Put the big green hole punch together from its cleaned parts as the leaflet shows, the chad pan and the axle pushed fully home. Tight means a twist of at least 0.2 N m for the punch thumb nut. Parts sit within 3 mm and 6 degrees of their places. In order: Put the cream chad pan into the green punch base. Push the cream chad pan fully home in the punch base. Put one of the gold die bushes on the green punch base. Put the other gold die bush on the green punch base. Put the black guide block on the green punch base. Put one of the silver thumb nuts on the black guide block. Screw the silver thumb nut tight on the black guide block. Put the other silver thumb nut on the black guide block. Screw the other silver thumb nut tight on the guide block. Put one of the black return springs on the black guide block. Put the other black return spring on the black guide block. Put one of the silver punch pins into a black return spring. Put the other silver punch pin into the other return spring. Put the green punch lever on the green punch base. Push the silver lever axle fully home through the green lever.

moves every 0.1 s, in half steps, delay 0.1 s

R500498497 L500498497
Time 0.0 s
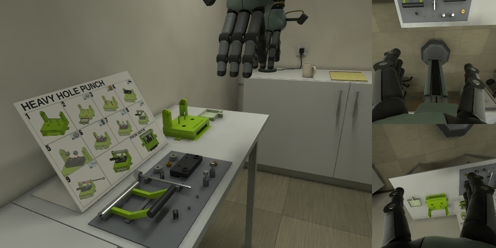C521 R562532458500600500446500416126t500425645i523574647m500574647r477574647e635442461 L527520375500600500553500585126t500576645i523426647m500426647r477426647e513434302

B504498505
B513493516
B526487532
B537481545
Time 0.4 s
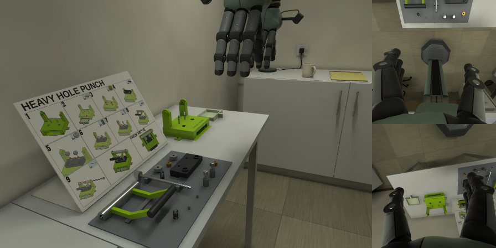C521 R557532458499600501449500414126t500425645i523574647m500574647r477574647e631442464 L524520374499600500550500586126t500576645i523426647m500426647r477426647e512434302

B544478553
B547477556
B546478555
L507496490 B540481549
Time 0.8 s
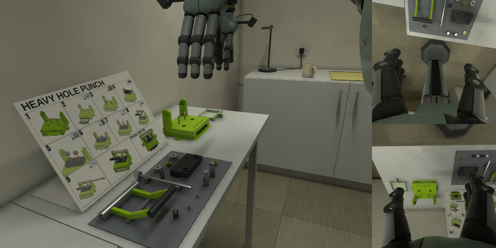C521 R524533466500600500463500407126t500425645i523574647m500574647r477574647e600442480 L505521378500600499536501593126t500576645i523426647m500426647r477426647e507434303

B529486536
B517492521
hold
hold
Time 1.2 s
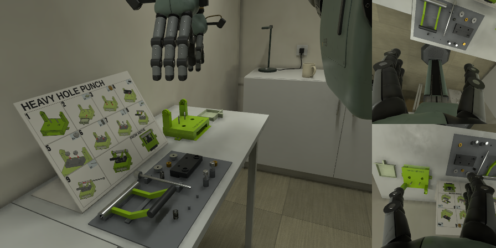C521 R505533466500600500473500404126t500425645i523574647m500574647r477574647e575442490 L495521376500600500527500596126t500576645i523426647m500426647r477426647e503434302

hold
R500500500
hold
hold
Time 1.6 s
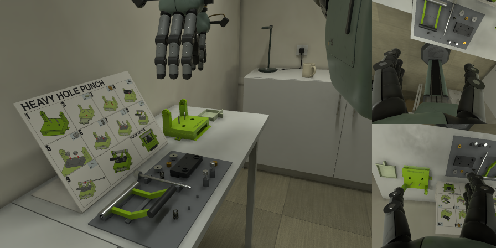C521 R507532466499600500472500404126t500425645i523574647m500574647r477574647e575442490 L496520376500600500527500596126t500576645i523426647m500426647r477426647e503434302

hold
hold
hold
hold
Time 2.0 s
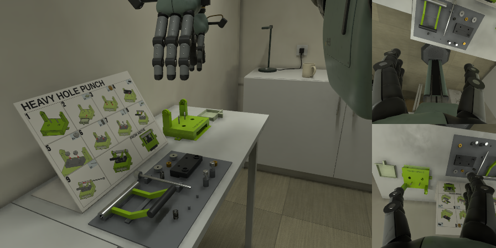C521 R506532466500600500472500404126t500425645i523574647m500574647r477574647e575442490 L496520376500600500527501596126t500576645i523426647m500426647r477426647e503434302

hold
R500498503
R501496507501496501500
R504492513503494503500
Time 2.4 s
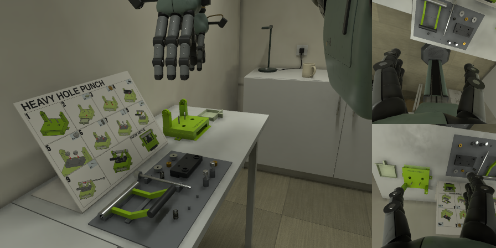C521 R506532467500600500473500404126t500425645i523574647m500574647r477574647e575442490 L496520376500600500527500596126t500576645i523426647m500426647r477426647e503434302

R506490521504492504500
R507488529505488506500e517490498
R507486537507486505500e521488497
R508484541508484506500e526490498
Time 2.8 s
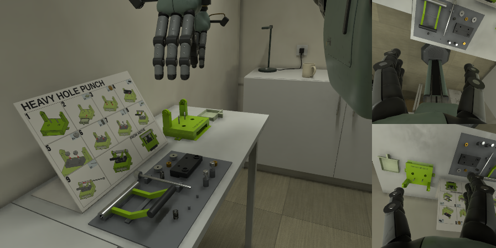C521 R507530472496600503480502402126t500425645i523574647m500574647r477574647e579441490 L496520376500600500527500596126t500576645i523426647m500426647r477426647e503434302

R512482549508480506500e533492500
R515480554510478507500e537492501
R518480560511476506500e540494501
R523480563513474505500e544494500
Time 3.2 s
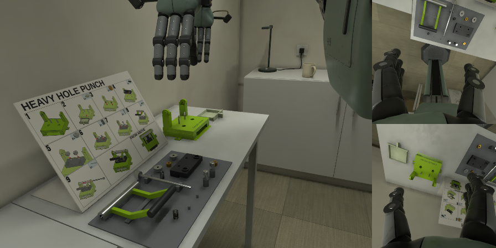C521 R509527484490599508495508400126t500425645i523574647m500574647r477574647e587440491 L496520376500600500527500596126t500576645i523426647m500426647r477426647e503434302

R527480568514472506500e548496499
R530480568514470506500e552498501
R536480568515468505500e552502501
R539484568517466503500e554506502
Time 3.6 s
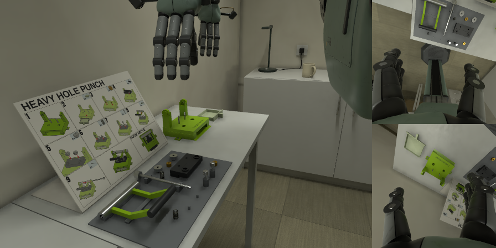C521 R515523500483598515517518403126t500425645i523574647m500574647r477574647e599439491 L496520376500600500527500596126t500576645i523426647m500426647r477426647e503434302

R541488568515464502500e554512502
R546492567517462501500e557516502
R547498563518462499500e557520502
R549502558518460499500
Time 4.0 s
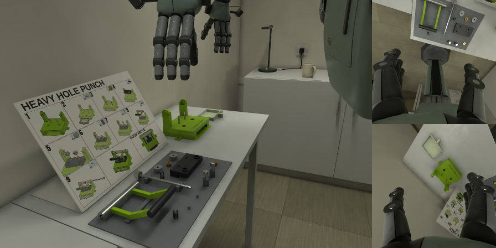C521 R524521516477595521543529414126t500425645i523574647m500574647r477574647e612442492 L496520376500600500527500596126t500576645i523426647m500426647r477426647e503434302

R548508554517458498500
R548514551519456496500e548532505
R544522544520456495500e546538506
R541526538519456494500e542542507
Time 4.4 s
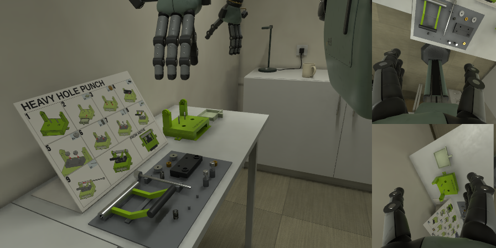C521 R534524528471592525568538437126t500425645i523574647m500574647r477574647e625449493 L496520376500600500527500596126t500576645i523426647m500426647r477426647e503434302

R536532532519454494500e538546508
R532536528519452494500e535548508
R526538522517452492500e531550510
R521540516519452491500e524550511
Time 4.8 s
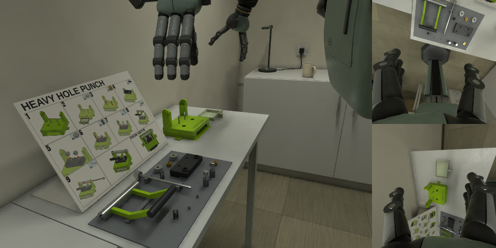C521 R541532536466591526586541470126t500425645i523574647m500574647r477574647e635459494 L496520376500600500527500596126t500576645i523426647m500426647r477426647e503434302

R514544509520452492500e519552509
R507542505520452492500e514548509
R503542503519450491500e511552512
R499540499519452491500e505548512
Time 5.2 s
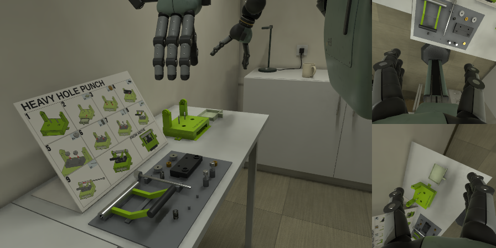C521 R543541538462589526593536510126t500425645i523574647m500574647r477574647e640470496 L496520376500600500527500596126t500576645i523426647m500426647r477426647e503434302

R493540495519454491500e502544511
R492538494520454492500e498542510
R488534492519456494500e497536508
R488530490517458492500e493534510
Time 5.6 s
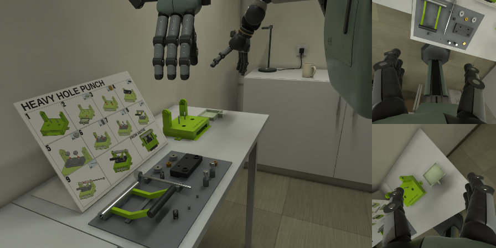C521 R541551538459588524585526546126t500425645i523574647m500574647r477574647e641480498 L496520376500600500527500596126t500576645i523426647m500426647r477426647e503434302

R485526490516460494500e493534510
R485524490516464494500e494530508
R485520490516468494500e491524508
R485516490514470495500e493520507
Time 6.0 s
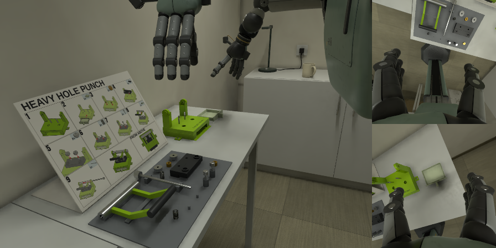C521 R538557536457588523568515572126t500425645i523574647m500574647r477574647e640487499 L496520376500600500527500596126t500576645i523426647m500426647r477426647e503434302

R488514490513472496500e491516505
R489512491511476498500e491516505
R492510491509482497500e491516505
R492506494509486497500e491512505
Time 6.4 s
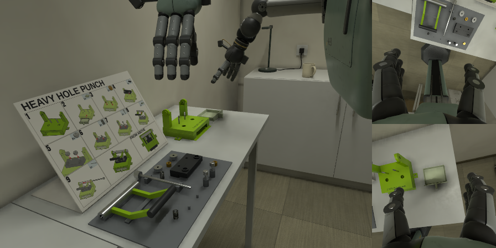C521 R534560535455587522553505585126t500425645i523574647m500574647r477574647e638491500 L496520376500600500527500596126t500576645i523426647m500426647r477426647e503434302

R496504496506488497500
R499502496504492499500
hold
R502498496
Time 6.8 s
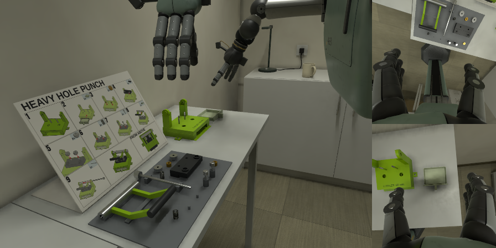C521 R533562534455587522546501589126t500425645i523574647m500574647r477574647e637492501 L496520376500600500527501596126t500576645i523426647m500426647r477426647e503434302

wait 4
R500496497
R502494496
hold
hold
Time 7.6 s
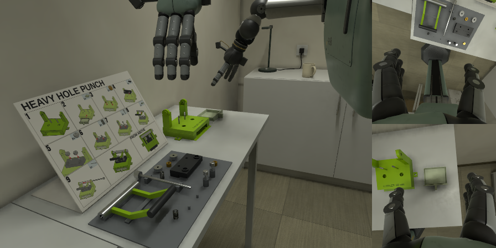C521 R533562534455587522547501588126t500425645i523574647m500574647r477574647e637492501 L496520376500600500527501596126t500576645i523426647m500426647r477426647e503434302

hold
Ri500502499r500502499
Ri500509496r500509496
Ri500514493r500514493
Ri500523487r500523487
Ri500516490r500516490
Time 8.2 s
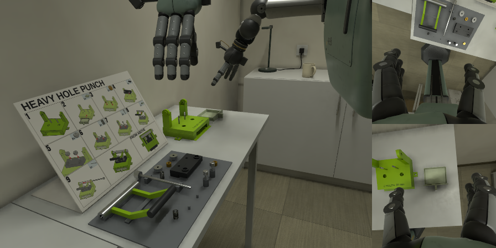C521 R533561534455587522547501588126t500425645i523583642m500574647r477583642e637492501 L496520376500600500527501596126t500576645i523426647m500426647r477426647e503434302

Ri500513491r500513491
Ri500508493r500509493
hold
hold
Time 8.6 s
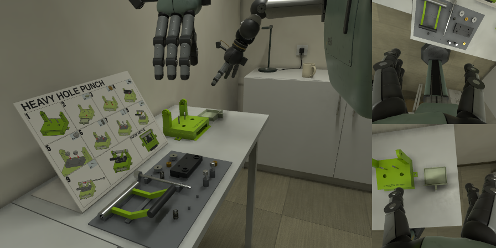C521 R533561534455587522547501588126t500424645i523600632m500574647r477601631e637492501 L496520376500600500527501596126t500576645i523426647m500426647r477426647e503434302

R500520497495500488500t500503500i500502498m500497500 L490500474
R500544497491500476500t500507500m500494500 L476500448e514496459
R497572497487500463500t500510500m500491500 L462498424e525490439
R499590499483500453500t500511500m500490500 L455498408e521500429
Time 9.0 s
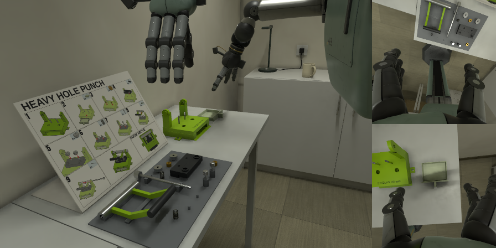C521 R533569534466592518547500588123t500429645i523602629m500569647r477602630e631493504 L492521369500600500527500596126t500576645i523426647m500426647r477426647e504433297

R499594499482500451500t500510500m500489500 L451498398e516512423
R500582497486502458500t500508500m500489500 L451500398e517516427
R503562497491500470500t500506499m500489499 L451498398
R503540497496500484500t500505499m500489499 L452498395
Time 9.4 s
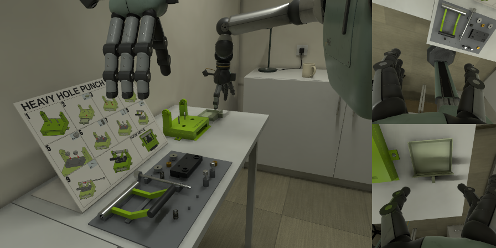C521 R533588534498600506546496589099t500440646i523602629m500556647r477601630e605497510 L481521348500600500527500596126t500576645i523426647m500426647r477426647e509435280

R503524497t500506500m500489500 L453498394
R501514499t500507500m500489500 L453498396e519518450
R501504499500500500500t500508500m500488500 L453498402e517516460
Rt500509500m500488500 L455498411e514514468
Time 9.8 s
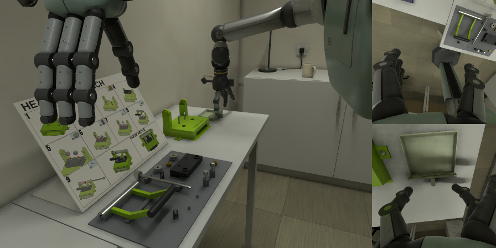C521 R534594534502600505546495589080t500446645i523602629m500544646r477601630e599500511 L471520325500600500527500596126t500576645i523426647m500426647r477426647e513440266

Rt500509500m500488500 L464500429
Rt500509500m500488500 L476500451
R501498499t500509500m500488500 L488498470
Rt500509500m500489500 L492498483
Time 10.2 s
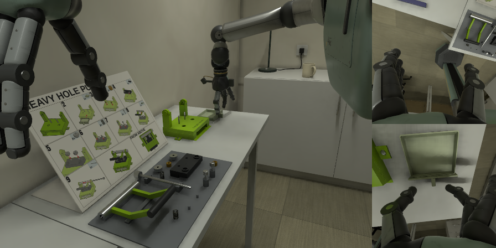C521 R534594534503600504546495589058t500455645i523602629m500530647r477601630e598500511 L464521312501600500527500596126t500576645i523426647m500426647r477426647e515443260

Rt500509500m500495500 L497498491
Rt500510500m500496500
Rt500511500
Rt500512499
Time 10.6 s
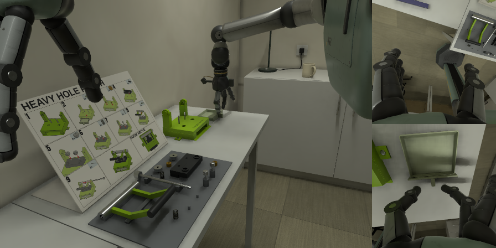C521 R534594534503600504546495589040t500464645i523602629m500522646r477601630e598500511 L463520310500600499527500596126t500576645i523426647m500426647r477426647e516444259

Rt500503500m500498500r500501499 L502500496
Rt500508498i500498502m500486496r500499500
Rt500502500i500501500m500500501r500501499
Rt500505500m500502501
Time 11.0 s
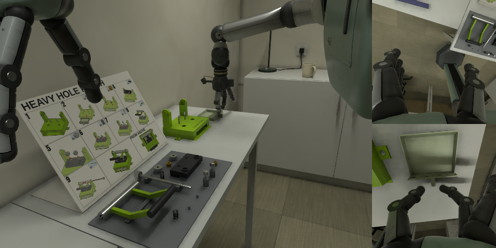C521 R534594534503600504546495589025t500473645i523602629m500516645r477600632e598500511 L463521310500600499527501596126t500576645i523426647m500426647r477426647e516444259

Rt500501500i500501500m500503501
Rt500503500m500504500r500504496
Rm500502500
hold
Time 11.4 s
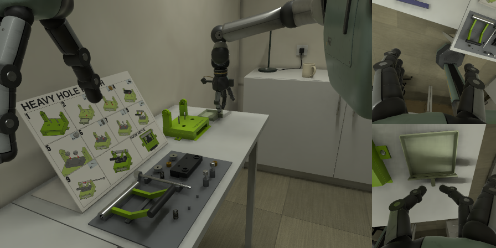C521 R534594534503600504546495589026t500475645i523602630m500519646r477600631e598500511 L463521310500600499527501596126t500576645i523426647m500426647r477426647e516444259

Rr500504496
R501506499t500502500m500499500r500503497
R500520500t500503500i500501499m500495499r500502498
R500528500t500500501i500502498m500499500r500503497
R501526499t500501500r500504496
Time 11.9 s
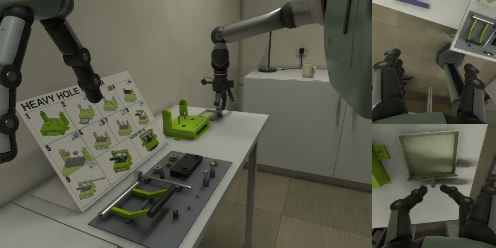C521 R534596534503600504546495589024t500478645i523601631m500520646r477599632e598500511 L463521310500600499527501596126t500576645i523426647m500426647r477426647e516444259

R501520499r500504496
R501514499
R501506499i500503497m500501500
hold
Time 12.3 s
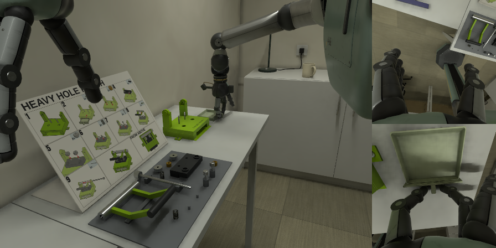C521 R534601534503600504546495589023t500478645i523601631m500519646r477599632e596502510 L463521310500600499527501596126t500576645i523426647m500426647r477426647e516444259

hold
Rt500503500i500502498m500497500r500504497
Rt500504500m500495500
Rt500504500
Rt500504500m500495500
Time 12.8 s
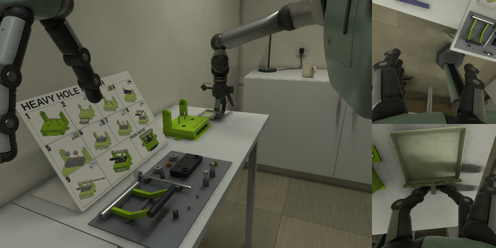C521 R534601534503600504546495589020t500480645i523600631m500518647r477601631e596502510 L463521310500600499527501596126t500576645i523426647m500426647r477426647e516444259

Rt500504500m500495500
Rt500504500m500495500
Rt500504500m500495500
Rt500504500m500495500
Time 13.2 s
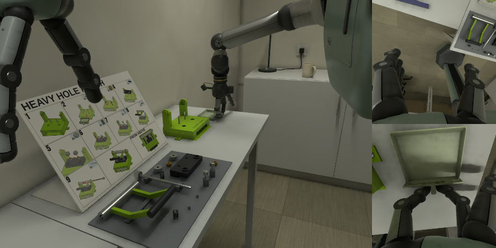C521 R534601534503600504546495589010t500484645i523600631m500512647r477603629e596502510 L463521310500600499527501596126t500576645i523426647m500426647r477426647e516444259

Rt500499500m500498500
Rt500510496i500501499m500484492r500498502
Rt500521489i500498501m500468480r500495504
Rt500531481i500495504m500457467r500494505
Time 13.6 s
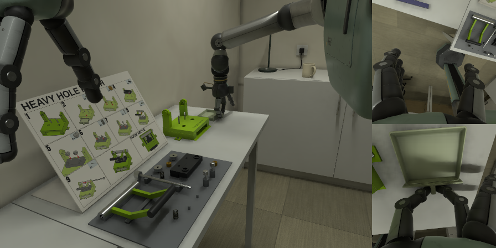C521 R534601534503600504546495589005t500486645i523600632m500509646r477602630e596502510 L463521310500600499527501596126t500576645i523426647m500426647r477426647e516444259

Ri500494505r500494505
R500498497i500495503r500494505
Rt500529483i500497502r500494505
Ri500497502r500493505
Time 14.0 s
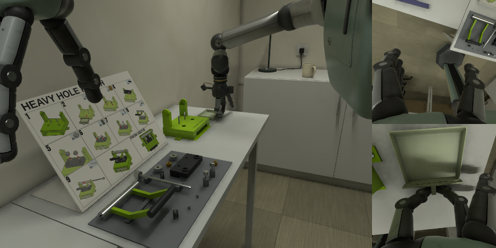C521 R533601534503600504546495589003t500488643i523591638m500508646r477595636e596502510 L463521310500600499527501596126t500576645i523426647m500426647r477426647e516444259

Ri500494503
R501488499
R501466499r500497502
R502446485i500495503r500497502
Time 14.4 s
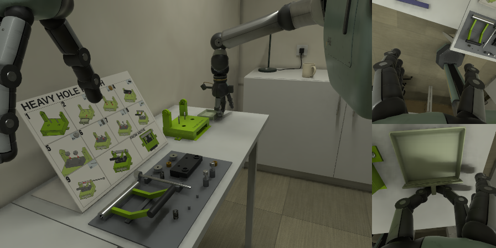C521 R533600534503600504546495589003t500488643i523585642m500508646r477589640e597502510 L463521310500600499527501596126t500576645i523426647m500426647r477426647e516444259

R503436456i500494503
R503446427
R501472398
R502492381500500497500
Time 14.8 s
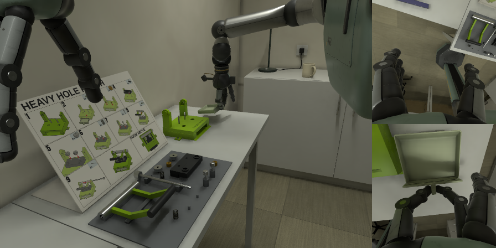C521 R534588523502600505546495589003t500488643i523580644m500508646r477586642e601499511 L463520310500600499527501596126t500576645i523426647m500426647r477426647e516444259

R502498376
R502500376497498497500e474500502
R503502374e463496501
R501512392e459500500
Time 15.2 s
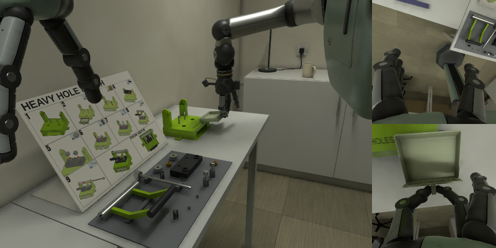C521 R534588496504600505545494589003t500488643i523579645m500508646r477586642e599499511 L463521310500600499527501596126t500576645i523426647m500426647r477426647e516444259

R501534422
R503546456
R502540485497500500500
R503528497
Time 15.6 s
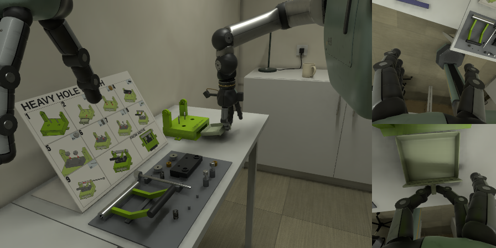C521 R534596481505600504545494589003t500488643i523579645m500508646r477586642e591501510 L463521310500600499527500596126t500576645i523426647m500426647r477426647e516444259

R503518500
R501510499
hold
hold
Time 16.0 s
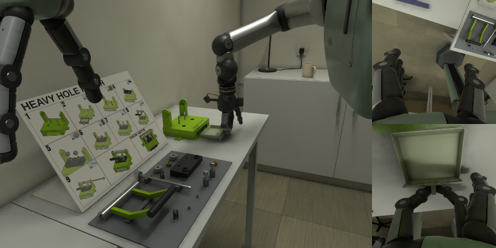C521 R534600481504600504545495589003t500488643i523579645m500508646r477586642e591502510 L463521310500600499527500596126t500576645i523426647m500426647r477426647e516444259

hold
L503498500
hold
hold
R501500501
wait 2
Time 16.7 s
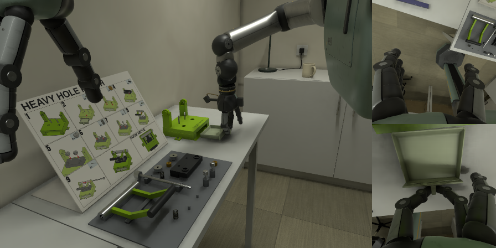C521 R534600481504600504545495589003t500488643i523579645m500508646r477586642e591502510 L463520310500600499527500596126t500576645i523426647m500426647r477426647e516444259

hold
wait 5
R496502501501498504500
R488504505503498509500
R486502508
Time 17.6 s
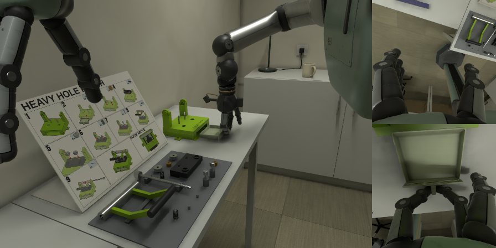C521 R533600482502600505545495589003t500488643i523579645m500508646r477586642e591502510 L463521310500600499527500596126t500576645i523426647m500426647r477426647e516444259

R484500509
R481500509
R480500511
R480500511
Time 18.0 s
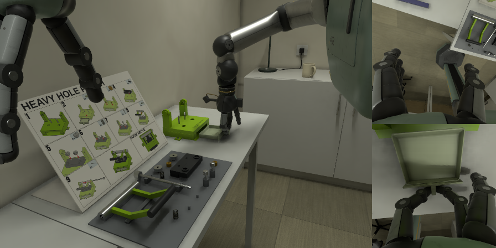C521 R533600482502600505544495590003t500488643i523579645m500508646r477586642e591503510 L463520310500600500527500596126t500576645i523426647m500426647r477426647e515444259

hold
hold
R490498507
R497498503
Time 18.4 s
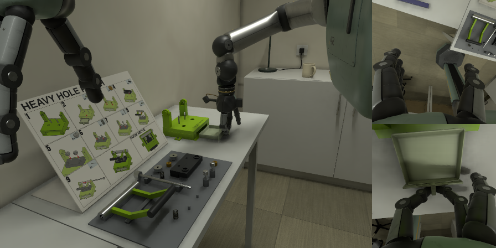C521 R532600482502600505544495590003t500488643i523579645m500508646r477586642e591503510 L463520310500600500527500596126t500576645i523426647m500426647r477426647e515444260

R503498500
R507498496
R509498495
R510498496
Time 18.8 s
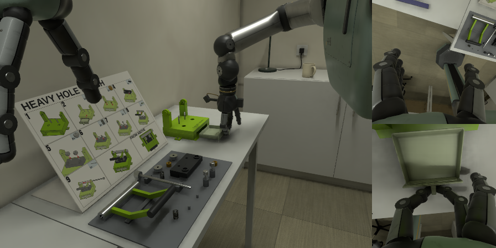C521 R533600482500600505545495589003t500488643i523579645m500508646r477586642e592502510 L462521310500600499527501596126t500576645i523426647m500426647r477426647e515444260

R507496496
hold
hold
hold
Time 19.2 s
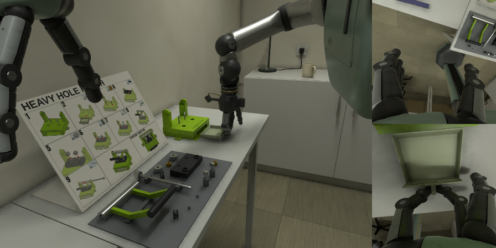C521 R534600481500600505545495589003t500488643i523579645m500508646r477586642e593502510 L463520310500600499527500596126t500576645i523426647m500426647r477426647e516444259

hold
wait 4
R494502500501500501500
R487506501503500503500
R484504504
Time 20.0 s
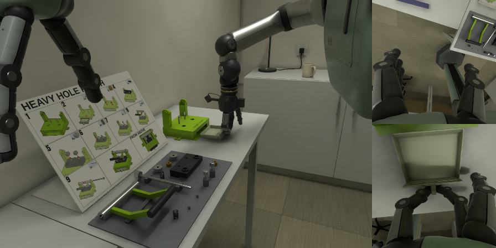C521 R533600482500600506545495589003t500488643i523579645m500508646r477586642e593502510 L463520310500600499527501596126t500576645i523426647m500426647r477426647e516444259

R484500506
R483498508
R481498509
hold
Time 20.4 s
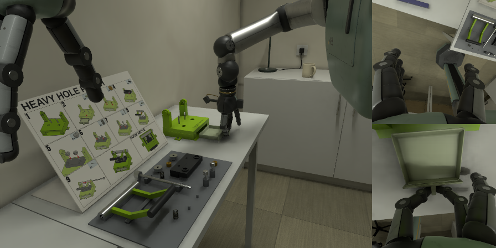C521 R532601482500600506544494589003t500488643i523579645m500508646r477586642e591503510 L463520310500600500527500596126t500576645i523426647m500426647r477426647e515444259

R481498509
R481498509501502504500
hold
R483498508
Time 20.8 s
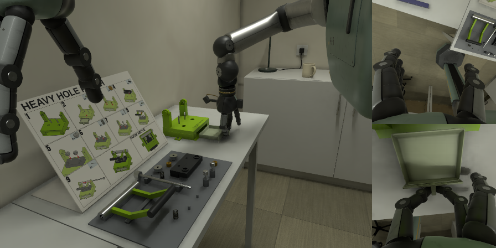C521 R532601482501600506544494589003t500488643i523579645m500508646r477586642e591503510 L463520310500600500527500596126t500576645i523426647m500426647r477426647e515444260

R490498504
R497498500
R503498497
R507496496
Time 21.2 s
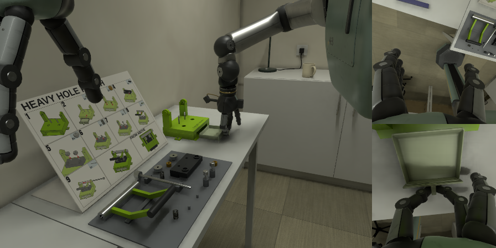C521 R532601482499600507545494589003t500488643i523579645m500509646r477586642e592503510 L463521310500600499527500596126t500576645i523426647m500426647r477426647e515444260

R509496495
R510496493
R507498496
hold
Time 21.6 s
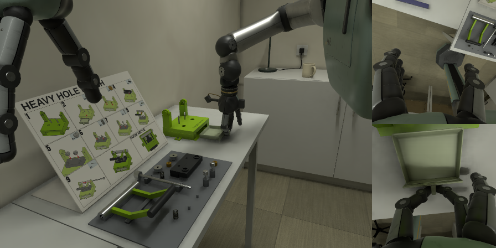C521 R533600481499600507545495589003t500488643i523579645m500508646r477586642e593503510 L463521310500600499527500596126t500576645i523426647m500426647r477426647e516444259

hold
hold
hold
hold
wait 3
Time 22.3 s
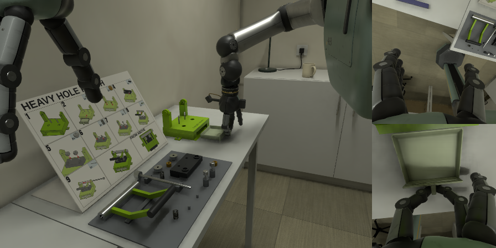C521 R534600481499600507545495589003t500488643i523579645m500508646r477586642e593503510 L463520310500600499527500596126t500576645i523426647m500426647r477426647e516444259

R496500504
R490502510500502500500
R487502509
R486500508
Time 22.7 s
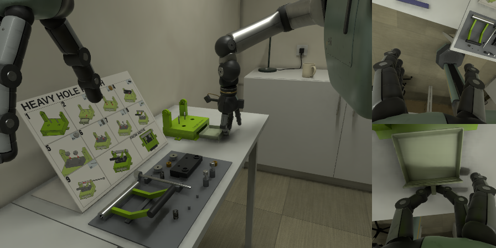C521 R533601482499600507546494589003t500488643i523579645m500508646r477586642e593503510 L463520310500600499527500596126t500576645i523426647m500426647r477426647e516444259

R483498508
R481498509
R481500509
hold
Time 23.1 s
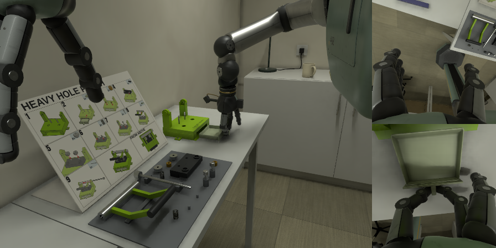C521 R533601482500600506545494589003t500488643i523579645m500508646r477586642e591503510 L463520310500600500527500596126t500576645i523426647m500426647r477426647e515444260

hold
hold
R491498505
R499496501
R504498499
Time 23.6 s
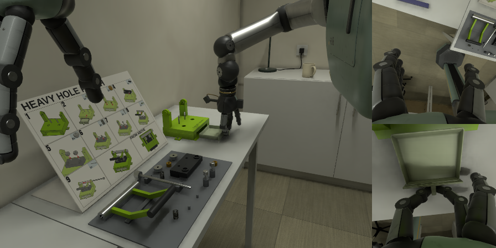C521 R533601482500600507545494589003t500488643i523579645m500508646r477586642e592503510 L463520310500600500527500596126t500576645i523426647m500426647r477426647e515444260

R509498495
R510496493
R512496495
hold
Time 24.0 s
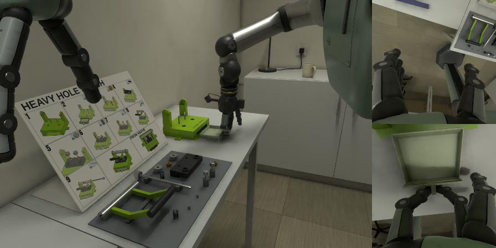C521 R533601481499600507546494589003t500488643i523579645m500508646r477586642e593503510 L462521310500600499527501596126t500576645i523426647m500426647r477426647e515444259

hold
R501500499
hold
hold
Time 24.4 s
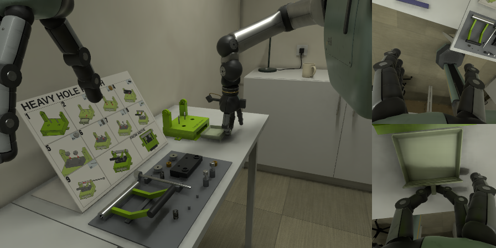C521 R534600481499600507546494589003t500488643i523579645m500508646r477586642e594503510 L463520310500600499527500596126t500576645i523426647m500426647r477426647e516444259

hold
hold
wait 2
R496500504
R490502510499500501500
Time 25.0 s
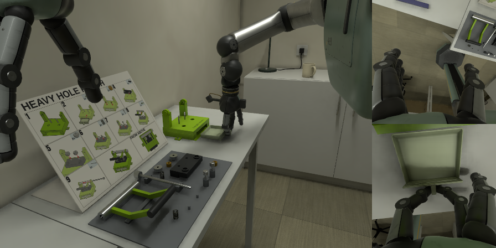C521 R534601481499600507546494589003t500488643i523579645m500508646r477586642e594503510 L463520310500600499527501596126t500576645i523426647m500426647r477426647e516444259

R485502511
R486500508
R483498508
R480498508e487494501
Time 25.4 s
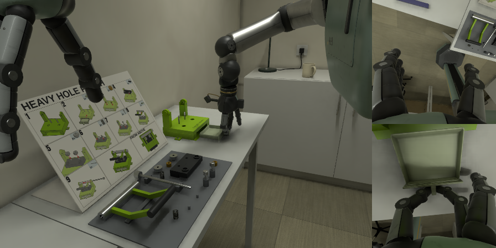C521 R533601483499600506545495589003t500488643i523579645m500508646r477586642e593503510 L463520310500600500527500596126t500576645i523426647m500426647r477426647e516444259

R480500508501502504500
hold
hold
hold
R490496504
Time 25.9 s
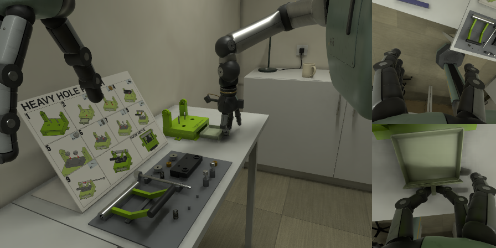C521 R533601483499600506546495589003t500488643i523579645m500508646r477586642e592502510 L463520310500600500527500596126t500576645i523426647m500426647r477426647e515444260

R499496499
R503498497
R509498495
R510496493
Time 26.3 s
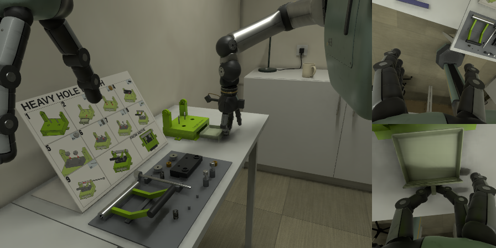C521 R533601482498600507546495589003t500488643i523579645m500508646r477586642e594502510 L463521310500600499527501596126t500576645i523426647m500426647r477426647e515444260

R510496493
hold
hold
hold
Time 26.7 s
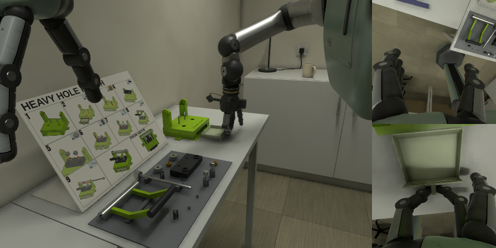C521 R534600482497600507546495589003t500488643i523579645m500508646r477586642e595502510 L463520310500600499527500596126t500576645i523426647m500426647r477426647e516444259

hold
hold
hold
R503498500
hold
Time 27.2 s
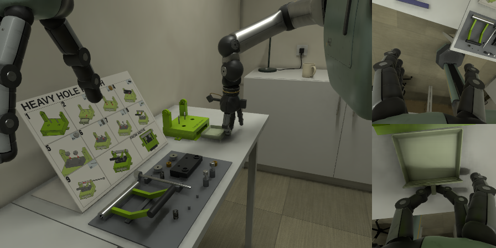C521 R534601482497600507546495589003t500488643i523579645m500508646r477586642e595502510 L463520310500600499527501596126t500576645i523426647m500426647r477426647e516444259

hold
R496500504497502500500
R487502509496502501500
R484502509496502501500
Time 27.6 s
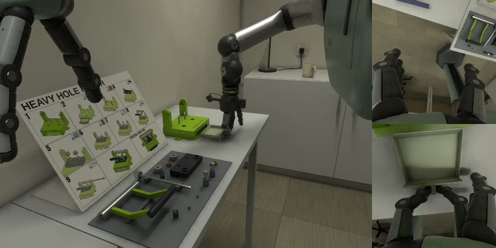C521 R534601482497600506547496588003t500488643i523579645m500508646r477586642e595502510 L463520310500600499527500596126t500576645i523426647m500426647r477426647e516444259

R486500508
R485498511
R484498512
hold
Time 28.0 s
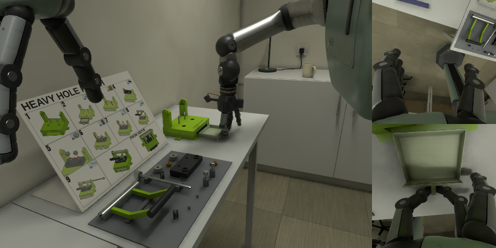C521 R532601483498600504547498588003t500488644i523579645m500508645r477586642e594502510 L463520310500600500527500596126t500576645i523426647m500426647r477426647e516444259

hold
hold
hold
R497500508
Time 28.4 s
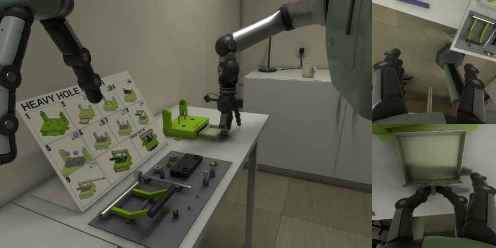C521 R532601482498600503547498588003t500488644i523579645m500508645r477586642e594502510 L463521310500600500527500596126t500576645i523426647m500426647r477426647e515444260

R504498504
R510498502
R513498499
R514498495
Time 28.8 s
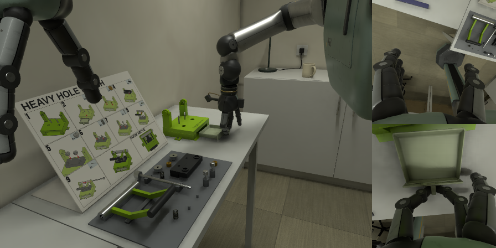C521 R533601483497600504547498588003t500488644i523579645m500508646r477586642e595502511 L462521310500600499527501596126t500576645i523426647m500426647r477426647e515444260

R513496493
hold
hold
hold
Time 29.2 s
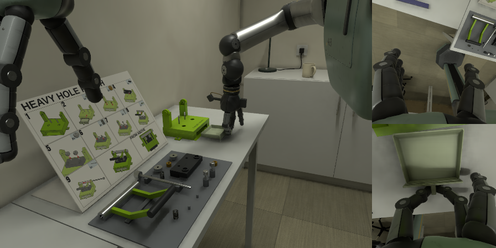C521 R535600482497600504547498588003t500488644i523579645m500508646r477586642e597502511 L463520310500600499527500596126t500576645i523426647m500426647r477426647e516444259

R496500498507496502500
R492500497511494503500
R490500498507496502500
R490500501
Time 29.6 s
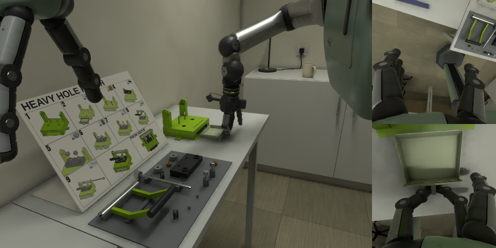C521 R533601482495599509545494589003t500488644i523579645m500508646r477586642e595502510 L463520310500600499527501596126t500576645i523426647m500426647r477426647e516444259

hold
hold
hold
R497498500
R499498499501500501500
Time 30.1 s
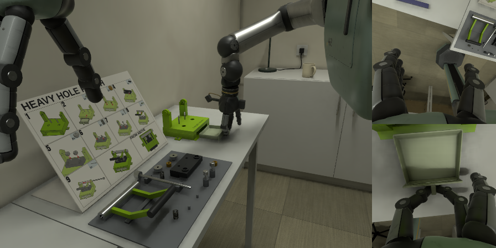C521 R533601482496599509545494589003t500488644i523579645m500508646r477586642e594503510 L463520310500600499527500596126t500576645i523426647m500426647r477426647e516444259

R503496497504500504500
R507494496507502507500
R503494497
R496496501
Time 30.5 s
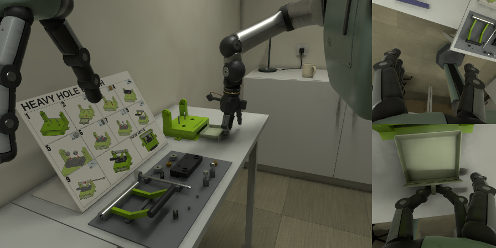C521 R533600482493599512545492589003t500488644i523579645m500508646r477586642e595502510 L463521310500600499527501596126t500576645i523426647m500426647r477426647e516444259

R494502503
R497506500499500499500
R500504500
hold
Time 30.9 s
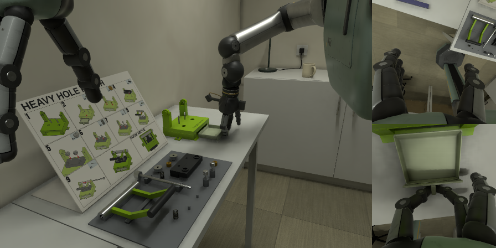C521 R532601482493599512546492589003t500488644i523579645m500508646r477586642e594503510 L463520310500600499527501596126t500576645i523426647m500426647r477426647e516444259

hold
hold
R494500503
R490500507
R490498507
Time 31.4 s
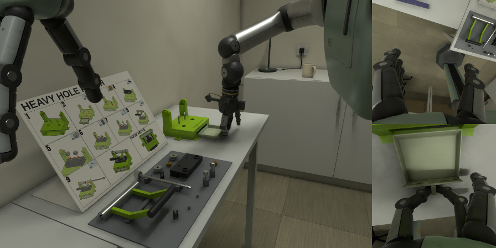C521 R531601483493599512546492589003t500488644i523579645m500508646r477586642e594503510 L463520310500600499527500596126t500576645i523426647m500426647r477426647e516444259

R493498504
hold
hold
hold
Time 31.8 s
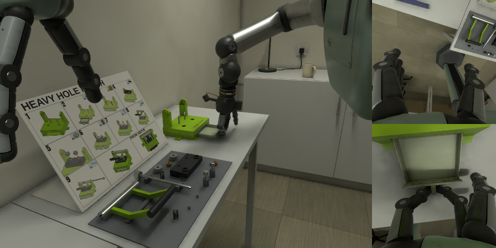C521 R530601484493599512545492589003t500488644i523579645m500508646r477586642e593503510 L463521310500600499527501596126t500576645i523426647m500426647r477426647e516444259

R487500507
R471500513
R465498516
R465498516
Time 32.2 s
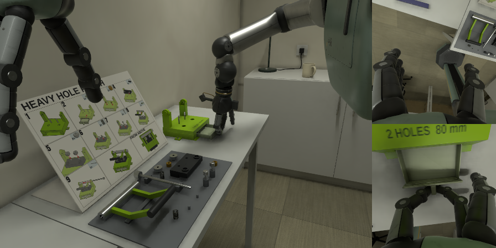C521 R525601486493599512546492589003t500488644i523579645m500508646r477586642e590503510 L463520310500600499527501596126t500576645i523426647m500426647r477426647e516444259

R471498513
R478498512
R486498508
R491498505t500522488i500499500m500466478
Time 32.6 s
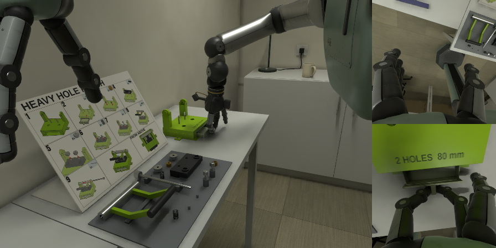C521 R519601489493599512546492589003t500488644i523579645m500508646r477586642e586504510 L463521310500600499527501596126t500576645i523426647m500426647r477426647e516444259

R497498503493498504500t500508497m500487495
R500496500487498507500t500499500i500501500m500500501
R503496500490498504500i500501500m500501500
R501498499t500500499
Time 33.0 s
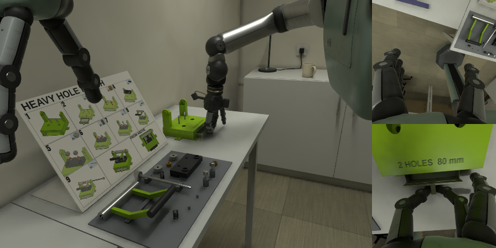C521 R518601489491599506545499589006t500486644i523579645m500510647r477586642e589503510 L463521310500600499527500596126t500576645i523426647m500426647r477426647e516444259

R497500500500500503500t500500499m500500499
Rt500498499m500502499
R496498501504500507500t500495500i500508496m500507499r500505496
R493498504505500512500t500493501i500514492m500508500r500509494
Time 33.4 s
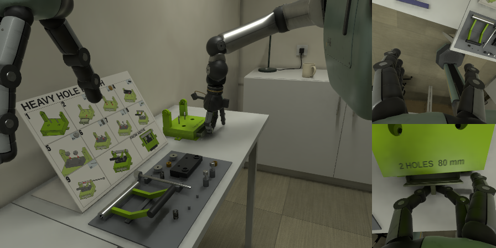C521 R518601489489599506544500590009t500484644i523579645m500512646r477586642e589503510 L463521310500600499527500596126t500576645i523426647m500426647r477426647e516444259

R488498505t500495501i500517489m500506501r500512491
R486498508t500498501i500515489r500511492
R481498509i500512491r500508493
R484498506t500503499i500507495m500495498r500506495e482498498
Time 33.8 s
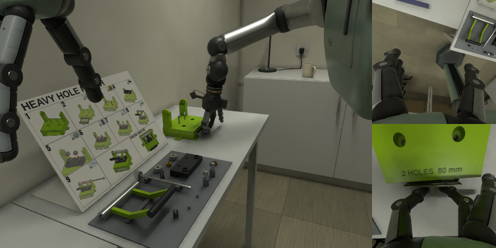C521 R515601491485599508545500590021t500480645i523597634m500518647r477597634e590504510 L463520310500600499527501596126t500576645i523426647m500426647r477426647e516444259

R488498505t500501500i500504497m500499500r500505496e486494499
R494498503t500502500m500496499r500503497
R496498501t500503499i500497502m500496499r500499501
Rt500499501i500500499m500502501r500502498
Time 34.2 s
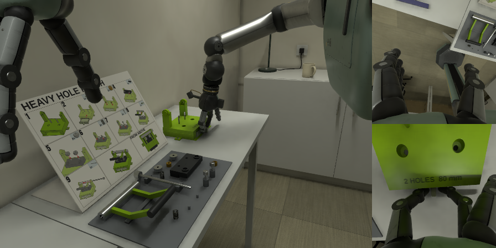C521 R512601492485599508544500590017t500481644i523602629m500516646r477600631e588503510 L463521310500600499527501596126t500576645i523426647m500426647r477426647e516444259

R499498501i500501499m500503501r500504497
Rr500503497
hold
Rm500502500
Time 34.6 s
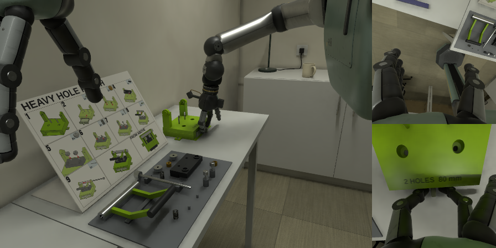C521 R512601492485599508544500590018t500481645i523603629m500517646r477602630e587503510 L463520310500600499527500596126t500576645i523426647m500426647r477426647e516444259

hold
R504498499t500499500
R510496496
R514490495499500496500
R516480494496500490500
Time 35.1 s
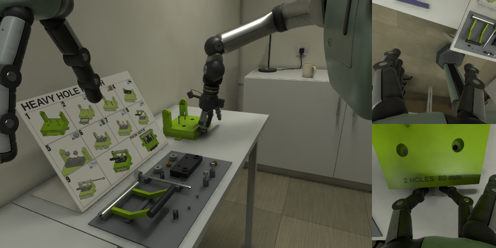C521 R513601492485598508544500590020t500480645i523603629m500518646r477602629e588503510 L463521310500600499527500596126t500576645i523426647m500426647r477426647e516444259

R510464493
R502452493499504499500t500498500m500502500
R492456480499520499500
R482468463499540496500t500499500m500501500
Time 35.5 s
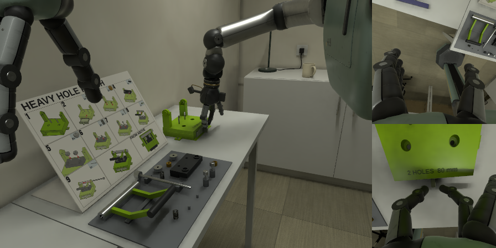C521 R515594491489599506545500589021t500480645i523603629m500519646r477602629e588501510 L463521310500600499527501596126t500576645i523426647m500426647r477426647e516444259

R474484448499554496500e425490487
R468494442499562496500e413472483
R467496441499564496500e407464477
R468496439499566496500e408464468 Le499500501
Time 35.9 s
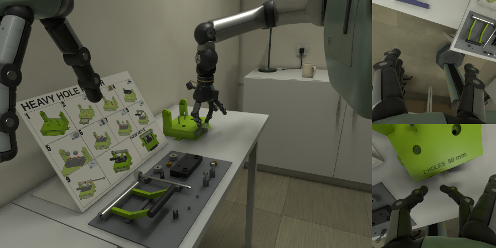C521 R509590481494600508575500566024t500478645i523603629m500520646r477602629e575498508 L463521310500600499527501596126t500576645i523426647m500426647r477426647e516444259

R470498441499566496500e411464463 Le496500504
R470498441497568494500e414460457
R470498441497566494500e422462455
R468498442499566496500e430478454 Le500498503
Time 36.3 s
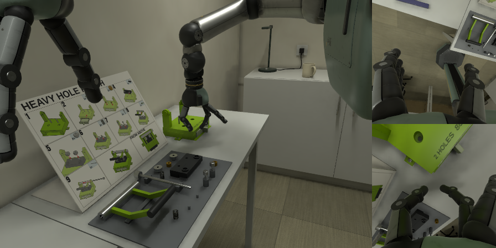C521 R502590468501600508598497522024t500478645i523603629m500520646r477602629e556489500 L463520310500600499527501596126t500576645i523426647m500426647r477426647e516444259

R468498439497568497500e439486458
R470498441496566498500e452494466
R471500442496564501500e461510470
R471500442496564501500e468518475
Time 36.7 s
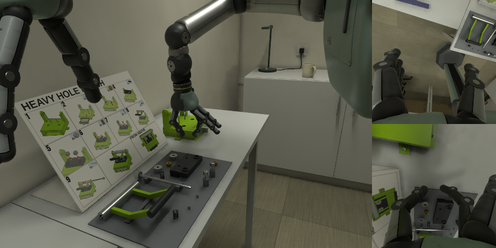C521 R495589455507600503596494471024t500478645i523603629m500520646r477602629e543485491 L463521310500600499527500596126t500576645i523426647m500426647r477426647e516443259

R471500442494566500500e468522472
R470498444494566500500e471514475
R468498442496566501500e469498469
R471498442496564501500e471504469
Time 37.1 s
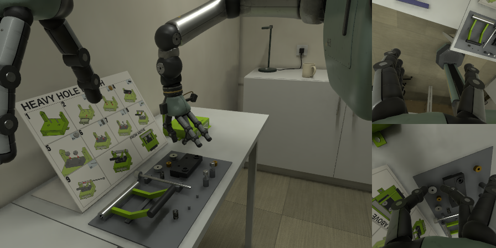C521 R487590442507600496570493429024t500478645i523603629m500520646r477602629e536489486 L463520310500600499527500596126t500576645i523426647m500426647r477426647e516444259

R474500448496564501500e478518477
R479506457496558501500e484522482
R486516470497536500500
R495524486
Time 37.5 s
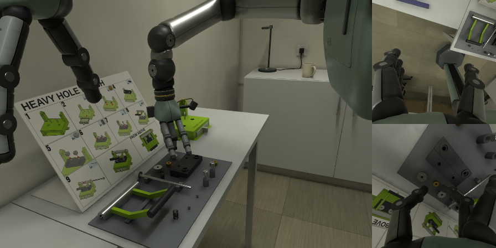C521 R481590430503600491530490405024t500478645i523603629m500520646r477602629e531491480 L463521310500600500527500596126t500576645i523426647m500426647r477426647e516444259

R499520496499502501500
R503514500
hold
hold
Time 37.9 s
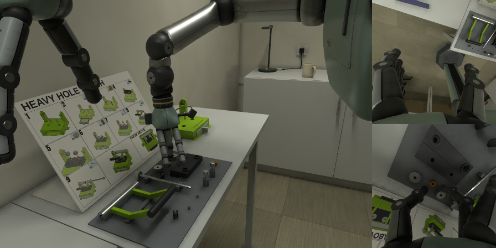C521 R480595428503599490524490404024t500478645i523603629m500520646r477602629e530494479 L463521310500600499527500596126t500576645i523426647m500426647r477426647e516444259

hold
R501500501
hold
hold
R503498500
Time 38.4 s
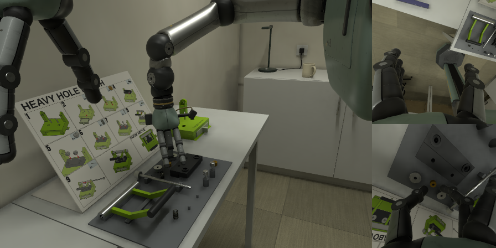C521 R480595428503599490525490404024t500478645i523603629m500520646r477602629e530494479 L463521310500600500527500596126t500576645i523426647m500426647r477426647e516444259

hold
R503498500
hold
R503504500
R501516499
R501522499
R501520499
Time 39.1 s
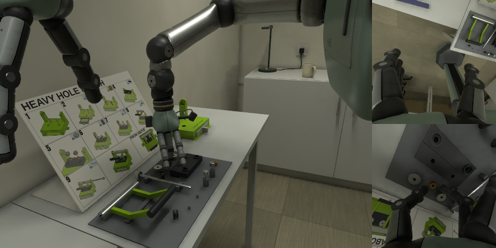C521 R480597428503599490525490404024t500478645i523603629m500520646r477602629e530495479 L463521310500600500527500596126t500576645i523426647m500426647r477426647e516444259

R500514500t500503500m500497500
R501510501t500505500m500496500
R503506500t500505500m500496500
Rt500505500m500495500
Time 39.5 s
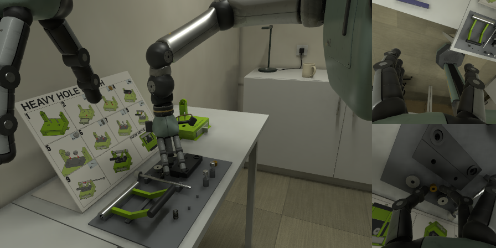C521 R480601428503599490525490404019t500481645i523603629m500517646r477602629e529497478 L463521310500600499527500596126t500576645i523426647m500426647r477426647e516444259

Rt500505500m500496500
Rt500505500m500495500
Rt500502499m500497499
Rt500505498i500497503m500491497r500497503
Rt500508496i500494505m500486494r500494505
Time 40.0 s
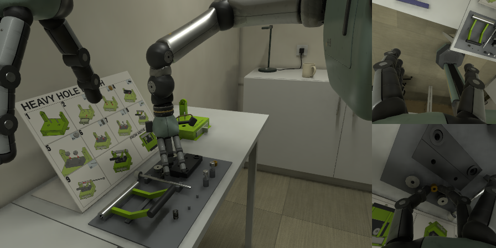C521 R480601428502599490525490404013t500484645i523603629m500515647r477602629e529498478 L463521310500600500527500596126t500576645i523426647m500426647r477426647e516444259

Rt500509496i500494505m500486494
Rt500510496i500494505m500485494r500494505
R501488501i500494505r500494505
R501464501i500494505r500493505
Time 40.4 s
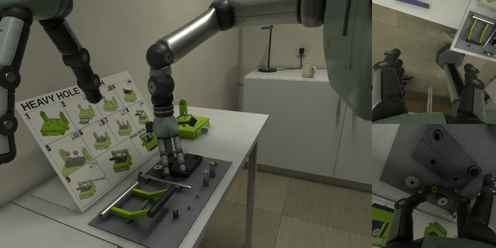C521 R480601427503599490525490404011t500485644i523597634m500514646r477596634e529498478 L463521310500600500527500596126t500576645i523426647m500426647r477426647e516444259

R508448517499504501500t500508497i500493505m500488495
R521448555499510501500m500490496r500495503
R532462590500518500500r500494504
R537480613500522500500i500497502m500489495r500493504e568484562
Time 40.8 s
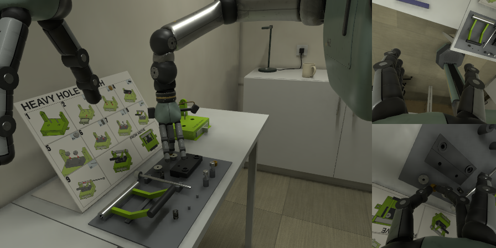C521 R482591435501599490520490402004t500489643i523589640m500511646r477589639e534493483 L463521310500600500527500596126t500576645i523426647m500426647r477426647e516444259

R541496620499524499500t500506499i500497502m500488495e573490558
R541500623500526500500t500506498r500497501
R541500623501526499500i500499500m500487494r500498501
R541498623501524499500r500497501
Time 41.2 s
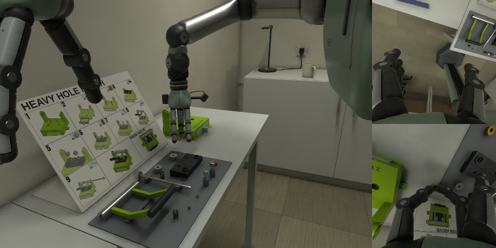C521 R491590462499599489501489401004t500489644i523587642m500511646r477583643e551491497 L463521310500600499527500596126t500576645i523426647m500426647r477426647e516444259

R541500618500524500500r500496502
R536500600500522500500i500497502e553498522
R527502576501516499500i500495503m500486493r500497501
R517506550503510500500
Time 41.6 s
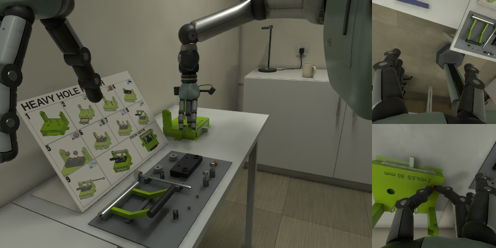C521 R499590486498599489484489402004t500489644i523586642m500511646r477579645e567491505 L463520310500600499527500596126t500576645i523426647m500426647r477426647e516444259

R510510526i500498501
R504510510500502500500
R503510503
hold
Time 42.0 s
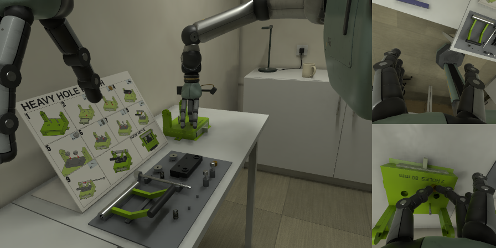C521 R500592491498599489480489403004t500489644i523582644m500511646r477577645e570492506 L463520310500600499527500596126t500576645i523426647m500426647r477426647e516444259

hold
hold
R503504500496500501500
R503500503489500502500
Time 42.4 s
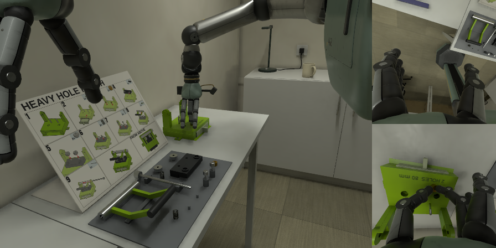C521 R500592491497599489480489403004t500489644i523582644m500511645r477577645e570492506 L463521310500600500527500596126t500576645i523426647m500426647r477426647e516444259

R504500504481500504500
R504502504476500506500
R504502504473500506500
R503502506474500505500t500504499i500499500m500490496
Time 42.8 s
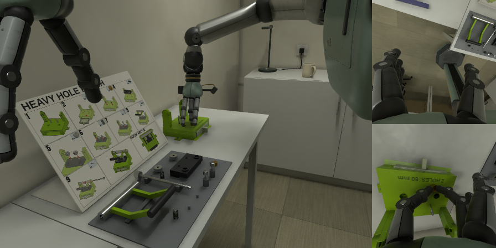C521 R500592492494596474481473406004t500489644i523582644m500511645r477577645e573494507 L463521310500600499527500596126t500576645i523426647m500426647r477426647e516444259

R501502504484500504500t500501500m500497499
Rt500499500i500501500m500501500
Ri500501500
R502500496t500499500m500501500
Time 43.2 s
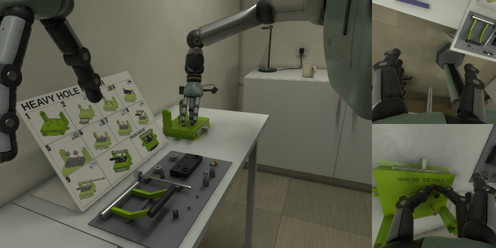C521 R500592493492593464482464409006t500488644i523583643m500512646r477577645e575495508 L463520310500600499527501596126t500576645i523426647m500426647r477426647e516444259

Rt500499500m500501500
Rt500496500m500504500
Rt500493500i500506496m500507500r500508496
Rt500492501i500510494m500508501r500514492
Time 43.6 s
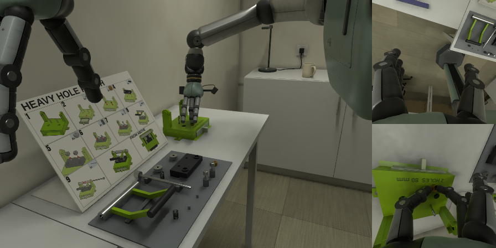C521 R500592493492593465482464409009t500486644i523583644m500513645r477577645e575495508 L463520310500600499527501596126t500576645i523426647m500426647r477426647e516444259

R501496499t500492501i500511493r500514492
R503492500t500492502i500511492m500502501r500513492
R503482500t500493502r500510493
R501470499i500506495r500509494
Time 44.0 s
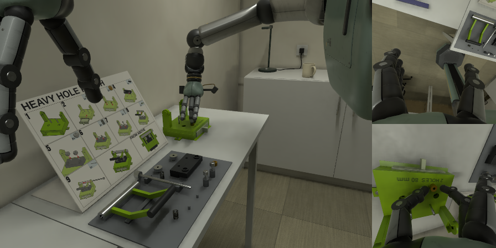C521 R501591493492593465481464409023t500479644i523593637m500520646r477593636e575495508 L463521310500600499527501596126t500576645i523426647m500426647r477426647e516444259

R501466499t500500501i500505496r500507494
R501472499t500502500r500505496
R500480497i500505496r500502498
R501488499r500504496
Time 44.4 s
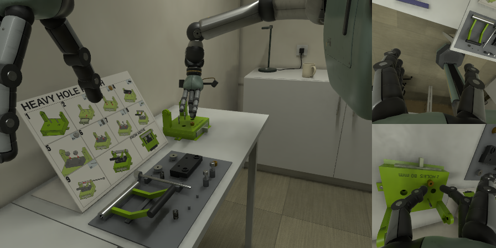C521 R501585493492593465482464409024t500478646i523596635m500519646r477599632e576493508 L463520310500600499527501596126t500576645i523426647m500426647r477426647e516444259

Rr500504496
Ri500504496r500503497
Ri500504496
hold
Rr500504496
Rt500493503m500508503
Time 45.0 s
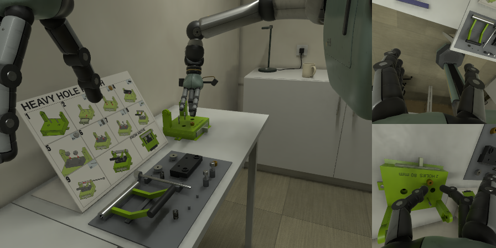C521 R501584493492593465481464409023t500479645i523599633m500519646r477599632e576493508 L463520310500600499527501596126t500576645i523426647m500426647r477426647e516444259

Rt500476505m500525505r500504496
Rt500460503m500543502
Rt500453498m500546497
Rm500534495
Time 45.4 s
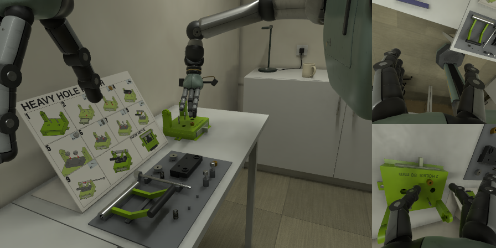C521 R501584493492593465481464409075t500455650i523599633m500548651r477599632e576493508 L463520310500600499527501596126t500576645i523426647m500426647r477426647e516444259

hold
Rt500488496
Rt500494498
R502496496503500500500t500498499m500498500r500504497
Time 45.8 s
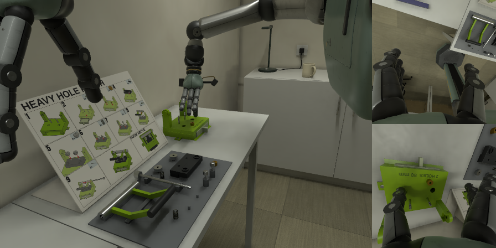C521 R501584493492593465482464409126t500427646i523599633m500573647r477599632e576493508 L463520310500600499527501596126t500576645i523426647m500426647r477426647e516444259

R500490494514500498500t500503499m500495500
R500486492528500495500t500508500m500491500
R499498487539500492500t500510500m500490500e465478489
R498514486541500492500t500510500m500489500
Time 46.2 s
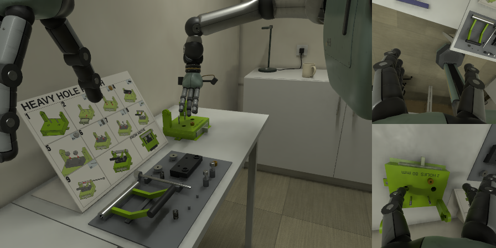C521 R500583492495598479481478404118t500431646i523599633m500566647r477602630e576491508 L463520310500600499527501596126t500576645i523426647m500426647r477426647e516444259

R499526493527500494500t500509499m500489499
R501530499t500507499m500489499
R503524500t500506499m500489500
R503514500501500501500t500506500m500489500
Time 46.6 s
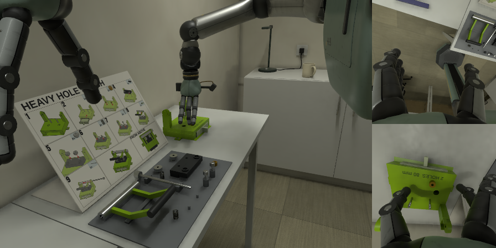C521 R500589491499600495480494402095t500441645i523599633m500553646r477603629e569490506 L463521310500600499527500596126t500576645i523426647m500426647r477426647e516444259

R501504499t500507500m500488496
Rt500508500m500488491
Rt500509500m500488487
Rt500509498m500490488
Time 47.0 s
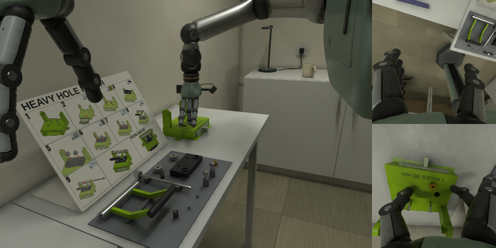C521 R500590491498600495480495402073t500448645i523599633m500538641r477603629e569491506 L463520310500600499527500596126t500576645i523426647m500426647r477426647e516444259

Rt500509495m500490492
Rt500509492m500490496
Rt500509489m500491499
Rt500510487m500494499
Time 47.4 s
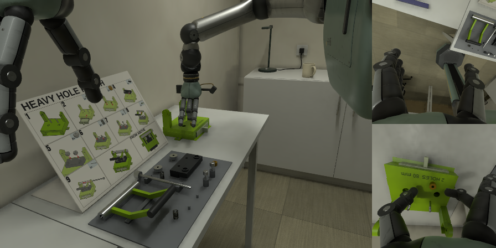C521 R500590491498600495480495402050t500459640i523599633m500526631r477603629e569491506 L463520310500600499527500596126t500576645i523426647m500426647r477426647e516444259

Rt500510491m500497500
Rt500509495
Rt500507498
Rt500506500
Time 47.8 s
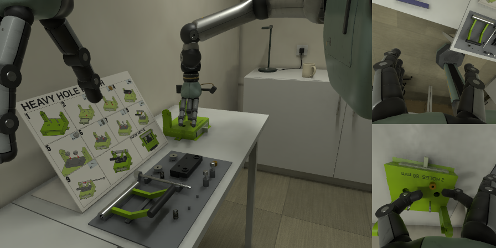C521 R500590491498600495480495402034t500470629i523599633m500522631r477603629e569491506 L463521310500600499527500596126t500576645i523426647m500426647r477426647e516444259

hold
Rt500505499i500503497m500496498r500498501
R503506500t500501500i500504496m500499500r500500499
R501518499m500499500r500501500
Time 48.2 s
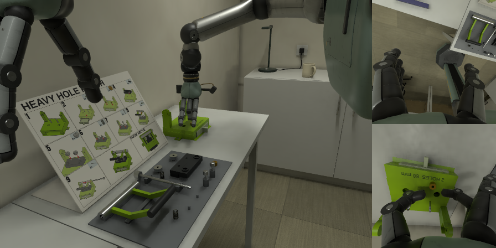C521 R500590491498600495480495402027t500475629i523598633m500520630r477601630e569491506 L463520310500600499527500596126t500576645i523426647m500426647r477426647e516444259

R501522499t500501501i500504496m500502501
R501516499t500500501m500500501
R501512499t500504500m500496500
R501508499499500501500t500506500m500495500
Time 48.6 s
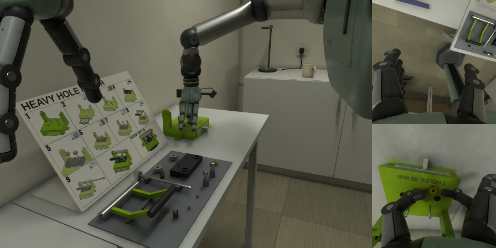C521 R500595491498600495480495402028t500476629i523598633m500521631r477603629e568493506 L463521310500600499527501596126t500576645i523426647m500426647r477426647e516444259

Rm500495500
Rm500495500
Rt500503500m500495500
Rt500503500m500495500
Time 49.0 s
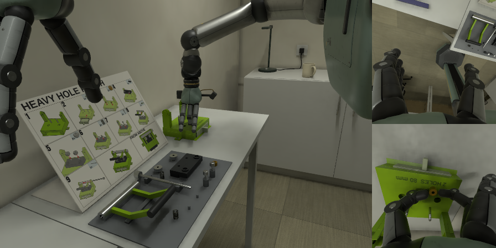C521 R500596491498600494480494402016t500481629i523598633m500515631r477603629e568493506 L463520310500600499527501596126t500576645i523426647m500426647r477426647e516444259

Rt500504500m500495500
Rt500504499m500495500
Rt500500499m500499499
Rt500502498i500504497m500496497r500498502
Ri500501499m500495496r500496504
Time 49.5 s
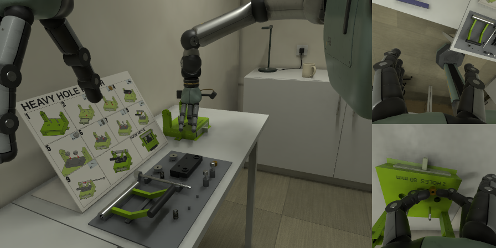C521 R500595491498600494480494402011t500483630i523598633m500511631r477603629e568493506 L463520310500600499527500596126t500576645i523426647m500426647r477426647e516444259

R499490499t500503498i500499501m500494497r500494505
R493476498i500497503r500494505
R477474499t500504498i500495504r500494504
R463486499m500493497r500494505
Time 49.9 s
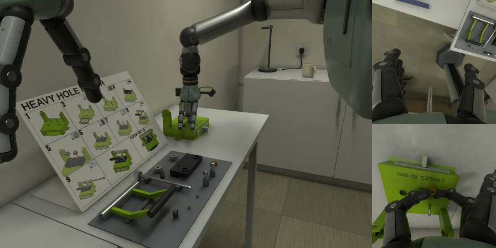C521 R498592491498600494480494402009t500483629i523598634m500510630r477597634e568492506 L463520310500600499527501596126t500576645i523426647m500426647r477426647e516444259

R465500497t500505497i500495504r500493505
R476506498t500506497i500494504m500492496r500493504
R487506498
R497506500m500491495r500494503
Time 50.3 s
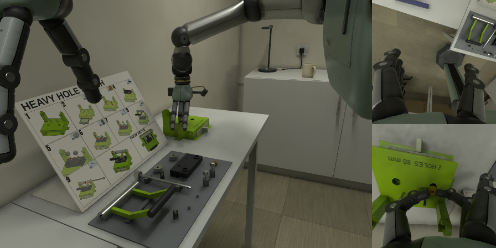C521 R491593491498600494480494402009t500483629i523591638m500510631r477588640e561492503 L463521310500600499527500596126t500576645i523426647m500426647r477426647e516444259

Ri500495503r500493504
Ri500494503
R501500499r500493503
Ri500495502r500495502
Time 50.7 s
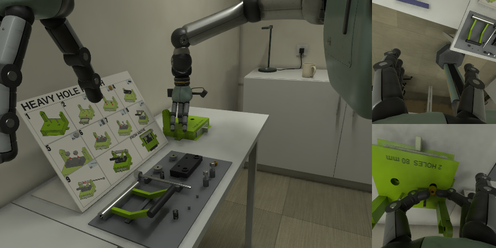C521 R491593491498600494480494402009t500483629i523585642m500510631r477582643e560493503 L463520310500600499527500596126t500576645i523426647m500426647r477426647e516444259

Ri500495502
Ri500495502
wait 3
R501498499501500501500
R503500497505500512500
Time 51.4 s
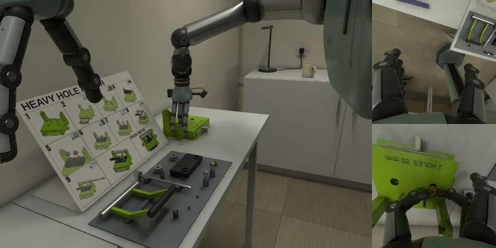C521 R491594491498600494480494402009t500483629i523578644m500510631r477578645e560493503 L463520310500600499527500596126t500576645i523426647m500426647r477426647e516444259

R504502496509500524500
R509504497509500533500
R509504497506500533500
R507504499503500521500
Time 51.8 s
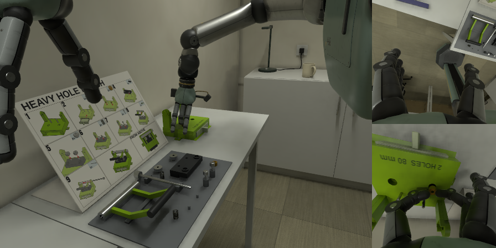C521 R491594491483598500481496402009t500483629i523578644m500510631r477578645e570494506 L463521310500600499527500596126t500576645i523426647m500426647r477426647e516444259

R501502499
R501502499500500500500e490496498
R501502499499500496500
R500498500498500486500
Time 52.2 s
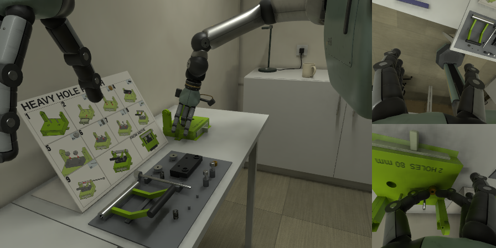C521 R492595491474597501481496402009t500483629i523578644m500510631r477578645e576495508 L463520310500600499527501596126t500576645i523426647m500426647r477426647e516444259

R500498500495500477500
R501498499496500481500
R503498500498500489500
R504498499499500493500
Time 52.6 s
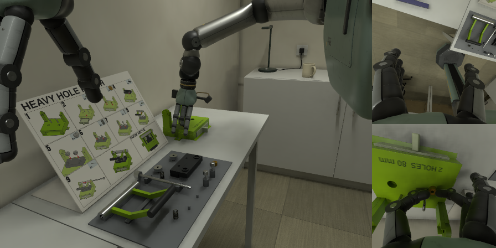C521 R492596491486599499481496402009t500483629i523578644m500510631r477578645e568494506 L463521310500600499527501596126t500576645i523426647m500426647r477426647e516444259

R506500500500500494500
R504500499499500493500
R503502500499500490500
R500502500498500489500
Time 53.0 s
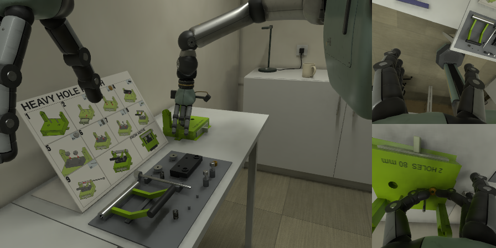C521 R492596491491600498480496402009t500483629i523578644m500510631r477578645e565494504 L463520310500600499527501596126t500576645i523426647m500426647r477426647e516444259

R497500500498500489500
R497500500499500490500
R497498500500500494500
hold
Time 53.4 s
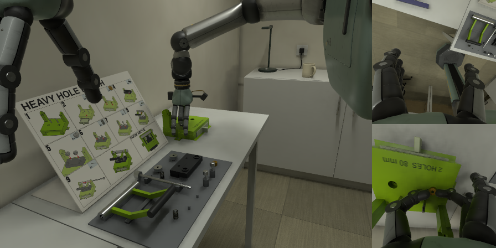C521 R491596491500600496480496402009t500483629i523578644m500510631r477578645e559494502 L463521310500600499527500596126t500576645i523426647m500426647r477426647e516444259

R501498499500500500500
R501498499
hold
hold
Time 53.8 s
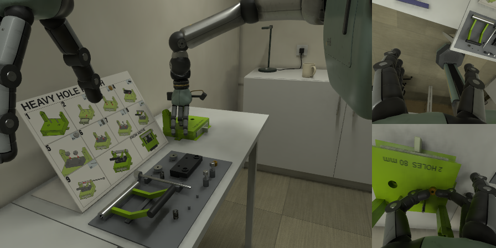C521 R491596491501600496480496402009t500483629i523578644m500510631r477578645e558494501 L463520310500600499527501596126t500576645i523426647m500426647r477426647e516444259

hold
hold
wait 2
R501500499
hold
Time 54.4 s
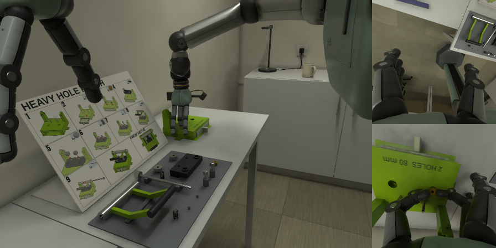C521 R491596491501600496480496402009t500483629i523578644m500510631r477578645e558494501 L463520310500600499527500596126t500576645i523426647m500426647r477426647e516444259

R501502499
R503504500
hold
hold
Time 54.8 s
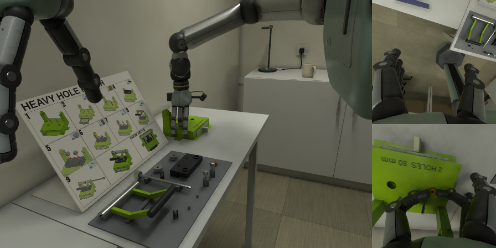C521 R491597491501600496480496402009t500483629i523578644m500510631r477578645e558494501 L463521310500600499527500596126t500576645i523426647m500426647r477426647e516444259

hold
Rt500503499m500495498
Rt500500499m500499500
Rt500499500m500501500
hold
Rt500498500m500502500
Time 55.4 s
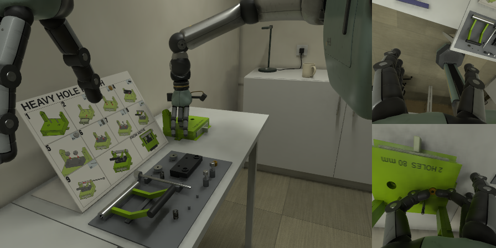C521 R491597491501600496480496402009t500483629i523578644m500510631r477578645e558494501 L463521310500600499527500596126t500576645i523426647m500426647r477426647e516444259

Rt500496500i500509496m500506500r500509496
Rt500495500i500516491m500508500r500514493
Rt500497500i500516490r500517490
R501496499t500499500i500513491r500514490
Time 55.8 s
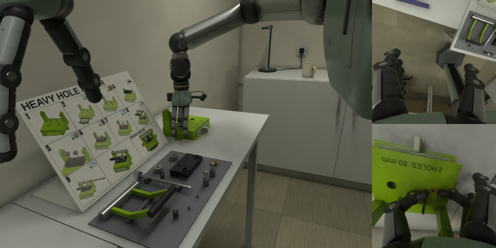C521 R491597491501600496480496402017t500480629i523585641m500515631r477585642e558494501 L463520310500600499527500596126t500576645i523426647m500426647r477426647e516444259

R501494499t500501500i500510493m500501500r500512491
R501490499t500498500m500503500
R501488499i500505496r500505496
R501486499t500498500
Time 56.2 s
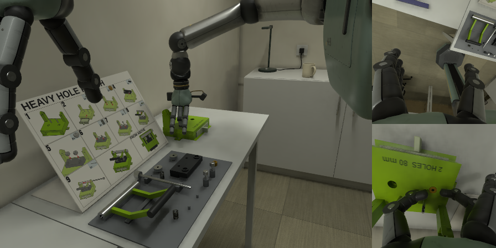C521 R491596491501600496480496402022t500479629i523600631m500519631r477600631e558494501 L463521310500600499527500596126t500576645i523426647m500426647r477426647e516444259

R503486500r500501499
R503486500i500502498
R501488499
hold
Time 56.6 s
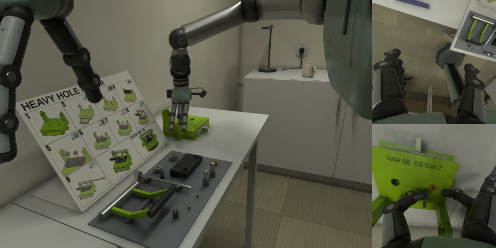C521 R491593491501600496480496402026t500478629i523601631m500521631r477602630e558493502 L463521310500600499527500596126t500576645i523426647m500426647r477426647e516444259

hold
hold
R506482492500494500500
R509468481500482500500
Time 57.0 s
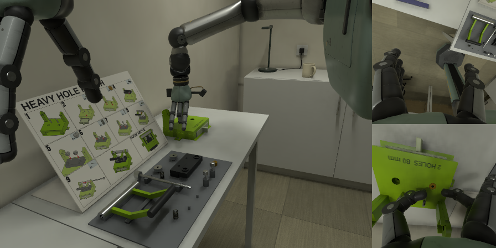C521 R491593491501600496481496402026t500477629i523601631m500521631r477602629e558492502 L463521310500600499527500596126t500576645i523426647m500426647r477426647e516444259

R517474462500462500500e499480499
R523488446500444500500e499482499
R525496436499434501500
R528498433500432500500
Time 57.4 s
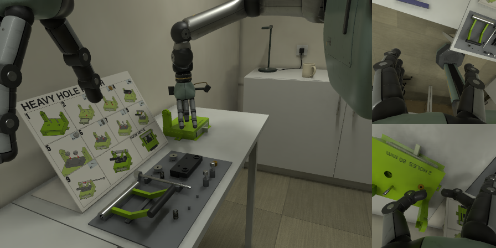C521 R495588481502600497514496401026t500477629i523601631m500521631r477602629e559488502 L463521310500600499527500596126t500576645i523426647m500426647r477426647e516444259

R527496432500432500500
R528500433499432499500
R526500434497434500500
R526500434499434501500e476488486
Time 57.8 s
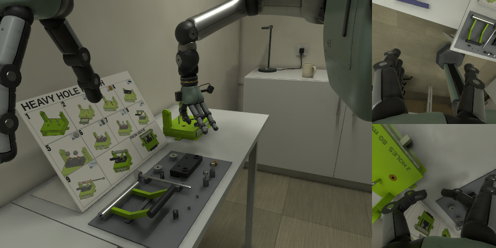C521 R500588467503600498561496421026t500477629i523601631m500521631r477602629e558487501 L463520310500600499527500596126t500576645i523426647m500426647r477426647e516444260

R526498434500434500500
R528498433499432499500
R528500433499434499500
R526498434499434501500
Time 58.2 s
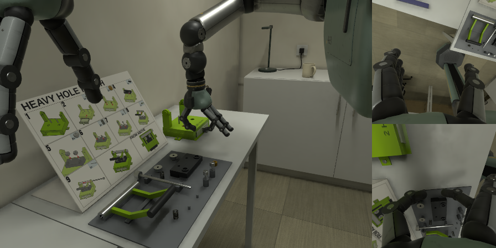C521 R506588452504600499592496462026t500477629i523601631m500521631r477602629e553485498 L463521310500600499527500596126t500576645i523426647m500426647r477426647e516443259

R526498434499434501500
R528498433499434499500e457490466
R528500433499434499500e456488464
R525502439499436499500
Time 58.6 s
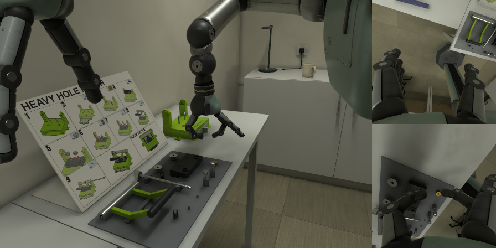C521 R512588437505600501599495512026t500477629i523601631m500521631r477602629e545484492 L463521310500600499527500596126t500576645i523426647m500426647r477426647e516444259

R523514448500446500500
R518528461500460500500
R512534478499478499500
R505534493
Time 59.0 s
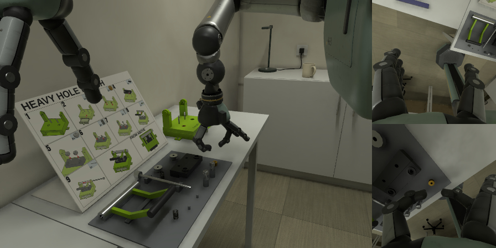C521 R516593427504600503588495547026t500477629i523601631m500521631r477602629e536485485 L463521310500600500527500596126t500576645i523426647m500426647r477426647e516443259

R503526500499500501500
R501514501
R501506501
hold
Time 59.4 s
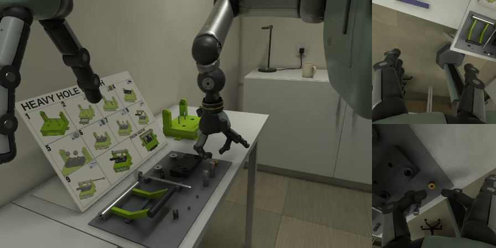C521 R516598427504600502588495548026t500477629i523601631m500521631r477602629e535489484 L463521310500600499527500596126t500576645i523426647m500426647r477426647e516443259

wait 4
R503498500
hold
hold
R500510500
R500522500
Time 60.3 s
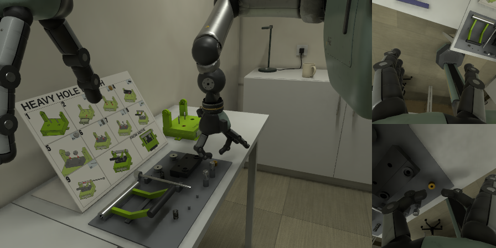C521 R516598427504600502588495548026t500477629i523601631m500521631r477602629e535489484 L463521310500600500527500596126t500576645i523426647m500426647r477426647e516443259

R503522500
R503516500501500499500t500502500i500502498m500498500
R500512500t500505500m500495500
R501508501
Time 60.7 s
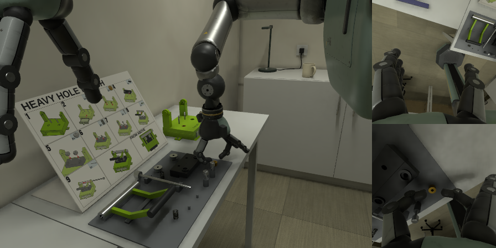C521 R516602426505600503588495548026t500477629i523601631m500521631r477602629e534492483 L463521310500600499527500596126t500576645i523426647m500426647r477426647e516443259

R503502500t500504500m500495500
Rt500503500m500495500
Rt500503500m500495500
Rt500503500m500495500
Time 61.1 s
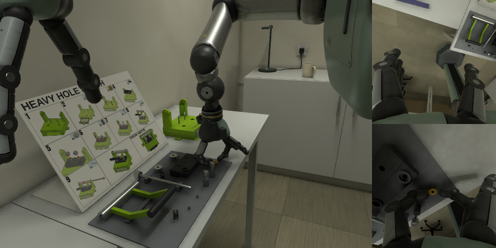C521 R515603426505600503588494548016t500482629i523600632m500515631r477602629e533493483 L463521310500600499527500596126t500576645i523426647m500426647r477426647e516443259

Rt500504500m500495500
Rt500504500m500495500
Rt500500499m500498499
Rt500501498i500501499m500495497r500498502
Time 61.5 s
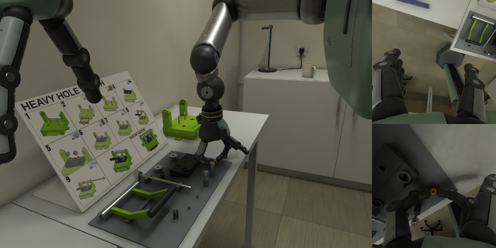C521 R515603426505600503588494548009t500484630i523600632m500512631r477602629e533493483 L463521310500600500527500596126t500576645i523426647m500426647r477426647e516443259

R501498501t500502497i500499501m500494496r500494505
R501478501t500504498i500497502m500493496
R501454504t500505498i500496503r500494505e510466510
R499436525500496500500i500495504m500492496r500494505e525452521
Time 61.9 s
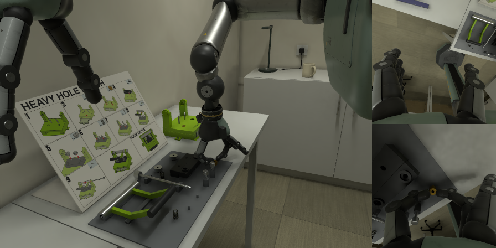C521 R515601426505600503588494548009t500484629i523598633m500511631r477598633e534492483 L463521310500600499527500596126t500576645i523426647m500426647r477426647e516444259

R492434551500494500500t500506497i500493505r500493505e543452534
R486458584500490500500m500491495e560468550
R482486610500486500500e567486552
R481498621500486500500i500494504r500495503e569496548
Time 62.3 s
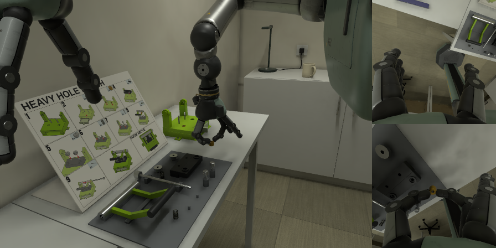C521 R513589437504600503585495552009t500484629i523591638m500511631r477591639e543482491 L463521310500600500527500596126t500576645i523426647m500426647r477426647e516444259

R480500622500486500500i500494504r500494504e562498541
R480500622500486500500e554500532
R480498620500484500500e549496526
R481498618501484501500
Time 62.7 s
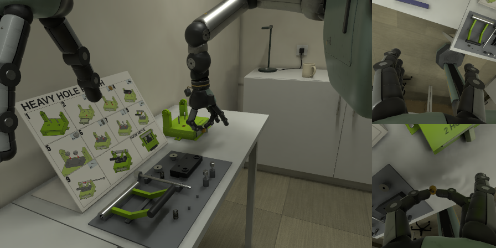C521 R509589464504600503579495561009t500484629i523585642m500511631r477585642e557482500 L463520310500600499527500596126t500576645i523426647m500426647r477426647e516443259

R479498618501486501500e526512514
R481500618501486501500i500501499r500501499e522518512
R483500617501486501500
R484498600501488501500
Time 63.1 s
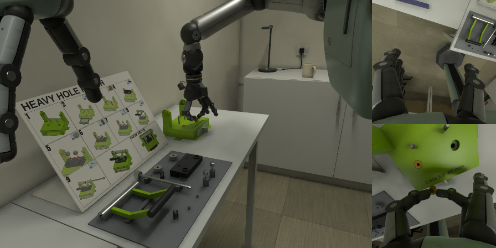C521 R504589491504600503572495569009t500484629i523584643m500511631r477584643e565484504 L463520310500600499527500596126t500576645i523426647m500426647r477426647e516444259

R486500582501490501500i500498501r500498501
R492508551503492500500
R498516524
R498516507e490522498
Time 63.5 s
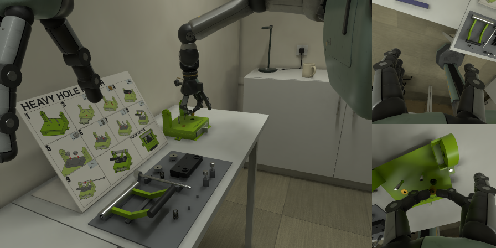C521 R501590509503600504566495575009t500484629i523584643m500511631r477584643e565485504 L463520310500600499527501596126t500576645i523426647m500426647r477426647e516444259

R500512500
Ri500498501r500498501
hold
hold
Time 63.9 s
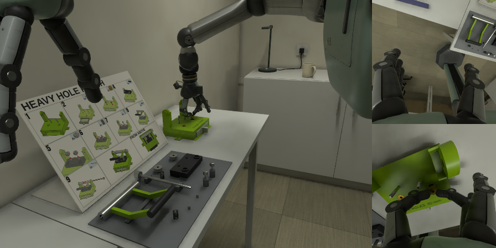C521 R501593510503600504566495575009t500484629i523582644m500511631r477582644e564488504 L463520310500600499527501596126t500576645i523426647m500426647r477426647e516443259

R501498499
hold
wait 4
R504502496511500515500
R506504495522500529500e567522525
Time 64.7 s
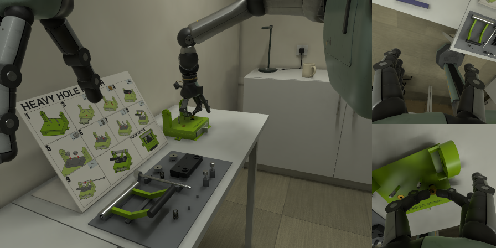C521 R500594510502600506566495575009t500484629i523581644m500511631r477581644e564488504 L463521310500600499527500596126t500576645i523426647m500426647r477426647e516443259

R507502493524500532500e574528524
R507502496522500529500e555516515
R503504497514500517500e528510507
R500504497
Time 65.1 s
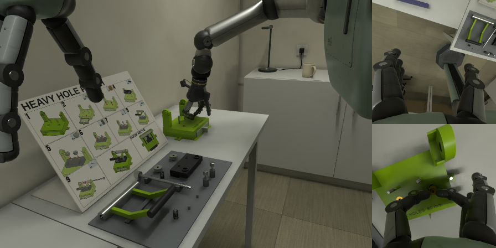C521 R501595509481596522567497574009t500484629i523581644m500511631r477581644e578492509 L463520310500600499527501596126t500576645i523426647m500426647r477426647e516444259

R500504497
R501502499497500497500
R501498499490500490500
R501498499485500484500
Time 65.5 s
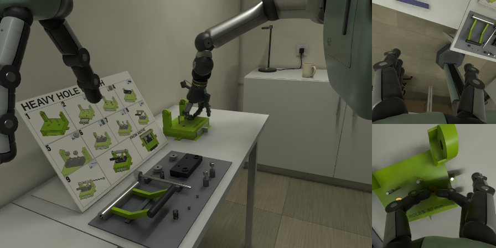C521 R501596509482596521567497574009t500484629i523581644m500511631r477581644e579492509 L463521310500600499527500596126t500576645i523426647m500426647r477426647e516444259

R501498499486500485500
R503498497490500490500
R503498497495500494500
R504498496499500496500
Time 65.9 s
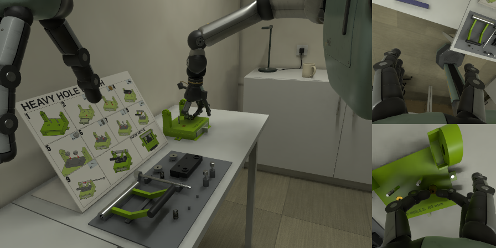C521 R501596509491599512567497574009t500484629i523581644m500511631r477581644e574492508 L463521310500600499527501596126t500576645i523426647m500426647r477426647e516444259

R503500497497500494500
R501500499495500494500
R500500500492500491500
R500500503492500491500
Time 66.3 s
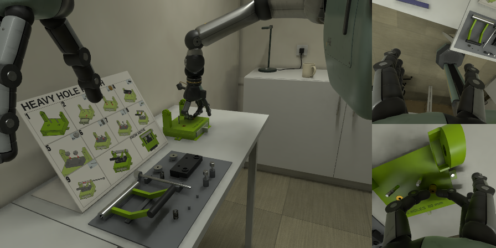C521 R501596509495599509567497574009t500484629i523581644m500511631r477581644e571492507 L463520310500600499527500596126t500576645i523426647m500426647r477426647e516444259

R498500504493500493500
hold
R499500501499500499500
hold
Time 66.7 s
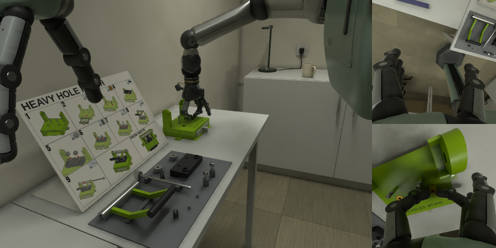C521 R501596509500600505566497575009t500484629i523581644m500511631r477581644e568492505 L463520310500600499527500596126t500576645i523426647m500426647r477426647e516444259

hold
hold
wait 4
R500498500
R501498499499500499500
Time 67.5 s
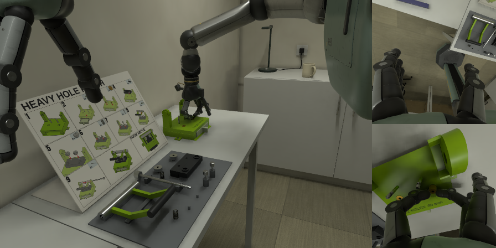C521 R501596509501600504566497575009t500484629i523581644m500511631r477581644e567492505 L463520310500600499527500596126t500576645i523426647m500426647r477426647e516444259

R501498499493500493500
R501496501489500488500
R500496500485500487500
R500496500484500485500
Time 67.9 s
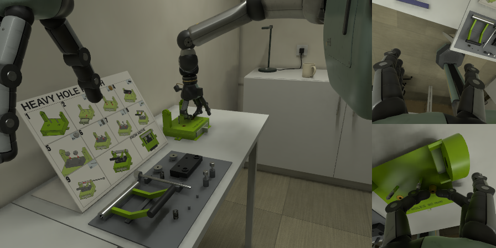C521 R501596509506600499566497575009t500484629i523581644m500511631r477581644e564492504 L463520310500600499527501596126t500576645i523426647m500426647r477426647e516444259

R500496500488500487500
R500498500493500493500
R503500500496500496500
R504498499496500496500
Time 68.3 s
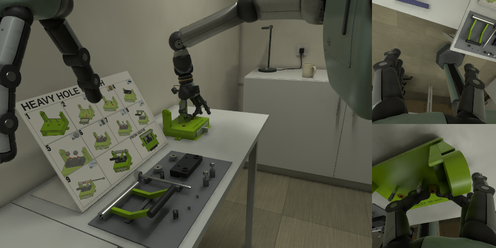C521 R501595509514598490566498575009t500484629i523581644m500511631r477581644e556493500 L463521310500600499527501596126t500576645i523426647m500426647r477426647e516444259

R501498499496500496500
R501500499496500496500
R501500499496500496500
R501500501496500496500
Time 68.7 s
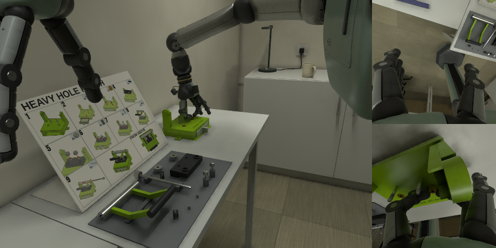C521 R501596509518598487566498575009t500484629i523581644m500511631r477581644e552494498 L463520310500600499527501596126t500576645i523426647m500426647r477426647e516444259

R501500501496500496500
hold
R501498499
R501498499
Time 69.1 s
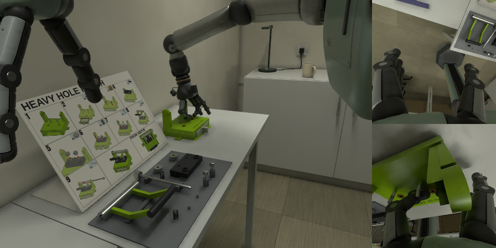C521 R501596509520597484566499575009t500484629i523581644m500511631r477581644e549495496 L463521310500600499527500596126t500576645i523426647m500426647r477426647e516444259

hold
hold
hold
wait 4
R501500499
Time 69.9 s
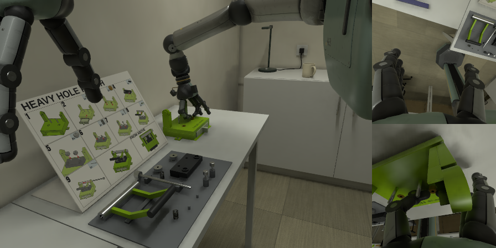C521 R501596509520597484566499575009t500484629i523581644m500511631r477581644e549495496 L463520310500600499527500596126t500576645i523426647m500426647r477426647e516444259

hold
R501502499
hold
hold
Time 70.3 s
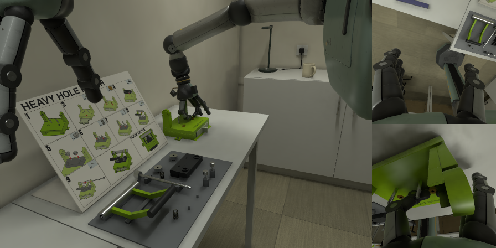C521 R501597509520597484566499575009t500484629i523581644m500511631r477581644e549495496 L463520310500600499527500596126t500576645i523426647m500426647r477426647e516444259

hold
Rt500503498m500496498
Rt500500499m500499500
Rt500499500m500501500
hold
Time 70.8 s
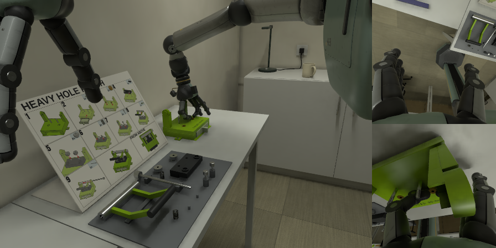C521 R501597509520597484566499575009t500484629i523581644m500511631r477581644e548495496 L463520310500600499527500596126t500576645i523426647m500426647r477426647e516444259

Rt500498500m500502500
Rt500496500i500509495m500506500r500509495
Rt500495500i500513492m500508500r500513492
Rt500497500i500516489r500516489
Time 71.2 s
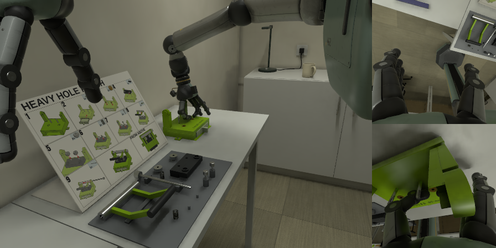C521 R501596509520597484566499575013t500482629i523582644m500513631r477582644e548495496 L463521310500600499527501596126t500576645i523426647m500426647r477426647e516444259

Ri500513490r500513490
R504494499t500501500i500509492m500501500r500510492
R504490499503500503500t500498500i500506495m500502500
R503488497508500509500r500504497
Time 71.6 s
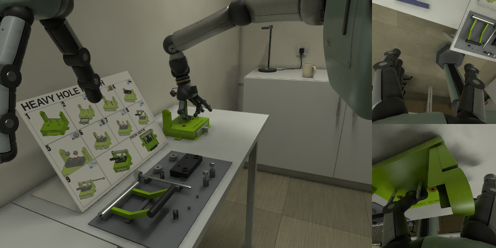C521 R501596509520597484566499575022t500479629i523599632m500519631r477599632e549495496 L463521310500600499527500596126t500576645i523426647m500426647r477426647e516444259

R504486496516500515500
R506484497521500519500i500501499
R504486496520500522500
R503488494519500521500
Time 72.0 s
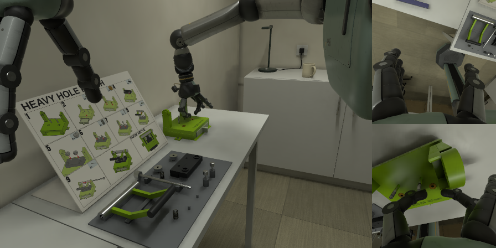C521 R501594509511599495566497575025t500478629i523602629m500521631r477603629e560492502 L463520310500600499527500596126t500576645i523426647m500426647r477426647e516444259

R503492497512500513500
R501496499
hold
hold
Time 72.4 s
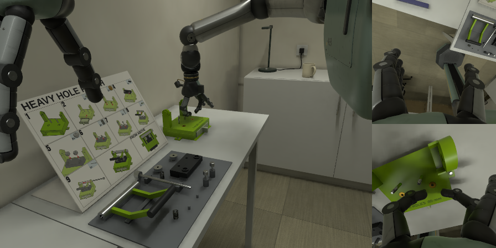C521 R501592509501600504566497575025t500478629i523603629m500521631r477603629e568491506 L463520310500600499527500596126t500576645i523426647m500426647r477426647e516444259

hold
hold
hold
hold
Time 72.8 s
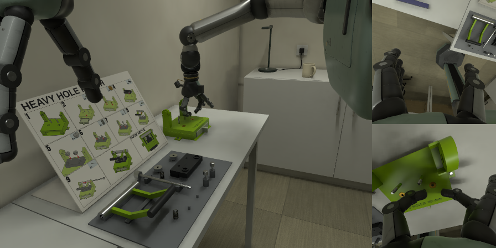C521 R501592509501600504566497575025t500478629i523603629m500521631r477603629e568491506 L463520310500600499527501596126t500576645i523426647m500426647r477426647e516444259

hold
R501478499
R501458499e503480500
R501456499e497476497
R501466499
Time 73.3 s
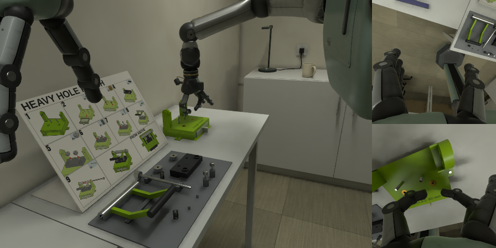C521 R501588509501600504566497575025t500478629i523603629m500521631r477603629e569489506 L463520310500600499527501596126t500576645i523426647m500426647r477426647e516444259

R501474499
R501484499
R501492499
hold
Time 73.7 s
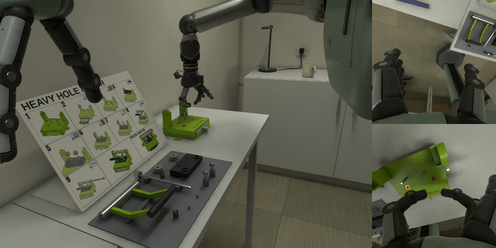C521 R501582509501600504566497575025t500478629i523603629m500521631r477603629e570486506 L463520310500600499527500596126t500576645i523426647m500426647r477426647e516444259

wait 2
Rt500498502i500499501m500502502r500499501
Rt500487511i500492506m500513510r500492506
Rt500470518i500482513m500533517r500482513
Rt500457515i500475515m500542514r500479513
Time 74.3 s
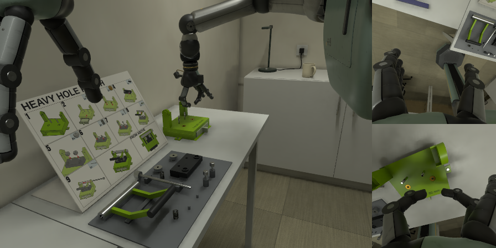C521 R501582509501600504566497575030t500475632i523601630m500523634r477601631e570486506 L463520310500600499527501596126t500576645i523426647m500426647r477426647e516444259

Rt500458507i500478513m500537507r500478512
hold
Rt500484497m500513498
Rt500493498i500497501
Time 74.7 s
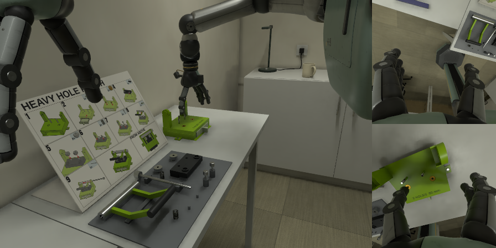C521 R501582509501600504566497575118t500431647i523577646m500567648r477577645e570486506 L463520310500600499527501596126t500576645i523426647m500426647r477426647e516444259

hold
R502490496500502500500t500502500i500496500m500497500r500496500
R502474487500504500500t500507500i500493500m500493500r500493500
R499474463500514500500t500510500i500491500m500490500r500490500
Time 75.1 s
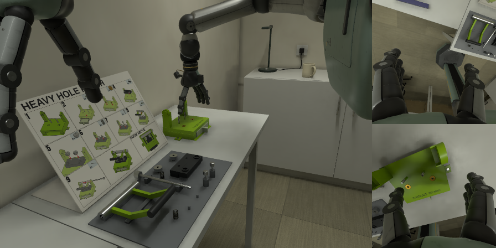C521 R501582509501600504567497574126t500425645i523573647m500572647r477573647e570485506 L463520310500600499527501596126t500576645i523426647m500426647r477426647e516444259

R496490430500530500500t500511500i500490500m500489500r500490500e482488492
R495506404500542500500t500509500i500489500m500489500r500489500e469490488
R493510389499548501500t500507500i500489500m500489500r500489500e461500484
R492512382499550501500t500506500i500489500m500489500r500489500e457506483
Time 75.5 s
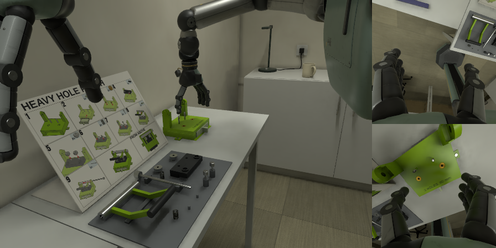C521 R500579495501600503580497559105t500437646i523561647m500559647r477561647e567483505 L463520310500600499527501596126t500576645i523426647m500426647r477426647e516444259

R493514378499552501500t500506499i500489499m500489499r500489499e450500478
R493512381499552501500t500507499i500489499m500490499r500489499e444490472
R493512381497552500500t500507499i500496500m500496500r500496500e440496468
R493512381497552500500t500508499i500496500m500496500r500496500e436510464
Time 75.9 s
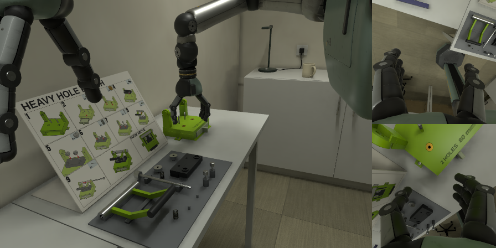C521 R498583469501600502597499525085t500444645i523548646m500547646r477548646e557483500 L463520310500600499527501596126t500576645i523426647m500426647r477426647e516444259

R492512382499552501500t500509500i500497501e434514458
R493512381499552501500t500500501i500497500m500497500r500497500
R493512387499550501500t500503501i500495500m500496500r500495500
R495510398497546503500t500501500i500499500m500499500r500499500e441500445
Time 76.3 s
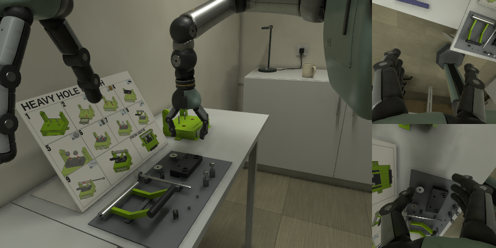C521 R496586443501600501599499486074t500451645i523544647m500543646r477544646e542485491 L463521310500600499527501596126t500576645i523426647m500426647r477426647e516444259

R497510418500538503500t500505499m500501500e450492449
R498510442500526503500i500499500m500499500r500499500e463504460
R500516467499514501500t500501500i500501500m500501500r500501500
R500516489497506500500t500501500
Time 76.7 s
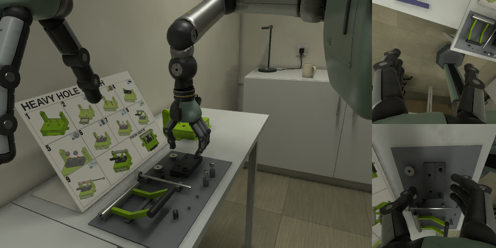C521 R494588424499600501591501459071t500454645i523542647m500542646r477542646e531486480 L463521310500600500527500596126t500576645i523426647m500426647r477426647e516443259

R501514499t500501500
R501508501500500500500
hold
hold
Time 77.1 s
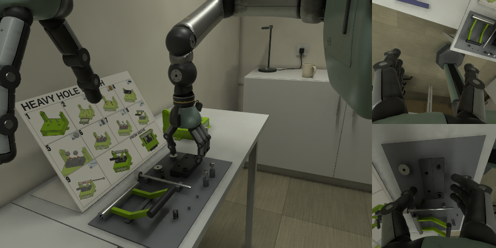C521 R494591423500600500590500456070t500454645i523543647m500542646r477543646e530488479 L463521310500600499527500596126t500576645i523426647m500426647r477426647e516443259

hold
hold
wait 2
R503498503
hold
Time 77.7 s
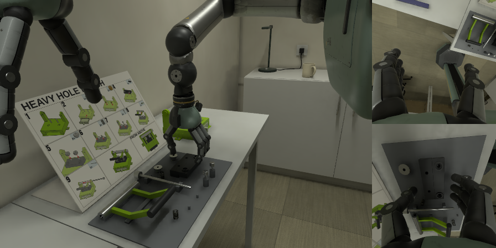C521 R494591423500600500590500456070t500455645i523543647m500542646r477543646e530488479 L463521310500600500527500596126t500576645i523426647m500426647r477426647e516443259

hold
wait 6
R503516500t500502500i500499500m500499500r500499500
R503534500
R501536501500502500500
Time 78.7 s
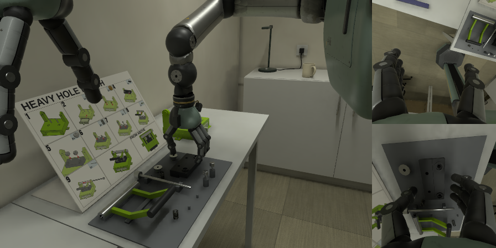C521 R494593423500600500590500456070t500455645i523543647m500542646r477543646e530489479 L463521310500600500527500596126t500576645i523426647m500426647r477426647e516443259

R501528501
R503520500
R503512500
hold
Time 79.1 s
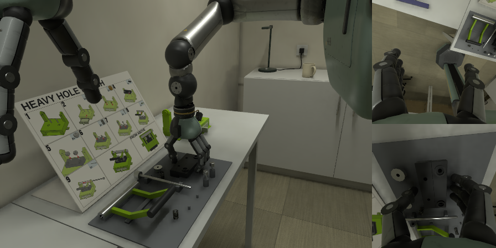C521 R494600423500600500590500455068t500456645i523542647m500542646r477542646e529493478 L463521310500600499527500596126t500576645i523426647m500426647r477426647e516443259

R503500500
Rt500502500i500498500m500498500r500498500
Rt500505500i500495500m500495500r500495500
Rt500509500i500492500m500491500r500491500
Rt500507500i500494500m500499500r500494500
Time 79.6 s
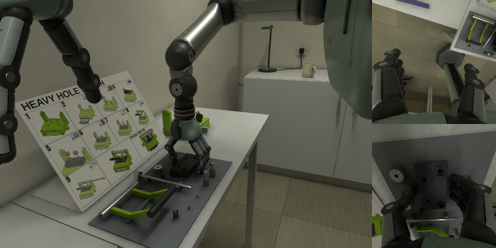C521 R494600423500600500590500456065t500457645i523541647m500540646r477541646e529494478 L463521310500600500527500596126t500576645i523426647m500426647r477426647e516443259

Rt500509499i500496500m500496500r500496500
Rt500520495i500490498m500490498r500490498
Rt500531490i500484497m500482497r500484497
Rt500531489i500482496m500482496r500482496
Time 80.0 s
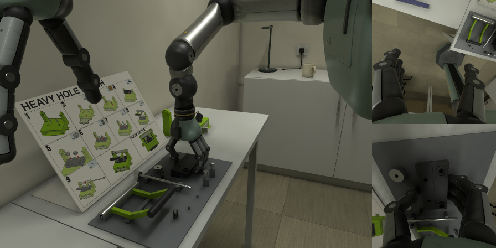C521 R494600423500600500590500456052t500466644i523535647m500535646r477535646e529494478 L463521310500600500527500596126t500576645i523426647m500426647r477426647e516443259

Rt500531489i500480496m500481496r500481496
Rt500529490i500482496
Rt500527492i500483497m500483497r500483497
Rt500526492i500484497m500484497r500484497
Rt500525493i500485497m500485497r500485497
R501494501t500524493
R501472501t500523494m500486498r500486498
R503444500i500486498
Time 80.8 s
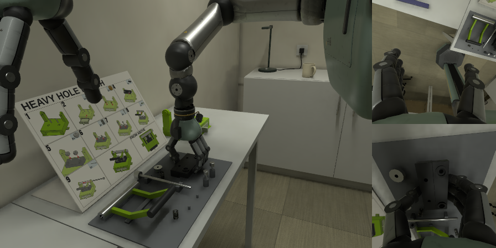C521 R494600423500600500590500456049t500467644i523534646m500534646r477533646e529494478 L463521310500600500527500596126t500576645i523426647m500426647r477426647e516443259

R501414501e511444509
R503396509e518420511
R503406544e536422524
R500430585t500522494i500488497m500488497r500488497e556446546
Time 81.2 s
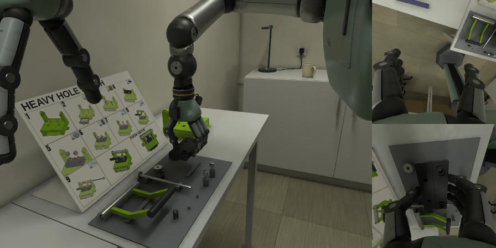C521 R494583424499600500590501456049t500466644i523533647m500533647r477533647e532482480 L463521310500600500527500596126t500576645i523426647m500426647r477426647e516444259

R500466615m500488498r500488498e564476555
R499490629t500521495e564498555
R499498634i500488498e562506549
R501498633e562502543
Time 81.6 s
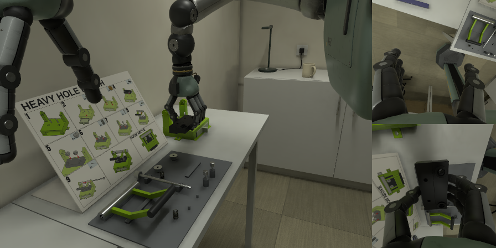C521 R493574446500600500590500456049t500466644i523533647m500533647r477533647e545475491 L463521310500600500527500596126t500576645i523426647m500426647r477426647e516444259

R501498630e553504533
R499498632e543506526
R498498630
R500498626
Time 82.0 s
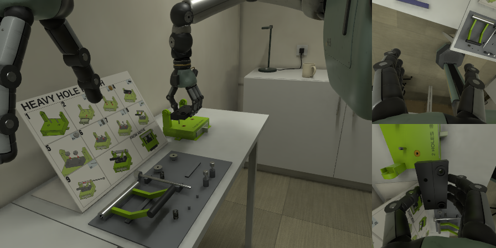C521 R493574475500600499590500456049t500466644i523533647m500533647r477533647e558476499 L463521310500600499527500596126t500576645i523426647m500426647r477426647e516444259

R500506609
R500516588
R501526551
R502532517
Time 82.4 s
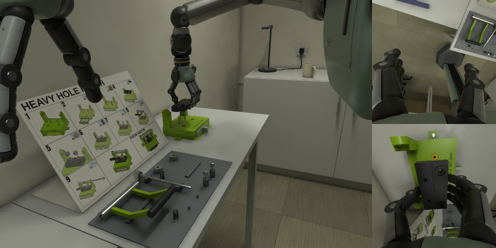C521 R493576500500600499590500456049t500466645i523533647m500533647r477533647e562479502 L463520310500600499527500596126t500576645i523426647m500426647r477426647e516444259

R503526500
R500512497
hold
hold
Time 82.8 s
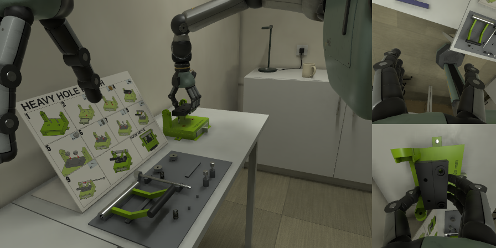C521 R493582502500600500590500456049t500466645i523533647m500533647r477533647e561481502 L463521310500600499527501596126t500576645i523426647m500426647r477426647e516444259

hold
R501498499
hold
R502498496
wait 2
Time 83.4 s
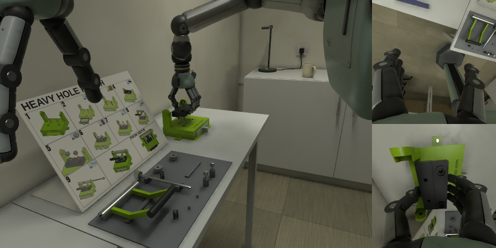C521 R492583502500600500590500456049t500466645i523533647m500533647r477533647e561482502 L463520310500600499527501596126t500576645i523426647m500426647r477426647e516444259

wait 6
R503498497
R503500497499500501500
hold
R503500500
R503502500
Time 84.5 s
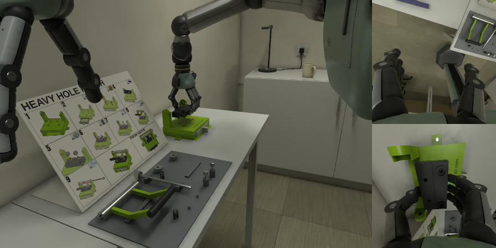C521 R493583502499600499590500456049t500466645i523533647m500533647r477533647e562482502 L463520310500600499527501596126t500576645i523426647m500426647r477426647e516444259

R501504499
R503502497
R503502497
hold
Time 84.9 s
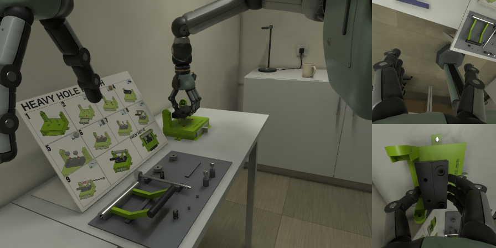C521 R493584502499600499590500456049t500466645i523533647m500533647r477533647e561482502 L463521310500600499527500596126t500576645i523426647m500426647r477426647e516444259

hold
hold
R503502500
R503506500
R503506500
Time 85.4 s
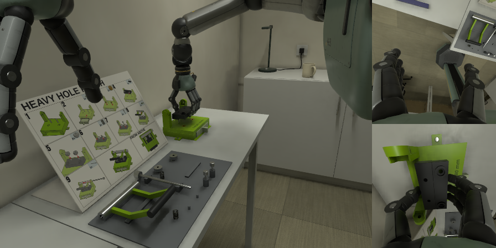C521 R493585502499600499590500456049t500466645i523533647m500533647r477533647e561483502 L463520310500600499527500596126t500576645i523426647m500426647r477426647e516444259

R501506499
R501506499
R501506499
hold
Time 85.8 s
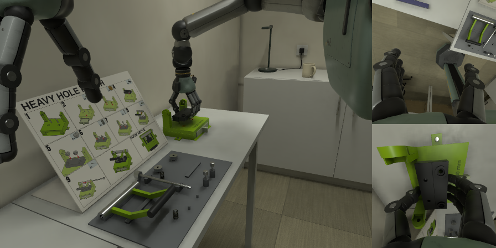C521 R493587502499600499590500456049t500466645i523533647m500533647r477533647e561484502 L463520310500600499527500596126t500576645i523426647m500426647r477426647e516444259

hold
hold
hold
hold
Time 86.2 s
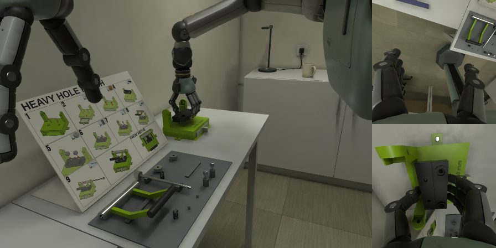C521 R493588502499600499590500456049t500466645i523533647m500533647r477533647e561484502 L463520310500600499527501596126t500576645i523426647m500426647r477426647e516444259

hold
hold
R503494500
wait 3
R501504499
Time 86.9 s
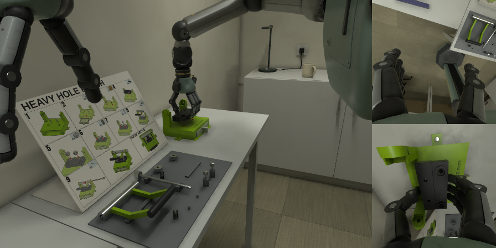C521 R493587502499600499590500456049t500466645i523533647m500533647r477533647e561484502 L463521310500600499527500596126t500576645i523426647m500426647r477426647e516444259

R501510499
R503512497
R504512499
R503510500t500520495i500490498m500489498
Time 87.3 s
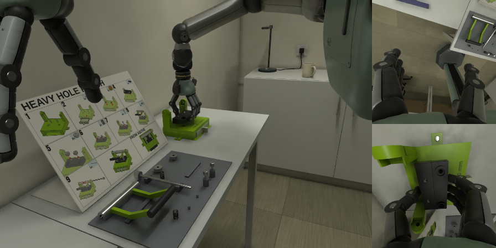C521 R493590502499600499590500456049t500466645i523533647m500533647r477533647e560485502 L463520310500600499527501596126t500576645i523426647m500426647r477426647e516444259

R501508499
R501504499
R501502499
hold
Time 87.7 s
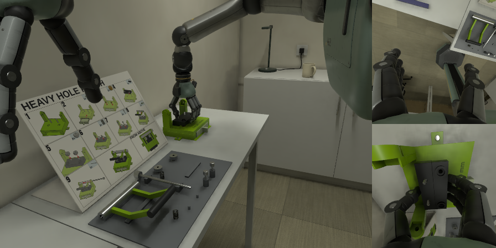C521 R493592502499600499590500456049t500466645i523533647m500533647r477533647e560486502 L463521310500600499527500596126t500576645i523426647m500426647r477426647e516444259

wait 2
Rt500510498i500495499m500495499r500494499
Rt500501500i500499500m500499500r500500501
Rt500499500i500501500m500501500r500501500
hold
Rt500499500i500501500m500501500r500501500
R504496499i500501500m500501500r500501500
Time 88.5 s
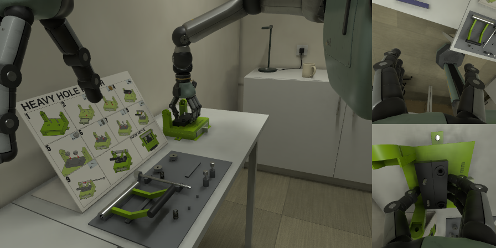C521 R493592502499600499590500456053t500463645i523534647m500534647r477534647e560486502 L463520310500600499527501596126t500576645i523426647m500426647r477426647e516444259

R504484499t500496500i500505500m500505500r500505500
R501472499t500493500i500506500m500507500r500506500
R501474499t500493500m500506500
R503482500t500496500
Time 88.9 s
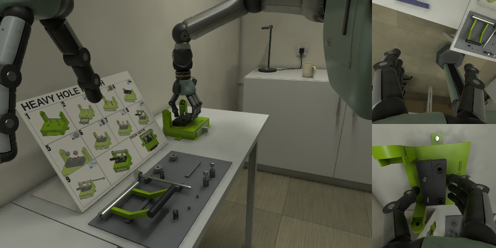C521 R493588502499600499590500456062t500460645i523539647m500539647r477539647e561485502 L463520310500600499527501596126t500576645i523426647m500426647r477426647e516444259

R503492500t500499500
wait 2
R501498499
Ri500501500r500501500
Rt500495502i500509501m500505501r500510501
Rt500485503i500526500m500516502r500524500
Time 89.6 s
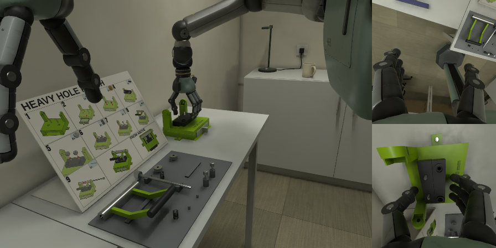C521 R493587502499600499590500456066t500457645i523540647m500541647r477540647e561484502 L463521310500600499527501596126t500576645i523426647m500426647r477426647e516444259

Rt500475502i500542495m500526501r500550489
Rt500472499i500546487m500528499r500549484
Ri500535485r500539482
Rt500488497i500519489
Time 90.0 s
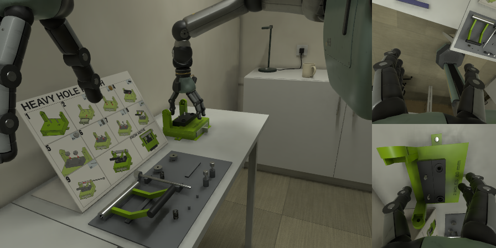C521 R493587502499600499590500456110t500437648i523578644m500564649r477582642e561484502 L463521310500600499527500596126t500576645i523426647m500426647r477426647e516444259

Rt500494498i500510493
Rt500497499i500507495r500503497
R501494499i500506496
R501474499i500504497r500501499
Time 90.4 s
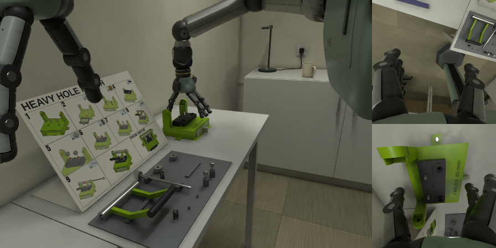C521 R493587502499600499590500456126t500425645i523599632m500574647r477601630e561484502 L463520310500600499527500596126t500576645i523426647m500426647r477426647e516444259

R502450496t500502500m500499500
R499424484t500505500m500495500
R497414465t500509500m500492500
R491440426500500497500t500510499m500490499e479466484
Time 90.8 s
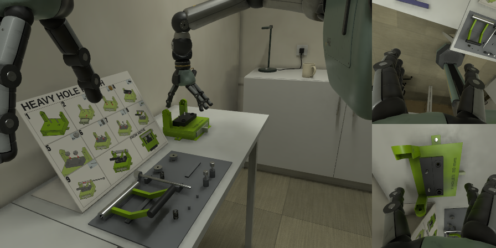C521 R493577501499600499590501455126t500426645i523602629m500572647r477603629e563480502 L463520310500600499527501596126t500576645i523426647m500426647r477426647e516444259

R486476393t500510499m500490499e458478476
R482494378499500496500t500509499m500490499e449490471
R483498376t500507500m500490500e446494468
R483498376t500506500m500489500
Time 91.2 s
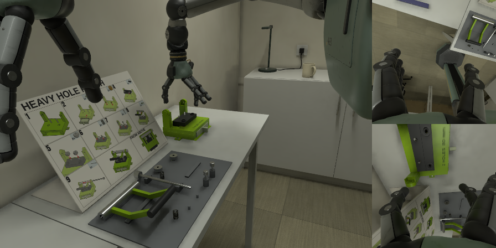C521 R489569480501600499589499455104t500438645i523603629m500559647r477603629e557475498 L463521310500600499527501596126t500576645i523426647m500426647r477426647e516444259

R483498376499500499500t500506500m500489500e434488452
R485500375t500507500m500488500e433478442
R486506382499500499500t500508500m500488500e436490442
R489542409t500508500m500488500e442524455
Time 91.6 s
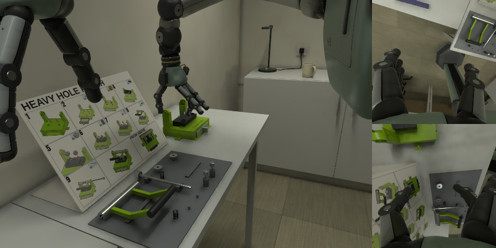C521 R485569452502600499589498455085t500444645i523603629m500547646r477603629e544472488 L463520310500600499527501596126t500576645i523426647m500426647r477426647e516444259

R494578440t500509500m500488500e450544464
R498590474497500500500t500509500m500488500e468560483
R502584493t500509500m500495500e480562494
R503562503t500509500m500495500
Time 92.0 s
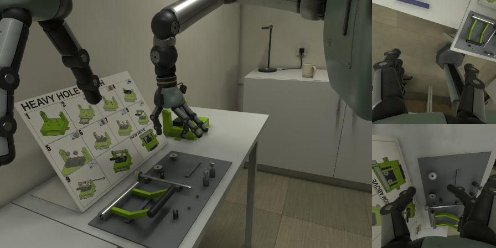C521 R483584438503600499589496455063t500453645i523603629m500533647r477603629e533480481 L463521310500600500527500596126t500576645i523426647m500426647r477426647e516444259

R504540502t500509500m500496500
R503522500t500510500
R503514500t500511500m500498500
Rt500508499i500499501m500487497r500498502
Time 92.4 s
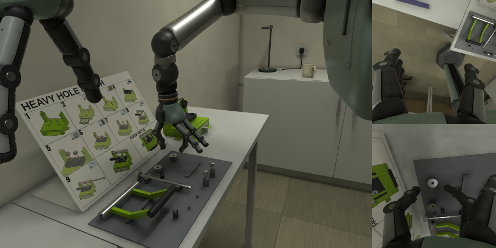C521 R483594438503600498589496455048t500462645i523603629m500528647r477603629e532487480 L463521310500600499527500596126t500576645i523426647m500426647r477426647e516444259

Rt500501500i500500499m500499500r500500501
Rt500502500m500501500
Rt500502500
Rt500503500i500504497
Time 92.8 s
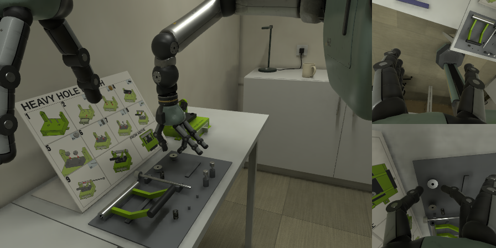C521 R483595438503600498589496455037t500468645i523600631m500523646r477603629e532487480 L463521310500600500527500596126t500576645i523426647m500426647r477426647e516444259

Ri500504496r500502498
R501500501r500502498
R503500503i500501499
R503500503
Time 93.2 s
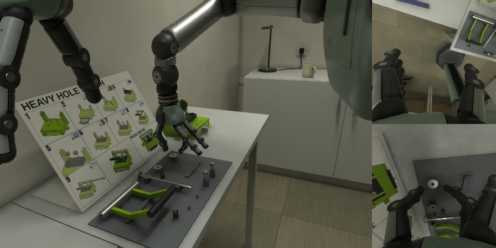C521 R483595438503600498589497455038t500471645i523602629m500526646r477601631e532487480 L463521310500600500527500596126t500576645i523426647m500426647r477426647e516444259

hold
Rr500503497
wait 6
R503510500
R503520500
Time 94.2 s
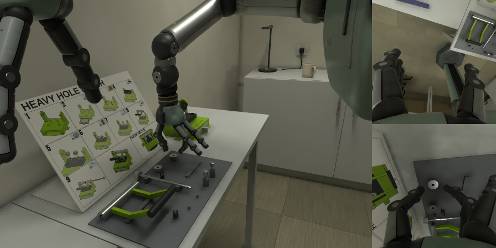C521 R483595438503600498589497455038t500471645i523603629m500526646r477601631e532487481 L463521310500600499527500596126t500576645i523426647m500426647r477426647e516444259

R501522501
R501518501t500502500m500499500r500502498
R501510499t500505500m500496500
R501506499t500505500
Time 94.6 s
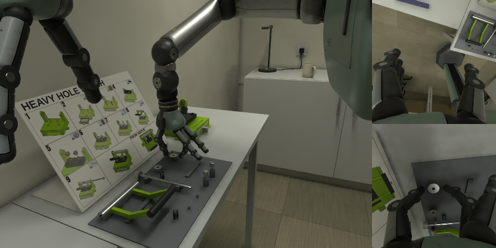C521 R483600438503600498589496455037t500471645i523603629m500526646r477601631e531490480 L463521310500600499527500596126t500576645i523426647m500426647r477426647e516444259

Rt500505500m500496500
Rt500505500m500496500
Rt500505500m500496500
Rt500505500m500496500
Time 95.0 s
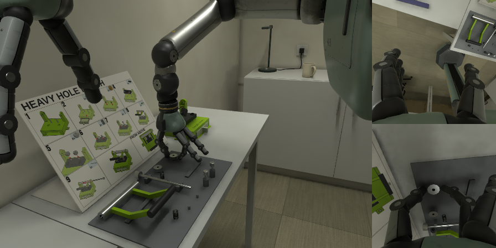C521 R483600438503600498589497455028t500476645i523603629m500522646r477600632e531491480 L463521310500600499527500596126t500576645i523426647m500426647r477426647e516444259

Rt500505500m500496500
Rt500501500m500499500
Rt500505498i500498502m500492497r500502499
Rt500509496i500494505m500485494r500498501
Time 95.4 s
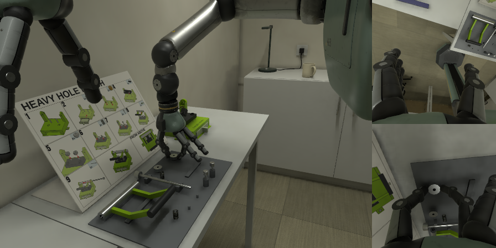C521 R483600438503600498589497455022t500480645i523603629m500520647r477600632e531491480 L463521310500600500527500596126t500576645i523426647m500426647r477426647e516444259

R503496500t500513495m500481492r500495504
R503474500i500494505m500482493r500494505
R503446503i500494505m500482493r500494505
R502420511500496500500i500494505r500493505
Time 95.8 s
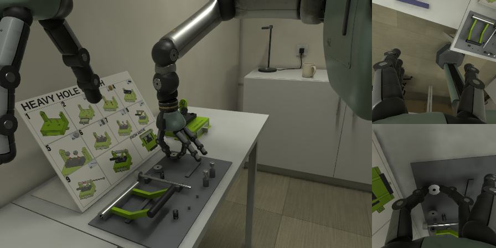C521 R483598438503600498589496455019t500481644i523597634m500518646r477597634e531489480 L463521310500600499527500596126t500576645i523426647m500426647r477426647e516444259

R506408527500490500500i500493505r500493505
R510432564500470500500r500494504e536452527
R516468602500448500500r500494504e544464533
R518490622500438500500i500497502r500497502
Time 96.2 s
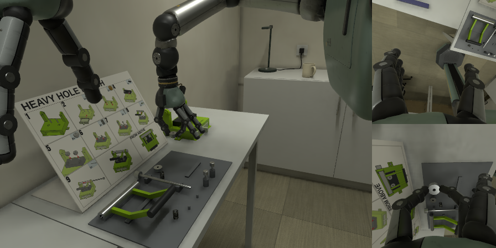C521 R484582445503600498594497466019t500481645i523590639m500518646r477589640e538479485 L463521310500600500527500596126t500576645i523426647m500426647r477426647e516444259

R518498631501434499500
R518498628501436499500i500497502r500499500e543504534
R519498629500434500500e545508534
R519500627500436500500e539510527
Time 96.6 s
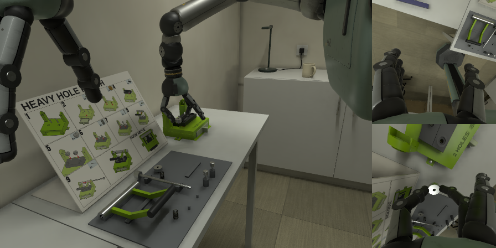C521 R487581473504600500599496513019t500481645i523587641m500518646r477586642e549476494 L463520310500600499527500596126t500576645i523426647m500426647r477426647e516444259

R517498624501438501500r500497502e532514522
R516498605501446501500r500495502e522510515
R514500588501454501500e512516510
R509502560503468500500r500498501e505516506
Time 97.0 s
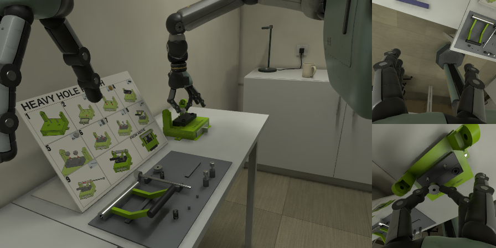C521 R491581500503600501583497556019t500481645i523586642m500518646r477583643e557478499 L463520310500600499527500596126t500576645i523426647m500426647r477426647e516444259

R507506537503480500500r500497501e499512501
R504508516
R503508503
R501504499
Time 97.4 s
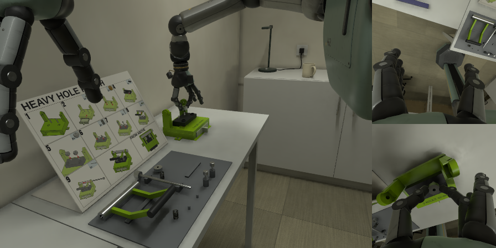C521 R492582509503600503573496569019t500481645i523586642m500518646r477579645e559481501 L463521310500600499527501596126t500576645i523426647m500426647r477426647e516444259

hold
hold
R500498497500498500500
hold
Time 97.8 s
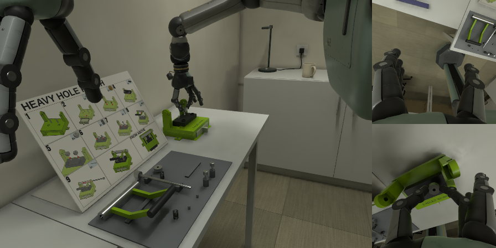C521 R492583510503600503573496569019t500481645i523586642m500518646r477578645e558481500 L463520310500600499527501596126t500576645i523426647m500426647r477426647e516444259

hold
hold
hold
R503496497
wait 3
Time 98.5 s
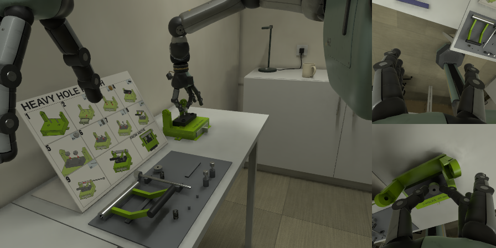C521 R492583509503600503572496569019t500481645i523586642m500518646r477578645e558481500 L463520310500600499527500596126t500576645i523426647m500426647r477426647e516444259

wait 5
R503500497
R503502497
R501504499
R501504499
R501504499
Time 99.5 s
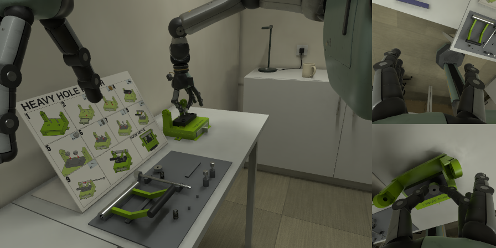C521 R492584509503600503572496569019t500481645i523586642m500518646r477578645e558482500 L463520310500600499527500596126t500576645i523426647m500426647r477426647e516444259

R501504499
hold
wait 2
R504500499
R504504499
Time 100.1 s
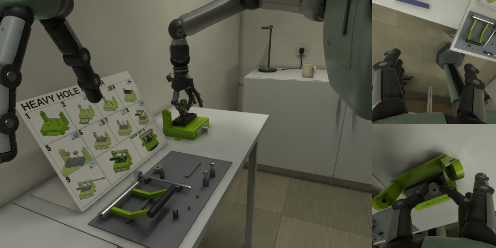C521 R492585509503600503572496569019t500481645i523586642m500518646r477578645e558482500 L463520310500600499527500596126t500576645i523426647m500426647r477426647e516444259

R501506499
R501504499500506500500
R501500499500538500500
R501498499500574500500
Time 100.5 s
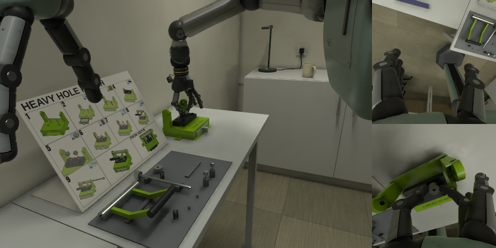C521 R492586509503600503573496568019t500481644i523586642m500518646r477578645e558483500 L463520310500600499527501596126t500576645i523426647m500426647r477426647e516444259

R501498499500590500500
R501498499500590500500
R501498499500592500500
R501498499500586500500
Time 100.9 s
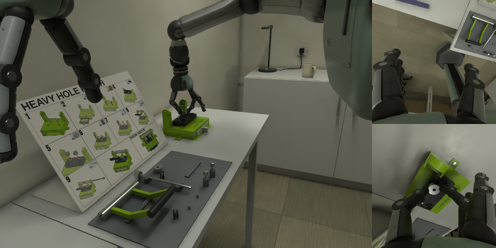C521 R492586509504600500599496513019t500481644i523586642m500518646r477578645e558487501 L463520310500600499527501596126t500576645i523426647m500426647r477426647e516444259

R501498499500554500500
hold
hold
hold
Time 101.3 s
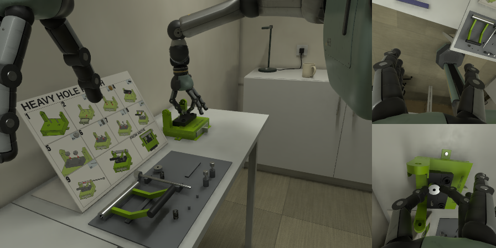C521 R492586509504600499596496472019t500481644i523586642m500518646r477578645e558489501 L463520310500600499527501596126t500576645i523426647m500426647r477426647e516444259

R503498497500500500500t500506498m500491497
Rt500499500m500499500
Rm500501500
R504498496501500501500
R507498496t500499500m500501500
R510498496501500501500m500501500
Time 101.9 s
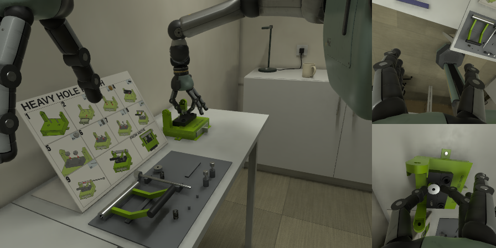C521 R492586509503600499596497472023t500479645i523586642m500519646r477578645e559489502 L463521310500600499527501596126t500576645i523426647m500426647r477426647e516444259

R513498496500500503500t500496500i500501499m500505500r500502499
R514498498501500504500t500491499i500508494m500509500r500512494
R517498495501500504500t500487499i500509494m500512501r500514492
R517498495t500487499i500511492r500514492
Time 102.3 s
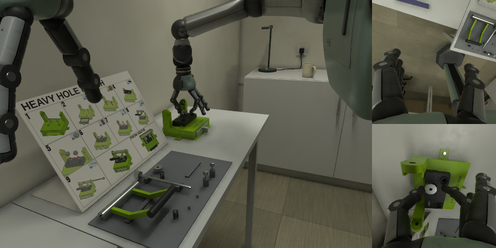C521 R494586508501600500596499472036t500471645i523589640m500525646r477583642e562489503 L463521310500600499527500596126t500576645i523426647m500426647r477426647e516444259

R510498496501500501500t500490499i500510492r500513491
R504498499i500506495m500503500r500510493
Rt500501500i500507494r500509493
Rt500504501
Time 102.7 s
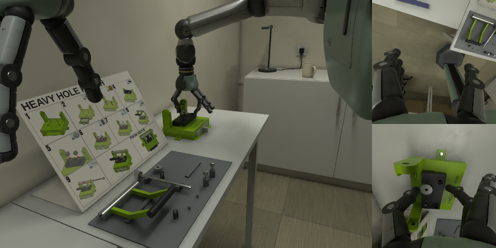C521 R496586508500600501596501472054t500460644i523598633m500532647r477598633e565489504 L463520310500600499527500596126t500576645i523426647m500426647r477426647e516444259

R503496500t500505501i500503497
R512496510i500501499
R525498521
R533500518t500503500
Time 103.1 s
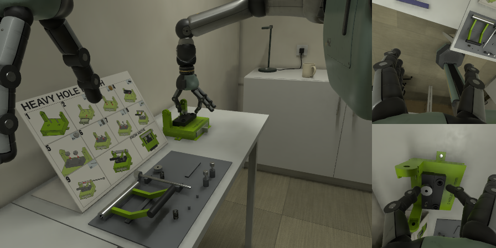C521 R497586509499600501596501472053t500462645i523602630m500533647r477602630e566489505 L463521310500600499527500596126t500576645i523426647m500426647r477426647e516444259

R535500506t500504499
R532498490t500505499
R528498480
R515498469t500506499
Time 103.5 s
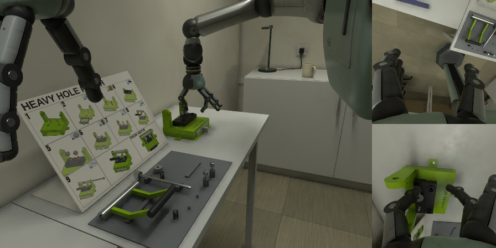C521 R504586511500600501596501472052t500463645i523603629m500533647r477602630e573489507 L463520311500600499527501596126t500576645i523426647m500426647r477426647e516444259

R504498463
R490498463
R480498467
R474498478t500497501
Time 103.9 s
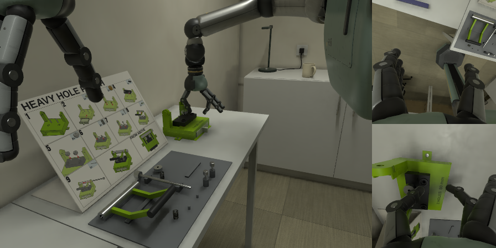C521 R504586504500600501596501472045t500470644i523603629m500533647r477602630e574489507 L463520310500600499527501596126t500576645i523426647m500426647r477426647e516444259

R472500490t500495501
R472500505t500493502
R475498517t500492502
R483498529t500490502
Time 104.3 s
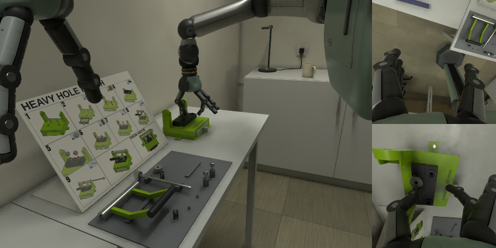C521 R498586503500600500596500473044t500471644i523603629m500533647r477602630e568489506 L463521310500600499527500596126t500576645i523426647m500426647r477426647e516444259

R497500538t500490501
R513502537
R523500531
R529498517t500501500
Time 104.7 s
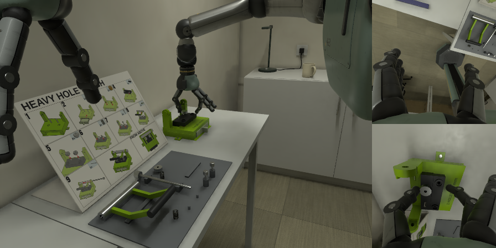C521 R498586510500600500596500472055t500461646i523603629m500533647r477602630e567489505 L463521310500600499527501596126t500576645i523426647m500426647r477426647e516444259

R531498504e520494506
R527498491t500503500
R523498481t500505499
R517500471t500506499
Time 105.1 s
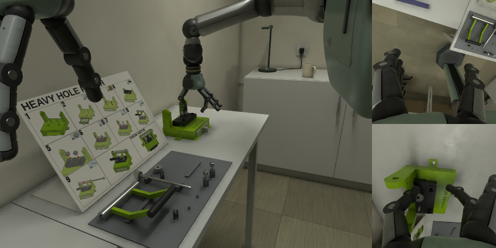C521 R504586511500600501596501471056t500459646i523603629m500533647r477602630e572489507 L463520310500600499527501596126t500576645i523426647m500426647r477426647e516443259

R507498461t500507499
R492496456t500507499
R477496461
R470498473
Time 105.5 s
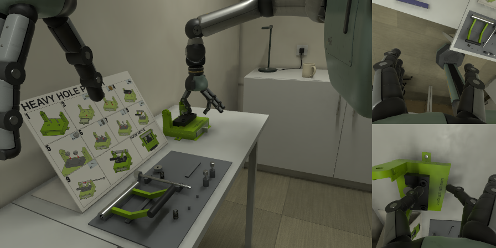C521 R505586505500600501596501471046t500469644i523603629m500533647r477602630e574489508 L463520311500600499527501596126t500576645i523426647m500426647r477426647e516443259

R468500489t500497501
R473500506t500496501
R478498518t500494501
R488498528t500493501
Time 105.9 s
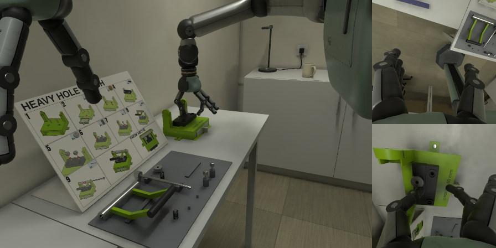C521 R498586503500600500596500472045t500470644i523603629m500533647r477602630e568489505 L463521310500600499527500596126t500576645i523426647m500426647r477426647e516443259

R499500537t500493501
R513502537t500496501
R523502531
R530500521
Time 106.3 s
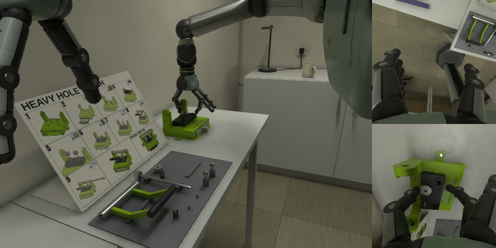C521 R497586509499600501596501472054t500461645i523603629m500533647r477602630e567489505 L462521310500600499527500596126t500576645i523426647m500426647r477426647e516443259

R532498505t500503500
R529498490t500504500
R525498480t500505500
R515496472t500505499
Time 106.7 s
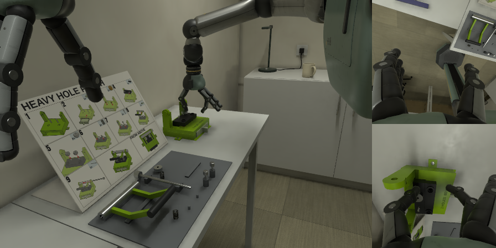C521 R504587511500600501596501471054t500461646i523603629m500533647r477602630e573490507 L463520311500600499527501596126t500576645i523426647m500426647r477426647e516443259

R504496463t500505499
R490496457t500504499
R479496462
R470498476e465492489
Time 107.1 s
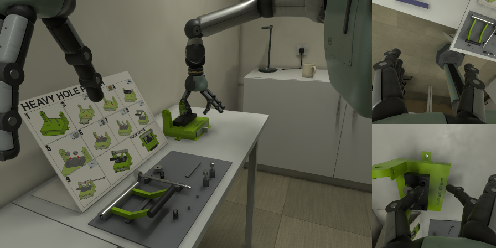C521 R505587504500600501596500471046t500469644i523603629m500533647r477602630e574490508 L463520310500600499527501596126t500576645i523426647m500426647r477426647e516443259

R468500492t500497501
R471498507t500496501
R477498519t500493501
R486498529t500492501
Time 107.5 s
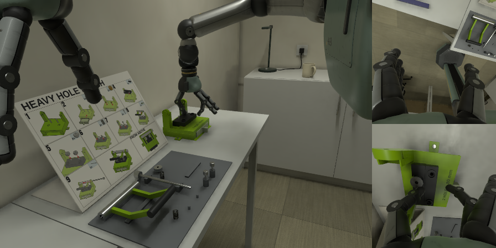C521 R498587503500600500596500473044t500471644i523603629m500533647r477602630e568489505 L463521310500600499527500596126t500576645i523426647m500426647r477426647e516444259

R497498538t500491501
R513500537
R523500531
R529500519t500502500
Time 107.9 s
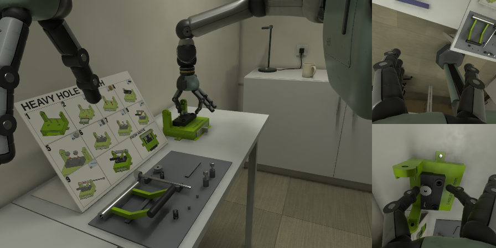C521 R498587510500600500596500472055t500461645i523603629m500533647r477602630e567489505 L462521310500600499527500596126t500576645i523426647m500426647r477426647e516444259

R530498505t500503500
R529496490t500504500
R523496481t500504499
R517498471t500506499
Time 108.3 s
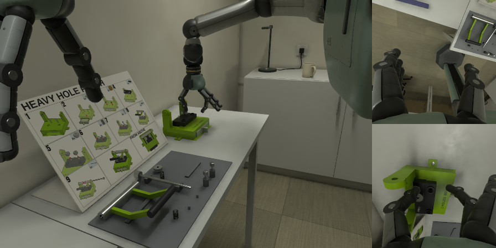C521 R504587511500600501596501472054t500461646i523603629m500533647r477602630e572489507 L463520311500600499527501596126t500576645i523426647m500426647r477426647e516444259

R506498462
R490498457t500505499
R479496465t500501500
R471498478
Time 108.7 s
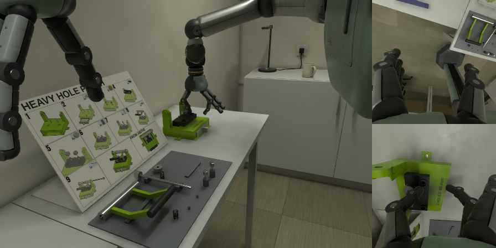C521 R505587504500600501596501471046t500469644i523603629m500533647r477602630e574489507 L463520310500600499527501596126t500576645i523426647m500426647r477426647e516444259

R469500490t500497501
R469498504t500494501
R475498517t500492502
R482500530t500491502
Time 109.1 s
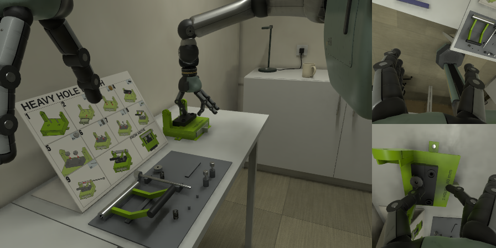C521 R498586503500600500596500473043t500472644i523603629m500533647r477602630e568489505 L463521310500600499527500596126t500576645i523426647m500426647r477426647e516444259

R490500536t500490502
R500502527500502500500t500493501
R504502510
Rt500501500
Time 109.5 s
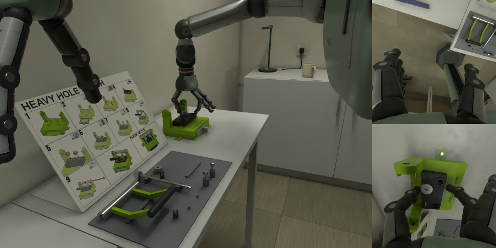C521 R496587508500600500596500472053t500462646i523603629m500533647r477602630e566489505 L463521310500600499527501596126t500576645i523426647m500426647r477426647e516444259

Rt500503499
Rt500504499
hold
hold
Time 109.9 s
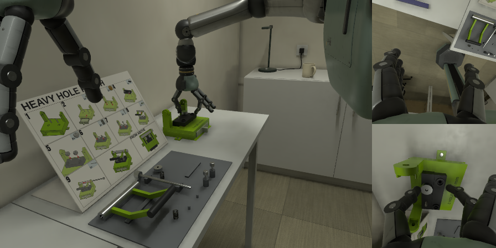C521 R496587508499600500596501472052t500464645i523603629m500533647r477602630e566489505 L463520310500600499527500596126t500576645i523426647m500426647r477426647e516444259

R500498497t500502500
Rt500502500
R501498499t500502500
Rt500502500
Rt500502500
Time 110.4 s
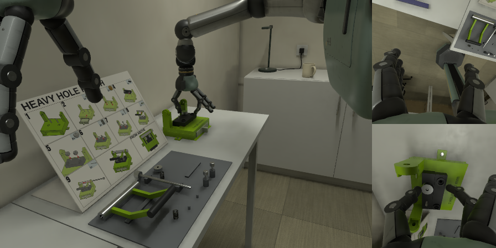C521 R496587508499600500596501472050t500465645i523603629m500533647r477602630e565489505 L463520310500600499527501596126t500576645i523426647m500426647r477426647e516444259

Rt500502500
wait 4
R514498509
R525498518
R532498514
R537498507t500504499e524494508
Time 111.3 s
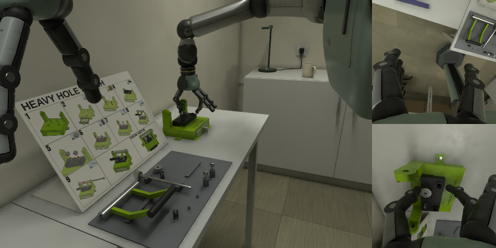C521 R498587510499600500596501472052t500463645i523603629m500533647r477602630e568490505 L463521310500600499527500596126t500576645i523426647m500426647r477426647e516444259

R534498493t500506499
R528498480t500507499
R517498468t500507499
R504498461
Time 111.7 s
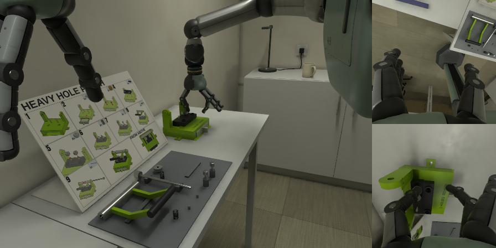C521 R505587510499600501596501471050t500465645i523603629m500533647r477602630e574489507 L463520311500600499527501596126t500576645i523426647m500426647r477426647e516443259

R489496459
R481496468
R477498481t500498500
R472500493t500496501
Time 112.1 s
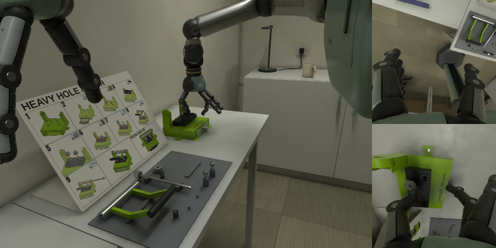C521 R502587502499600501596501472045t500471644i523603629m500533647r477602630e572489507 L463521310500600499527500596126t500576645i523426647m500426647r477426647e516443259

R474500505t500496501
R478498518t500494501
R488498528t500493501
R500500535t500493501
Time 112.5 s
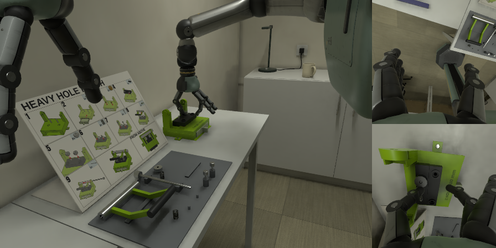C521 R497586504499600500596501473046t500469644i523603629m500533647r477602630e566489505 L463521310500600499527500596126t500576645i523426647m500426647r477426647e516443259

R513502534t500495501
R523502531
R532500520
R534498507t500502500
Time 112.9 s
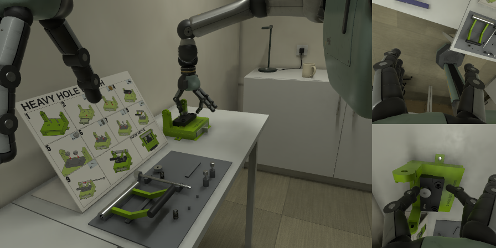C521 R499587511499600500596501472055t500460646i523603629m500533647r477602630e568489505 L463521310500600499527501596126t500576645i523426647m500426647r477426647e516443259

R530498491t500504500
R525496480t500505499
R517496468t500507499
R506496459t500508499
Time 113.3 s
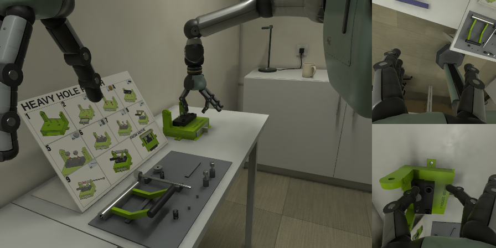C521 R505587510499600501596501470055t500460646i523603629m500533647r477602630e574490507 L463520311500600499527501596126t500576645i523426647m500426647r477426647e516443259

R492496453t500509499
R476496451t500508499
R467496465e465492489
R467498487t500498500
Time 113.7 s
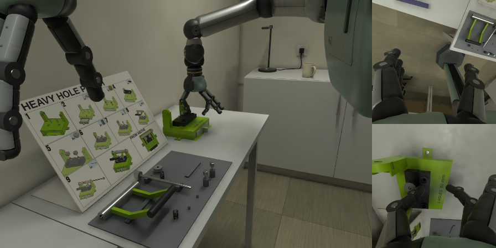C521 R503587503499600501596501471045t500471644i523603629m500533647r477602630e573490507 L463520310500600499527501596126t500576645i523426647m500426647r477426647e516443259

R474498508t500496501
R481500518t500496501
R489500526t500496501
R500500535t500494501
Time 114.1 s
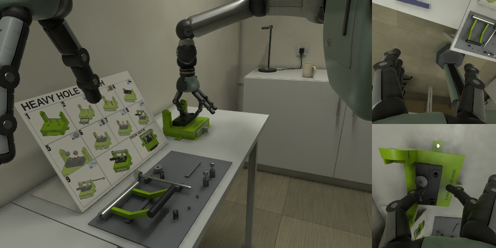C521 R496586504499600500596501472046t500469645i523603629m500533647r477602630e566489505 L463520310500600499527500596126t500576645i523426647m500426647r477426647e516444259

R513502534t500496500
R524502532
R532500522t500501500
R536498513t500503500
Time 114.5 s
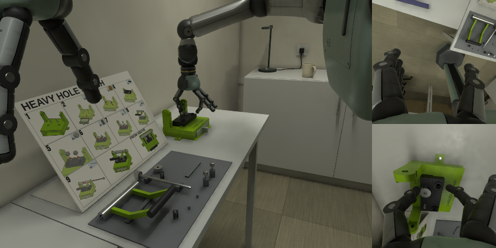C521 R499587511499600500596501472054t500462645i523603629m500533647r477602630e568489505 L463521310500600499527500596126t500576645i523426647m500426647r477426647e516444259

R536498494t500504500
R529498478
R517498468
R506498462t500502500
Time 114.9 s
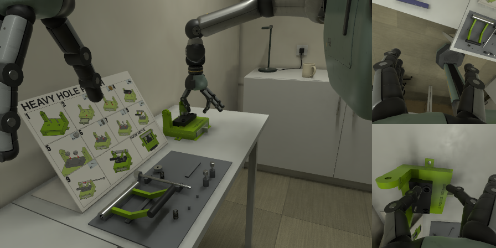C521 R506587509499600501596501472050t500465645i523603629m500533647r477602630e575489508 L463520310500600499527501596126t500576645i523426647m500426647r477426647e516444259

R490498460
R480498467
R470498476t500498500
R466498490
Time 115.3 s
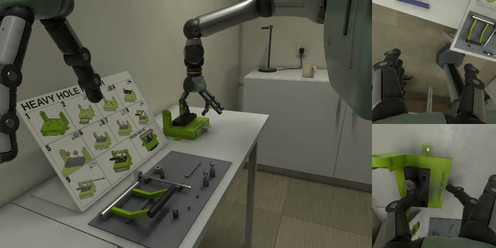C521 R503587502499600500596501472048t500467645i523603629m500533647r477602630e573489507 L463520310500600499527501596126t500576645i523426647m500426647r477426647e516444259

R470498506
R477498519
R486498529e478492491
R493498534t500502500m500498500e482494492
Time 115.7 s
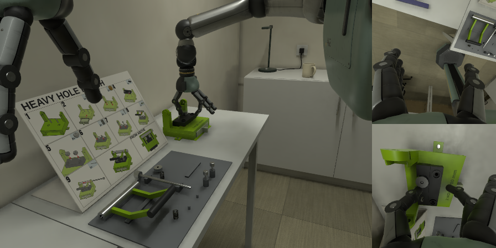C521 R496587504500600500596500472050t500466645i523603629m500533647r477602630e566489505 L463521310500600499527501596126t500576645i523426647m500426647r477426647e516444259

R495496524t500501500m500495500
R494498511500494500500t500501500
R488498505500462500500t500499500m500495500
R487498504500426500500t500501500m500498500
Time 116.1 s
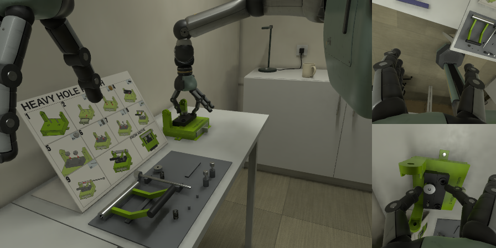C521 R494587509500600500598500478045t500466645i523603629m500529647r477602630e564488504 L463520310500600499527501596126t500576645i523426647m500426647r477426647e516443259

R490496501501412501500t500509498i500498502m500488497r500498501
R497496500501410501500t500501500i500500499m500499500r500501499
R501498499500408500500t500504500m500498500r500501499
R503498500500416500500t500504500e492484494
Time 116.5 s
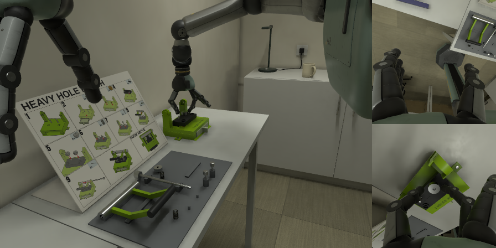C521 R492587509500600500590500543035t500470644i523601630m500523646r477601630e561486503 L463521310500600499527500596126t500576645i523426647m500426647r477426647e516443259

R503502500500448500500t500504500i500502498
R501502499t500505499m500492498r500499501
R501502499t500514496i500501499m500477492r500495504
Rt500502500i500504497m500499500r500501500
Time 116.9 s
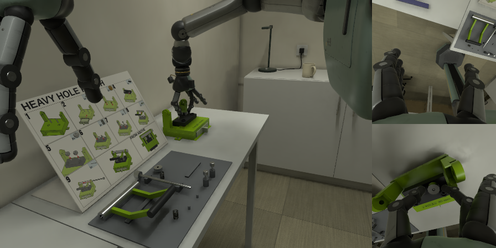C521 R492587509500600500572500569030t500473644i523599632m500521646r477602629e560484502 L463520310500600499527500596126t500576645i523426647m500426647r477426647e516444259

Rt500503501m500504502r500501499
Rt500503500i500504497m500494499r500501499
Rt500517494i500500499m500473488r500496504
Rt500528486i500496503m500457474r500494505
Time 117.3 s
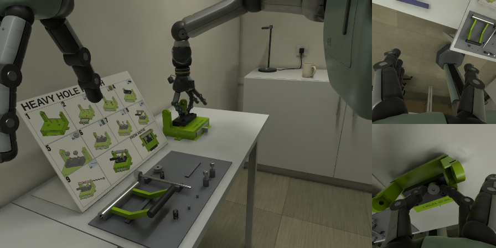C521 R492587509500600500572500569022t500478644i523601631m500518646r477602630e560485502 L463520310500600499527501596126t500576645i523426647m500426647r477426647e516444259

Rt500529485i500494505m500458472r500494505
R501496499500506500500i500494505m500458473r500494505
R500496497500538500500t500529486i500494505r500493505
R500496497501566501500i500493505
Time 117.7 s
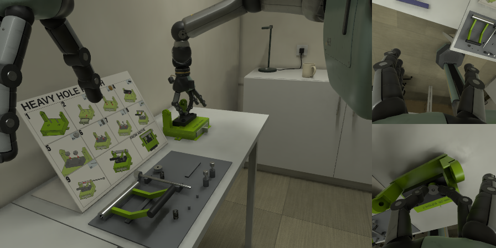C521 R493587509500600500576500565017t500480643i523595636m500515645r477595635e560485502 L463520310500600499527501596126t500576645i523426647m500426647r477426647e516444259

R501496499501550501500t500528486i500493504r500494504
R501498499499520501500i500496503m500458472r500494504
Ri500496503r500493504
Ri500495503r500495503
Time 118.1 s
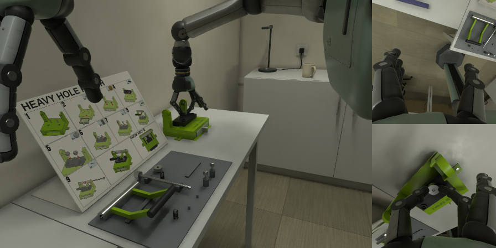C521 R493587509500600500591500541017t500481643i523589640m500516645r477588641e561486502 L463520310500600499527501596126t500576645i523426647m500426647r477426647e516444259

R501496499500504500500i500499501
R501496499500522500500i500502499r500497501
R501498499500536500500i500501499
R503496497500526500500i500501499
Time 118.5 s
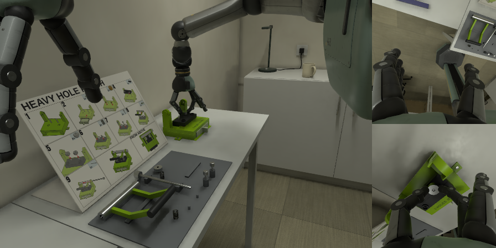C521 R493587509500600500595500531017t500481643i523588641m500516645r477583643e561487502 L463520310500600499527501596126t500576645i523426647m500426647r477426647e516444259

Ri500501499r500497501
Rr500496502
hold
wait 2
R501498499501504501500t500515494i500502499m500476489
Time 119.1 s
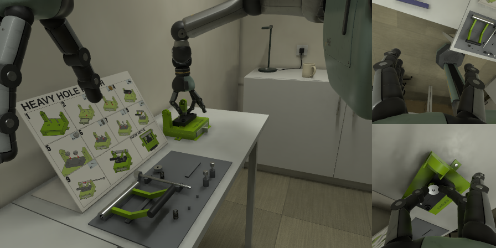C521 R493587509500600500597500525017t500481643i523584643m500516645r477578645e561487503 L463520310500600499527501596126t500576645i523426647m500426647r477426647e516444259

Rt500501500i500501500m500499500r500501500
R501496499t500499500m500500501
R501496499m500501500
R501496499t500500499i500499500
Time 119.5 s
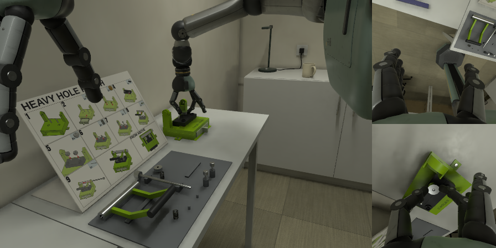C521 R493587509500600501597500524021t500479644i523585643m500518646r477579645e561487503 L463520310500600499527500596126t500576645i523426647m500426647r477426647e516444259

R501490499t500499500i500501500m500500499r500501499
R501470499t500496500i500502499m500503499r500504498
R502450493t500498500i500504498m500502499
R494440464t500494500i500507495m500507500r500510494
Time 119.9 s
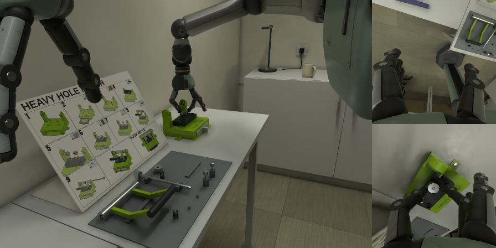C521 R492584509499600501597500523023t500478643i523585642m500519646r477579645e562486503 L463521310500600499527501596126t500576645i523426647m500426647r477426647e516444259

R486442432499504499500t500495501i500511492m500506501r500512492e483470488
R478464400500506497500i500509493r500513492e465478480
R475488382500506497500i500508494m500503501r500513491e452478471
R474498374500506497500i500510492r500510493e442480464
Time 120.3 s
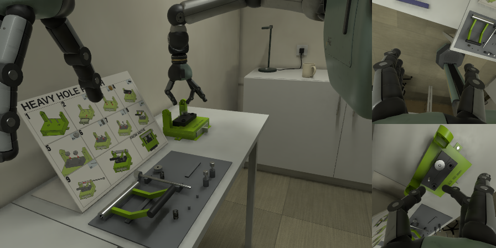C521 R489574496500600500598500521034t500473644i523593637m500525646r477591638e560481501 L463520310500600499527501596126t500576645i523426647m500426647r477426647e516443259

R474498374500508497500r500506495e439488461
R474498374499508499500m500501500e435500457
R474500374499506499500e435488448
R474498374499506499500e430482437
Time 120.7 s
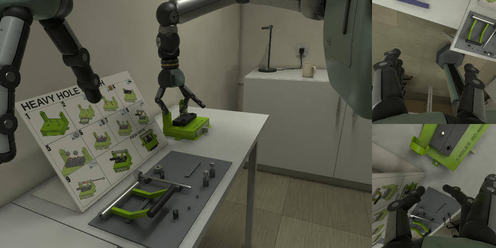C521 R483574468502600501599498515036t500472644i523601631m500526646r477601631e547478493 L463521310500600499527501596126t500576645i523426647m500426647r477426647e516443259

R474498374499508499500r500501499e430490431
R474498374500508500500
R475502379500506500500
R476522389499506499500
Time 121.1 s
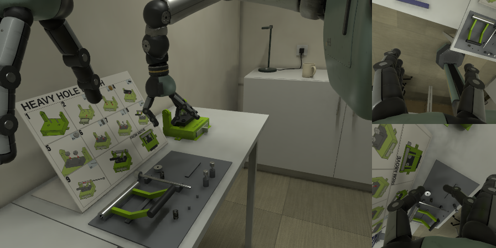C521 R477574440503600501599497510037t500472644i523602630m500527646r477602630e532475478 L463521310500600499527500596126t500576645i523426647m500426647r477426647e516444259

R481548406499506499500r500502498
R491568446
R498578483
R503566503
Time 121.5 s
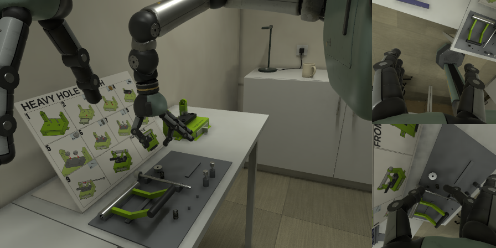C521 R472583420504600501600496506037t500472644i523602630m500527646r477601631e521483464 L463521310500600500527500596126t500576645i523426647m500426647r477426647e516444259

R504544504
R504524502
R503514500
hold
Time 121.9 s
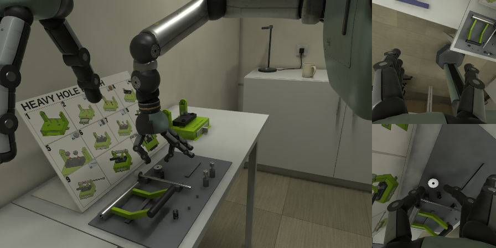C521 R472594420504600500600496506037t500472644i523602630m500527646r477601631e520489463 L463521310500600499527500596126t500576645i523426647m500426647r477426647e516444259

R503500503
hold
hold
hold
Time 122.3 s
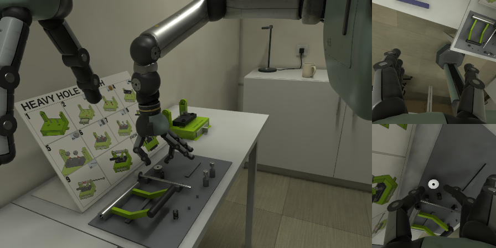C521 R472595420504600500600496506037t500472644i523602630m500527646r477601631e520490463 L463521310500600500527500596126t500576645i523426647m500426647r477426647e516444259

hold
R504498502
R504498504
hold
hold
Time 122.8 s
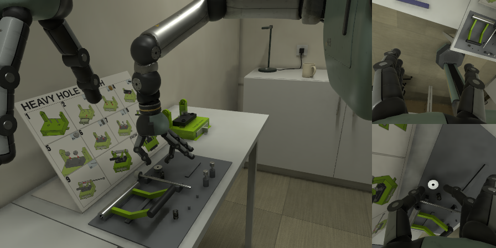C521 R472595421503600500600497506037t500472644i523602630m500527646r477601631e520490464 L463521310500600500527500596126t500576645i523426647m500426647r477426647e516444259

hold
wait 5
R503510500
R503522500
R503522500e495510491
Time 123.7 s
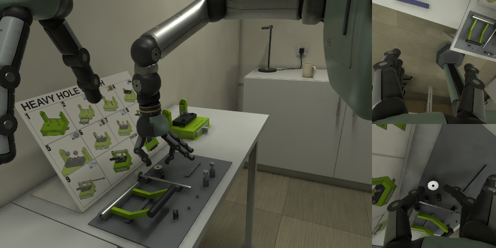C521 R472597421504600500600496506037t500472644i523602630m500527646r477601631e520490464 L463521310500600500527500596126t500576645i523426647m500426647r477426647e516444259

R501516501t500501500m500499500r500502498
R501510501t500504500m500495500
R503506500
R503502500t500504500m500495500r500502498
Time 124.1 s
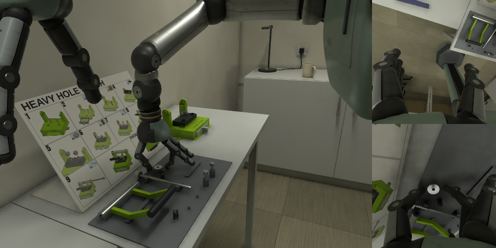C521 R472600421504600500600496506034t500474644i523602630m500525646r477601631e519492462 L463521310500600500527500596126t500576645i523426647m500426647r477426647e516444259

Rt500504500m500495500
Rt500504500m500495500
Rm500495500
Rt500504500m500495500
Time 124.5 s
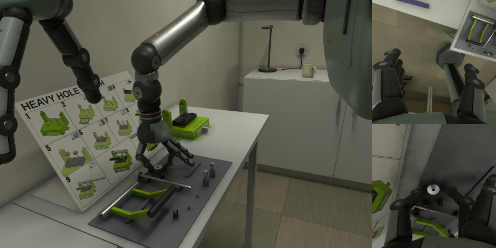C521 R472601420504600500600496506024t500478644i523602630m500519646r477600631e519493462 L463521310500600500527500596126t500576645i523426647m500426647r477426647e516444259

Rt500499500m500498500
Rt500503499m500493498r500502498
Rt500508497i500497502m500486494r500499501
R503496503t500513496i500494505m500481492r500495504
R503476503i500492507m500483493r500493506
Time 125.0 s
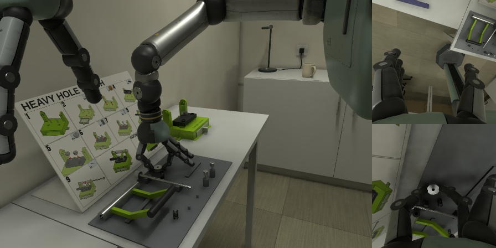C521 R472601420504600500600496506020t500478644i523601631m500516646r477600632e519493462 L463521310500600500527500596126t500576645i523426647m500426647r477426647e516444259

R501452501t500513496i500494505m500483493r500493506
R503422500i500495503r500493505
R504402504
R506398524i500498502
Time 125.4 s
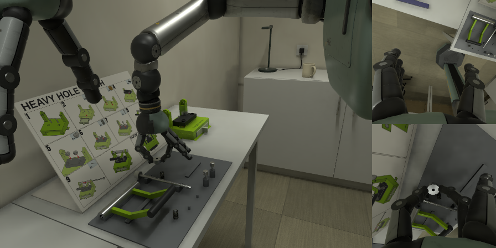C521 R472591421503600500600497506019t500480644i523592638m500516646r477592638e521487464 L463521310500600500527500596126t500576645i523426647m500426647r477426647e516444259

R512412551e529432525
R518446584e541442541
R523480610e549474558
R525500618i500498501e550492560
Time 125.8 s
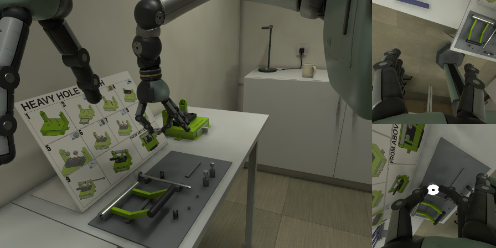C521 R474573431503600500600497506019t500480644i523588640m500516646r477586642e528473472 L463521310500600500527500596126t500576645i523426647m500426647r477426647e516444259

R525500621e549498556
R525498618i500497502e549506553
R524498617i500497502e548512548
R527500620
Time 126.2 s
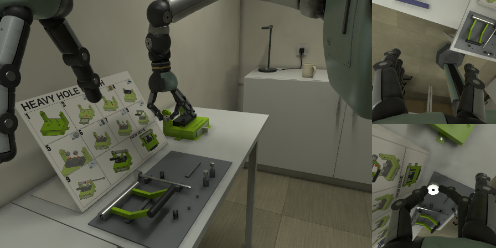C521 R479573458503600500600497506019t500480644i523587641m500516646r477586642e540472485 L463520310500600499527500596126t500576645i523426647m500426647r477426647e516444259

R524498620
R524498617i500500499
R523504613
R519522586i500500499
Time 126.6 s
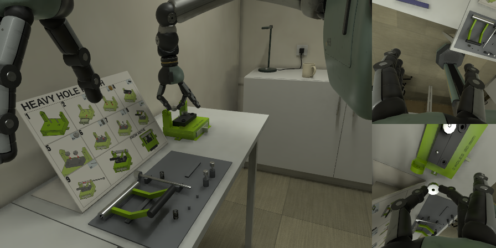C521 R484573484503600500600497506019t500480644i523584643m500516646r477586642e550474494 L463520310500600499527500596126t500576645i523426647m500426647r477426647e516444259

R512538554i500496502
R506538524i500494503
R503532506
R501520499
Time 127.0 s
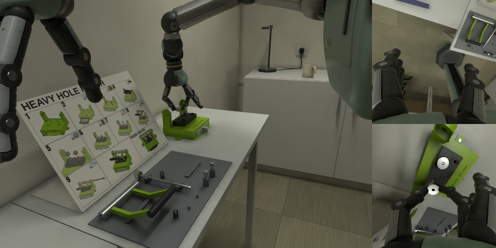C521 R487580498504600500600496506019t500480644i523582643m500516646r477586642e553479497 L463520310500600499527500596126t500576645i523426647m500426647r477426647e516444259

R503512497
hold
hold
hold
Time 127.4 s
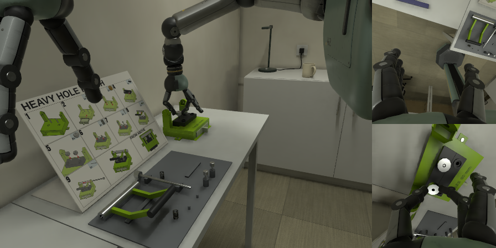C521 R487584498504600500600496506019t500480644i523579645m500516646r477586642e552480497 L463521310500600499527500596126t500576645i523426647m500426647r477426647e516444259

hold
R501498499
R500498497
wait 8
R503498497504500502500
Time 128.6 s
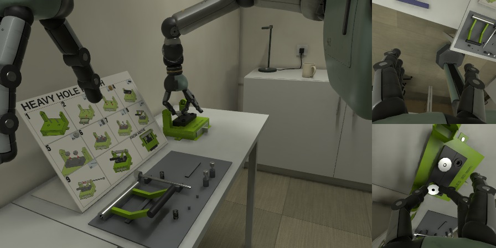C521 R487584497504600500600496506019t500480644i523579645m500516646r477586642e552480497 L463521310500600499527500596126t500576645i523426647m500426647r477426647e516444259

R503500497506500503500
R503502497
R503502500
R501504499
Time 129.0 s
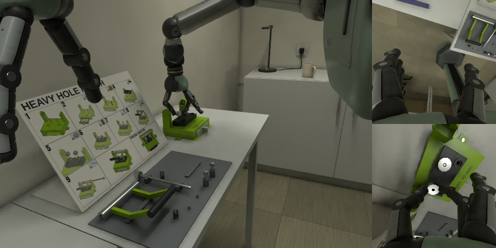C521 R487584497502600503600498506019t500480644i523579645m500516646r477586642e553480497 L463521310500600499527500596126t500576645i523426647m500426647r477426647e516444259

R501504499
R501502499
hold
hold
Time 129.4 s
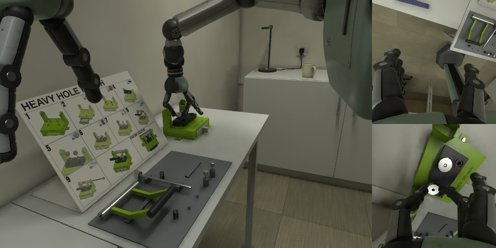C521 R487585497502600503600498506019t500480644i523579645m500516646r477586642e552481497 L463521310500600499527500596126t500576645i523426647m500426647r477426647e516444259

R503502500
R503504500e493514498
R501504499e494518500
R501504499500506500500e493516498
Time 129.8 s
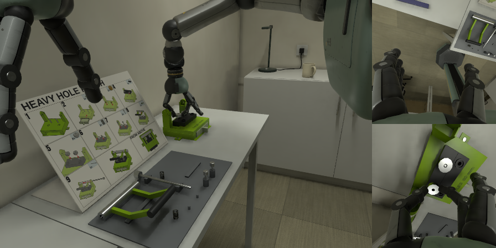C521 R487586497502600502600497506019t500480644i523579645m500516646r477586642e552482497 L463520310500600499527500596126t500576645i523426647m500426647r477426647e516444259

R501502499500542500500
R501498499500582500500
R501498499500602500500e492516497
R500500497500598500500
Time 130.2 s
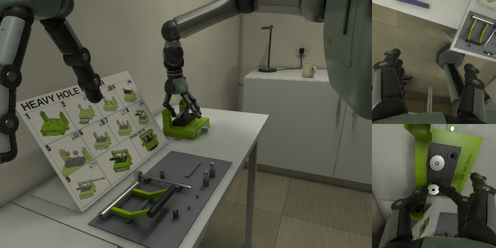C521 R487587497503600501594497466018t500480644i523579645m500516646r477587642e553485498 L463520310500600499527500596126t500576645i523426647m500426647r477426647e516444259

R501500499500560500500
R501498499500518500500
hold
R501498499500500500500
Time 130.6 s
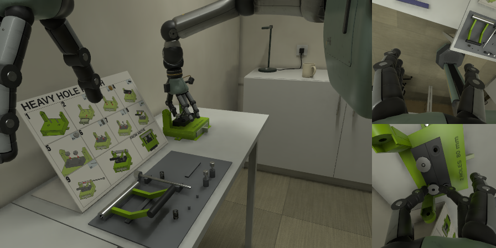C521 R487587497504600500575497434018t500480644i523579645m500516646r477587642e553487498 L463521310500600499527500596126t500576645i523426647m500426647r477426647e516443259

Rt500509497i500499500m500487496r500502499
Rt500503499m500496499r500501500
Rt500499500i500501500m500501500
R503500497i500501500
R504500496t500499500
R507498496501500501500t500499500m500501500
R509498495500500503500t500497500i500501499m500503500
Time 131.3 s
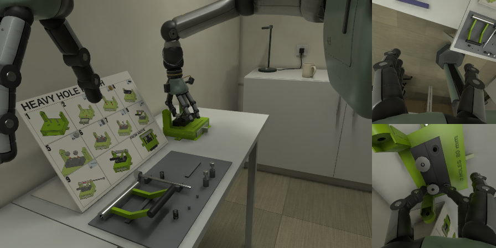C521 R487587497503600500575497434022t500477645i523579645m500517646r477586642e553487498 L463521310500600499527500596126t500576645i523426647m500426647r477426647e516443259

R510498493500500503500t500493500i500509495m500508500r500507495
R512496492500500503500t500489500i500514492m500511500r500506496
R512496492501500504500t500487499i500514492m500513500r500511492
R512496492501500504500t500488499i500513491r500508494
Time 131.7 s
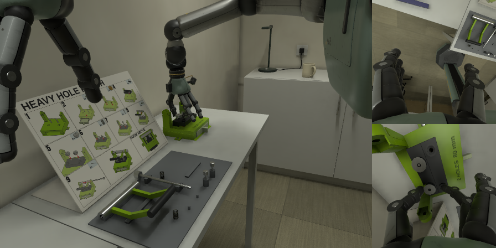C521 R488586496501600500575499434039t500469645i523588640m500525646r477589640e556487500 L463520310500600499527500596126t500576645i523426647m500426647r477426647e516443259

Rt500493499i500511492r500511491
Rt500500501i500509493r500509492
Rt500504500
Ri500502498r500507494
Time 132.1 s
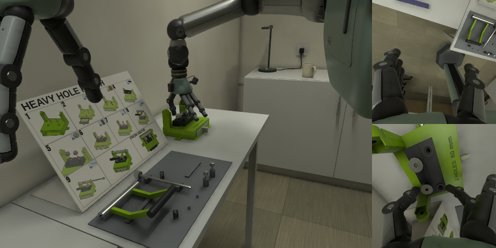C521 R489586495500600501575501434054t500461645i523601630m500533646r477597634e558487501 L463520310500600499527500596126t500576645i523426647m500426647r477426647e516443259

R506498500r500507494
R517498503t500502500
R529500508499500501500i500503498r500502498
R535500503t500503500
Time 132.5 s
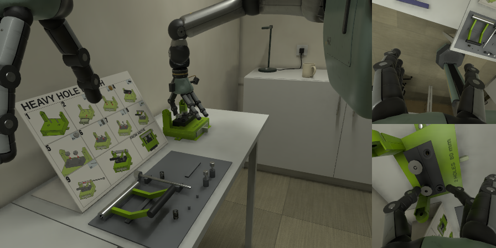C521 R491586496499600501575501434053t500463645i523600632m500533646r477603629e559487502 L463521310500600499527500596126t500576645i523426647m500426647r477426647e516443259

R536500491t500504500i500503498
R528498480t500505500
R517498471t500506500
R503498465t500506500e490494495
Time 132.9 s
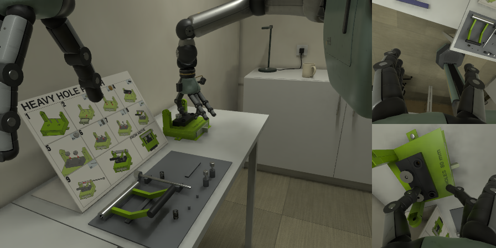C521 R497586494499600500575501434053t500463645i523603629m500533646r477602629e565488504 L463520311500600499527501596126t500576645i523426647m500426647r477426647e516443259

R489498464t500506500
R473498465
R467498476
R466498490t500497500
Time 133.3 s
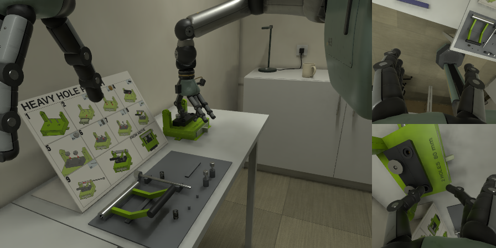C521 R495586488499600500575501434044t500472645i523602630m500533646r477602629e563487503 L463520310500600499527501596126t500576645i523426647m500426647r477426647e516444260

R470498503t500495500
R481500518t500493500
R489500526t500493500
R500500533t500492501
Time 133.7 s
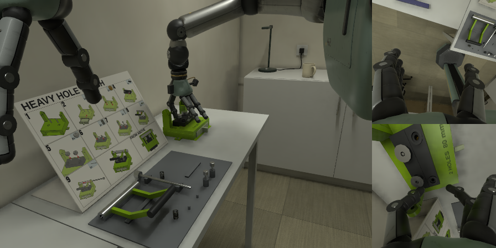C521 R489586489499600500575500434045t500470644i523602630m500533646r477602629e557487501 L463521310500600499527500596126t500576645i523426647m500426647r477426647e516444259

R512500533t500493501
R526500528
R533500518
R534500504
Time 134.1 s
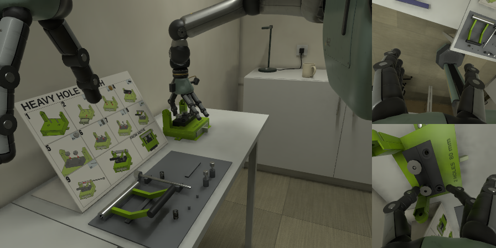C521 R491586496499600500575500434054t500461645i523602630m500533646r477602629e560487502 L463521310500600499527500596126t500576645i523426647m500426647r477426647e516444259

R531498493t500503500
R523496481t500504500
R514498474t500505500
R501498466
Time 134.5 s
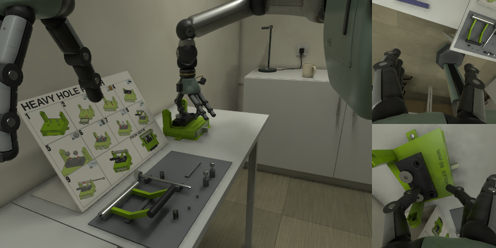C521 R497587494499600500575501434054t500461645i523602630m500533646r477602629e565487504 L463520310500600499527501596126t500576645i523426647m500426647r477426647e516444259

R489498464t500506499
R474498464
R463498472t500501500
R462498489e460490480
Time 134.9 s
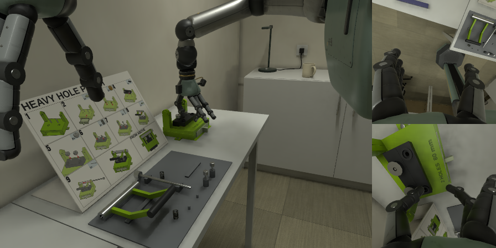C521 R496587488499600500575500433045t500471644i523602630m500533646r477602629e563488504 L463520310500600499527501596126t500576645i523426647m500426647r477426647e516444260

R469498504t500495501e469492485
R479498519t500495501
R489500526t500494501
R502500531
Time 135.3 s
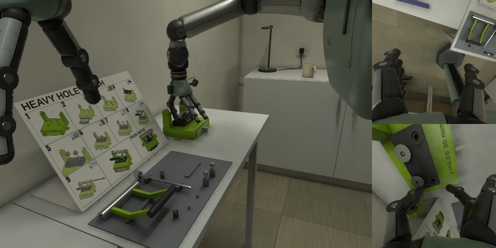C521 R489586489499600500575500434046t500469644i523602630m500533646r477602629e557486501 L463521310500600499527500596126t500576645i523426647m500426647r477426647e516443259

R514500533t500494500
R526500531
R533500521
R535500506t500502500
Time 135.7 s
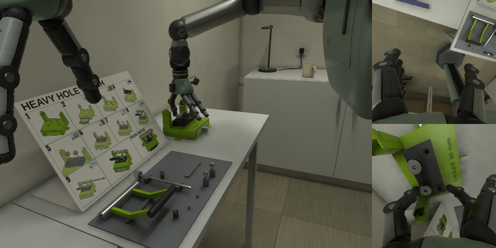C521 R491587496499600500575501434055t500461645i523602630m500533646r477602629e560487502 L463521310500600499527500596126t500576645i523426647m500426647r477426647e516444259

R531498493t500503500
R523498481t500504500
R514498474t500505500
R503498468
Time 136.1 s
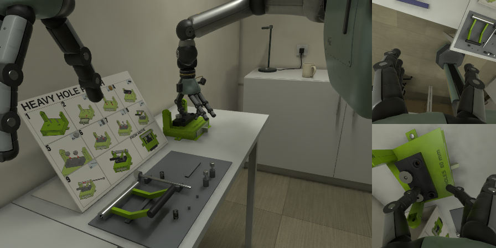C521 R497587494499600500575501434054t500461645i523602630m500533646r477602629e565487504 L463520310500600499527501596126t500576645i523426647m500426647r477426647e516444259

R489496464t500506499
R474496464
R464498473t500501500
R465498489
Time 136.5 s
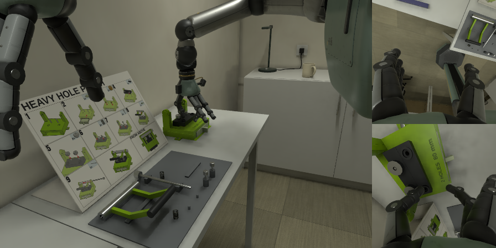C521 R495587488499600500575501433045t500471644i523602630m500533646r477602629e563487503 L463520310500600499527501596126t500576645i523426647m500426647r477426647e516443259

R469500504t500495501
R479500519t500495501
R489498526t500495501
R502498531t500494501
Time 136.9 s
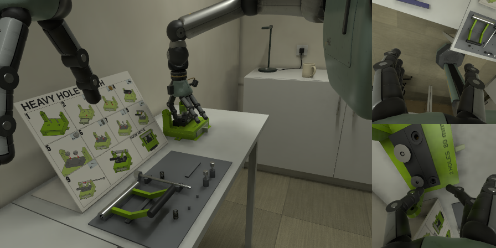C521 R489587489499600500575500434046t500469644i523602630m500533646r477602629e557487501 L463521310500600499527500596126t500576645i523426647m500426647r477426647e516444259

R513498534t500494501
R526500531
R535500520
R537500507t500502499e522494509
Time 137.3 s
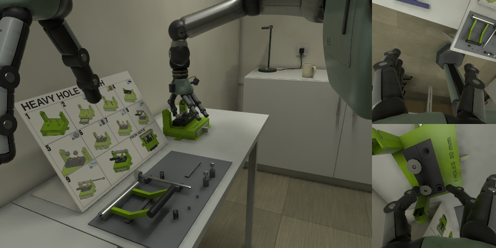C521 R491587495499600500575501434054t500461646i523602630m500533646r477602629e560488502 L463521310500600499527500596126t500576645i523426647m500426647r477426647e516444259

R531498493t500503499
R523498481t500505499
R514498474
R503498468t500505499
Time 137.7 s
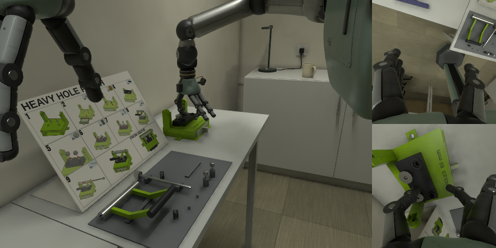C521 R497587494499600500575501434054t500462645i523602630m500533646r477602629e565487504 L463520310500600499527501596126t500576645i523426647m500426647r477426647e516444259

R489496464t500505500
R474496464t500505500
R464496473
R464498490t500498501
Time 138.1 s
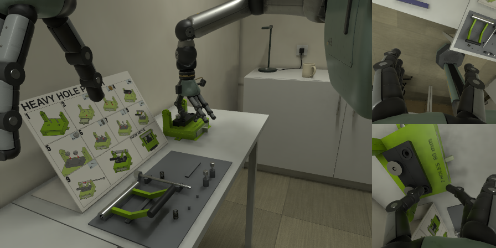C521 R496587488499600500575500433045t500470644i523602630m500533646r477602629e563487503 L463520310500600499527501596126t500576645i523426647m500426647r477426647e516444260

R469498504t500496501
R481500518t500495501
R489498526
R499498534t500494501
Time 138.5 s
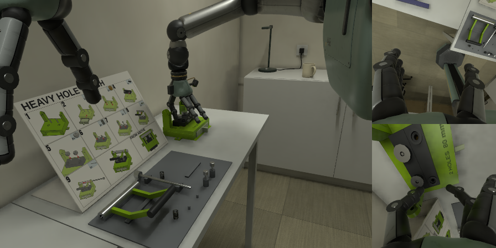C521 R489587489499600500575500434046t500470645i523602630m500533646r477602629e557487501 L463521310500600499527500596126t500576645i523426647m500426647r477426647e516444259

R506500536t500494500
R510502526t500496500
hold
Rt500501500
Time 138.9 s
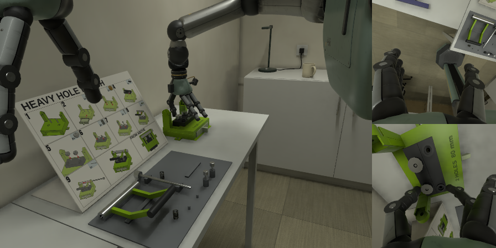C521 R489587495499600500575500434052t500463645i523602630m500533646r477602629e558487501 L463521310500600499527500596126t500576645i523426647m500426647r477426647e516444259

Rt500502500
hold
hold
hold
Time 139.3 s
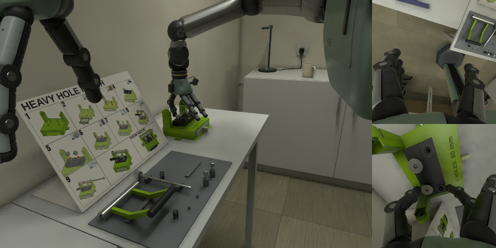C521 R489587495499600500575500434051t500464645i523602630m500533646r477602629e558487501 L463521310500600499527500596126t500576645i523426647m500426647r477426647e516444259

Rt500502499
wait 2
Rt500502500
R508498500
R524496505t500502500
R532496505t500503500
R537498499
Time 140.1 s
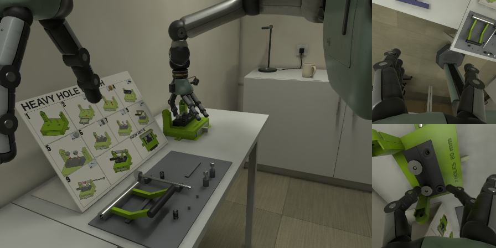C521 R491587496499600500575501434052t500463645i523602630m500533646r477602629e560487502 L463521310500600499527500596126t500576645i523426647m500426647r477426647e516444259

R533498488t500506499
R524498475
R511498468t500507499
R499498463
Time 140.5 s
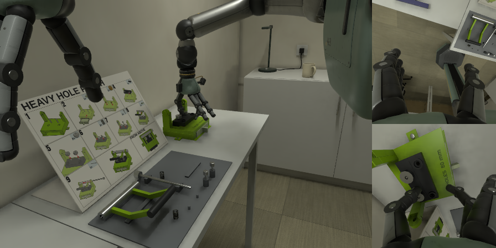C521 R497587495499600500575501434051t500464645i523602630m500533646r477602629e565487504 L463520311500600499527501596126t500576645i523426647m500426647r477426647e516444259

R483498464e472492488
R473498471
R469498485t500498500
R472498499t500497501
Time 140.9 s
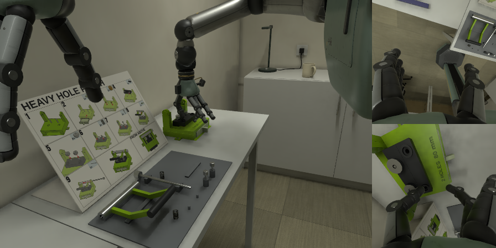C521 R495587488499600500575501434045t500471644i523602630m500533646r477602629e562486503 L463520310500600499527501596126t500576645i523426647m500426647r477426647e516444259

R477498510t500495501
R484498521t500495501
R495498530t500493501
R507500534t500493501
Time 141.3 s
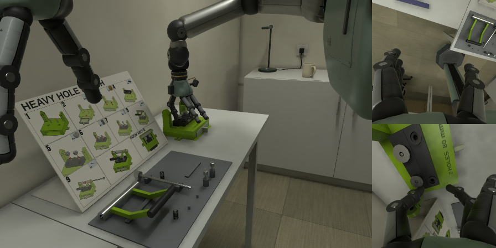C521 R489587489499600500575500434045t500471644i523602630m500533646r477602629e557486500 L463521310500600499527500596126t500576645i523426647m500426647r477426647e516444259

R520502533t500493501
R532502528
R536502515
R537500501t500502500
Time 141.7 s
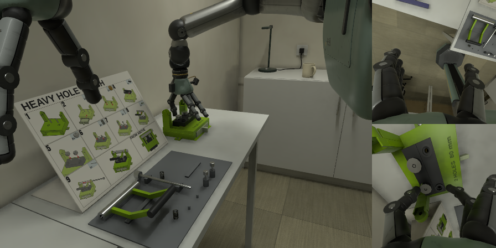C521 R491586495499600500575501434055t500461645i523602630m500533646r477602629e560487502 L463521310500600499527500596126t500576645i523426647m500426647r477426647e516444259

R530498488t500503500
R522498477t500505500
R511498471t500505499
R497498465t500507499
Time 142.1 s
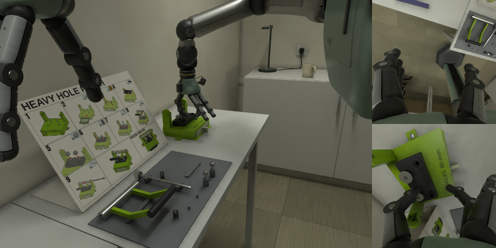C521 R497587494499600500575501434055t500460646i523602630m500533646r477602629e565487504 L463520311500600499527501596126t500576645i523426647m500426647r477426647e516444259

R484496463t500507499
R469494463t500507499
R456494467t500507499
R449494471
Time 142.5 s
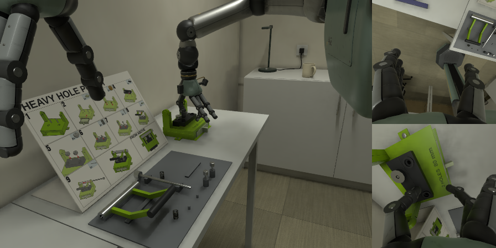C521 R498587492501600501572500431051t500464645i523602630m500533646r477602629e564487504 L463520312500600499527501596126t500576645i523426647m500426647r477426647e516444260

R443494479t500502500
R440494488
R445492497t500491503
R456492505t500483504
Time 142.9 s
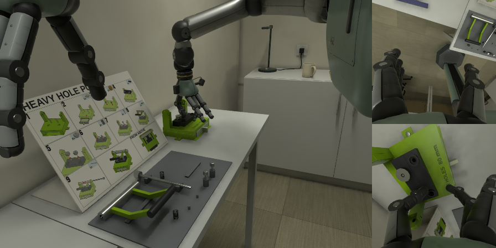C521 R495588494502600501571499430034t500481641i523602630m500533646r477602629e559488502 L464520311500600499527501596126t500576645i523426647m500426647r477426647e515444260

R463492510t500488505m500497500e488492492
R461492508t500486506m500495500
R457490507500474506500
R456490505500434506500m500495500
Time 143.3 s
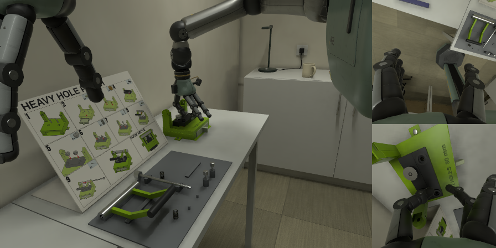C521 R493588496502600500574499433020t500493637i523602630m500531646r477602629e558487501 L463520310500600500527500596126t500576645i523426647m500426647r477426647e516443259

R456488505498404507500m500495500
R462488500498394507500t500472510
R466490496500414506500t500464511
R469494493500454506500t500458512
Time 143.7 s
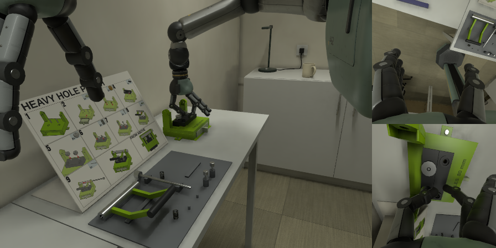C521 R491588498502600500599498487008t500500635i523602630m500526646r477602629e556485500 L463520310500600499527501596126t500576645i523426647m500426647r477426647e515443260

R472496493t500481512m500498500
Rt500493506m500495500
Rt500495505
Rt500496505m500495500
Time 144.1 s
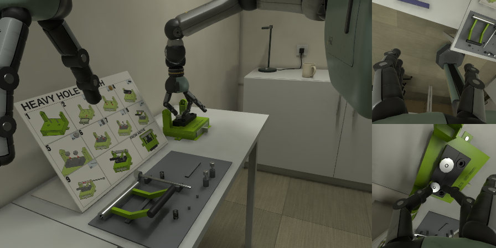C521 R486585497499600500600501507016t500490640i523602630m500523646r477602629e555483499 L463521309500600500527500596126t500576645i523426647m500426647r477426647e515443259

Rt500496505m500495500
Rm500495500
Rt500497504m500501500
Rt500498503
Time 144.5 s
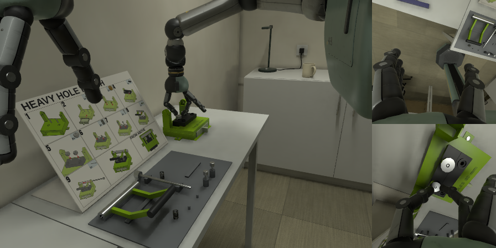C521 R486585497498600500600502507010t500491642i523602630m500519647r477602629e555483499 L463521310500600500527500596126t500576645i523426647m500426647r477426647e516443259

Rt500499503
Rt500499503
Rt500499503
Rt500499503
Rt500500502
Rt500500502
R513520502t500501500i500500499m500492498
Rt500509495i500498502m500478491r500496504
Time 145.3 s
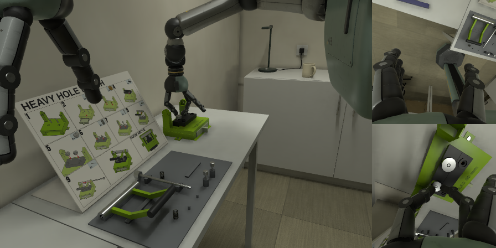C521 R485585497498600500600502507009t500494643i523602630m500521647r477602629e555483499 L463521310500600500527500596126t500576645i523426647m500426647r477426647e516443259

R513520502499518496500t500506497i500497502m500484494r500494505e490508495
R513520502499554496500t500504498i500498501m500488496e492512497
R508518500500564497500t500504499i500499501m500489496
R504516499499538499500i500496503m500490497r500497502
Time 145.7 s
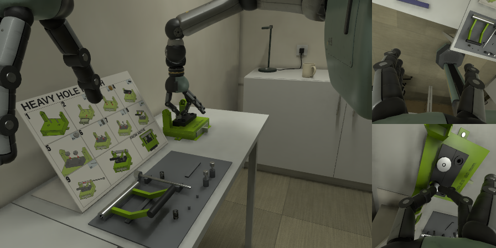C521 R487585498499600500599501488000t500498640i523598633m500515644r477598633e555484499 L463521310500600500527500596126t500576645i523426647m500426647r477426647e516444259

Rt500502500i500495504m500489496r500496503
Rt500503500i500497502m500487496
Rt500503499i500497502m500486495r500497502
Rt500502500i500499500m500488496r500499501
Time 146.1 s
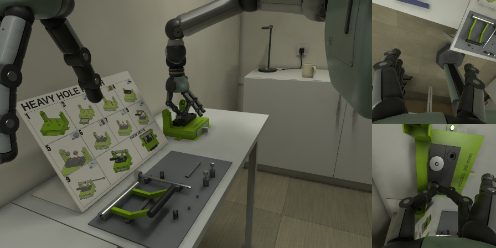C521 R487585498499600500596501472000t500498640i523594636m500515644r477594636e555484499 L463520310500600500527500596126t500576645i523426647m500426647r477426647e516443260

Rt500492503i500503498m500496499r500503497
R503514497500502500500t500480504i500508494m500506501r500508494
Rt500475505i500509493m500510503r500509492
R501512499500500500500t500472505m500512503
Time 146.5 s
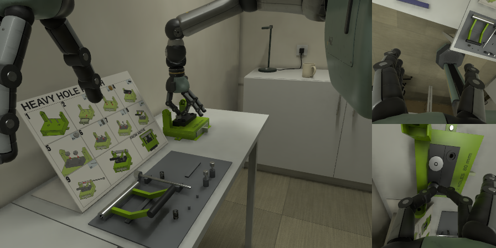C521 R487585498499600500596501471000t500496639i523598633m500514644r477597634e555484499 L463520310500600499527500596126t500576645i523426647m500426647r477426647e516443259

R500508500500498500500t500470506m500511502
R499506501500482500500t500469506m500504500
R499508501500446500500t500471506m500501500r500501500
R501506501500436500500t500489503m500499500r500500501
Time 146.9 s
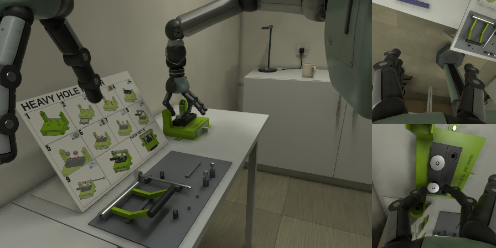C521 R487586497499600500598501483037t500471644i523602629m500526647r477602629e555484499 L463521310500600499527500596126t500576645i523426647m500426647r477426647e516443259

R503496500500464500500t500504500r500500501
R504494499500490500500t500510499m500499500
Rt500509499
Rr500501499
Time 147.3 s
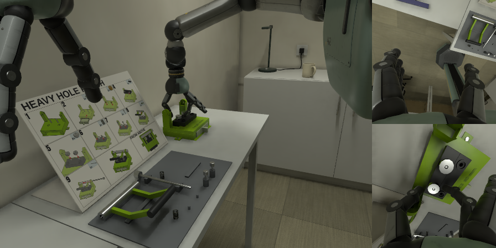C521 R487586498500600500600500507038t500469645i523602629m500525647r477602630e555483499 L463520310500600499527500596126t500576645i523426647m500426647r477426647e516443259

Rt500503500
hold
R501500499
R501500499
hold
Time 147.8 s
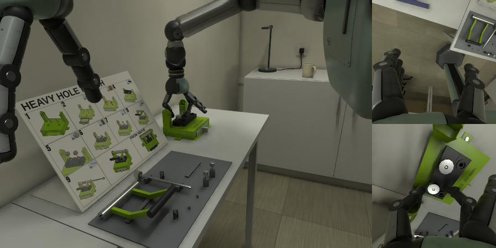C521 R487587498500600500600500507034t500473645i523602629m500525647r477602630e555483499 L463520310500600499527501596126t500576645i523426647m500426647r477426647e516443259

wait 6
R503502500
R501504499t500502500m500498500r500501499
Rt500505500m500495500
hold
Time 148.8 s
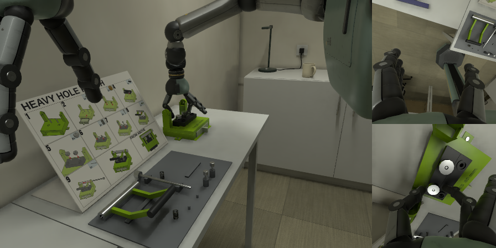C521 R487587498500600500600500507033t500474645i523602629m500525647r477602630e555484499 L463520310500600499527500596126t500576645i523426647m500426647r477426647e516443259

Rt500505500m500495500
Rt500505500m500495500
Rt500505500m500495500
Rt500501500m500495500
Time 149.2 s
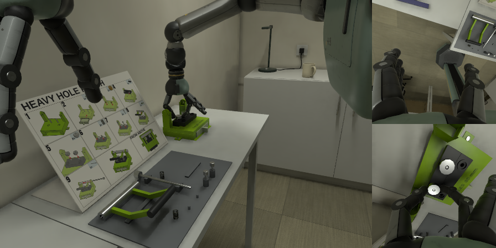C521 R487587498500600500600500507022t500479645i523602629m500519647r477601631e554484499 L463520310500600499527500596126t500576645i523426647m500426647r477426647e516443259

Rt500511496i500498502m500483493r500500499
Rt500523489i500494505m500466481r500497502
Rt500532482m500456469r500495504
R503498500500504500500i500494505m500457471r500494505
R503498500500516500500t500532483i500494505m500457471r500496503
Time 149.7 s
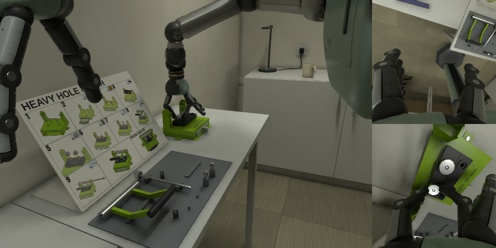C521 R487588498500600500600500507017t500481644i523598633m500516646r477595635e554484499 L463521310500600499527500596126t500576645i523426647m500426647r477426647e516443259

R503496500501526501500t500531483i500493505r500497502
R503496500501520501500r500497502
Ri500495503
Ri500494504r500497502
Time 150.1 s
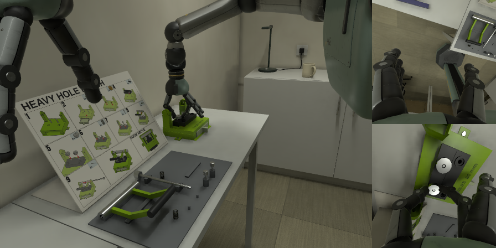C521 R487588498499600500600501494017t500481644i523591639m500516646r477590639e555485499 L463521310500600499527500596126t500576645i523426647m500426647r477426647e516443259

Ri500494504
Rt500524489i500496502m500465481
R503496500500504500500t500509497i500501499m500487495r500501500
Rt500499500i500504497m500500501
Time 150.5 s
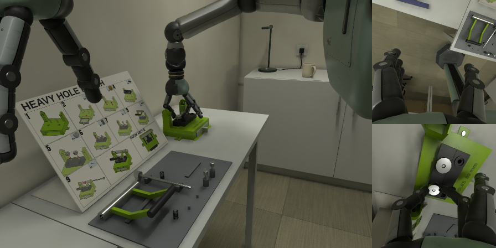C521 R487588498500600500600500494017t500481644i523585642m500516646r477588641e555485499 L463521310500600499527500596126t500576645i523426647m500426647r477426647e516443259

Rm500501500
Rt500499500
R503496497m500500499
R503490497t500498499m500502499
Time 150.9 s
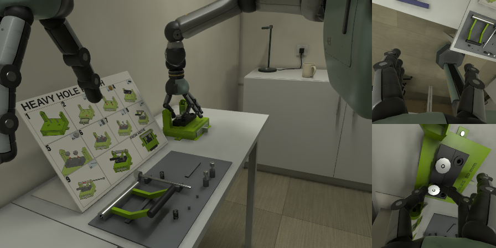C521 R487587498500600500600500492022t500479645i523588640m500519647r477588641e555485499 L463520310500600499527500596126t500576645i523426647m500426647r477426647e516443259

R501470499t500496499i500505497m500506499r500504497
R502450496t500498500i500507495m500503500
R498436472t500499500i500509494r500511492e499466493
R497434440499504499500t500501501i500508494m500499501e491462487
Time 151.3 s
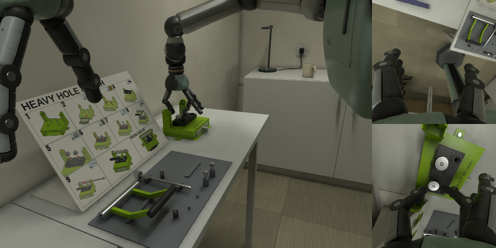C521 R487582497499600500600501492028t500476644i523592637m500522646r477588641e556482499 L463521310500600499527500596126t500576645i523426647m500426647r477426647e516443259

R491456408500506497500i500507495r500509493
R487484383500508497500i500504496
R485498375500508497500r500505496
R485498375499508496500i500502498r500506495
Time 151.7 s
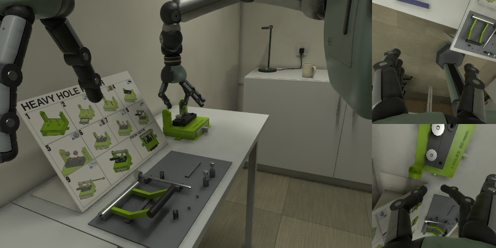C521 R485572479500600500599500488027t500477645i523600631m500522647r477597634e552477496 L463520310500600499527501596126t500576645i523426647m500426647r477426647e516444259

R488500375497510497500e437486447
R488500372499510499500e439476440
R489496374499508499500
R489498374497508497500
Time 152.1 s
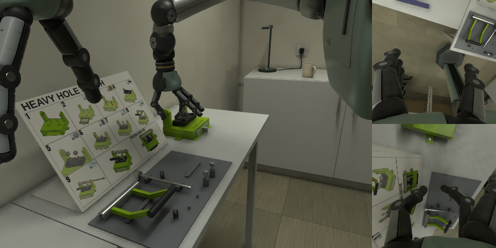C521 R481573451502600500598498481027t500477645i523602629m500521647r477602630e539474485 L463521310500600499527501596126t500576645i523426647m500426647r477426647e516444259

R488500375497508497500
R486504376499508499500e441498419
R489524391499508499500e445500414
R492548409499506499500e452522425
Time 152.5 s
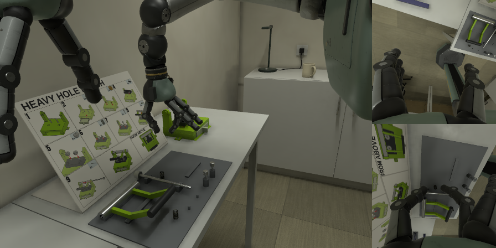C521 R478573423505600499597495475027t500477645i523602629m500521647r477602629e526474470 L463521310500600499527500596126t500576645i523426647m500426647r477426647e516444259

R498570450e468552459
R501576486e482562487
R503562503
R503542506
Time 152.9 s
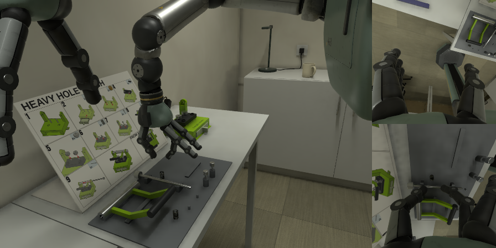C521 R476587410506600499596494472027t500477645i523602629m500521647r477602629e519483460 L463521310500600500527500596126t500576645i523426647m500426647r477426647e516444259

R503524500
R503514500
hold
hold
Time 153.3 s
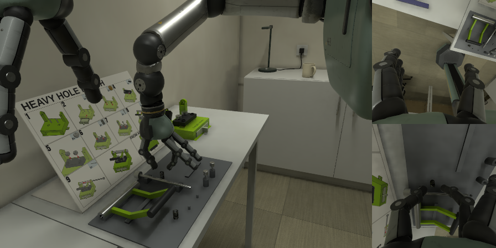C521 R476594410505600498596494472027t500477645i523602629m500521647r477602629e518487459 L463521310500600500527500596126t500576645i523426647m500426647r477426647e516444259

R501498501
hold
hold
hold
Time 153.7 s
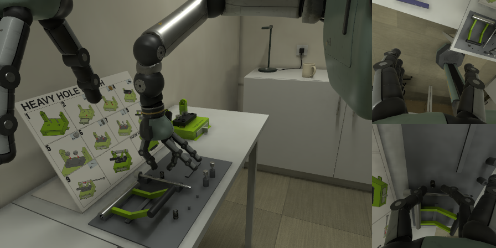C521 R476594410505600498596494472027t500477645i523602629m500521647r477602629e518487459 L463521310500600500527500596126t500576645i523426647m500426647r477426647e516444259

R504498502
hold
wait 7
R503508500
R501518501
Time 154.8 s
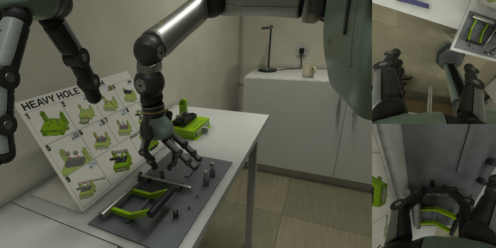C521 R476594411505600498596494472027t500477645i523602629m500521647r477602629e518487459 L463521310500600500527500596126t500576645i523426647m500426647r477426647e516444259

R500520500
R500516500t500502500m500498500
R503512500t500505500m500495500
R501506501t500505500m500495500
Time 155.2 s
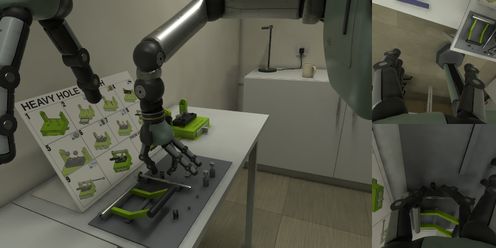C521 R476598410505600498596494472026t500477645i523602629m500521647r477602629e518490458 L463521310500600500527500596126t500576645i523426647m500426647r477426647e516444259

R501502501t500505500m500495500
Rt500505500m500495500
Rt500505500m500495500
Rt500505500m500495500
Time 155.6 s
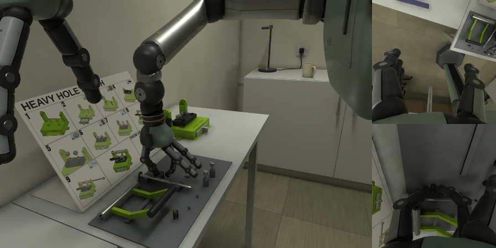C521 R476599410505600498596494472015t500482645i523602629m500516647r477602629e517491458 L463521310500600500527500596126t500576645i523426647m500426647r477426647e516444259

Rt500505500m500495500
Rt500502499m500496498
Rt500507496i500496503m500488494r500498502
Rt500512494i500494505m500480490r500495504
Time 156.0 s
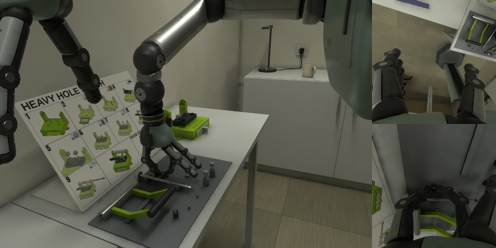C521 R476599410505600498596494472009t500486646i523602629m500513647r477602629e517491458 L463521310500600500527500596126t500576645i523426647m500426647r477426647e516444259

R503494500t500515493i500494505m500478489r500492506
R503474500t500514494i500494505m500479490r500493506
R504448504500502500500t500511495i500494505m500483492r500494505
R506424519500506500500t500507498i500493505m500489496r500493505
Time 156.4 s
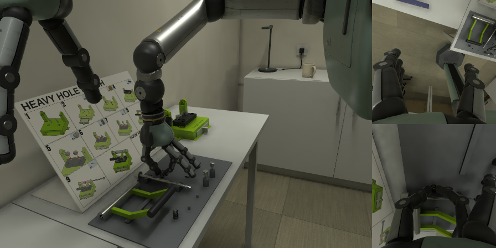C521 R476597410505600498596494472006t500487644i523596634m500511646r477596635e518490459 L463521310500600500527500596126t500576645i523426647m500426647r477426647e516444259

R511416539499512501500t500505498i500493504m500492497
R521444576496528501500t500506498i500493504m500490496
R530476611493542501500t500508497i500493504m500488495r500496503e564490596
R535496629493548501500t500510496i500493504m500485494r500495503
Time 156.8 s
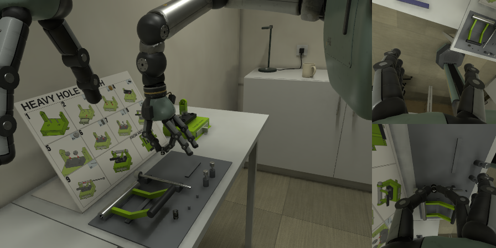C521 R478582419504600496592495462007t500486645i523588640m500511646r477589640e524481469 L463521310500600500527500596126t500576645i523426647m500426647r477426647e516444259

R535498629493548501500t500506498i500493504m500491497
R534500624494548500500i500494503r500499500
R532498623494548500500i500495502m500491496r500499500
R535498623494546503500r500498501e591506563
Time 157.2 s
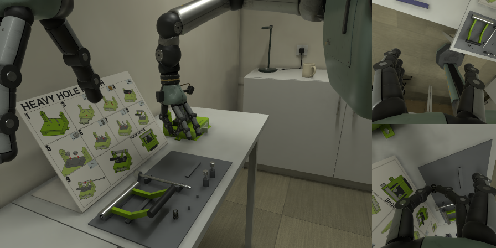C521 R485582447500600490572493431007t500486645i523581644m500511647r477584643e543483491 L463521310500600499527500596126t500576645i523426647m500426647r477426647e516444259

R535498623496546504500
R534500624496546504500r500496502
R532500626497548506500
R534500624497548506500
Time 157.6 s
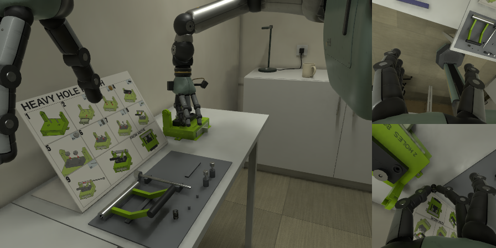C521 R492582474494599487544491410007t500486645i523577645m500511646r477582644e564485503 L463520310500600500527500596126t500576645i523426647m500426647r477426647e516444259

R532498617497546506500
R529498604498540504500e549506512
R524498584500532503500r500498500e534500507
R515502554500522503500
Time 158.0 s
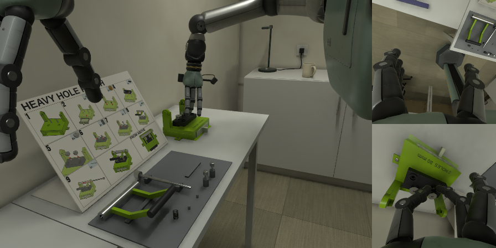C521 R499582501486598487511489401007t500486645i523577645m500511646r477580644e580488509 L463520310500600499527500596126t500576645i523426647m500426647r477426647e516444259

R510506534499514501500
R506508516
R503510503
hold
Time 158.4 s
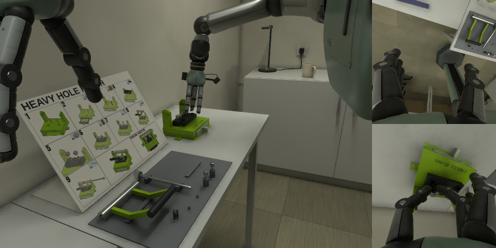C521 R501583510483598488499488401007t500486645i523577645m500511646r477578645e584489509 L463520310500600499527501596126t500576645i523426647m500426647r477426647e516444259

hold
hold
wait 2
R500498497
hold
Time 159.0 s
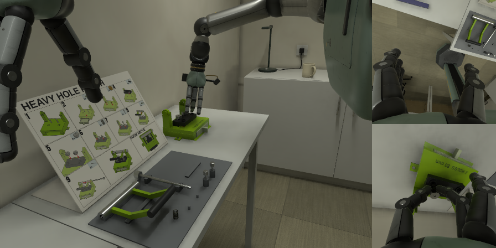C521 R501584510483598488500488401007t500486645i523577645m500511646r477578644e583490509 L463520310500600499527501596126t500576645i523426647m500426647r477426647e516444259

hold
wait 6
R503500497
R503502497
R501504499
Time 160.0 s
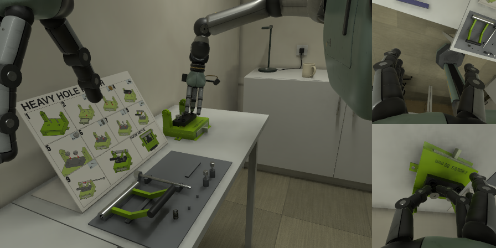C521 R501585509483598488500488401007t500486645i523577645m500511646r477578644e583490509 L463520310500600499527501596126t500576645i523426647m500426647r477426647e516444259

R501504499
R503502500
R506500500
R506498500501500499500
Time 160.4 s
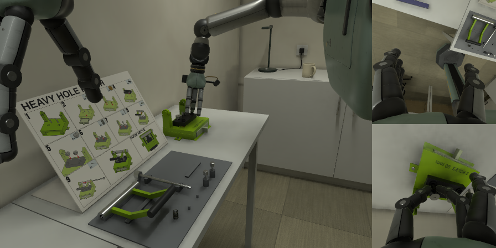C521 R501586510483598488500488401007t500486645i523577645m500511646r477578644e583490509 L463520310500600499527501596126t500576645i523426647m500426647r477426647e516444259

R504498499502500496500
R501498499503500492500
R500498497503500489500
R497498497505500487500
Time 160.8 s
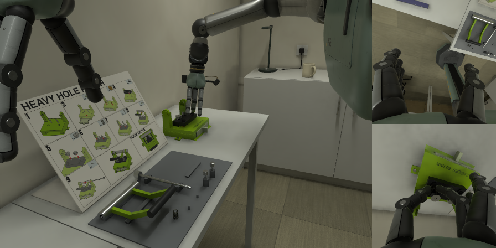C521 R502586510487599490499490401007t500486645i523577645m500511646r477578644e581490509 L463520310500600499527501596126t500576645i523426647m500426647r477426647e516444259

R497500497505500487500
R496500496506500486500
R497500497505500487500
R500500497503500492500
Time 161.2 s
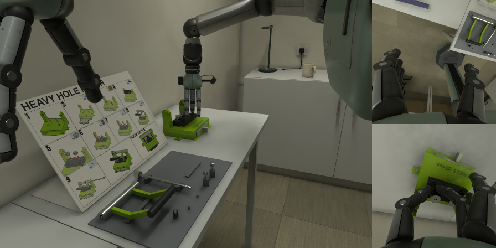C521 R501586509497600493498493400007t500486645i523577645m500511646r477578644e573488507 L463520310500600499527501596126t500576645i523426647m500426647r477426647e516444259

hold
R501498499
hold
Rt500505498m500494498
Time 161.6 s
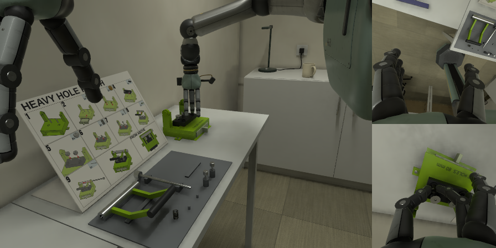C521 R501586509500600494498494400007t500486645i523577645m500511646r477578644e570488506 L463520310500600499527501596126t500576645i523426647m500426647r477426647e516444259

Rt500502499m500498499
Rt500499500m500501500
hold
Rt500499500
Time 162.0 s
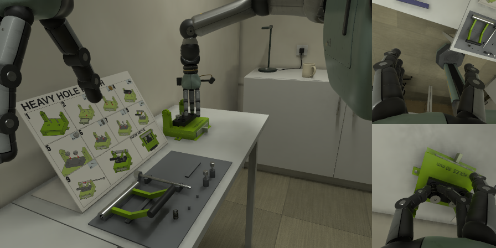C521 R500586509500600494498494400010t500485645i523577645m500513647r477578644e570488506 L463521310500600499527500596126t500576645i523426647m500426647r477426647e516444259

Rt500498500m500501500
Rt500496500i500502499m500503500r500502499
Rt500493500i500509495m500506500r500509496
Rt500495500i500517491r500513493
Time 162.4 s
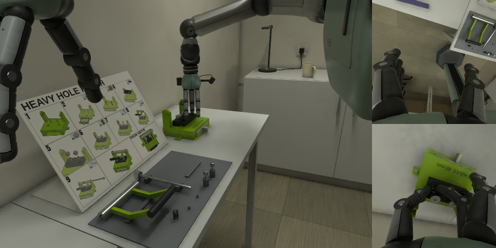C521 R500586509500600494498494400014t500483645i523578645m500515647r477579644e570488506 L463520310500600499527501596126t500576645i523426647m500426647r477426647e516444259

Ri500517490r500517490
Ri500513492r500515490
Ri500510492r500512491
hold
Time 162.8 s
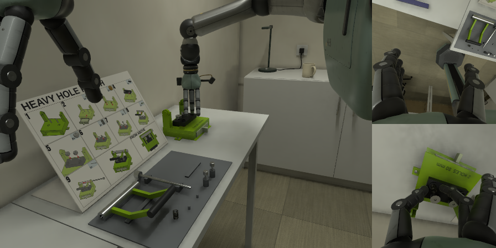C521 R500586509500600494498494400022t500479645i523596635m500519647r477597634e570488506 L463520310500600499527501596126t500576645i523426647m500426647r477426647e516444259

Ri500505495r500504497
Rr500502498
Rr500501499
hold
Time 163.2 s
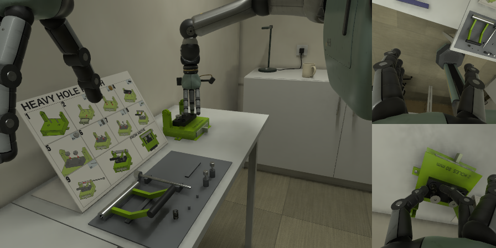C521 R500586509500600494498494400023t500479645i523602629m500519647r477602630e570488506 L463520310500600499527501596126t500576645i523426647m500426647r477426647e516444259

Ri500501500
Ri500500501
Ri500500501
R501492499
R502472496
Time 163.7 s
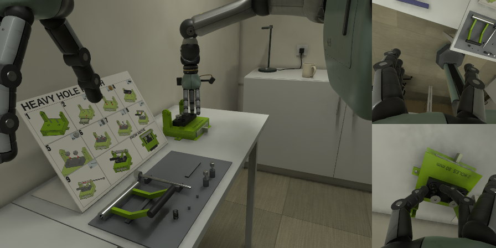C521 R500586509500600494498494400023t500479645i523603629m500519647r477602629e570488506 L463520310500600499527501596126t500576645i523426647m500426647r477426647e516444259

R501454486t500498500i500501499m500502500
R498460448500504500500
R494478408500508500500m500502500
R490490384500508500500e480494494
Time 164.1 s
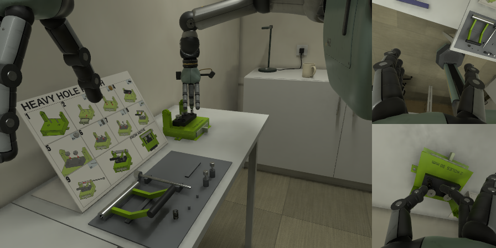C521 R500579504499600494497494400025t500478645i523601630m500520647r477602629e571486506 L463520310500600499527501596126t500576645i523426647m500426647r477426647e516444259

R489496374500510500500e467492487
R489498371500510500500e457492483
R491500372500508500500
R489498371497508500500e442492472
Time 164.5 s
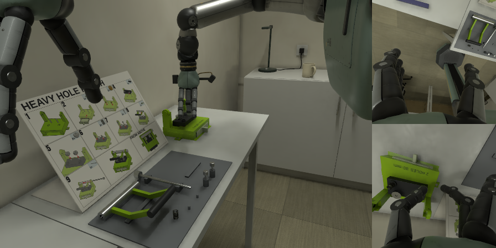C521 R497578478499600495490495401026t500477645i523601630m500521647r477602629e565484504 L463521310500600499527501596126t500576645i523426647m500426647r477426647e516444259

R491498372497510500500e432482462
R490498375500510500500e427486456
R489498374500508500500e424498450
R490500375497508500500e426500443
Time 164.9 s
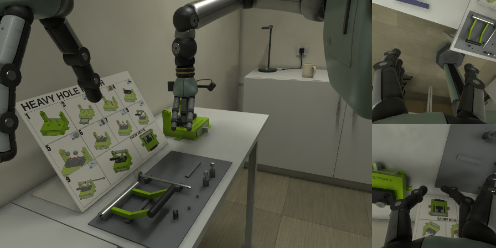C521 R495578450498600495483495402027t500477645i523601630m500521647r477602629e550481496 L463520310500600499527501596126t500576645i523426647m500426647r477426647e516443259

R489498374497510500500
R489498376500510500500
R490498375500508500500
R491498372499508501500e431506411
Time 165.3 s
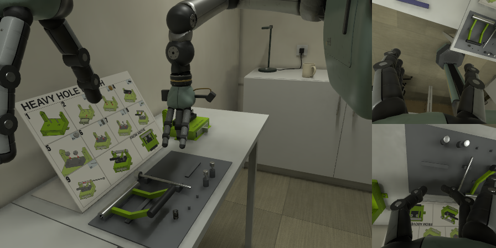C521 R492578422498600495476494403027t500477645i523601630m500521647r477602629e533482482 L463521310500600499527500596126t500576645i523426647m500426647r477426647e516443259

R488498372499510501500e436488399
R489498376499510501500e445482393
R490498375499508501500e452496392
R492504377499508501500e459510391
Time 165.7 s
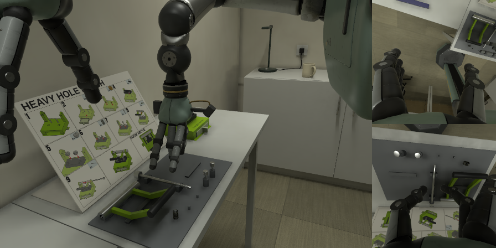C521 R489578394498600495469494405027t500477645i523601630m500521647r477602629e519480460 L463521310500600499527500596126t500576645i523426647m500426647r477426647e516443259

R491514388499508501500e468518398
R493540422499506501500
R499562463
R502560490
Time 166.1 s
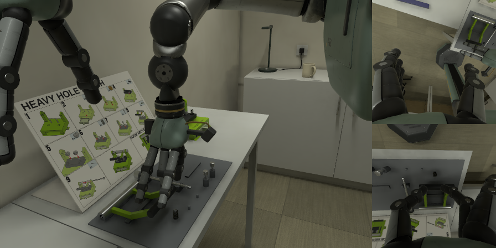C521 R487583370497600495464494407027t500477645i523601630m500521647r477602629e512484438 L463521310500600500527500596126t500576645i523426647m500426647r477426647e516444259

R501540501
R503522503
R503514500500500500500
hold
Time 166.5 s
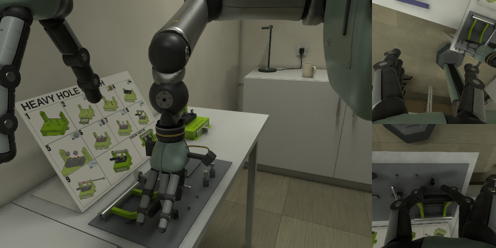C521 R486593368497600494464494407027t500477645i523601630m500521647r477602629e511491436 L463521310500600499527500596126t500576645i523426647m500426647r477426647e516444260

hold
R503498503
L503498503
hold
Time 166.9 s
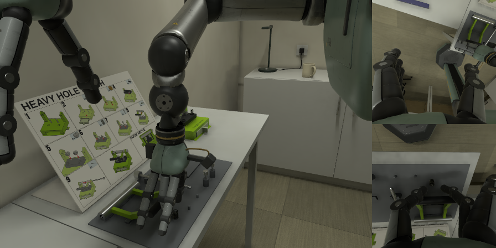C521 R486594368497600494464494407027t500477645i523601630m500521647r477602629e511492436 L463521310500600500527500596126t500576645i523426647m500426647r477426647e516444259

hold
R503500503
hold
hold
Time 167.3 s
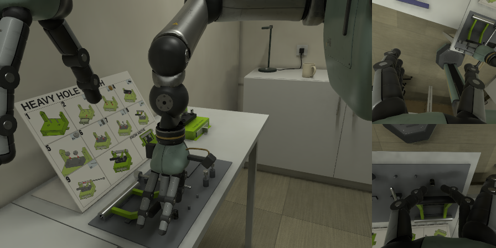C521 R486594368497600495464494407027t500477645i523601630m500521647r477602629e511492436 L463521310500600500527500596126t500576645i523426647m500426647r477426647e516444259

R503498503
hold
hold
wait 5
R504510502
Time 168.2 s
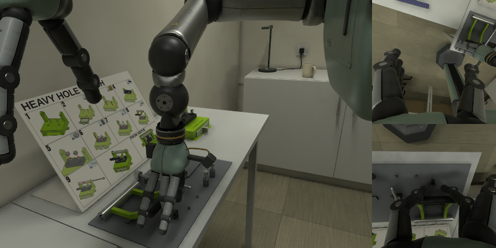C521 R487594369497600494464494407027t500477645i523601630m500521647r477602629e511492436 L463521310500600500527500596126t500576645i523426647m500426647r477426647e516444259

R506520500
R506520500
R503514500t500502500i500501499m500498500
R504512502t500505500m500495500
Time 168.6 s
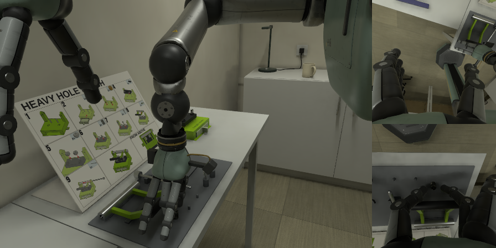C521 R487598369497600495464494407027t500477645i523601630m500521647r477602629e511494436 L463521310500600500527500596126t500576645i523426647m500426647r477426647e516444259

R504508502
Rt500505500m500495500
Rt500505500m500495500
R503498500t500505500m500495500
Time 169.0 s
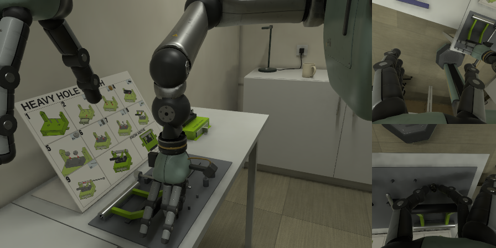C521 R487599369497600494464494407017t500482645i523601631m500516647r477602629e511495435 L463521310500600500527500596126t500576645i523426647m500426647r477426647e516444259

Rt500505500m500495500
Rt500505500m500495500
Rt500501500m500499500
Rt500505498i500501499m500491496r500498502
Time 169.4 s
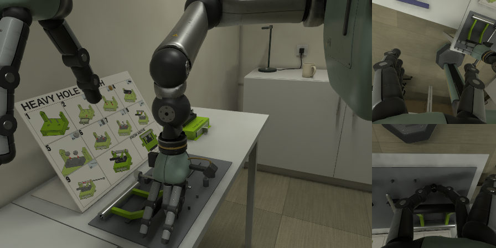C521 R487599369497600494464494407009t500486645i523601631m500513647r477602629e511495435 L463521310500600500527500596126t500576645i523426647m500426647r477426647e516444259

Rt500510495i500498502m500482491r500495504
R501496501t500514493i500494505m500477488r500494505
R501476501i500492506m500479489r500494505
R503452503t500514494i500492506m500478490r500494505e501468507
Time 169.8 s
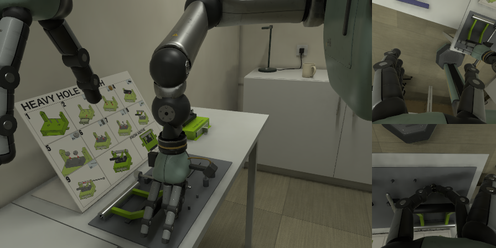C521 R487599369497600495464494407006t500487644i523597634m500511646r477598633e511495435 L463521310500600500527500596126t500576645i523426647m500426647r477426647e516444259

R504426513500500503500i500494504r500493505e505450520
R503414533i500494504r500493505e510446537
R506440571499502501500i500494504m500478489r500493504e520458572
R507474608497504503500i500494503r500493504e532480602
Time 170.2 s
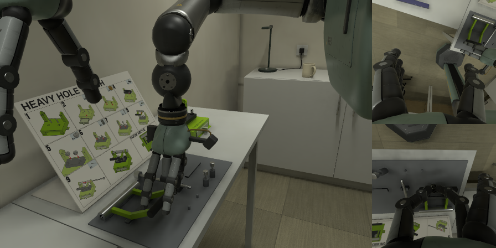C521 R487583373496600494464493407006t500487644i523589640m500511646r477591638e512486441 L463521310500600500527500596126t500576645i523426647m500426647r477426647e516443259

R507494622498502504500i500496502r500493504e540492610
R505498626498502504500r500493504e547494604
R508500623498502504500i500496502r500493504e556494601
R508498621498502504500e564494599
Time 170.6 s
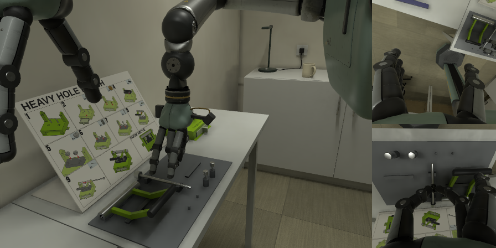C521 R488582400492599492462490408006t500487644i523584642m500511646r477583643e521482464 L463521310500600499527500596126t500576645i523426647m500426647r477426647e516443259

R508498621498502504500
R508500623498504504500i500497501
R507500622498504504500
R507498625498502504500i500497501e581502570
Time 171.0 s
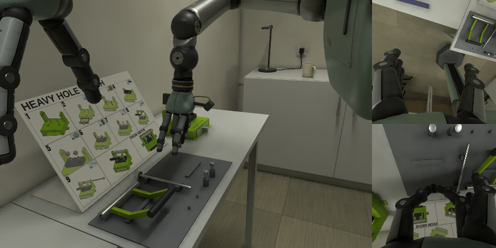C521 R489582427489599491460487409006t500487644i523580644m500511646r477579645e537482485 L463521310500600500527500596126t500576645i523426647m500426647r477426647e516444259

R507498625498502504500e581498558
R505498623500502506500e580504551
R507500619500502506500e576510544
R507498622498504504500e567510534
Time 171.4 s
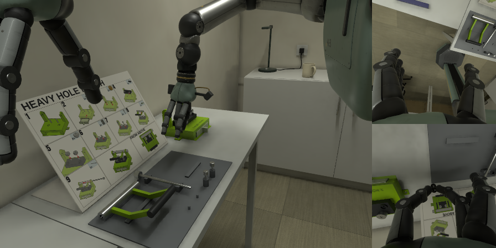C521 R490582454485598490460485410006t500487644i523578645m500511646r477579645e556483499 L463521310500600500527500596126t500576645i523426647m500426647r477426647e516444259

R507500622498504504500e564506528
R507500616
R505498602501502504500
R504498581501502504500
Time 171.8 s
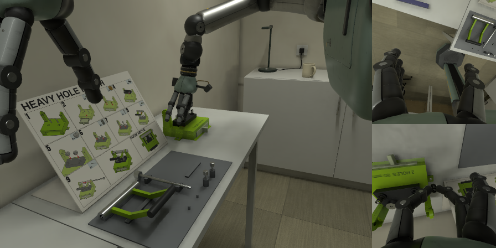C521 R492582481482598489458483411006t500487644i523578645m500511646r477579645e570484506 L463521310500600499527500596126t500576645i523426647m500426647r477426647e516444259

R504502557500502503500
R503506533
R502510514
R501510504
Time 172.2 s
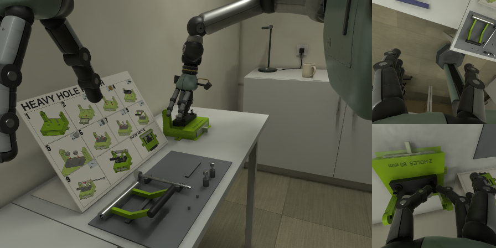C521 R492583492480597489458481411006t500487644i523578645m500511646r477579645e575486508 L463520310500600499527501596126t500576645i523426647m500426647r477426647e516444259

R501506499
hold
hold
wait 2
R502496496
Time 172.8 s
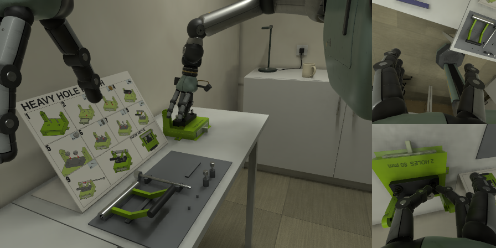C521 R492584492480597489458482411006t500487644i523578645m500511646r477579645e575487508 L463521310500600499527501596126t500576645i523426647m500426647r477426647e516444259

hold
R500498497
hold
hold
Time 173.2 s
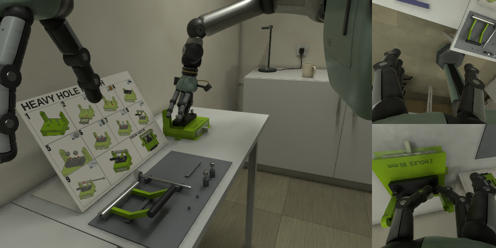C521 R492584492480597489458482411006t500487644i523578645m500511646r477579645e575487507 L463521310500600499527500596126t500576645i523426647m500426647r477426647e516444259

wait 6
R503500500
R503502500
R504504499
R504504499
hold
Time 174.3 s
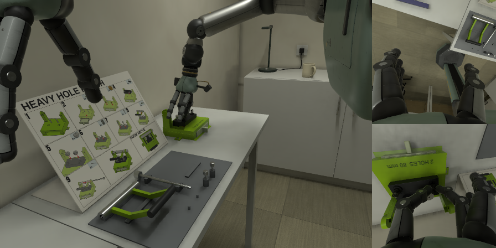C521 R492585492480597489458482411006t500487644i523578645m500511646r477579645e575487508 L463521310500600499527500596126t500576645i523426647m500426647r477426647e516444259

R506500500
hold
R506498500500500497500
R503498500503500492500
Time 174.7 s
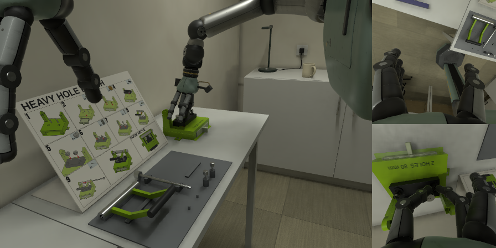C521 R493586492480597489458482411006t500487644i523578645m500511646r477579645e576487508 L463521310500600499527500596126t500576645i523426647m500426647r477426647e516444259

R499498499505500487500
R496500498505500487500
R497500497505500487500
R499500499506500486500
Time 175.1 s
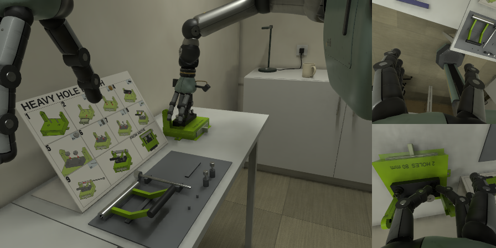C521 R492586492488599492456487411006t500487644i523578645m500511646r477579645e569486506 L463521310500600499527500596126t500576645i523426647m500426647r477426647e516444259

R499500499505500487500
hold
hold
R503498500501500499500
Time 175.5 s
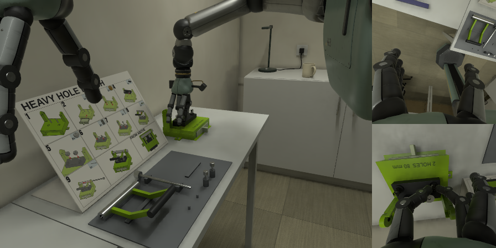C521 R492586492496600494456493411006t500487644i523578645m500511646r477579645e563485503 L463521310500600499527500596126t500576645i523426647m500426647r477426647e516444259

R501498499
hold
Rt500510496m500483492
Rt500503499m500494498
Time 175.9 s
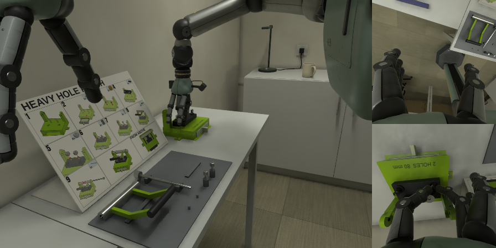C521 R492586491497600495456494411006t500487644i523578645m500511646r477579645e562485503 L463521310500600499527500596126t500576645i523426647m500426647r477426647e516444259

R503500500t500499500m500501500
hold
Rt500499500m500501500
hold
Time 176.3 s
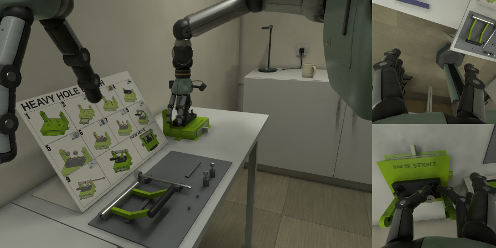C521 R492586492497600495456494411010t500486645i523578645m500513647r477579645e562485503 L463521310500600499527500596126t500576645i523426647m500426647r477426647e516444259

Rt500497500m500502500
R501498499t500493500i500508496m500507500r500508496
Rt500493500i500516491m500508499r500514492
Rt500495500i500517490m500505500r500514492
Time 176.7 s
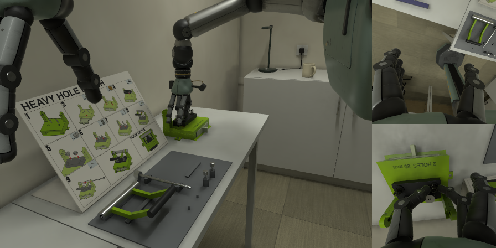C521 R492586492497600495456494411016t500482645i523581644m500516647r477582644e562485503 L463521310500600499527500596126t500576645i523426647m500426647r477426647e516444259

Rt500498500i500516490r500512492
Ri500511492r500510493
Ri500507494r500507494
Ri500504496r500507494
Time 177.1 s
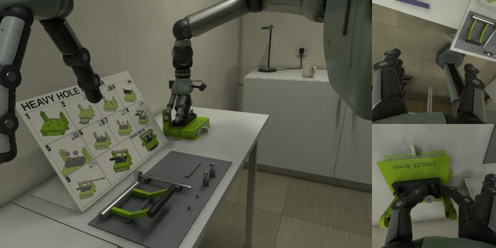C521 R492586492497600495456494411023t500479645i523599632m500520647r477597634e562485503 L463521310500600499527500596126t500576645i523426647m500426647r477426647e516444259

hold
Rr500503498
Rr500504496
hold
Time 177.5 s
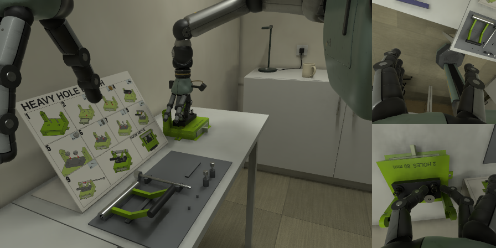C521 R492586492497600495456494411023t500479645i523602629m500520647r477600631e562485503 L463521310500600499527500596126t500576645i523426647m500426647r477426647e516444259

Rr500502498
R501496499e494494497
R501492499e499488499
R503472497
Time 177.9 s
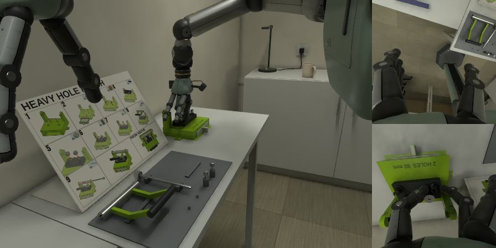C521 R492586492497600495456494411023t500479645i523602629m500520647r477602629e562484503 L463520310500600499527501596126t500576645i523426647m500426647r477426647e516444259

R505456490500498500500t500498500m500501500
R513458458500494500500
R521470423500488500500
R527484396500484500500m500501500
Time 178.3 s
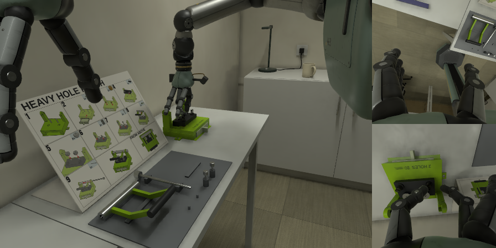C521 R493578485496600495459494409025t500478645i523602629m500521647r477602629e564481503 L463521310500600499527501596126t500576645i523426647m500426647r477426647e516444259

R530494385500482500500e479494489
R533498380500482500500e468492483
R533498380499482499500e463490480
R533498380499482499500e451496474
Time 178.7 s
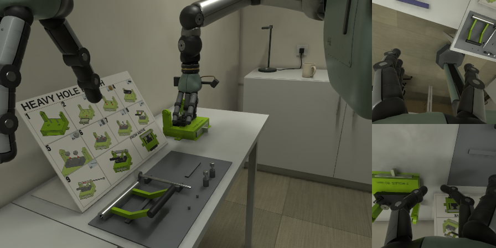C521 R500577460497600495471494404026t500477645i523602629m500521647r477602629e561479501 L463521310500600499527500596126t500576645i523426647m500426647r477426647e516444259

R531498381500482500500e443492465
R531498381497482500500
R531500384497482500500
R531500384500480500500
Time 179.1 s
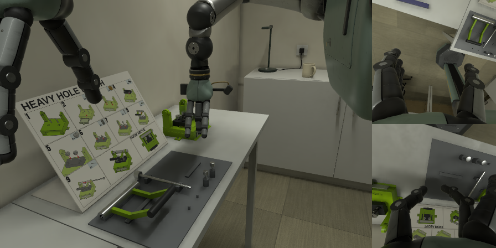C521 R506577434498600494485494401027t500477645i523602629m500521647r477602629e549477494 L463521310500600499527500596126t500576645i523426647m500426647r477426647e516444259

R531502389500482500500
R524520415499486499500e440510444
R516538444499492499500e455522457
R509540475e475526479
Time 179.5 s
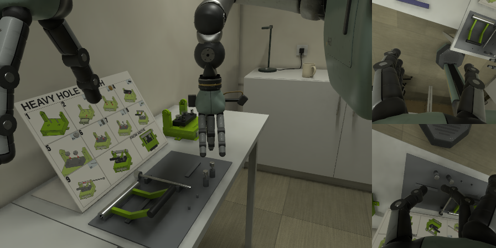C521 R511580412499600495497495400027t500477645i523602629m500521647r477602629e534478481 L463521310500600500527500596126t500576645i523426647m500426647r477426647e516444259

R503532494499498501500
R503522503
R503512503
R501504501
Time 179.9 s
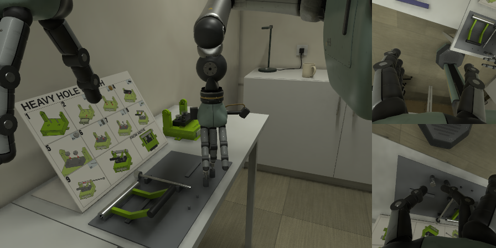C521 R512587410499600494498494400027t500477645i523602629m500521647r477602629e530483478 L463521310500600499527500596126t500576645i523426647m500426647r477426647e516444259

hold
R503500500
hold
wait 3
R503498503
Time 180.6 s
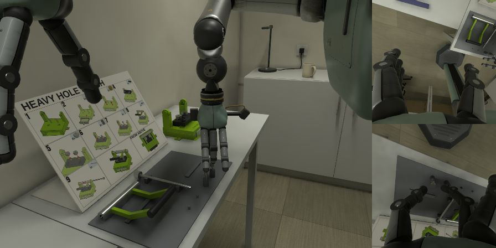C521 R512588410499600494498494400027t500477645i523602629m500521647r477602629e530483478 L463521310500600500527500596126t500576645i523426647m500426647r477426647e516444259

hold
hold
hold
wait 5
R503512500
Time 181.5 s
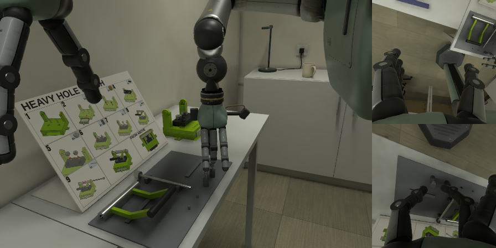C521 R512588410499600494498494400027t500477645i523602629m500521647r477602629e530483478 L463521310500600500527500596126t500576645i523426647m500426647r477426647e516444259

R503522500
R501522501
R501516501t500502500m500497500
R501512501t500505500m500494500
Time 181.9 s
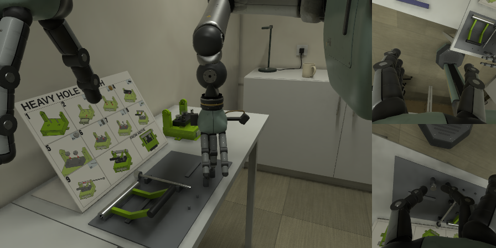C521 R512592410499600494498494400027t500477645i523602629m500521647r477602629e530486478 L463521310500600500527500596126t500576645i523426647m500426647r477426647e516444259

R503508500
Rt500505500m500494500
Rt500505500m500494500
R501498501t500505500m500494500
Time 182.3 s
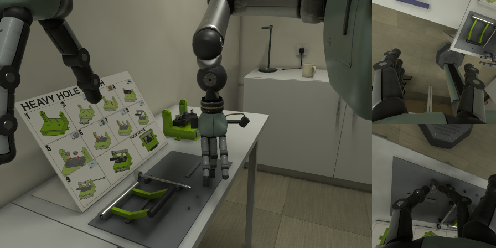C521 R512593410499600494498494400016t500482645i523602629m500515647r477602629e529488478 L463521310500600499527500596126t500576645i523426647m500426647r477426647e516444259

Rt500505500m500494500
Rt500501500m500497499
Rt500506497i500499502m500489495r500498502
Rt500511495i500496503m500481491r500494505
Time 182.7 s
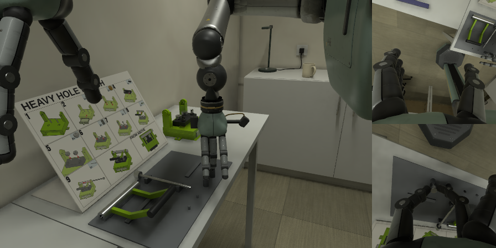C521 R512593410499600494498494400011t500484646i523602629m500512648r477602629e529487478 L463521310500600500527500596126t500576645i523426647m500426647r477426647e516444259

Rt500515493i500494505m500477488
R503496500i500494505m500478489r500494505
R503476500t500515494i500494505m500478489r500494505
R501452501i500494505r500493505
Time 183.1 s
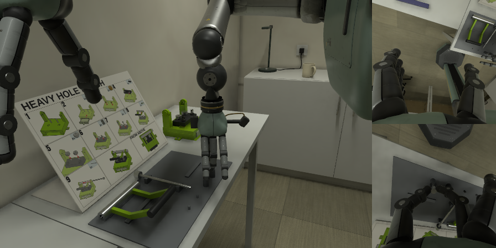C521 R512593410499600494498494400008t500485644i523597634m500511646r477596634e529487478 L463521310500600500527500596126t500576645i523426647m500426647r477426647e516444259

R501424501i500493505r500493505e514446506
R503406506i500493504r500494504e522434509
R499408534i500493504r500494504e543438528
R495428565i500493504
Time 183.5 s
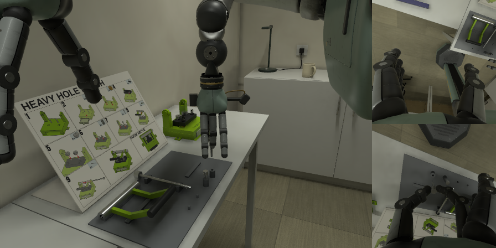C521 R512575412498600494498494400007t500486645i523589639m500511647r477589640e533477479 L463521310500600500527500596126t500576645i523426647m500426647r477426647e516444259

R491458596499498499500i500493504
R490486616i500493504
R488498623500496500500
R487500621i500496502e573508547
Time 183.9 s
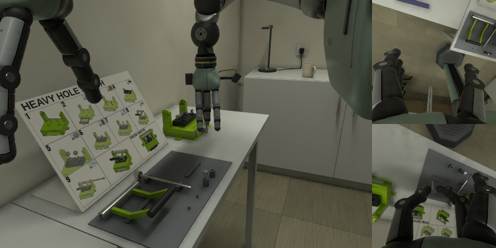C521 R509568433499600493499493400007t500486645i523581644m500511647r477585642e549472493 L463521310500600500527500596126t500576645i523426647m500426647r477426647e516444259

R488500620503498500500e565508538
R487498618503496500500e555512530
R487498621e550510525
R488500623500498500500e545508519
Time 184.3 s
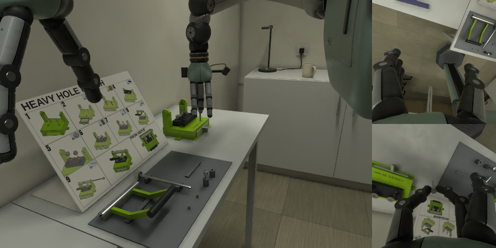C521 R506568460499600494502494400007t500486645i523579645m500511647r477585642e564475502 L463520310500600500527500596126t500576645i523426647m500426647r477426647e516443259

R489500617501496501500e533506513
R487498618
R487498618503496500500
R489498614
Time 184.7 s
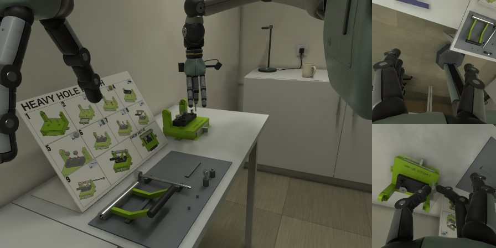C521 R503568486499600494504494400007t500486645i523579645m500511647r477585642e573477505 L463520310500600499527500596126t500576645i523426647m500426647r477426647e516444259

R491498599
R491498579501498501500
R495504554e485498495
R497508530e485498495
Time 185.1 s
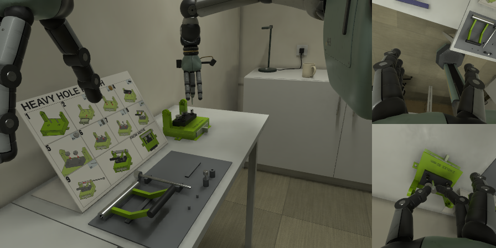C521 R501568507499600493506493400007t500486645i523578645m500511647r477585642e573478506 L463521310500600499527501596126t500576645i523426647m500426647r477426647e516444259

R500508511
R501508501
hold
hold
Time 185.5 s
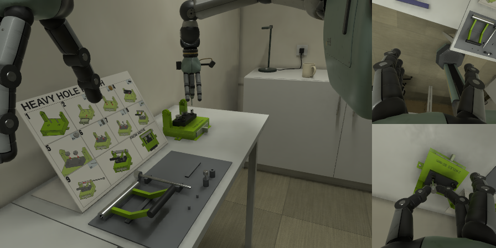C521 R501571510499600494506494400007t500486645i523578645m500511647r477585642e572478505 L463521310500600499527501596126t500576645i523426647m500426647r477426647e516444259

hold
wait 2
R502498496
hold
R500498497
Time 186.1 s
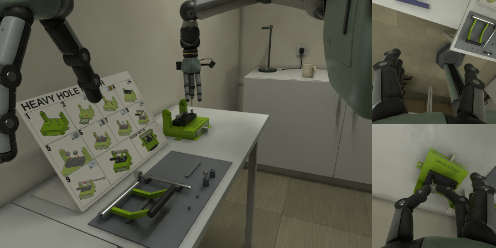C521 R501570509499600494506494400007t500486645i523578645m500511647r477585642e572478505 L463521310500600499527501596126t500576645i523426647m500426647r477426647e516444259

hold
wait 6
R504506499
R504512499499500501500
R503514497
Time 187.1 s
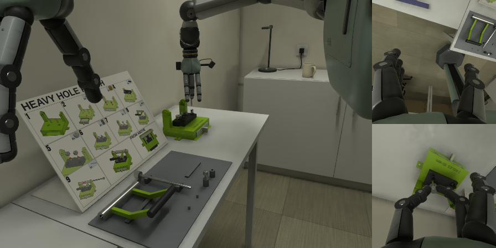C521 R501571509499600494506494400007t500486645i523578645m500511647r477585642e572478505 L463521310500600499527501596126t500576645i523426647m500426647r477426647e516444259

R501514499
R501510499
R501506499
R503504497
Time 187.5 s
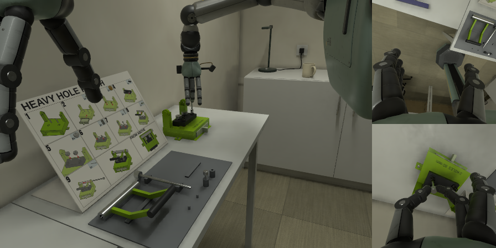C521 R501574509499600493506494400007t500486645i523578645m500511647r477585642e572480506 L463521310500600499527501596126t500576645i523426647m500426647r477426647e516444259

R503502497
R501500499
hold
hold
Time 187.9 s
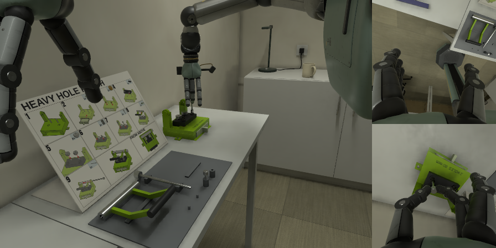C521 R501575509499600493506494400007t500486645i523578645m500511647r477585642e572480506 L463521310500600499527501596126t500576645i523426647m500426647r477426647e516444259

hold
R504506499
R504516499
R501518499
R501516499
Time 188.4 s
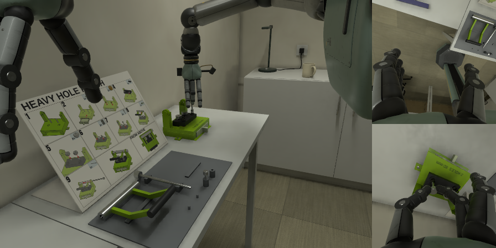C521 R501577509499600493506494400007t500486645i523578645m500511647r477585642e572481506 L463521310500600499527500596126t500576645i523426647m500426647r477426647e516444259

R501510499
R501506499
R501504499
R501502499
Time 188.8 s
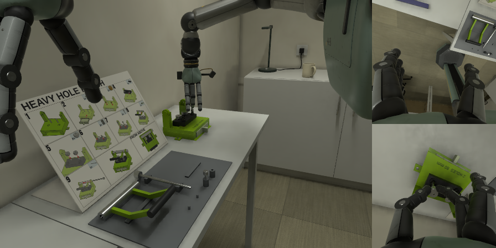C521 R501580509499600493506493400007t500486645i523578645m500511647r477585642e571482506 L463521310500600499527501596126t500576645i523426647m500426647r477426647e516444259

R501500499
hold
hold
R503502500
R503508500
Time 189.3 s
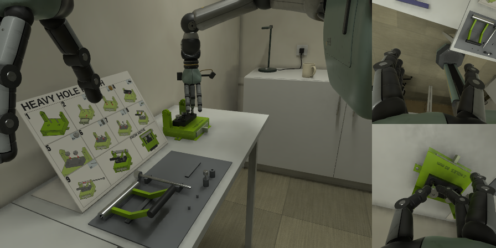C521 R501581509499600493506494400007t500486645i523578645m500511647r477585642e571483506 L463521310500600499527501596126t500576645i523426647m500426647r477426647e516444259

R504510499
R501506499t500511495m500483492
R501504499t500504499m500494498
Rt500499500m500501500
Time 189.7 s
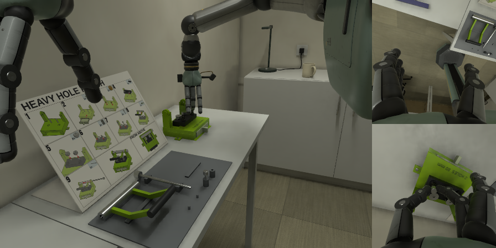C521 R501583509499600493506494400008t500486645i523578645m500511647r477585642e570483506 L463521310500600499527501596126t500576645i523426647m500426647r477426647e516444259

hold
Rt500499500
Rt500499500m500500499
Rt500497500m500502500
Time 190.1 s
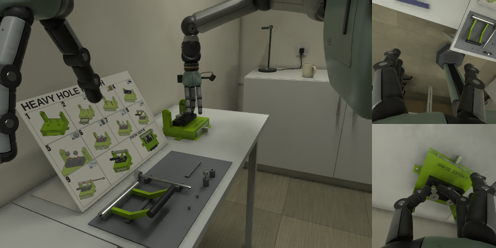C521 R501583509499600493506494400012t500484645i523578645m500513647r477585642e570484506 L463521310500600499527501596126t500576645i523426647m500426647r477426647e516444259

Rt500493499i500508496m500508499r500506496
Rt500493500i500514492r500509494
R501496499t500496500i500515491m500505500r500509494
R501492499t500499500i500513491r500509493
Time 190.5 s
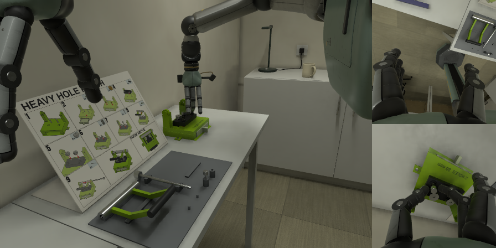C521 R501583509499600493506494400021t500479645i523584642m500518646r477589640e570484506 L463521310500600499527501596126t500576645i523426647m500426647r477426647e516444259

R503472497i500512491r500508494
R503456489t500499500i500509493m500501500r500507494
R505458455500504500500i500506495r500506495e507480499
R506470418500510500500e504484499
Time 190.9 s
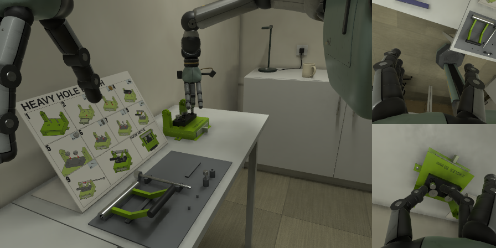C521 R501578509498600493506494400025t500478645i523599632m500520647r477599633e572482506 L463521310500600499527501596126t500576645i523426647m500426647r477426647e516444259

R507484393500512500500m500501500e499492499
R507494379500514500500i500501499r500501499e483496494
R509498374499514499500e471496489
R509498374499514499500
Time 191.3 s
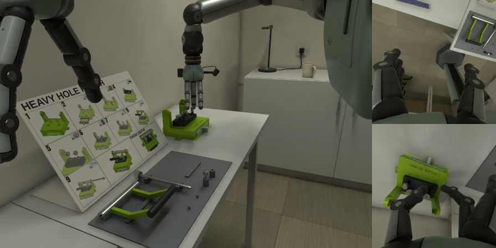C521 R502574487498600494497494400027t500477645i523602630m500521647r477602630e572479506 L463520310500600499527501596126t500576645i523426647m500426647r477426647e516444259

R509498377500514500500
R509498374499514499500
R509498377499514499500e436492469
R507500376499514499500e429488462
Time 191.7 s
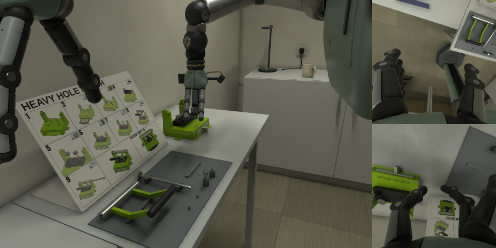C521 R503574460498600495487494401027t500477645i523602629m500521647r477602629e563479502 L463521310500600499527501596126t500576645i523426647m500426647r477426647e516444259

R507498379499514501500e427490453
R509498377499514501500
R510498379499514499500
R507500379499514499500
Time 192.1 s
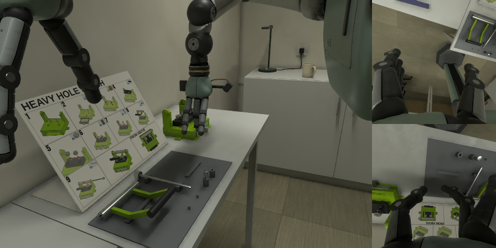C521 R505574432497600495476494403027t500477645i523602629m500521647r477602629e546476492 L463521310500600499527501596126t500576645i523426647m500426647r477426647e516444259

R507502379499514499500
R508508389499514499500e427508415
R507530417499510501500e444520434
R505552455499506501500e465534459
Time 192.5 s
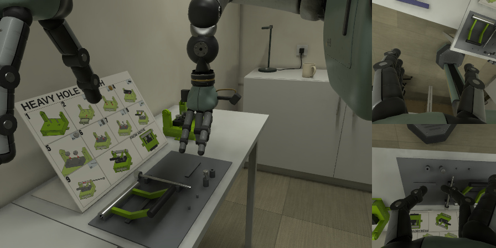C521 R506575406498600495466495406027t500477645i523602629m500521647r477602629e529477474 L463521310500600499527500596126t500576645i523426647m500426647r477426647e516444259

R503552486
R504536499
R503522503
R501512501
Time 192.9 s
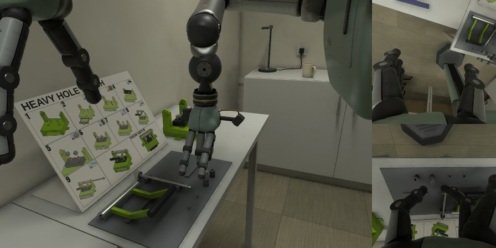C521 R506586399498600495463494407027t500477645i523602629m500521647r477602629e523484468 L463521310500600499527500596126t500576645i523426647m500426647r477426647e516443259

hold
R503500500
hold
hold
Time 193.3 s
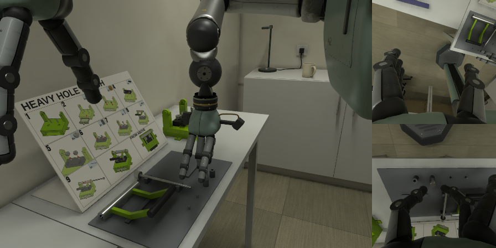C521 R506587399497600495463494407027t500477645i523602629m500521647r477602629e523485468 L463521310500600500527500596126t500576645i523426647m500426647r477426647e516444259

hold
hold
R503500503
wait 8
R503510503
R504520502
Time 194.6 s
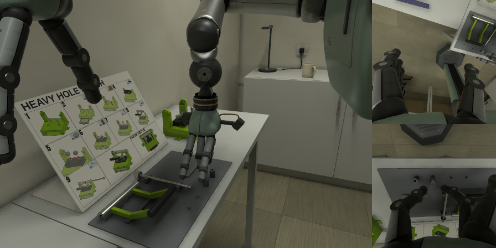C521 R506588400497600495463494407027t500477645i523602629m500521647r477602629e523485469 L463521310500600500527500596126t500576645i523426647m500426647r477426647e516444259

R504522502
R501518501t500501500m500498500
R501510501t500505500m500495500
R503506500
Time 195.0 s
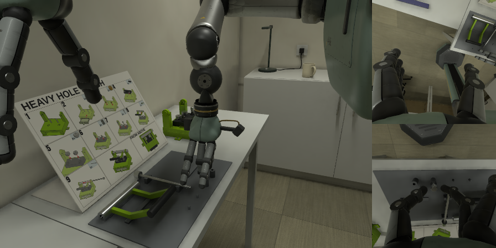C521 R507592400497600495463494407027t500477645i523602629m500521647r477602629e523489468 L463521310500600500527500596126t500576645i523426647m500426647r477426647e516444259

Rm500495500
Rt500505500m500495500
Rt500505500m500495500
Rm500495500
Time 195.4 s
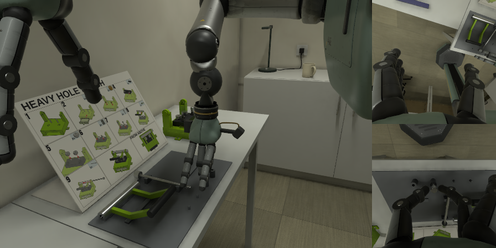C521 R507593400497600495463494407016t500482645i523602629m500516647r477602629e523489468 L463521310500600500527500596126t500576645i523426647m500426647r477426647e516444259

Rt500505500m500495500
Rt500502499m500495498
Rt500508497i500497503m500487494r500496503
Rt500512494i500494505m500479489r500494505
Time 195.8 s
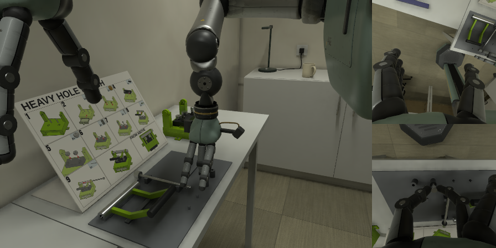C521 R507593400497600495463494407010t500485645i523602629m500513647r477602629e523489468 L463521310500600500527500596126t500576645i523426647m500426647r477426647e516444259

R501496501t500514493i500494505m500479489r500494505
R501476501t500515494i500494505m500479490r500494505
R503450500t500514494i500494505r500494505
R503420500i500493505r500493505e511444506
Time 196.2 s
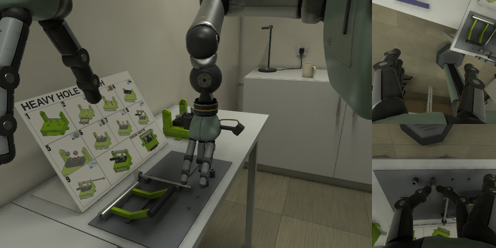C521 R507590400497600494463494407008t500486644i523596635m500511646r477595635e523488468 L463521310500600500527500596126t500576645i523426647m500426647r477426647e516444259

R503400509i500493505r500493504e521430514
R496408542i500493504r500495504e541440541
R489430579500502500500i500493504r500494504e559460563
R486464606r500493504e567484572
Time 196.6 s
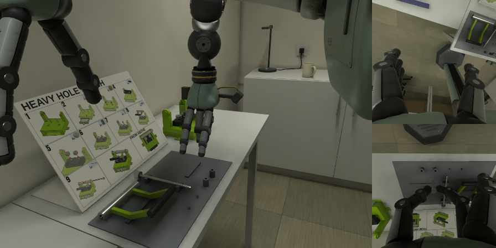C521 R506571405497600495463494407008t500486644i523588640m500511646r477589640e528475473 L463521310500600500527500596126t500576645i523426647m500426647r477426647e516444259

R481488621500504500500i500494503r500497502e572500575
R481500627e572508569
R483500625500504500500i500495502r500499500e570508558
R481498624i500496502r500500499e566506548
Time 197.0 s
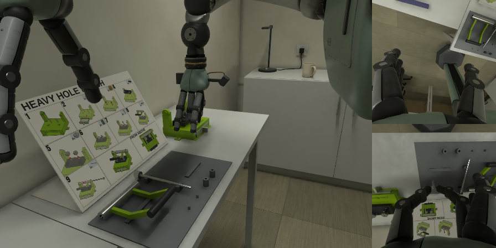C521 R501568432497600494461493408008t500486644i523582643m500511646r477585642e544474490 L463520310500600499527500596126t500576645i523426647m500426647r477426647e516444259

R481498627500504500500
R481500627i500498501r500497501
R481500627503504500500r500495503
R481498624503504500500
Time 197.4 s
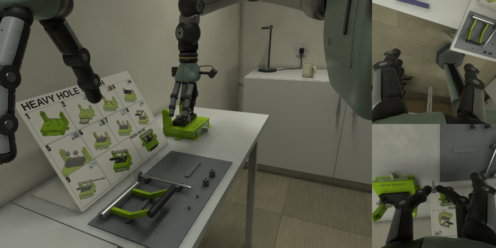C521 R497568460497600494459493409008t500486644i523578645m500511646r477583643e559476500 L463521310500600500527500596126t500576645i523426647m500426647r477426647e516444259

R481498621e524500511
R485498604501502501500e513496505
R488498587
R492502562503502500500
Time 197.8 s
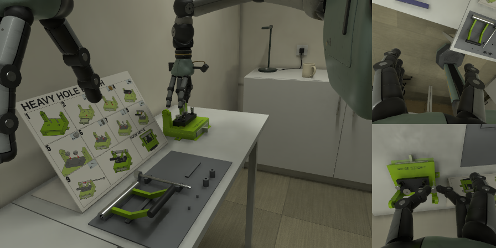C521 R493568485497600494457493410008t500486644i523578645m500511646r477579645e565477503 L463520310500600499527500596126t500576645i523426647m500426647r477426647e516444259

R494508538r500501499
R498510515
R501510501
Rr500499500
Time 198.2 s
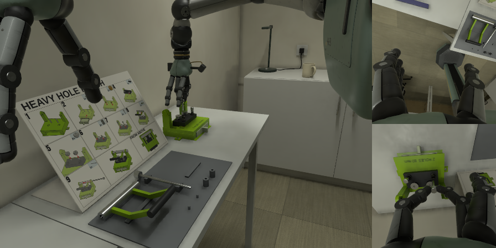C521 R492570492497600495456494410008t500486644i523578645m500511646r477579645e565478503 L463521310500600499527500596126t500576645i523426647m500426647r477426647e516444259

hold
R501498499
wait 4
R502498496
hold
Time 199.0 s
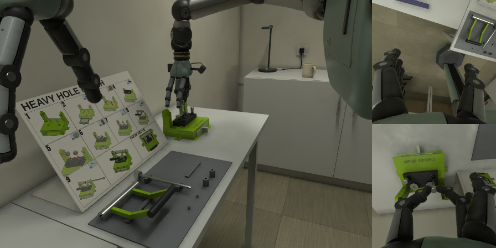C521 R492570492497600495456494410008t500486644i523578645m500511646r477578645e565478503 L463521310500600499527500596126t500576645i523426647m500426647r477426647e516444259

R501498499
hold
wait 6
R503506497501502499500
R502514496502502496500
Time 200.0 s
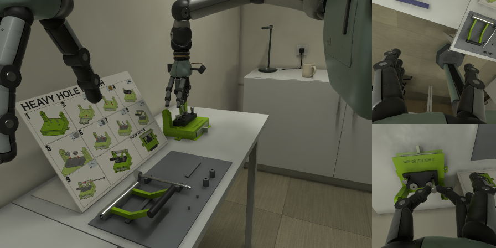C521 R491570492497600495456494410008t500486644i523578645m500511646r477578645e564478503 L463521310500600499527500596126t500576645i523426647m500426647r477426647e516444259

R502516496
R501514499
R503510500
R503506500
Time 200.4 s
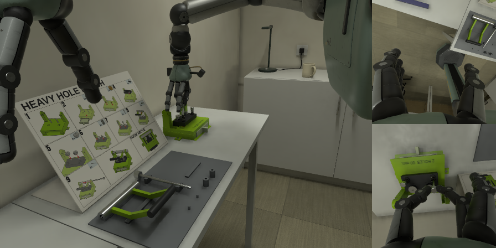C521 R491574491499600496455496411008t500486644i523578645m500511646r477578645e562479502 L463521310500600499527500596126t500576645i523426647m500426647r477426647e516444259

R504504499
R503502497
R501500499
hold
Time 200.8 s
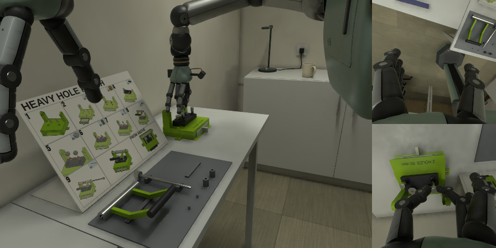C521 R492575491499600496455496411008t500486644i523578645m500511646r477578645e562480502 L463521310500600499527500596126t500576645i523426647m500426647r477426647e516444259

hold
hold
R501508499
R501516499
R501518499
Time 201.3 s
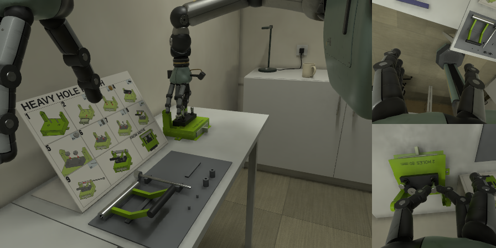C521 R492577491499600496455496411008t500486644i523578645m500511646r477578645e562480502 L463521310500600499527500596126t500576645i523426647m500426647r477426647e516444259

R501516499
R503510500
R504506499
R503504497
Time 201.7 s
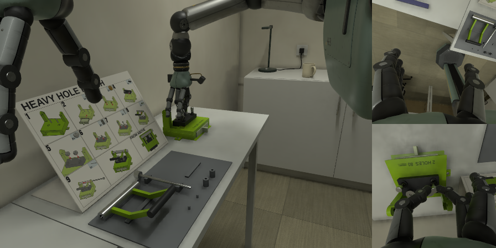C521 R491580491499600496455496411008t500486644i523578645m500511646r477578645e561482502 L463521310500600499527500596126t500576645i523426647m500426647r477426647e516444259

R501504499
hold
hold
hold
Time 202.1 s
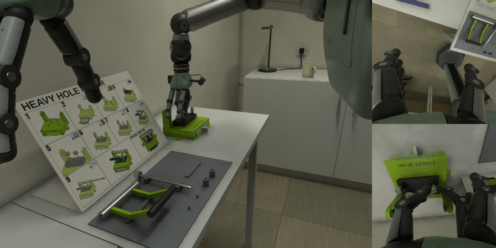C521 R492581491499600496455496411008t500486644i523578645m500511646r477578645e561483502 L463521310500600499527500596126t500576645i523426647m500426647r477426647e516444259

R501502499
R501508499
R503508500
R503506500t500511496m500484493
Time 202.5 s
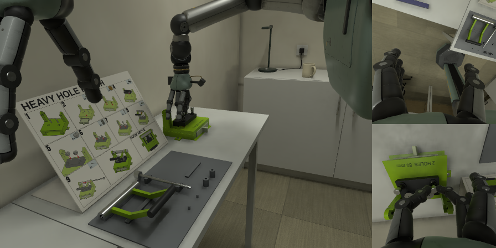C521 R491582491499600496455496411008t500486644i523578645m500511646r477578645e561483502 L463521310500600499527500596126t500576645i523426647m500426647r477426647e516444259

R503504500t500504499m500494498
Rt500499500m500501500
R501500499
Rt500499500
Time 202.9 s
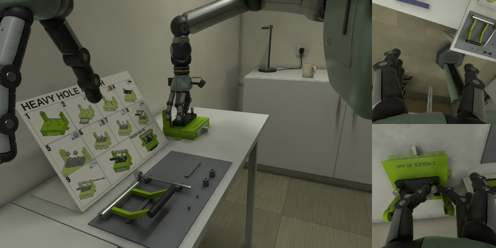C521 R492583491499600496455496411011t500485645i523578645m500513647r477578645e561484502 L463521310500600499527500596126t500576645i523426647m500426647r477426647e516444259

Rt500499500m500500499
Rt500497500m500502500
Rt500494500i500508496m500506500r500508496
Rt500494500i500516491m500506500r500516491
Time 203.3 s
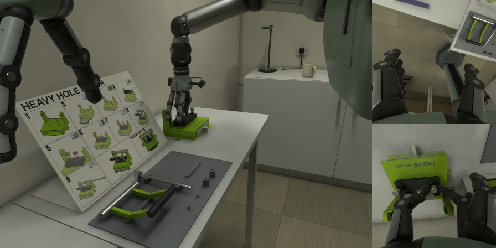C521 R491583491499600496455496411014t500483645i523578645m500515646r477578645e561484502 L463521310500600499527500596126t500576645i523426647m500426647r477426647e516444259

Rt500496500i500519488r500517491
Ri500515490r500516490
Ri500511492r500511492
Ri500507495r500507494
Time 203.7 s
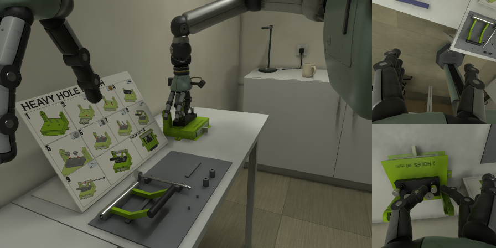C521 R491583491499600496455496411024t500478645i523597634m500520646r477597634e561484502 L463521310500600499527500596126t500576645i523426647m500426647r477426647e516444259

Ri500504497
hold
Rr500503497
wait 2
Ri500501499r500504496
R504496499
R503492500
R501482499
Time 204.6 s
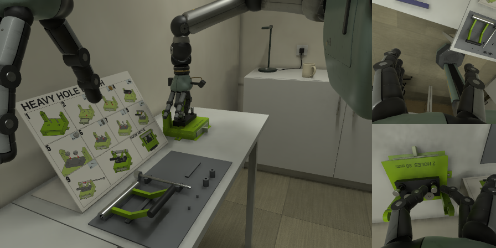C521 R492583491499600496455496411024t500478645i523602630m500520646r477600631e561484502 L463521310500600499527500596126t500576645i523426647m500426647r477426647e516444259

R501474499
R501474499
R501478499e496486496
R501484499
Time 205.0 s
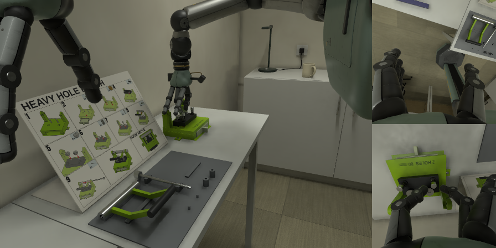C521 R492578491499600496455495411024t500478645i523602630m500520646r477600631e562482502 L463521310500600499527500596126t500576645i523426647m500426647r477426647e516444259

R501488499
hold
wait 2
Rt500497501i500500499m500503501r500502498
Rt500484504i500493505m500516504r500496503
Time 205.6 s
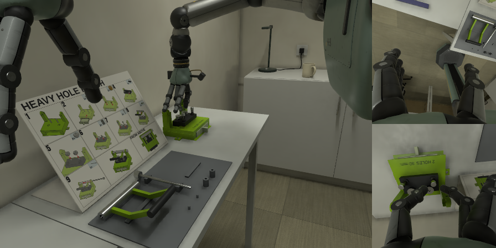C521 R492577491499600496455496411024t500478645i523602630m500520646r477600631e562480502 L463521310500600499527500596126t500576645i523426647m500426647r477426647e516444259

Rt500469505i500484511m500535504r500489508
Rt500454501i500478513m500542501r500482511
Rt500457497i500483509m500540497r500480510
Rt500470495
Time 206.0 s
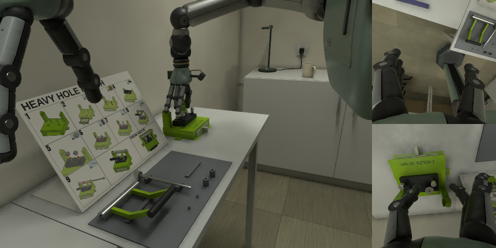C521 R492577491499600496455496411076t500455650i523585643m500548651r477587641e562480502 L463521310500600499527500596126t500576645i523426647m500426647r477426647e516444259

hold
Ri500499499m500505498
Rt500496499
R502488493t500501499i500496500m500498499r500497500
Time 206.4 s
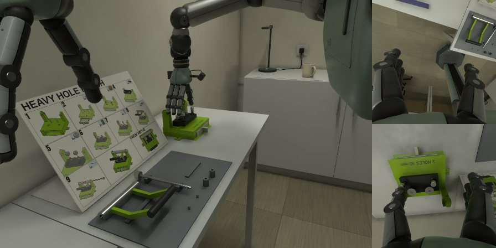C521 R492577491499600496455496411126t500426646i523575647m500573647r477574647e562480502 L463521310500600499527500596126t500576645i523426647m500426647r477426647e516444259

R498474483t500506499i500493500m500495500r500495500
R489474453t500510499i500495500r500495500
R481492414t500503499i500496500m500495500r500496500
R474508390503498500500t500502500i500496500m500496500r500496500e440498468
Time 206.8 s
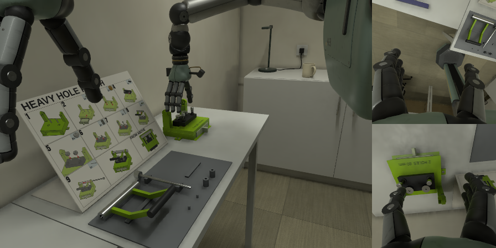C521 R490573486498600496455495411120t500431645i523568647m500569647r477569647e561479501 L463520310500600499527501596126t500576645i523426647m500426647r477426647e516444259

R472514379t500501500i500499500m500499500r500499500e428500458
R469514373t500503501i500499500m500499500r500498500e425506452
R469514370500500500500t500499500e423506443
R472512376t500501500i500501500m500501500r500501500e424510439
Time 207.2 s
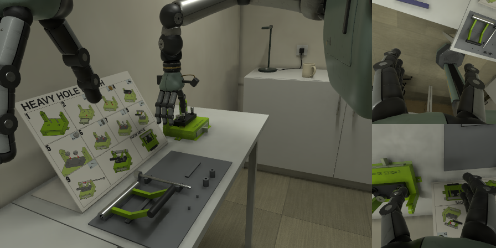C521 R483576460499600497456497410115t500433645i523566647m500566647r477566647e547479493 L463521310500600499527501596126t500576645i523426647m500426647r477426647e516443259

R469512373t500505501i500497500m500497500r500498500e422510428
R471514374501500501500t500500499i500500499m500499500r500499500e424510418
R471514374t500502500i500499500m500499500r500499500
R469512373500500500500t500508501i500497501m500497501r500496501
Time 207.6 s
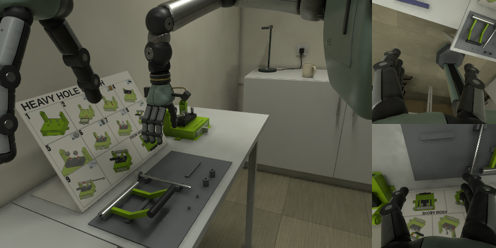C521 R477579433499600498456498410111t500435646i523564647m500564647r477564647e530480478 L463521310500600499527501596126t500576645i523426647m500426647r477426647e516444259

R471512374t500501500i500499500m500499500r500499500
R471514374501500501500t500505501i500496500m500497500r500497500e445518390
R471514377501500501500t500496499i500501499m500501499r500501499e453516385
R472512384r500502499e465516388
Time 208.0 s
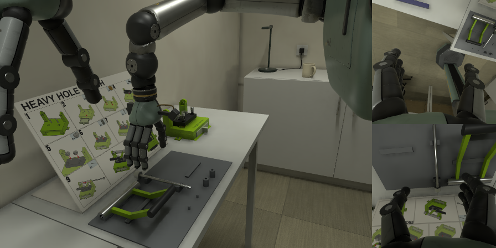C521 R469582404499600499456499410107t500438646i523562647m500563647r477562647e517484456 L463521310500600499527500596126t500576645i523426647m500426647r477426647e516444259

R477510396
R484512424501500501500
R490516454
R495516480
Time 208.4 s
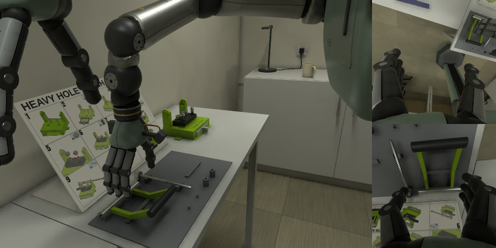C521 R464585382500600500456500410111t500435645i523564646m500564647r477564646e511488433 L463521310500600500527500596126t500576645i523426647m500426647r477426647e516444259

R500514494
R503510500
hold
hold
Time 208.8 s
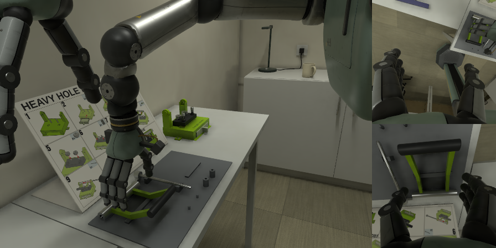C521 R463589379499600500456500410111t500435645i523564646m500564646r477564646e510491430 L463521310500600499527500596126t500576645i523426647m500426647r477426647e516444260

hold
hold
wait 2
R504498504
hold
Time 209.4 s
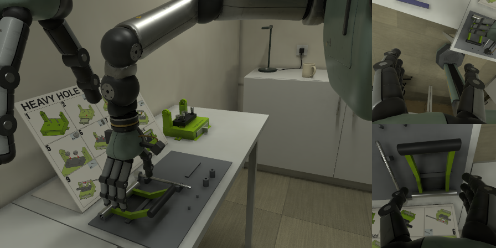C521 R463589379499600500456500410111t500435645i523564646m500564646r477564646e510491430 L463521310500600500527500596126t500576645i523426647m500426647r477426647e516444259

hold
hold
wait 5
R503520503t500504500i500496500m500496500r500496500
R503540503t500505501i500497501m500498501r500497501
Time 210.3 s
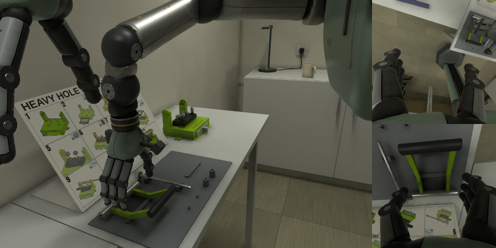C521 R463589379499600500456500410111t500435645i523564646m500564646r477564646e510491430 L463521310500600500527500596126t500576645i523426647m500426647r477426647e516444259

R504544502t500515502i500492502m500493502r500492502
R503538500t500502500i500498500m500498500r500498500
R501526501t500506500i500496500m500495500r500496500
R503514503t500514501i500492501m500491501r500492501
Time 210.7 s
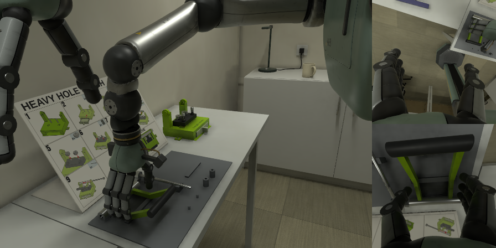C521 R463598379499600500456500410098t500444646i523558648m500559648r477558648e510496429 L463521310500600500527500596126t500576645i523426647m500426647r477426647e516444259

Rt500496499i500501499m500502499r500501499
R504500502i500503499m500503499
Rt500490498r500505499
Rt500498499i500500499m500500499r500499500
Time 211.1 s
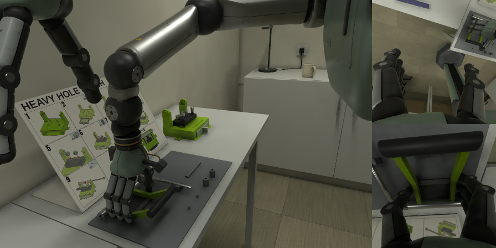C521 R463600380499600500456500410095t500444646i523556647m500557647r477557647e510498429 L463521310500600500527500596126t500576645i523426647m500426647r477426647e516444259

Rt500505499i500495500m500495500r500495500
Rt500508500r500495500
Rt500506500i500494500m500494500r500496500
Rt500502500i500495500m500495500r500495500
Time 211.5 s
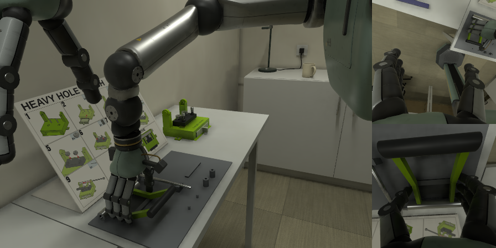C521 R463600379499600500456500410093t500444645i523555646m500555646r477555647e510498429 L463521310500600500527500596126t500576645i523426647m500426647r477426647e516444259

Ri500495500m500495500r500495500
Rt500501500i500499500m500499500r500495500
Rt500504500i500497500m500497500r500498500
Rt500519500i500490500m500490500r500491500
Rt500532497i500483500m500483500r500484500
Rt500536495i500480499m500481499r500481499
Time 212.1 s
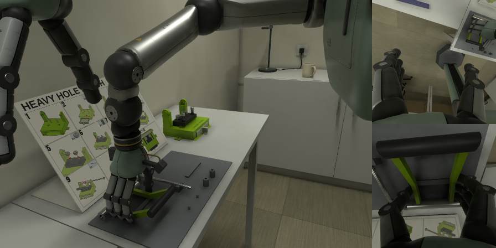C521 R463600379499600500456500410086t500447645i523551646m500551646r477551647e510498428 L463521310500600500527500596126t500576645i523426647m500426647r477426647e516444259

Rt500537494i500478499m500478499r500478499
Rt500537494i500477499
Rm500478499
hold
R503494503
R503476503
R501450501
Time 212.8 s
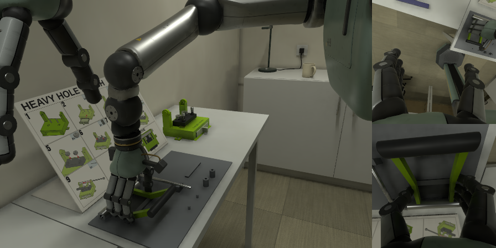C521 R463600379499600500456500410083t500448645i523549647m500549647r477549647e510498429 L463521310500600500527500596126t500576645i523426647m500426647r477426647e516444259

R501418499e500448508
R503392503e504422504
R506386516e511412517
R511394539e519408532
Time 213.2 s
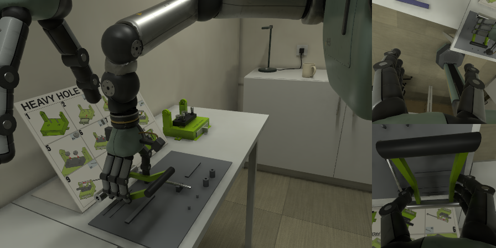C521 R463584380499600500456499410083t500448645i523549646m500549647r477549647e511487431 L462521310500600500527500596126t500576645i523426647m500426647r477426647e516443259

R521432576e523434563
R530472609e528466592
R534494624e533484603
R534496624e537492599
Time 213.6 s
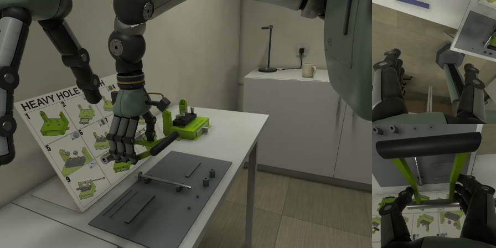C521 R467570394499600500456499410083t500448645i523549647m500549647r477549647e516472446 L463521310500600500527500596126t500576645i523426647m500426647r477426647e516444259

R534496622e543490594
R535496620e548492587
R534496616e552494580
R534496622e558496577
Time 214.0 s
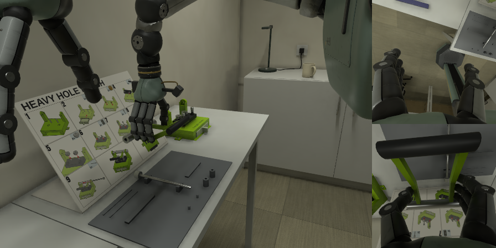C521 R474570421499600500456499410083t500448645i523549647m500549647r477549647e526470467 L463521310500600500527500596126t500576645i523426647m500426647r477426647e516443259

R534496622e560502573
R534496622e560510567
R534496622e561508560
R534496619e560506553
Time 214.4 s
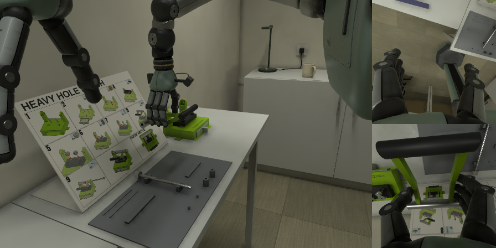C521 R481570448499600500456499410083t500448645i523549647m500549647r477549647e540470485 L463521310500600500527500596126t500576645i523426647m500426647r477426647e516444259

R534494616e558504545
R532494617e554506537
R532496617e551506532
R533496614e547506527
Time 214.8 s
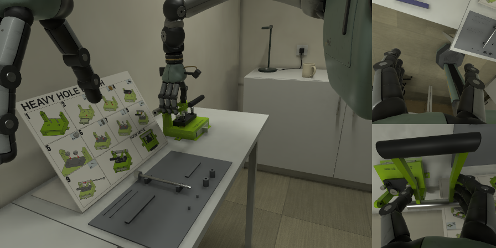C521 R487570474499600500456499410083t500448645i523549647m500549647r477549647e554472496 L463521310500600499527500596126t500576645i523426647m500426647r477426647e516444259

R527496600e535506520
R522496580e522504512
R515500554e511504506
R510504532
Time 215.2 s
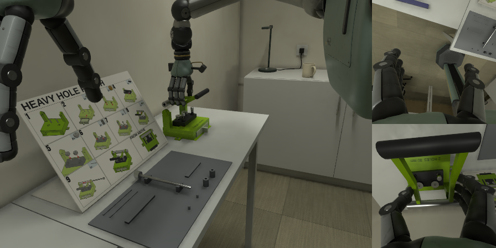C521 R493570497499600499456499410083t500448645i523549647m500549647r477549647e564473501 L463520310500600499527501596126t500576645i523426647m500426647r477426647e516444259

R507506513
R504506502
hold
hold
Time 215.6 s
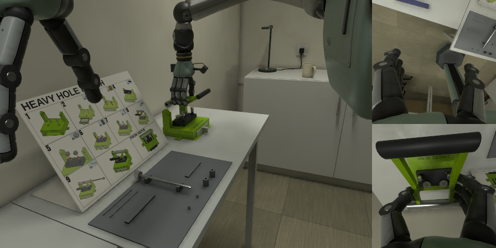C521 R495572501499600500456499410083t500448645i523549647m500549647r477549647e565474502 L463521310500600499527501596126t500576645i523426647m500426647r477426647e516444259

hold
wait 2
R500494494
hold
hold
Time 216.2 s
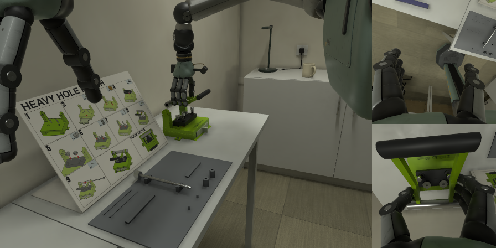C521 R494572501499600500456500410083t500448645i523549647m500549647r477549647e565474502 L463521310500600499527501596126t500576645i523426647m500426647r477426647e516444259

hold
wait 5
R501500499
R500502497
R502502496
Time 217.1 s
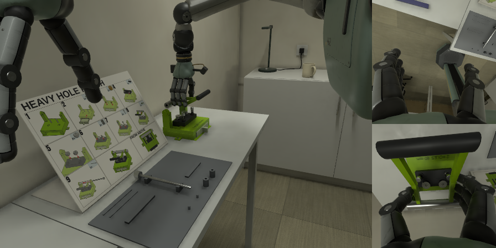C521 R494573501499600500456500410083t500448645i523549647m500549647r477549647e565474502 L463521310500600499527501596126t500576645i523426647m500426647r477426647e516444259

R503502497
R503502500
R501502499
hold
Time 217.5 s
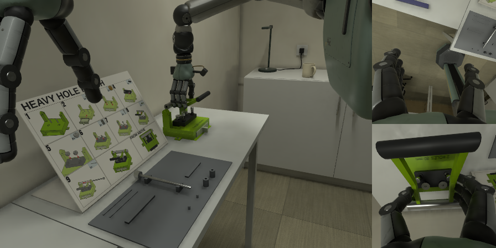C521 R494574501499600500456500410083t500448645i523549647m500549647r477549647e564475502 L463521310500600499527501596126t500576645i523426647m500426647r477426647e516444259

hold
hold
R501502499
R504508499
R504510499
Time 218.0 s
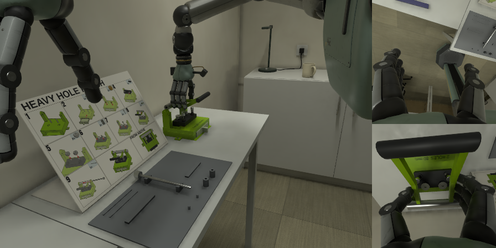C521 R494575501499600500456500410083t500448645i523549647m500549647r477549647e564476502 L463521310500600499527501596126t500576645i523426647m500426647r477426647e516444259

R501510499
R501510499e497518503
R501506499e497520503
R501504499e496516501
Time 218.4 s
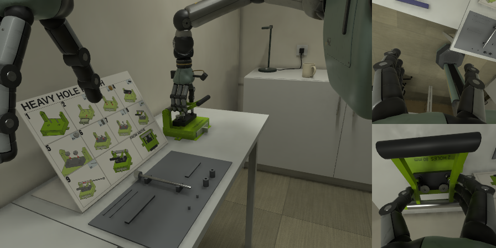C521 R494579501499600500456500410083t500448645i523549647m500549647r477549647e564478502 L463521310500600499527501596126t500576645i523426647m500426647r477426647e516444259

R503500497
R503498497
hold
hold
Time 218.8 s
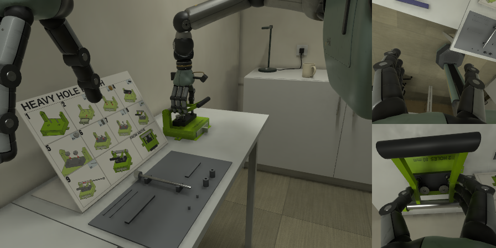C521 R494580501499600500456500410083t500448645i523549647m500549647r477549647e564480503 L463521310500600499527501596126t500576645i523426647m500426647r477426647e516444259

R503498497t500520499i500489500m500489500r500490500
R503498497500502500500t500499500i500500501m500500501r500500501
Ri500501500m500501500r500501500
R503498500500500500500
R503498500t500501500i500501500m500501500r500501500
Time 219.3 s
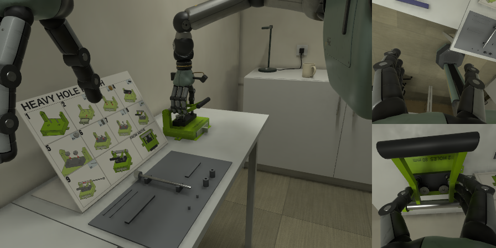C521 R494580501499600500455500411087t500446645i523551647m500551647r477551647e564480503 L463521310500600499527501596126t500576645i523426647m500426647r477426647e516444259

Rt500499500i500501500m500501500r500501500
Rt500495500i500505500m500505500r500505500
R501494499t500493500i500506500m500506500r500507500
R501482499t500495500r500505500
R501470499t500498500i500502500m500502500r500502500
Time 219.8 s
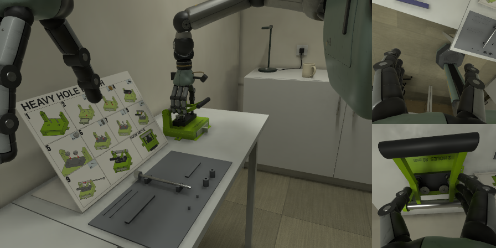C521 R494579501499600500455500411097t500442645i523556647m500556647r477556647e564480503 L463521310500600499527500596126t500576645i523426647m500426647r477426647e516444259

R503468497
R503474497t500501500
R501480499
R503488500
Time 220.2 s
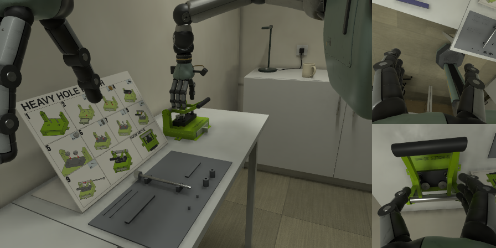C521 R494573500499600500455500411098t500441645i523557647m500557647r477557647e565478503 L463521310500600499527500596126t500576645i523426647m500426647r477426647e516444259

hold
hold
R501498499
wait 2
Rt500497500i500507499m500503500r500507499
Rt500492501i500518497m500508500r500518497
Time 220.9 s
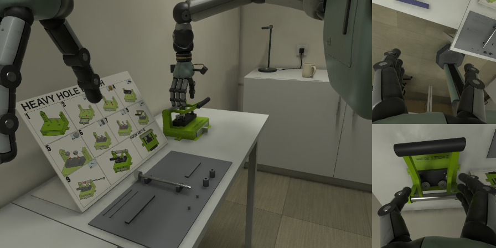C521 R494572501499600500455500411098t500441645i523557647m500557647r477557647e565478503 L463521310500600499527501596126t500576645i523426647m500426647r477426647e516444259

Rt500490501i500531492m500514500r500531492
Rt500486500i500537485m500514500r500539483
Ri500529485r500528485
Rt500492499i500517489r500517489
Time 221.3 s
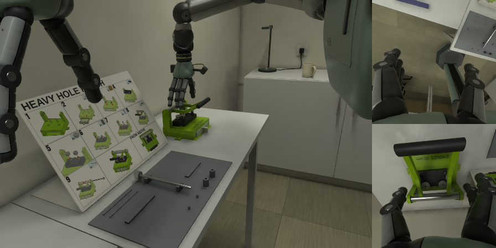C521 R494572501499600500455500411124t500430646i523591638m500572647r477592637e565478503 L463521310500600499527500596126t500576645i523426647m500426647r477426647e516444259

Ri500507494m500501500
hold
R501494499500498500500t500502500i500501499m500498500
R499480493500494500500t500506500m500495500
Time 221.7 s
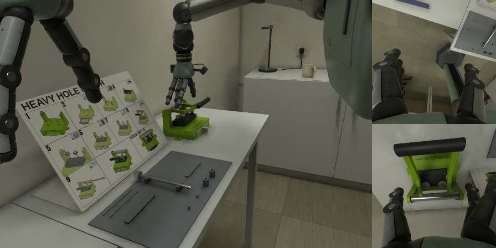C521 R494572501499600500455500410126t500424645i523602630m500574647r477603629e565478503 L463521310500600499527500596126t500576645i523426647m500426647r477426647e516444259

R495468483501486501500t500509500m500492500
R487476463500464500500t500511500m500490500
R481490444499444499500t500510500m500489500
R476498435500436500500t500509500m500490500
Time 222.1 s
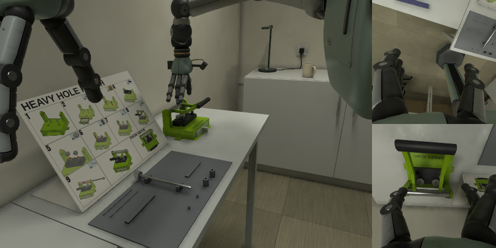C521 R492568495499600500474500403112t500434645i523603629m500564647r477603629e564475502 L463520310500600499527501596126t500576645i523426647m500426647r477426647e516444259

R474500434500436500500t500507499m500490499e457484474
R476500433499434499500t500506499m500490499e457482472
R477498437500434500500t500506500m500489500e457488472
R476498435499436501500t500507500m500489500e459488470
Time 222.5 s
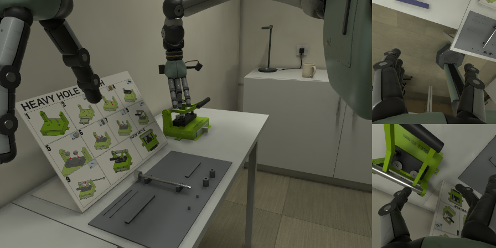C521 R486568481500600500524500403092t500442645i523602629m500552646r477603629e556472497 L463521310500600499527501596126t500576645i523426647m500426647r477426647e516444259

R477498434497436500500t500508500m500489500
R476498435499436499500t500508500m500488500
R476498435500434500500t500509500m500488500
R476500435499434501500t500509500m500488500
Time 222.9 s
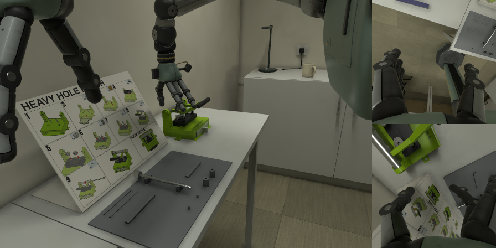C521 R480568466501600499568499426071t500450645i523602629m500539647r477603629e547469490 L463521310500600499527501596126t500576645i523426647m500426647r477426647e516444259

R477500434499434501500t500509500m500489500
R477498434500434500500t500509500m500495500e454488450
R476498435500436500500t500509500m500495500e454484445
R474498437500436500500t500510500m500498500
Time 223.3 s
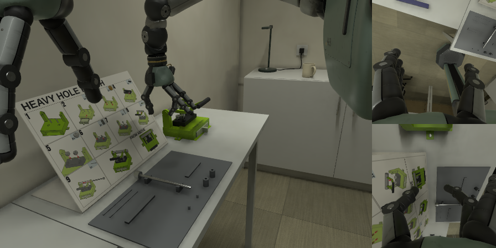C521 R474568452502600500595498468051t500459645i523602629m500528647r477603629e538467481 L463520310500600499527501596126t500576645i523426647m500426647r477426647e516444259

R476500435500434500500t500511500m500498500e458500446
R476500435500434500500t500503499m500494499e459510450
R476500435500434500500t500513497i500496504m500479493r500497502
R477498437500436500500t500502500i500501500m500501500r500500499
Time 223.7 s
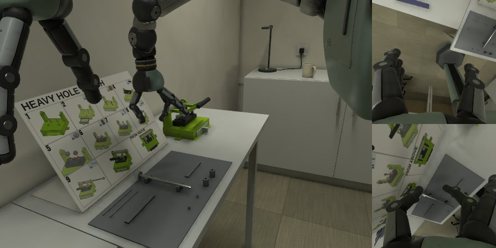C521 R468568437502600501598498518039t500468645i523602629m500524646r477603629e529466470 L463521310500600499527500596126t500576645i523426647m500426647r477426647e516444259

R478498436501436499500t500503500i500501500m500500501r500500499
R477498437501436499500t500500501m500511503r500502498
R477500437500434500500r500501500
R478504441500436500500r500501500
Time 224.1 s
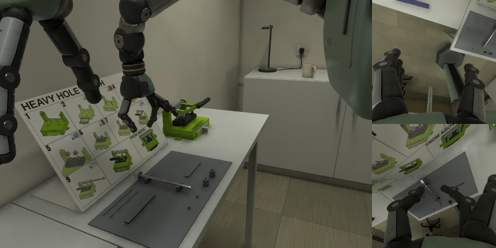C521 R463568423503600503578496563033t500472645i523602630m500523646r477602629e522464456 L463521310500600499527500596126t500576645i523426647m500426647r477426647e516444259

R481512444500438500500e475518444
R485534457500454500500e476536459
R490560471500472500500m500501500e477546467
R496576484500486500500e479562484
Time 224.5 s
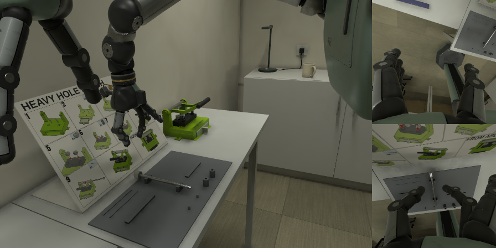C521 R458574412502600504547495588036t500472645i523603629m500525646r477602630e517467444 L463521310500600500527500596126t500576645i523426647m500426647r477426647e516444259

R502576496e483568497
R504562502
R504542502
R501522501
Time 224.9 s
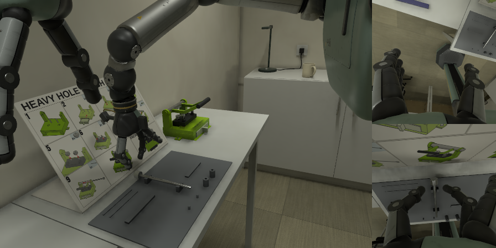C521 R458589410502600504543495590036t500472645i523603629m500526646r477602630e513480442 L462521310500600499527500596126t500576645i523426647m500426647r477426647e516444259

R503514500499500501500
hold
hold
hold
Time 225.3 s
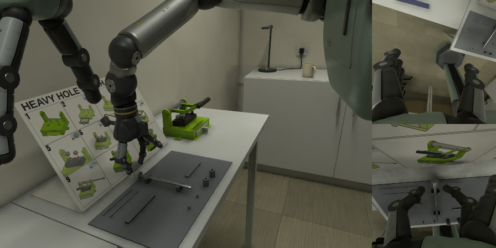C521 R458592410501600504543496590036t500472645i523603629m500526646r477602630e513482442 L463521310500600500527500596126t500576645i523426647m500426647r477426647e516444259

hold
hold
R504498504
hold
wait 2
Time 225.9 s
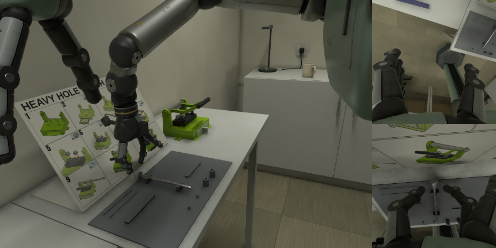C521 R458592411501600504543496590036t500472645i523603629m500526646r477602630e513482442 L463521310500600500527500596126t500576645i523426647m500426647r477426647e516444259

hold
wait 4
R504514502t500501500m500498500
R506526503t500505499i500498502m500492498r500499500e496530498
R506528503t500502500i500500501m500498500r500501499e496534498
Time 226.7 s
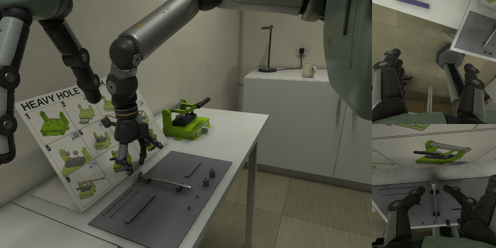C521 R458594411502600504543496590035t500472645i523603629m500525646r477602630e513483442 L463521310500600500527500596126t500576645i523426647m500426647r477426647e516444259

R503522503t500501500m500501500e497528500
R506516500t500499500r500504496e499524499
R504508502r500503497e499514499
R504502502i500501499
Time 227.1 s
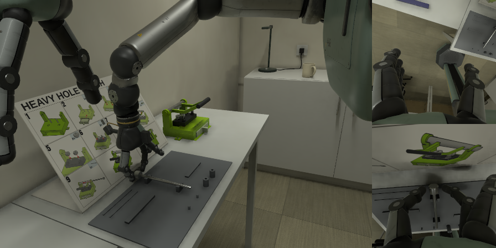C521 R458599411502600504543496590032t500474645i523601630m500524646r477601631e513489443 L463521310500600500527500596126t500576645i523426647m500426647r477426647e516444259

Ri500502498r500502498
hold
Rt500501500m500499500
R501498501t500504500i500502498m500496500
hold
Rt500504500
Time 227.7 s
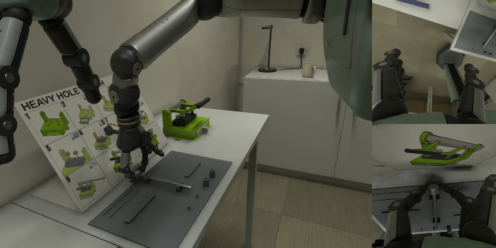C521 R458599411501600504544496590032t500474645i523601631m500524646r477600632e512489443 L463521310500600500527500596126t500576645i523426647m500426647r477426647e516444259

Rt500504500m500496500
Rt500504500
Rt500504500m500496500
Rt500504500m500496500
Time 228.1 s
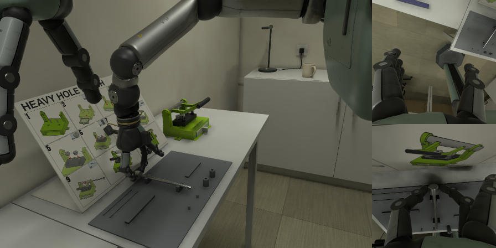C521 R458599411501600504543496590023t500479644i523600631m500520646r477600632e512489443 L463521310500600500527500596126t500576645i523426647m500426647r477426647e516444259

Rt500504500
Rt500499500m500500501
Rt500511496i500501499m500483493r500501499
Rt500522489i500498502m500466481r500498501
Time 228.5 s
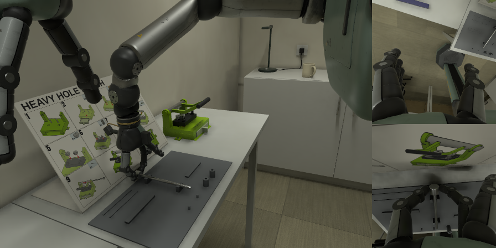C521 R458599411501600504543496590019t500481645i523600631m500518647r477600632e512489443 L463521310500600500527500596126t500576645i523426647m500426647r477426647e516444259

Rt500531483i500495504m500456470r500495504
Ri500493505m500458472r500494505
Ri500493505r500495503
Ri500493505m500458472r500497502
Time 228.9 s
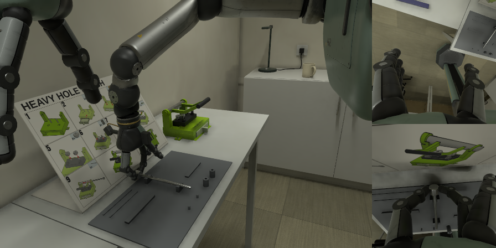C521 R458599411502600504544496590015t500483644i523596635m500515645r477593637e512489443 L463521310500600500527500596126t500576645i523426647m500426647r477426647e516444259

Ri500493504r500498502
R503494500i500493504r500495503
R503474500
R503446503i500494503r500499501
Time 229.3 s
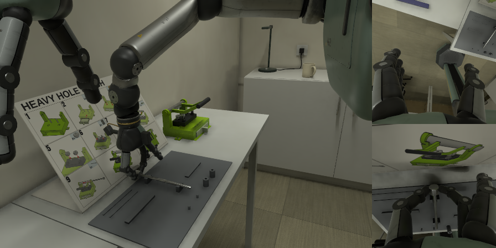C521 R458599411501600504544496590014t500483644i523587641m500515645r477590639e512489443 L463521310500600500527500596126t500576645i523426647m500426647r477426647e516444259

R503414503i500494503
R503392500
R504378502i500495502
R505376509500502500500
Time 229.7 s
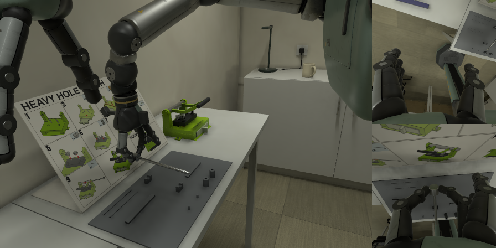C521 R458582411501600504543496590014t500483644i523581644m500515645r477587642e515478446 L463521310500600500527500596126t500576645i523426647m500426647r477426647e516444259

R518400543499512501500
R531436583494524503500
R541468612491530505500
R548488625490534507500
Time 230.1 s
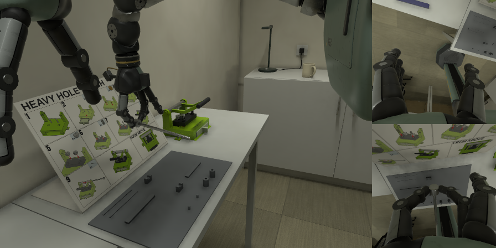C521 R462561419499600502552498586014t500483644i523578645m500515645r477588641e522465457 L463521309500600500527500596126t500576645i523426647m500426647r477426647e516444259

R549498624490534507500e574504609
R548498622491536505500
R547498618491534505500
R546498623491536505500
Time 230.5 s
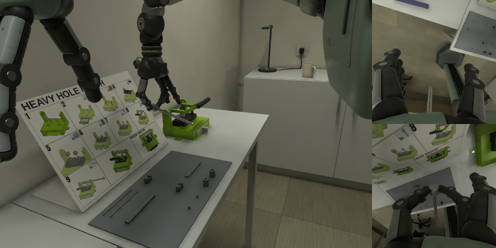C521 R471560447494600496572508569014t500483644i523578645m500515645r477588641e539465482 L463520310500600499527500596126t500576645i523426647m500426647r477426647e516444259

R546498623491536505500
R548500622493534507500
R548500622493534507500e591522552
R546498621493534507500e586518540
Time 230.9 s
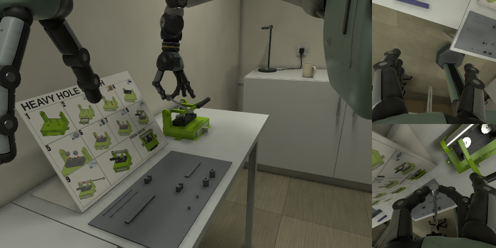C521 R481560474487599492587515547014t500483644i523578645m500515645r477588641e560471499 L463521310500600500527500596126t500576645i523426647m500426647r477426647e516444259

R545496622495536510500
R546498621498536510500
R546498621500536511500
R546498621500534511500
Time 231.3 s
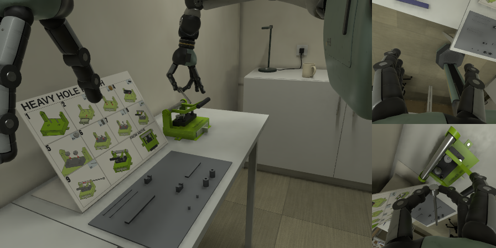C521 R491560501478597492595523521014t500483644i523578645m500515645r477588641e580476507 L463521310500600500527500596126t500576645i523426647m500426647r477426647e516444259

R547498618500534511500
R545498619500536511500
R545498619500536511500
R545498616501536510500
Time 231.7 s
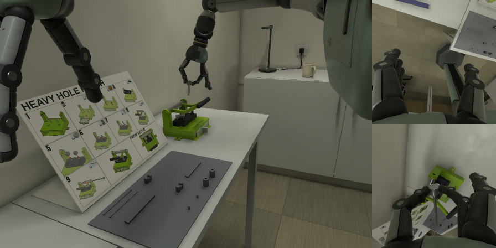C521 R501560528468595498595532495014t500483644i523578645m500515645r477588641e595484510 L463520310500600499527500596126t500576645i523426647m500426647r477426647e516444259

R547496618501536510500
R547500618500534511500
R541522606500532511500
R533546589500528508500
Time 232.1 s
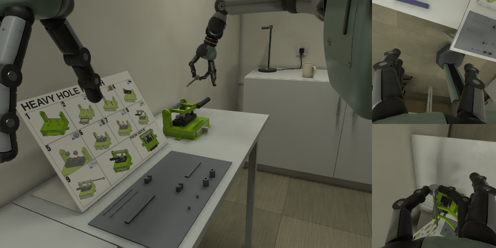C521 R510561555461592507587539471014t500483644i523578645m500515645r477588641e601488510 L463520310500600499527501596126t500576645i523426647m500426647r477426647e516444259

R519568550501516504500
R505578514
R502564496
R502544493
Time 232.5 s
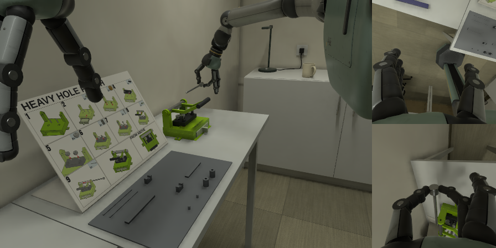C521 R515575568459591512581542459014t500483644i523578645m500515645r477588641e600491511 L463520311500600499527501596126t500576645i523426647m500426647r477426647e516444259

R502524493
R502512496
R500504497
hold
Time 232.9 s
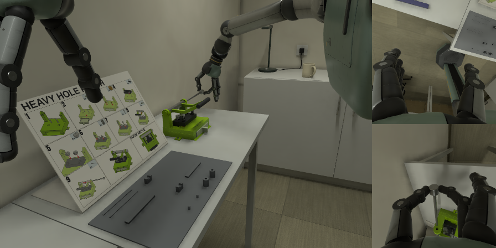C521 R515582568459590513581542460014t500483644i523578645m500515645r477588641e599493511 L463520310500600499527501596126t500576645i523426647m500426647r477426647e516444259

hold
R502496496500500503500
hold
hold
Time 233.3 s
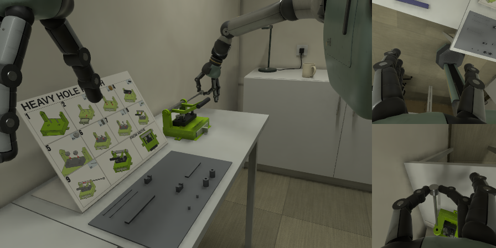C521 R515582567459590513581543460014t500483644i523578645m500515645r477588641e599493511 L463521310500600499527501596126t500576645i523426647m500426647r477426647e516444259

hold
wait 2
R500494494
hold
hold
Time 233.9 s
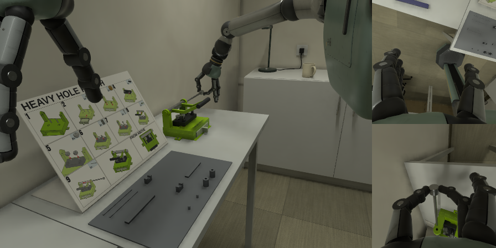C521 R515582567458590512581543460014t500483644i523578645m500515645r477588641e599493511 L463520310500600499527501596126t500576645i523426647m500426647r477426647e516444259

hold
hold
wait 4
R499494490
R495492483501500499500
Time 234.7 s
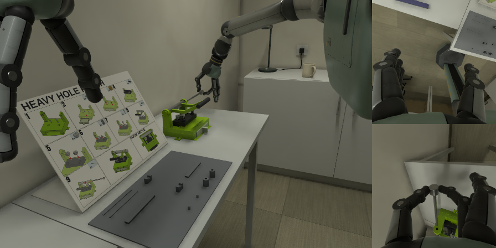C521 R515582567458590512581543460014t500483644i523578645m500515645r477588641e600493511 L463520310500600499527501596126t500576645i523426647m500426647r477426647e516444259

R494490481
R495490483
R498494489
R498496489
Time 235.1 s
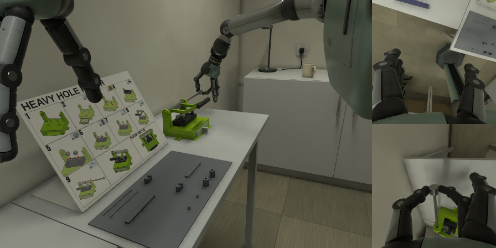C521 R513581564459590513581543460014t500483644i523578645m500515645r477588641e600493511 L463520310500600499527501596126t500576645i523426647m500426647r477426647e516444259

R499496490
R497496491
R496496490
R498496489
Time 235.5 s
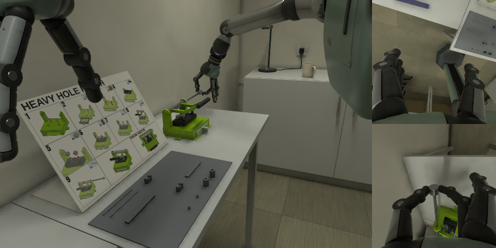C521 R513581562459590513581543460014t500483644i523578645m500515645r477588641e601493511 L463520311500600499527501596126t500576645i523426647m500426647r477426647e516444259

R500496492
hold
R500496497
hold
hold
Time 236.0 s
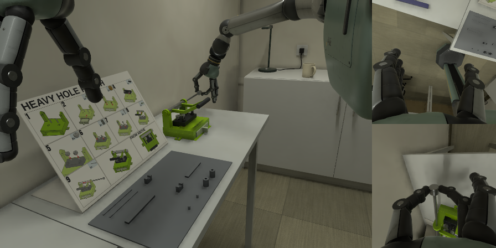C521 R512581561459590513581543460014t500483644i523578645m500515645r477588641e601493511 L463520310500600499527501596126t500576645i523426647m500426647r477426647e516444259

R499496493
R498496489499500499500
R496496487497500497500
R496496487
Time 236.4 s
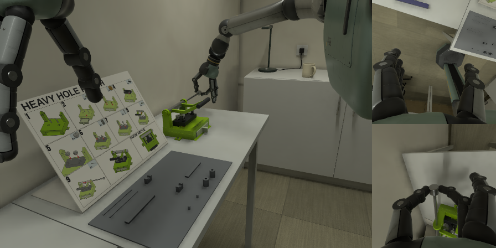C521 R511581560460591513581542460014t500483644i523578645m500515645r477588641e601493511 L463520310500600499527501596126t500576645i523426647m500426647r477426647e516444259

R499496490499500499500
hold
hold
hold
R495496486499500496500
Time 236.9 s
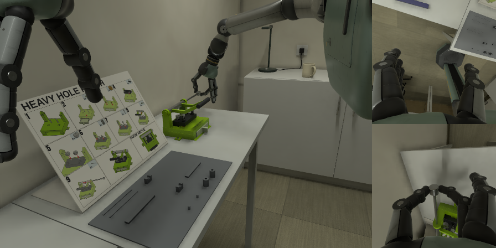C521 R511581559461591512582540459014t500483644i523578645m500515645r477588641e600493511 L463520310500600499527501596126t500576645i523426647m500426647r477426647e516444259

R488496473497500494500
R479496460495500491500
R475496450493500487500
R472496444494500484500
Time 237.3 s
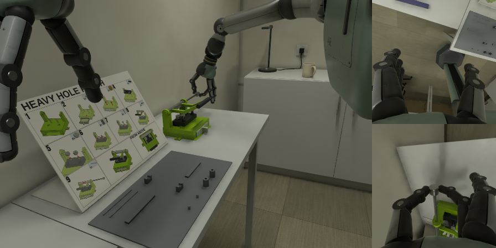C521 R508581554465593510584536458014t500483644i523578645m500515645r477588641e596492511 L463520310500600499527501596126t500576645i523426647m500426647r477426647e516444259

R471496439494500484500
R470494438492500486500
R470494438491500484500e435482489
R474496448492500486500
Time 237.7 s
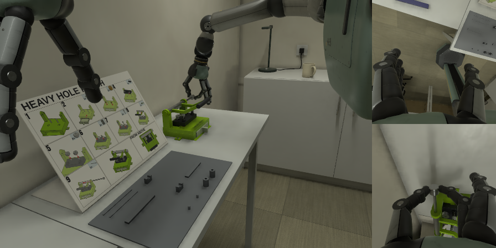C521 R501581541476597505587524457014t500483644i523578645m500515645r477588641e585490510 L463521310500600499527501596126t500576645i523426647m500426647r477426647e516444259

R478496455495500488500
R487496466495500491500
R490496474
R492498480496500496500
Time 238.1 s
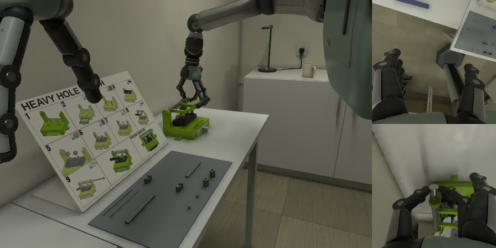C521 R496581532485599500589514456014t500483644i523578645m500515645r477588641e575487507 L463521310500600499527501596126t500576645i523426647m500426647r477426647e516444259

R495496483
R496496487500500497500
R498496489500500497500
hold
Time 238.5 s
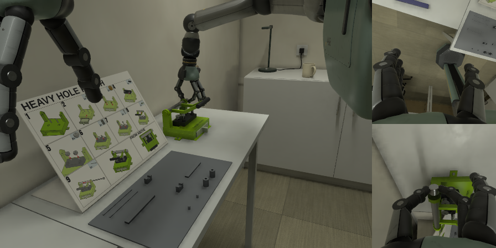C521 R495581528487599499589511456014t500483644i523578645m500515645r477588641e571487506 L463520310500600499527501596126t500576645i523426647m500426647r477426647e516444259

hold
hold
R500496494
R497496491499500499500
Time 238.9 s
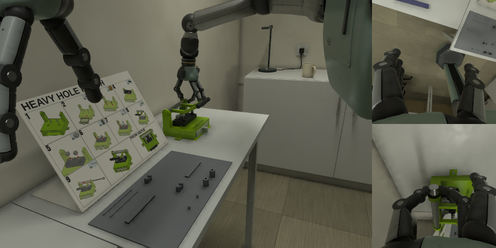C521 R494581528488599499589510456014t500483644i523578645m500515645r477588641e570487506 L463521310500600499527501596126t500576645i523426647m500426647r477426647e516444259

R499496490
R499498493
R500498494
R502496496
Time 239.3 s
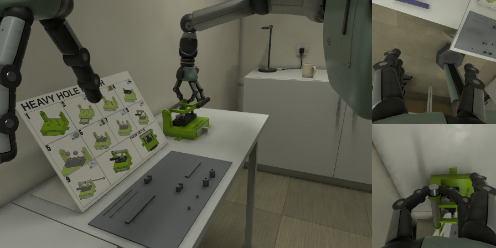C521 R494581526489599498589509456014t500483644i523578645m500515645r477588641e569487506 L463521310500600499527501596126t500576645i523426647m500426647r477426647e516444259

hold
hold
R500496494
R500496492
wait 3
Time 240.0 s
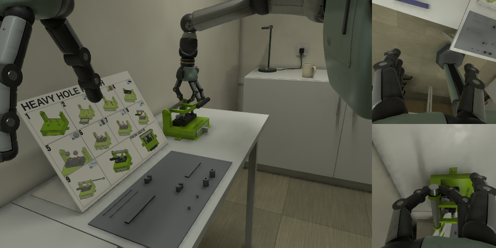C521 R494581526489599498589509456014t500483644i523578645m500515645r477588641e569487506 L463520311500600499527501596126t500576645i523426647m500426647r477426647e516444259

R499498493t500523489m500466480r500501499
R500498494t500508497m500487495r500501500
Rt500499500m500500501
Rm500501500r500501499
hold
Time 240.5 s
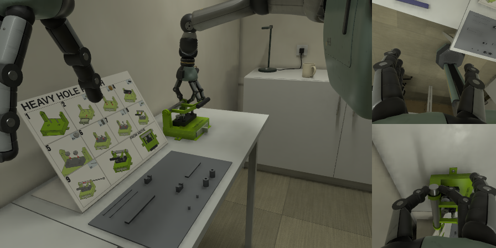C521 R494581526489599498589509456017t500482644i523578645m500516646r477587641e569487506 L463520310500600499527501596126t500576645i523426647m500426647r477426647e516444259

Rt500500499m500500499r500499501
Rt500498500m500502500r500498502
Rt500492500i500508496m500507500r500505497
Rt500489500i500516491m500510500r500509494
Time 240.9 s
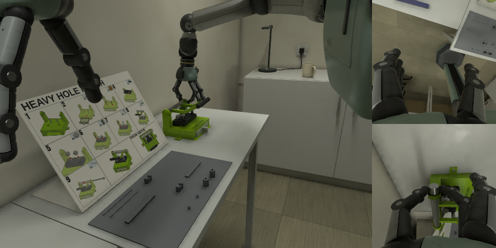C521 R493581526489599498589509456020t500480644i523578645m500518646r477587641e569487506 L463521310500600499527501596126t500576645i523426647m500426647r477426647e516444259

R501494499t500488501m500508501r500508495
R503480503t500495501i500513492r500510492
R505464506t500499501i500510493
R512452508i500508494r500507494
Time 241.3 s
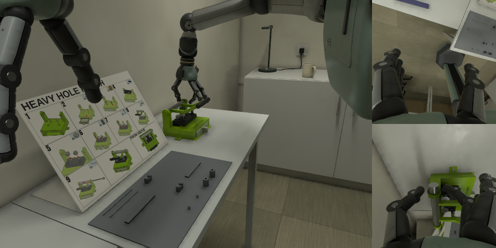C521 R493579526489599498589509456039t500470645i523593637m500527647r477594636e569486506 L463521310500600499527501596126t500576645i523426647m500426647r477426647e516444259

R519446509i500507495r500505496
R531436512
R542428513
R545434510
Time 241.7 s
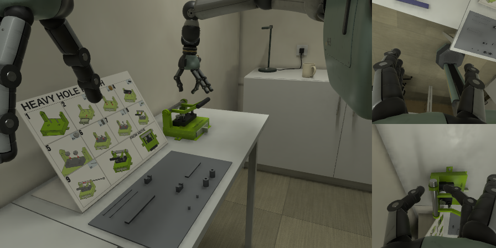C521 R497568529489599498589509456039t500471645i523602630m500527647r477602630e574482507 L463521310500600499527501596126t500576645i523426647m500426647r477426647e516444259

R541444509e532478503
R532458505e523480501
R521474502e513486499
R514484501e504492499
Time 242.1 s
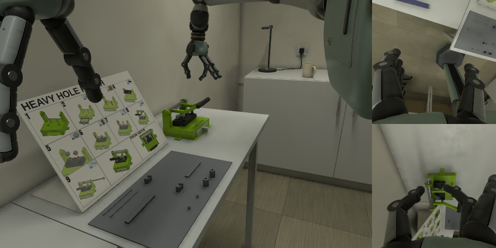C521 R506555531488599498589510456039t500471645i523602629m500527647r477603629e583478508 L463520310500600499527501596126t500576645i523426647m500426647r477426647e516444259

R508488500e500490497
hold
hold
hold
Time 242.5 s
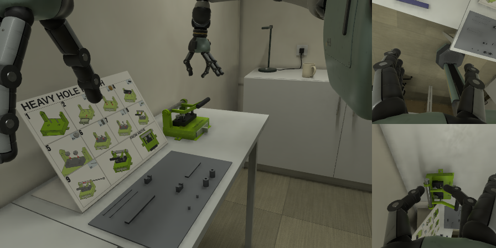C521 R508553531489599498589509456039t500471645i523602629m500527647r477603629e584476508 L463521310500600499527501596126t500576645i523426647m500426647r477426647e516444259

hold
hold
hold
hold
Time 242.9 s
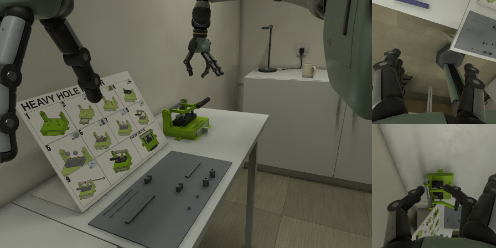C521 R508553531489599498589509456039t500471645i523602629m500527647r477603629e584476508 L463520310500600499527501596126t500576645i523426647m500426647r477426647e516444259

hold
hold
hold
hold
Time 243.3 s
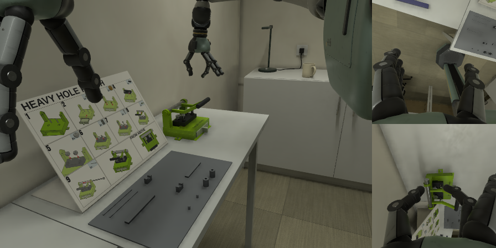C521 R508553531489599498589509456039t500471645i523602629m500527647r477603629e584476508 L463520310500600499527501596126t500576645i523426647m500426647r477426647e516444259

done
